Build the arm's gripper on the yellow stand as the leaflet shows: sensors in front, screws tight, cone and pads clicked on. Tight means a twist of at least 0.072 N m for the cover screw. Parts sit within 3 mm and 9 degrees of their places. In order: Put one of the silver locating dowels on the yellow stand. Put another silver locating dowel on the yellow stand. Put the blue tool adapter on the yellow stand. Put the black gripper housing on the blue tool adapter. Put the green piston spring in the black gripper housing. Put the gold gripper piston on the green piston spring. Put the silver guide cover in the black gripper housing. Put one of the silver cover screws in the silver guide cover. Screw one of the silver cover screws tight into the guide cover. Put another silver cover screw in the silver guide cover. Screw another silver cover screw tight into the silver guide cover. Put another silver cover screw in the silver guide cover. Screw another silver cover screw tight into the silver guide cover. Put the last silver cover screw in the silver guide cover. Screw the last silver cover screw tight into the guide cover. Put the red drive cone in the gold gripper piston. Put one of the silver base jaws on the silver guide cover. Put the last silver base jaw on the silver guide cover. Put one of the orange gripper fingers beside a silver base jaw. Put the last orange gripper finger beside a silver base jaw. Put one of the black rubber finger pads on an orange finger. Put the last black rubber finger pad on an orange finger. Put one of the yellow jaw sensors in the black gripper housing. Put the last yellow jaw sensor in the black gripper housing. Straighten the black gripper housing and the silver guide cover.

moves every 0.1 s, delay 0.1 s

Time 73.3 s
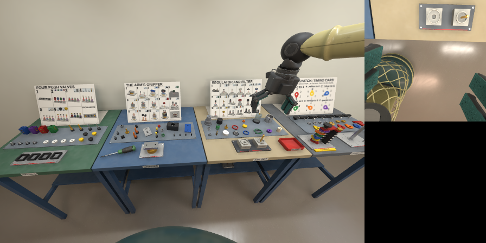C539 R591578365501600500598499481112e642493260

hold
R499500500 B500500504
B501500513
B503500525
R498500502 B504500537
B505500549
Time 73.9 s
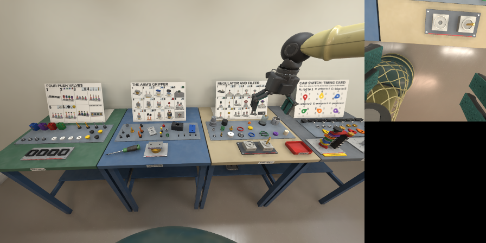C539 R591578365500600500598500481112e642493260

R498500501 B506500558
B507500565
B508501572
B508501576
R498500501 B508501576
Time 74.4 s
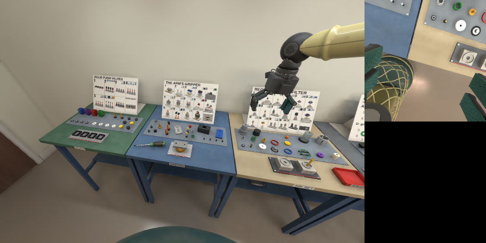C539 R591578365500600499598500481112e642493260

B508501575
B507501571
B507501566
R500499499 B506500558
B505500549
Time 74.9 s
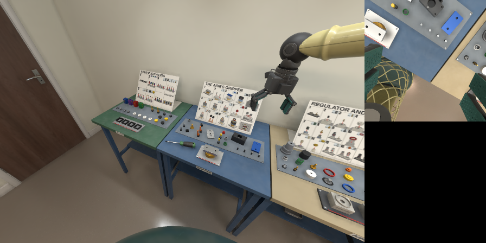C539 R591578365501600499598499481112e642492260

R500499498 B504500539
B503500526
R501500498 B502500514
R502500498
hold
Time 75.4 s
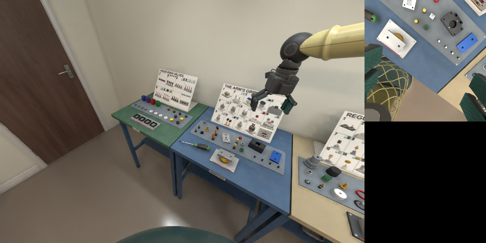C539 R591578365501600499598499481112e642492260

hold
hold
hold
hold
R498501501500500500496
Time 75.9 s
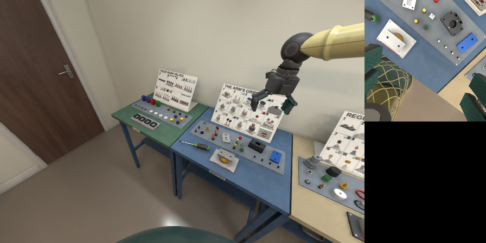C539 R591578365500600500598499481112e642493260

R491508508500501500500
R482516515500503500491
R474524522500505500500
R470529527500505500491e479502538
R468531529501505501500e478505541
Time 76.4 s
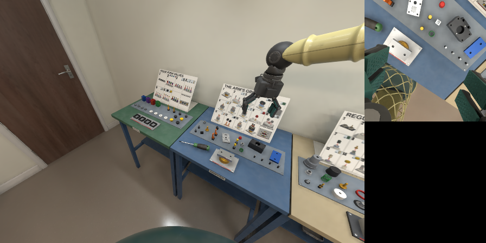C539 R581588374501600499597499475094e634492274

R469530529501506501492e476505540
R469530527501506500500e474506540
R467530528501506500492e473508539
R467530528501506501500e472510539
R468530528501505501492e471512538
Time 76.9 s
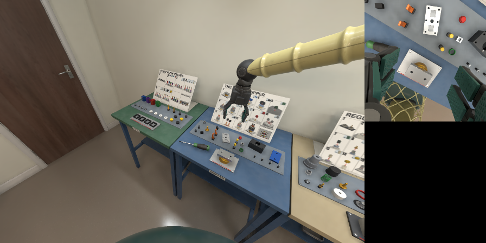C539 R564605389500600499593500464078e619496296

R469530528501505500500e471514537
R468530528501506500493
R468531529501506500500
R468531529501505500492
R468530528501505501500e471523532
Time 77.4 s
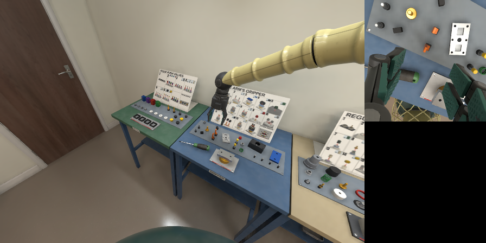C539 R547622405500600499589499455058e601505317

R468530528501506501492e472526530
R469530528501506500500e469526529
R469530528501505500494
R471528526501505500500
R475525521501505500500
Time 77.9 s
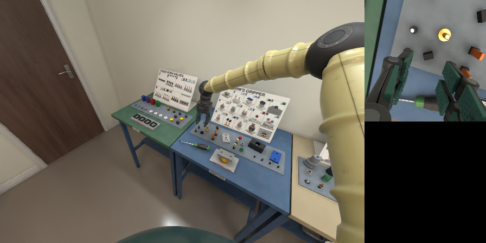C539 R531638420500600499584499446044e585519332

R485520514
R494515507
R499508502
hold
hold
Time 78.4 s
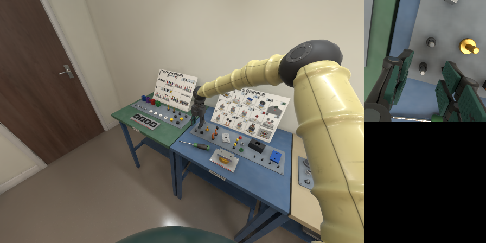C539 R526645424500600500583500444044e579525336

hold
hold
R500503501500500500488e503505502
R501507502500500500478
R501511502
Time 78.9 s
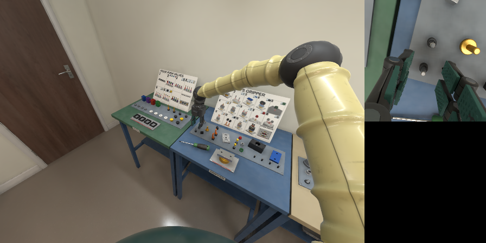C539 R526646425500600500583500444026e580527337

R501513501500501500493
R500514500
R500513500500500500500
R499508500
R499503500
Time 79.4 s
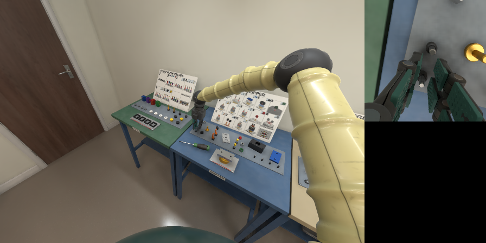C539 R527653425500600500582500443020e579530339

hold
R500500500500500500480
hold
hold
hold
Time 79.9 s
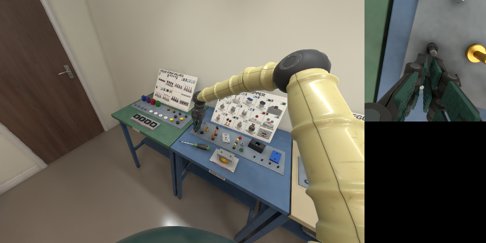C539 R526653425500600500582500443007e579530339

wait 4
R499499500
hold
hold
R500488499
R502478496
R508478485e514481488
R515485472e521478484
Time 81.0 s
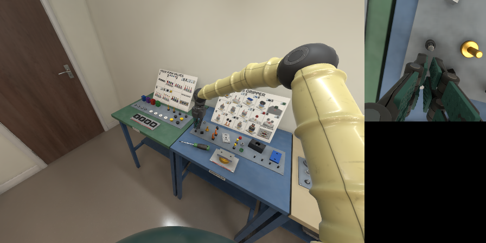C539 R529646421500600500582500443007e581524336

R522489462e525473479
R525490456e527471476
R526491453e527472474
R526491453e526473473
R527491453e526475472
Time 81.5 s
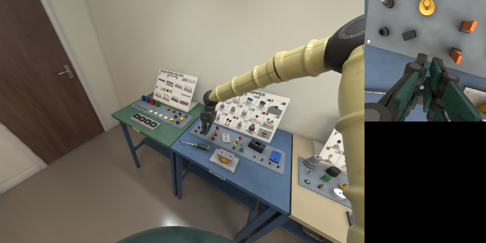C539 R541641399500600501583501443007e595509322

R527491452e526476470
R527491453e524478469
R526491455e523479469
R523493460e520483473
R518496468e515488479
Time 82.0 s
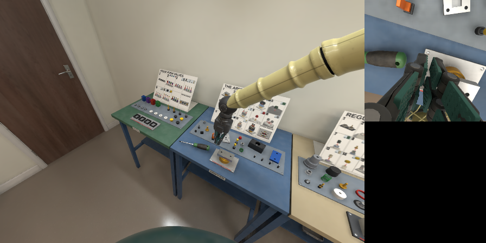C539 R554637374499600501583501444007e608496305

R510502481e507496490
R504508492
hold
R501503500
hold
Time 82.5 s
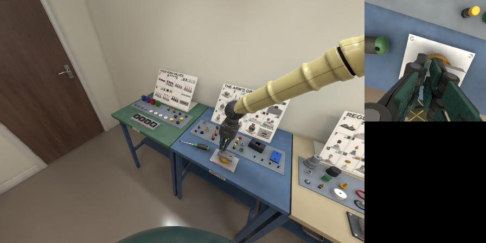C539 R557639369500600500583500444007e610495303

hold
hold
R499502500
R499503500499500499500
R499504500
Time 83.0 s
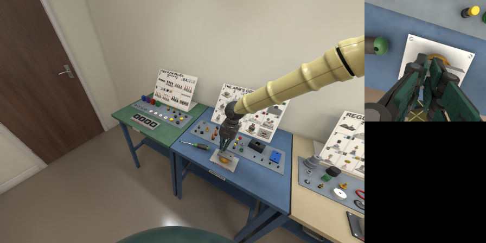C539 R557639369500600499583499444007e609496304

R499505500500500500500
R500505500
R500505500
R500505500
R500505500
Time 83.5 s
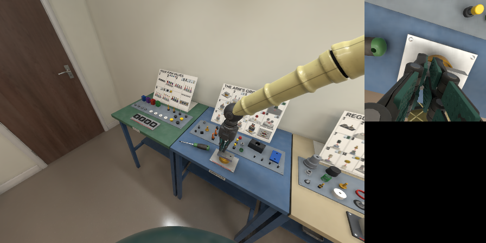C539 R557642369500600499583499444007e608497305

R500505500
R500504500
R500502500
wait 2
R500501500500500500510
R500501500500500500509
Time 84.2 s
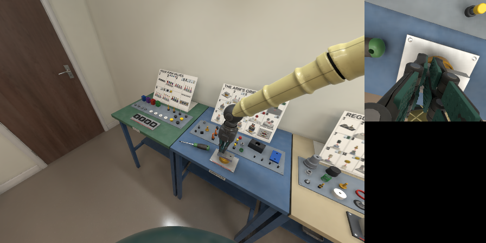C539 R557643369500600499583499444007e608497306

hold
R499499500
hold
hold
hold
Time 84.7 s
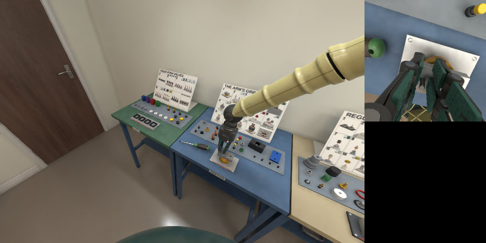C539 R557643369500600499583499444016e608497306

R500489500e504496494
R499479502500500500503e506492489
R496481509e501496495
R492491520500500500505e495504507
R487500534e490512519
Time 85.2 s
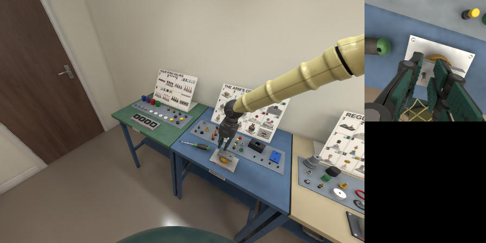C539 R556637372500600499583500444021e608496305

R483504544501500500504e485519527
R482506548e482522529
R481506548500500500505e481524529
R481506548e480525529
R481506549501500500505e479525527
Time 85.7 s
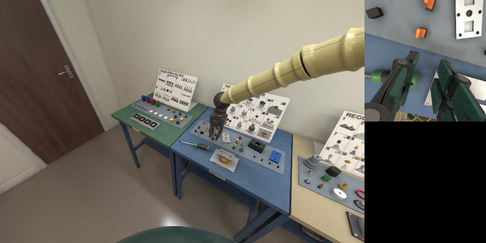C539 R547639396500600498582499443032e599509321

R481506549e478527526
R481506548501500500505e477528526
R482506548e476529525
R483506547501499500503e475530523
R484506541e477528519
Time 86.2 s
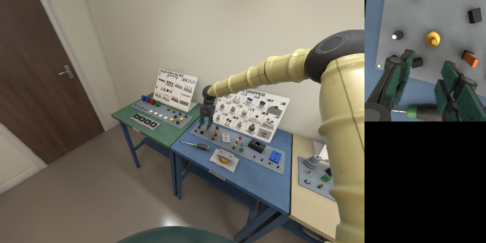C539 R538642423500600498583499444043e586525335

R487505533e480523515
R493508519e488516510
R497511508e495510505
R500507502e498504502
Re500501500
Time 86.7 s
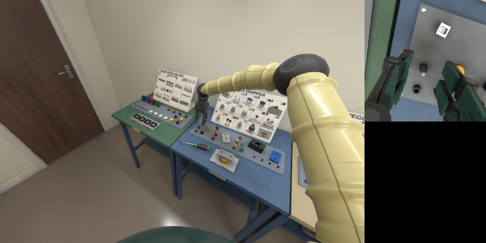C539 R533647435500600499583499444044e580534340

R500500500
hold
R500500500501500500488
R500502500
R501503500500501500479
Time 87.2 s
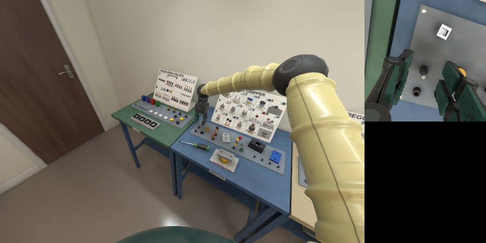C539 R533647435500600500583500444039e580533340

R501506500
R500509500500500500496
R500512500
R500513500
R500509500
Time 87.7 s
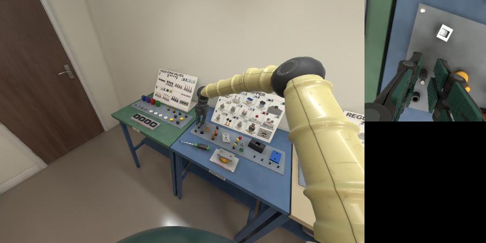C539 R534652435500600500583500444020e580536341

hold
hold
R499499500501500499480
hold
R500500500500500500500
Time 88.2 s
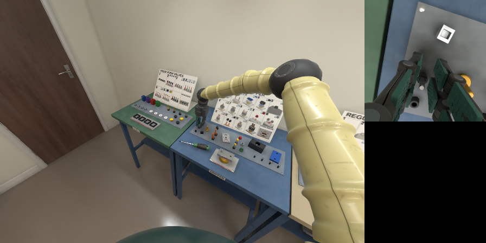C539 R533653435501600501583500444016e579536341

hold
R500500500
hold
hold
R500487499
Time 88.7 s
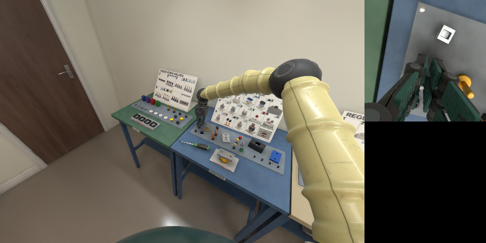C539 R533653435501600500583500444007e579536341

R501475496e507485493
R506473487
R511481476
R517487465
R521491456e528470477
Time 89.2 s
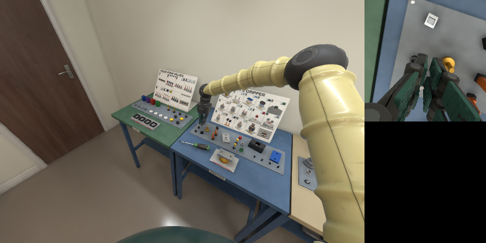C539 R538643425501600501583500444007e586523334

R523493453e530473476
R523494453e528474475
R522494454e525475474
R522494454e524476473
R523494453e523477472
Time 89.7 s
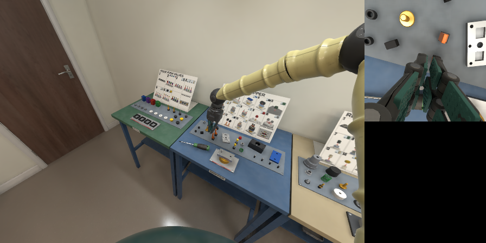C539 R550639400500600501583500444007e601508319

R523493453e523478471
R523494453e523480470
R523494453e521481470
R522494453e520482469
R521494455e519484469
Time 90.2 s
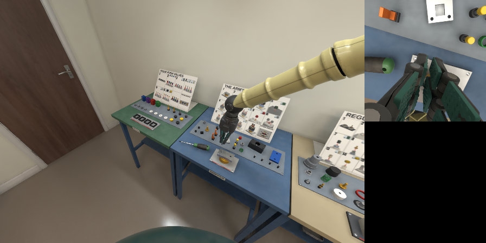C539 R562636374500600501583501444007e613497302

R518499463
R514504473
R508510485
R502513494
R501510499
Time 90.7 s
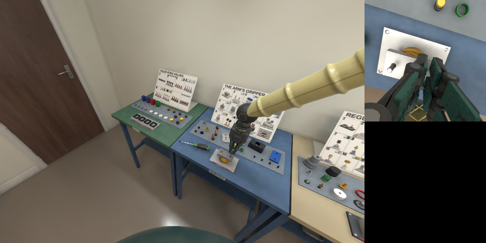C539 R568640361500600500583500444007e617493296

R500503500
hold
hold
hold
R499502501499500500500
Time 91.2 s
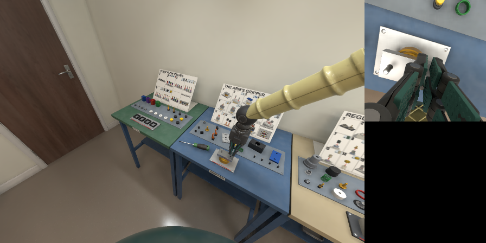C539 R568640362500600500583500444007e617494296

R499504500
R499505500e502505503
R499505500
R500505500
R500505500
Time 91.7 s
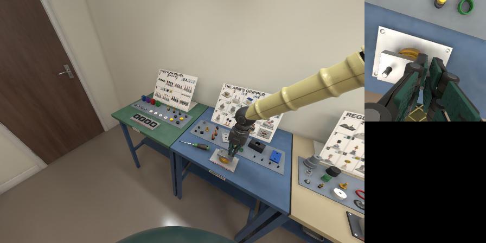C539 R568642362500600499583500444007e617496298

R500505500
R500505500
R500503500
hold
hold
R500501500500500500510
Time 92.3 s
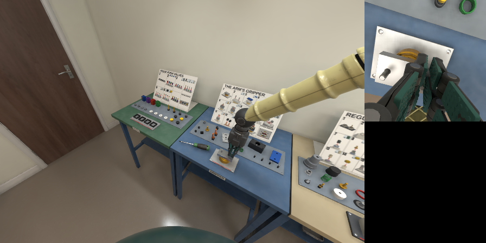C539 R568644362500600499583500444007e617496299

R500501500500500500509
hold
hold
hold
hold
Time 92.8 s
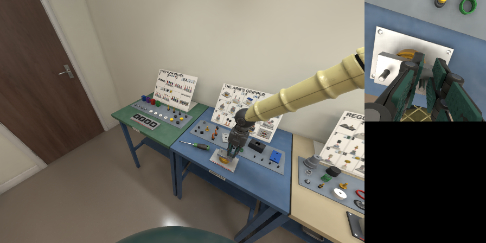C539 R568644362500600499583500444016e617496299

hold
R500487500
R502475500501500500504
R510475500e513492480
R521485501500501500513e519500483
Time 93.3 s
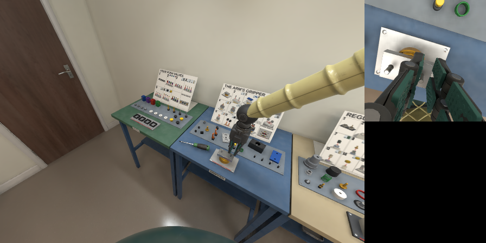C539 R570636362500600500583500444020e620493293

R536497504e524506484
R546505504500502500510e527511485
R550508503500503499500e528513485
R551507503500502499510e527513485
R551508503500502499500e526514485
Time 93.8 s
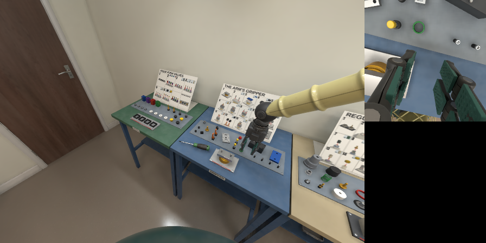C539 R594638363500600500581500441046e634499284

R551508504500502500510
R551508503500502500500
R551508503500503499510e521514487
R551508504e521516487
R550509504500502499505e519516489
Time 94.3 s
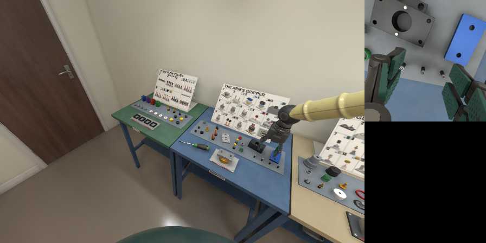C539 R625643365499600500578500437068e648508276

R541514503500502499500e514516495
R529520502
R515521501
R505516501
R499509500
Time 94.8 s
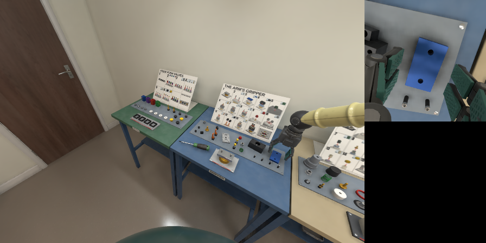C539 R636652366500600499577500436069e652516277

hold
R499499500
hold
R500500500500501500492
R499503500
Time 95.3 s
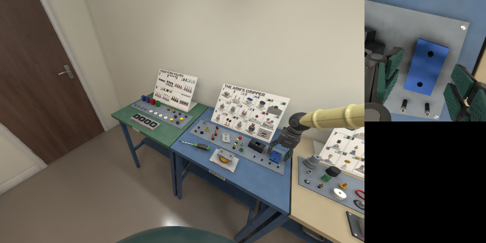C539 R636653366500600500577500436068e652516277

R498506500500501500490
R499508499500501500500
R499509499e503506502
Re503505501
R500501500
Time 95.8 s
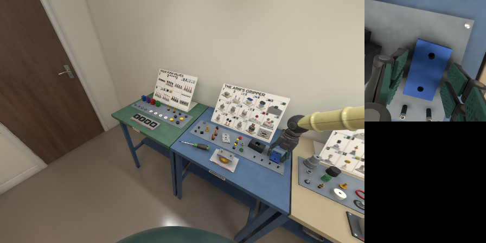C539 R636657366500600500576500435058e652518279

hold
R499499500500500500478
hold
hold
hold
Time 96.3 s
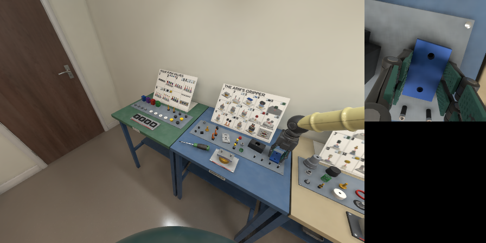C539 R636657366500600500576500435046e652518279

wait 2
R498485500501501500500
R495471500501503500500
R483464498500509500500e490477490
R469467497499516500500e481473498
R457478498499523500500e470470510
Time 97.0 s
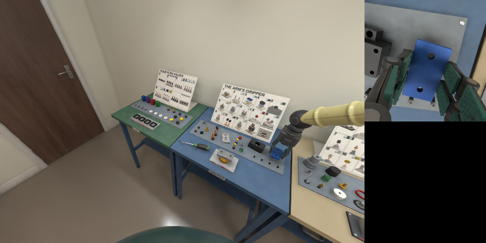C539 R631645366500600501569501427046e648508275

R448488498499528500500e463470519
R445493497499529501500
R445493497500529501500
R446493496500530501500e451473521
R445493496500530501500e449476520
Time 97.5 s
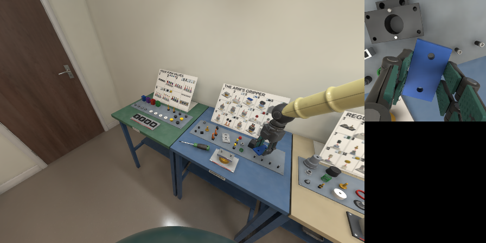C539 R600639364500600500517500401046e623491287

R445494497500529501500e447477519
R446494497500529501500e445479517
R446493497500530501500e444481514
R447494497500529501500e444484511
R454495497500524500500e451488508
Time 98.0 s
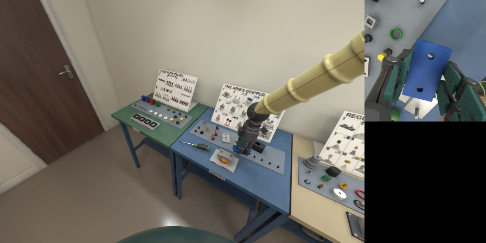C539 R571636362500600500461500408046e592480296

R464497498500519500500e462492506
R478503499500512501500e478498507
R491508500500505501500e491504508
R498507500500501501500e498504505
R499502501
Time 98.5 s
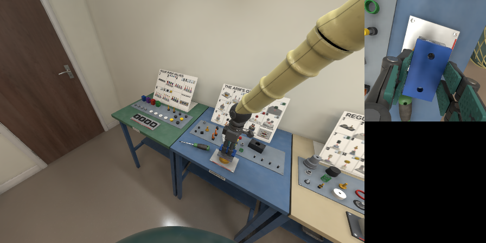C539 R560637362500600500444500417046e580479299

R499499500
hold
hold
R500502499
R499504499500501500500
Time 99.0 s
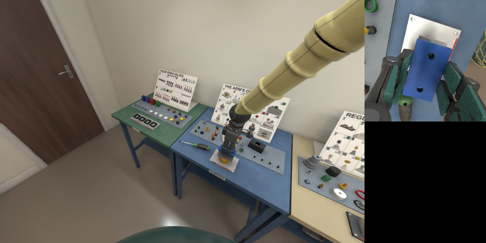C539 R560637362500600500444500417046e579479300

R499505499
R500505500
R500505500
R500504500
R500504500
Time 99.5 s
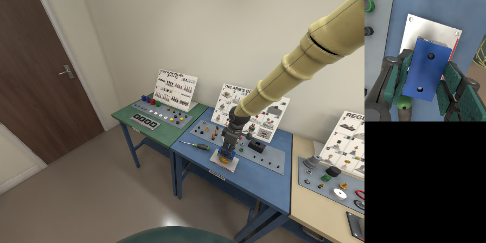C539 R560640362500600500443500418046e578480302

R500504500
R499505500
R499505500
R500505500
R500504500
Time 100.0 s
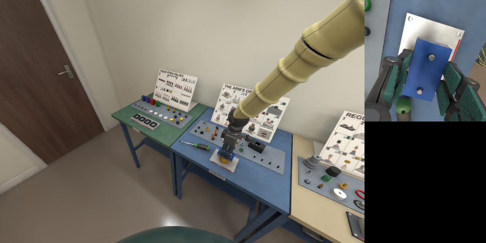C539 R560643362500600500443500418046e578482304

hold
hold
R500502499500500500510
R500501499500500500508
hold
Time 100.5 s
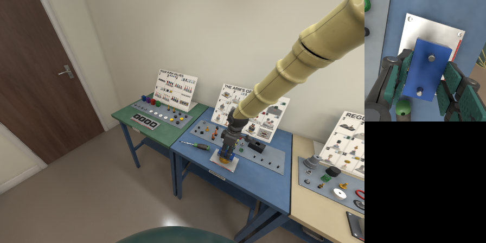C539 R560644362501600500443500418055e577482304

hold
hold
hold
hold
R501488501e507495491
R503478502500500500503
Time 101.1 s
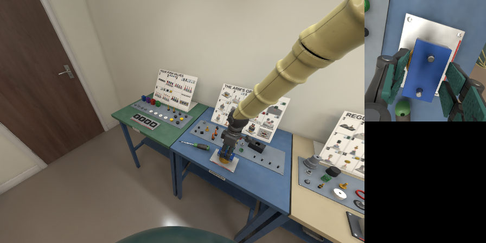C539 R560643361500600500443500418054e578481303

R513480505500501500500
R525489510500503500504
R536498516500504500500e527506498
R544503518500504500503
R547504519500504500500
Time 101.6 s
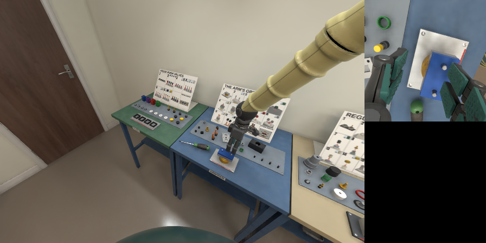C539 R573637367500600500440500420061e590482299

R546503519500505500503
R545504519500505499500e527514503
R546505519500504499503e527516503
R547504520501504500500e524516503
R545504519501505500500e522516503
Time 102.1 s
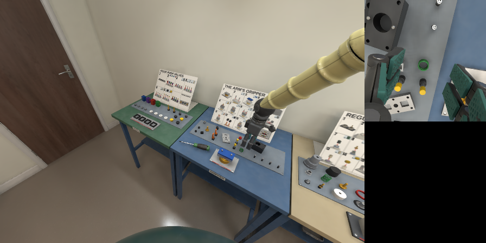C539 R599639377500600499433499425068e605490301

R538503516501504499500e518514503
R529504512500503499500e513512504
R516507507e507509505
R506510503500501499503
R501507501
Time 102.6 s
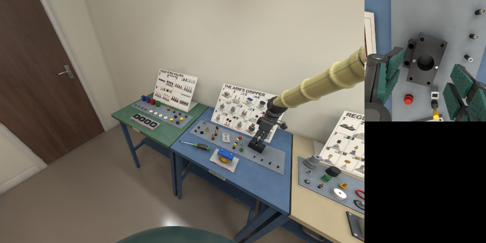C539 R615643384500600499429499429068e612497303

hold
hold
hold
hold
R499503499500500500492
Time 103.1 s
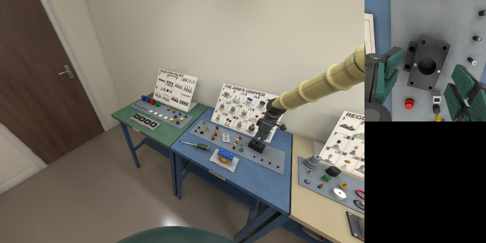C539 R615644384500600500429500430071e612497303

R499506498500499500489
R499510498
R500512499
R500512499
R499509500
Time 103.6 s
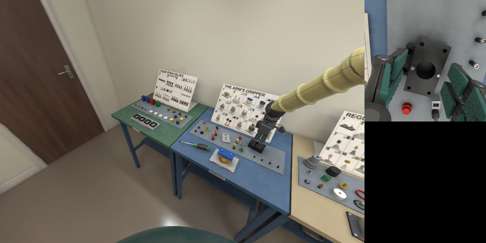C539 R615648383500600499430500429060e612500306

R499504500
hold
R500500500501500500476
R500500500
hold
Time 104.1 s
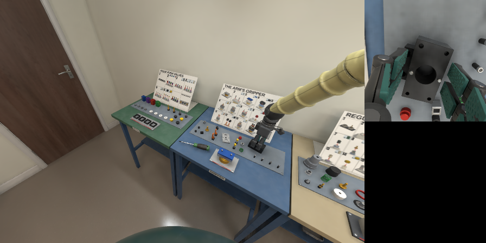C539 R615650383500600500430500429050e612500306

hold
hold
hold
R497487499499497500500e504495492
R494476498499491500500
R487472495500479500500
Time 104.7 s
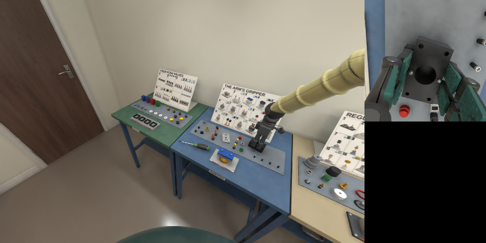C539 R614646383500600499434500425046e613498303

R480475491500467500500
R476482491500460500500e517496482
R475488490500456501500e521502485
R475491490500455501500e519504488
R473491489500455500500e518505489
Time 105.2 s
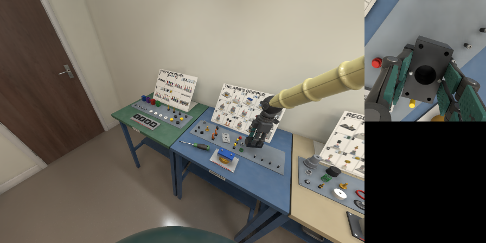C539 R601637378500600500503500400046e620496294

R473491489500455500500e518507490
R474491490500456500500e517508492
R474492490500456501500e516509493
R474492490500456501500e515509494
R474491489500455500500e514510495
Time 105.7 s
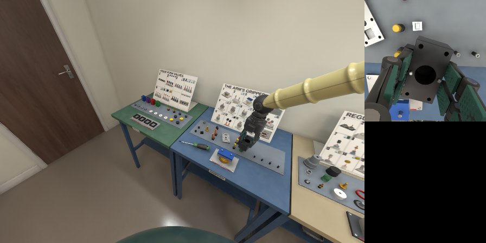C539 R587633373500600500578500438046e629499290

R474491489500455500500e513509497
R474491489500455501500e512510498
R474491490500456501500e510510499
R474492489500456500500e509511501
R474492489500456500500e507510502
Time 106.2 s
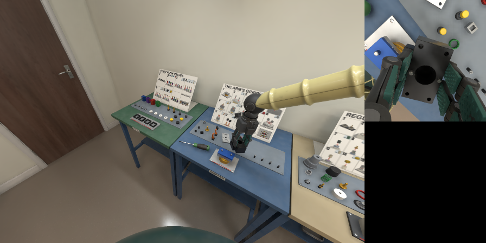C539 R573629367500600499598500518046e635504289

R474491490500455501500e506509502
R475492490500457501500e505510504
R479497491500464501500e503509506
R483502494500472500500e501509507
R489508496500483500500e500508507
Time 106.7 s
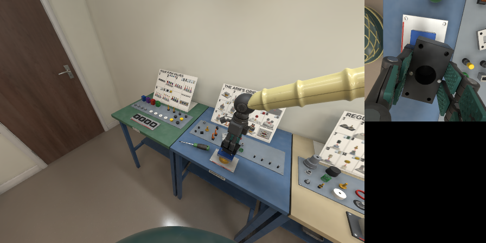C539 R562627363500600499561500579046e637509292

R495512498500493500500
R499507499500498501500
hold
hold
hold
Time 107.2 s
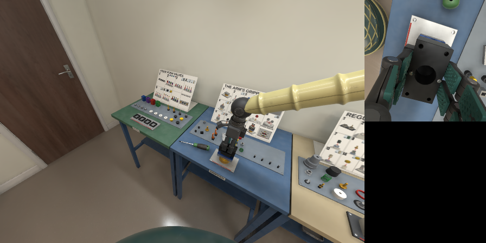C539 R560631362499600499556501583046e637511294

R499499500
R499501500
R498503501501501499500
R498503501
R499503500
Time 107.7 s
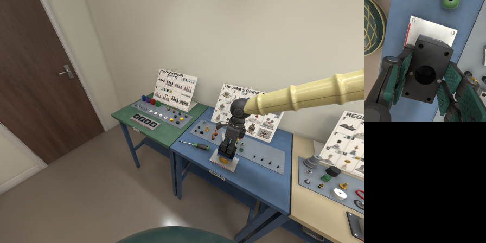C539 R560632362501600500557500582046e636511295

R500504499
R500506500
R500509500
R500499500500500500500
hold
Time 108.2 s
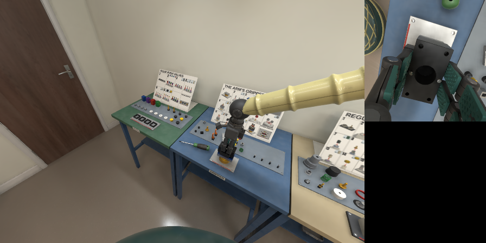C539 R560632362501600500557499582046e635510295

hold
hold
hold
hold
R499499501
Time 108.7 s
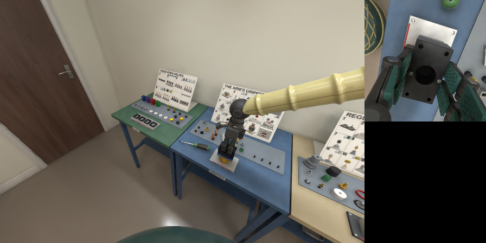C539 R560632362501600500557499582046e635510295

R499500501
R499500500
R499500499
R499500498
R500500498
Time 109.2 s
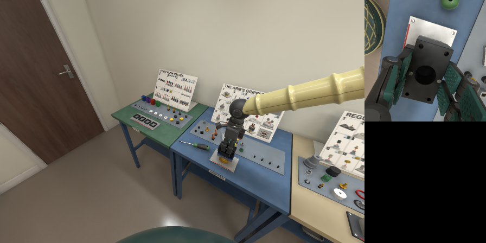C539 R560632362501600500557499582046e635510295

R501500499
R501500500
R501500501
hold
R499500501
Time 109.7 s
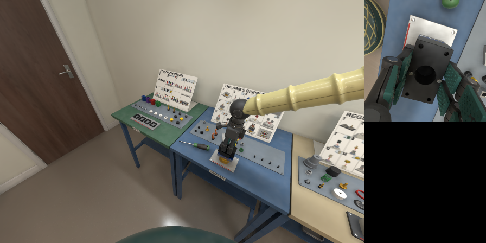C539 R560633362501600500557500582046e635510295

R498500501
hold
R500500499
R500500499
hold
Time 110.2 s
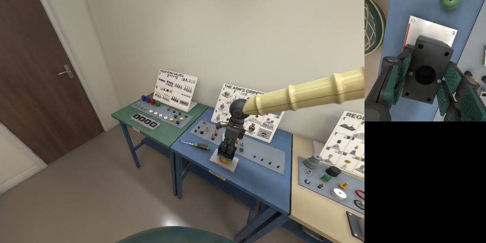C539 R560633362501600500557499582046e635510295

hold
R499501500
R500503500
R500505500
R500506500
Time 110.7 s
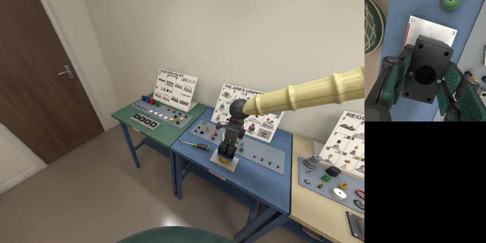C539 R560633362501600500557499582046e635510296

R500508500
R500510500
R500499500
hold
hold
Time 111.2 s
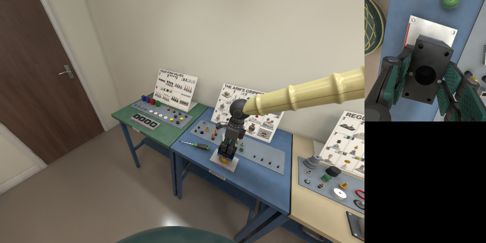C539 R560633362501600500557500582046e634509295

R499498500
hold
hold
hold
hold
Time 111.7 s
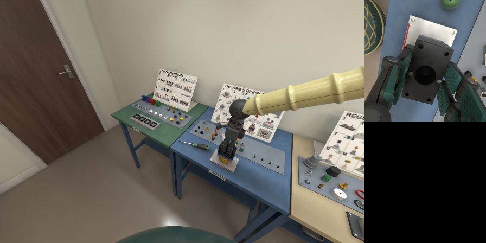C539 R560633362501600500556500583046e634509295

hold
R500499499
R501499499500500501500
R501499500
R500499502
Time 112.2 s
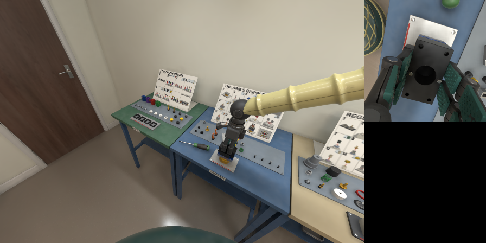C539 R560633362500600500556500583046e635510295

R498499502
R497499501
R497498500
R497498498
R498499497
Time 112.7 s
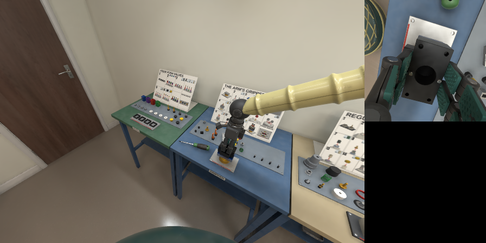C539 R560633362500600500557500582046e634510296

R500499497
R501498499
R502498500
R500499501
hold
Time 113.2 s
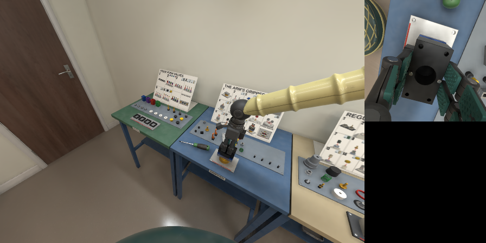C539 R560633362500600500557500583046e635510295

R498498501
hold
hold
hold
R500500500
R500501500
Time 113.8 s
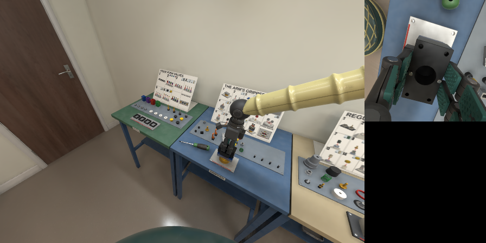C539 R560633362500600500557500582046e634510295

R499502499
R499502499
R500503500
R500503500
Re501503502
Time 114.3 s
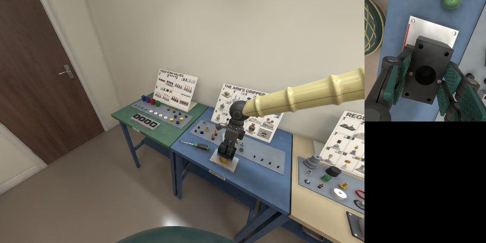C539 R560635362500600500557500582046e634510296

R499501500
hold
hold
R499501500500500499510
R500501500500500499508
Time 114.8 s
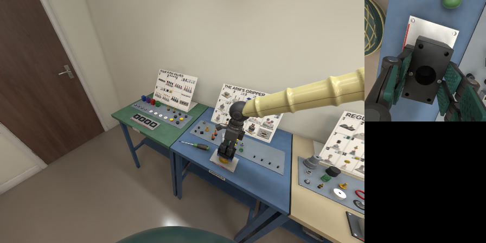C539 R560635362500600500556500583047e634511297

hold
hold
hold
hold
hold
R499487500
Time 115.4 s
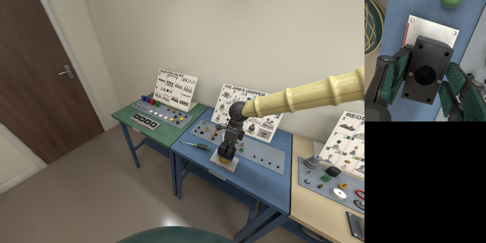C539 R560636362501600500557500583054e634511297

R500476500500501500500
R506475503501509500500e506492485
R514483507500518501496
R524495513500529501500
R531503517500539500496e499494495
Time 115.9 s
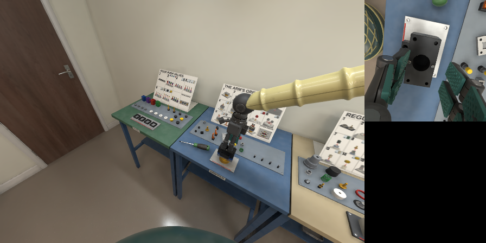C539 R564626365500600500571500570050e636506290

R533506518500544500500e498495497
R534508518500545500500e497496500
R535512518500543499500e495497503
R533517517500541500496e493499506
R525525513500532500500e493504511
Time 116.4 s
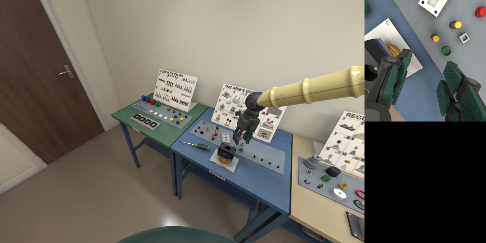C539 R583631374500600500600500495045e634505291

R517531509500522499500e494508516
R508528505500511499500e495509515
R502519502
R499509499501500500500
hold
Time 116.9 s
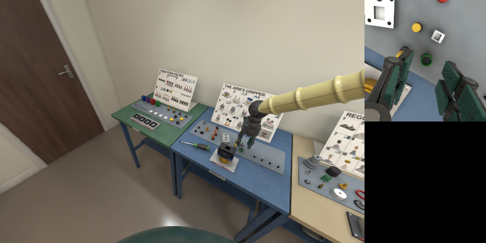C539 R590644378500600499595500467043e632509297

hold
hold
R501508501500500500492
R502516502500500500490
R501520502
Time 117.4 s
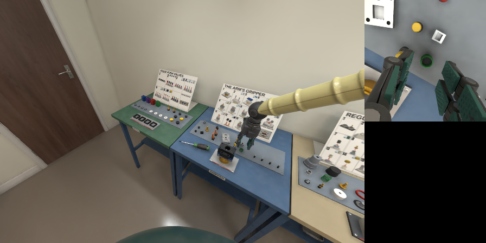C539 R590647378500600500595500467040e632511299

R500519500499500500497e499510510
R499516499e500509508
R500512499e499507506
R500506500e499503503
Re500501501
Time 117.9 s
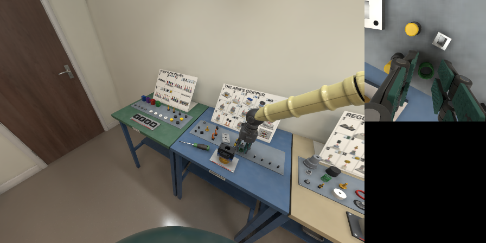C539 R590656378500600499595500468032e631515303

hold
R500500500500500500478
hold
hold
hold
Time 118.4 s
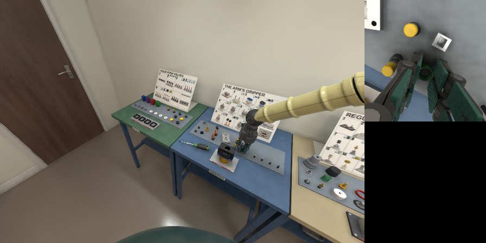C539 R590656378500600499595500468019e632515303

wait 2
R500487500
R499473499e502487487
R495461497500501499500e501481482
R490457495500503499500e498478481
R480459491500505500500
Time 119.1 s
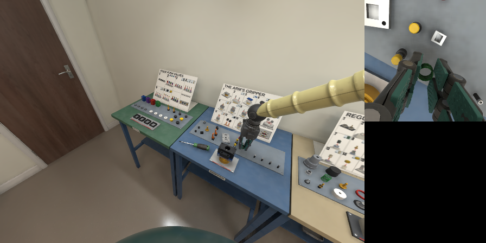C539 R589643377501600500594499466019e632507296

R470466485500507500500
R463473481500509500500
R460477479499510500500e478475494
R461480479499509500500e479478495
R464484481499509501500e479480495
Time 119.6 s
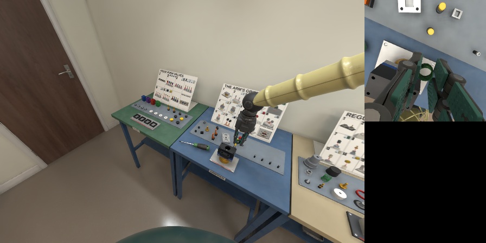C539 R572627368501600500588499452019e621492290

R471494485499507501500e482487500
R479505489500505500500e486494505
R490513495500503500500e491500509
R497515498
R499509500
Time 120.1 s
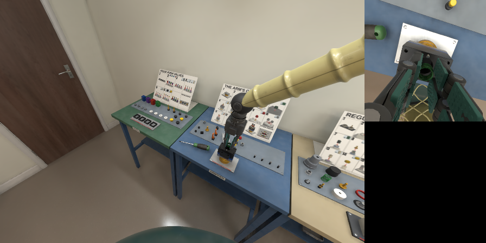C539 R560628362501600500583499444019e613489293

hold
hold
hold
R500500500
hold
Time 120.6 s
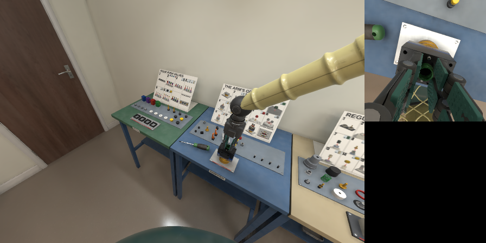C539 R560629362501600500583499444019e613489294

R501500500
hold
hold
hold
R499501499
R498502499500501501500
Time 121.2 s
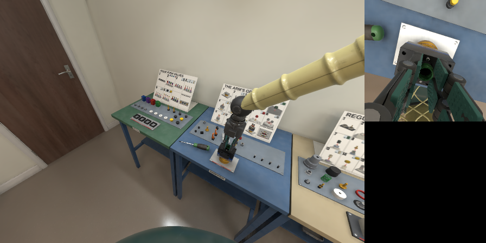C539 R560629362501600500583499444019e613489294

R498503500
R499504501
R500504500
R500504500
R500503500
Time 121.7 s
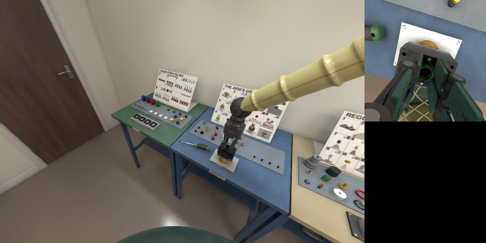C539 R560632362500600500582500443019e613490295

hold
hold
R499500499500500500510
R499500499500500500509
hold
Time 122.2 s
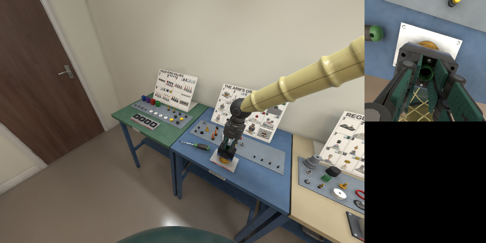C539 R560632362500600500582500443029e613490295

hold
hold
hold
R500489501
R499480504
R496483513e501500498
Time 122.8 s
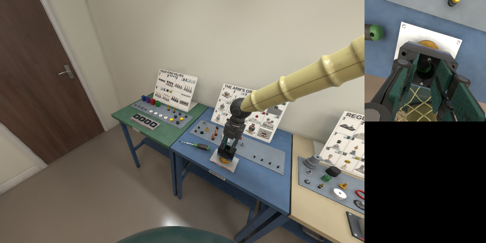C539 R560629362500600500582500443029e613488293

R494493524500500500504e497507511
R493505537e491514524
R491511545500500500505e487520532
R490513547e486524534
R489513547501499500503e485524533
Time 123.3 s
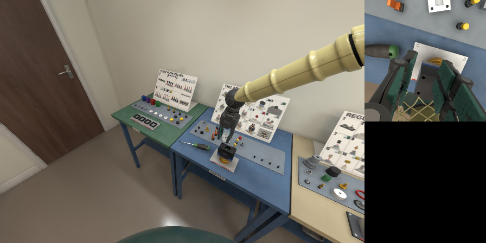C539 R556629380500600499582500443035e608497305

R489513547e484525532
R490514548e483527531
R490514548e483528530
R490514547501500500504e482529529
R490513547e481530528
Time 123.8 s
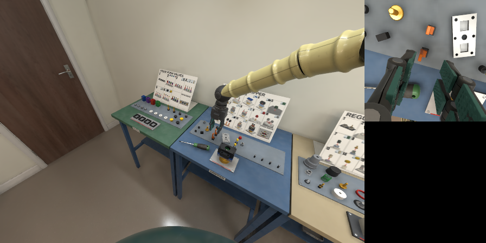C539 R551637409500600499583499444042e599512323

R490513546e481531527
R491512541e482528523
R493511532e485524518
R496511519e490517512
R499511508501500500503e496510506
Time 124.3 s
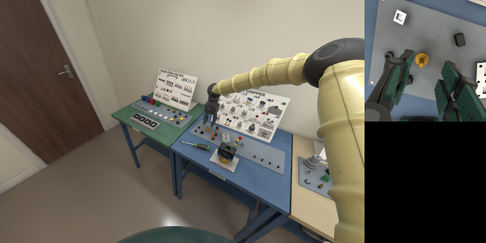C539 R547643427500600499583499444042e591526334

R500507502e499504502
R500503500e500501501
Re500499500
hold
hold
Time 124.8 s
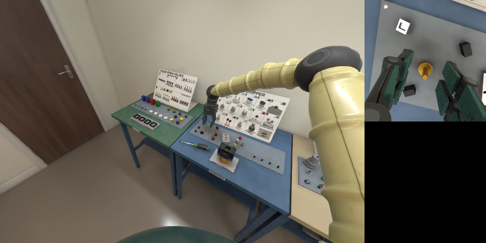C539 R547645429500600500583500444045e591528335

hold
R501501500500500499487
R502503500500500499480
R502507499
R501510499501501500497
R501512500
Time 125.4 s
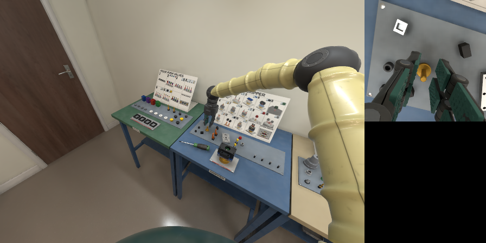C539 R548648428501600500582499443023e590529335

R500512500500500500500
R500508500
R500503500
hold
R500500499500500500478
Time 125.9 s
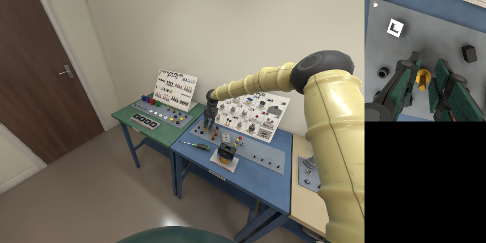C539 R548652429501600500582499443022e590530336

hold
hold
hold
hold
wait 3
R500487498e505494496
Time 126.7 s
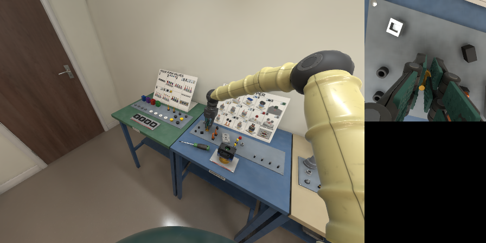C539 R548652428501600500582499443009e590530336

R501473495e507484490
R504465484e511473483
R505465471e516466477
R508472462e519465473
R511479456e520468472
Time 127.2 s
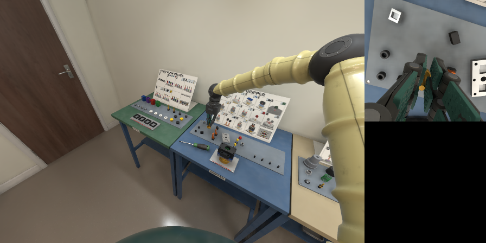C539 R550638419501600501582500443009e597516326

R512483454e521470470
R511483454e519471470
R510483453e518473469
R511482453e518474467
R512482453e518475466
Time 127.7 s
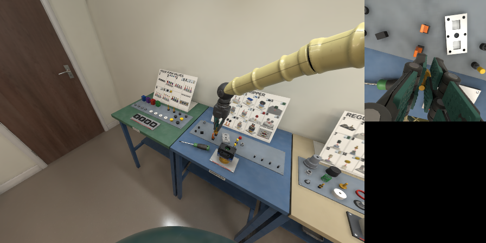C539 R555628394501600501582500443009e607499308

R511483454e517477466
R510484455e516479466
R510486458e515482468
R508496466e511489477
R506507476
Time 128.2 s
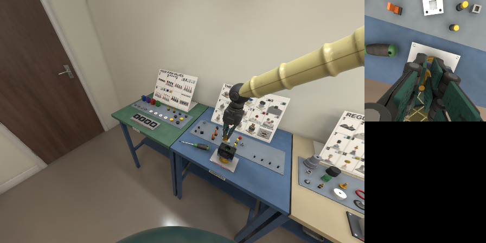C539 R561620371500600501582500443009e615489291

R503514488
R500514496
R499509499
hold
hold
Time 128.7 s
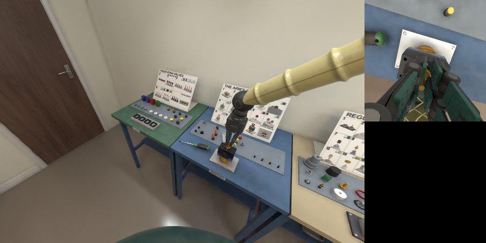C539 R562625366500600500582500443009e615489292

hold
R500500500
R500501500
R500503499
R500504499
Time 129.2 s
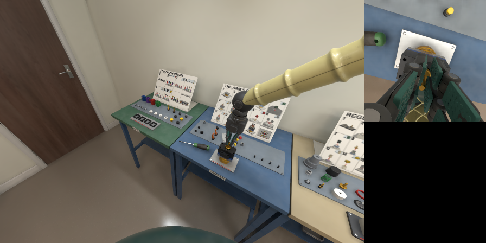C539 R562626365500600500582500443009e615489292

R500504500
R500504501
R500504500
R500504500
R499504500
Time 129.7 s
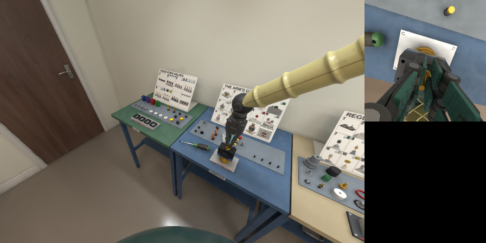C539 R562628365500600500582500443009e614490294

R499505500e503504503
R500505500e504505503
R500503500e501502502
R500503500e499501502
R500503500500500500500e499500501
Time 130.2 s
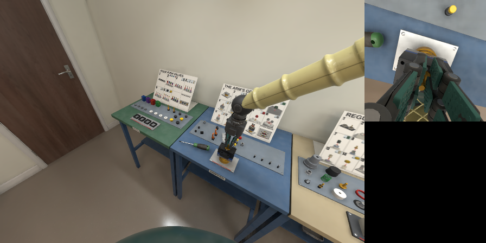C539 R562630366500600500582500443009e615491295

hold
hold
R500502500500500500510
R500501500500500500509
hold
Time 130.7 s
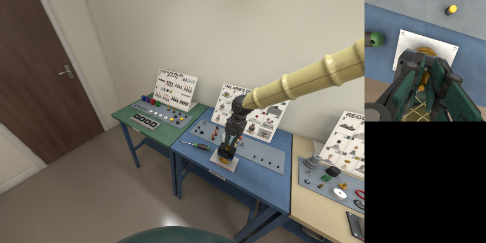C539 R562630366500600500582500443018e615492295

hold
hold
hold
hold
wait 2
R499488500
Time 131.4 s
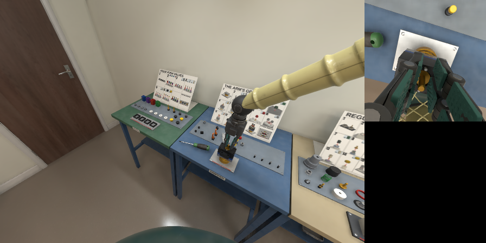C539 R562630366500600500582500443018e615491295

R500478501500501500507
R501478505500505500500
R503487511500510499523e496496499
R506503523500519500500
R509516534500527500527
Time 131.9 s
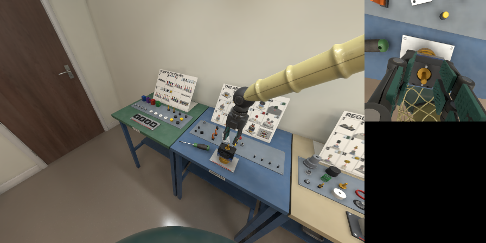C539 R564623371500600500572500430043e613489293

R510522539500532500500e476511530
R510524540500534500530e477514531
R510524540500535500500e477516531
R511525540501535500527e476518531
R510528537501532500500e478521530
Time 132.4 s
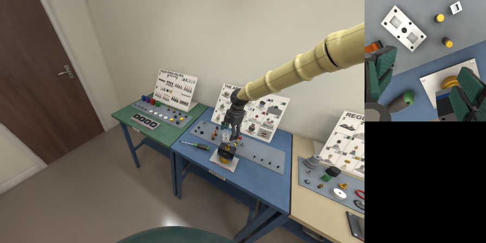C539 R570636393500600499516499401095e601497310

R509532533501528500512e480524530
R506535524501520499500e485525527
R503536515501513499500
R502528506501506500500
R500519501
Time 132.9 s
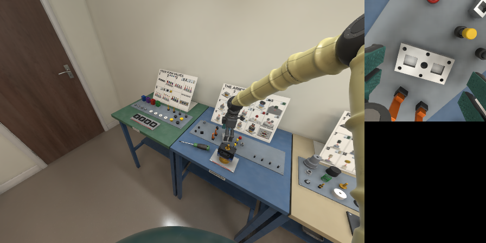C539 R573654404500600499482499402107e594510323

R500508500
hold
hold
hold
R501502499500501500493
R501504500500501500489
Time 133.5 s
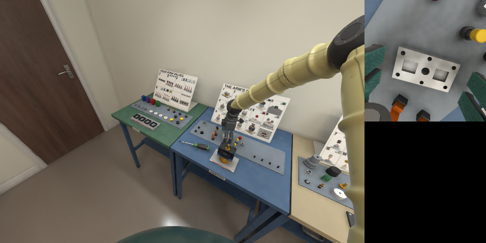C539 R573656404500600500482500402107e594511324

R501505500
R501505500
R500503500
hold
R500500500500500499478
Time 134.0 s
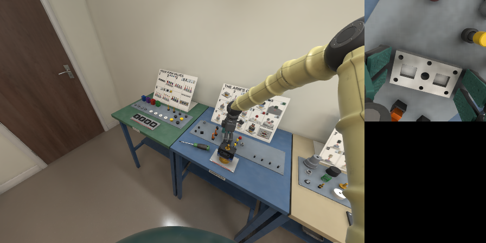C539 R573658404500600500482500402096e593512325

hold
hold
hold
hold
hold
R499487499
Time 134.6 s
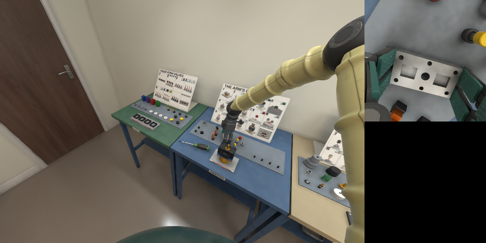C539 R574658404501600500482500402084e593512325

R499474497500498500500e506484487
R496463490501493500500
R494459482500486501500
R491462473499479500500
R489468465499473500500e519476470
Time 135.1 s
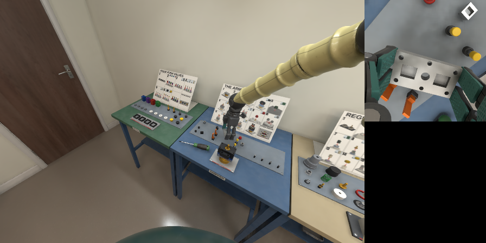C539 R571640397500600500502500400084e597499314

R487472461500469500500e523479469
R487474459499468500500e523482469
R487475459499469500500e522484469
R487475460499469500500e522486469
R488475462499470500500e522489471
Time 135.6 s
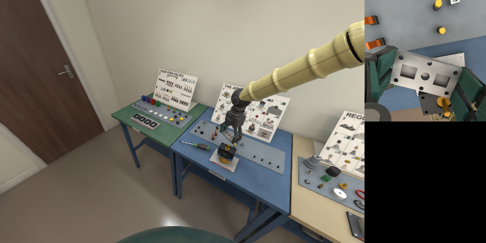C539 R564626375500600501557501418084e608488296

R489480465499473500500e520493475
R491492473499479500500e515498485
R493504482499485500500e509503495
R497512491499492500500e504505503
R499513496499497500500e500505507
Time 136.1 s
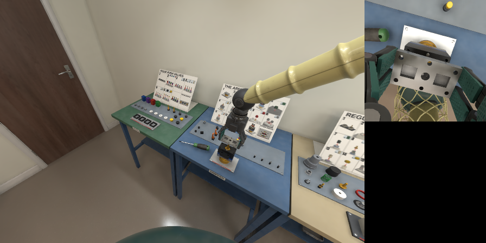C539 R560623362500600500582500443084e615487290

R499508499e499503505
hold
hold
hold
R500500500
R500502500
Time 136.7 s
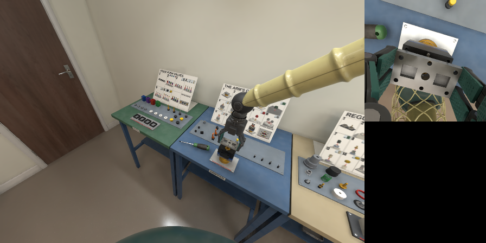C539 R560625362500600500582500443084e614488291

R500504500
R499505500501500500500
R499506500
R500505500
R500505500
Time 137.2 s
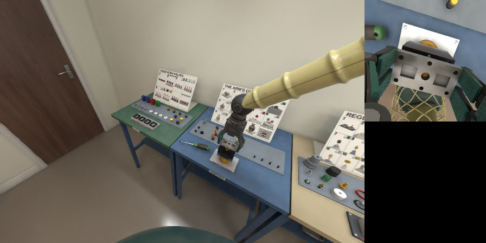C539 R560628362500600501582500443084e613488293

R500505500
R499505500
R499504500
R500505500
R500505500
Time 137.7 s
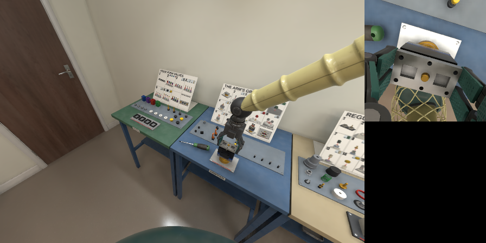C539 R560631362500600501582500443084e613489294

R500505500
R500506500
R500505500e502504504
R500503500e503504502
R500503500e500502502
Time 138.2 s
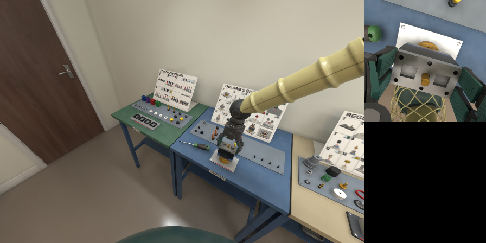C539 R560633362500600500582500443084e613491296

Re500501501
hold
R500503500500500500510
R500502500500500500508
R500500500
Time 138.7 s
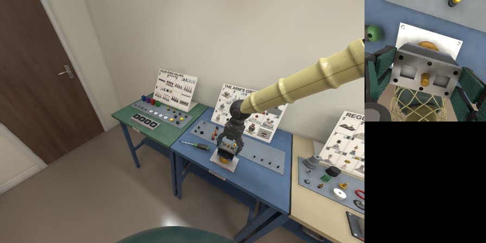C539 R560634362500600500582500443093e613491296

hold
hold
R499499500
hold
hold
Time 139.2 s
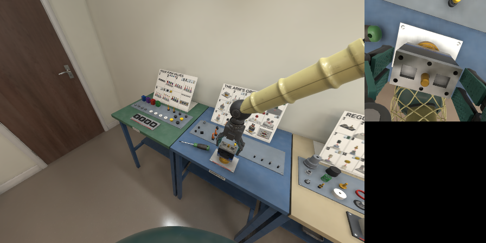C539 R560633362500600500582500443092e613491296

hold
hold
R501488500500499500500
R503476500500497500494
R509473501500488500500
R518478502500478500486e532510482
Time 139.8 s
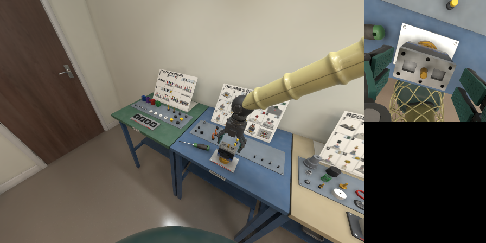C539 R562625363500600501587500450086e617489290

R528491504499468500500e542521485
R534502505499461500490e544529488
R535508505500458500500e542532489
R535509505501457500490e539531489
R535509504501457499500e535530489
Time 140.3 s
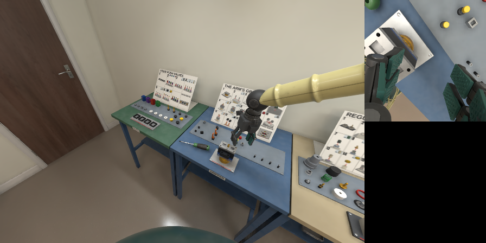C539 R579625365499600500598501520060e640504282

R535510504500457499490e531530489
R535512505500457499500e528530489
R534515505500459499493e526529490
R530523505501464500500
R523532503501471500500
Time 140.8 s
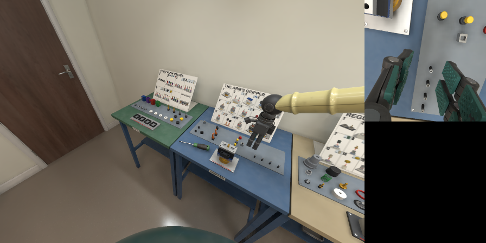C539 R598633367499600500556500583044e655520277

R513535502500483499500
R504531501500493499500
R500524500e501511508
R499516499
R500508499
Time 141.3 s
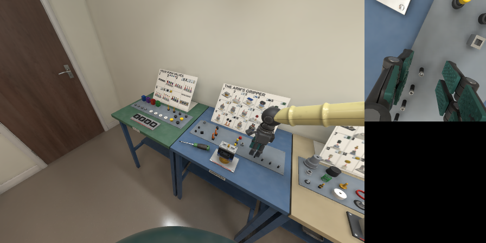C539 R602648368500600500541500591044e656528282

hold
R499500500
hold
hold
hold
R499501500500500500490
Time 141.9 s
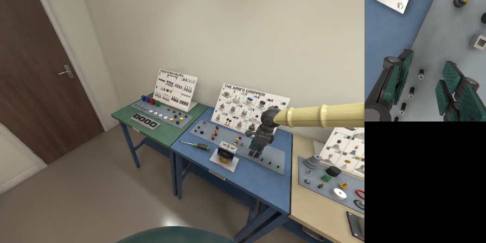C539 R602649368500600500541500591044e656528282

R499502499500500500480
R499504499
R500506500500500500496
R500508500
R499508500
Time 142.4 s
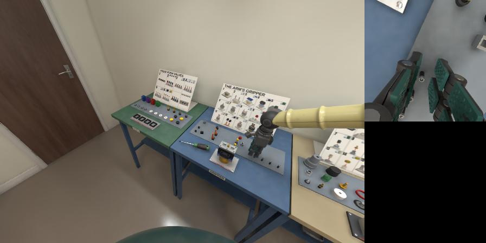C539 R602652368500600500541500591021e656529283

hold
R499501500
R499500499500500500479
hold
hold
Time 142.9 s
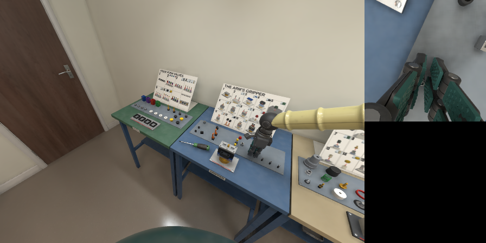C539 R602653367500600500541500591008e656529284

hold
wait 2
R500487501
R499474500e502491489
R495462499500497500500e502487486
R488458498500492499500e499485488
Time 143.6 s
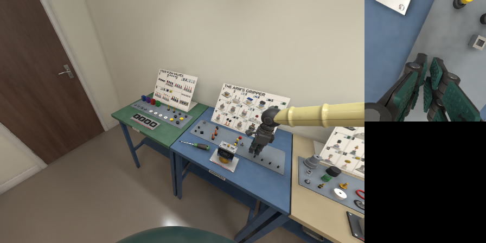C539 R601644367500600500540500592008e656526280

R476462498500484499500
R465470496500476500500
R458476495500471500500
R455480494499469500500e488492514
R454482494499469500500e488494515
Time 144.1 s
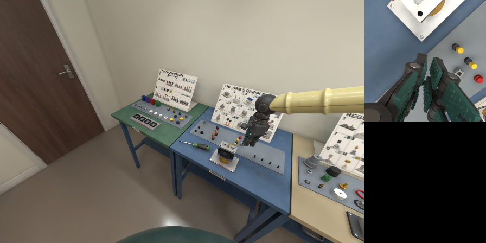C539 R583627365501600500496500600008e651519282

R454484494500468501500e485494516
R454484493500468501500e485494516
R454483494500469500500e484494517
R456485495500470500500e483495518
R460490495500472501500e484498517
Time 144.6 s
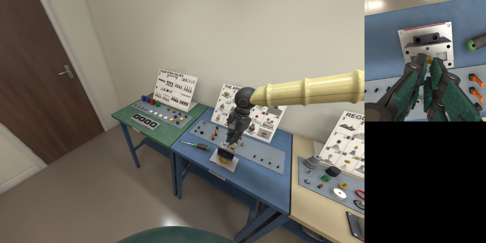C539 R556618362501600500436500577008e642515291

R470503495499479501500e487502517
R480515497499487501500e491507516
R490518499500493501500e496509512
R497516500e499507507
R500508500e500504503
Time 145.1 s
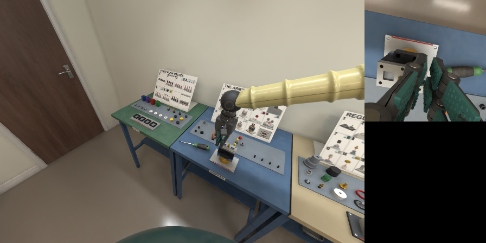C539 R548624361500600500423500564008e637517298

R500502500
hold
hold
R500501500
R500503501500500499500
R500505501
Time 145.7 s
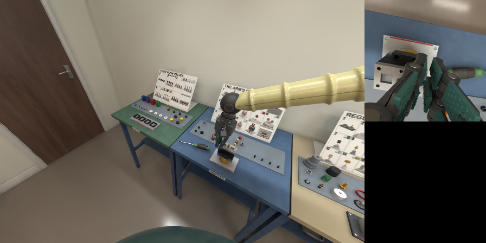C539 R548625361500600500423500564008e637518299

R500505501
R500505500501500500500
R500506499
R499506499
R499505500
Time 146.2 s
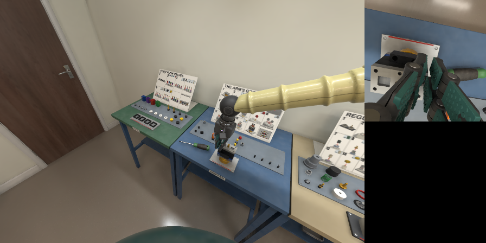C539 R548629361501600501423500564008e637518300

R500504500
hold
hold
R498501503499523500500e494496503
R496501505499545500500
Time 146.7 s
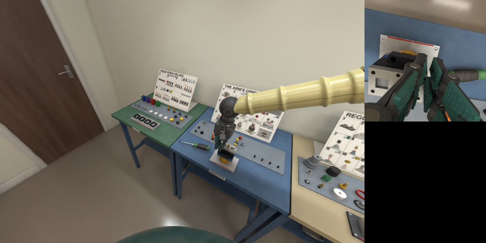C539 R548629362501600500432500573008e636518301

R496501506500553500500e483484504
R498501507500553500500e484484503
R499501507500555500500e482482502
R501501507500555500500e480481501
R502501507501556500500e480480500
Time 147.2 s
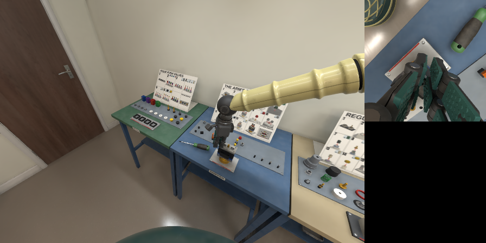C539 R547629365501600499527500596008e626508302

R503501507501556500500e478479499
R505501506500556500500e477478498
R506501505500556500500e475477497
R506501503501555499500e473476497
R507501502501555499500
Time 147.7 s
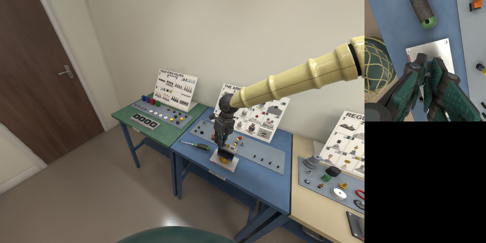C539 R550629368501600500597499523008e614496301

R507501500500556500500
R507501499500556500500e466476495
R507501497500556499500e463477495
R506501496500554499510e461477495
R504501497501537500506e472485497
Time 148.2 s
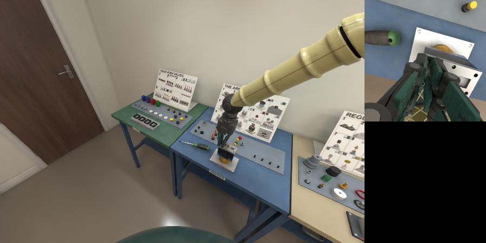C539 R554629367501600500563499422012e595483298

R502501499501515500500
R501502499
R500502500500498499500
R498501501500481499500
R495501503500459500500e530517505
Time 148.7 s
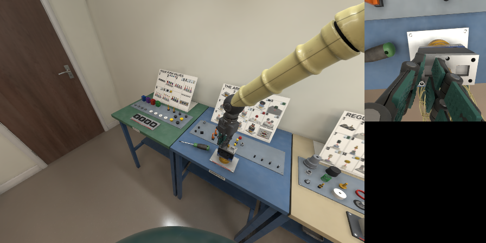C539 R554629367501600500566499425014e594482298

R495501504500447500500e539523506
R495501503500445500500e537525506
R492501502500446500500e533525506
R491501501500446500500e529525506
R493500499500446500500e527524505
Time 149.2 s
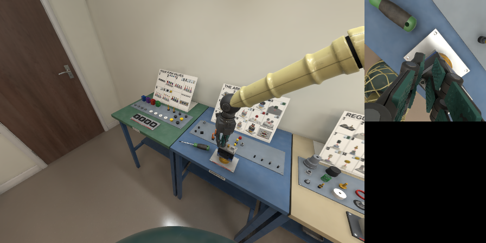C539 R550629368501600500599499516014e613495301

R494500497500447500500e526524504
R494500496500447500500e524523503
R494500495500446500500e522522502
R495501494500447500500e521521501
R497501493500446501500e520521500
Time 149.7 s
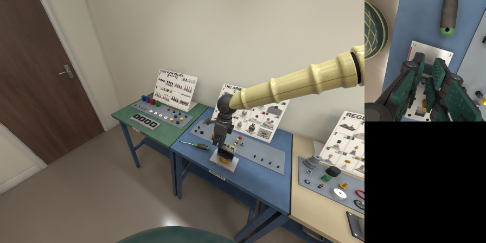C539 R547629366501600500538499593014e625507302

R499501492499446500500e519520500
R500501493500446500500e519520500
R501501494500447500500e518519498
R503501493499447500500e517519498
R505501494499447500500e517518497
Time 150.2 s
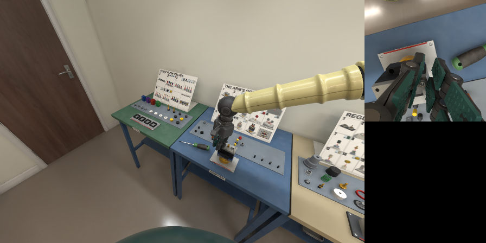C539 R548629362501600500440501580014e635518302

R505501496500449501486e516517496
R504501498500464500500e511512497
R501501499500485500500e504505499
hold
hold
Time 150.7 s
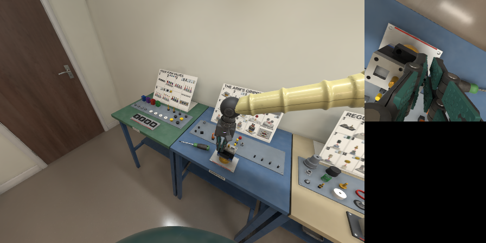C539 R549629361501600500408501539008e640522300

hold
R497501502500522500500
R494501504500544500500e487487504
R494501505500553500500e485486505
R495501506500554500500e484484504
R497501507500555501500e483483503
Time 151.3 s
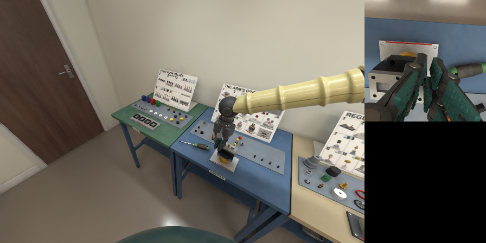C539 R547630362501600500449501586008e633516302

R498501507500554500500e483482502
R500501507500554500500e483482501
R501501506500554500500e481481500
R503501506500554500500e481480499
R504501505500555500500e480479499
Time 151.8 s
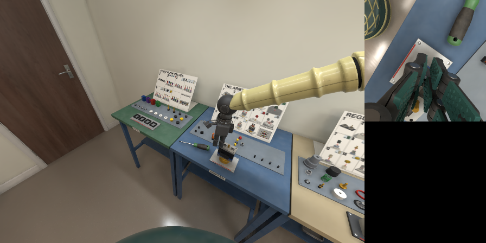C539 R547629366501600500547500589008e624505302

R505501504500554500500e479478498
R506501503500554500500e477478497
R506501502500555500500e475478496
R507501501500554500500e473477495
R507501499500554500500e470476495
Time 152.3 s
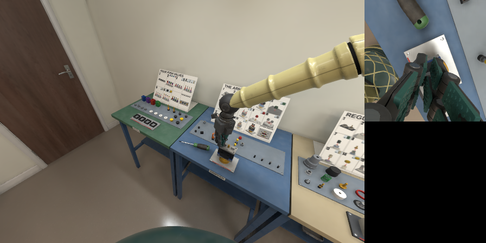C539 R550629368501600500600499506008e611494300

R506501498500554500500e467476495
R505501496500554500500e465476495
R505501496500551500510e463478496
R502501497500533499506e475486498
R500501498500512499500
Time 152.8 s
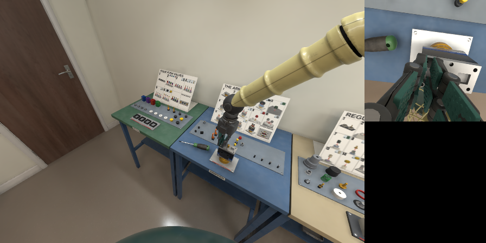C539 R554629367500600500561500421017e595483298

hold
R500501500500497500500
R498501502500479500500
R495500504500458500500
R495500504500448500500e535523505
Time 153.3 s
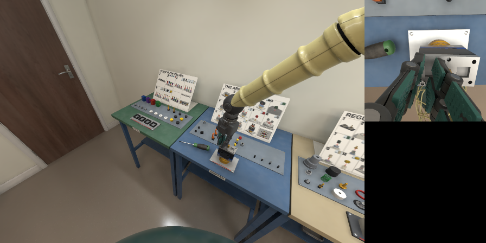C539 R553629367501600499580499440014e600486299

R494500503500446500500e536525505
R492500501500446500500e532525505
R492500500500446500500e529524505
R493500499500446500500e527523505
R493500497500447501500e524523504
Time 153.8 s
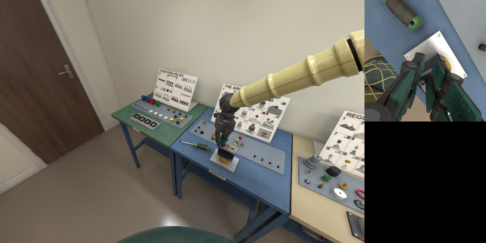C539 R550629368501600500596499528014e617499301

R494501495500447501500e523523503
R495500495500447500500e521522502
R496500494500446500500e519521502
R497501493500446500500e519520501
R499501492500446500500e519520500
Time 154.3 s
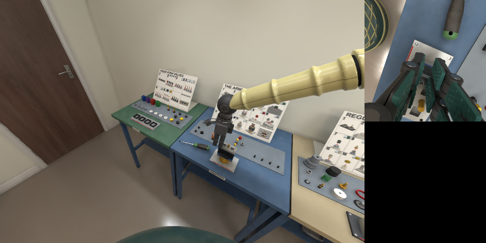C539 R547629365501600500526500597014e628511302

R500501492500446500500e518519499
R502501493500447500500e517519498
R503501494500447500500e517518497
R504501495500448500500e516518497
R505501496500449500486e515517496
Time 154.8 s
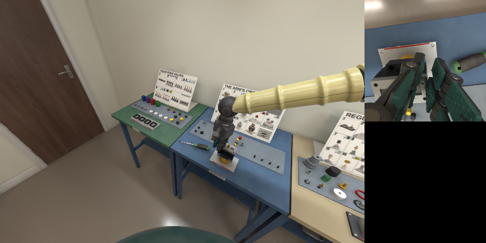C539 R548630362501600500431501573014e638521301

R503501498499466500500
R501500499499487500500
hold
hold
hold
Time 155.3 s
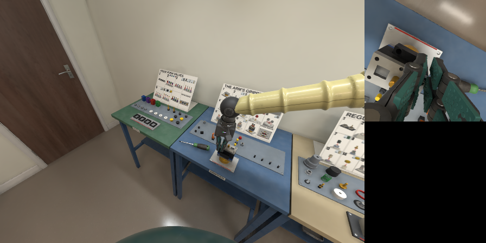C539 R549629361501600500408501540008e640523301

R497500502500522500500
R495500504501544500500e489487503
R494501505500552500500e488486503
R495500506500552501500e485484503
R497500507500553500500e484483502
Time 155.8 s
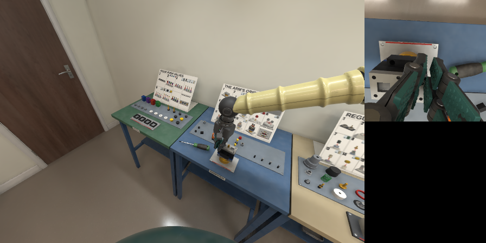C539 R547630362501600500449501586008e634517302

R498501507500554500500e484483502
R499500507500555500500e484482501
R501501506500554500500e482480500
R502500506500554500500e482480498
R504501505500554500500e482481498
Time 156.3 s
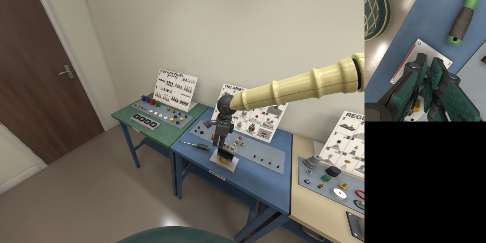C539 R547629366501600500547500588008e624507302

R505501504500554500500e481479497
R506501504500554500500e478478497
R506501502500554500500e477477496
R506501501500554500500e474476495
R506501499500554500500e472476495
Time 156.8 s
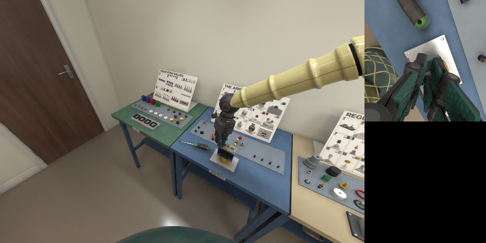C539 R550629368500600500600500506008e613495300

R506501498500554499500e469475495
R506501497500554499500e465475495
R505501496500551500510e463477495
R503501497500533500506e475485497
R501501499500512499500
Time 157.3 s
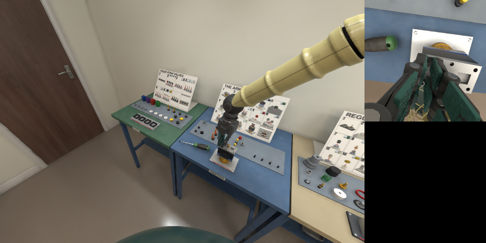C539 R554629367500600500559500419015e597483298

R501501499
R500501500500497500500
R498501501500479500500e517510502
R495500503500458500500
R494500504500447500500e535523506
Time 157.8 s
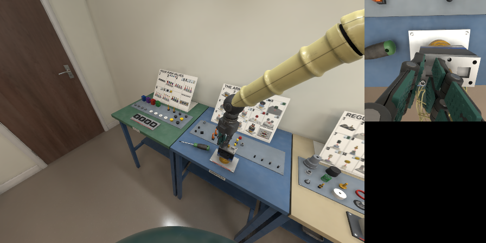C539 R553629367500600500574500432014e603487299

R494500504500446500500e534525506
R492500502501446500500e531525505
R492500500501446500500e528525505
R493500498500447500500e525524505
R493500497500447500500e523523504
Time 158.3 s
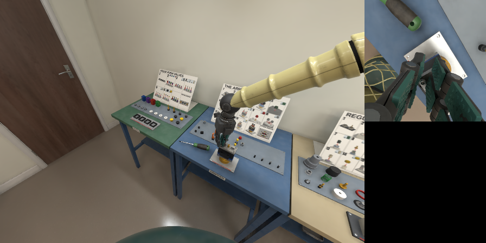C539 R550629368500600500596499528014e619500301

R494500496500447500500e521522503
R495500494500446500500e519521502
R496500493500446500500e519520501
R497501493500447500500e518520501
R499501493500447500500e518520500
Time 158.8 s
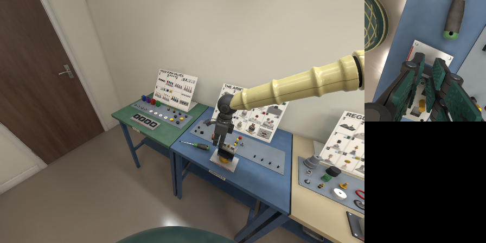C539 R547629365501600500526500597014e629512302

R500500493500446500500e517519499
R501501493500446500500e517518498
R503500494500447500500e516517497
R504501494500447500500e515517497
R505501496500449500486e515516496
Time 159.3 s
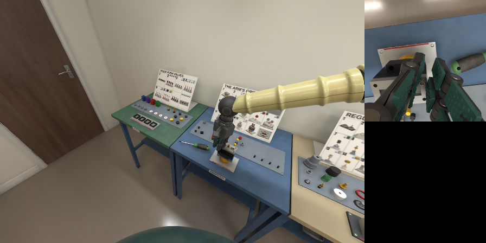C539 R548629362501600500432500573014e638521301

R503501498500466500500e509511498
R501500499500487500500
hold
R499500500
hold
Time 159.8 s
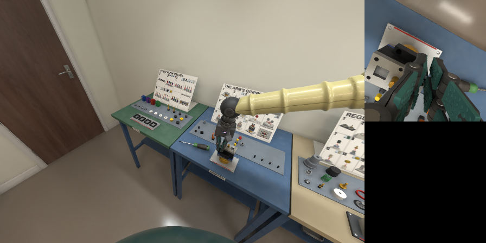C539 R549630361500600500408500540008e641524300

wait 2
R497500502500522500500
R495500504500544500500e488487504
R495500505500552500500e486486504
R496500506500553500500e485485503
R497500506500553500500e484484503
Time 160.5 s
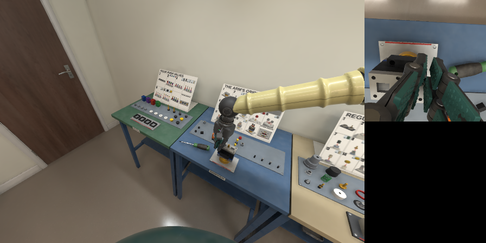C539 R547630362501600500449500586008e635518302

R498500507500553500500e484483502
R500500507500554500500e484481501
R501500506500554500500e483481500
R503500506500554500500e482480499
R504500505501554500500e481480498
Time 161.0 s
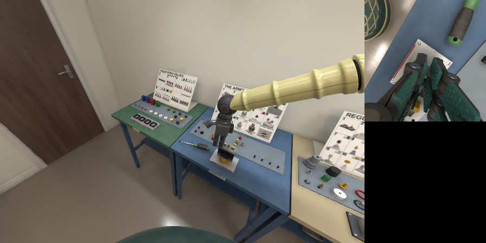C539 R547629366500600500547500588008e626508302

R505500504501553499500e480479497
R506501503500553499500e478478498
R506501502500553500500e477477497
R507500501500554500500e474476496
R507501499500554499500e471476495
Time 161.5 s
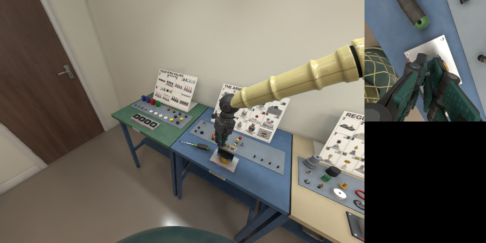C539 R550630368500600500600500506008e614496300

R506501498500553499500e469476495
R506500497500553500500e466475495
R505500496500551500510e464476496
R503500497500534499506e474485497
hold
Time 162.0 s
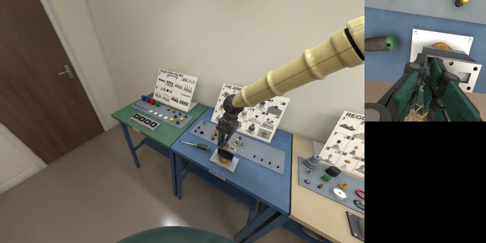C539 R554629367500600500561500421015e599484298

R500501500
R500501501500497500500
R497500502500479500500
R495500504500458500500
R495500504500448500500e534523506
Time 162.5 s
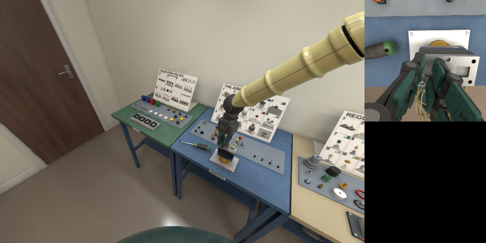C539 R553629367501600500574500433014e604488299

R494500503500447500500e534525506
R493500501500447500500e529525505
R492500500500446499500e526525505
R492500498500446500500e524524505
R493500497500447500500e522522504
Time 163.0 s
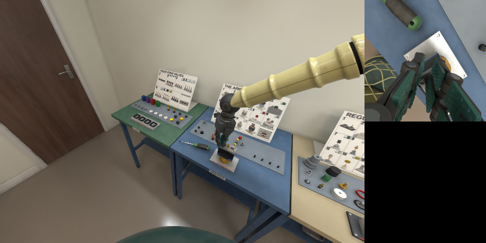C539 R550629368501600500596499528014e620501301

R494500495500446500500e521522503
R495500494500446500500e520521502
R496500494500447500500e518520501
R497500493500446500500e517519500
R499501493500447500500e517519500
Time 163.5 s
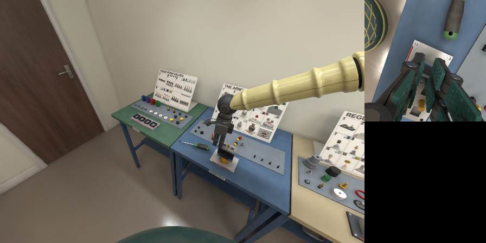C539 R547629365501600500526500597014e630512302

R500500493500447500500e517518499
R501501493500447500500e516518498
R503500494500448500500e515517497
R504500494500448500500e515516496
R505500496500449500486e514516496
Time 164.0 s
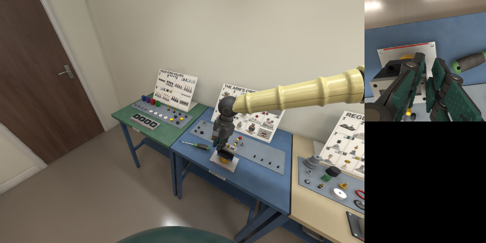C539 R548629361501600501425500567014e639522301

R503501497500465500500e509511498
R501500499500486500500
hold
hold
hold
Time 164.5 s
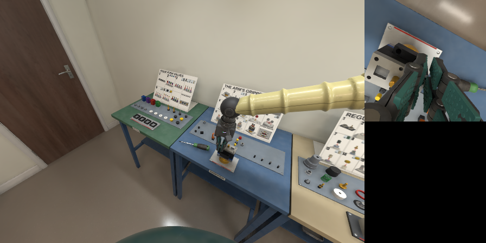C539 R549630361501600500408500540008e641525300

hold
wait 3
R496500501500521500500
R494500503500542500500e488488504
R494500504499550500500e486487504
R495500505500551500500e485485504
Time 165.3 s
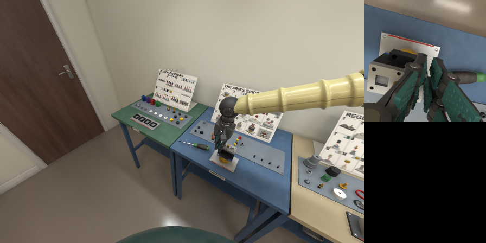C539 R548629362501600500432500573008e637520302

R496500506500552500500e485484503
R498500507500553500500e485483502
R499500507500554500500e484482501
R500500507501554500500e483481500
R502500507501553500500e483481499
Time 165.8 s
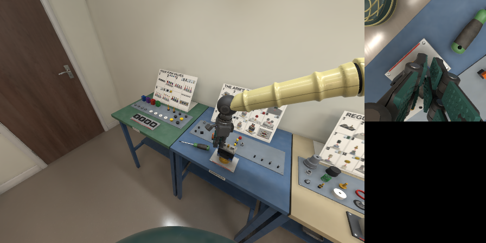C539 R547629365500600499526501597008e628511303

R503500507501554500500e482480499
R504501505500554500500e481480498
R505501504500554500500e479479497
R506501503500553499500e478478497
R506501502500554499500e476476496
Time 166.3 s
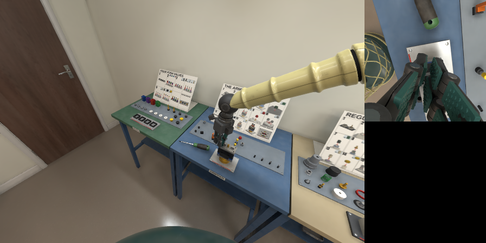C539 R549629368500600500596500529008e618500301

R507501500501554500500e473475495
R507501499501554500500e470475494
R506501498500554499500e467475495
R505501497500552499510e465476495
R503501498500535499507e474483497
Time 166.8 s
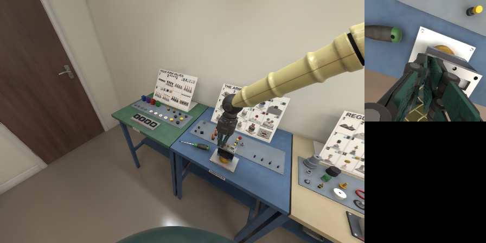C539 R553629367500600500574500433008e602486298

R501501499500514499500
hold
R500501500500498500500
R498501502500481500500
R496500503500459500500e528518504
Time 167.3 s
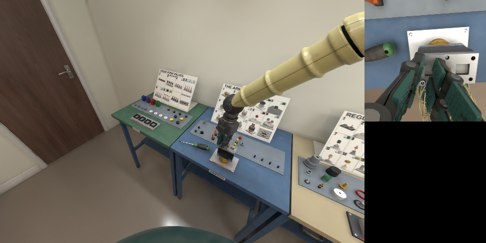C539 R553629367501600500566499425015e601486298

R495500503500448500500e535524505
R494500503500446500500e532525506
R492500502500446500500e528525506
R492500500500446500500e526524505
R493500499500447500500e524523504
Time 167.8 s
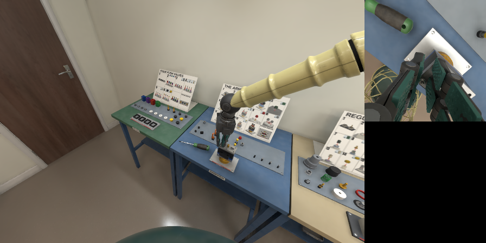C539 R550629368501600500599499517015e618499301

R493500497500447500500e521523504
R494500496500446500500e520522503
R495500495500447500500e519520502
R496501493500447500500e518520502
R497501493500446500500e517519500
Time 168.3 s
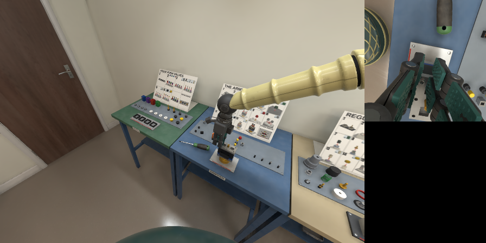C539 R547629366501600500547499588015e628511303

R498500493500446500500e517519499
R500500493499446500500e517519499
R502500493499447500500e515517498
R503501493500449500500e515516497
R504501494500449500500e514516497
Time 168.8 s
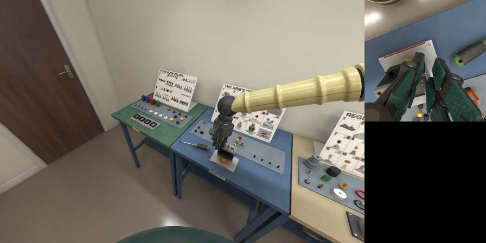C539 R547629362501600500449501586015e637520302

R504501496500449500485e514516497
R504501498500463500500
R502501499500483500500
hold
hold
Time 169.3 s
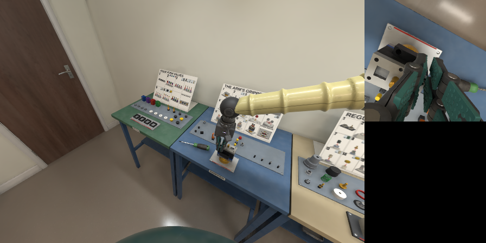C539 R549630361501600500408501539008e641525301

R499500500
hold
hold
R497500501500522501500
R495500503500544501500e490489503
R495500505499551500500e488488504
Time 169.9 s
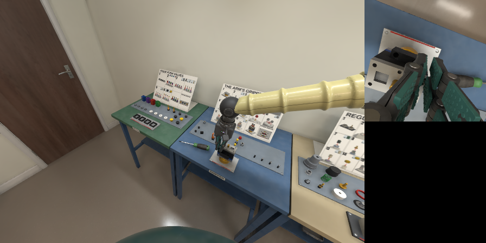C539 R548630361500600500425500567008e639522301

R496500506500551500500e486486504
R497501506500552500500e485484503
R498501507500553500500e485483502
R500501507500554500500e484483501
R501501507500554500500e484482500
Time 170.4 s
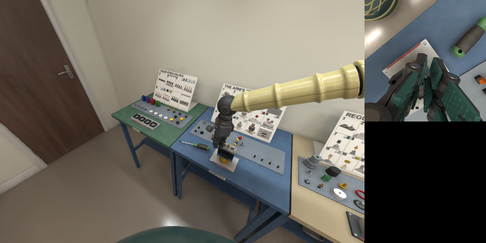C539 R547629365500600499526501597008e631514303

R503501506500554499500e483481500
R504501506500553499500e483480499
R505500505501554499500e482479497
R505500504501554500500e481478496
R506500502500554500500e479477496
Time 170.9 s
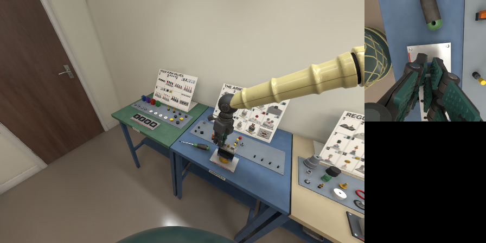C539 R549629368500600500593500538008e621503302

R507500501500554500500e477476495
R507500499500554499500e474476495
R506500498500553499500e471476495
R505500497500553500500e468475495
R505500496500552500510e466475495
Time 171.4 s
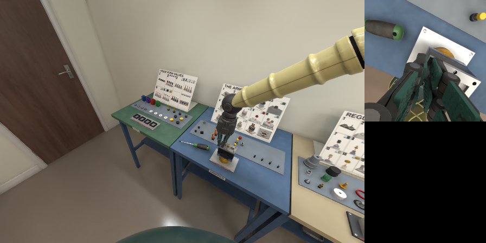C539 R553629367500600500580500441008e607490299

R503500497500535499507e475483497
R501501499500514499500
R501501500500503500500
R500501500500499500500
R498501502500481500500
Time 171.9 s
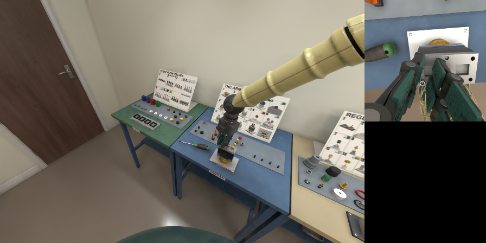C539 R554629367500600500558500418015e601486298

R495500503500459500500e527519505
R494500504500448500500e533525506
R494500503500446500500e531526506
R492500502500446500500e527525506
R492500501500446500500e524524506
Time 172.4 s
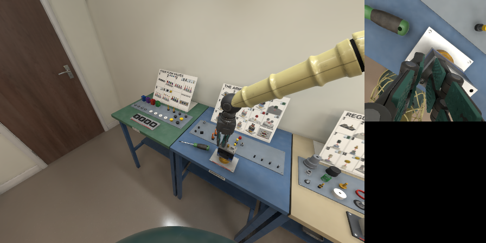C539 R550629368500600500600500496015e616498301

R493500499500447500500e523523504
R494500497500446500500e521523504
R494500495500446500500e519521503
R494500495500447500500e518520502
R495500494500447500500e517520501
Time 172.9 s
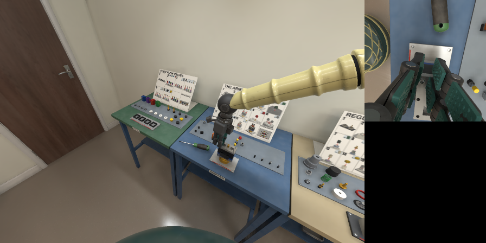C539 R547629366501600500556500583015e627510303

R497501493500446501500e517519500
R499500492500446501500e517518499
R500500492500446500500e516518499
R502500493500447500500e515517498
R502501494500448500500e514517498
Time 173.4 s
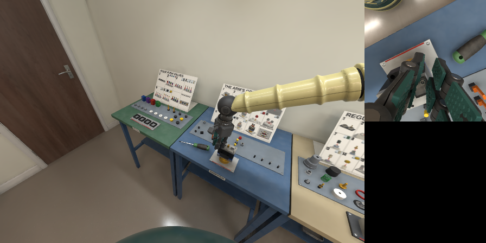C539 R547629363501600500458500591015e636520302

R504501495500449500500e514516497
R505501496500449500485e514516496
R504500497500463500500e510511497
R501500499500484500500
hold
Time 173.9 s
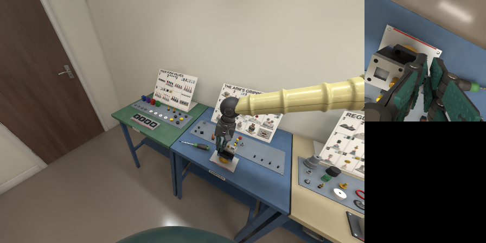C539 R549630361501600500408501540008e641526301

R499500500
hold
hold
R497500502500522500500
R495500503500543500500e489488503
R495500505500550500500e488487503
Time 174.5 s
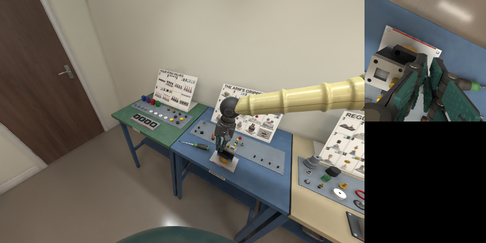C539 R548630361501600500420501560008e639523302

R496500506500551500500e487486503
R497500506500552500500e486484503
R498500507500553500500e485483502
R499500507500554500500e485482501
R501500507500554500500e484482500
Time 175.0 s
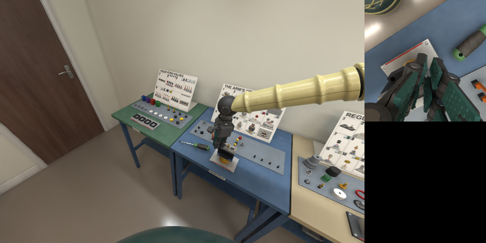C539 R547630365500600500506500600008e631515303

R502500506500554500500e484482499
R503500506500554500500e484481499
R505500505500553499500e483480498
R506500504500553499500e481479497
R506500502500553499500e480478496
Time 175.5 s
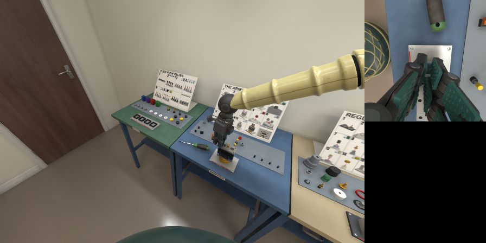C539 R549629368500600499588500547008e622504302

R507500501501554500500e478476495
R507500500500554500500e476475495
R506500499500554499500e472475495
R506500497500553499500e469475495
R505500496500552500510e468476495
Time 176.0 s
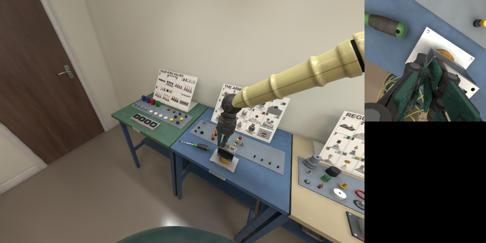C539 R552629368500600500586500449008e609491299

R503500497500536500507e476483497
R501500499500514499500
hold
R500501500500498500500
R498500501500481500500
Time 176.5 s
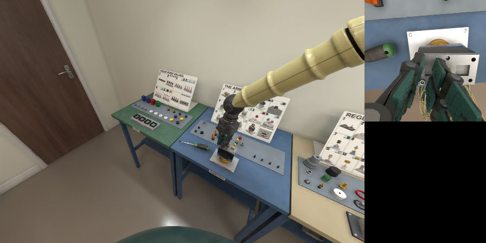C539 R554629367501600500557500418015e603487298

R495500503500459500500e527520504
R494500504500448500500e533526506
R494500503500446500500e531526506
R493499501500447500500e527525505
R492500500500447500500e523524505
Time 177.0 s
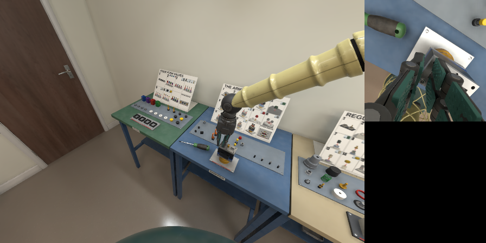C539 R551629368500600500599500486015e618499301

R492500499500447500500e521523505
R493500497500446500500e519522504
R494500496500446500500e519521503
R495500495500447500500e517520502
R496500494500447500500e517519501
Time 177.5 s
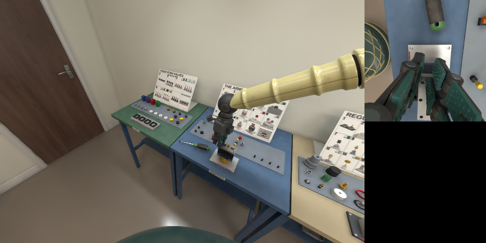C539 R548629367501600500564500577015e628511303

R497501493500446500500e517519500
R499500492500446500500e516518499
R500500492500446500500e515517498
R501500493500448500500e515516498
R502501494500448500500e514516498
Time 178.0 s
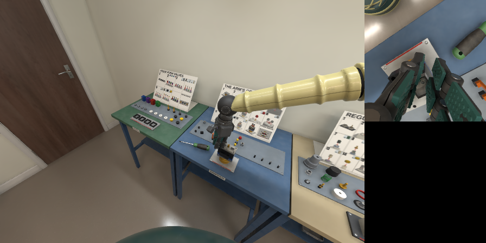C539 R547629363501600500459500591015e637520302

R504501495500448500500e514516497
R505501495500449500500e513515496
R504501497500463500500e509512497
R501503499500483500485e504507500
R499504500
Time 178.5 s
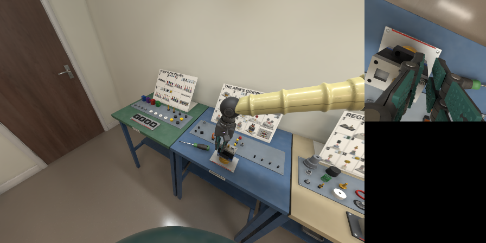C539 R549629361501600500408501540014e642527301

hold
hold
hold
hold
R497503502499522500500
R495503504499544501500e489490505
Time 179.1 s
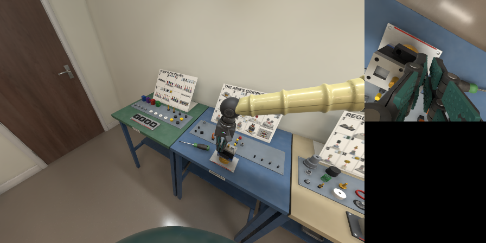C539 R549630361501600501410500543008e641525301

R495503506499552500500e488489505
R496503506499553500500e486487505
R497503507500554500500e486485503
R499503507500554500500e486485503
R500503507500554500500e486484502
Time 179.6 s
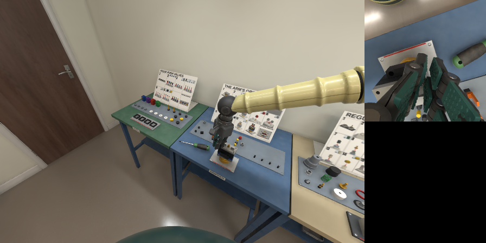C539 R547629364501600500494500600008e634518303

R502503507500554500500e485483501
R503503506500554500500e485483500
R504502505500554500500e484481499
R505502504500555500500e484480497
R506501503500555500500e483480497
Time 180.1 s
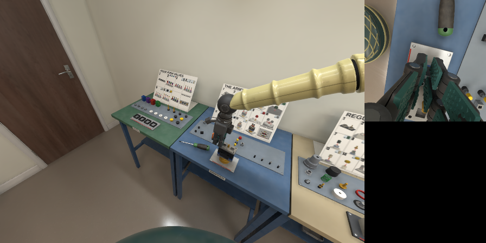C539 R548629368500600500581500559008e625508302

R507501501500555500500e482479496
R507501500500552500500e481479496
R504501499500534500500
R501501500500514500500
R500501500
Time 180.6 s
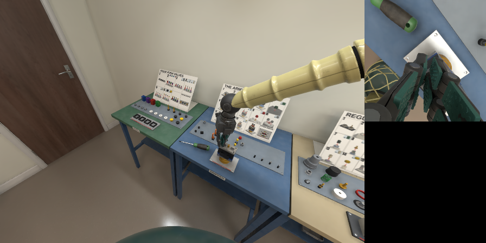C539 R551629368500600500600500493008e618499301

hold
R499501500500503500500
R501501499500514500500
R502501499500526500500e489490498
R501501499500521500500
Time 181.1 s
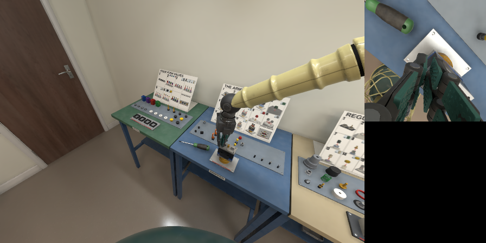C539 R551629368500600500598500479008e616497300

hold
hold
R500501499499519500500
R502501498500536500500e481484498
R502501496500541500500
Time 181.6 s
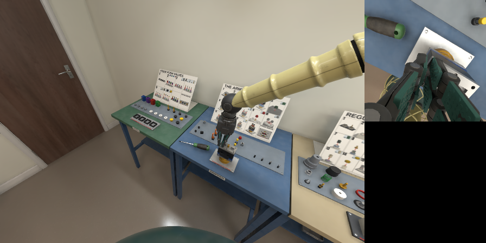C539 R552629368500600499587499450008e611493299

R502501496500538500500
R501501498500525500500
hold
hold
R499501501500501501510
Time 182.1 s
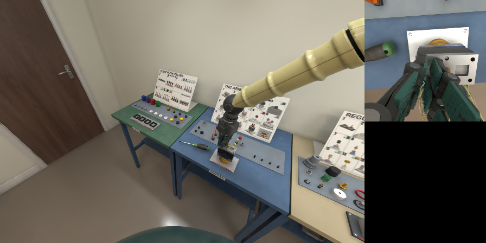C539 R554630367501600499558499418008e604487298

R498500501500498501507
R496500502500480500500e517512502
R495500504500460500500e528521504
R496500504500452501500e530524505
R494501503500450501500e528524505
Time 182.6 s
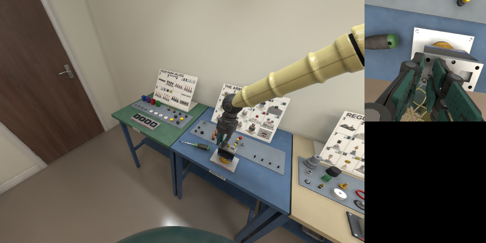C539 R552629368500600499585499448015e613495300

R492500502501449501500e524524505
R492500500501449500500e522523505
R493501499501450500500e520522505
R494501498500450500500e518521504
R494500497500450500500e517520503
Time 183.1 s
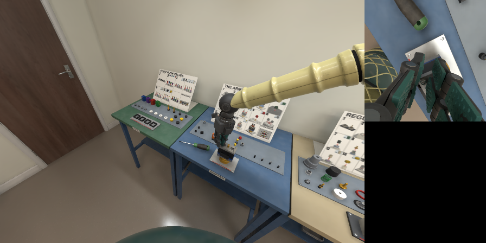C539 R549629368500600500592500540015e625507302

R495501496500453500500e515518503
R497503497500471500500
R498504499500490501485
hold
R499504500
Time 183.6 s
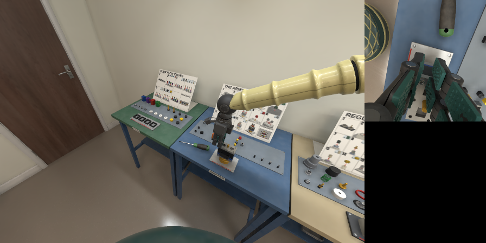C539 R547630367500600500557500582009e629512304

hold
hold
hold
R502504501500521500500
R504504502500543500500e487485498
R506504502500551500500e486483497
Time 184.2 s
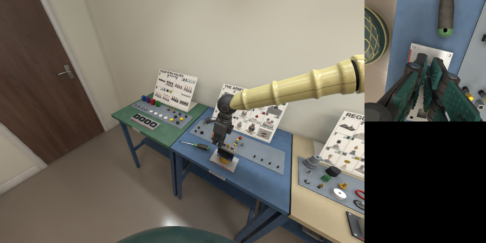C539 R548630368500600500573500568008e626509303

R506504501500552500500e484482497
R507504500500552500500e482481497
R507504499500553500500e480479496
R506503497499553501500e478477495
R505502496499553501500e475476495
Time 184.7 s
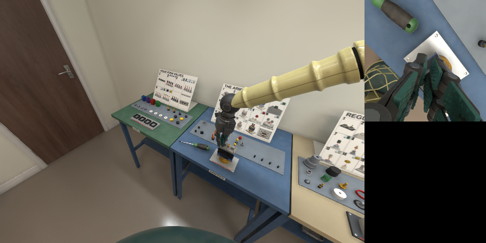C539 R551629369500600500598500480008e617497300

R505501495500552500500e472476495
R504501495500549500500e472477495
R502501497500531500500e480486498
R500501499500512500500
hold
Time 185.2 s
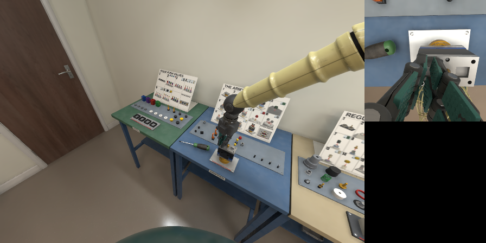C539 R554629367500600500559500419008e607489298

hold
R499500500500502500510
R498500501500498500507
R496499503500480500500
R494499504500461500500e525520505
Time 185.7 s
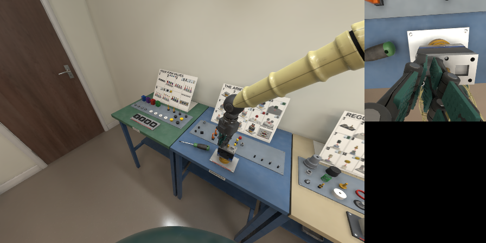C539 R553629367501600500568499427008e608490299

R494499504500452500500e530525505
R494500503500450501500e527525505
R493500502500450501500e524524505
R493500501500450500500e521523506
R493501499500450500500e519521505
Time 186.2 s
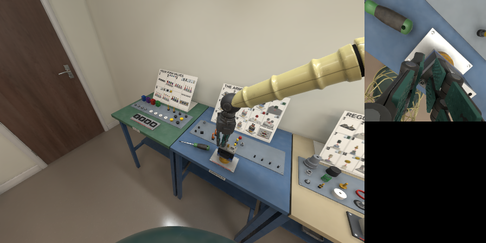C539 R550629368500600499599500512015e622503302

R493501497501450500500e517520504
R494500496501449500500e516520503
R495501496500453500500e514518502
R497503497500471500500
R498504499500490500485
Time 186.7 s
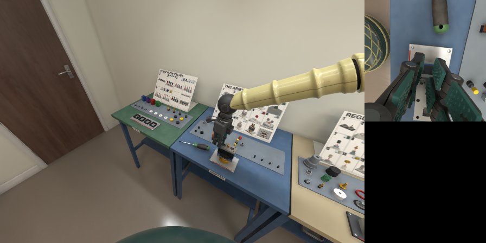C539 R547629367501600500560500580015e629512303

hold
R499504500
hold
hold
hold
R502503502500522501500
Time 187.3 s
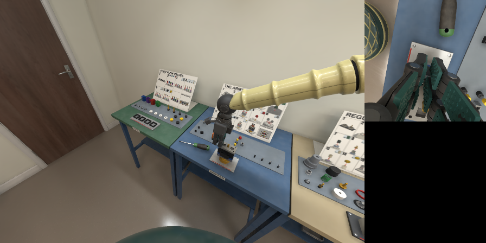C539 R547629367501600500557499582008e629512303

R504503503500543501500e491488498
R505503503500550501500e489486498
R506504502500551501500e485482497
R507504500499553500500e482480497
R506504499499553500500e481480497
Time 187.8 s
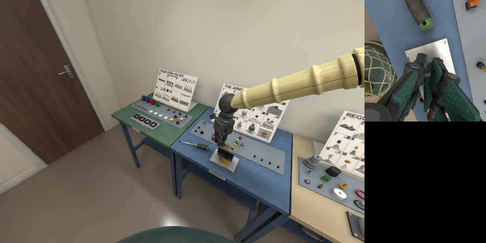C539 R550629369500600500598500518008e622503302

R506503497500552500500e479478495
R506501496500552500500e476476494
R505501495499553501500e474476495
R503501495499549500500e473477496
R501501497500531500500
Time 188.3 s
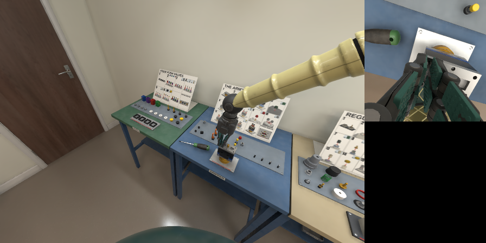C539 R553630367500600500571500430008e609491299

R500501499500512500500
hold
hold
R499500501500501500510
R498500501500497500507
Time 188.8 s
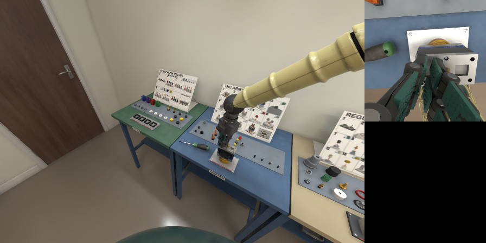C539 R554630367500600500558500418008e607490298

R497500502500480500500
R496500503500461501500e524520504
R495500504501452501500e529525505
R495500503501450500500e526525505
R493500502500449500500e522524506
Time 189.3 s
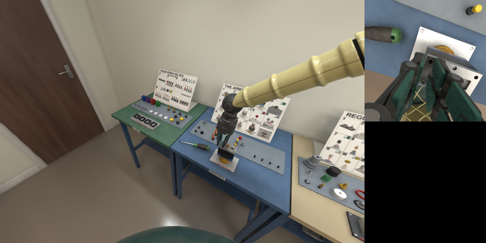C539 R552629368500600500594500465015e618499300

R492500501500450500500e520523506
R493500499501450500500e518522505
R494501497501450500500e517520504
R494501496500450500500e515520504
R494501496500453500500e513518503
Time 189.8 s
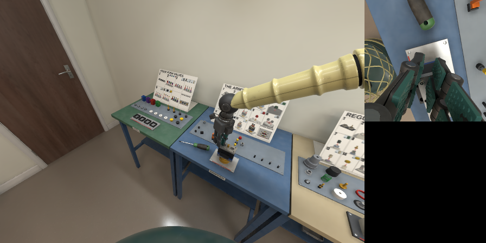C539 R548629368500600500582500557015e628511303

R496503497500471500500
R499504499500490500485
hold
hold
hold
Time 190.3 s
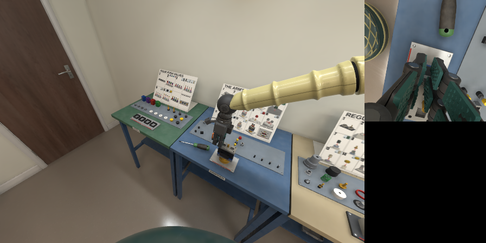C539 R547630367501600500557500582008e629513303

hold
hold
R501503501500522501500
R504503503500543501500e491487498
R505504503500550501500e489485497
R506504501500552500500e485483497
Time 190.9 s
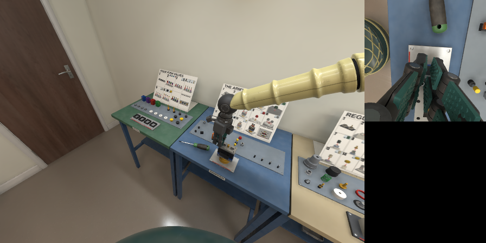C539 R548630368500600500585500553008e626508302

R506504499499553500500e484481497
R507504499499552501500e482480496
R506503497499553501500e480478495
R505502496499552500500e477477495
R504501495500553500500e474475495
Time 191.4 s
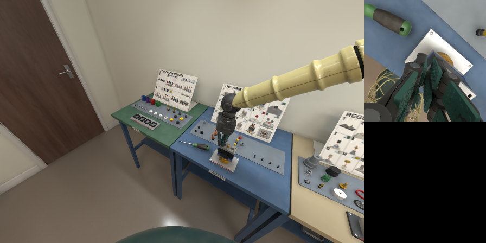C539 R552629368500600500592500462008e616496300

R504501495500549500500e473477495
R502501497500531500500e482486497
R500501499500512500500
R499501500
hold
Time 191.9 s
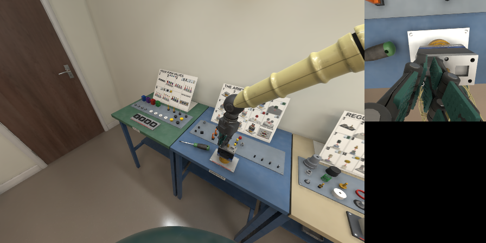C539 R554629367500600500558500419008e609490298

R499501500500501500510
R498500500500501500507
R498500500500498500500
R498500502500480500500
R496500504500460500500e524520505
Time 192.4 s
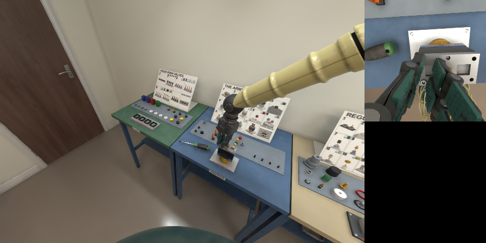C539 R553629367500600500563500422015e610491298

R494500504500451501500e528525506
R494500503500451501500e525524506
R493500502501451500500e521523505
R493500500501450500500e519522505
R493500499500449500500e517521505
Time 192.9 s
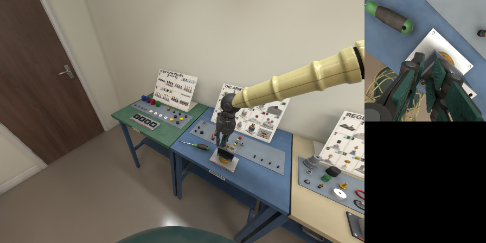C539 R550629368500600500600500502015e623504301

R494501498500450500500e516520504
R494501496501450500500e515520503
R494501496501453500500e514518503
R497502497500471500500
R499504499500490500485
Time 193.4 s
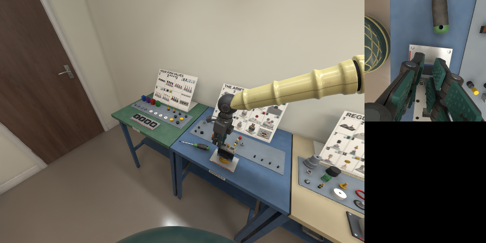C539 R547630367500600500560500580015e630514303

hold
hold
hold
hold
hold
R502504501500521501500
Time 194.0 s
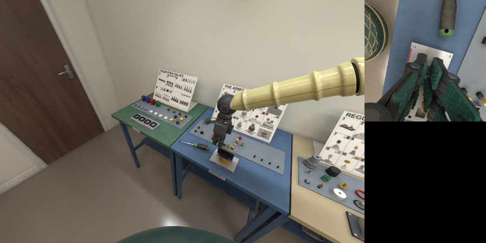C539 R547630367500600500557500582008e630514304

R504503503499542501500e490487498
R505504503499550500500e488485498
R506504502499550500500e486483498
R506503500500550500500e485481496
R506502498500551500500e484480495
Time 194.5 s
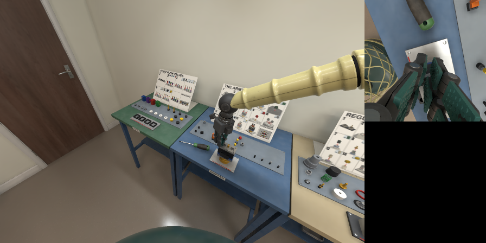C539 R550630369500600500598500521008e624505302

R506502497499551500500e481479495
R505501498499547501500e481479495
R503501498500530500500e487486497
R500501499500512500500
hold
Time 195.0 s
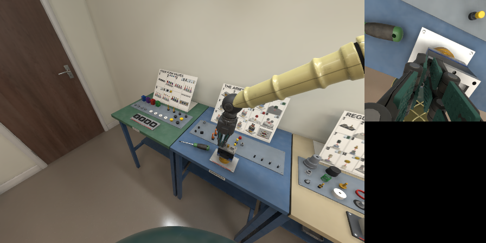C539 R553629368500600500588500452008e617497300

hold
R498500499500501500510
hold
hold
hold
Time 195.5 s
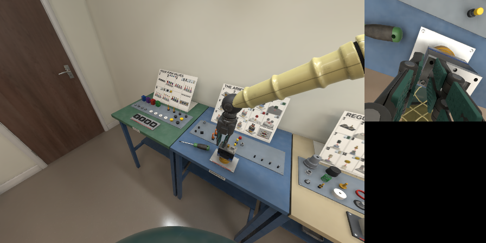C539 R552629368500600500587500451017e616497300

hold
hold
R502487500
R505475499500499500503
R514475496500495500503
R525484493500490500503e528504478
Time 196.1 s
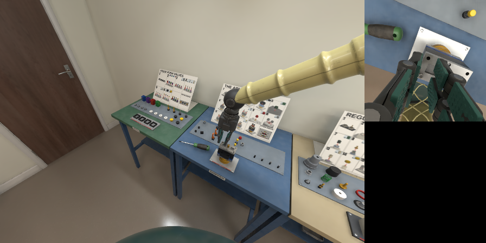C539 R555621367500600500589500454021e620494294

R537499491500486500500e538513478
R546511488500482500504e541519477
R549516487500481500500e540521477
R548517487500480500504e539523476
R548518487500480499500e537524475
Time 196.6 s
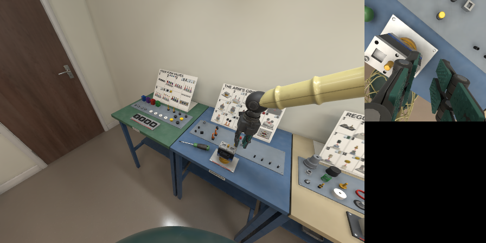C539 R579626360499600500599501485031e642504280

R548518487500481499503e535524473
R548517487500481499500e533524472
R548517487500480499504e531524471
R548517487500480499500e528525471
R549517487500481499504e527525469
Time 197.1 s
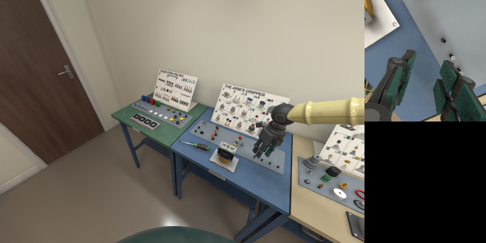C539 R606636353499600500597501523038e660519264

R548516487500481499500e525526469
R547516487500481499500e522525469
R542515489500483499500e517522473
R535513491500486499500e513519479
R521513495500491499500
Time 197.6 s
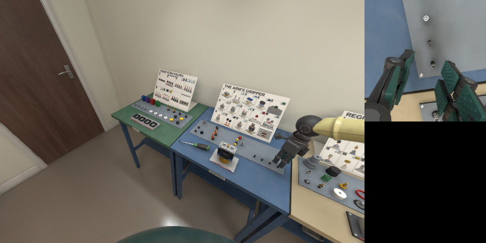C539 R629645346499600500584501554042e671532248

R509512499500496499503
R502508500
hold
hold
hold
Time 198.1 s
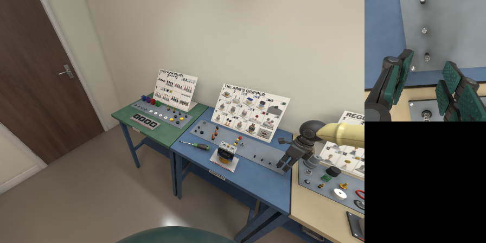C539 R632648346500600500582500557044e672534248

hold
hold
R498502500500500500490
R498504500500499500480
R498506500
R498507500500500500488
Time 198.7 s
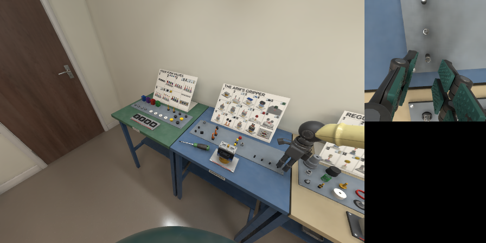C539 R632650346500600499582500557025e672534249

R499509500
R499509500
R499506500
hold
hold
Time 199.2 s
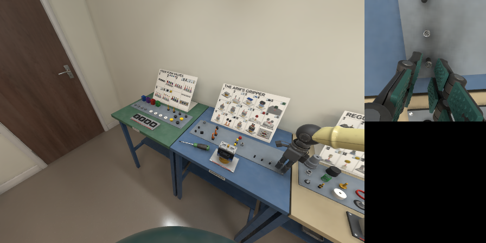C539 R631654346500600499582500557021e672534251

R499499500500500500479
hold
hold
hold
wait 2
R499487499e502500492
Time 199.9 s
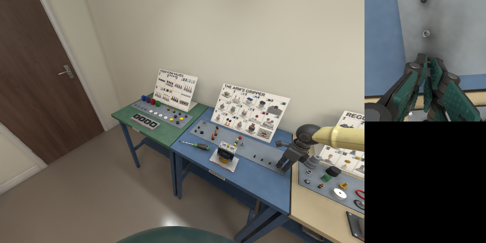C539 R631654346500600500582500557008e672534251

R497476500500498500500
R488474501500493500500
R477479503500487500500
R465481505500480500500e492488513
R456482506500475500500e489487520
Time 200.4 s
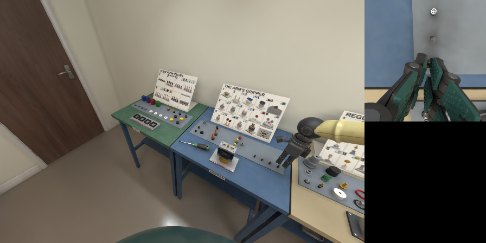C539 R625643347500600500573500568009e670529251

R452483506500472500500e487486524
R450482506500471500500e486486524
R451482506500472501500e485486524
R452482506500472501500e484487524
R452482506500472501500e482487525
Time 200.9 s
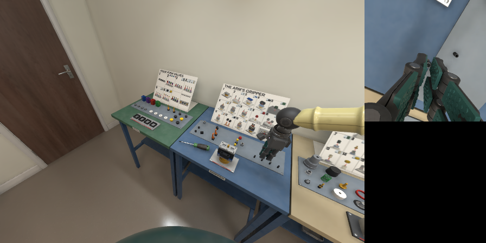C539 R599633350500600500528500596008e661521266

R452483506500472501500e482488525
R452483506500473501500e481489525
R455483506500474501500e482491524
R463487504500478501500e485494520
R472492503500484501500e489496515
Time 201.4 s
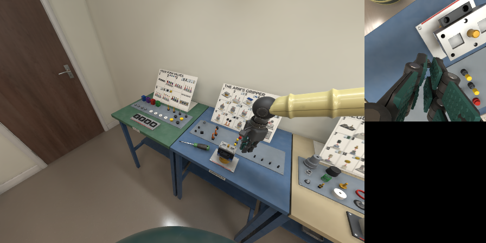C539 R572624354500600499474501597008e651515279

R484500502501490501500
R493506502
R498506501500499500500
R500502500
hold
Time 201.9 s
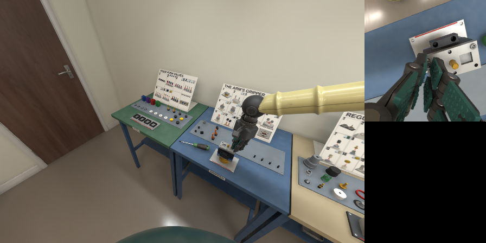C539 R567625354500600500465500594008e648515283

hold
hold
hold
R500500501
hold
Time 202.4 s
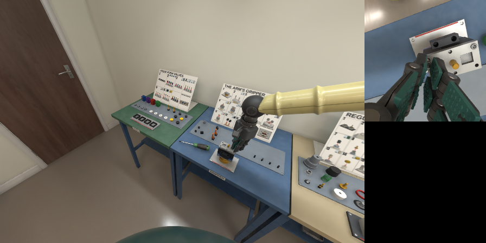C539 R568625355500600500465500594008e648515283

R500500500
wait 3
R500501500
R500504501500501500500
R500505501
R499504500
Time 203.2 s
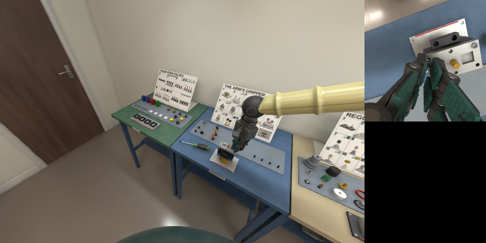C539 R568626355500600500466500594008e648515283

R499504500
R499504500
R500504500
R500504500
R499504500
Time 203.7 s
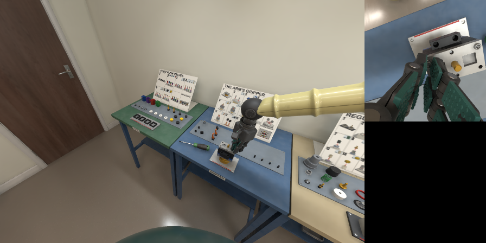C539 R568628355500600500466500594008e648516284

R499504500
hold
R500501499
hold
hold
R500501497500521500500e498496499
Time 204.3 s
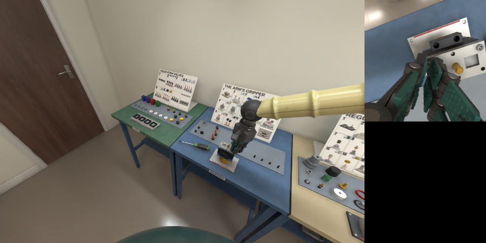C539 R568630355500600500466500594008e648516285

R501501495500543500500
R500501494499551500500e489483498
R499500494499551499500e487483499
R497500495499551499500e485480500
R497501495500551500500e482479501
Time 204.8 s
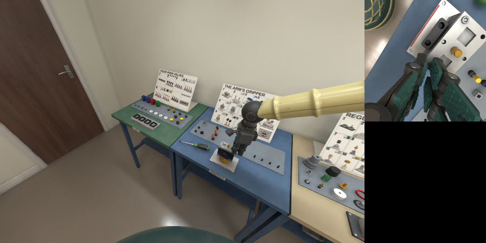C539 R568629352500600500544500590008e642507284

R496501496500552500500e479477502
R495501497499553500500e477477502
R494501498499554500500e473476504
R494501499500553500500e470475504
R494501500500553500500e467474505
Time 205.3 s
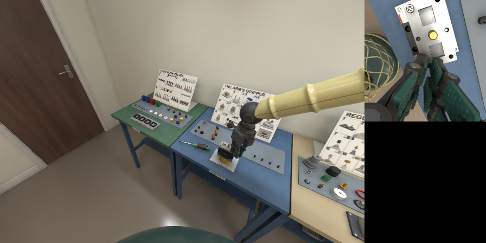C539 R565630350500600500600500502008e629494285

R494501501500554500500e463474505
R495501503500554500500e460475506
R495501504500553500500e458476505
R496501505500554500500e455477506
R497501506500554500500e453479506
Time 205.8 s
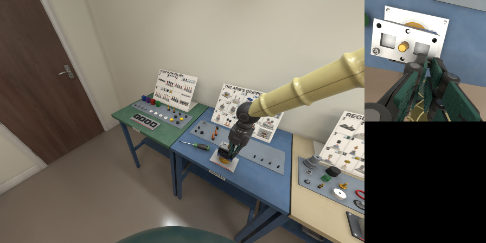C539 R562629352500600500562500422008e607481288

R498501507500553500500e453482506
R500501507500553500510e453484505
R500501505500537500506e468490504
R500501502500515500500
hold
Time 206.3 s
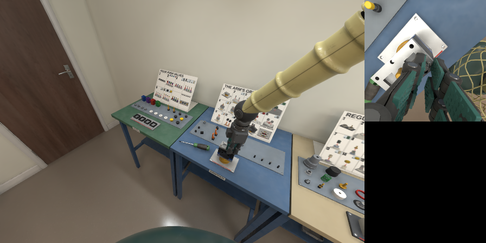C539 R562629354500600500483500401015e589474290

R501502500500499500500
R500501498500483500500
R500501495500460500500e534511497
R501500494500447500500e547517495
R503500493499444500500e549521495
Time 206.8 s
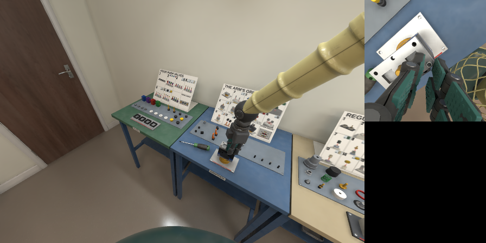C539 R562629353500600500531500405014e601478288

R503500494499444500500e548523496
R503500496500445500500e547525496
R505500497500445500500e545527495
R506500498500445500500e541528495
R506500499500445500500e537527496
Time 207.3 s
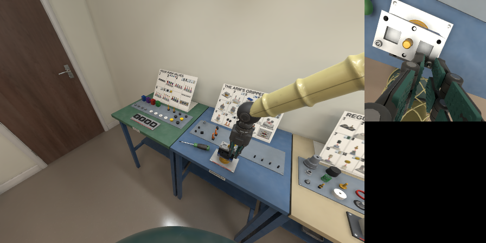C539 R564629350500600500598500481014e625492285

R505500500500447500500e532526496
R505500501500447500500e528526497
R505501502500448500500e525525498
R504500504500448500500e522523499
R503500505500449500500e518522501
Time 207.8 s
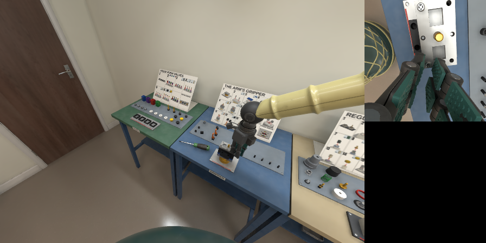C539 R567629351500600500576500565014e641506284

R502501505500449500500e516521501
R502501505500449500500e514519502
R501500505500449500500e512518502
R499501506501450500500e509517503
R497501506501450500500e508516504
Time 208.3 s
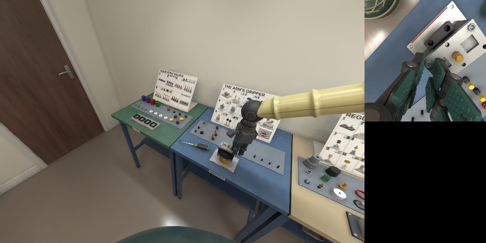C539 R568629354500600500489501599014e648516285

R497501505500449500500e507515505
R496501505500449500486e506515505
R497501503500465500500
hold
R499500500500498500500
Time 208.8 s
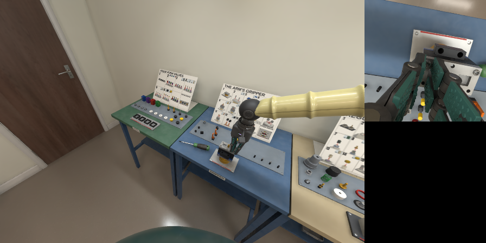C539 R567630356500600500421500562008e650522287

hold
hold
R501500497500522500500
R502500495500543500500e496489496
R502500494500550500500e495488496
R502500494500550500500e493486496
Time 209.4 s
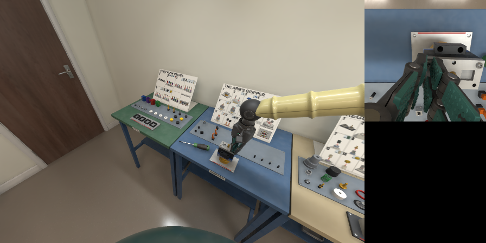C539 R568630355500600500453500588008e649518285

R501500495499550500500e491484497
R500500494499550500500e489483498
R499500495500551500500e489483498
R498500495499551500500e486482500
R496500495499551501500e484480500
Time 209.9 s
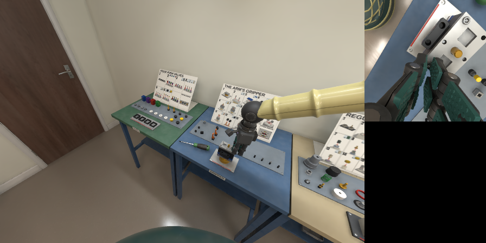C539 R568630352501600500545499589008e643508284

R495500496500552501500e481479501
R495500497500553500500e478478502
R495500498499553500500e475477503
R494500499499553500500e472476504
R493501501500554500500e467474505
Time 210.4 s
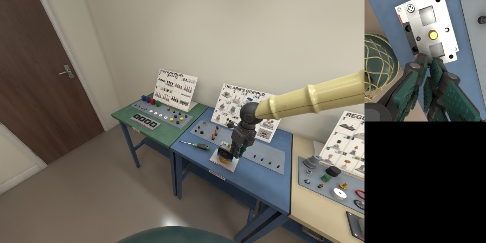C539 R565629350501600500600499501008e630495285

R494501502500555500500e464474505
R494501503500556500500e461474505
R495501505500556500500e457474506
R496501506500555500500e454476506
R497501506500556500500e452478506
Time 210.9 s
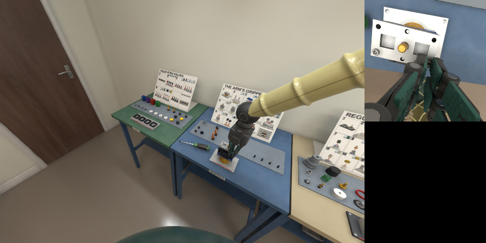C539 R562630352500600500560500420008e608482288

R499501507500556500500e453481506
R500501507500551500510e456485505
R500501504500532500506e473492503
R500501502
hold
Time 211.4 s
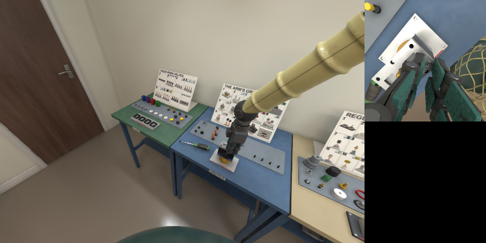C539 R561629354500600500482500402014e591475290

R501501499500496500500
R500501497500476500500
R500500494500455500500e538513497
R502500493500446500500e548519495
R503500494500444500500e549522495
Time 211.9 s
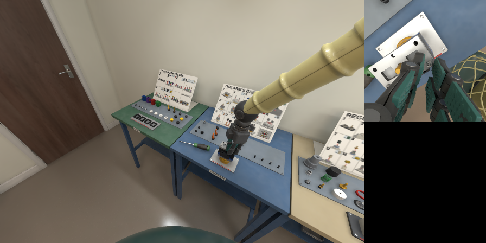C539 R562629353500600500527500404014e604480288

R503500495500444500500e548525495
R503500496500445499500e545526496
R505500497500444499500e542528496
R506500498499445500500e538527496
R506500499499446500500e534527496
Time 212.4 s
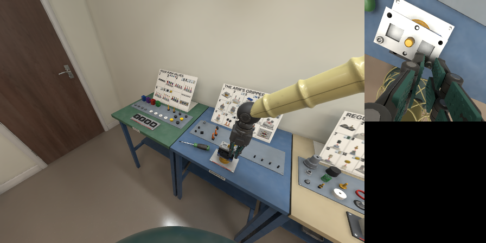C539 R564629350501600500597499477014e628494285

R505500500500447500500e530526496
R505500502500447500500e527525497
R505500503500448500500e523524498
R504501504500448500500e520522499
R503501505500449500500e517520500
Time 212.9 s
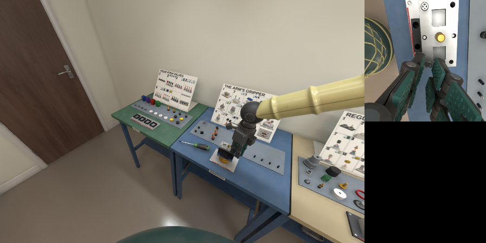C539 R567629351500600500572500570014e642507284

R502500505500449500500e514519501
R501500505500450500500e512518502
R500500506501450500500e510518503
R498501506501450500500e509517504
R498500505500449500500e507516504
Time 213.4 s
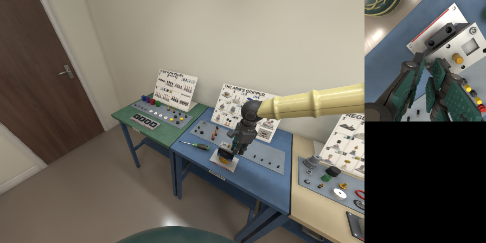C539 R568630355500600500474500597014e649517285

R496500505500448500500e506515505
R496501504500453500486e504513505
R497501502500472500500e502507503
hold
hold
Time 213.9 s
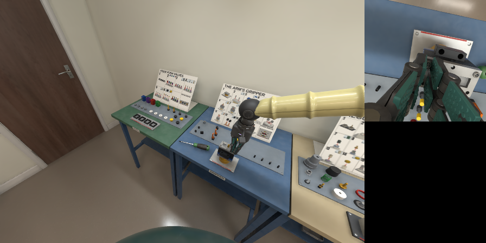C539 R567629356501600500421501561008e650522287

hold
hold
R501500498500522500500
R503500496500545500500e497489495
R503500495500551500500e496488495
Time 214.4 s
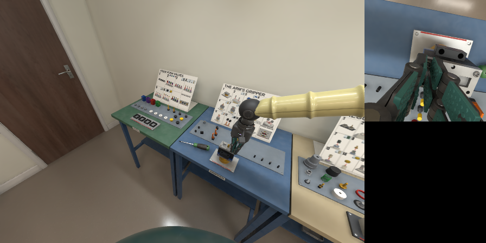C539 R567629356500600500446500584008e650520286

R502500495500551500500e493485496
R501500495499550500500e491484497
R499500494499551500500e490484498
R499500495500551500500e489483499
R498500495500551500500e487481499
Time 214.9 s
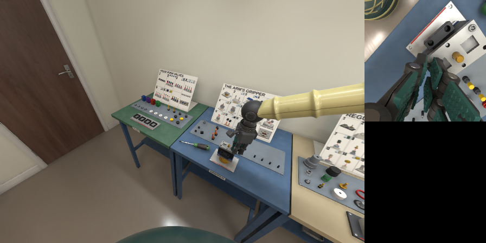C539 R568629353500600501529499596008e645511284

R496500496499550500500e484480501
R495500496499552501500e481479501
R495500497500553501500e479477501
R494500498500553500500e476477503
R494500499500553500500e473477504
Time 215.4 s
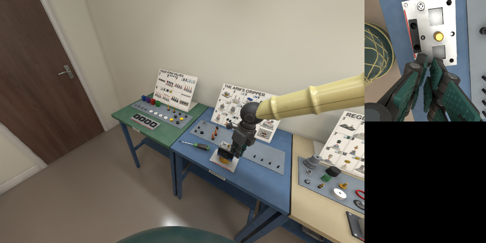C539 R566630351500600501596499529008e634499285

R494500501500554501500e470476504
R494500502500555500500e465474505
R494501503500555500500e461474506
R495501504500556500500e458475505
R496501506500556500500e455476506
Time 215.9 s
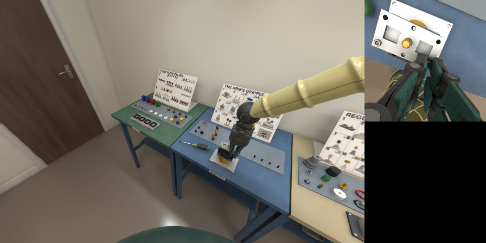C539 R562630351500600500574500433008e615485287

R497501507500556500500e453477506
R498501507500556500500e451479506
R500501507500550500510e457484505
R500501504500529500506e475491503
R500501502500510500500e492498501
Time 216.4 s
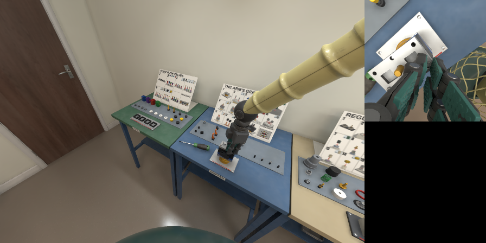C539 R562629354500600500485500401016e594476290

R501501500
R501501498500494500500
R500501496500473500500
R500500494500453500500e540515497
R501500493500445500500e549520496
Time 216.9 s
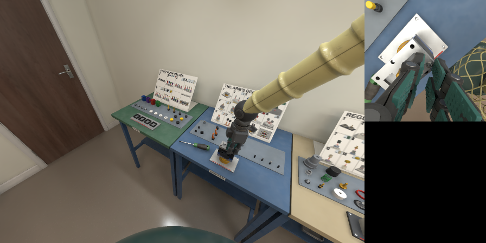C539 R562629354501600500509500400014e602479288

R503500494500445500500e548523495
R503500495500444500500e546526495
R504500496500444500500e543527495
R505500497500445500500e540527496
R506500498500446500500e536527496
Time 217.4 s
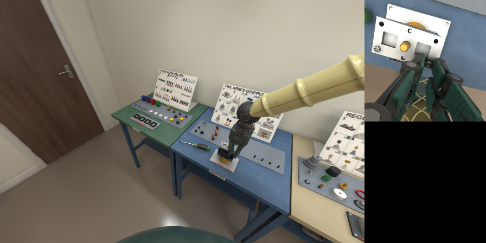C539 R564629351500600500595500468014e626492285

R506500499500446499500e533527496
R505500501500447499500e528526497
R505500502500447500500e525525498
R505500503500447500500e522523498
R504500504500448500500e518522499
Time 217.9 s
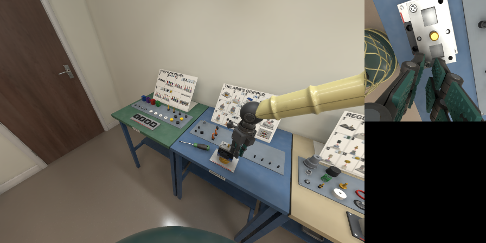C539 R567629351500600500583500556014e641506284

R503500505500450500500e515520500
R502500505500450500500e513519502
R501501505500450500500e511518503
R499501505501450500500e509517503
R498500506501450500500e508516503
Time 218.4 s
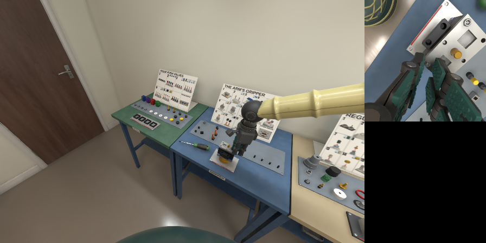C539 R568629354500600500501500600014e648517284

R498500506500449499500e506515505
R497500505500448500500e505514505
R496500504500454500486e505512504
R498500502500474500500
hold
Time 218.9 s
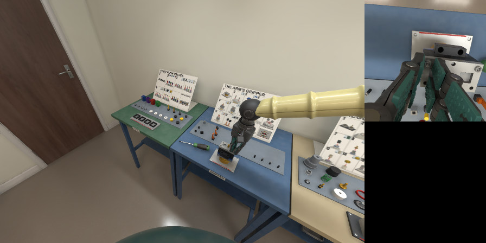C539 R567629356501600500423501564008e651523287

R499501500
hold
hold
R501501498501522500500
R502501496501545500500e497489495
R502501495500552500500e495488496
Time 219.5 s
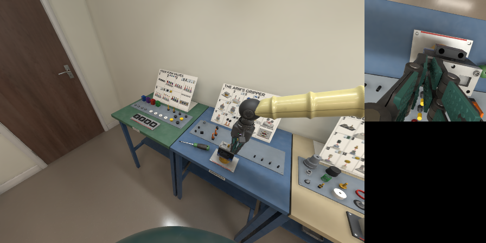C539 R567629356500600501438500578008e650521285

R501501495499551500500e493486497
R500501495499550500500e492484498
R499500495500550500500e490483498
R498500495500551500500e488482499
R497500495499551500500e486482500
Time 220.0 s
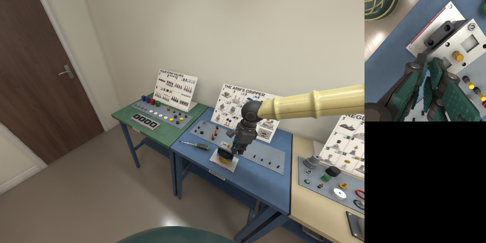C539 R568629353500600501538499593008e646512284

R496500496499550500500e484480501
R495500496500550500500e482480502
R495501497500551500500e480479502
R494501498499552501500e477478503
R494501500499552501500e474477504
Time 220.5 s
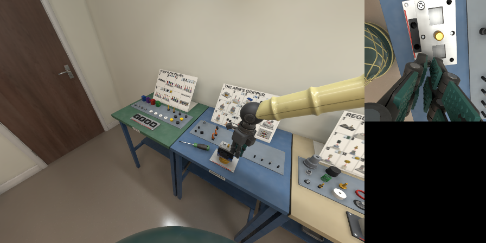C539 R566629351501600501595499531007e635500284

R494501501500553500500e471475505
R494501502500555500500e467475506
R494501503500556500500e463474506
R495501504500556500500e460475506
R496501505500555500500e457476505
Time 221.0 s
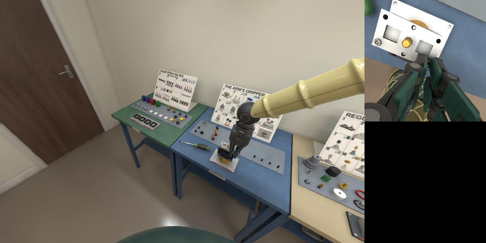C539 R562630351500600500575500434007e617487287

R497501506500555500500e455477505
R499501507500555500500e454479505
R500501506500551500510e456481505
R500501504501532500507e472489503
Re490496501
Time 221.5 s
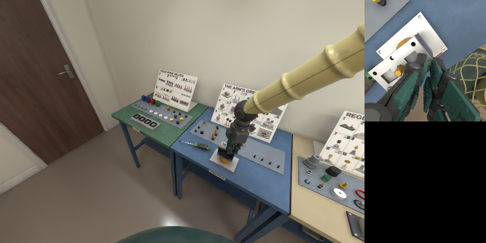C539 R561629354501600500486500401016e596477289

R501501500500501500500
R501501499500496500500
R500501497500476500500
R499500494499455500500e538516497
R502500493499445500500e547521496
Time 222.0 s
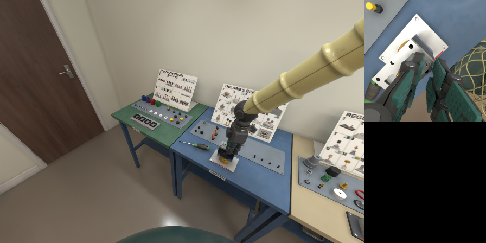C539 R562629354501600500506500400015e604480288

R503500494500444500500e547523495
R503500495500445500500e545525495
R503500496500445499500e542527495
R505500497500445500500e539527495
R506500498500445500500e536527495
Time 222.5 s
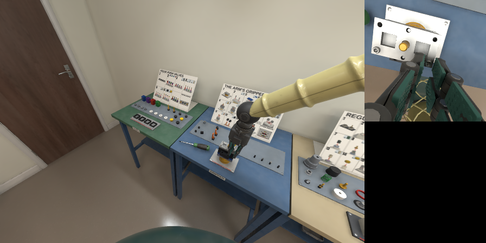C539 R563629351500600500594500466015e627493285

R506500499500446500500e532526496
R505500501500447500500e527525497
R505500502500448499500e523524498
R505500503500449499500e520522499
R504500504500450500500e518520499
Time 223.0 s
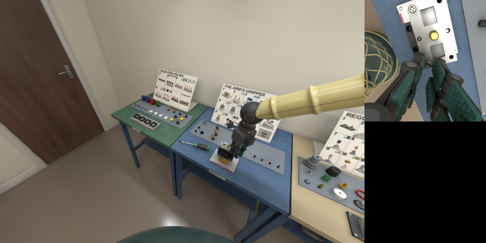C539 R567629351501600500579499561015e642507284

R503500504500450500500e516520500
R502500505500449500500e513519501
R501501505500449500500e511517502
R500501505500450500500e509517503
R499500506501450500500e508516503
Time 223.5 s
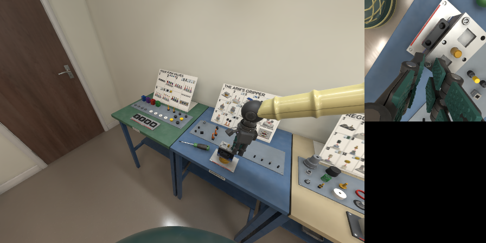C539 R568630354500600500505500600015e649517284

R498500506501449500500e506515504
R497500505500449499500e505514505
R496500504500451500485e504513505
R497500503500469500500e503508503
hold
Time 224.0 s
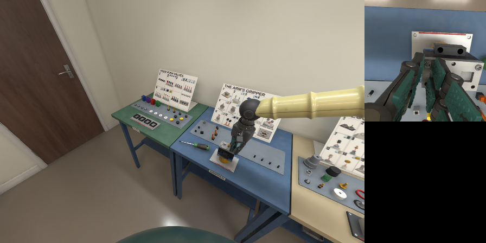C539 R567629356500600500424500565008e651524286

hold
hold
hold
R501501498500522500500
R502501496500544500500e496488496
R502501495500552500500e496488495
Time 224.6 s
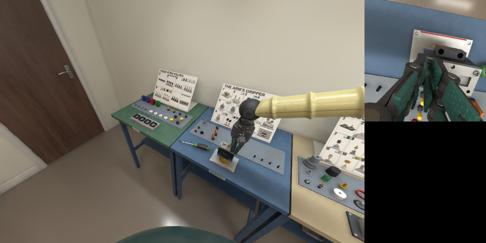C539 R567629356500600500437500578008e650521286

R502501494500552500500e494486496
R501501494500550500500e492485497
R499501494499550500500e491484498
R498501494499551500500e489483499
R497501495499550500500e487482500
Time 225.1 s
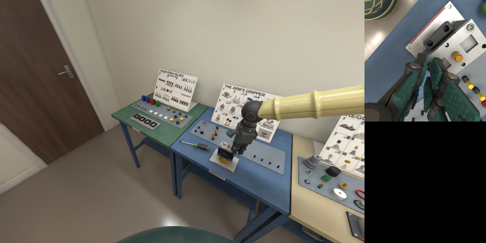C539 R568629353500600501529499596008e646513284

R496501495499550500500e485481501
R495501496499550500500e483480502
R495501497499550500500e481479503
R494501498499552500500e478478504
R494501499500553500500e475477504
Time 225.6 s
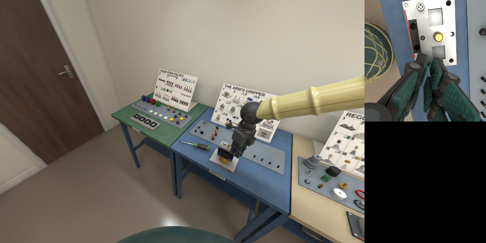C539 R565629351501600500598499521008e636501285

R493501500500554501500e472476504
R493501501500554501500e469475505
R494501503499555500500e465475506
R494501504499555500500e462475506
R495501505500555500500e459475505
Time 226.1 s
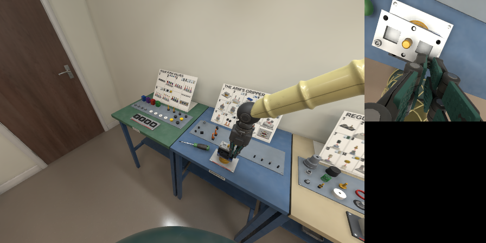C539 R562629351501600500575500434008e618488287

R496501506501555500500e457476505
R498501507501555500500e455478505
R499501507500551500510e457481505
R499501505500532500506e472489503
R500501502501511500500e489496501
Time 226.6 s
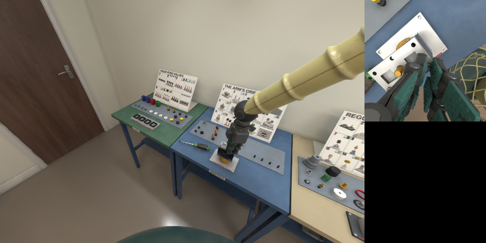C539 R561629354501600499486500401014e598478289

hold
R501501499500496500500
R499500497500476500500
R500500495500455500500e538516496
R502500494500445500500e547522495
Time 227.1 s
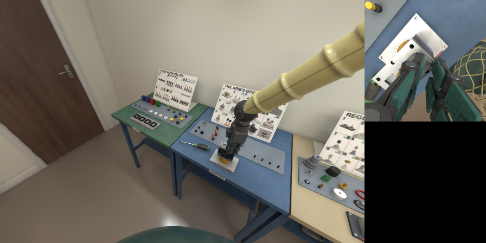C539 R561629353501600500506500400014e606481288

R503500494500444500500e546524495
R503499494500444500500e544525495
R504499496500445499500e541526495
R505500497500445499500e537527496
R506501498500446500500e534527496
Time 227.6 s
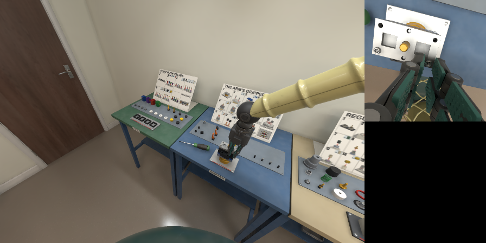C539 R563629351501600501590500457014e629495286

R506500499500446500500e530526496
R505500500500447500500e526525497
R505500502500448500500e522523497
R505500503500449499500e519522499
R504500504500450499500e517521500
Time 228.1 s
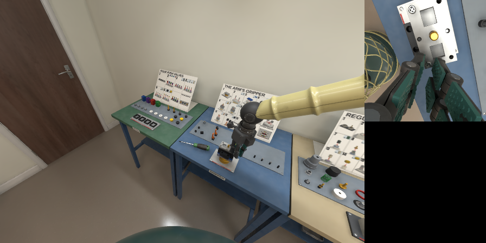C539 R566629351500600500584500554014e642508284

R503501504500450500500e514519500
R502501505500450500500e512518501
R501500506500450500500e511517502
R500500506500450500500e509517503
R499500506501450500500e508515503
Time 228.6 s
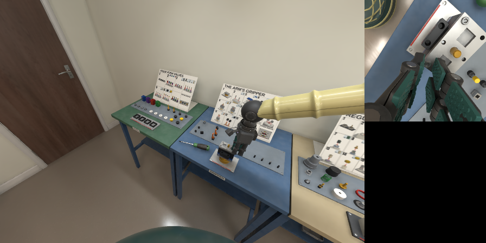C539 R568629354500600500505500600014e649518284

R497500505501449500500e506514504
R496500505500448499500e506514505
R496501504500451499486
R498500503500470500500
R499500500500490500500
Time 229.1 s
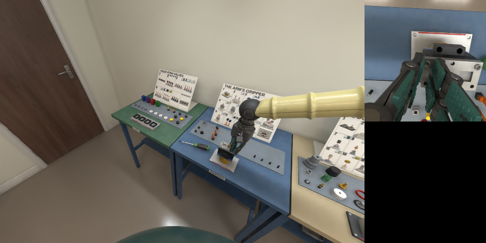C539 R567630356501600500424501565009e651524287

hold
hold
hold
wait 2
R498499500
hold
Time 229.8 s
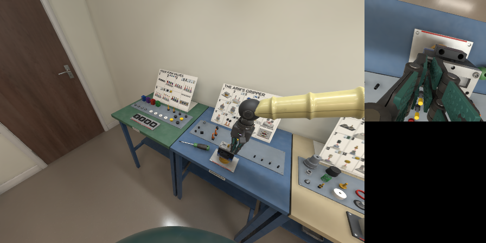C539 R567630356501600500421501562008e651524287

hold
hold
R501499498500522501500e501497496
R503500495500545501500
R503499494500551501500e497488494
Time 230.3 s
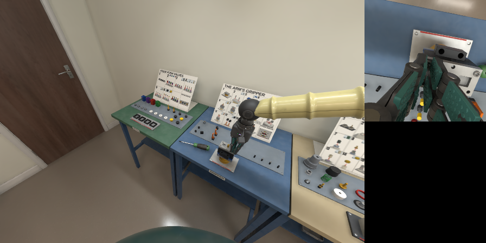C539 R567629356500600500438500578008e651522285

R502499494499551500500e496488495
R501500494499550500500e494486496
R500499494499550500500e491484497
R498499494499550500500e490483499
R497500495499551500500e489482499
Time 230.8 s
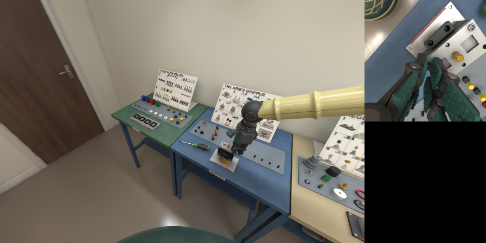C539 R568630353500600500529500596008e647514284

R497500495500550500500e486482500
R496500496499551500500e484481501
R495500497499551500500e482480502
R494500498499551500500e479478503
R494500499500552500500e477477503
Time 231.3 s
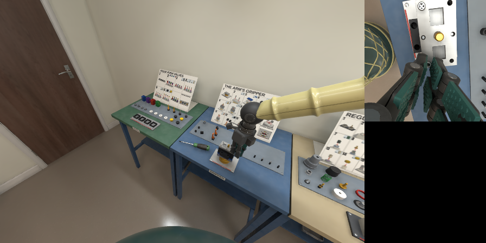C539 R565629351500600500598500521008e637503285

R494500500500553500500e474476504
R494500501500553501500e471476504
R494500503500554501500e467475505
R495500504500555500500e463475505
R496500505500555500500e460475505
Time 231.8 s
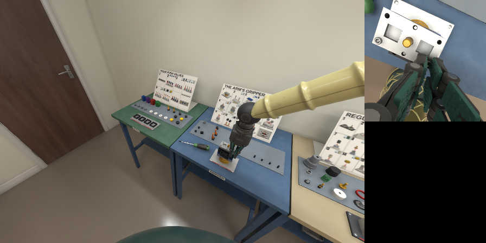C539 R562630351500600500576500435008e620489287

R497500506500555500500e458476505
R498501506500555500500e455477505
R499501507500553500510e456480505
R500501505500535500507
R501501502500513500500
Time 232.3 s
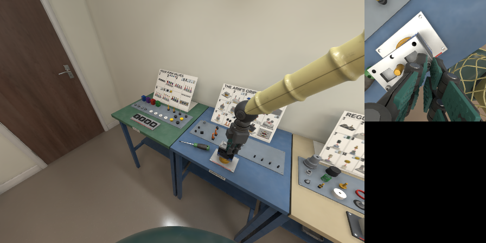C539 R561629354500600500484500401017e600478289

hold
R501501500500499500497
R500501500500499500493
R499501499500497500500
R499500497500478500506e519508498
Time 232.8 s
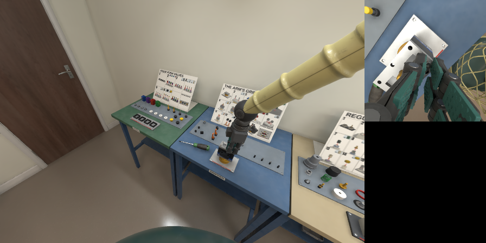C539 R562629354500600500482500402008e599478289

R499500494500456500500
R501500493500446500500e546522495
R503500494500445500500e548526495
R503500496500445500500e544527496
R504500496500445500500e540526495
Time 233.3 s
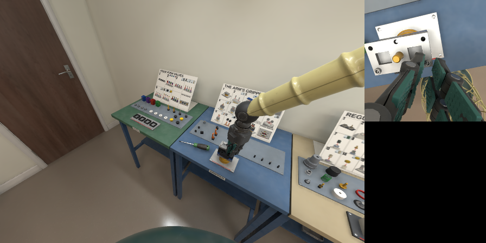C539 R562629352500600500563500422015e621490287

R505500496500446500500e536526495
R505500497500447500500e532526496
R505500499500447500500e529525496
R505500501500447499500e525524497
R505500502500447499500e522523498
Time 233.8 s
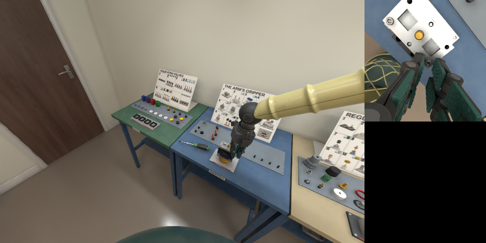C539 R565629350500600500599500513015e638504284

R505500502500449500500e520522498
R505500503500450500500e517520498
R503500505501450500500e514519500
R502501505501450500500e513519501
R501500505500450500500e510517502
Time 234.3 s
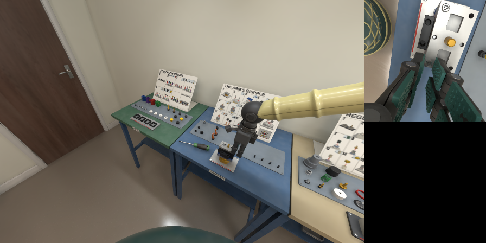C539 R567629352500600500545500589015e648515284

R501500506500449500500e509516502
R499501506500450499500e507515504
R498501506501449500500e506515505
R497500505501449500500e506514504
R496501505500449500500e504513505
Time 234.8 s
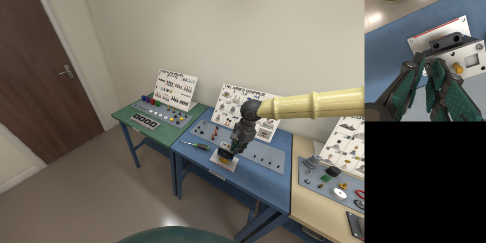C539 R568630355500600500453500588014e652523285

R496502503500465500500e502509504
R498504501500486500486
hold
hold
hold
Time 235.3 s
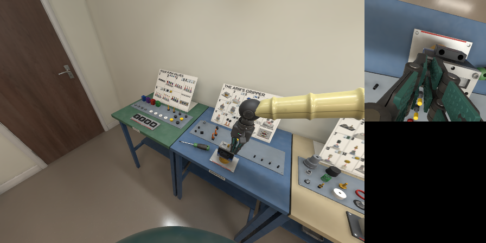C539 R567630357500600500421500561008e652525287

hold
hold
R501504497500522500500
R503504495500543500500e497491497
R503504494499551500500e496490497
R502504494499552500500e495488497
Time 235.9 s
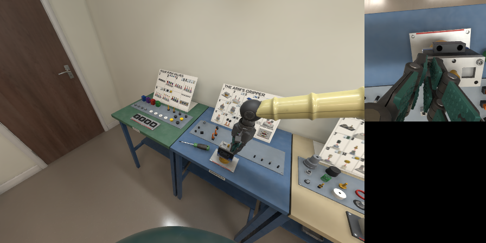C539 R568630355500600501460499592008e651522285

R501504493499552500500e493487498
R500504494499551500500e492486499
R499504494499551500500e490485500
R498504494499551500500e488484501
R497504495499552500500e486482502
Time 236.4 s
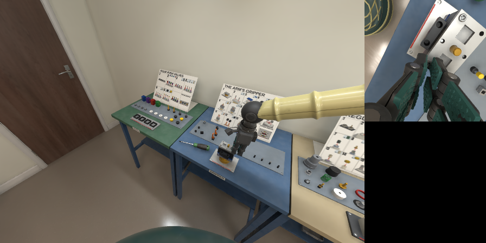C539 R567630352500600501551499586008e647513284

R496504496499552500500e484482503
R496503496499551500500e482481504
R495503497499552500500e480480504
R495502498499553500500e477478505
R494502500499555501500e475477505
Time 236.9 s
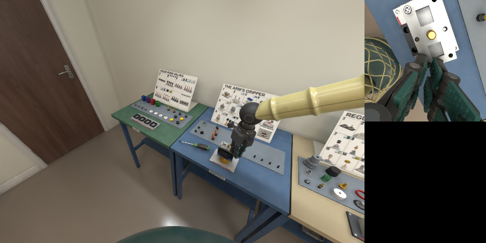C539 R565629350500600501600499507008e637502285

R494501501499555500500e471476506
R495501502499555500500e468475506
R495502503500554500500e466475505
R497502503500538500500e476483504
R499502501500516500500
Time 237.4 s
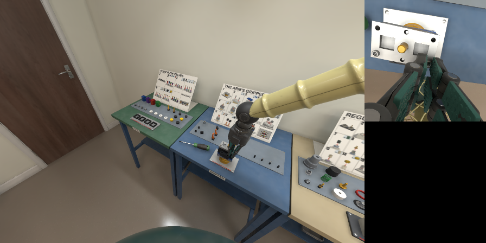C539 R562629352501600500565500424008e622490287

hold
hold
R500502503500525500500e485491503
R499502506500549501500
R499502508500558500500e457477506
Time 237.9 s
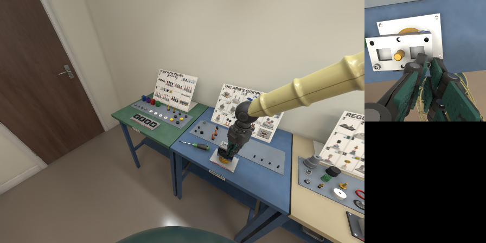C539 R561630353500600500533500406008e614486288

R500502507500554500500e458480506
R500502505500534500500e473488503
R501502503e489496502
hold
hold
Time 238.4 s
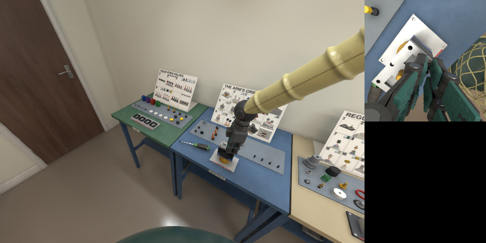C539 R561629354500600499482500402008e602480290

hold
R500501502501500501510
R500501501501497501507
R500501499501479500500
R500501496500459500500e533516497
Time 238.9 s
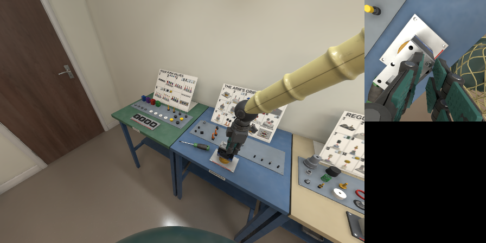C539 R562629354500600500504500400015e605481289

R501501494500451500500e543523496
R503501494500449500500e541524496
R503501495500450500500e538524496
R503501496500450500500e536525495
R504501497500449500500e533525496
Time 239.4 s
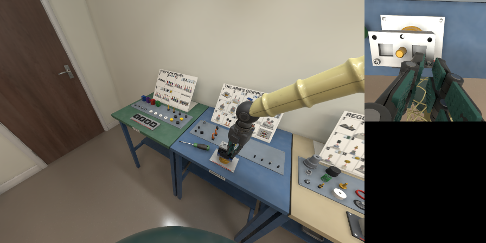C539 R563629351500600500584500446015e626493286

R505501497500449500500e530524496
R506501499500450500500e527524497
R505502500501453500500e524522497
R503503500500471500500e514514499
R500505500500490500485
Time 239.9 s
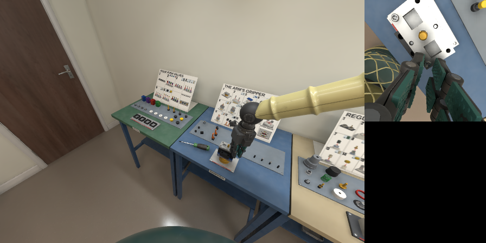C539 R565630351500600501599500516015e639504284

hold
hold
hold
hold
hold
R496504500499522500500e490493505
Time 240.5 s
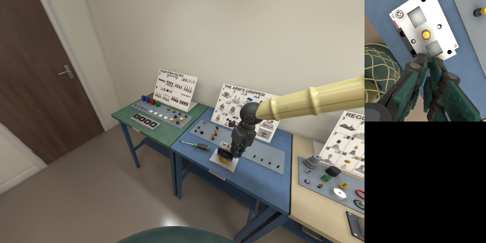C539 R565630351500600501598500517008e639504284

R494504500498543500500e479483508
R493504501498551500500e473479508
R493504502499552501500e471478507
R495504503499552501500e469478507
R496504505499552500500e466478508
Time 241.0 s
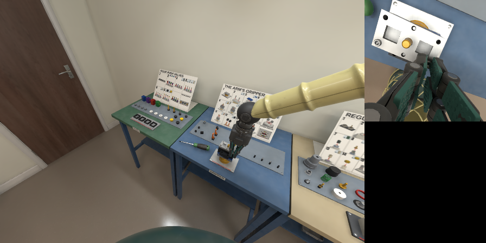C539 R562630352500600500576500435008e626493287

R496503505499552500500e464478506
R497502506500552500500e463478505
R499502507500552500500e461479505
R500502507500548500500e462482505
R500502505500530500500
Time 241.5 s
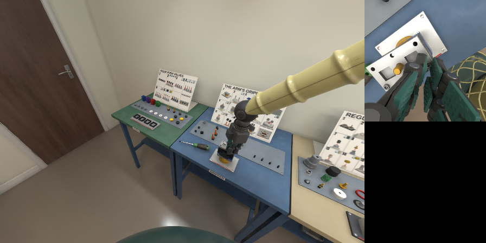C539 R561629354500600499492499400008e606482289

R500502503500511500500
hold
hold
R500501502501500500510
R500501501501496501507
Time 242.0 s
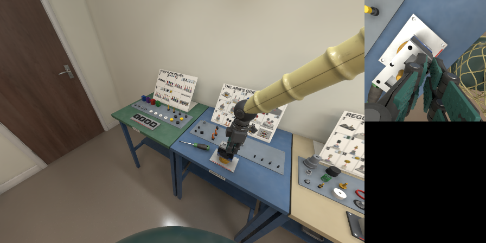C539 R561629355500600499482500402008e603480290

R500501499501479501500
R500501496500460500500e533516498
R501501495500451500500e541522497
R502501495500450500500e540523495
R502501494500449500500e537524495
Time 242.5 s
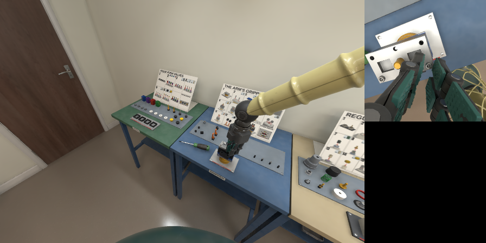C539 R562629353500600500550500413015e619489287

R503501495500449500500e535524496
R504501497500450500500e533524496
R505501498500450500500e530524496
R505501499500450500500e527524496
R505502500500453500500e523522497
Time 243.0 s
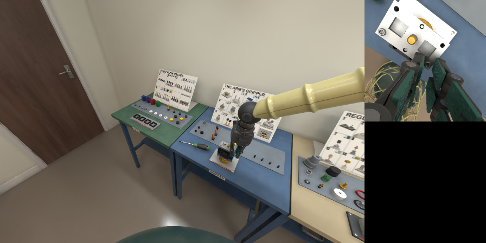C539 R564629351500600500600500491015e636502285

R503503500500471500500
R501505500500490500485
hold
hold
hold
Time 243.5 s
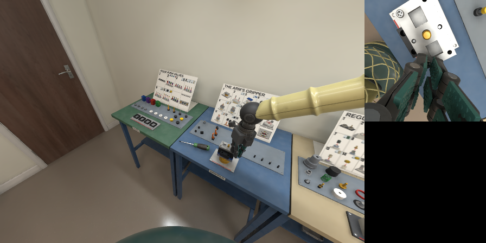C539 R566629351500600501598500518008e640505284

hold
hold
R496505501499522500500e490493506
R493504501499544500500e479483508
R493504502499551500500e473478508
R493504502499551501500e472478507
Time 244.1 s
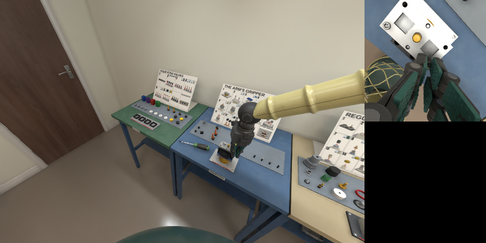C539 R564630351501600500595500468008e633499286

R495504503499552501500e469478507
R495504505499552500500e466478507
R496503506499553500500e464478507
R497502506500552500500e463478506
R498502507500552500500e462479505
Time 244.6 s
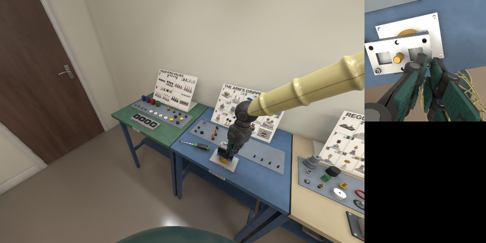C539 R561630353500600500519500402008e615486289

R499502507500549500500e463482505
R500502505500530500500e476489503
R500502503500511500500
hold
hold
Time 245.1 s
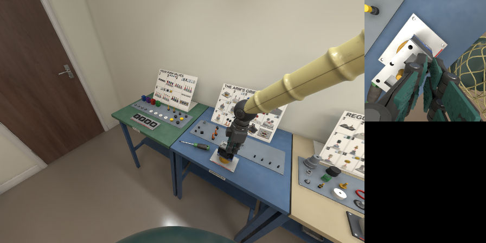C539 R561629355500600499483499402008e605481290

R501501502501501501510
R501501502501497501507
R501501500501479500500
R500501497501460500500e531516498
R500501495500452500500e541522497
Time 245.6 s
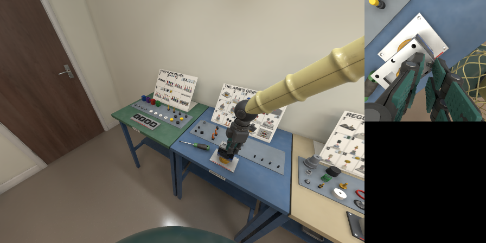C539 R562629354500600500514500401015e612484288

R502501494500450500500e540524496
R503501494500449500500e537524495
R503501496500450500500e534524496
R504501497500450500500e532525496
R505501498500450500500e529524496
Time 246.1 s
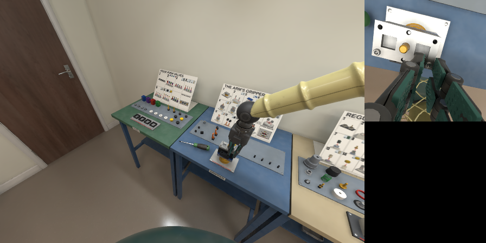C539 R563629351500600500589500454015e631497286

R505501498500449500500e526524497
R505502500500453500500e522521497
R503503500500471500500e513514499
R500505500500490500485
hold
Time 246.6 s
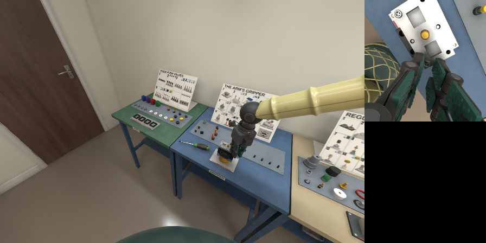C539 R565630351500600501598500517009e640506285

hold
hold
hold
hold
R496504500499522501500
R494504500499544501500e480483506
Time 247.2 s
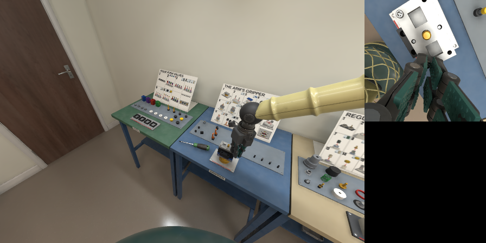C539 R565630351500600501600500505008e638504285

R493504501498551500500e476481508
R493504502498552501500e473480508
R494504503499552501500e471479507
R495504505499552500500e468478507
R496503505499552500500e466478506
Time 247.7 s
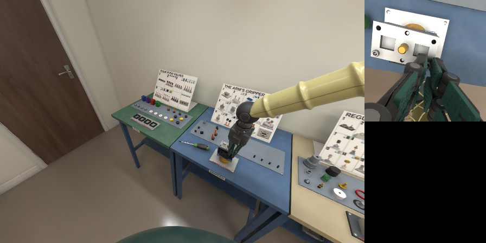C539 R562629352500600500554500416008e623492288

R497502506500552501500e464478505
R498502507500553500500e462478506
R499502507500549500500e463481506
R499502505500531500500e476489504
Re491497502
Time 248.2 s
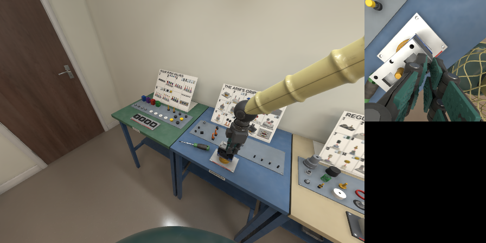C539 R561630354501600499484499401008e607482290

hold
R500502502
R500502502500501501510
R500501503501501501507
R500501502501497501500
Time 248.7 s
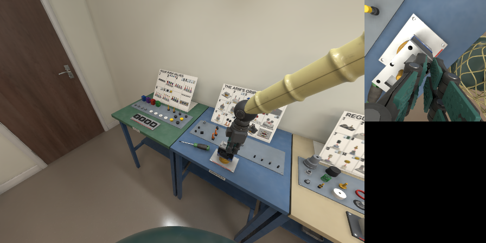C539 R561629355500600500482500402016e606482289

R500501499500479500500
R500501496500460500500e531517497
R501501494500452501500e539523496
R502501494500450501500e540524496
R503501495501450500500e536524496
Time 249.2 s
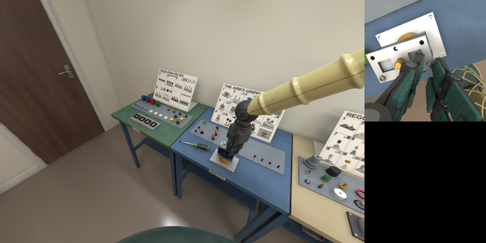C539 R562629353500600500549500413015e621490288

R503501496500450500500e534525496
R504501496500449500500e531525496
R505501497500450500500e528524496
R505501499500450500500e526524497
R505502500500453500500e522522497
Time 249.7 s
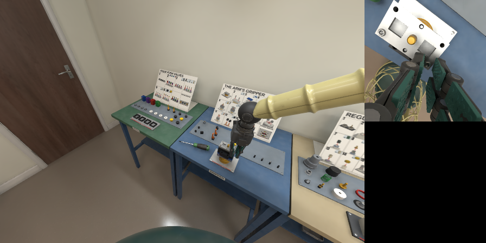C539 R564629351500600500600500491015e638503285

R503503501500471500500e512514500
R500505501500490500485
hold
hold
hold
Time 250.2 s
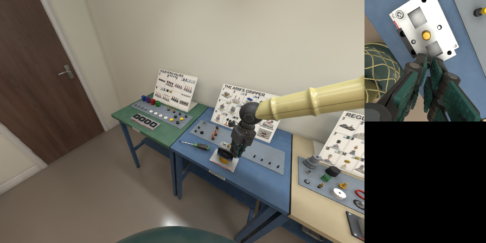C539 R565630351500600501599500517008e641506285

hold
hold
R497505500499523500500
R494504500499546501500e479482506
R493504500499555500500e476480507
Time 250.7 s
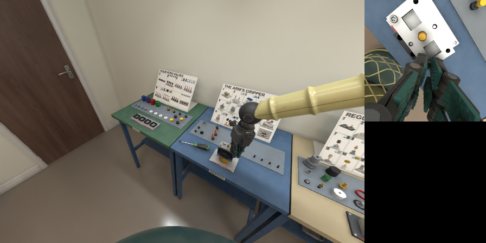C539 R564630351500600501599500485008e636502286

R494503501499555501500e473479506
R495503503499555501500e469477506
R495502504499552500500e467477506
R497502503499533500500
hold
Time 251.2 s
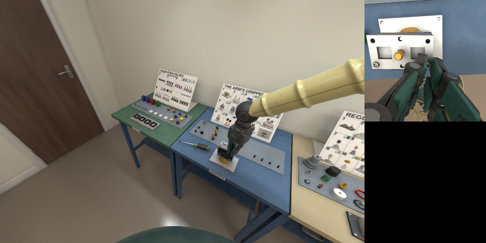C539 R562629352500600500551500414008e623491288

hold
hold
R499501501500501500510
R499500501500501500509
hold
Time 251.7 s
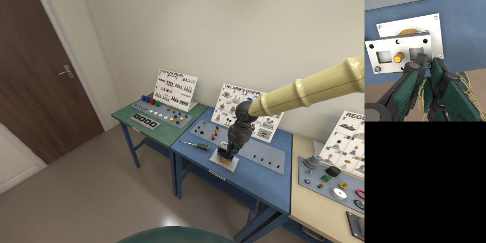C539 R562629353500600500550500413016e622491288

hold
hold
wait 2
R501490500
R505481501500499500504
R515484503500497500500e517502485
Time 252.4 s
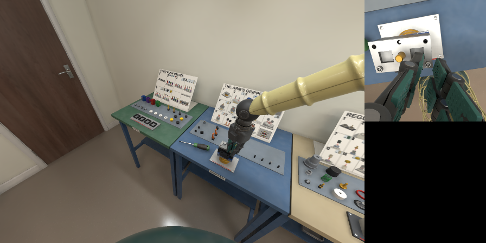C539 R563625353500600500550500413017e623489284

R527495505500494500509e524510487
R539506508500492500500e529516488
R546511510500490500505e531521488
R549513510500490500500e531523488
R549513510501490499506e529523488
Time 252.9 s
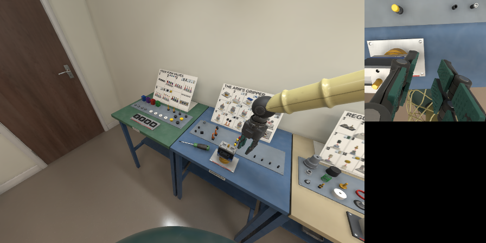C539 R586628357499600500564500423034e639499277

R549513510501490499500e527522489
R549513511500490499505e525522490
R548516511500490499500e522523492
R544521509500490499500e519523495
R533528507501493499500e513521502
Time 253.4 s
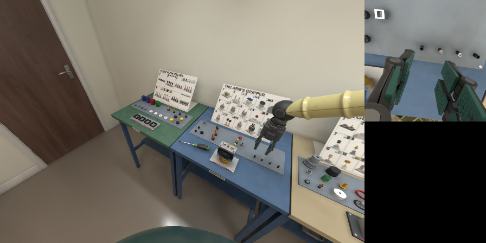C539 R610637362499600499576500435042e652512272

R520533505501496499500e507518509
R509529502500498499500
R502519501500499500503
R499509500
hold
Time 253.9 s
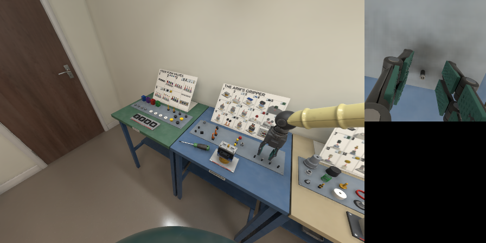C539 R616650363499600499579500439045e655519276

hold
hold
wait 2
R499501500500500499490
R499503499500500499480
R499504499
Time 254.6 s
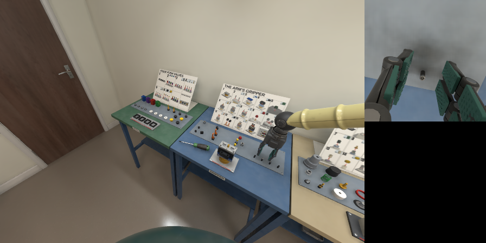C539 R616650363500600500579500439037e654518277

R499505499500500500493
R500507499
R500508500
R499505500
hold
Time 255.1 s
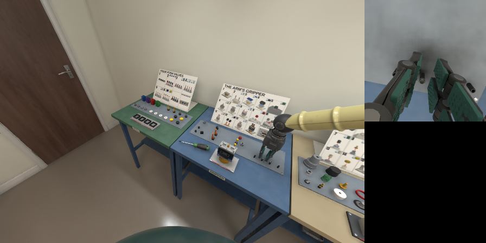C539 R616653363500600500579500439020e654519279

hold
R499500500500500500479
hold
R500500500
hold
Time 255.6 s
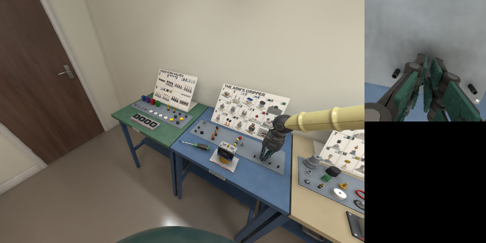C539 R615654363500600500579500439008e653519279

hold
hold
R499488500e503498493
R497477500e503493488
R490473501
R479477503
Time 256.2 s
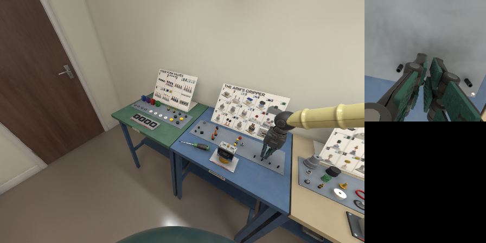C539 R613645364500600500579500439008e653517276

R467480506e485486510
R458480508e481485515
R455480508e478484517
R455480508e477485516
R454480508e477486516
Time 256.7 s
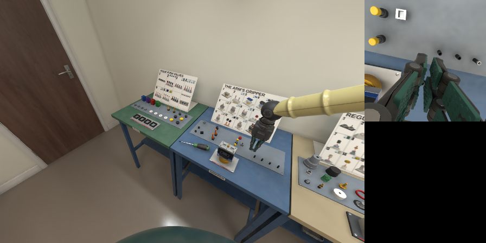C539 R590634368501600500579499439008e643508284

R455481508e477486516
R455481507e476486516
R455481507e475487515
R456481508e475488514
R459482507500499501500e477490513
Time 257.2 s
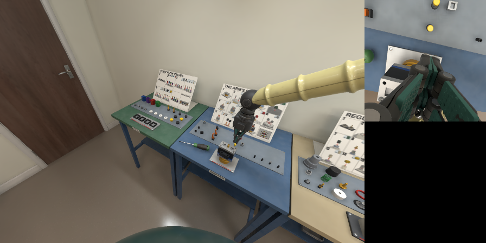C539 R568624372501600500579499439000e628500292

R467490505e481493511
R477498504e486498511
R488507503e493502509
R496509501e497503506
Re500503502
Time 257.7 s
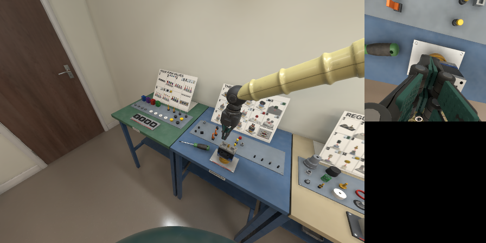C539 R557624374500600500580500439000e621499298

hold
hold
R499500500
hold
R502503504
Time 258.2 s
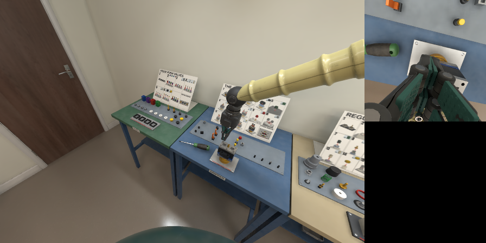C539 R557624374500600500580500439000e621499298

R506506511
R510511518
R513515523
R514515526e502517515
R514515526e503519515
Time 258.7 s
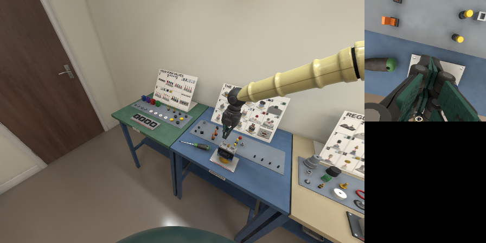C539 R564631385500600499579500439000e622506304

R514515526e501518514
R514516526e500518514
R514516527e499518514
R514515527e499518514
R514515527e499518514
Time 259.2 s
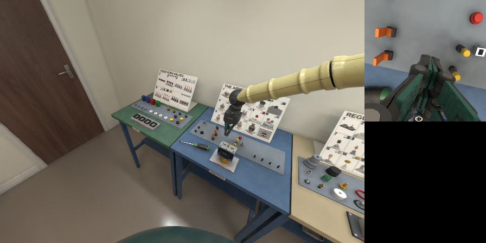C539 R572640400500600499580500439000e622516312

R514515526e499519514
R513518523e498520513
R511522520e497520513
R508524515e498519512
R504524508e498515510
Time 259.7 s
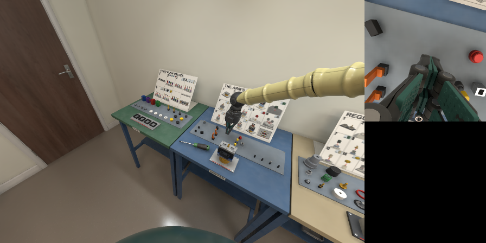C539 R578650410500600499580500439000e621527319

R501519503e498511507
R500513500e499507504
R499507500e499503502
Re500502501
R500500500
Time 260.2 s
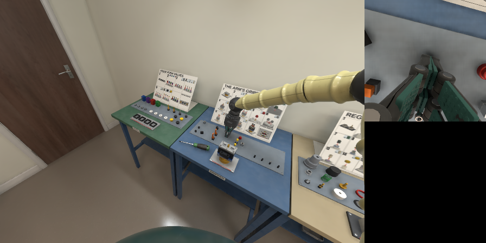C539 R578657411500600500580500439000e620531322

hold
hold
hold
R499499500500500500516
hold
hold
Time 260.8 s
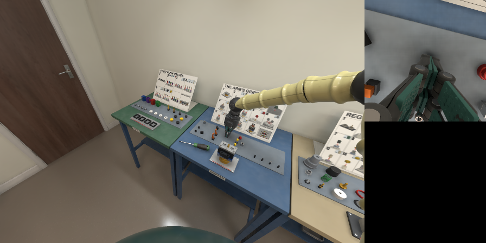C539 R578657411500600500580500439010e621531322

hold
hold
R500500499
hold
R500500500
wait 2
R499498500
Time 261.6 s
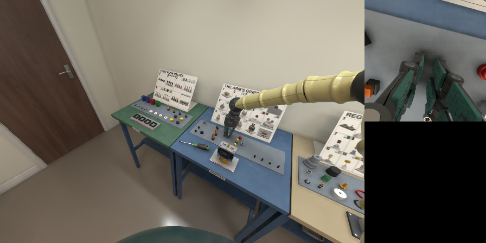C539 R578657411500600500580500439016e621531322

R500490500
R501480499500498499500
R505473496500492499500
R510472493500485500500e516490483
R517478489500476500500e525497480
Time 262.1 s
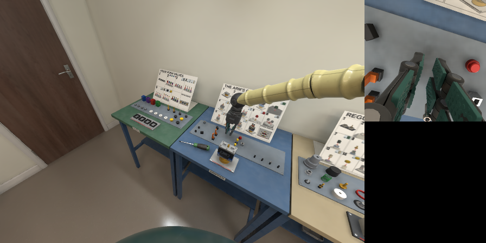C539 R582645409501600500589499454016e624526317

R523487486500469500500e528502479
R524494484500465500500e529506479
R524498484500464500500e528509480
R525499484499464499500e527510480
R526500484500464499500
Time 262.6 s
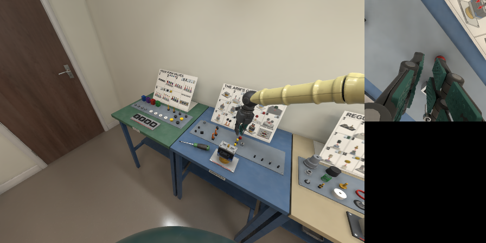C539 R594642401501600500599499512016e639529305

R526502484500464500500
R525504484499465500500e524513480
R522510486499468499500e521515484
R518517489500473500500
R512522493500482500500
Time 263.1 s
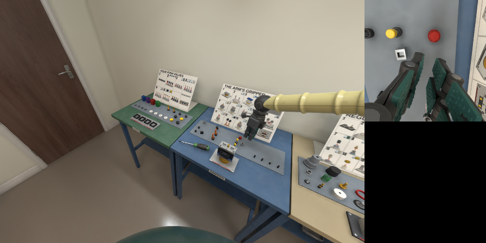C539 R607649393500600500572500570016e651536295

R506524496500491500500
R502520498500496500500
R500513499
R499505500502500501500
R500499500503500503500e508506492
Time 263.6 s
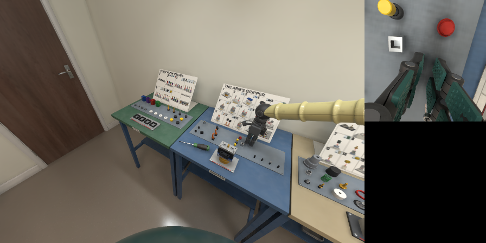C539 R608656392499600501567500574016e652540296

R501497499505500506500
R502497498508501508500
R503496497511501511500
R503495497513500514500
R503496496514499516500
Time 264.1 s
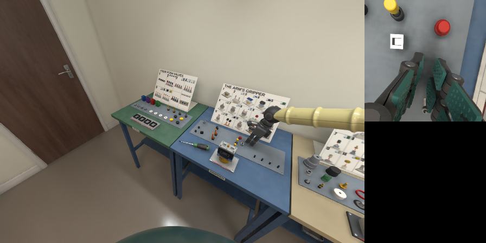C539 R609654391482597517568499574016e664546282

R504496496515500517500e530532456
R504497496516500518500e528536455
R505497496516500517500e524538457
R504497496515500516500e519537462
R503498496514500515500
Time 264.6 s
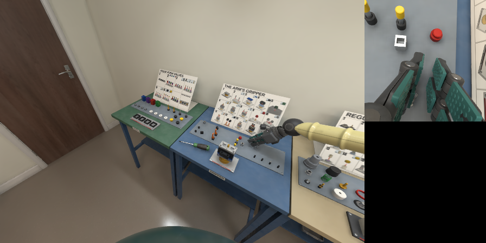C539 R611653389455579542567499574016e676564260

R503499496512500513500
R503499497510500511500
R502499498507500508500
R501500499504500505500
hold
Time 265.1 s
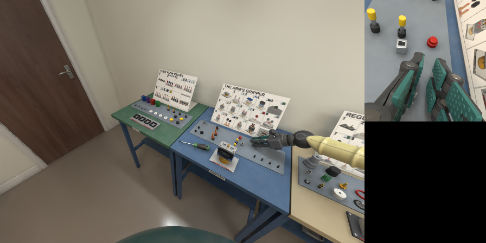C539 R613653388442562553567500574016e680575250

hold
hold
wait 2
R500492499
R500486499498501498504
R500487497494504494500
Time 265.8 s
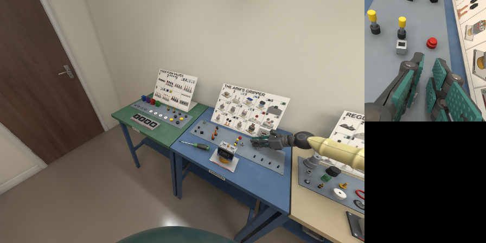C539 R613651387443563553568500574016e680574249

R500492495490506490508
R502497494488508488500
R503500493486509487504e491466517
R503502492484509487500e489468521
R503503493484509487505e487470525
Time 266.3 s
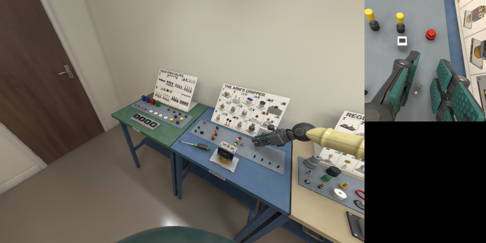C539 R614648384463582544577500564029e677557256

R503504493483509487500e485471528
R503503492483509487504
R503503492483509488500
R503503493482509489504
R502504493483508491500
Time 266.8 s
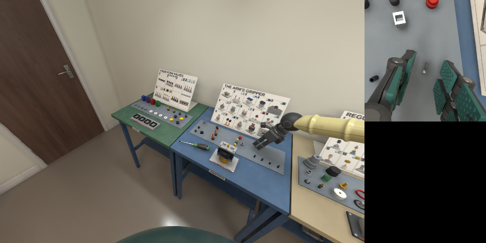C539 R617650380489597521587500550040e668543271

R501504494484507492500
R501505495488506494500
R500506497493503496500
R500504498497501498500
hold
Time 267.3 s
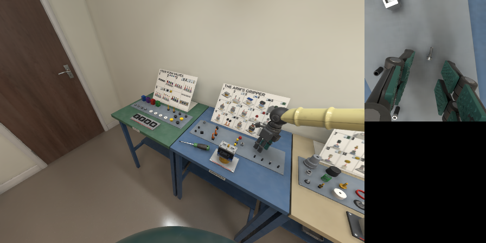C539 R618653378500600501591499541041e661538281

hold
hold
R500502500500499500492
R501504499499497500482e502505500
R502506499499496500500e503507500
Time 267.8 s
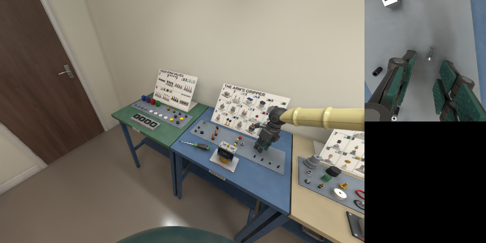C539 R618654377500600500590500543024e662539281

R502506500500497500495
R501508499500498500500
R500508499
hold
hold
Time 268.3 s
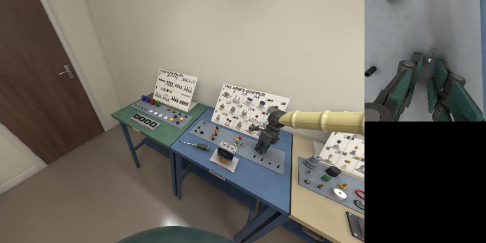C539 R619657377500600500589500546019e662541282

R499500500500500500481
hold
hold
R500500500
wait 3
R499488500
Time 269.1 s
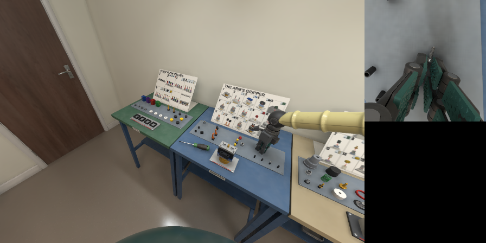C539 R619657377500600500589500546008e662541282

R499475500
R499468500e502491490
R499467499
R500467500
R499466501
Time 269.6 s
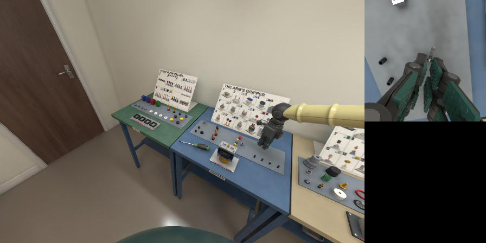C539 R619643377500600500589500546008e662535277

R499466500e500489491
R499465500e500490491
R500466500e499489492
R498467500499499500500e497488494
R492468499496495498500e491485503
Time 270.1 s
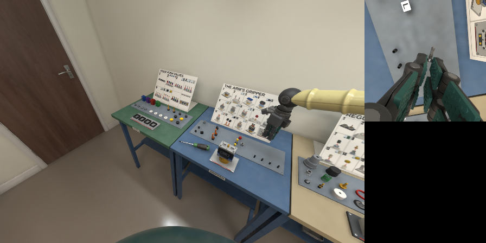C539 R619623377500600500589500546008e662529272

R484472497492491495500e484482514
R475482497488485491500
R468493495485481489500
R465499495484479487500
R466500495485479485500e457482543
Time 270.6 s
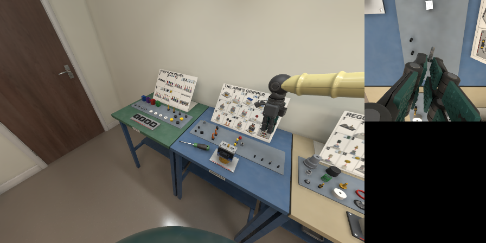C539 R608614375516597482575500566008e647517287

R466500494486478484500e455484541
R466500494488478483500e453484539
R466500495490479482500e450484536
R466499495491479481500e447484533
R466499495492479481500e446486530
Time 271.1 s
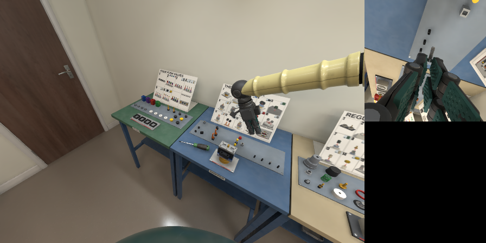C539 R589614373554581475542500591008e621509307

R466499495494479481500e444486527
R466499495496479480500e442488524
R466499496497479480500e441489521
R466499496499479480500e439491519
R466499496501479480500e438493516
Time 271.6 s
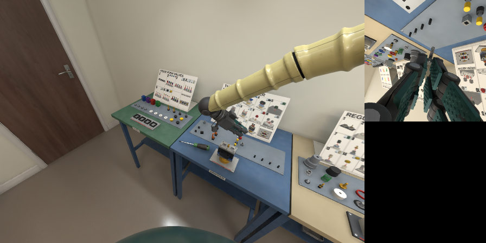C539 R569613370587549501499500600008e590502320

R466499496502479480500e438495514
R467500496503479480500
R471506497504482484500e433498508
R478512498504486488500e434501504
R487515499503492493500
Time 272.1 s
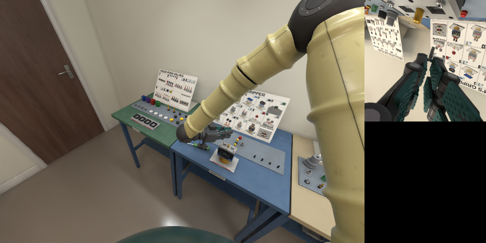C539 R554615369592520533466500594008e554501325

R495516499501497497500
R500511500
hold
hold
hold
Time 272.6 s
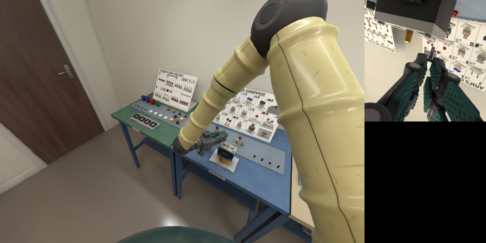C539 R552620369591514538461501592008e549504327

R503504503
R505507505
R504505503501500500500
hold
R500500499
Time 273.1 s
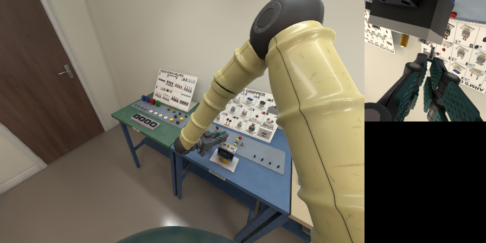C539 R553622370591514538462500592008e549506328

hold
hold
hold
R500501500500501500500
R500503500
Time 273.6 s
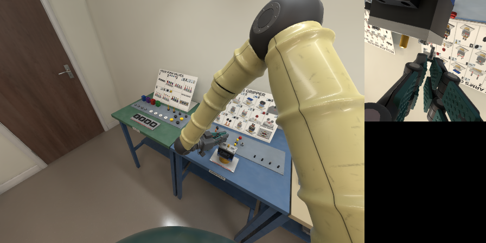C539 R553622370591514538462500592008e549506329

R500504500500501500500
R500505500
R500505500
R500505500e502505504
R499504500
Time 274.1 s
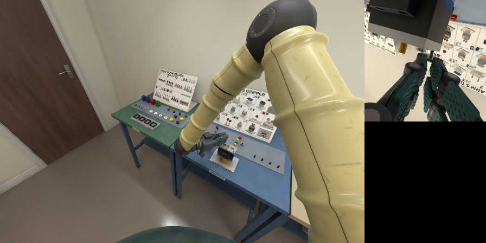C539 R553625370592514537463500593008e548508330

R500505500
R500505500
R499504500
R499505500
R500500500500500500500
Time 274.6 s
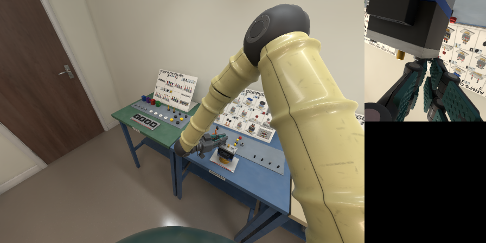C539 R553627371592513537463500593008e547510331

hold
R500500500500500501500
hold
hold
hold
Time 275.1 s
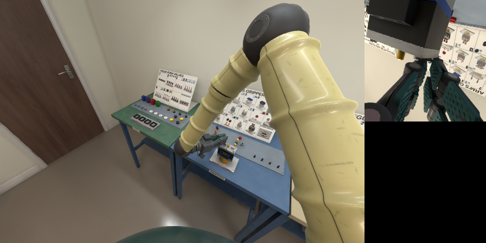C539 R553626370592514537463500593008e547510331

R500501500
R501501500500500501500
hold
R500502501
R499502501
hold
R498501500
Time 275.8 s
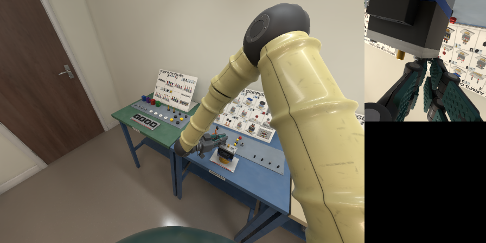C539 R553627371592514537463500593008e547510331

hold
R499501499
R500502499
R501502499
hold
R501502500
R500502500
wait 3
R500503500
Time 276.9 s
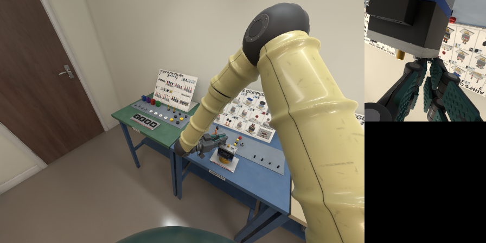C539 R553627370592514537463500593008e547510331

R500504500
R500505500
hold
R500500500500500500500
R500500500499500501500
hold
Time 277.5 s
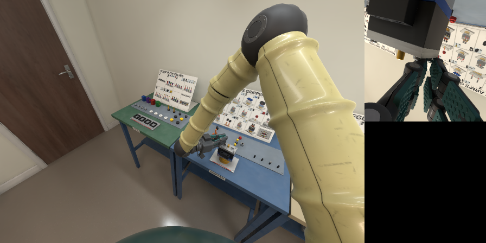C539 R553626370592514537463500593008e546509330

hold
R500501500
hold
R500501500500500500510
R500500500500500501506
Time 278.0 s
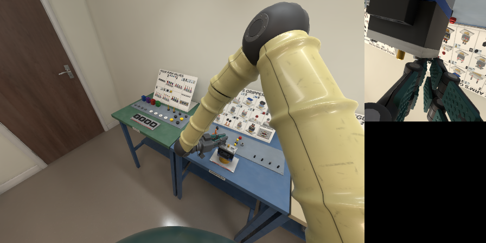C539 R553626370592514537463500593009e546509331

hold
hold
hold
hold
R492498496
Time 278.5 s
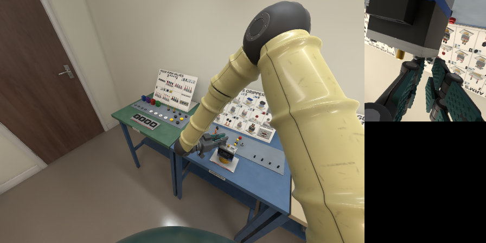C539 R553626370592515537463500593014e547509330

R485495493
R485487494e495492495
R491479497e501486491
R497473498e504480486
R499468499e506477483
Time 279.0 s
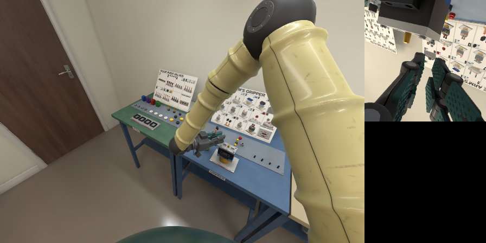C539 R547618368592515537463500593014e545503326

R499467500e508476482
R500469500500501500500
R502475500498502504500e506475478
R502481501496502510500e509473475
R502487500495503514500e524478479
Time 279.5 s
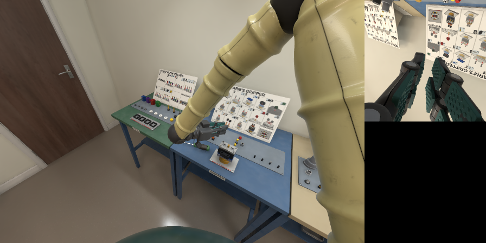C539 R548603368591523534465500594014e550489314

R503492500494504517500e541486485
R505496502494505519500e551492489
R505497502494505520500e552496490
R503498501494505519500e551500490
R503499500494504519500
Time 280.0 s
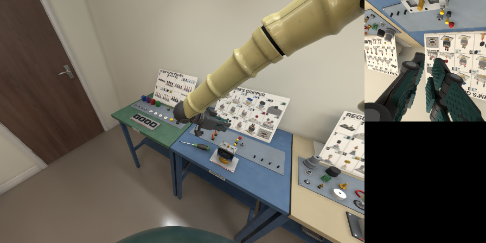C539 R550601368580556523473500596014e575485308

R503500500495504519500
R504500501496505520500
R503500501496505520500e551512491
R503501501495504519500
R504502501496504520500
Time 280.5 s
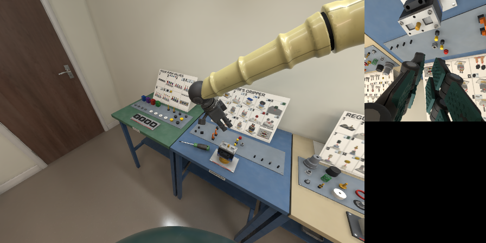C539 R551601369556582511481500598014e601489302

R504502501497505520500
R503502500497505520500e546522489
R502503500497504520500
R503504501497504520500
R503505501498505519500
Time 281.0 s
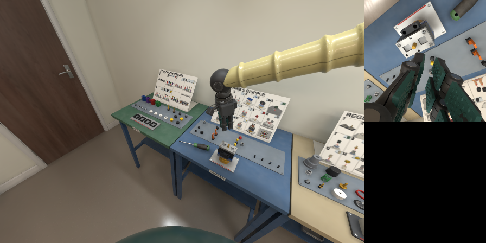C539 R553602369522598502489500599014e625500296

R503508501499504517500e536527491
R502510501499503514500e530525494
R501512501499502509500e518518498
R500512500e508511501
R499508499500500501500e503505501
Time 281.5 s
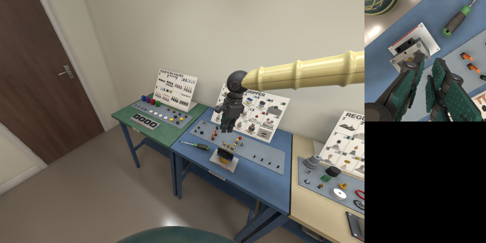C539 R554608369501600500494500600014e637511293

hold
hold
hold
hold
hold
R498510502500505500505
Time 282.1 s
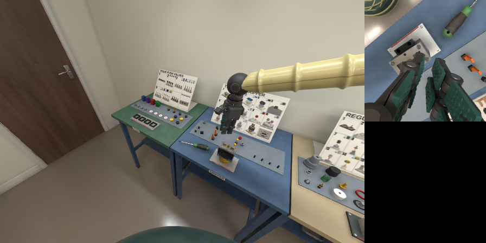C539 R554609369500600500494500600014e638511293

R496522504500510500511
R495529505499512500500e492507515
R495530504500512500500e492508515
R497524502500508500500e494507511
R498515500e497505507
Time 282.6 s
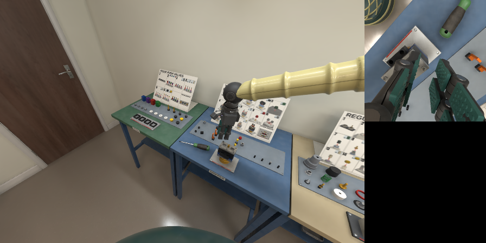C539 R552622371500600499513501599025e634514300

R499507500
hold
R500500500
hold
R500501500500500500493
R500505500
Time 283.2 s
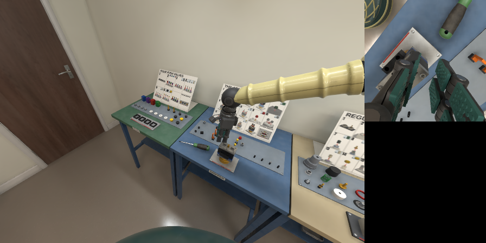C539 R552625371500600499513500599023e634515301

R500509500500500500494
R500511500
R500510500
R499506500
hold
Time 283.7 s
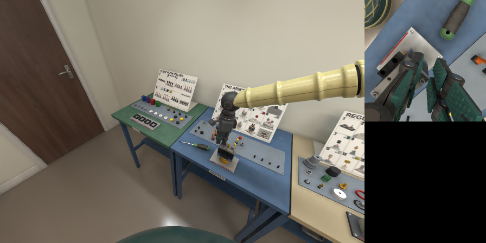C539 R552629371500600499513501599017e633517303

hold
R500500500501500500483
hold
hold
hold
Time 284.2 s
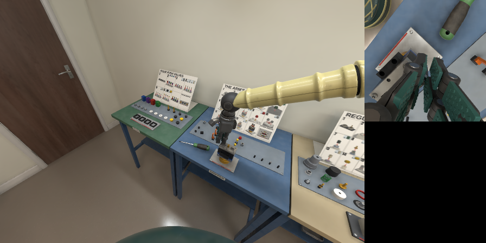C539 R552630371500600500513500599008e633517303

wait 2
R501500502499523499500e495495501
R502500505499545499500
R503500506500552500500e484482500
R504500505501553500500e485482499
R505500504500553500500e483481499
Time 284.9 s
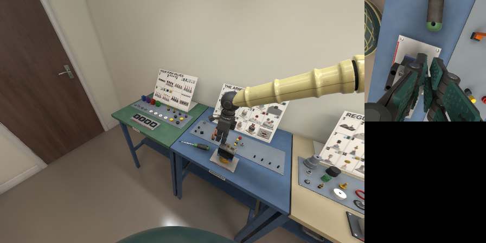C539 R554630374500600500576500564008e628510303

R506500503500553499500e481479498
R506500502500553499500e480479497
R506500501500553499500e478477497
R507500499500553499500e476476496
R506500498500553499500e473475496
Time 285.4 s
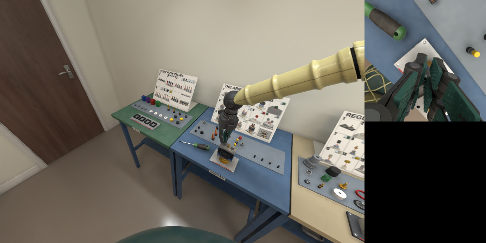C539 R556630375500600499598500479008e617498301

R505500497500553499500e470475496
R505500496500552499500e467475496
R504500495500552499500e464476496
R503500495500552499500e461477497
R502500494500553499500e458477497
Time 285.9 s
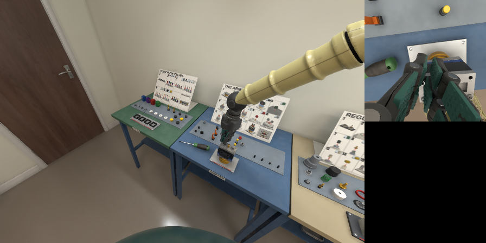C539 R559629372500600499525499403008e599485299

R501500494500550499510e458480498
R500500497500531499506e472488499
R500500499500510499500
hold
R500501500500496500500
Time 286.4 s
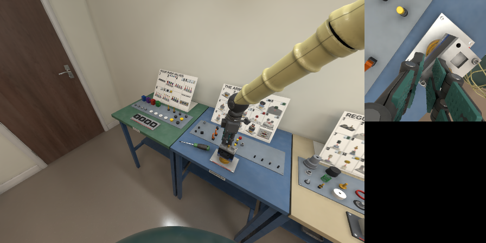C539 R560629370501600500478500403014e587480298

R499501503500476500500
R498500505500455500500e536517503
R499500506500447500500e543522503
R499501507500446500500e541525504
R496500506500445500500e537526505
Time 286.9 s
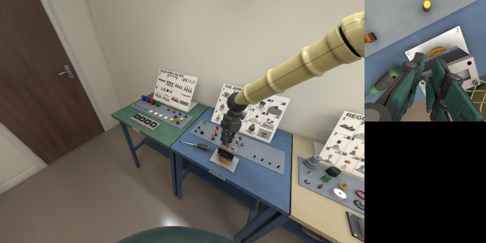C539 R559629372501600500542500409014e604489299

R494500505500445500500e534526505
R494501504500445500500e530526505
R493501502500445500500e527526505
R492500501500445500500e524524505
R492500500500445500500e522523504
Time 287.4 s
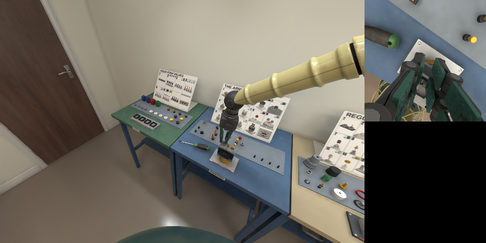C539 R556629375501600500600499492014e621503302

R493501498500446500500e520522503
R494501496500445500500e519522502
R494501495500445500500e517520502
R495501495500449500486e515519502
R497501496500469500500
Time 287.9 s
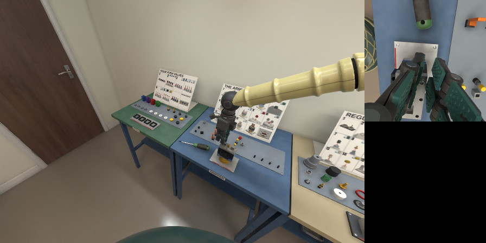C539 R553630373501600500558499582014e630514303

R499501498500489500500
hold
hold
hold
R502501503499524501500
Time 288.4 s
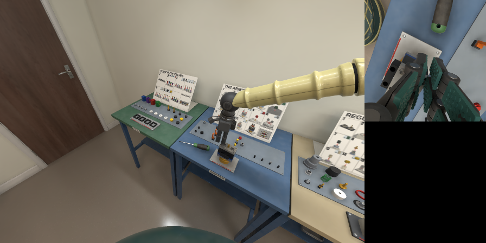C539 R552630372501600500541499591008e631515303

R504501505499548501500e488485499
R505501505500556500500e485482498
R506501504500556499500e482479498
R506501502500556499500e480477498
R507501501500556500500e479477496
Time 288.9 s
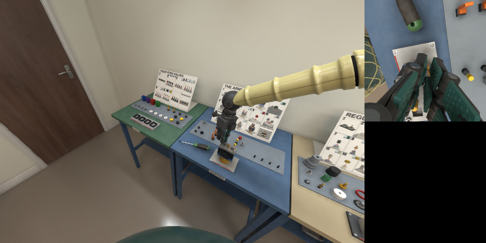C539 R555630375500600499596500527008e623505303

R507501499500556500500e476475496
R506501498500555499500e474475496
R506501497500556499500e471475496
R505501496500556499500e468475496
R504501495500555500500e464474496
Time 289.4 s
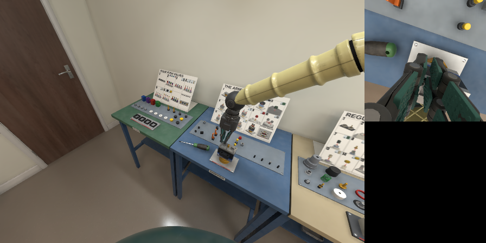C539 R558630374500600500571500430008e609492300

R503501494500555500500e460474497
R501501493500556499500e456476497
R500501494500551499510e458480498
R500501497500531500506
R499501499499511500500
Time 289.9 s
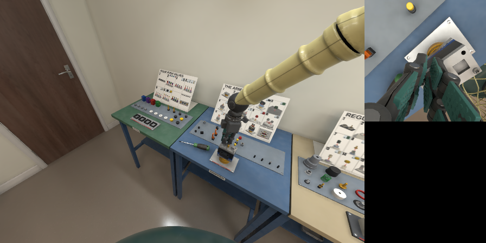C539 R560630370500600500482500402016e590481298

hold
R500501501500496500500
R499501503501476500500
R499500506500455500500e536517502
R500500507500446500500e544523503
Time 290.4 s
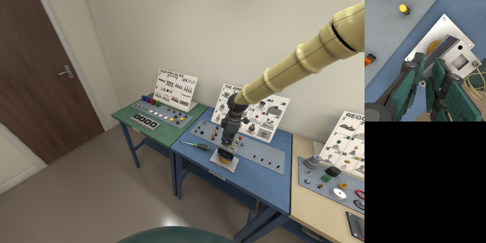C539 R559630371501600499501499400014e597484299

R499500507500445501500e542525504
R495500506500445500500e537526505
R493500505501445500500e532526505
R494500504500445500500e529525504
R494500502500445500500e526525505
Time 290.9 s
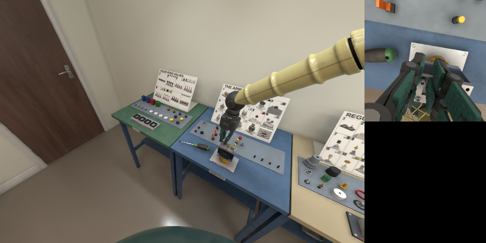C539 R557630374501600499592499461014e616498301

R493500501500445501500e524525504
R492500499500445501500e522524504
R493501498500446500500e519523504
R494501497500446500500e517521503
R494501495500445500500e517520501
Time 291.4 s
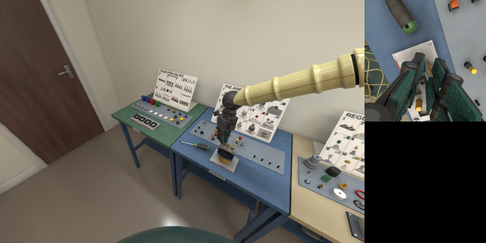C539 R554630374501600499586500551014e628511303

R495501495500449501486e515518501
R497501497500469501500e510511500
R499501499500489500500
hold
hold
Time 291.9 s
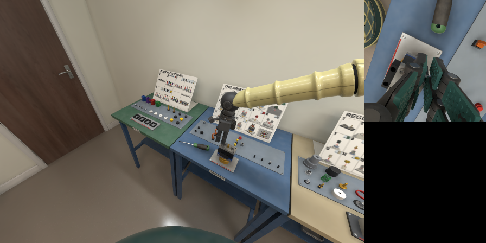C539 R552630373501600499542501591008e632516304

hold
R501500502501523500500e495493499
R503501505501547500500
R505501505500555500500e484480498
R506501504500555500500e484480498
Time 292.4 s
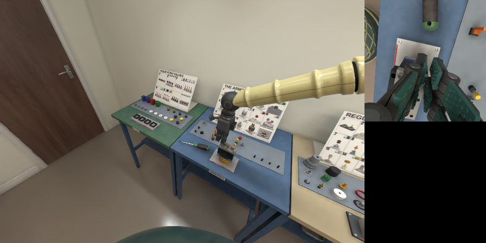C539 R553630374500600500577500564008e628510303

R506501503500555500500e482479497
R507501501500556500500e480477496
R506501500500555499500e478477496
R506501498500555499500e475475496
R506501497500555500500e472474496
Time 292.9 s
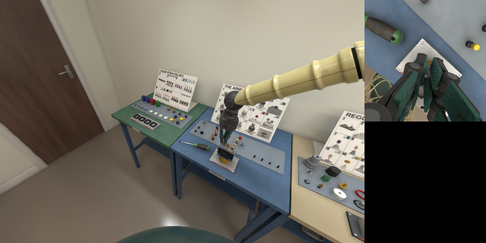C539 R557630374500600500594500465008e617498301

R505501496500555500500e469474496
R504501495500556500500e465475496
R503501494500556500500e462475496
R501501494500555499500e458476497
R500501494500551500510
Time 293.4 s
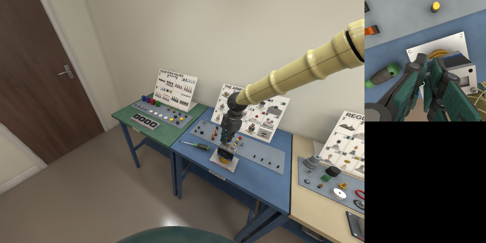C539 R559630372500600500517500401008e598485299

R500501497500532500506
R500501500500511500500
hold
R500501500500496500500
R499501502500476500500e520509502
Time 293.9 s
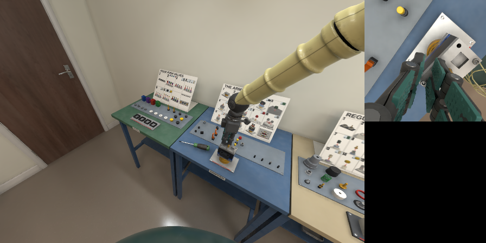C539 R559629370500600500478500403014e591481298

R499500505500455500500e537519503
R500500507500446500500e542524504
R498500507500445500500e540526504
R495500506500445500500e536526505
R494500505500445500500e532526505
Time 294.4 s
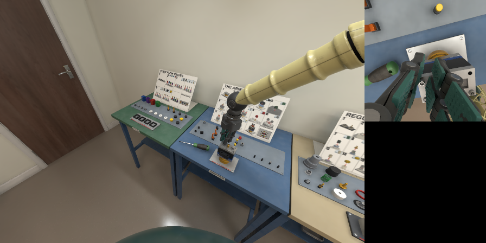C539 R559629373500600500560500420014e611493300

R494500504501445500500e529526505
R493501502501446500500e525525505
R492500500500446500500e522524505
R492500500500445500500e520523504
R493501499500445500500e518522503
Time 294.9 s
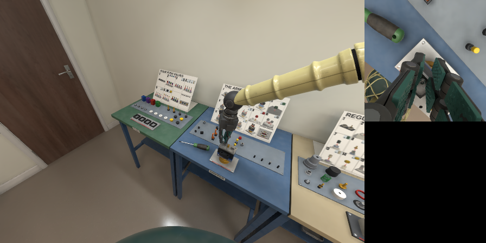C539 R555630374500600500599500512014e625507302

R494501496500445500500e517522503
R495501495500445500500e517520502
R495501495500448500486e515518501
R497501497500468500500
hold
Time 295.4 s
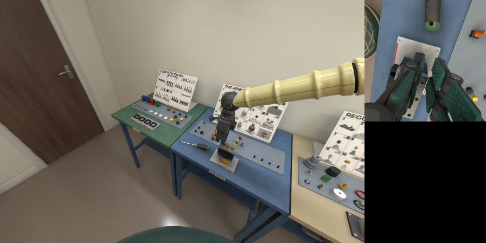C539 R552630373501600500545500589008e632516303

hold
hold
hold
R501500502500523501500
R503500505500546501500e489485499
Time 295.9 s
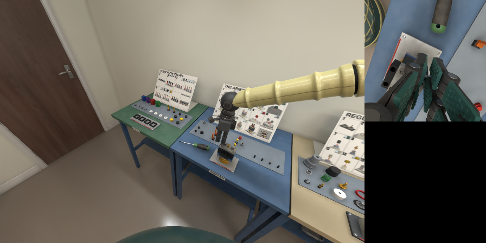C539 R552630373500600500546500589008e631515303

R504500505500554500500e486482499
R505500504500555499500e484480498
R506501502500555499500e482479497
R507500501500555500500e481478496
R507500499500555500500e479476496
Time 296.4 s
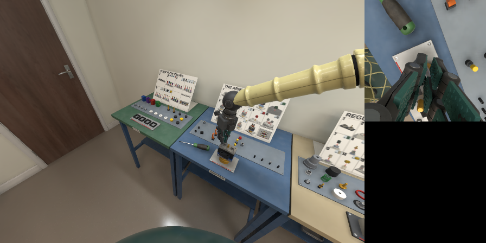C539 R555630375500600500600500506008e623504302

R506500498500555500500e476475496
R505501497500555500500e473475496
R505501496500555499500e470475496
R504501495499555499500e466474496
R503501494499556500500e462474496
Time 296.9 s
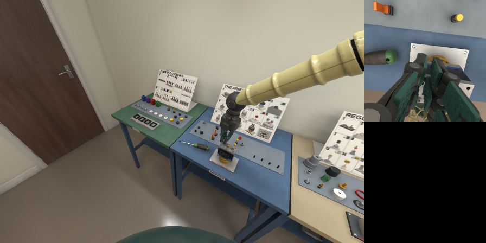C539 R559630373500600500556500417008e608491300

R501501493500555500500e458475497
R500501494500551499510e459478498
R499501497500532499506
R499501499500511500500
hold
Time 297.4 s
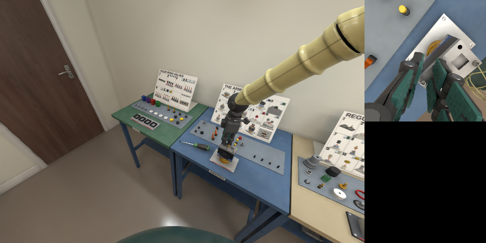C539 R560630370501600500478500403016e593482298

R500501501500496500500
R500501503500476500500
R499500506500455500500e537519502
R499500507500446500500e543525503
R499500507501444500500e540526504
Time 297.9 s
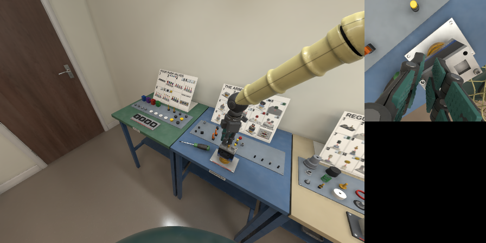C539 R559629372500600500522499402014e605489299

R496500506501445500500e535526504
R494500504500446500500e531526505
R493500503500445500500e528526505
R493500503500445500500e525525505
R493500501500445500500e522525505
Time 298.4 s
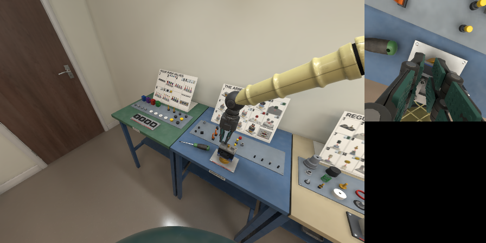C539 R556630374500600500596500471014e621503301

R492500500500445500500e519523504
R493501498500445500500e518522503
R494501496500446500500e516520502
R494500495500445500500e516519501
R495501495501449500485e514518501
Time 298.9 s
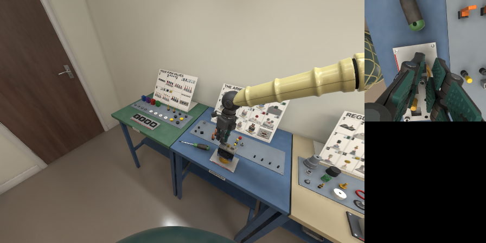C539 R553629374500600500573500568014e631514303

R497501497500468500500
R499501498500489500500
hold
hold
hold
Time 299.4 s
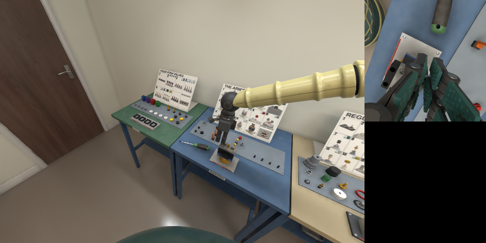C539 R552629372500600500541500591008e633517303

R502501502499524500500
R504501505499547500500e489486500
R505501505500555500500e487484499
R506501504500555500500e485480498
R506501502500555500500e482478497
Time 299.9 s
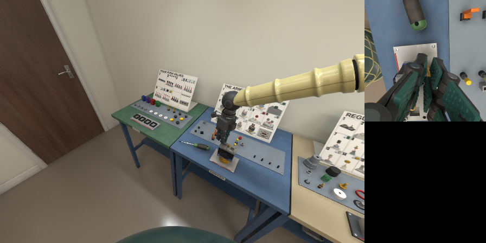C539 R554630375500600499593501537008e627510303

R506501501500555499500e481477496
R507501499500555499500e479477496
R507501498500556499500e476475496
R506501497500555499500e473474496
R505501496499555499500e469473496
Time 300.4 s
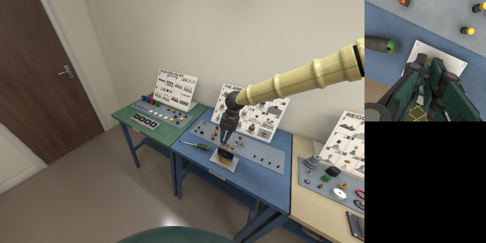C539 R558630374500600500571500430008e616497300

R504501495499555500500e465473497
R503500494500555499500e462473497
R501500494500555499500e458474497
R500500494499551499510e458478498
R500500497499532500507e473487499
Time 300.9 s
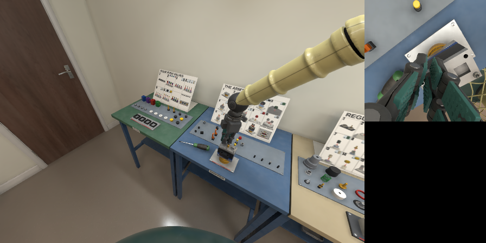C539 R559629370500600500482500402017e597484298

R500501499500511500500
hold
R500501500500496499500
R500500503500476500500e521511502
R499500506500455500500e540521503
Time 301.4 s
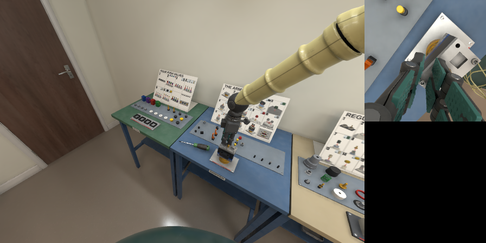C539 R560629371500600500492500400015e598484298

R500500507500446500500e543525504
R498500507500445500500e538526504
R495500506500445500500e534527504
R494500505500445500500e531526504
R494500503500445501500e527525505
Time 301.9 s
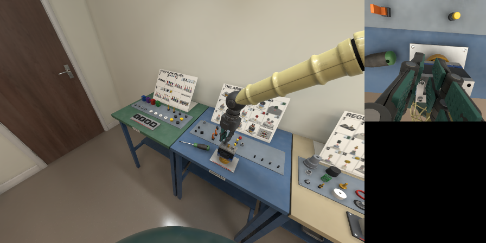C539 R558629374501600499582499442015e617498301

R493500502500445501500e524525505
R492500501501445500500e521524504
R492500500501445500500e519523504
R493500498500445500500e517522504
R494501497500445500500e516520503
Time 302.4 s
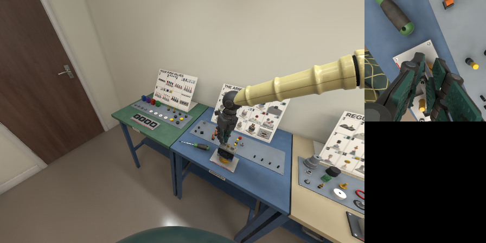C539 R554629374500600500591500542015e628511303

R494501495500445500500e515520502
R495500495500449500485e515518500
R497500496500469500500e508510500
R499501498500489500500e503503500
hold
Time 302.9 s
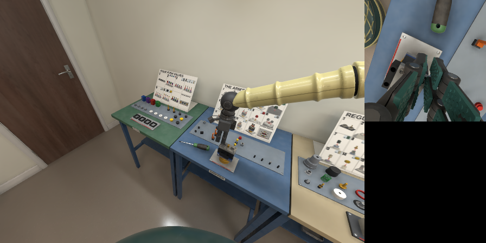C539 R552630372501600500541500591008e633518303

hold
hold
R501500503500524501500
R503500505500547501500e489485499
R504500505500554500500e486483499
R505500504500554499500e484481498
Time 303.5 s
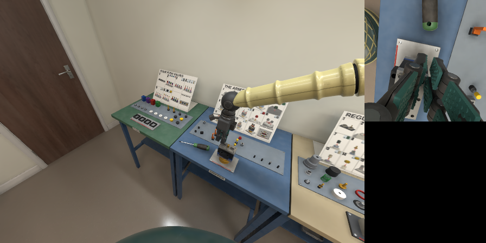C539 R554630374499600500584501555008e630513303

R506500503500555499500e483479497
R507500502500555499500e481477497
R507500500500554500500e479476496
R507500499500555500500e477475496
R506500498500555499500e474475496
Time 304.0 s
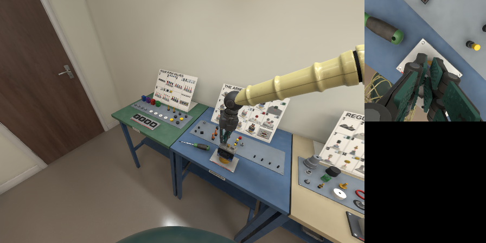C539 R557630374499600500594501465008e620501301

R505500496499555499500e471474496
R504500495499555499500e468474496
R503500495500555499500e464473497
R502500494500555499500e460474497
R501500494500551500510e459477497
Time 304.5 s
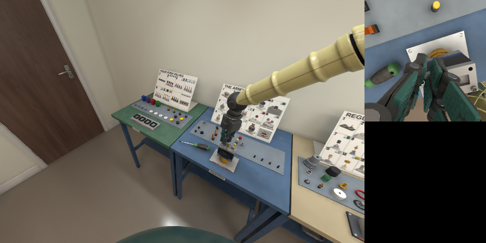C539 R559630372500600500516500401008e602487299

R500500497500531500506e473486498
R500501499500511499500
hold
R500501500499496500500
R500500503500476500500e522511502
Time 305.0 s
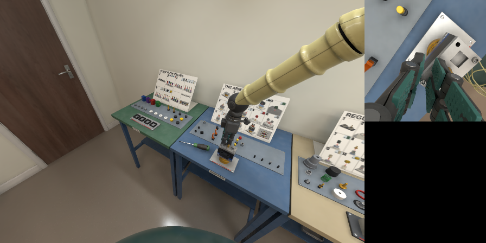C539 R559629370500600500478500403014e596483298

R500500506500455500500
R499500506500446500500e540525503
R497500506500444500500e539527503
R495499506500445500500e534527504
R494500505500445500500e529526505
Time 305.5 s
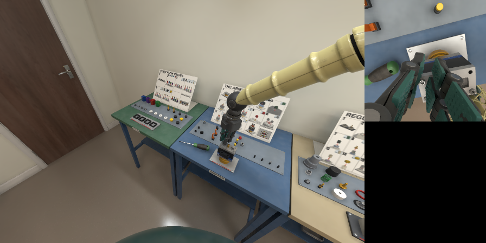C539 R558629373500600500561499420014e615496300

R494500503500446500500e526525505
R494500502501446500500e523524504
R493500501501445500500e520523504
R492501499500445500500e518523504
R492501498500445500500e516522504
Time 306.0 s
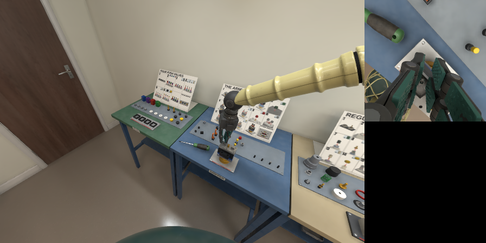C539 R555629375500600500599500512014e627509302

R493500497500445500500e515520503
R494500496500445500500e515519502
R496501495500449500486e514518501
R497500496500468500500
hold
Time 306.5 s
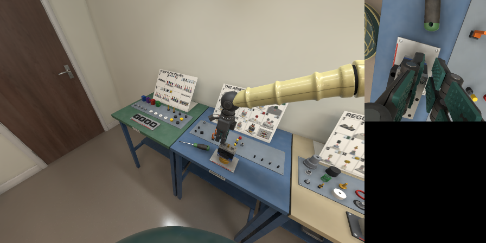C539 R552630373500600500545500589008e634518303

hold
R499500500500500501500
hold
R500500500500500500500
hold
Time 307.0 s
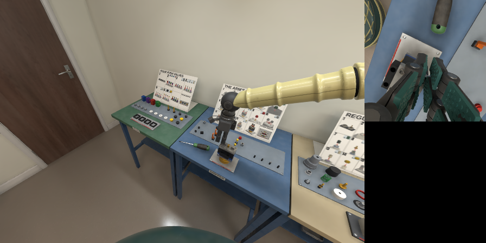C539 R552630373500600500542500591008e634519303

hold
R501500503500523500500
R503500505500546500500e487484500
R504500505500554499500e486483499
R506500504500555499500e485481498
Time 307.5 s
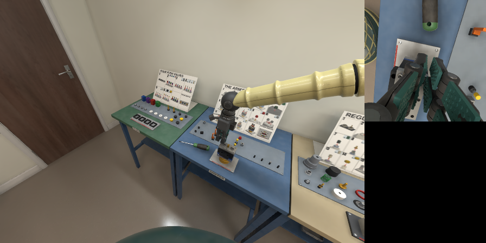C539 R553630374500600500577500564008e630513303

R507500503500556500500e484479497
R507500502500555499500e482478497
R507500500500554499500e480477497
R506500499500554499500e478475496
R506500497500555499500e475474496
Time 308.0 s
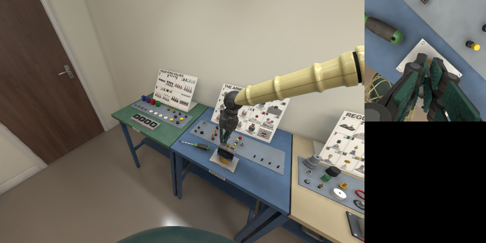C539 R557630374500600500594500465008e621502301

R505500496500556500500e472474495
R504500495500555500500e469474495
R503500494500555499500e465474496
R501500494500555499500e461474497
R500500494500551500510
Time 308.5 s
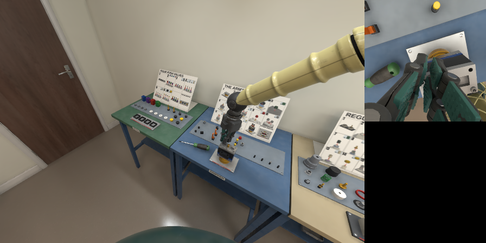C539 R559630371500600500506500400008e604487299

R500500497500532500507
R500501499
R500501500499502500500
R500501500499496500500
R499500502500476500500e519511502
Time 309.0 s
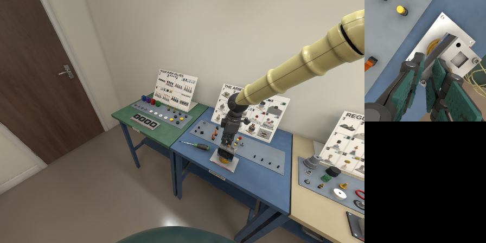C539 R559629370500600500478500403015e597484298

R499500505500455500500e535520503
R500500507500446500500e539525504
R498500507500445500500e536527504
R495500506500445500500e532527504
R494500505500445500500e529526505
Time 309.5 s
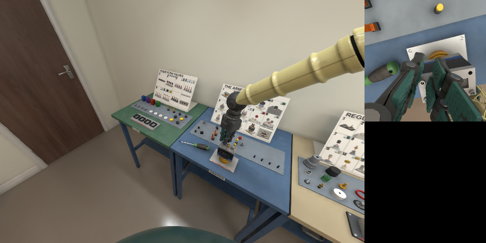C539 R558629373500600499560499420015e615497300

R494500504501445500500e526525505
R494500502500445500500e522524504
R492500500500446500500e519523504
R492500500500445500500e518522504
R493501498500445500500e516521504
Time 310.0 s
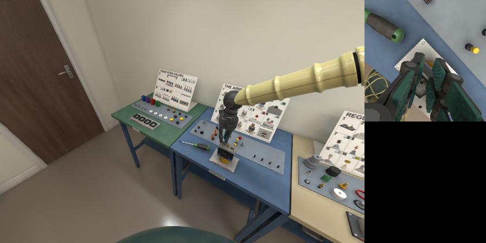C539 R555629375501600500599499512015e627510303

R494501496500445500500e515520503
R494500495500445500500e515519501
R495500495500449500485e512517501
R497501497500469500500
R498500499500489501500
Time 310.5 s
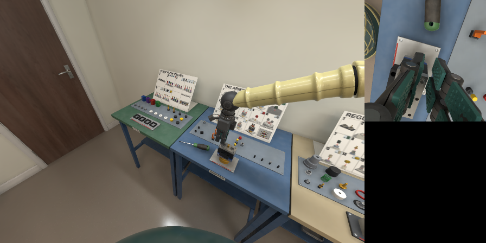C539 R552630373501600500545500589008e634519304

R499500500
hold
hold
R501500503500524500500
R503500505500547499500e488484500
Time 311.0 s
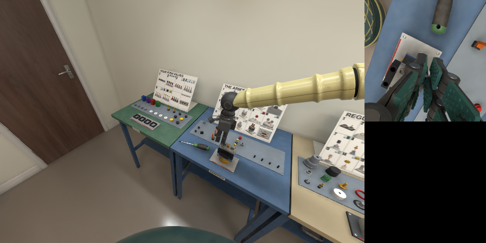C539 R552630373500600500554500584008e633517303

R505500505500555499500e487483499
R506500504500555500500e486481498
R507500503500555500500e484479497
R507500501500555499500e483478496
R507500500500555499500e481477496
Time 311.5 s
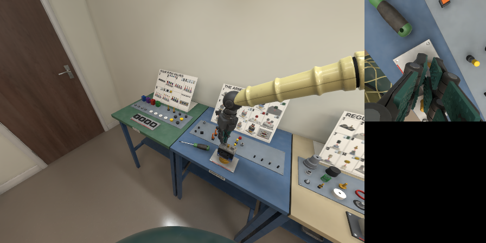C539 R556630375500600499600500495008e626507302

R506500498500555499500e479476496
R506500497500555499500e476475496
R505500496500555499500e473474495
R504500495500555499500e469473496
R503501494500555499500e466473496
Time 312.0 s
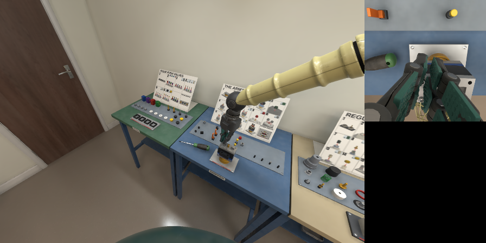C539 R559630373500600500546500411008e613494300

R501501494500554499500e462474497
R500501494500551500510e461476497
R500501497500532500507e473485499
R500501500500511499500
hold
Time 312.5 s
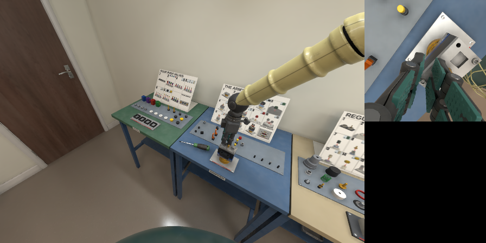C539 R559630370501600500477500403014e598484298

R500501500500496500500
R500501502500476500500e520512502
R499500505500455500500
R499500507500446500500e539526504
R498500507500445500500e537528505
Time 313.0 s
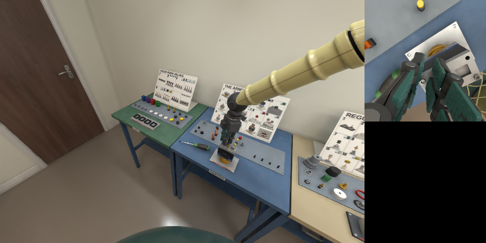C539 R559630373500600500542500409015e609491299

R496500506500444500500e532528505
R494500504500445500500e527527505
R493500503500446500500e524526505
R493500503500446500500e521525506
R493500502500445500500e519523505
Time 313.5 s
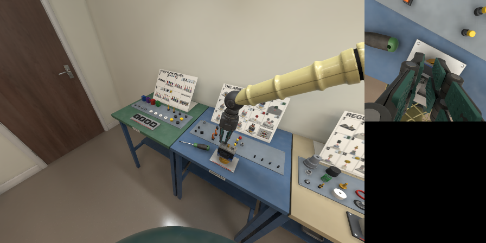C539 R556629375501600499598499480015e624506302

R493501500500445500500e517521504
R493501497500445500500e516521503
R493500496500445500500e514520503
R494501495500445500500e513519502
R495501495500449500485e512516501
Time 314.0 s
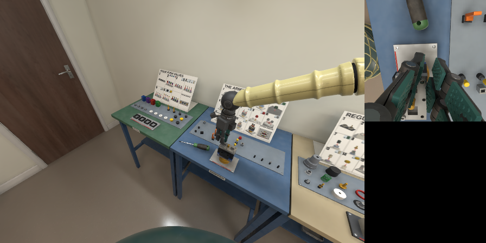C539 R553629373501600500566500575015e632517304

R497501496500468500500
hold
hold
hold
hold
R502501502500523501500
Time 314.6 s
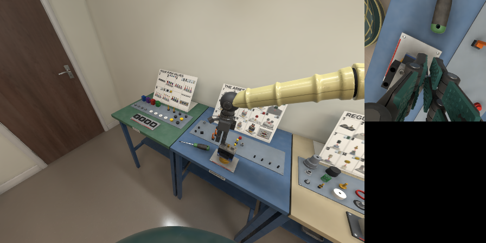C539 R552630373501600500542500591008e634519304

R504501505500546501500e491487499
R505501505500555500500e489485499
R506501504500556500500e487482498
R506501502500555499500e485480497
R507501501500555499500e483479497
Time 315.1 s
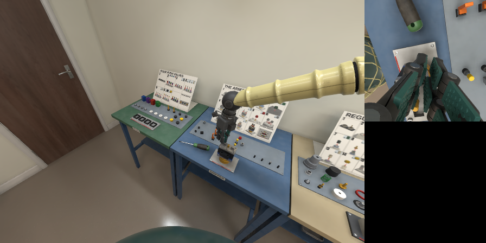C539 R555630375500600500599500516008e628511303

R507501500500554499500e482477496
R507501498500555500500e479475496
R506500497500555500500e477475496
R505501496499555499500e474475496
R504501495499555499500e470474496
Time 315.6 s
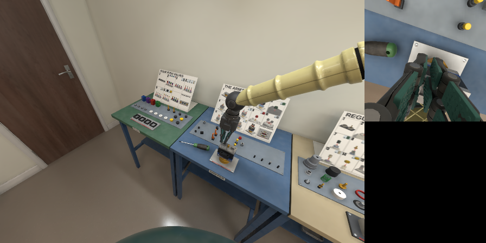C539 R558630374500600500571500430008e617498300

R503501494500555499500e466473496
R501501494500555499500e462473497
R500501494500551500510e462476498
R500501497500532500507e475485499
R500501499
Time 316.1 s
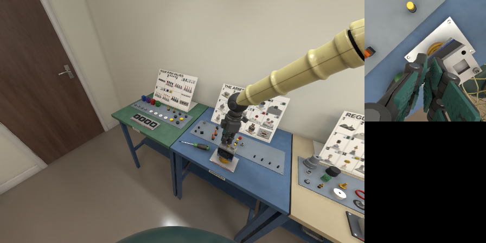C539 R560630370500600500479500402015e601485298

hold
R499501500500496500500
R499500503500476500500e518511502
R499500506500455500500e534522503
R500500507500446500500e538526503
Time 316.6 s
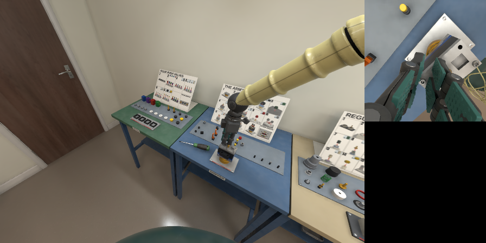C539 R559629371500600500502500400015e608490299

R498500506500445500500e535527504
R495500505500445500500e531527505
R494500505500445500500e526526505
R494500504500444500500e523525505
R493500503500445500500e521524505
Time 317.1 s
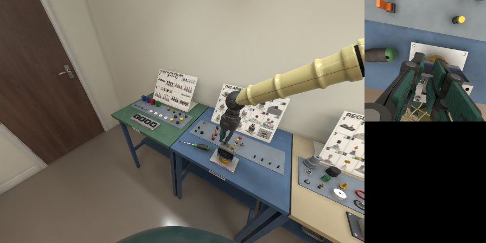C539 R558629374501600499588499452015e623504301

R493500501500445500500e519523504
R492501499500445500500e516522504
R493500498500446501500e515520503
R493500497500446501500e514519502
R494501495500445500500e513518502
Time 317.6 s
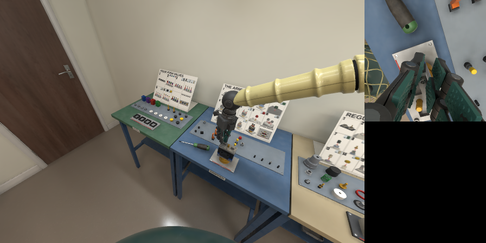C539 R553629374500600499580500560015e632516303

R495501495501448500500e512517501
R497503497500468500500
R499504498500489500485
hold
hold
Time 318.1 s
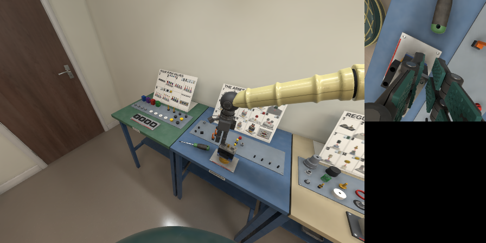C539 R552630373501600500541500591008e635520304

hold
hold
hold
R502504503500524500500e497495500
R504504505500547500500e491488500
R506504505500555500500e488484499
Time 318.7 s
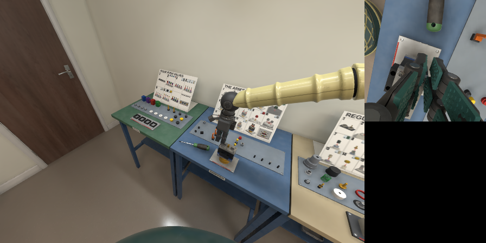C539 R553630374500600500569500572008e633518304

R506504504500555500500e487482498
R507504502500556500500e486480498
R507504501500556500500e485480497
R507503499500556499500e483478496
R507502497500556499500e482477495
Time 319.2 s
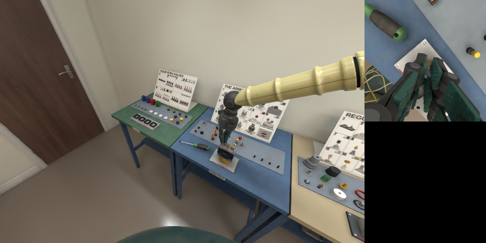C539 R557630375500600500598500478008e626507302

R506501496500555500500e479475495
R505501495500552500500e478476496
R503501497500533499500
R500501499500512499500
hold
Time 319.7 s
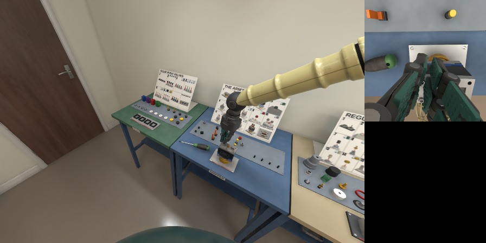C539 R559630373501600500561500421008e618498300

hold
R501501499500515501500
R501502498500527501500e488489498
R500501498500520500500
hold
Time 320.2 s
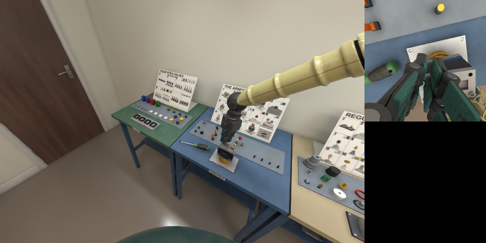C539 R559630373500600500539500408008e614495299

hold
R499502499500518500500
R500502497500535500500e477485499
R499502496500541500500
R498502496500538500500e472483499
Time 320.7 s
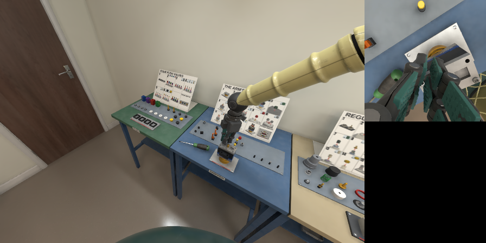C539 R560630371500600500499500400008e607489299

R498502498500524500500e482490500
R499502501500509500500
hold
hold
R499501502501501500510
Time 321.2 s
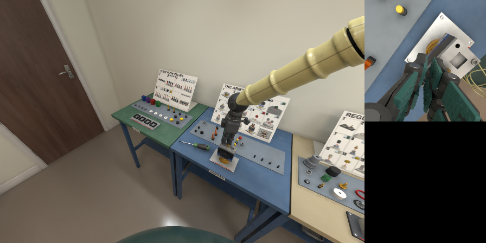C539 R559630370500600499478499402008e602486298

R499500503501498500506
R499500504500480500500
R500500506500460500500e530519503
R500500506501452500500e536524503
R499500506501450500500e532525503
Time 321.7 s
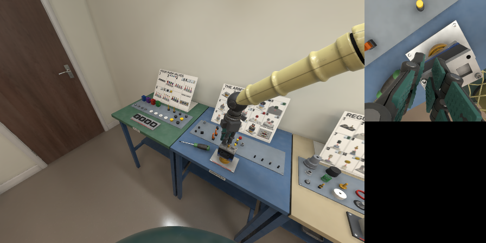C539 R559630372500600500528500404014e612493299

R496500505500450500500e527525504
R494500505500449500500e525525505
R495500504500450500500e522523505
R495501503500450500500e519522505
R494501502501450500500e517521504
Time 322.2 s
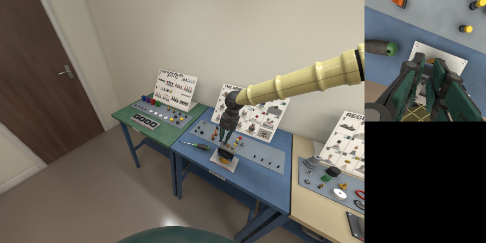C539 R557629375500600499594500467014e625506302

R493501501501453500500e514519504
R496503500500471500500
R498504500500490500486
hold
hold
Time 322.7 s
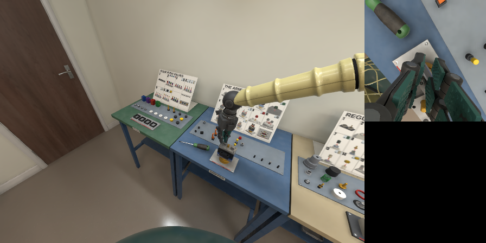C539 R555630375501600500599499512008e629511303

R500504500
hold
hold
R502504500500521500500e495494499
R505504499500543500500e489485497
R506504498500551500500e485480496
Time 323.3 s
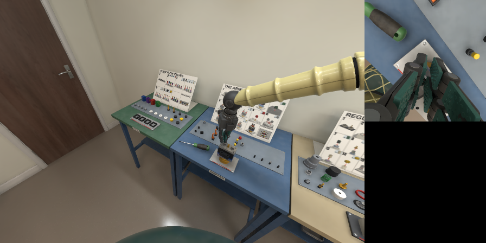C539 R556630375500600500598500482008e626508302

R505504497500552500500e482478496
R504504495500552500500e479477496
R503504494500553500500e477476496
R502503494500552500500e474476496
R501502494500552500500e470475496
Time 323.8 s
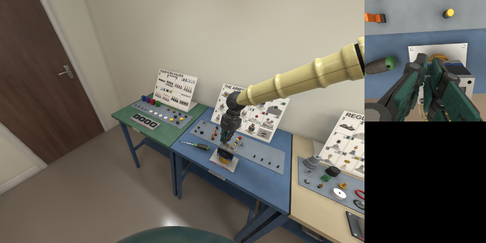C539 R559630373500600500542500409008e615496300

R499502494500553500500e466474497
R498502495500550500500e464475498
R498502498500531500500e476485499
hold
hold
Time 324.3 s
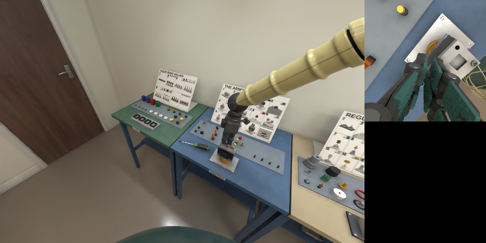C539 R560629370501600499479499402008e603487298

R499502502501502501500
hold
R499501502501502500510
R499501502501502500506
R499500503501499500500
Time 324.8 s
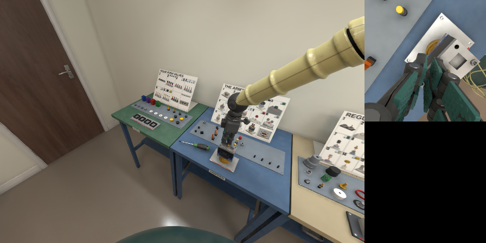C539 R559629370500600500478500402017e603487298

R499500503501480500500e516509501
R499500505501461500500
R500501506500452500500e534524503
R499500507500450500500e533526504
R497500506500450500500e529525504
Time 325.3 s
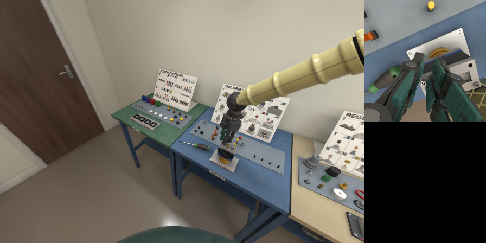C539 R559629373500600500545500411014e616496299

R495501504500450500500e524524505
R494501503501449500500e521523504
R494500503501450500500e518522504
R494501502500450500500e516522505
R494502501500453500500e513519505
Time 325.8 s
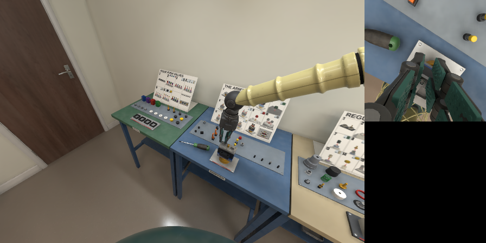C539 R556629375500600500600500495014e627509302

R496503500501471500500e508512503
R498504500501491500486e502506503
R499505500500499500500
hold
hold
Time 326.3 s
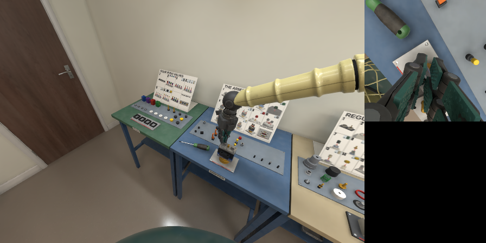C539 R555630375500600500599500512008e629512303

hold
hold
R502504500501522500500
R505504499501543500500e488484497
R506504498500551500500e486482496
R505504497500552501500e483480496
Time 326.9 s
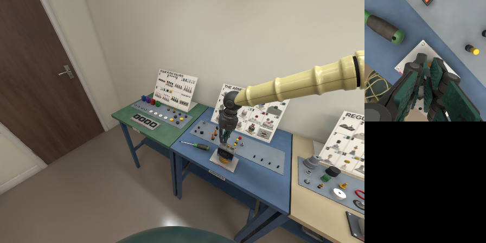C539 R557630375501600500596500473008e625506302

R504504496501553501500e480478496
R503504495501553500500e477476496
R502503494500553500500e473475496
R501502494500552500500e469474496
R499502494500553501500e466474497
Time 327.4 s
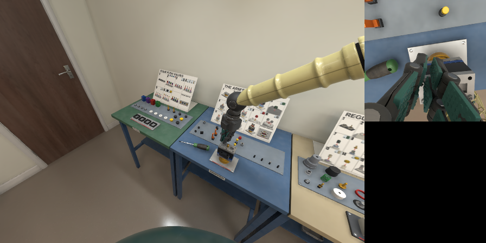C539 R559629373501600500533500406008e613494299

R498502495500549501500e466476498
R498502498500531500500e477485499
R498502500501513500500
hold
R499502502
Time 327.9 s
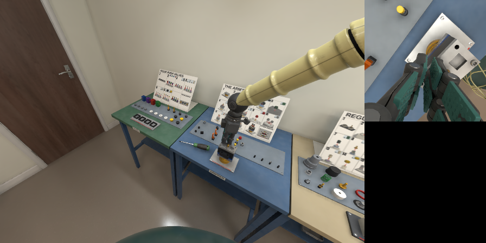C539 R559629370501600500478500402008e603487298

R499501502500501500510
R499501502500501500506
R499500503500498501500
R500500503501480501500e518511501
R500500505501461500500
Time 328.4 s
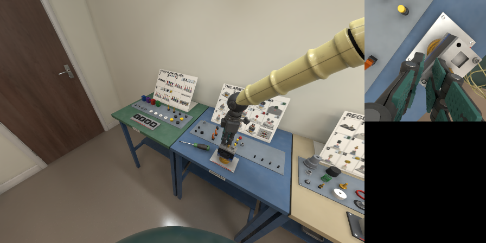C539 R559629371500600500492500400015e607489298

R500500506500452500500e532524504
R498500507500450500500e532526504
R497501506501451500500e527525504
R495501504501450500500e523524505
R494500503500450500500e520523505
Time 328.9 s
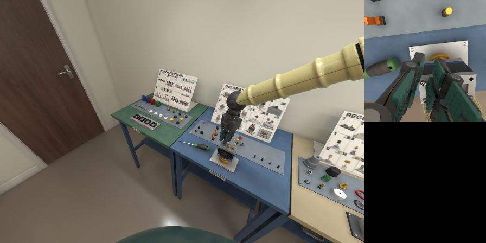C539 R558630374500600500575500434014e622502300

R494501503500450499500e517522505
R494501502501450500500e515521505
R494501501501453500500e514519504
R496503500501471500500
R498504500500490500486
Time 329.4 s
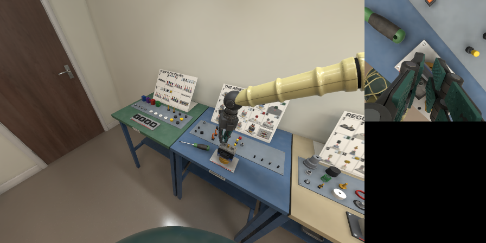C539 R555630375500600500600500508014e630512303

hold
hold
R500504500
hold
hold
R503504500500522500500e495493499
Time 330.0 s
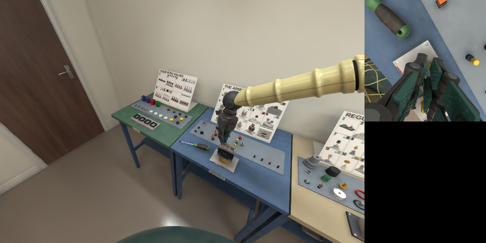C539 R555630375500600500599500512008e630513303

R505504499500543500500e489485497
R506504498500551500500e485480496
R505504496500552500500e483479496
R504504495500552500500e480477496
R503504494500552500500e477476496
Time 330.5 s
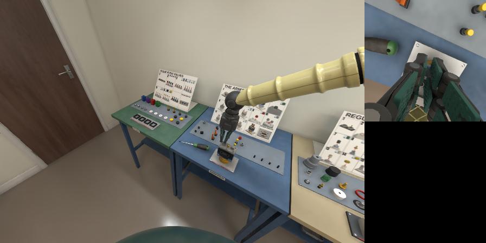C539 R558630375500600500579500439008e622502301

R502503494500552500500e475475496
R500502494500552500500e472475496
R499501494500553500500e467474497
R498501495500549500500e467476497
R498501498501531500500
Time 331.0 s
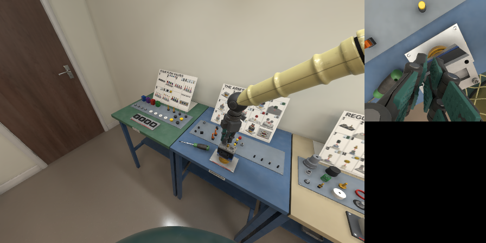C539 R559630371500600500496500400008e607490299

hold
R499501502501504501500
hold
hold
R498501502501502500510
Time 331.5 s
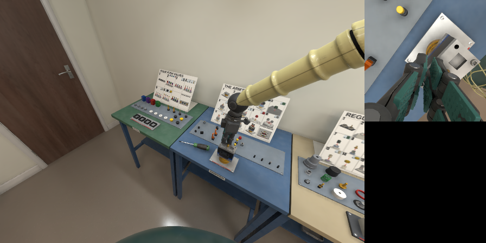C539 R559630370500600500478500402008e605488298

R498500503500498500506
R498500505500480501500
R500500506501461500500e529520502
R501500506501452500500e533524503
R499500506500450500500e530525504
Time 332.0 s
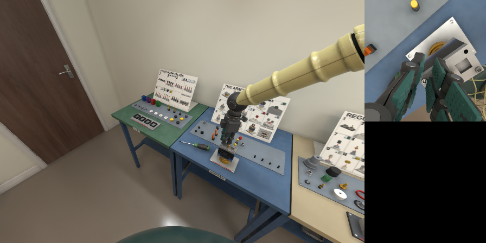C539 R559629372501600500518500402014e615495299

R496500506500450500500e526525504
R494500505501450500500e523524504
R494500504501450500500e520523505
R494500503500449500500e517522505
R494501502500450500500e515521505
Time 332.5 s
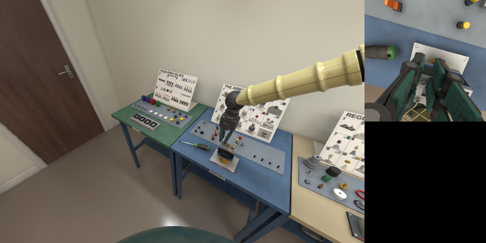C539 R557629375500600500591500458014e626508302

R494501500500454500500e513519504
R496503500500471500500
R498504500501490500486
hold
R499504500500500500500
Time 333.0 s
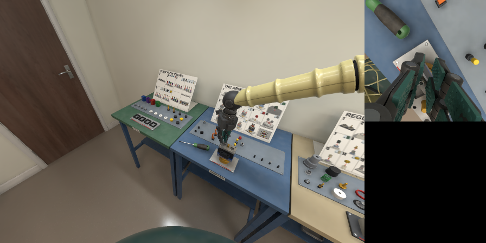C539 R555630375500600500599500512008e630513303

hold
hold
hold
R503504500500521501500e497494498
R505504499500542501500e492486496
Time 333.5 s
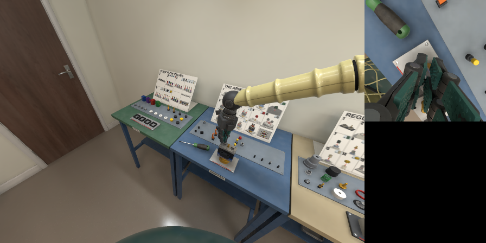C539 R555630375500600500600500501008e629512303

R506504498500549500500e487482496
R505504497500551500500e484480496
R504503495500551500500e482478496
R503502495500551500500e480477496
R502501494500550500500e476476496
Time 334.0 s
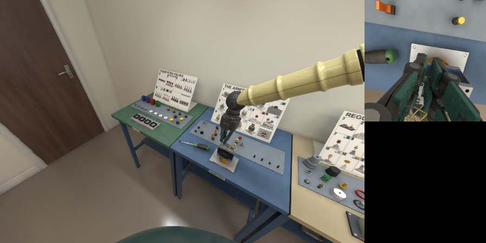C539 R559630374500600500561500421008e621501300

R501501495500547500500e475477496
R500501497500530500500e482485499
R498501499500512500500
hold
hold
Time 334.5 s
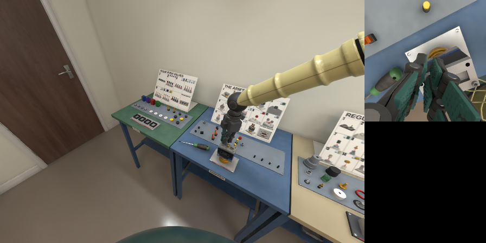C539 R559630372500600500522500402008e614494299

R498500501501502500510
R498500501501501500509
R499500501500501501500
hold
hold
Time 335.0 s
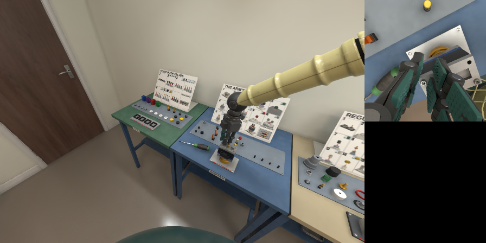C539 R559630372500600500521500402017e615495299

hold
hold
hold
hold
R501489499
R503478499500498500503e507493487
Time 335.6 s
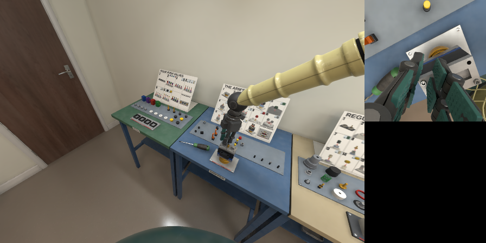C539 R559629372500600500520500402017e615494298

R511479497500494500500e516498484
R522490495500489499507e523505484
R535504493500483499500e532513484
R542514492500479500504e537519484
R545519491500478500500e538522484
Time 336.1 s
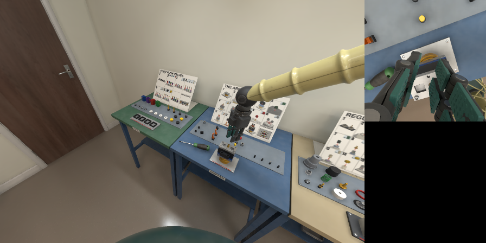C539 R571624369500600500540500408026e629498288

R545519490500478499504e537523482
R545519490500478499500e536524481
R545519490500478499505e534524480
R545519490500478499500e532524479
R545519490500477500504e530524478
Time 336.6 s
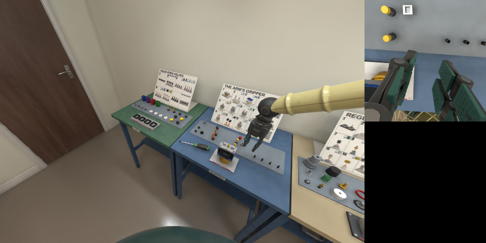C539 R596635364500600500575500433037e649511277

R545518491500478500500e528524477
R544518491500478499503e526524478
R539517492500481499500e521521481
R531515493500485499500e516517485
R518513496501490499500
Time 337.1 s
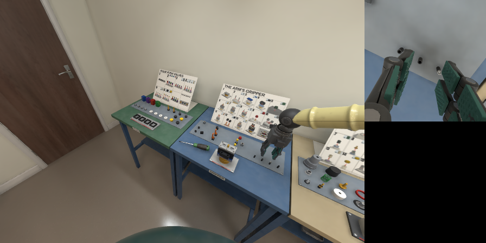C539 R619645359499600500594501467043e662524266

R507511499
R501507500500499499500
hold
hold
hold
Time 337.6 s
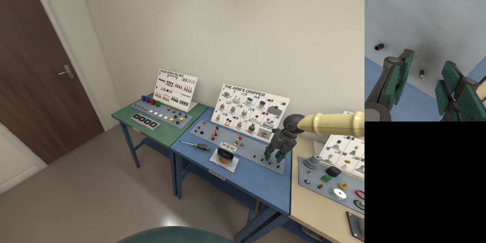C539 R623649358500600500596500474043e663526266

R499501500500500500491
R498503500500500500481
R498505499
R499506499500500500496
R499508500
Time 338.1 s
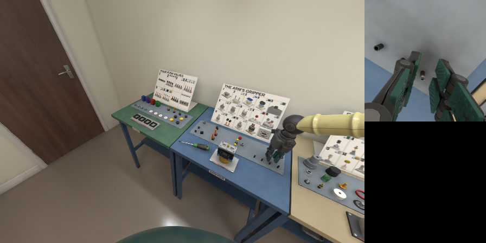C539 R622651358500600500596500474022e663526267

R499508500
R499505500
hold
R500500499
R500500499499500500479
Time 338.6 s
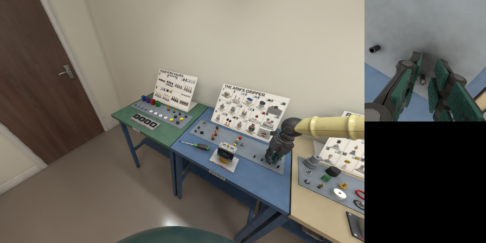C539 R622654358500600500596500474021e663527268

hold
R499499500500500500500
R499499500
hold
hold
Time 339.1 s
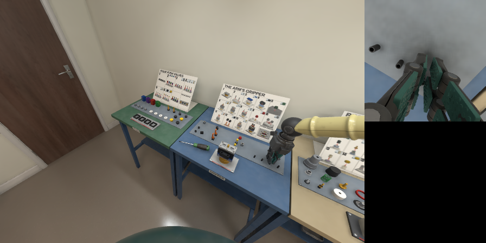C539 R622654358500600500596500474008e663527269

R499488500e502498493
R497476500e501494490
R488473501e497489495
R477477503e491486504
R464479505e485483512
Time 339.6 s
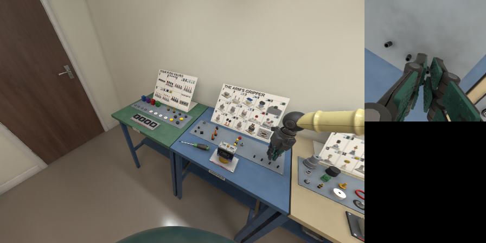C539 R617644359500600500596500474008e661522267

R456479505e482482517
R453478505e480481519
R452479504e479482519
R452479505e478483518
R453479505e477483518
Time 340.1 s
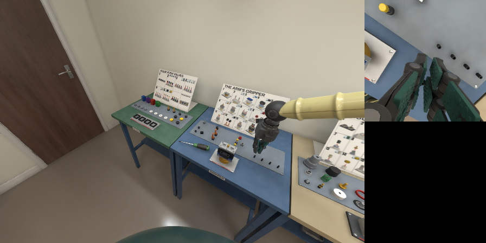C539 R593632361501600500596499473008e650512277

R454479505e477484518
R456480505e477485517
R463484504e480488514
R473490503
R485499501
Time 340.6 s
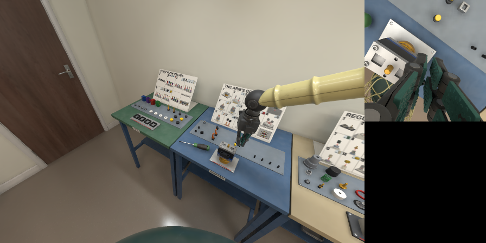C539 R572623364501600500596499474008e638504285

R494506501
R499506501
hold
R499500499
hold
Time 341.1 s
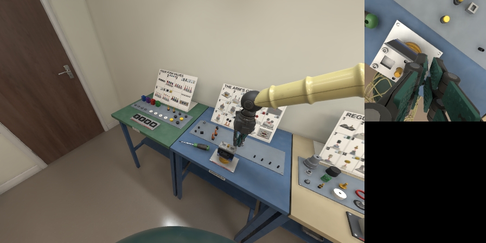C539 R570625364500600500596500473008e637504287

hold
R500502500
R500504499
R500505499
R500506500
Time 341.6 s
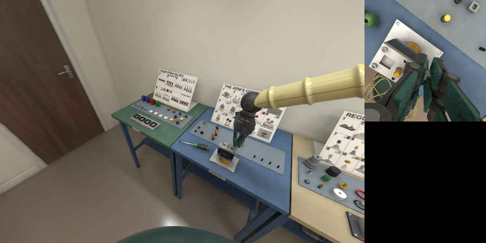C539 R570626364500600500596500474008e637504287

R499506500
R499505500
R500505500
R500505499
Re503504501
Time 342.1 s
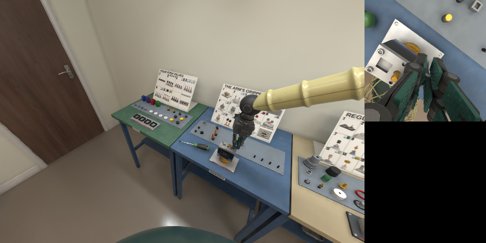C539 R570629364500600500596500474008e636505289

R499501500
hold
hold
R501500499500521500500
R504500498500542500500e486483498
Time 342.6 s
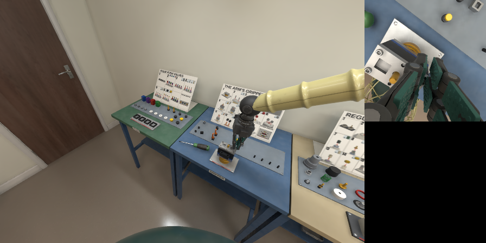C539 R571630363500600500588500453008e635504289

R504500496500549500500e483481497
R503500496499549500500e479478498
R503500495499550500500e475476499
R502500494500550500500e472475499
R500500494500550499500e468475500
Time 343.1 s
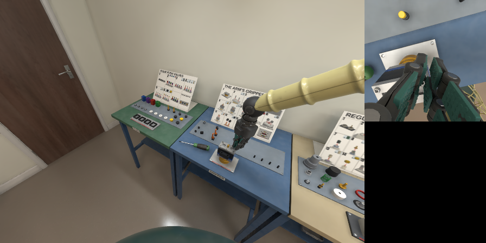C539 R573630361499600500523500403008e624492287

R499500494499549499500e465476501
R498500495499549500500e462476502
R497500495499549500500e459477503
R496500495500549499500e457479503
R496501496500546499510
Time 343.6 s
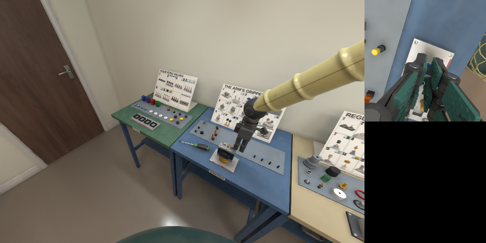C539 R572630358500600500435500424008e603479288

R497500498500528500506
R499501499500510500500
hold
R501501500499496500500
R502501502499476500500e522510500
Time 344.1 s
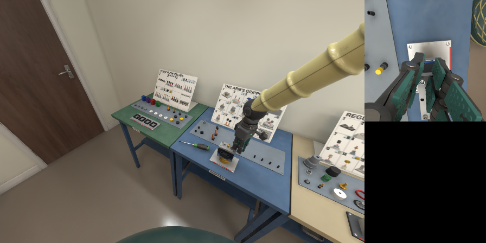C539 R571629357500600500419500442014e597477289

R503500504500456500500e540518498
R504500505501447500500e547523497
R504500506501445500500e545526498
R501500506500445500500e542528500
R498500507500445500500e537528501
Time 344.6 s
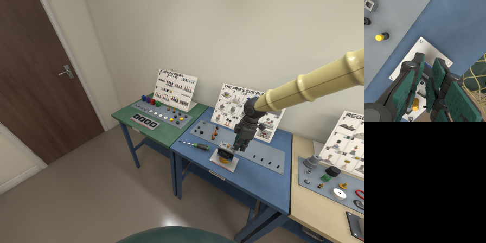C539 R573630360500600499500499400014e620489287

R498500507500445500500e532528502
R497501506500446500500e529527502
R495501505501446500500e525526503
R494501504501446500500e522524503
R494501502500445500500e519524504
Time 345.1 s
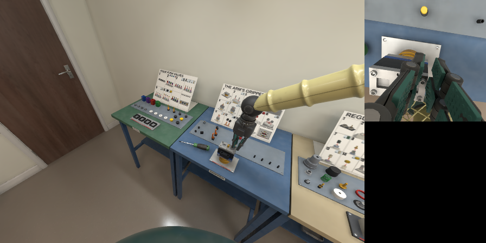C539 R571630363500600500586500450014e635504289

R493501501500445500500e516522504
R493501500500446500500e515521503
R493501499500450500486e512519503
R496501499500468500500
R498501500500489500500
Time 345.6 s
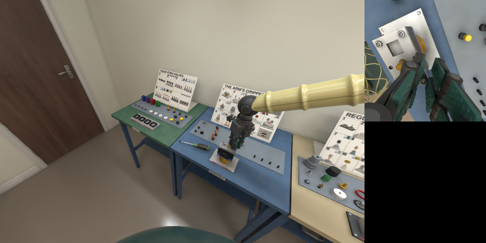C539 R568630364500600499593500536008e642513290

hold
hold
hold
R502501500500524500500
R505501501500547500500e490484498
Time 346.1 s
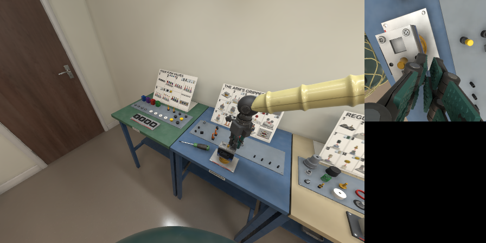C539 R568630364500600500597500524008e640512290

R506501500500555500500e488482497
R506501499500556500500e485479497
R506501498500555500500e482478497
R505501497499555499500e479476498
R504501495499556500500e476475498
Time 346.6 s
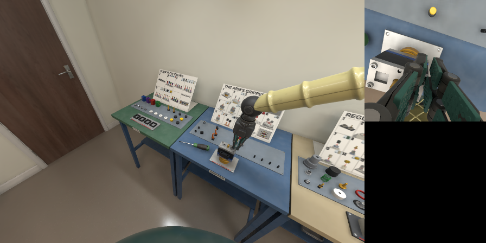C539 R572630363500600500570500428008e633501288

R503501495500555500500e473474498
R502501494500555499500e469473499
R500501494499555499500e464472501
R499501494500555500500e459471502
R498501494500555500500e456472502
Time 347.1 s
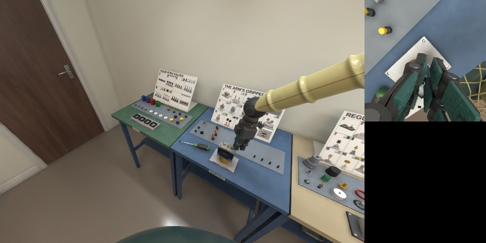C539 R573630359499600500474500404008e616486288

R496501495500555499500e453475504
R496501496500551499510e454479504
R497501498500531500506e470488503
R499501500500511500500
hold
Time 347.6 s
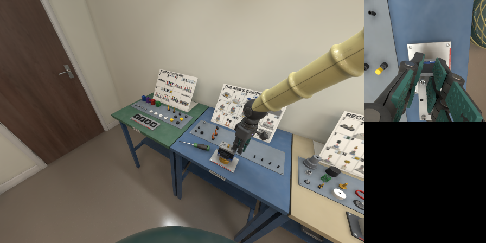C539 R571630357500600500417500444014e599477288

R500501501500496500500
R501501503500476500500e521510499
R503500505500455500500e539519498
R505500506500446500500e546524498
R503500506501445500500e545526498
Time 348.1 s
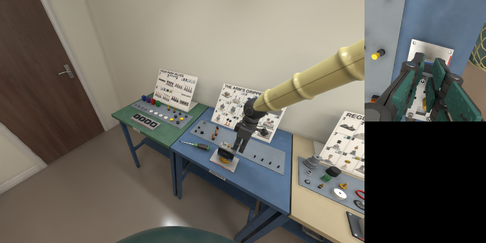C539 R572630359500600499460499408014e612484288

R500500506501446500500e541527499
R499500506500446499500e535528501
R498500507500446499500e531528502
R497500506500446500500e528527502
R495500505500445501500e524525503
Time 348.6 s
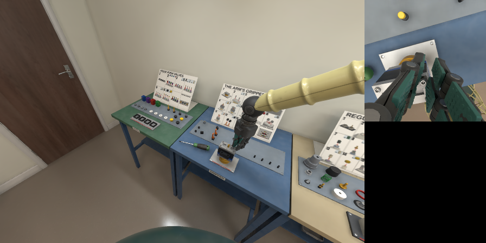C539 R572629362500600499558499419014e631499288

R494501504500445500500e521524503
R494501503501446500500e518523503
R493500502501446500500e516521503
R493501500500446500500e514520504
R494501499500449500486e512518503
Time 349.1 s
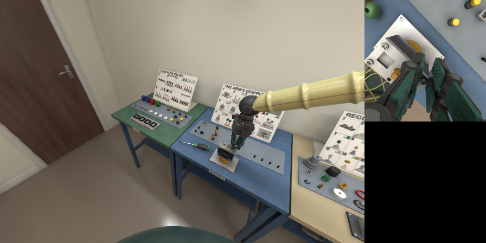C539 R569630364500600500600500509014e641511290

R496501499500468500500e507511501
R499501500500489500500
R499501500
hold
hold
R502501500500524500500
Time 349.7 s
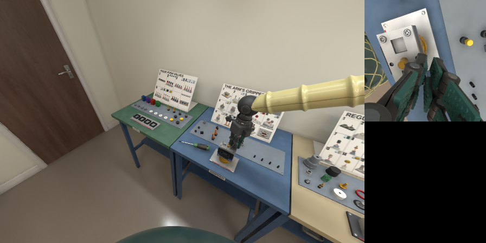C539 R568630364500600500593500537008e642514290

R505501501500547500500e490484498
R506501500500555500500e489482497
R506501498500556500500e486479496
R506501497500555500500e483478497
R505500496500555499500e480476497
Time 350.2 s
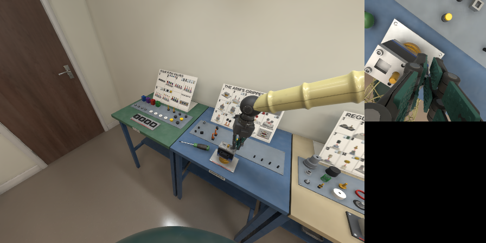C539 R571630363499600500583501444008e636504288

R504500495499555499500e476475498
R503500495499555500500e473474499
R501500494499555500500e470473500
R500500494500555499500e465472500
R498500494500555499500e461472501
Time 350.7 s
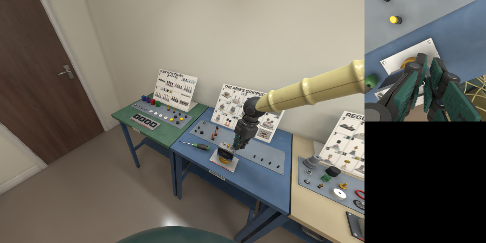C539 R573630360499600500504500400008e621490287

R497501494500554500500e458473502
R496501495500555500500e454474503
R496501496500552500510
R497501499500531499506
R499500500500511499500
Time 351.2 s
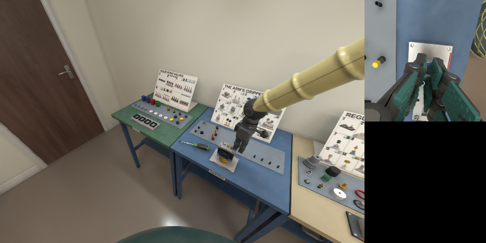C539 R572630357500600500420500440010e600478288

hold
R501501501501496500500
R501501502500476500500
R502500504500456500500e539518498
R505500506500447500500e547524497
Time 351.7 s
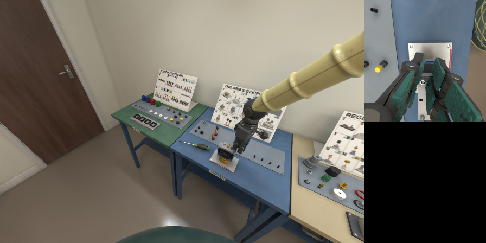C539 R572630358500600500433500425014e608481288

R504500506500445500500e545527498
R500500506500445500500e540528499
R498500506501446500500e536528500
R498500506501446500500e532527501
R498500506500446500500e527527503
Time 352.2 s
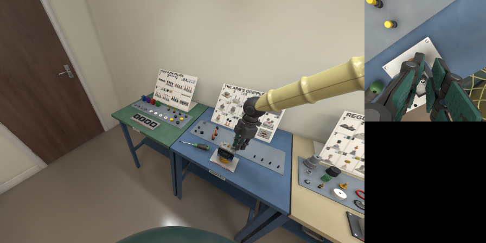C539 R573630361500600500531500405014e629496287

R496500505500446500500e523526503
R493500504500445500500e520524503
R493500503501445500500e517523504
R494501502501446500500e516521503
R493501500500446500500e514520504
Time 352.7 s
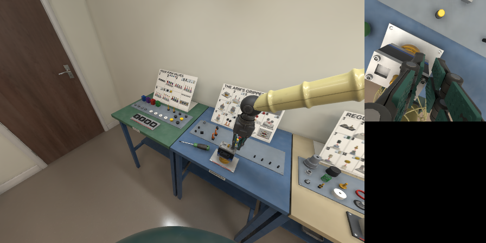C539 R570630364500600500599500488014e640509289

R493500499500449500486e511518503
R496501499500469500500e507511502
R499501500500489500500
R499500500
hold
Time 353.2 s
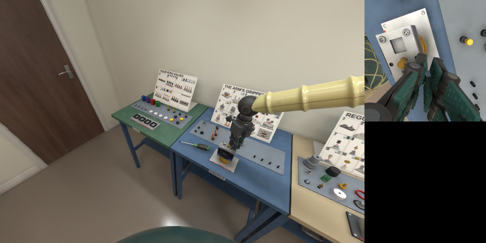C539 R568630364500600500593500537008e643515290

hold
R502500501500524500500e495492499
R505500501500547500500e489484497
R506500500500554499500e487481497
R506500499500554499500e485480497
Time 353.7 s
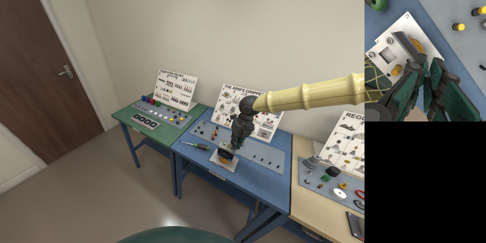C539 R570630364500600500598500482008e639509289

R506500497500554500500e483477497
R505500496500555500500e481476497
R504500495499555499500e477475498
R503501494499554500500e474475498
R502501494500554500500e471473499
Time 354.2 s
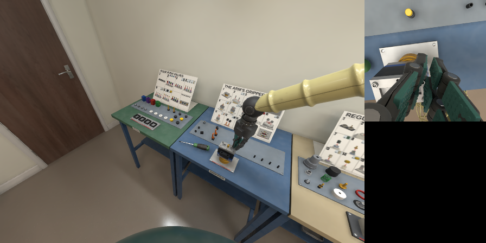C539 R573630361499600500524500403008e629496287

R501501494500555499500e466472500
R499501494500555499500e462473501
R498501494500554500500e458473502
R497501496500549500500e458476503
R496501497499545500500e459480504
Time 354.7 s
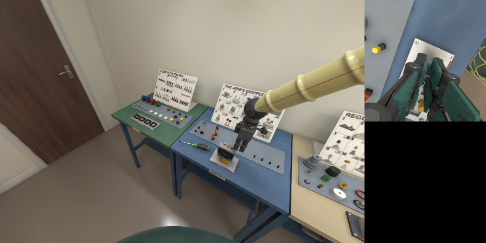C539 R572630358500600500433500426008e609482288

R497501498500535500510e461483504
R498501499500517499506
R500501501500504499500
hold
R500501501500489500500
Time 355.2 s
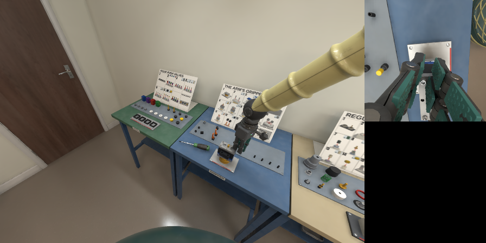C539 R571630357500600500417500444014e599477288

R502501503500468500500e528513499
R503500505500451500500e543521498
R504500506500445500500e547526498
R502500506500445499500e543527499
R500500506500446499500e538528500
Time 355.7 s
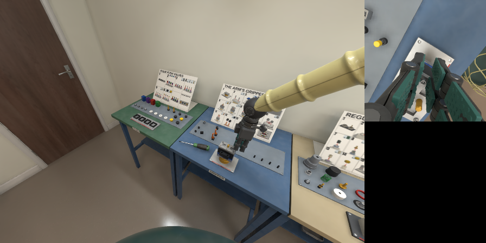C539 R573630360500600500487500401014e618488287

R498500507500445500500e534528501
R498500507500445500500e530527502
R497500506501446500500e526526502
R495501504500446500500e523525503
R493501503500446500500e519524504
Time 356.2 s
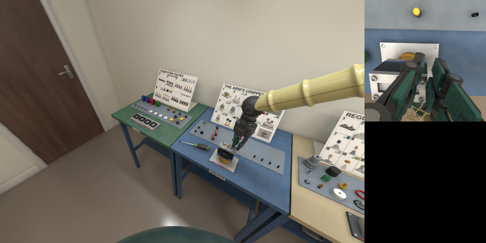C539 R572630363500600500579500439014e635503288

R493500503500445500500e517522504
R493501501500445500500e515521503
R493501500500446500500e513520503
R494501499500456500486e510515502
R497501499501477500500e505507501
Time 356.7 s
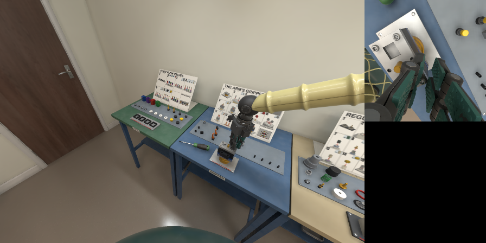C539 R568629364500600500595500532013e642513290

hold
R500500500500500500500
hold
hold
R502500500500523500500e495493499
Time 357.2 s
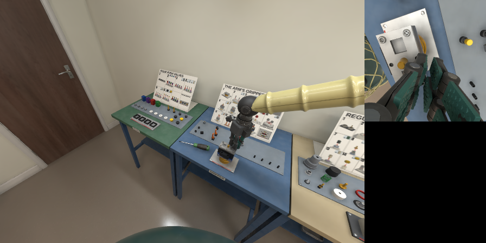C539 R568630364500600500593500537008e643514290

R505500501500546500500
R506500500500554500500e487481497
R506500498500555500500e486481497
R506500497500555500500e483478497
R505500496499555500500e481477497
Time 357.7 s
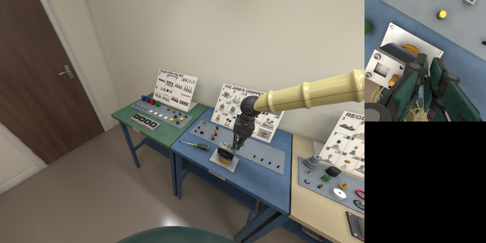C539 R571630363500600500583500444008e636504288

R504500495499555500500e478476498
R503500495500555500500e475475498
R501500495500555500500e470474499
R500500494500555499500e465472500
R498500494500554499500e461472502
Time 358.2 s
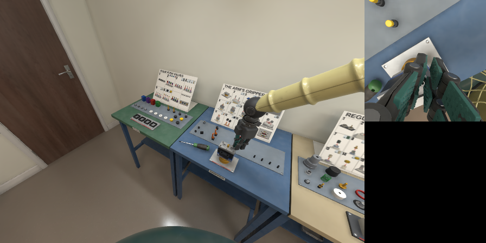C539 R573630360500600500494500400008e621490287

R497501494499554500500e458473503
R496501495499554500500e455476504
R496501496500550500510
R497501498500532500506
R499500500500512499500
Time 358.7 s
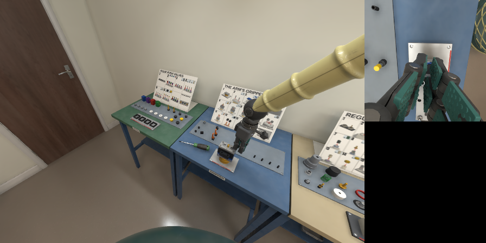C539 R572630357500600500418500442014e601478288

R501501501
R501501501500497500500
R501501502500478500500
R503500504500457500500e537517498
R504500505500447500500e546524497
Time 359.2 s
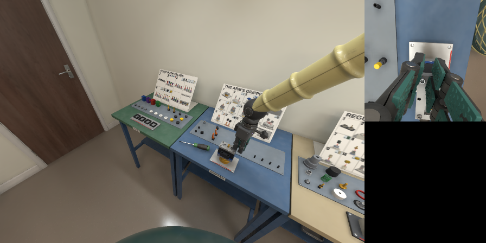C539 R572630358500600500440500420014e607481288

R503500506500446500500e545527498
R501500506500446499500e541528500
R499500507500445499500e536528501
R498500506500445500500e532527501
R497500505500446500500e528527502
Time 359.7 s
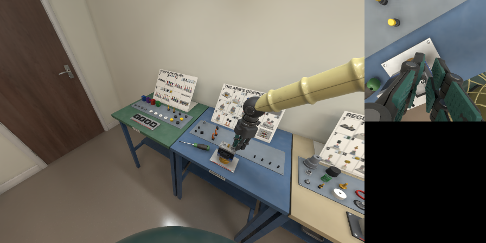C539 R573629362500600500538500408014e628496287

R495500505500446500500e524526503
R494500504500446500500e520524504
R493500503500445500500e518522504
R494501502500445500500e516522504
R494501501500446500500e514521503
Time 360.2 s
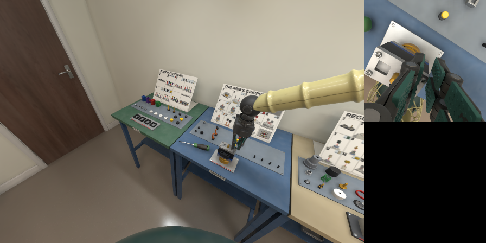C539 R570630364500600500599499487014e639509289

R493500500501448500486e512518502
R495501499501466500500
R498501499500488500500
hold
hold
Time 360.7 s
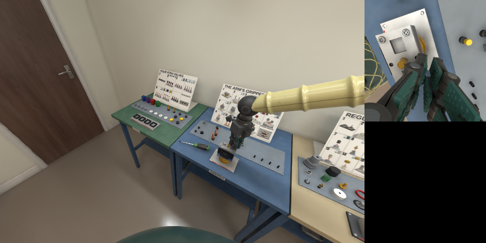C539 R568630364500600500593500537008e643514290

hold
R502501500500523500500e496493499
R505501500500546500500
R506501499499554500500e487481497
R506500498499555500500e486481497
R505500497500555500500e484479497
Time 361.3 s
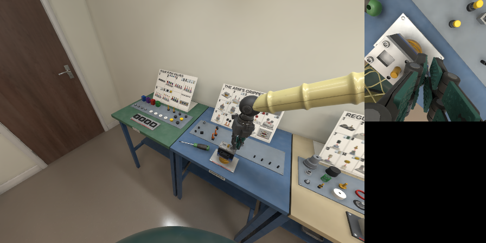C539 R571630363500600500593500463008e638507289

R505500496500555499500e481476497
R504500495499555499500e477475498
R503500495499555500500e474474498
R502500494500554500500e470473499
R501500494500554499500e466472500
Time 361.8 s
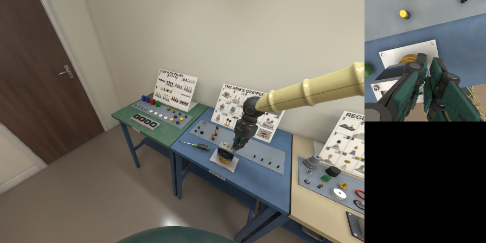C539 R573630361499600500515500401008e626493287

R499500494499554499500e461472502
R498500494499555499500e457473503
R496500495499555500500e455475503
R496500496500551500510e453477503
R497500498500531499506e466485503
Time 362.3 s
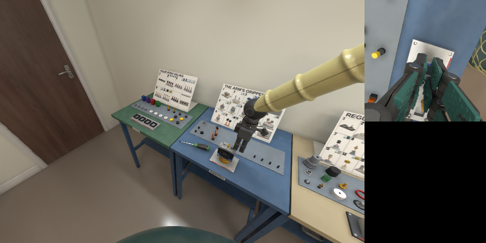C539 R572630358499600500429500429008e603479288

R499500500500510499500
hold
R501501500500496500500
R502500501500476500500
R503500504500456500500e539518498
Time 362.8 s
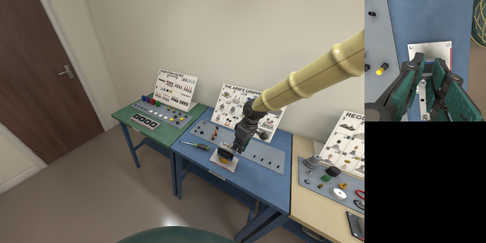C539 R571629357500600500421500438014e603479288

R504500506500447500500e547525498
R503500506500445500500e544527498
R500500506500445500500e540528499
R498500506500445499500e536528501
R498500507500446499500e531527502
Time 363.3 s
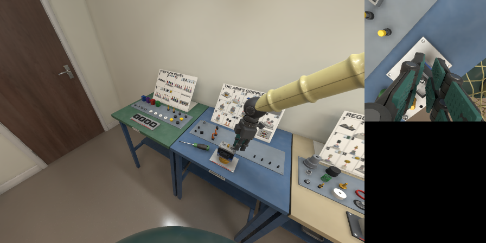C539 R573629361500600500511500401014e626493287

R498500506500446500500e527527502
R496500505500445501500e524525502
R494500504500445500500e521524503
R493501503501446500500e517523504
R493501502500446500500e515521504
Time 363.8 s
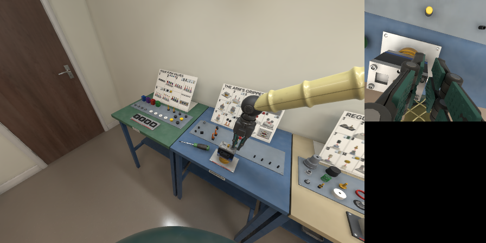C539 R570629364500600500595500468014e638507289

R493500500500445500500e514520503
R493500499500449500486e512518503
R495500499500469500500
R498501500500489500500
hold
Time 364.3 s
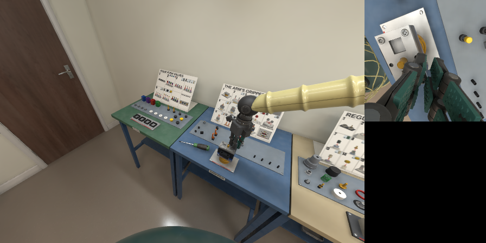C539 R568630364501600499593500537008e643514290

hold
hold
R502500501501524501500
R505500501501547501500e491485496
R506501500500555500500e488483497
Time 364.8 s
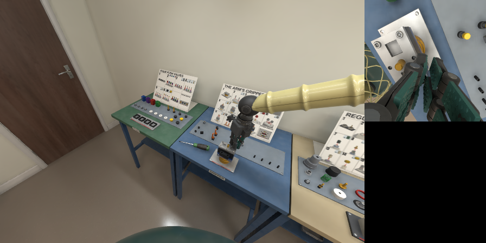C539 R569630364499600500600501504008e641511289

R506501499499556500500e485480498
R506501497499555500500e483477497
R505500496499555499500e480476498
R504500495499555499500e477475498
R503500495500554499500e474474498
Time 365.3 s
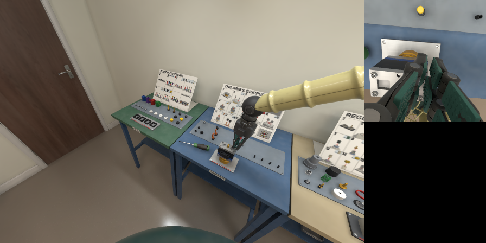C539 R572630362499600500553500415008e632499287

R502500494500554499500e471473499
R501500494499554500500e467472500
R499501494499554500500e462472501
R498500494499553500500e459474502
R497500495499550500500e459476503
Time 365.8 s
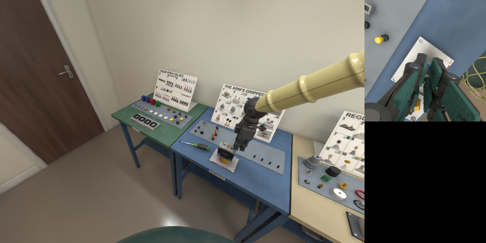C539 R572629359499600500454500411008e614485287

R497500495499546500500e458479504
R498500497500534499510
R499500499500516499507
hold
R501501500500500500500
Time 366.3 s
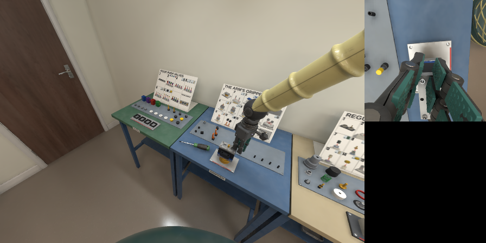C539 R572630357500600500417500444015e600478288

R501500501500487500500
R502500503500465500500e530514498
R503500505500451500500e543522497
R504499506500445500500e546526498
R502499506500445499500e542527499
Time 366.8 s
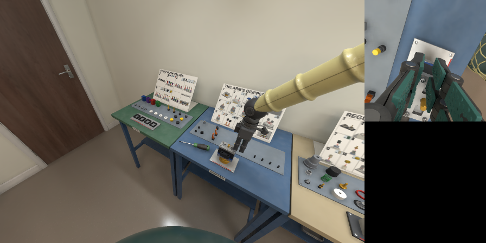C539 R573629359500600500469500405015e615486287

R499500506500446499500e538528500
R497500506500445500500e534528501
R498500507500445500500e530527502
R497500506501446500500e525526503
R494501504500446500500e522525503
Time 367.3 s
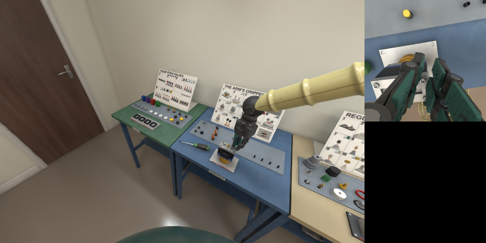C539 R572629363500600500566500425015e633501288

R493500503500445500500e519524504
R493500503501445500500e517522503
R493500501501446500500e514520503
R493501499500446500500e513520503
R494501499500457500485e510515502
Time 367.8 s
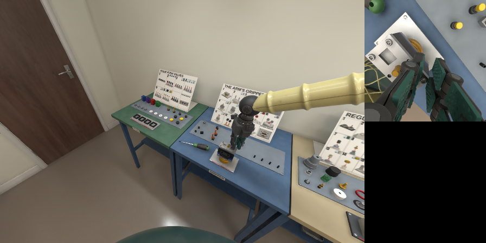C539 R569630364500600500598500519015e642513290

R497500500500480500500
R499500500500495500500
hold
hold
hold
R502500500500524500500
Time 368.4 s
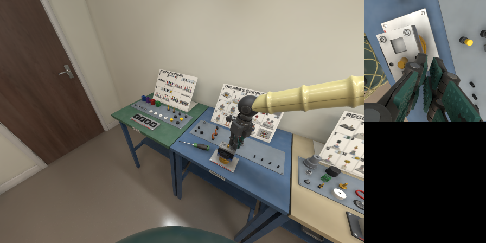C539 R568630364500600500593500537007e643514290

R505500501500547500500e490484498
R506500500499554500500e488483498
R506500498499554500500e486480497
R505500497500554499500e483478497
R505500496500555499500e480476497
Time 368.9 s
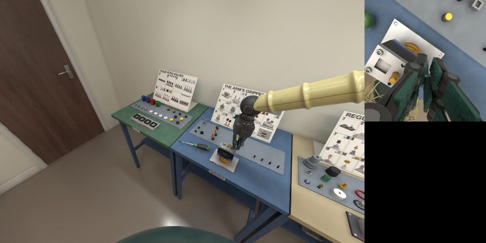C539 R571630363499600500588501453008e636504288

R504500495499555500500e478475497
R503500495499554500500e475474498
R501500494499554499500e470473499
R500500494499554499500e466473500
R499500493500555500500e462472501
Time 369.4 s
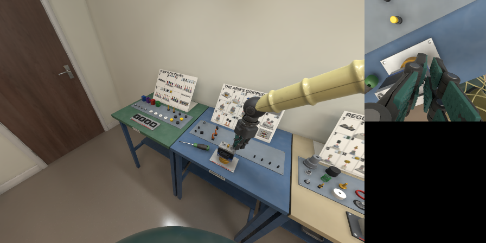C539 R573630360500600500504500400008e622490287

R498500494500554500500e459473502
R497500495499551499500e458477503
R496500496499547500510e456479504
R497500498500533500506e464484504
R499500500500515499500
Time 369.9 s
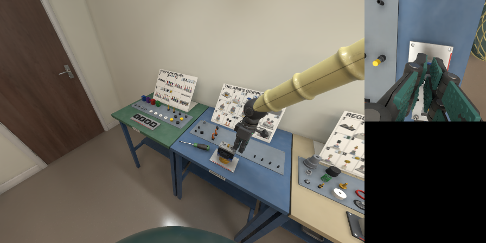C539 R571630357499600500422500438008e600478288

hold
hold
R500500500
hold
R500500500500485500500
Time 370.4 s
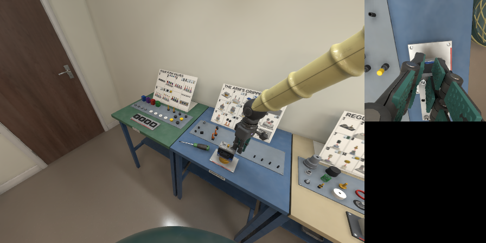C539 R571630357500600500417500444014e599478288

R502500503500463500500e534515497
R504500505500449500500
R504500506500445500500e546526497
R501500506500445500500e544528499
R499499506500446500500e539529500
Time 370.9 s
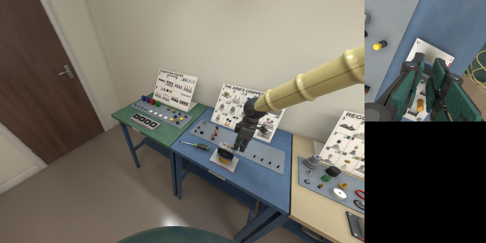C539 R573629360500600500482500402014e620489287

R499500506500446500500e533528501
R498501506500445500500e529527502
R496500506501446500500e525526503
R494500505501446500500e521524503
R493500503500445500500e518524504
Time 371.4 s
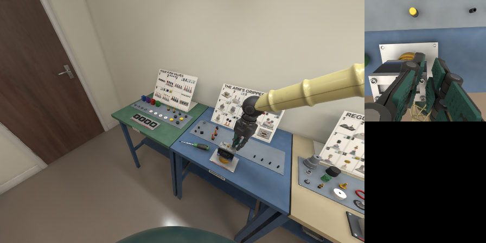C539 R572630363500600500575500434014e635504288

R493500502500446500500e516522504
R493500501501446500500e514520504
R493501500501446500486e513520503
R495501499500460500500e509514502
R498500499500482500500e504506501
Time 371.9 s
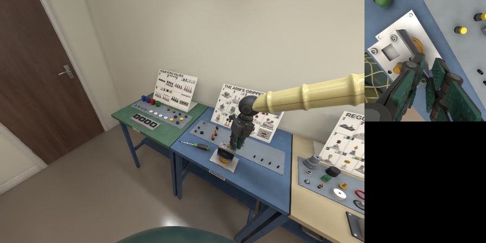C539 R568630364500600500594500533008e643514290

hold
R499500500
hold
hold
R502500500500523500500e495493499
R504500501500546500500
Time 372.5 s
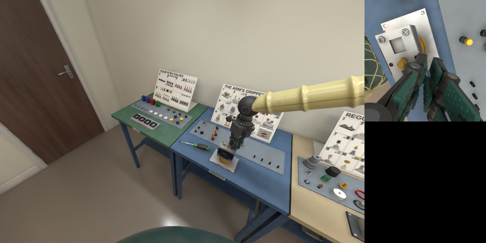C539 R568630364500600500595500532008e642513290

R506500500499554500500e486481498
R506500499499555499500e486481497
R506500497500554499500e484479497
R505500496500554499500e481476497
R504500495500555500500e477475498
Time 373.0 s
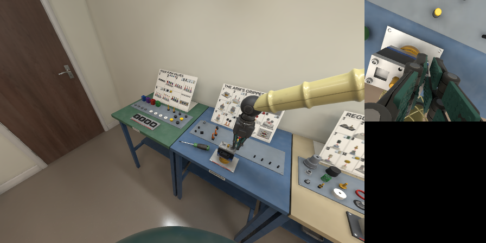C539 R572630363500600500570500429008e634502288

R503500495500555500500e474474498
R502500494499554499500e470473499
R501500494499555499500e466473500
R499500494500555500500e462472501
R498500494500554500500e458473502
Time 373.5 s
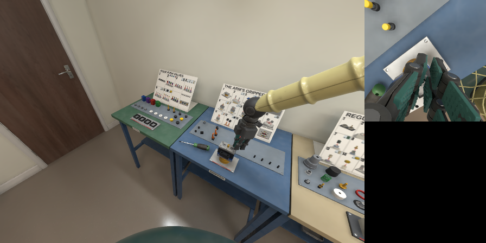C539 R573630359500600500473500404008e618487287

R497500495499552500500e456475503
R496501495499549500510e454478504
R497500497500533499507e465485504
R499500499500513499500
hold
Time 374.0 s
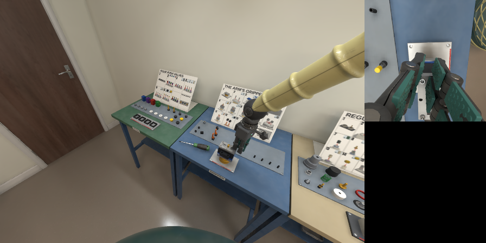C539 R571630357500600500418500443015e600478288

R501501501500498500500
R501501502500481500500
R503500504500459499500e533516498
R504500505500448499500e543522497
R504500505500447500500e544526498
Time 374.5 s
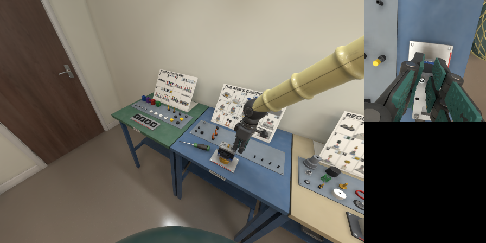C539 R572629358501600500446500416015e612484287

R501500506500447500500e540527499
R499500507500446500500e536528501
R498500507500446500500e532527502
R497501506500447500500e528527503
R496501505500447500500e524526503
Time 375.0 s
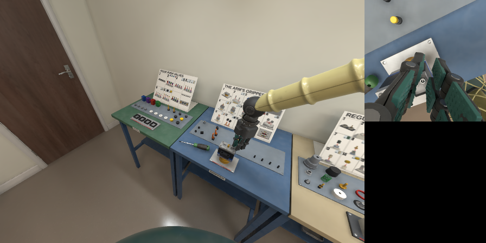C539 R572630362500600500544500410015e631498288

R495500504500447500500e521524503
R494500503500447500500e518523504
R493501502500448500500e515521504
R495502501501465500500e509514503
R498504500500487500485
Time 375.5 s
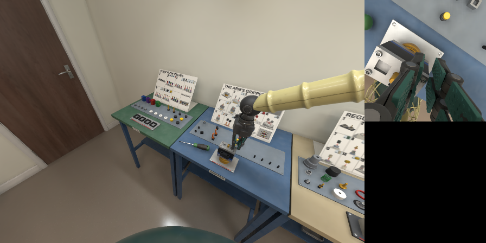C539 R570630364500600500599500485015e639509289

hold
hold
hold
hold
hold
R502503500501515500500
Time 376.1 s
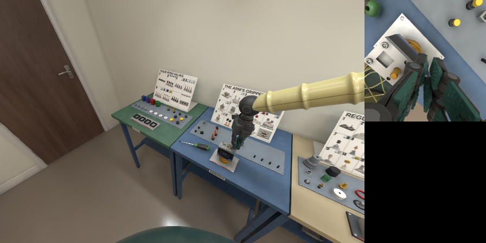C539 R570630364500600499600500491008e640510290

R503502499501530500500e492489498
R504502499500535500500
R504501498500533500500e490487498
R502501499500521499500e493491499
hold
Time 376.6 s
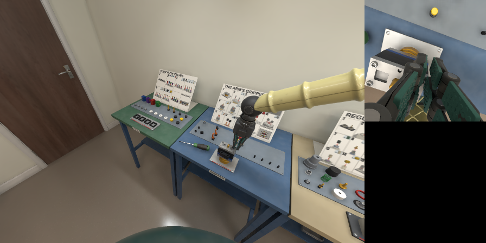C539 R571630363500600500583500444008e636504288

hold
hold
R501501499500512500500
R502501499500521500500
R501501499500516500500
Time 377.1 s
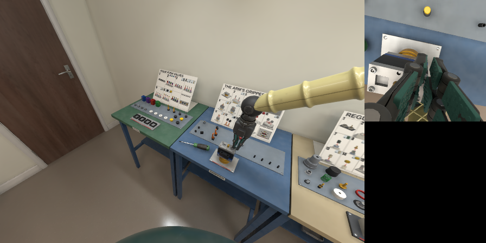C539 R572630363500600500572500431008e634502288

hold
hold
R501501500500511500500e497497500
R502501499500520500500
R501501499500515499500
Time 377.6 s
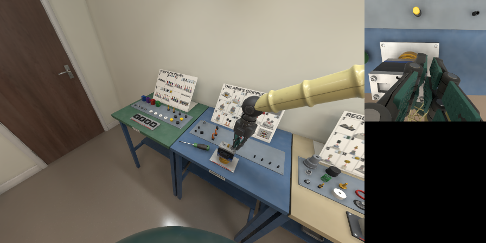C539 R572630362500600500558500418008e632500288

hold
hold
R501501499500512500500e498497500
R501501499501520500500
R501501499501515500500
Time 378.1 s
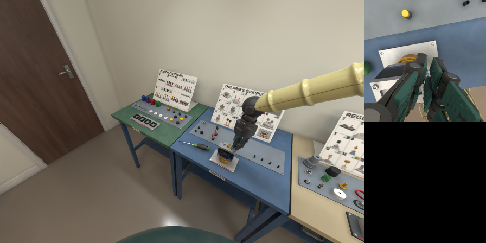C539 R573630362500600500539500408008e630497288

hold
hold
R500501500500511500500
R501501499500520500500e490492500
R500501499500514500500
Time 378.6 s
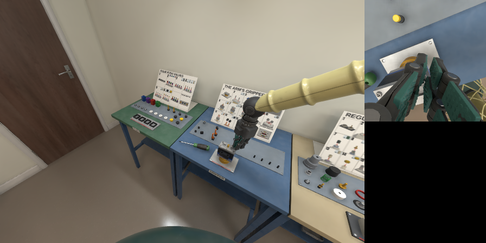C539 R573630361500600500520500402008e627495287

R500501500500505499500
hold
R500501501500501500500
hold
R500501500501502500500
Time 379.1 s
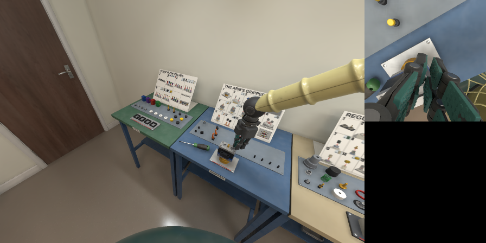C539 R573630361500600500518500402008e626494287

R500501499501511500500
R500501499500519500500e488491501
R500501499500514499500
hold
R500501501500502500500
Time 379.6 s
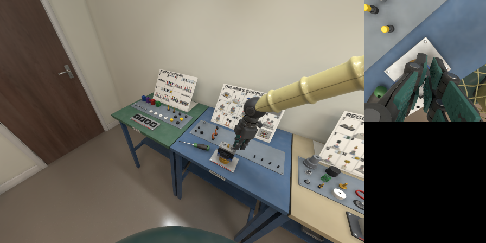C539 R573630360500600500500500400008e622491287

hold
hold
R500501500500510500500
R500501499500519500500e487491501
R499501499500515499500
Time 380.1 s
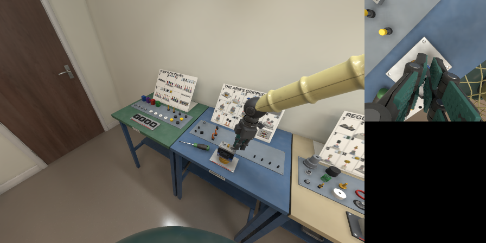C539 R573630360500600500485500401008e620489287

hold
hold
hold
R499501500501511500500e494496501
R499501499501519500500
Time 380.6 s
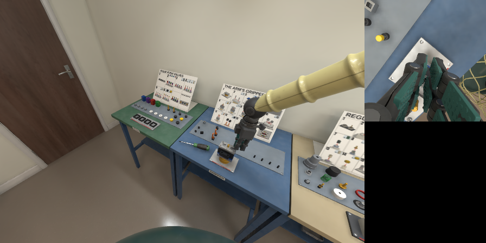C539 R573630360500600500474500403008e617487287

R499501499500514500500
hold
hold
R499501499500511500500
R498501498500520500500
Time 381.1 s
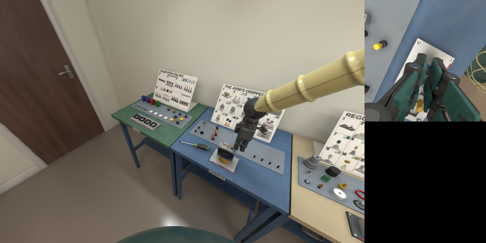C539 R573630359500600500457500410008e613485288

R498501499500515500500e479490502
hold
hold
hold
R498502500500511500500e476490504
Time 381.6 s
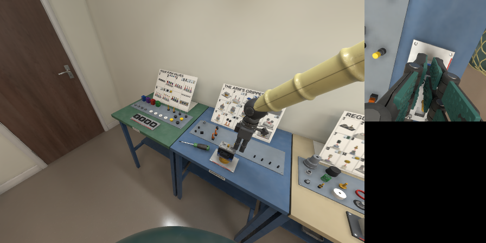C539 R572630359500600500445500416008e608482288

R498502499500520500500e457482506
R498501500500515499500
hold
hold
hold
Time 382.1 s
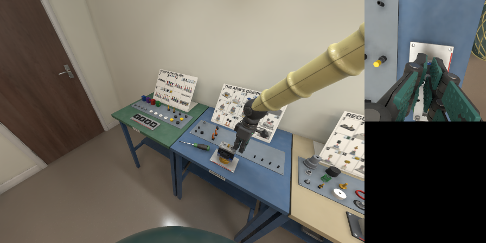C539 R572630358500600500430500428008e597477289

hold
R499502499500511499500e474493504
R498502499500520499500e457488505
R498502500500515499500e467492505
hold
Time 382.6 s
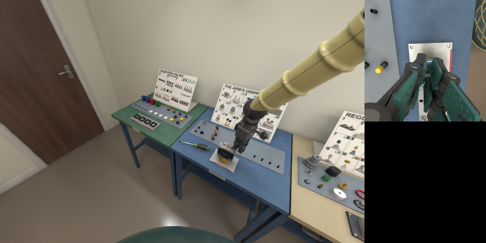C539 R572630358501600500418500443008e587474290

hold
hold
R500501501500500500510e496499501
R501500501500497500506e493499501
R502500502500481500500e505502500
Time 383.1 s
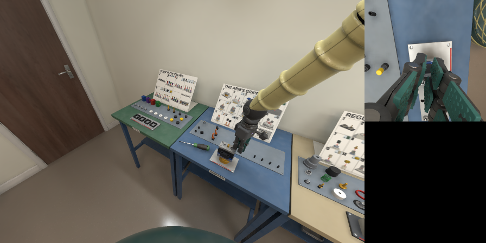C539 R572629358500600500419500442015e584473290

R503500503500463500500
R504500505500453500500e539512498
R503500506500449500500e545516498
R501500506500447500500e546520498
R499500506500447500500e544522498
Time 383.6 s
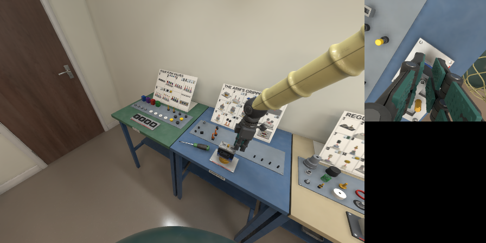C539 R573629360500600500492499400014e604480289

R498500506501447500500e542524499
R498501506501447500500e539525500
R496501505500447500500e535526502
R495500504500447500500e531526502
R494501503500447500500e527525503
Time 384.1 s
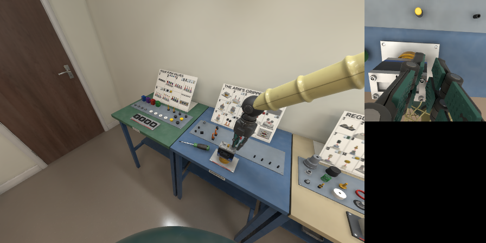C539 R572630363500600500581500441014e625494289

R493501502501447500500e524524503
R495502501501463500500e516517502
R498504500500485500486e506509503
Re501503502
hold
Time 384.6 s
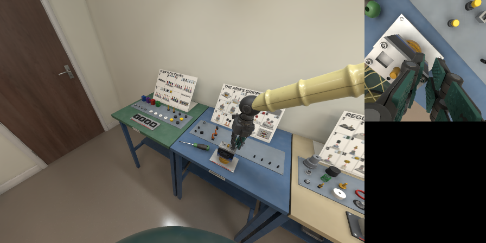C539 R570630364500600500600500491008e632501290

R500504500
hold
hold
R502504499500524499500e489490501
R505504498500547499500e477479500
R505502497500557499500e470473499
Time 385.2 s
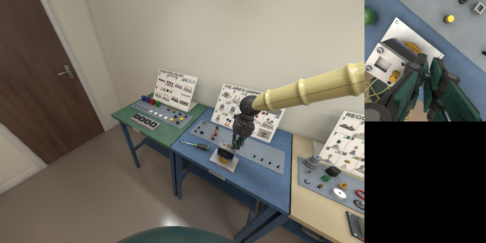C539 R571630364500600500591500459008e628497290

R505501496500557499500e467472499
R504500497500543499500e473477499
R503500498500526499500
R502500499500515500500
R501500499500510500500
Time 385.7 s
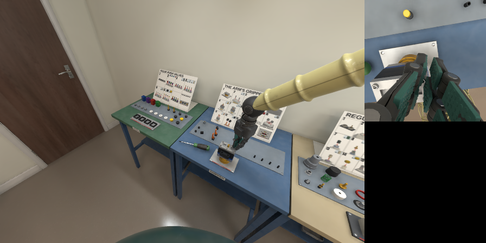C539 R573630362500600500546500411008e617488289

R501500499500507500500
R500500500500504499500
R500500500500502499500
hold
hold
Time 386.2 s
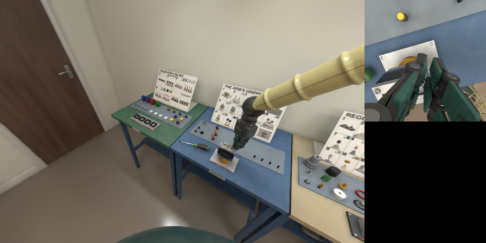C539 R573630362501600500539499408008e615487289

hold
R500500499501507500500
R501500499501513501500e494496499
R500500499500513500500
R500500499500509500500
R500500499500506500500
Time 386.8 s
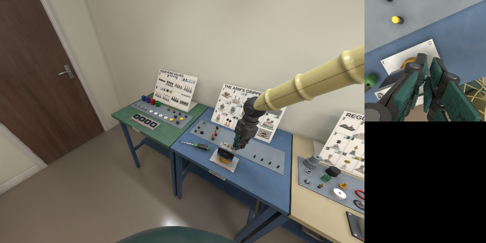C539 R573630361500600500524500403008e612485289

R500500499500504500500
hold
R500500500500501500500
hold
hold
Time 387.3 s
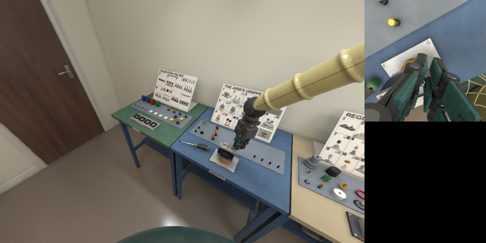C539 R573630361500600500519500402008e611484289

R500500500500507499500e496498501
R500500499500513499500
R499500499500512500500
R499500499500509500500
R500500500500507500500
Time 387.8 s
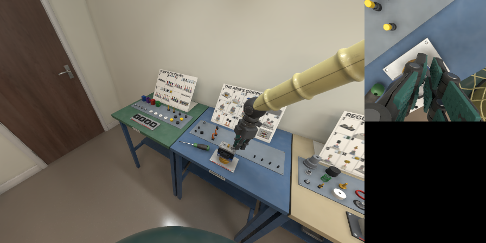C539 R573630360500600500504500400008e608482289

R500500500500505500500
hold
hold
R499500500500507500500
R499500499500513500500
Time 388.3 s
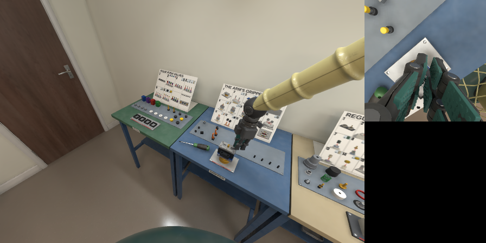C539 R573630360500600500497500400008e605481289

R499500499500513500500
R499500500500510500500e493497500
R500500500500507500500
R500500500501504500500
R499500500501502500500
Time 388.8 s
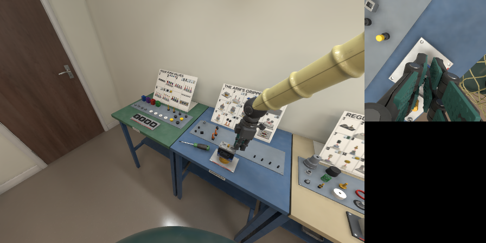C539 R573630360500600500479500402008e602479289

hold
hold
hold
R499501500500507500500
R499501499499513500500
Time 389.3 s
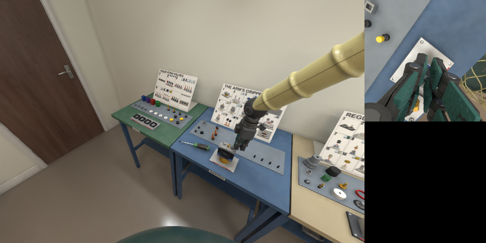C539 R573630360500600500471500404008e600479289

R499501499499513500500e490497502
R499501499500510500500
R499501499500506500500
R500501500500504499500
R500501500
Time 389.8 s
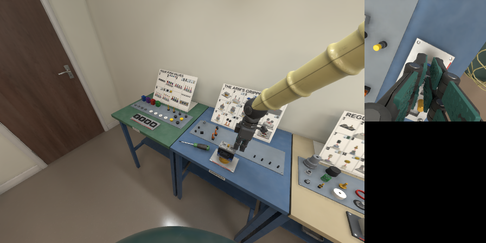C539 R573630359500600500459500409008e596477289

R500501500500501500500
hold
hold
R499501499500507500500e496499501
R499501498500513500500
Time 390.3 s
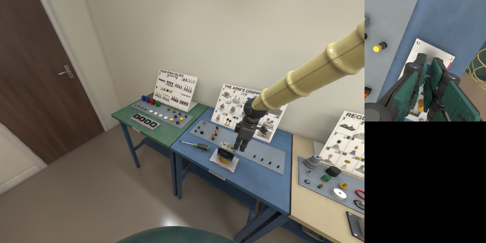C539 R573630359500600500454500411008e595477289

R499501498500513500500
R499501499500510500500
R499501500500507500500
R499501500500504500500
hold
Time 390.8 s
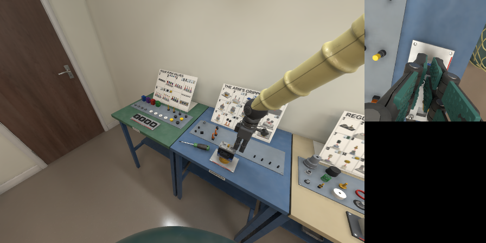C539 R572630358500600500441500420008e591475290

hold
R499501500500508499500e494499502
R499501499500514499500
R499501499500513500500e484496502
R499501500500510500500
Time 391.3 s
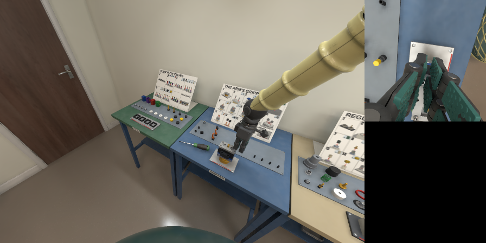C539 R572630358500600500428500431008e587474290

R499501500500507500500e483497503
R500501500500504500500
hold
hold
R500501501500500499510
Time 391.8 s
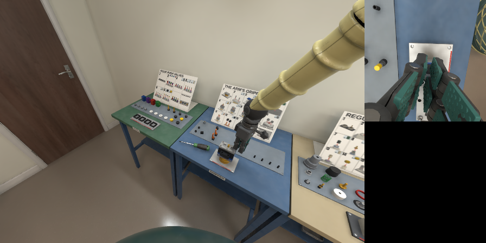C539 R572630358500600500425500434008e583473290

R500501501500500499509
hold
hold
hold
hold
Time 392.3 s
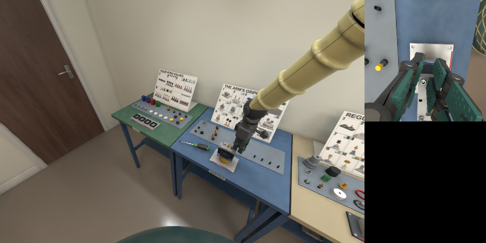C539 R572629358500600500425500434016e582473290

R500491501
R501482503500498500503
R506486511500492500500
R511496520500487500509
R517508532499481500500
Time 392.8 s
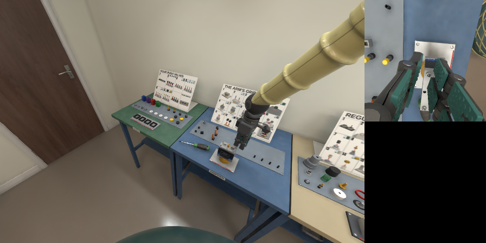C539 R575624363500600500432500427025e587473289

R520516539499476500505e535530524
R522519541500474500500e538534525
R522518540501474500506e534535524
R522518540501474500500
R521518540501474500505
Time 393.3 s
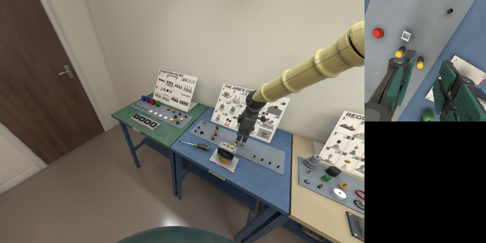C539 R587634384500600499474499403036e605491302

R521518541501474500500
R521519539501475500503e525540520
R517523532501480500500e520538519
R512527523501486500500e511531517
R506524512501492500500e504521513
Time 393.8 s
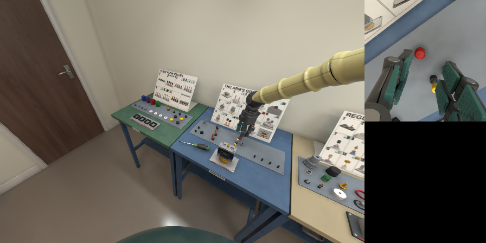C539 R597646403500600499514499401044e616512313

R501517504e501511507
R499507500e499504503
R498502499e499500501
Re500499500
hold
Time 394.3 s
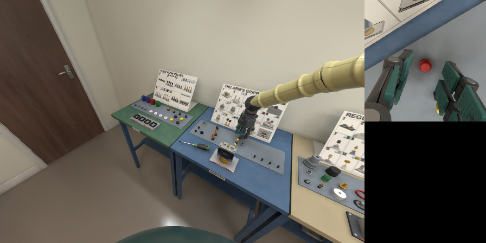C539 R597651404500600499516499401044e617515315

R500500500500500500492
R500502500
R500505500500499499490
R500508500
R500510500500500500500
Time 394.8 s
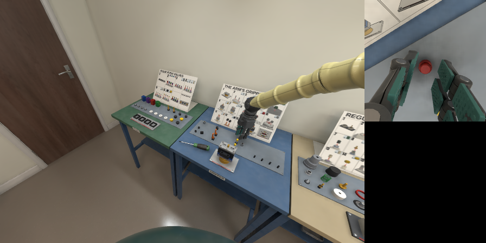C539 R597653404501600499517499401032e616516316

R500510499
R500509499
R499505500
hold
hold
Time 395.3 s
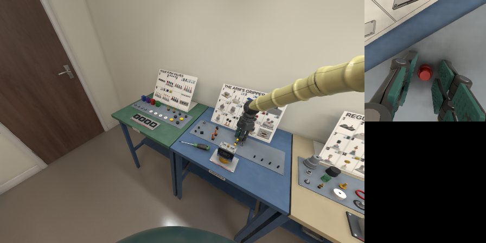C539 R597657404500600499517499401032e616518317

R500500499500500500468
R500500500
hold
hold
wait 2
R499485499
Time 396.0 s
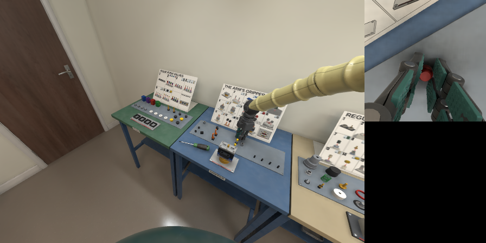C539 R598657404500600499517499401017e616518318

R497470497501498500500e503483486
R490460489501494500500e504476480
R482460480500490500500e502472477
R475466472499485500500e501471476
R470474466499482500500e501475478
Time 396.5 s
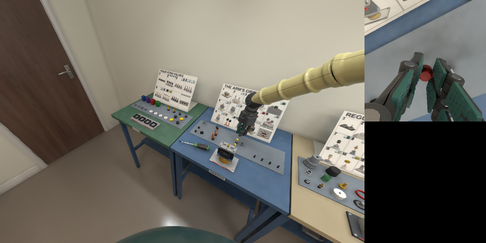C539 R592640398500600501528501404017e617504307

R467478464499481500500e501477478
R467479463499480500500e501480479
R467479463499480500500e501481479
R466478464499480500500e501482479
R467479464499480500500e501484480
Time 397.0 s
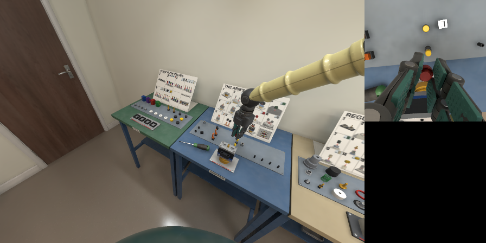C539 R574627378501600501561500421017e617492294

R469481465499481500500e501487482
R474487471499485500500e501491487
R481495479499489501500
R489505488499493501500
R495512496
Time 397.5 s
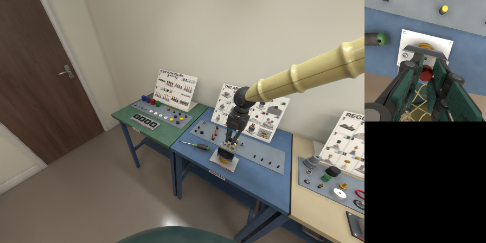C539 R561621363500600500581500441017e617488289

R498510499
hold
hold
hold
R500502500
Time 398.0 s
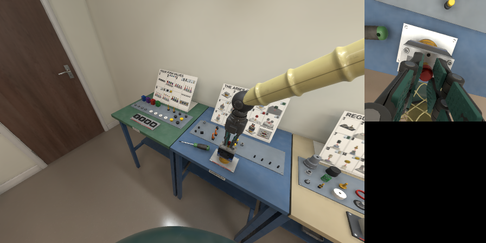C539 R560624362500600500581500442017e616488290

R500504500500499500500
R500505499
R500505499
R499505500
R499506500
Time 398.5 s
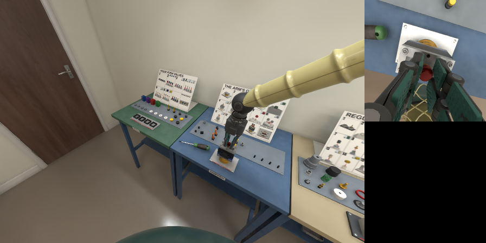C539 R560626362500600500582500443017e616489291

R500508500
R500506500
R500507500
R500509500
R500511500e501505506
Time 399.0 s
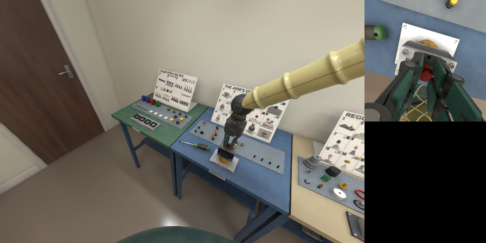C539 R560628363500600500582500443017e615489293

R500500501
R500499500
hold
hold
hold
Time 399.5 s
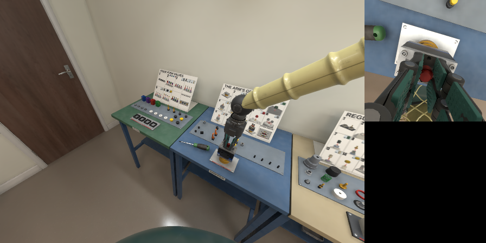C539 R560628362500600500582500443017e615490293

hold
R500497500
R500495500
hold
hold
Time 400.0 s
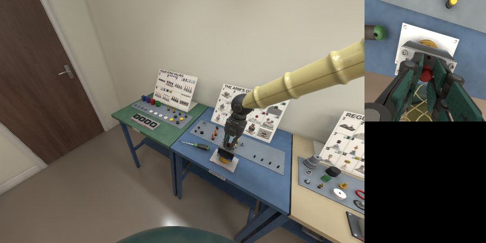C539 R560627362500600500582500443017e615489292

hold
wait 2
R499500499
R499502499
hold
R500501500500500500510
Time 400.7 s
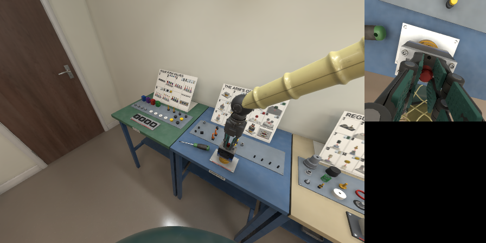C539 R560628362500600500582500443017e615489292

R500500500500500500509
hold
hold
hold
hold
hold
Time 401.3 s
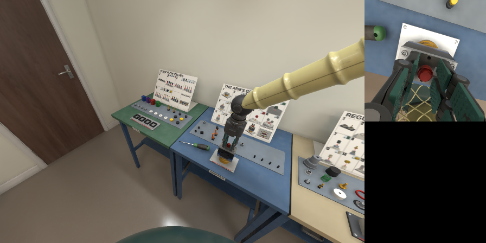C539 R560628362500600500582500443026e615489292

hold
hold
R499487500
R499475502
R498474509500501500500
R496484518499501500503
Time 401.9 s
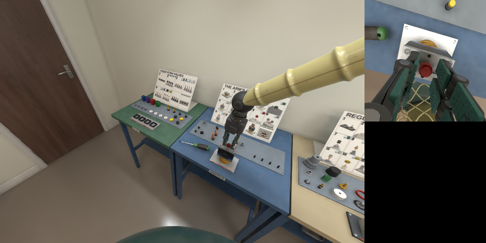C539 R560621363500600500582500442026e615487289

R493499532499501500500e492510520
R492511542500502500505e487518532
R491517547500502500500e484522537
R491517547500502500500e483524537
R491518547501502500500e483525535
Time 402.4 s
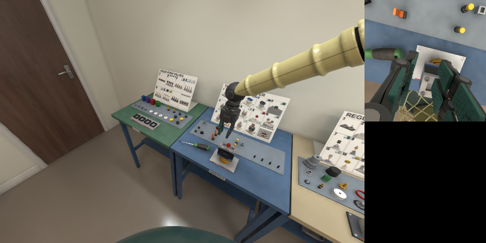C539 R556623383500600499580499440031e608496305

R491518547501502500504e482526534
R491518548501502500500e482527533
R491518548501502500503e482529532
R491518548501502500500e481531531
R491518547502502500500e480531529
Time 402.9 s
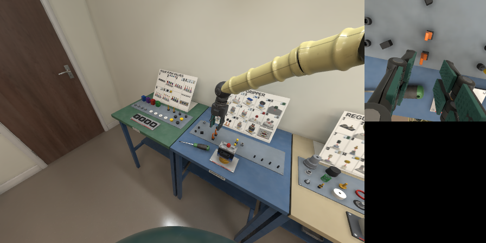C539 R551634412500600498577499437038e598512323

R491518547502502500500e479533528
R491518548501502500504e477536528
R491518548501502500500e476539527
R491518547501502500500e475540525
R492516541501502499500e475537521
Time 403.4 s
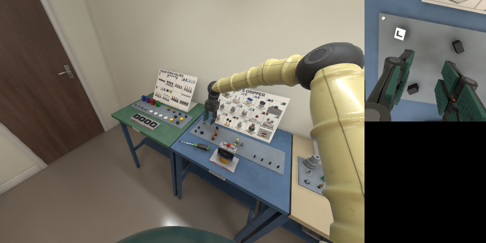C539 R547642435500600498575499434042e586533338

R493514533502502499500e480532517
R496514520e488523510
R499513509
R500508502
hold
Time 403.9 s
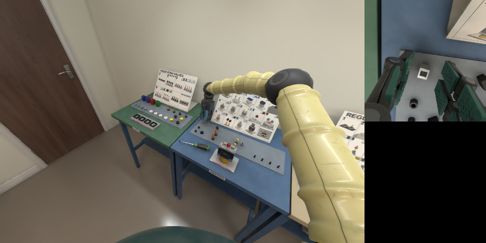C539 R545650448501600499574499432042e579544344

hold
R501501500500500500494
R502503501500500500488
R502505501
R501506500500501500500
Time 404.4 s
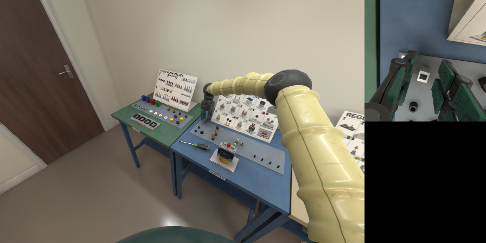C539 R546651448501600500574499432030e579545344

R500507499
R500508500
R500505500
R500502500500500500497
R500499500500500500478
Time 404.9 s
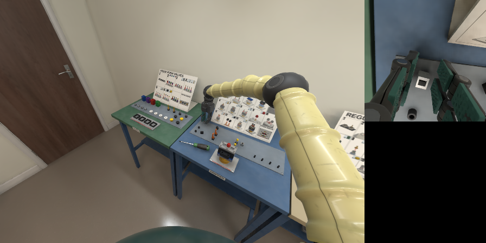C539 R546654448501600499573499432030e579546344

hold
hold
hold
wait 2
R500490495500497500500
R501481489500493500500
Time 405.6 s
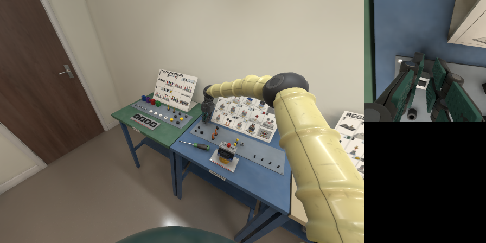C539 R546653447501600499574499433015e580545343

R502478475500485500500
R503480461500477500500e530466481
R505480454500473500500e537465476
R505479452499471501500
R504479451499470500500
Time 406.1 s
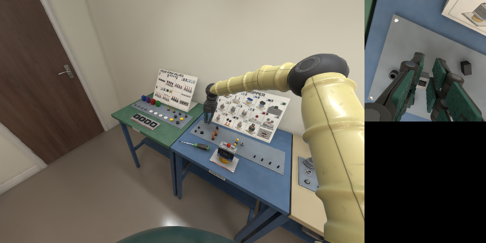C539 R547643430501600501593500464015e595527333

R504480451499470500500e533474473
R504480451499470500500e533479473
R505479452498470500500e532481472
R505479452498471500500e531484472
R504480451499471500500e531486471
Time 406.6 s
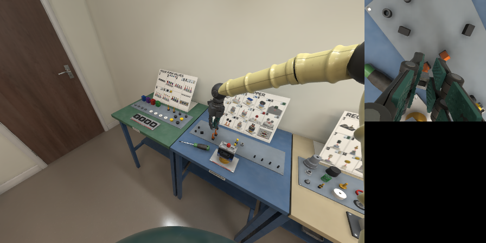C539 R550632404500600501598500519015e612514317

R504480451499470500500e531487470
R504480452499470500500e530490470
R504481453499471500500e529492470
R504484455499473499500e527495472
R503492464499478500500
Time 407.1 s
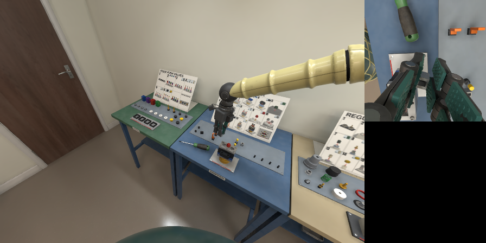C539 R552621377500600501573499568015e628508300

R502504474499484500500
R501513486499491500500
R500515495499496500500
R500509499
hold
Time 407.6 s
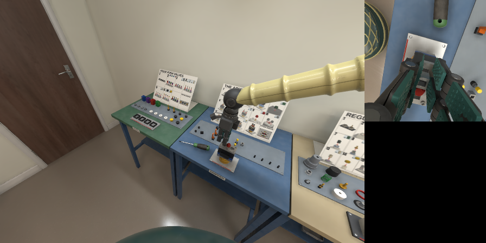C539 R553625368500600499558500582015e632510298

hold
R499500500
hold
hold
hold
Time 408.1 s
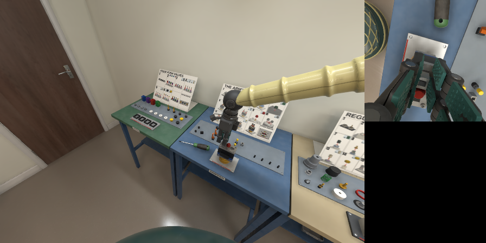C539 R553625368500600500558500582015e632510299

R500500500
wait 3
R500500500
R500502500
R500504500500500499500
R499505500
R499505500
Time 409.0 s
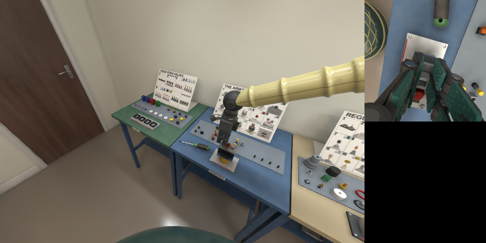C539 R553627368501600500558500582015e631510299

R500505500
R500504500e503505502
Re503504501
hold
hold
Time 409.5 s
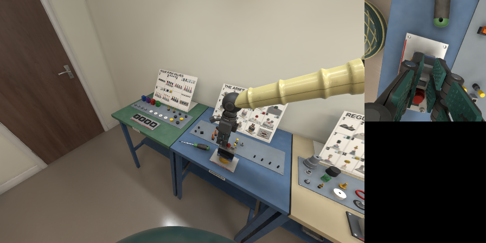C539 R553628368501600500558500582015e631511300

R500501500500500500510
R500501500500500500508
hold
hold
hold
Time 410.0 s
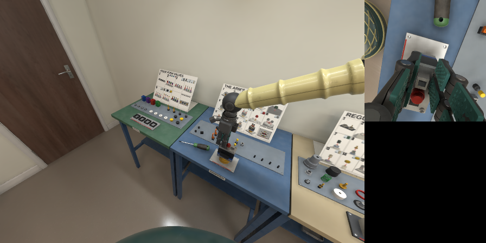C539 R553628368501600500558500582024e631511300

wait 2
R500486500
R501473501
R506470503501499501500
R513478506500499501505e512499487
R524497511500499500500e515509493
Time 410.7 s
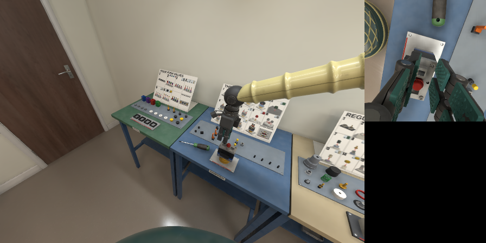C539 R555618369500600501557500582024e635508295

R533515515500498500506e516516497
R538526517500498500500e516521500
R539529517500498500504e516522501
R539529517500498500500e515522501
R539529518500497499504e513522502
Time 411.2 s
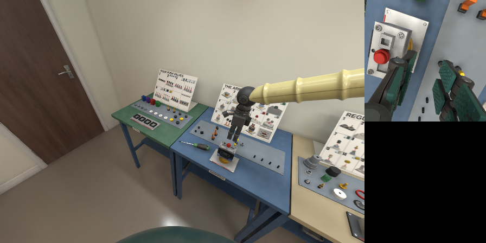C539 R574629377499600499554501584037e643520294

R539530518501497499500e512523502
R538529517501498500503e511522502
R535527516501498500500e510520502
R529524513501498499500e507517503
R518520508
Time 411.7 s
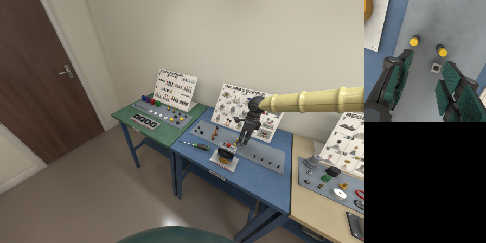C539 R594644386499600500550501587044e649531295

R507515504
R501508501
hold
hold
hold
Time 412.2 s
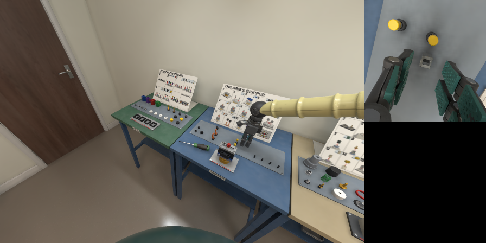C539 R598650388500600500550500587044e649533297

hold
hold
R500503499500499500489
R500506499500499500484
R500510499
R500511500499500500500
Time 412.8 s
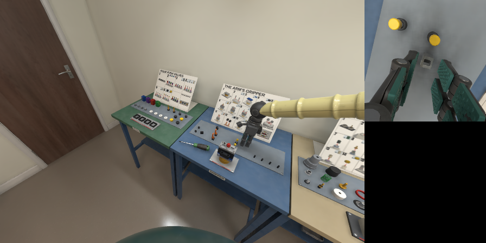C539 R598652387500600500549500587028e649534297

R500507500
hold
R499500499
R499500499500500500480
hold
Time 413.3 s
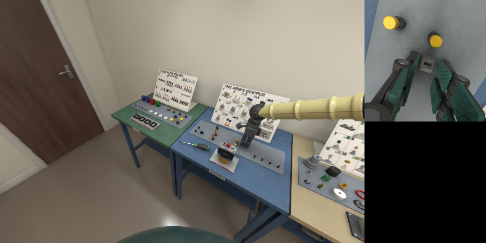C539 R598654387500600499549501587028e648535298

hold
hold
hold
hold
R497486498e503496494
R493471494e503488489
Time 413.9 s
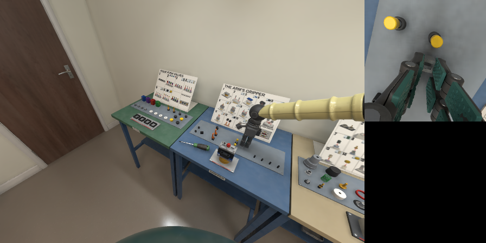C539 R598652387500600499549501587015e649534297

R484464484501502500500e501479485
R475465475500503500500e500476484
R470465471499503500500e498476485
R468466470499503500500e497476485
R468466469499503500500e496477485
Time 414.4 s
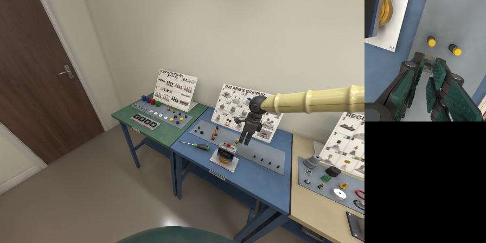C539 R583632373500600500553500585015e649522288

R469466470499503500500e495477486
R470469471499502500500e494478488
R472474473499502500500e494481490
R477488479499502500500
R483504485499502501500
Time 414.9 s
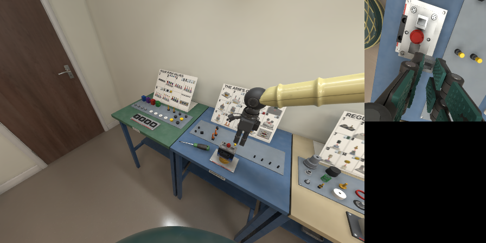C539 R570619360501600500557499582015e646511283

R491514492
R497516497
R499510499
hold
hold
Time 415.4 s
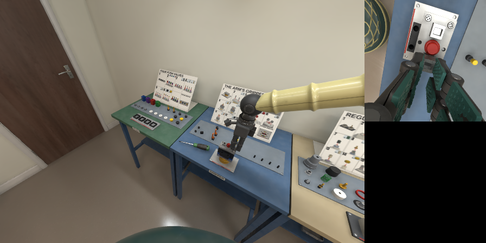C539 R567625358500600499557501582015e644512285

R500500500
hold
R500502500
R499504500
R499505500
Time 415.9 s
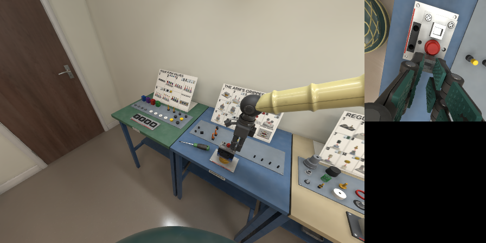C539 R567626358500600499557501582015e644512286

R499505500e501503502
R499505500e501504502
R500504500e500502502
R500502500e500501501
Re500501501
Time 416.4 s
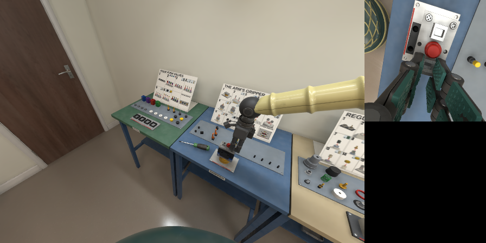C539 R567628358500600500557500582015e645513287

hold
hold
R500501500500500499510
R500500500500500499508
R499500500
hold
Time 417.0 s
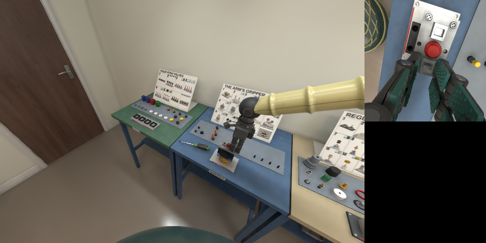C539 R567628358501600500557500582024e644513287

hold
hold
R500487500
R499475501500502500500e502492489
R498472504500509500500e499490491
R497477509500518500503e493487496
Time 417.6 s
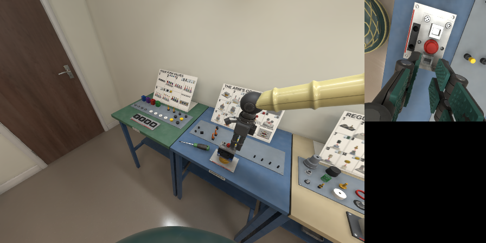C539 R567620359500600500562500578024e644510284

R495488515500530500500e484484505
R493498519500539500505e477484512
R492505521500543500500e474485517
R492509522500544500503e472487519
R493512522500544500500e470488520
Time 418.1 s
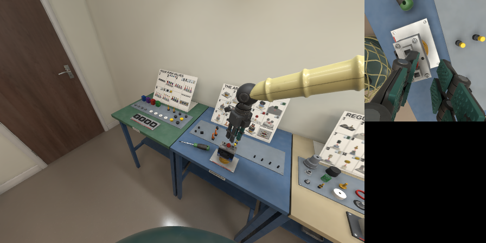C539 R564619369500600500598500519032e632502290

R493513521500545500500e469489520
R492513521500545500500e468490520
R493513521501544500504e467491519
R493512522501544500500e466491518
R493512522501544500500e464492518
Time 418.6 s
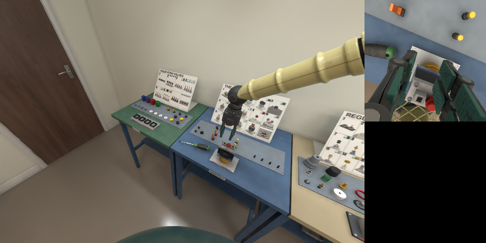C539 R560626380500600499579499438036e614497301

R493513521500544500500e463494519
R493513521500544500504e463496518
R493512521501544500500e462497518
R493513521501544500503e461499518
R492513522501544500500e461501518
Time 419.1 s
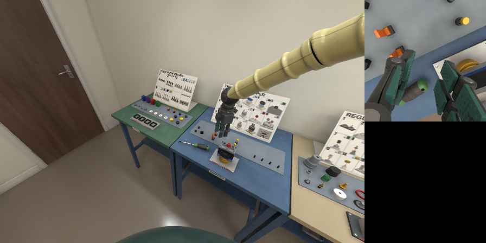C539 R556634393500600499498500400043e593495312

R492513521500543500500e462503517
R494511518500538500500e467504514
R496510514501530500500e474505511
R497511509501519500500e483505509
R498511504501509500500
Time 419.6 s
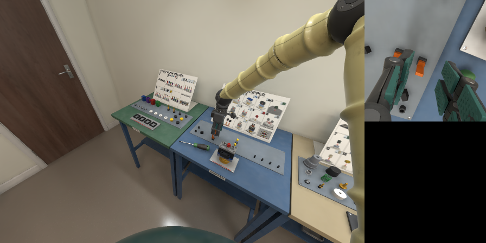C539 R553640401500600500446500416043e578498320

R500507501
R500502499500500500500
hold
R500500500
hold
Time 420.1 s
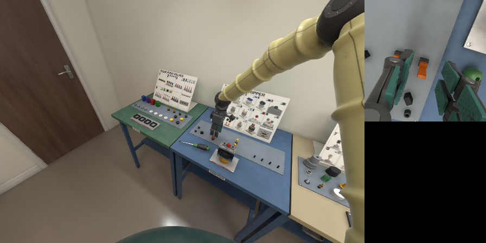C539 R553642401500600500444500417043e577499321

hold
R500501500500500500490
R500504500500500500485
R500510500
R500514500
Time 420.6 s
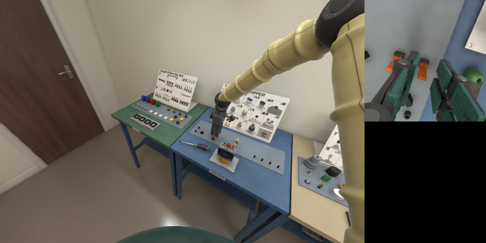C539 R554644401500600500444500417028e576500322

R500516500
R500514500
R499508499
hold
hold
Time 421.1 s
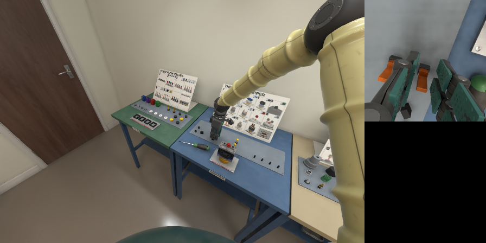C539 R553650401500600500444500417028e575503324

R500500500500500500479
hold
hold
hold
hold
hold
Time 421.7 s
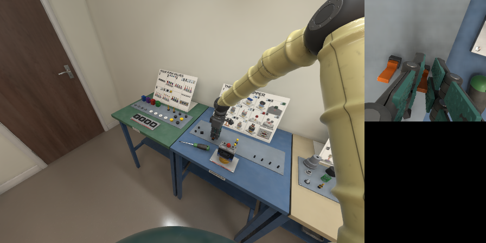C539 R554650401500600500444500417013e575503324

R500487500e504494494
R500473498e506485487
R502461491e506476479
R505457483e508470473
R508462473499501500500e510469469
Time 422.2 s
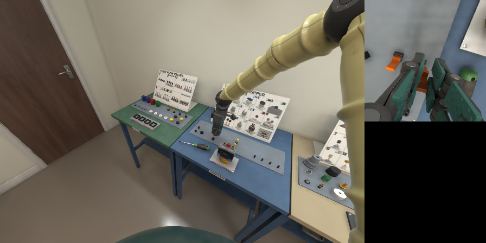C539 R555635398500600500444500417014e578493315

R511469464e510469466
R513474460e511471465
R513475459e512472464
R513475459e512474462
R513475459499501500500e511475461
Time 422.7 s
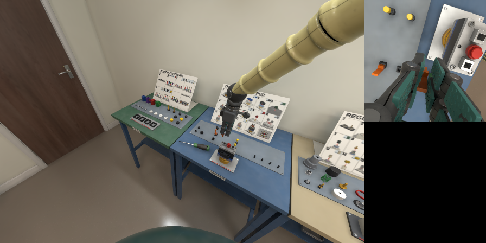C539 R561620377500600500443500418013e584477295

R512477461e510478461
R511480464e509481464
R508492471e507489476
R506504480e504495490
R504513490e500501502
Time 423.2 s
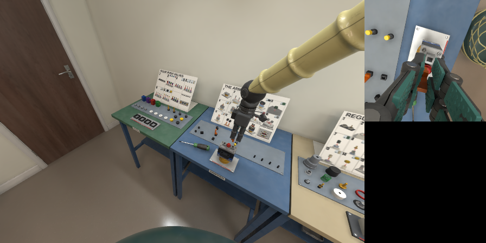C539 R566613359500600500443500418013e588469280

R501514497e499503507
R500509499500500499500e499503506
Re499500502
hold
hold
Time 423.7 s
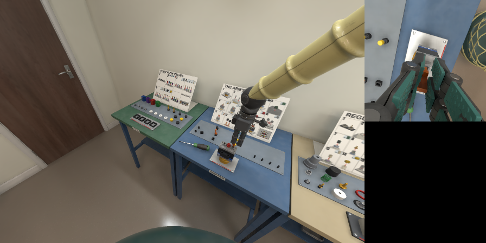C539 R567617358500600500443500418013e588470282

R499500500
R499502499
R498504499500500501500
R498505499
R500505500
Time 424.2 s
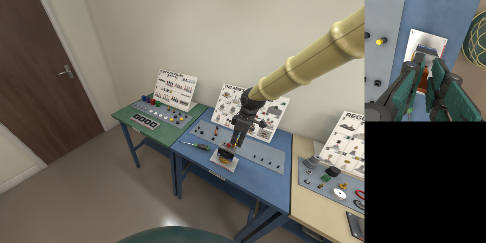C539 R566619358500600499443499418013e588470283

R500505500
R499505500
R499506500
R500505500
R500503500
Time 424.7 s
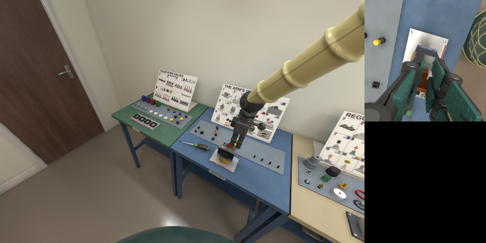C539 R566622358500600499443499418013e587471285

hold
hold
R500501500500500500510
R500501500500500500509
hold
hold
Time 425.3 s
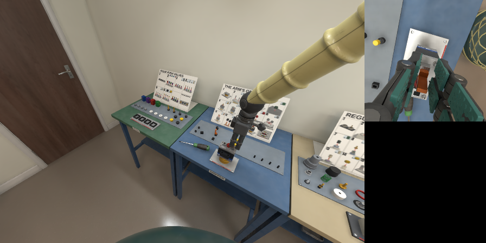C539 R566622358499600500443499418022e587471285

hold
hold
R500488500
R500475500e503491483
R499469503e504491482
R498472509500500499504e502495488
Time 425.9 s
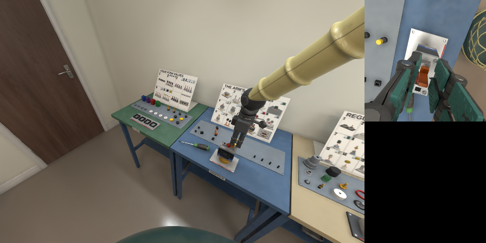C539 R566615358499600500443499418022e588468280

R497487521
R496503532500500500507
R495516539
R494523541500499500504e495524540
R494525542e496527541
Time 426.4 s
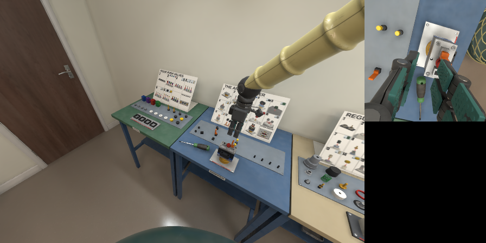C539 R564614373500600499443500418032e586475292

R494525542500500500504e495528539
R494525542e494529538
R494526542501500500504
R494526542
R494526541501499500503
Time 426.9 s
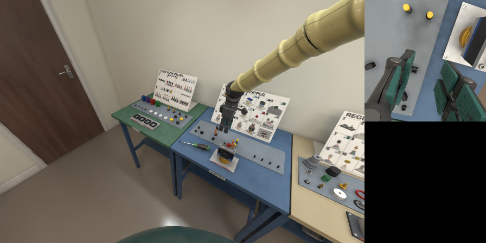C539 R561629399500600498443499418041e582491313

R495526536e496531529
R496525528e498528524
R498521516
R499516505
R500509500
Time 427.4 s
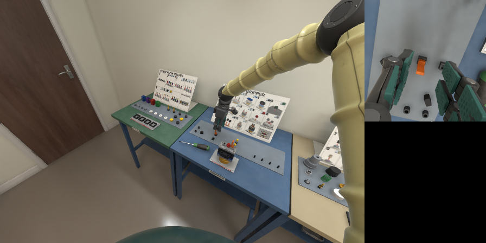C539 R560641411500600498444499417044e580504324

hold
hold
hold
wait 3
R500499500
hold
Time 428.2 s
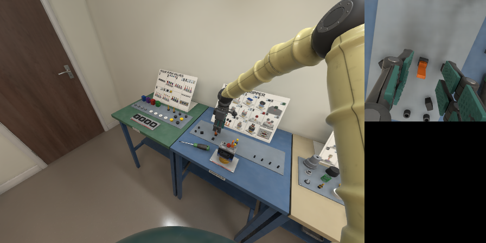C539 R560642411500600499444500417044e580504324

hold
hold
R500502500500500500489
R501505500500500500484
R501510500
R501514500
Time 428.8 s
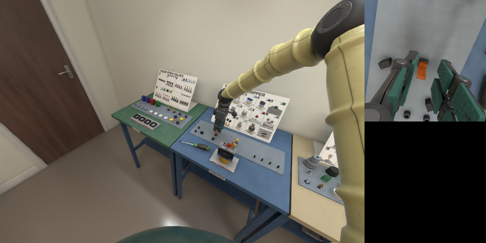C539 R560644411500600499444500417028e580506325

R500516500
R499515500
R499508500
R500502500501500500497
hold
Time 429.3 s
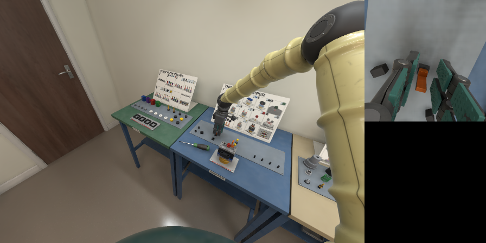C539 R560650411500600499444500417027e580509327

R500500499500500500481
hold
hold
hold
hold
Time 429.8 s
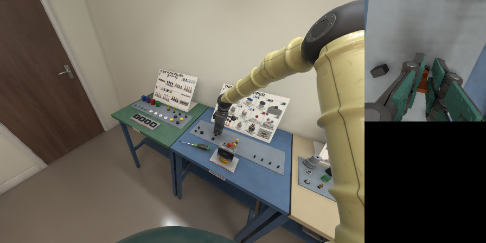C539 R560650411500600500444500417013e580509327

hold
R499488500500499500500e505495495
R499477498500496500500
R499475492500486500500
R498479486500474500500
R498483483500465500500e527491485
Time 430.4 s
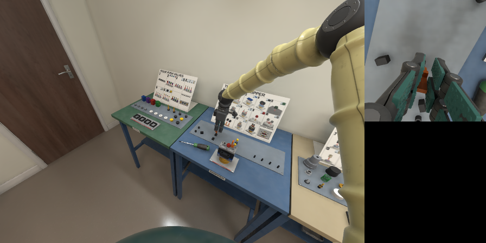C539 R560640407500600500469501405013e584503322

R497483480499459500500e532494484
R497483478499456500500e533495483
R496483478500456500500e532496483
R496484478499456500500e532498483
R496484478499456500500e531500484
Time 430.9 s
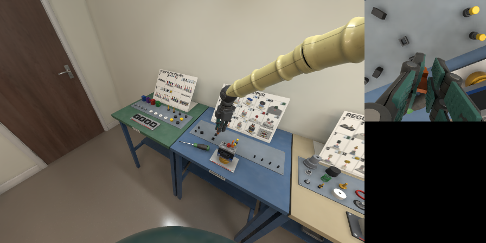C539 R558632397501600500542500409013e601500313

R497483478499455500500e531501483
R497483478500456500500e530503484
R496484478500456500500e529505484
R496484478499456500500e528505485
R497484478499456500500e526506486
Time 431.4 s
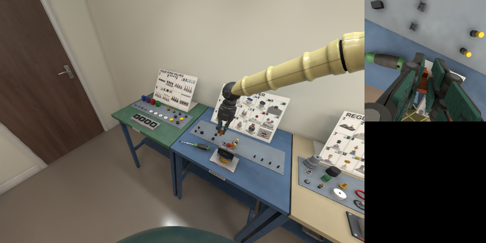C539 R556622383500600500598500480013e617501303

R497484478499456500500e526507485
R497484478500456500500e524508486
R496484479500456500500e523508486
R496485479499457500500e521509488
R497489479499459500500e519510490
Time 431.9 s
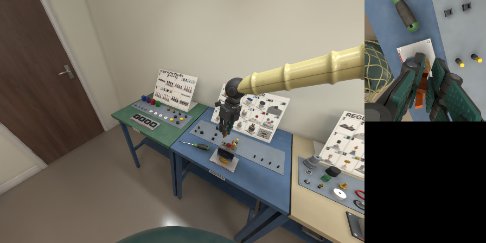C539 R554614373500600500585500553013e630505295

R497497483500466500500e515510494
R497505488500475500500e510510499
R499511494499486500500
R499513498499495500500
R499509499
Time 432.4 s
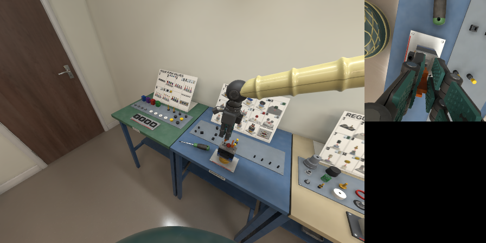C539 R554617367500600499557501582013e635510295

hold
hold
R500500500
R501503501501500500500
R501505501
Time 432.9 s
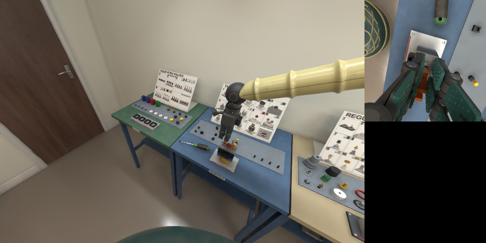C539 R554618367500600500557500582013e635510295

R500505500
R500505500
R500505500
R500505500
R500505500
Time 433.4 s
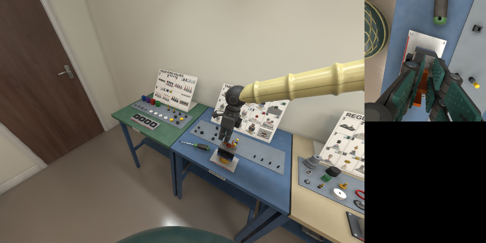C539 R554621367500600500557500582013e635511296

R499505500
R499503500
hold
hold
R500500500500500500500
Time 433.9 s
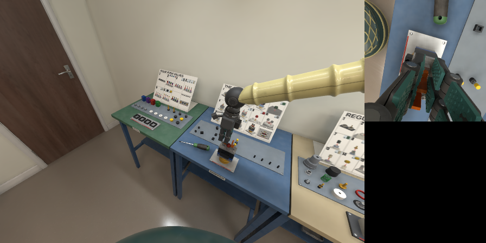C539 R554622367501600500557500582013e635511297

hold
hold
hold
R499500500500500500510
R499500500500500500509
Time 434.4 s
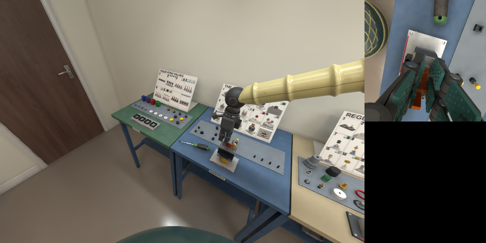C539 R554622367501600500557500582022e634511296

hold
hold
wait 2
R500488500
R500477501
R499473504500499500500
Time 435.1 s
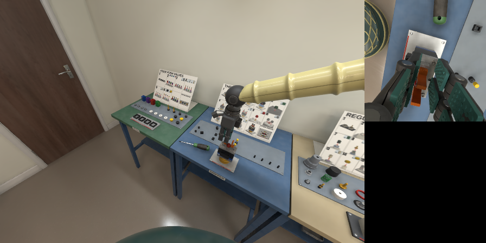C539 R554617367500600500557500582022e634509294

R500478510500497500503e501498497
R502492522500494500500e499507508
R503508532499491500505e495514519
R503518538499489500500e491519526
R503523542500488500504e490522528
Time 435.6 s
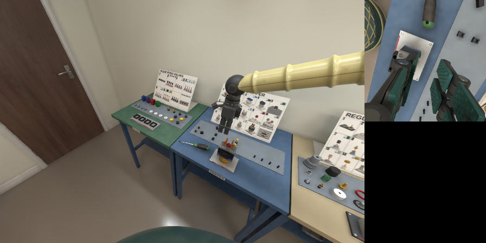C539 R555615380500600499546501589029e632513301

R503524543501488500500e489524528
R503524543501488500503e489525527
R503525543501488500500e488526527
R503525544501488500504e487526526
R503525543502488500500e486527525
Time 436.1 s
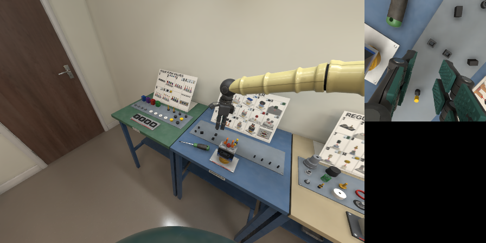C539 R558629404500600498525502597039e625527316

R504524543502488500504e485527524
R504524543501488500500e483529524
R503525541501488500500e482530524
R502529534501490500500e484528520
R501530524502493500500e487524516
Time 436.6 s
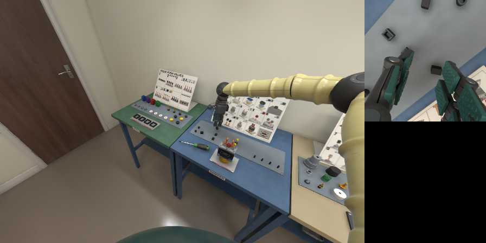C539 R560643426500600498503502600043e616543329

R501526512e493518510
R501518504e498510504
R500508501e500504501
Re501502500
hold
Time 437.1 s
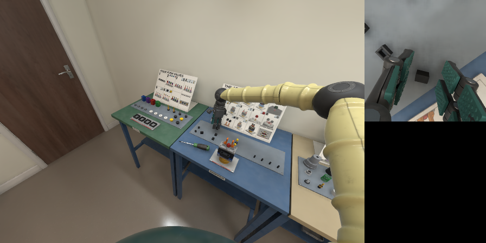C539 R560651429500600500501500600043e614549332

hold
R501505499500497499492
R502509499500496499489
R501513499500497500500
R501514500500499500500
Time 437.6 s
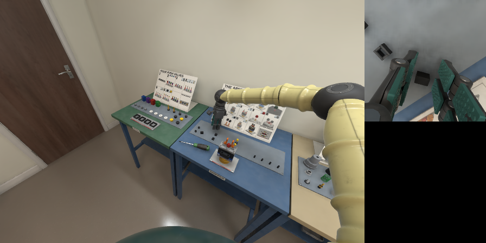C539 R561654429500600500496500600032e614551332

R500509500
hold
hold
R500499500500500500468
R500500500
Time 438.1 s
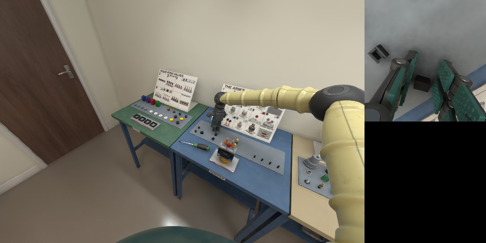C539 R561657429500600500497500600032e614552333

hold
hold
hold
hold
R499489496500501500500
R499477489500503500500
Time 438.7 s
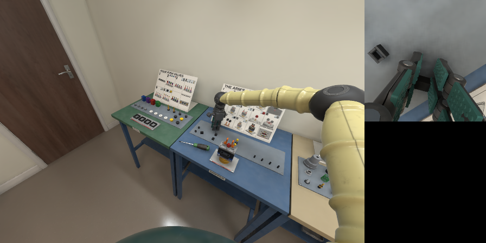C539 R561656429500600499497501600020e614550332

R498469476500507500500e514475485
R496469464499511500500e519471479
R495468458499512500500e518468477
R495468457499513500500e517467475
R495467456499513500500e516468474
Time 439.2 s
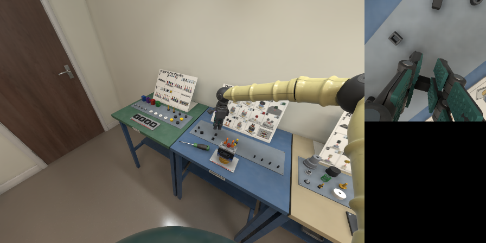C539 R559640412501600501514499599020e623534321

R495467456499513500500e514469474
R496468457498512500500e513471473
R496468457498512500500e512472473
R495468457499513500500e511473472
R495468458499513500500e510473471
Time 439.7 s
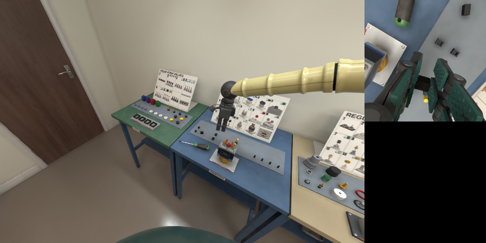C539 R556623389501600501537499593020e631517305

R495469459498512500500e509475471
R496472461498512500500e508478473
R497484468499510500500e506485480
R497497478499506500500e504493489
R498509488499503500500
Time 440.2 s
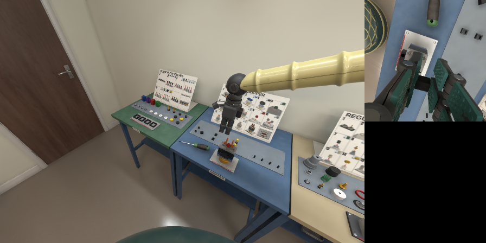C539 R554610369501600500555499583020e635507293

R499514496499502500500
R499510499
hold
hold
hold
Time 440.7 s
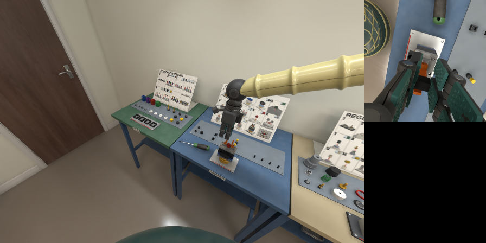C539 R554614367501600499557500582020e635508294

R500502500
R500504500
R500505500
R500506500
R500506500
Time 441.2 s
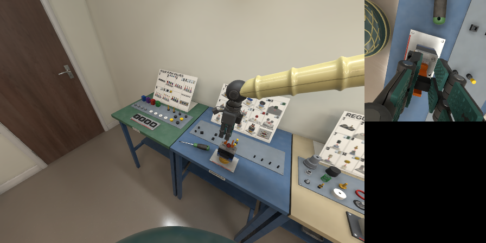C539 R554616367501600499557500582020e634508294

R500507500
R499506500
R499505499
R499504499
R500505500
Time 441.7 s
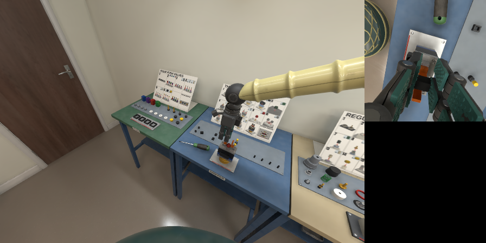C539 R554619367501600499557500582020e634509295

R500507500e503506502
R500509500
R500511500
R500500501500500500500
hold
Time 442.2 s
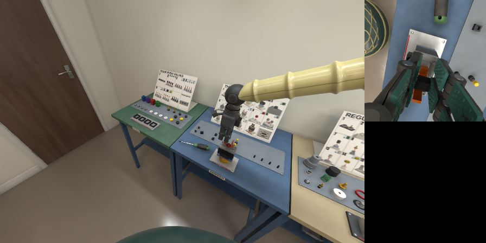C539 R554619367501600499557500582020e634509296

R500501500
hold
hold
hold
R499501500500500501510
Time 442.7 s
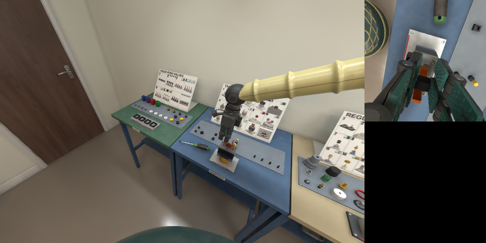C539 R554619367501600499557500582020e634509296

R499501500500500501508
hold
hold
hold
hold
hold
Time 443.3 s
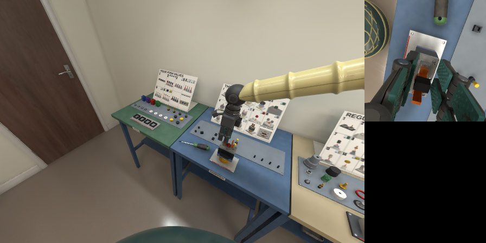C539 R554619367500600499557500582029e634510296

R500487500
R499476502500501500500
R495481508501505500500e495494499
R492494518500510500505e488498511
R487511530499517500500e477501525
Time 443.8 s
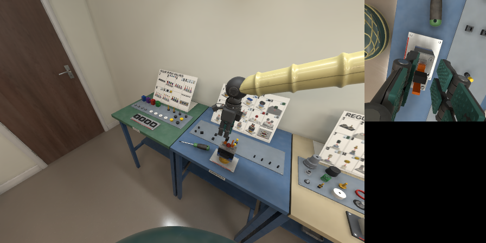C539 R552613373500600500566500575033e632507296

R483523539500523500506e469505534
R481529542500525500500e465509537
R481528543501525500503e464511537
R481528543501526500500e464513536
R481529543501526500504e463516534
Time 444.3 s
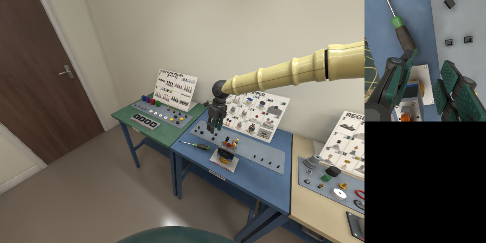C539 R543626393500600499591500541039e613512315

R481530543501525500500e463519533
R482531541501524500500e464521531
R485535533501520500500e470523527
R490538523501514500500e477524522
R495532512502508500500e487518514
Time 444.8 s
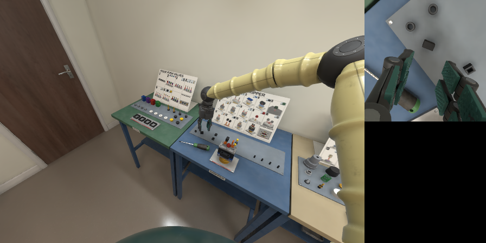C539 R535644413500600499600500503043e596525331

R498522504
R500511500
hold
R499500500500500500500
hold
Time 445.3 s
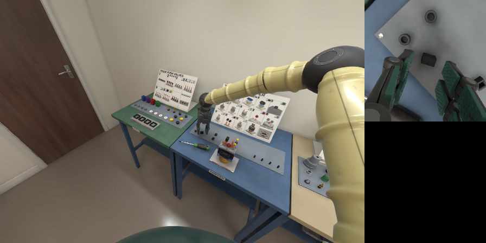C539 R534650414500600500600500500043e594528333

R500501500500500500492
R501504499
R501509499500500500491
R500513499
R500514499
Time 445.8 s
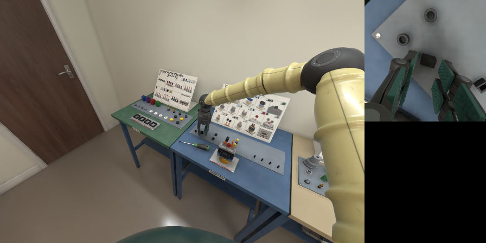C539 R535654414500600500600500500032e594529334

R500509500
hold
hold
R500499499500500500468
hold
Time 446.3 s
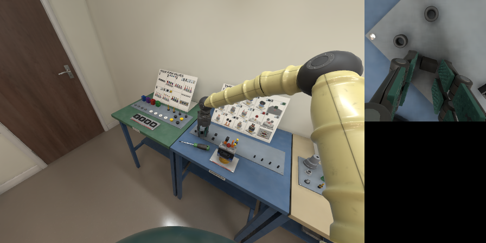C539 R535656414500600500600500500028e594530335

R500500500
hold
hold
hold
R500486500
R500471500e506486492
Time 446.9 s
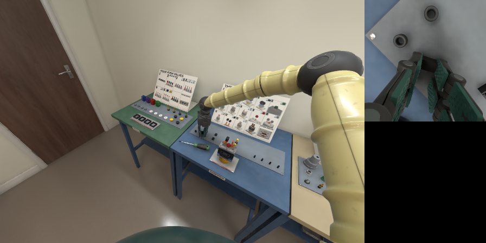C539 R535652414500600500600500500020e594529334

R499460499e507482489
R500456498e506479487
R505454492499496500500e512476482
R510454483499491500500e519474478
R516462472500486500500e528476473
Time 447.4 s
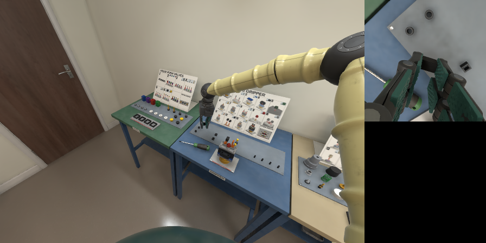C539 R538629408500600500600500509020e600517325

R522471463500482500500
R525477459499479500500
R525478457499478500500
R524479457499478500500e540492465
R524479457499479500500e540495464
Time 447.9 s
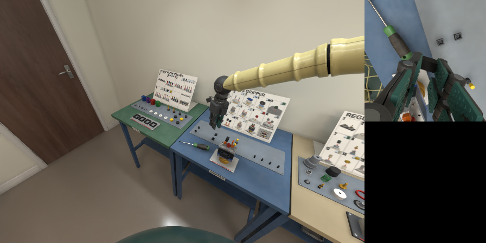C539 R549617388500600501590500543020e621507306

R526480457499478500500e539496462
R526480456499478499500e537498461
R524481457499479499500
R522484460499480500500
R518497468499484500500
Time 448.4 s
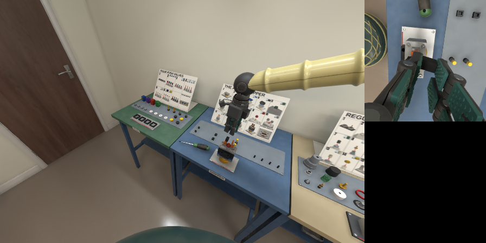C539 R564606363500600501564500577020e641506284

R513511478499489500500
R506518490499494499500e510511498
R502518496
R500511499499499500500
hold
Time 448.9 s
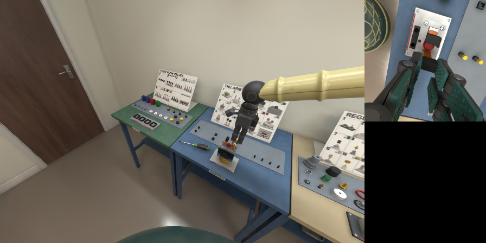C539 R566613358500600499557500582020e646510282

hold
hold
hold
R500502500
R500505500
R499506500
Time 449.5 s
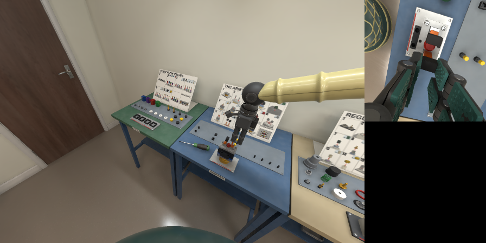C539 R566615359500600499557501582020e646511282

R499505500
R499505500
R500506500
R500505500
R499505500501500500500
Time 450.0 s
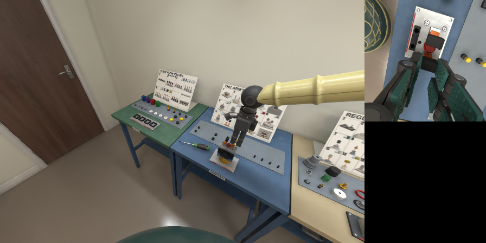C539 R566618359500600499557501582021e645512283

R499505500
R500505500
R500506499
R500508499
R500510500
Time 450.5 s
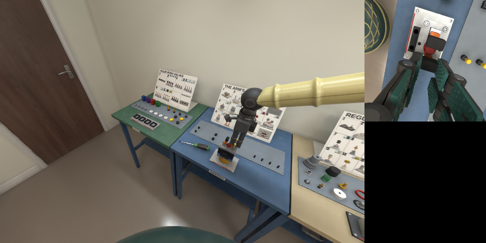C539 R566619359500600501557500582021e646512284

R500512500
R500500500
hold
hold
hold
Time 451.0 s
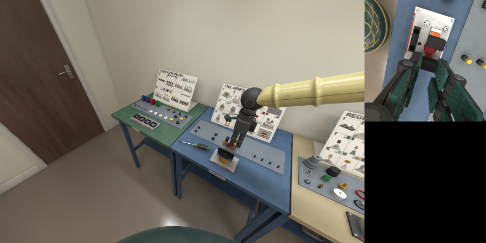C539 R566619359500600500557500582020e645511284

hold
hold
R500500500500500500510
R500500500500500499508
hold
hold
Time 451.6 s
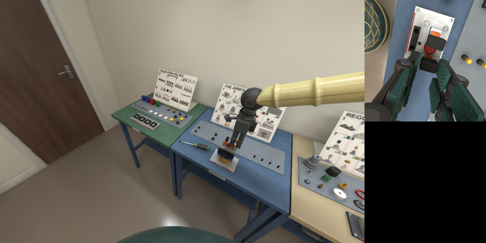C539 R566619359500600500557500582029e645511284

hold
R500500500
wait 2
R499488500
R501477501500502500503
R505478507500506500500e502496493
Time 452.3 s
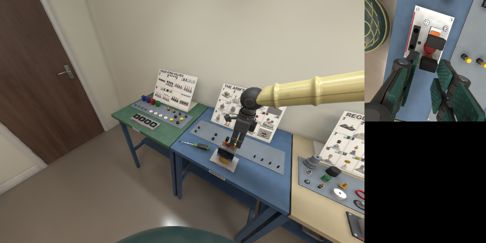C539 R566616359500600500557500582029e644509281

R511487514500511500509
R520500526499518500500
R526510533499523500505
R526518534500525500500e497508514
R524525530501523500500e498511515
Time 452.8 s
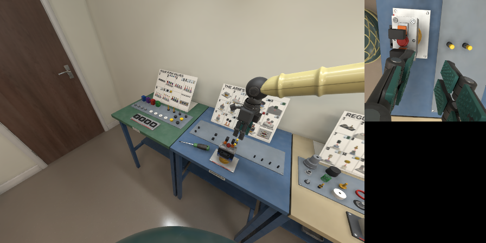C539 R576614371500600499580501560042e644510285

R518533521501516500500e497512516
R510537512501509499500e497513516
R503535505501504499500e498513514
R500532500e499512512
R500530499e499511511
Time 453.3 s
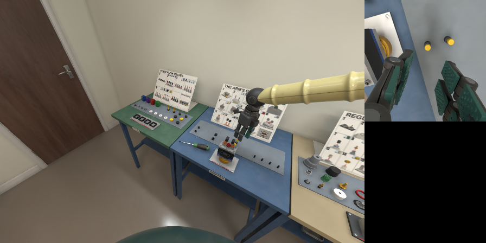C539 R583632379500600499591500542042e642517293

R500528499e499511510
R499523500e499510509
R499517500
R500508500
hold
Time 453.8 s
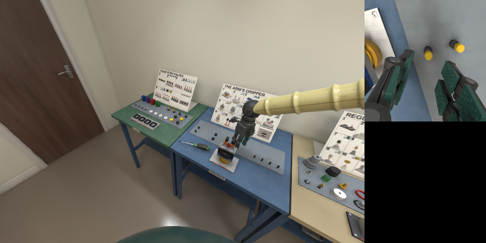C539 R583645379500600500591500542042e642522297

R499500499
hold
hold
hold
R500501500500500500491
R500504500500500500484
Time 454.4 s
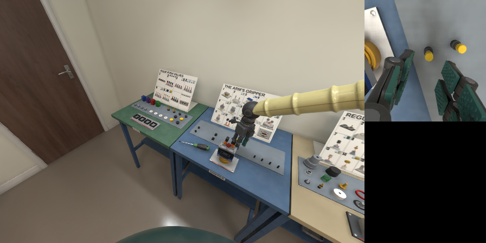C539 R583645378500600500591500542042e642522297

R500507500
R499509500500500500497
R499511500
R499512500
R500508500
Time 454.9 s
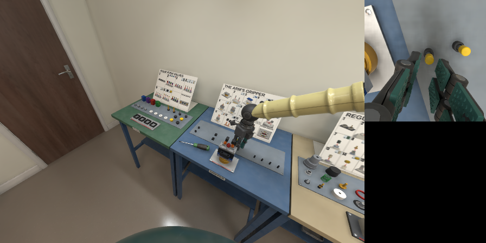C539 R583650379500600500591500542024e641524300

hold
hold
R499499499500500500476
hold
hold
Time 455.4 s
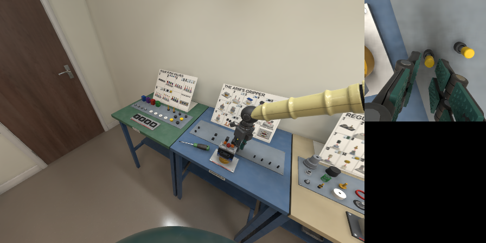C539 R583651378500600500591500542016e641524300

R500500500
hold
hold
R500486500e503497494
R500472500e504491489
R499461500e503486486
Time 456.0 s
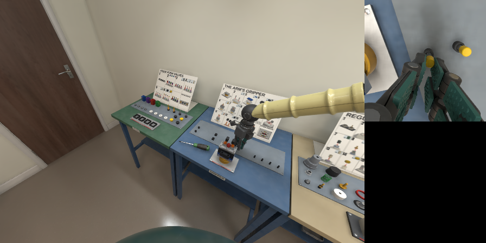C539 R583645378500600500591500542011e642522297

R499456500
R499455500499500500500
R497455499499502500500e499482485
R490455494499509500500e496479485
R481457487499517500500e490473485
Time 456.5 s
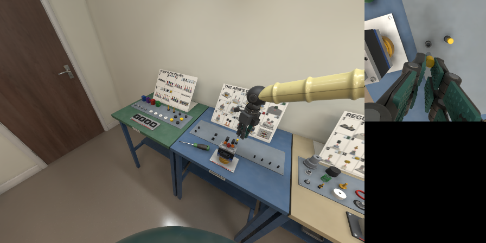C539 R581621377500600499593500536011e642512288

R470465479500526500500e483468487
R462474473500533500500e477465489
R459479471499536500500e471464491
R460482471499536500500e469465491
R462487472499534500500e468466492
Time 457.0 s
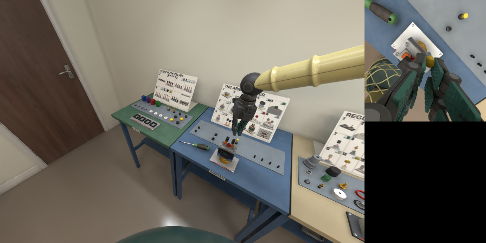C539 R562606364501600500597499478011e629492282

R465493474499532500500e467470494
R474509481499524501500
R484525488499515501500
R493532495500507501500
R498532499500502500500e493507518
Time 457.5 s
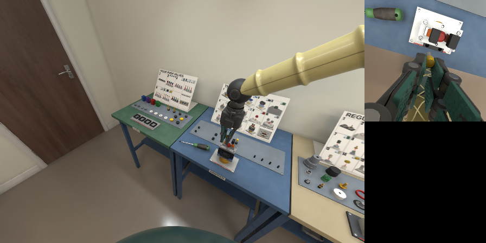C539 R550615355500600499582499443011e615483284

R499531499e496510519
R500530499e494509518
R500525500e495507514
R500518500
R500509499
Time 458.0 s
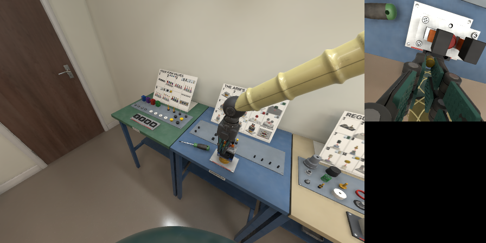C539 R550628354500600499582499443011e612488293

hold
hold
R500500500
R499502500
R499504500501500500500
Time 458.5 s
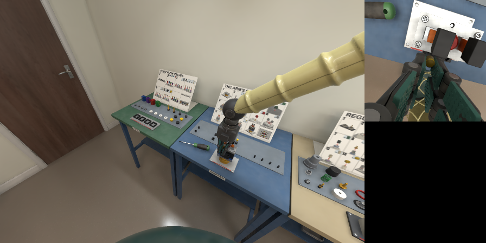C539 R550629354500600499582499443011e611488294

R500505500
R500504500
R499504500
R499505500
R500505500
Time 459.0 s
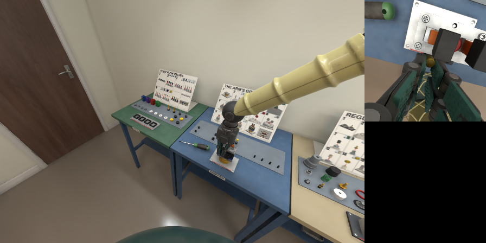C539 R550631355500600500582500443011e610489295

R500504500
R500505500
R499505500
R499505500
R500504500
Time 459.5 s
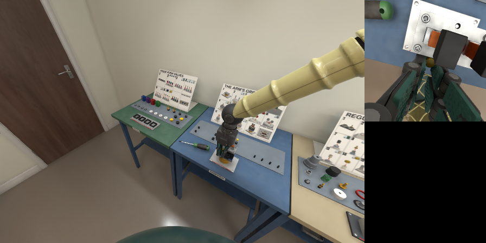C539 R550634355500600500582500443011e609489297

Re504503502
R500502500
hold
hold
R500501500499500500510
R500500500499500500509
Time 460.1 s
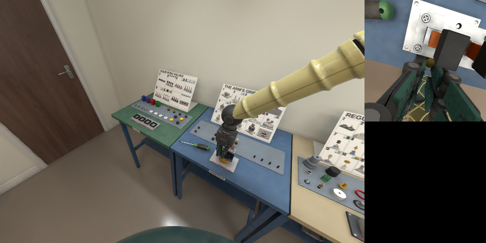C539 R550634355500600500582500443011e610490298

hold
hold
hold
hold
R500499500
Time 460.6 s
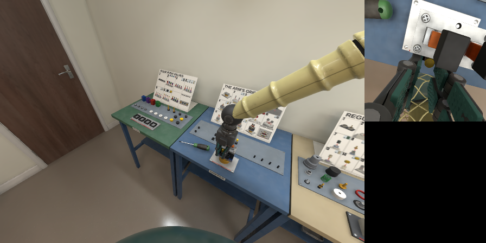C539 R550635355500600499582499443020e610490298

hold
hold
hold
R499487500
R500473500
R500463499e511489477
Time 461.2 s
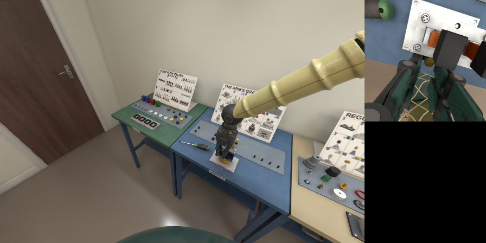C539 R550630354500600499582499443020e611488293

R500460500e513490475
R502460502e512490476
R504461505500500500504e511492478
R511472512
R520487520500500500509
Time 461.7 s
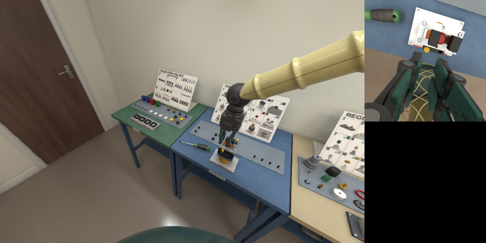C539 R551609356500600500582500443023e618484282

R528503529
R532513534500500500506e514519514
R533517534e515522516
R534517534500500500505e512521516
R534517534e510521516
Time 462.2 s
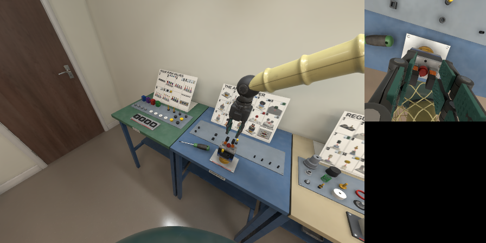C539 R567613372500600500582500443037e625494288

R532519534501500499504e509522516
R529526531
R525532525
R516536516
R507537507e501518517
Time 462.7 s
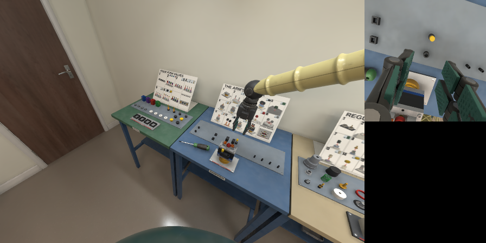C539 R583626388500600499582500443043e628505298

R501534502e500516515
R499530500e498513513
R499524500
R500518500
R499509500
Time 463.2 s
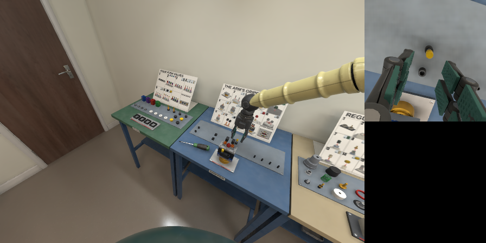C539 R584643389500600500582500443043e627512305

hold
hold
hold
R500502499500500500490
R501505499500500500483
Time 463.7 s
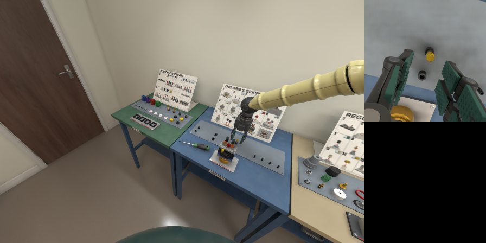C539 R584644389500600500582500443043e627513305

R500508499
R500510500500500500497
R500512500
R500512499
R500507499
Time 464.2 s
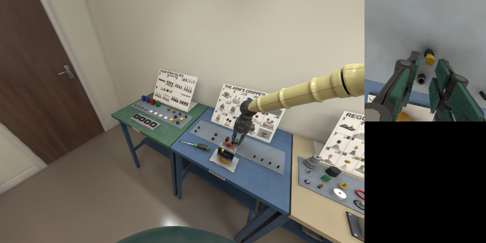C539 R585650389500600500582500443024e626515307

R499502500
hold
R499499500499500500476
hold
R500500500
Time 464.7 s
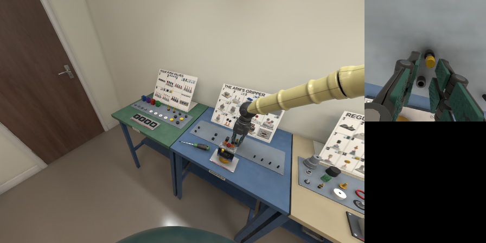C539 R584651389500600499582499443011e626515308

hold
hold
hold
R500487500e505496493
R500474500e506490487
R499462499e504483483
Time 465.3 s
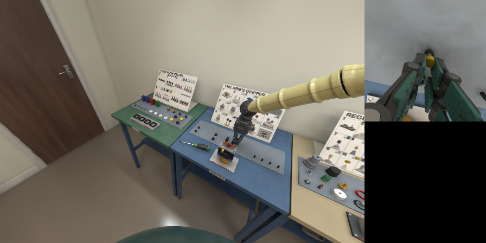C539 R585645389500600499582500443011e627513305

R497457497500500500500e503480481
R492455491e502476478
R487458482500500500500e500475476
R481464474e498475476
R477469468e497475476
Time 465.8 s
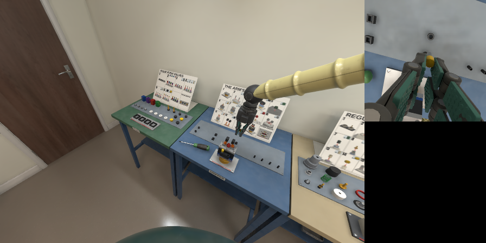C539 R579623382500600500582500443011e628500293

R475471466e495476476
R475473466e495478477
R474473465e495479477
R474473465e495480477
R475475466e495482477
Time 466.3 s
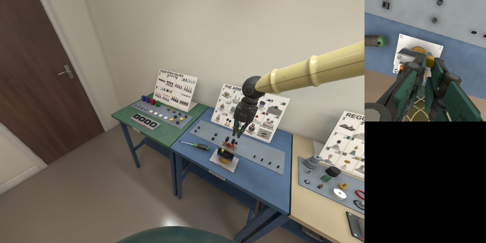C539 R566608363500600501582500443011e625488279

R476479468e495484480
R480492473e494489488
R485507480e494495498
R491521489e495502509
R496529496e495506516
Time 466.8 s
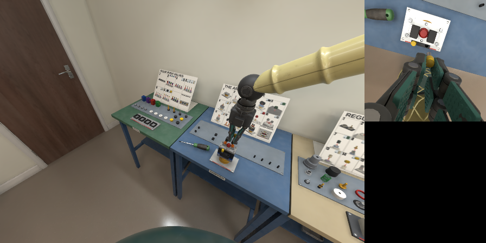C539 R556609350500600500582500443011e622482275

R499532498e496508518
R500530499e495507518
R499529500e494507518
R499528500500501500500e493507517
R500523500e495507514
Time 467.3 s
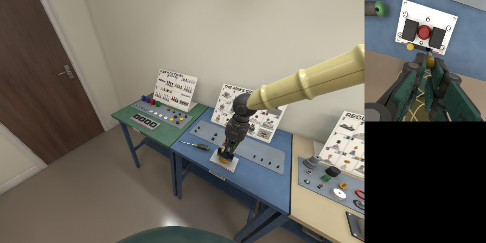C539 R556624350500600499582500442011e619487285

R500516500
R500509499
hold
hold
hold
hold
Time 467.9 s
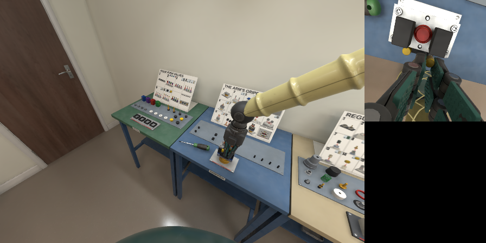C539 R556628350500600500582500442011e617488288

R499502500500499500500
R499504500
R499505500
R499505500
R499504500
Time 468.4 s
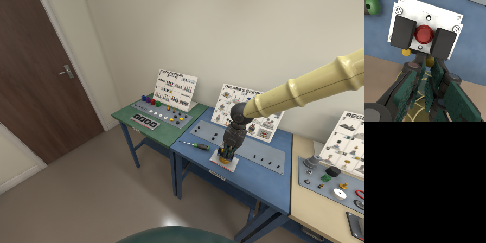C539 R556630350500600500582500443011e617488290

R500504500
R500505500
R500505499
R499505499
R499505500
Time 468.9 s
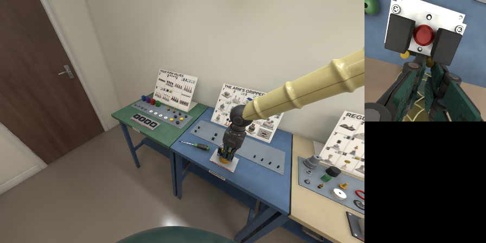C539 R556633350500600500582500443011e616489291

R500505500
R500504500
R500502500
hold
R500502500500500500500
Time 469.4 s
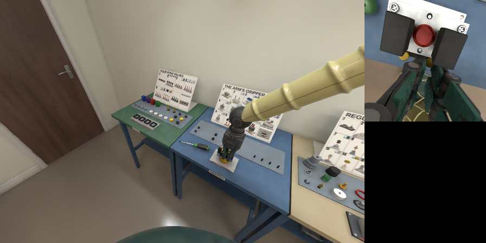C539 R556634350500600500582500443011e615489293

hold
R500502500500500500510e504503501
R500501500500500500509
R500500500
hold
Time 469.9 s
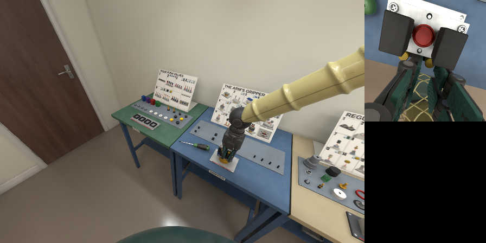C539 R556635350500600500582500443020e615490292

hold
hold
hold
R500488500
R500475500500500500504
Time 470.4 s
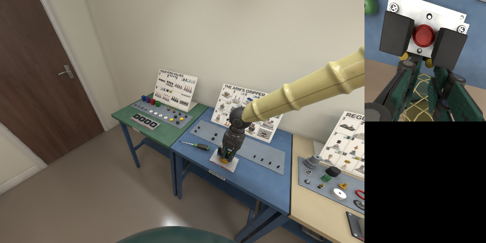C539 R556633350500600500582500443020e616489291

R499465501e510491478
R500462502499500500522e511492478
R501464506e509493481
R501469509500499500529e507496486
R502477511
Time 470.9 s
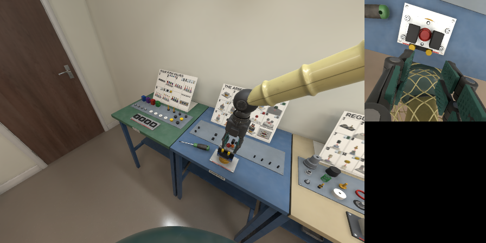C539 R557614352500600500582500443054e621485280

R502482512500500500533
R502486512
R502489512500499500529
R503490511
R502492509500500500514
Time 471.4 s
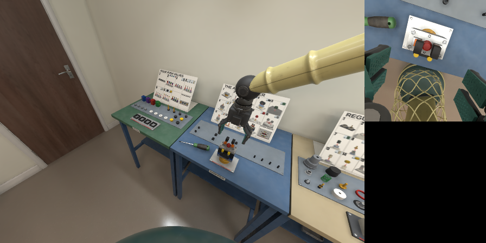C539 R558606358500600500583500444105e621485279

R501494507
R500496504
R500498502e502502501
Re502502501
hold
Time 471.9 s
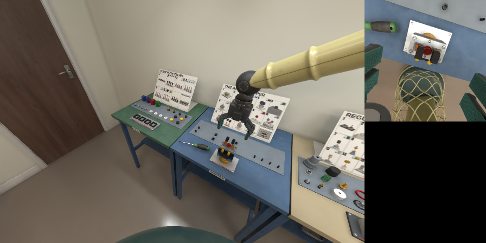C539 R559604361500600500583500444112e622485279

hold
R500510501
R501522502500500500494
R503534504e498511519
R503540504500499499492e498515523
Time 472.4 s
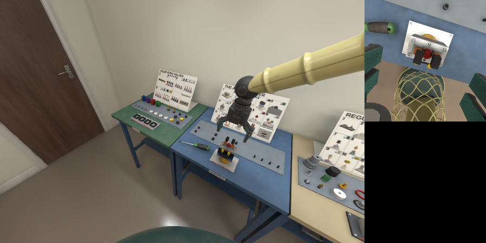C539 R559613362500600500583500444112e621488284

R502539503
R501534502500500500500
R501524501
R500515500
R500507499
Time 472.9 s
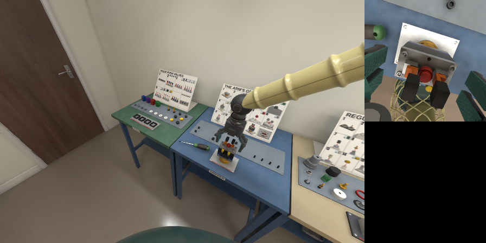C539 R560629363500600499583499444104e618493294

hold
hold
hold
R500509500500500500496e501505505
R499517500500500500492e499508510
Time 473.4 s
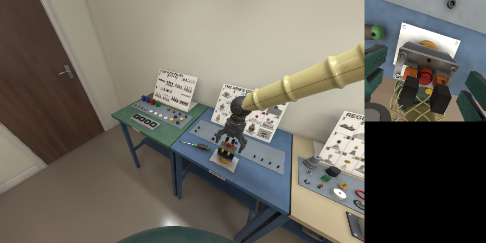C539 R560631363500600499583500444101e618494295

R499518500e497507510
R499513500e497504507
R499507499e499502504
hold
hold
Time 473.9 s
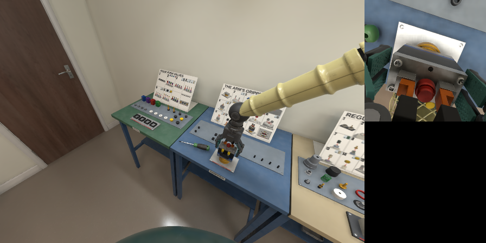C539 R560637363500600499583499444096e617496298

R500500500500500500484
hold
hold
hold
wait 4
R500499499
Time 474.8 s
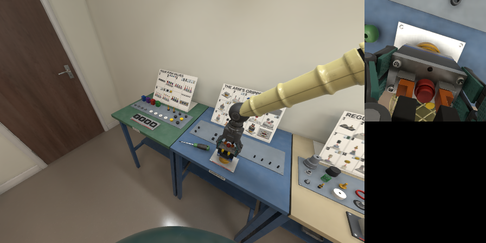C539 R560637362500600499583500444084e617496298

R500499498501500500500
hold
hold
hold
R500499500500500500514
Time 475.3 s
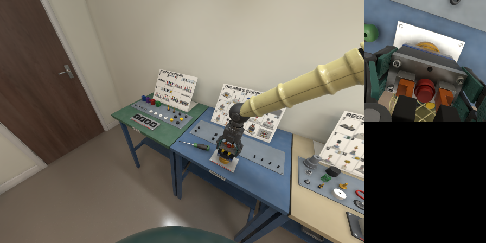C539 R560637362500600500583500444084e617496298

hold
hold
hold
hold
hold
R500486500
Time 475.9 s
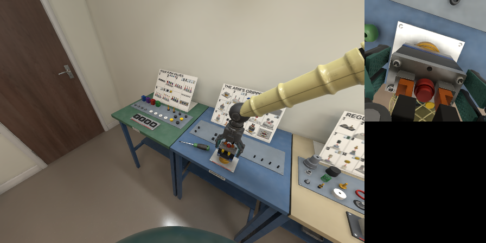C539 R560637362500600500583500444098e617496298

R499471500500500500505
R498458498e509486476
R498452496500500500511e510486472
R498451496e507485472
R496454496499501500504e505486475
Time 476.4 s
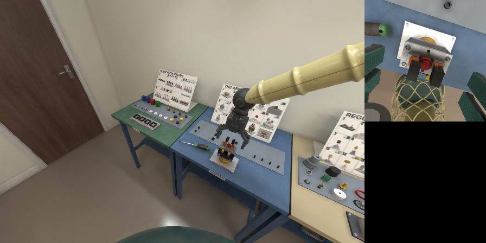C539 R560615361500600500583500444109e621488285

R496465497e503490482
R498478498
R499490499
R500497500500500500500
hold
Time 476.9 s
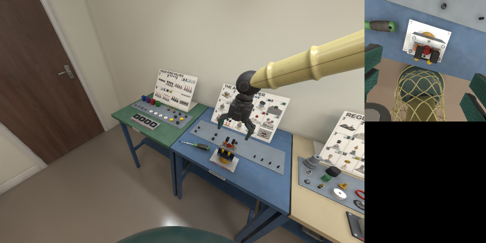C539 R559604360500600500582500443112e621484279

hold
hold
hold
hold
hold
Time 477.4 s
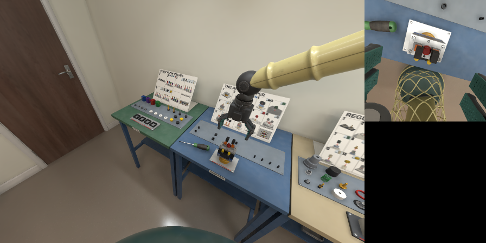C539 R559604360500600500582500443112e622484279

hold
hold
hold
hold
hold
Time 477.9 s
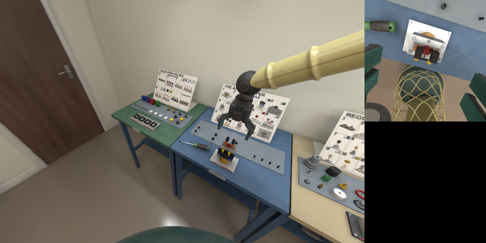C539 R559604360500600500582500443112e621484279

done
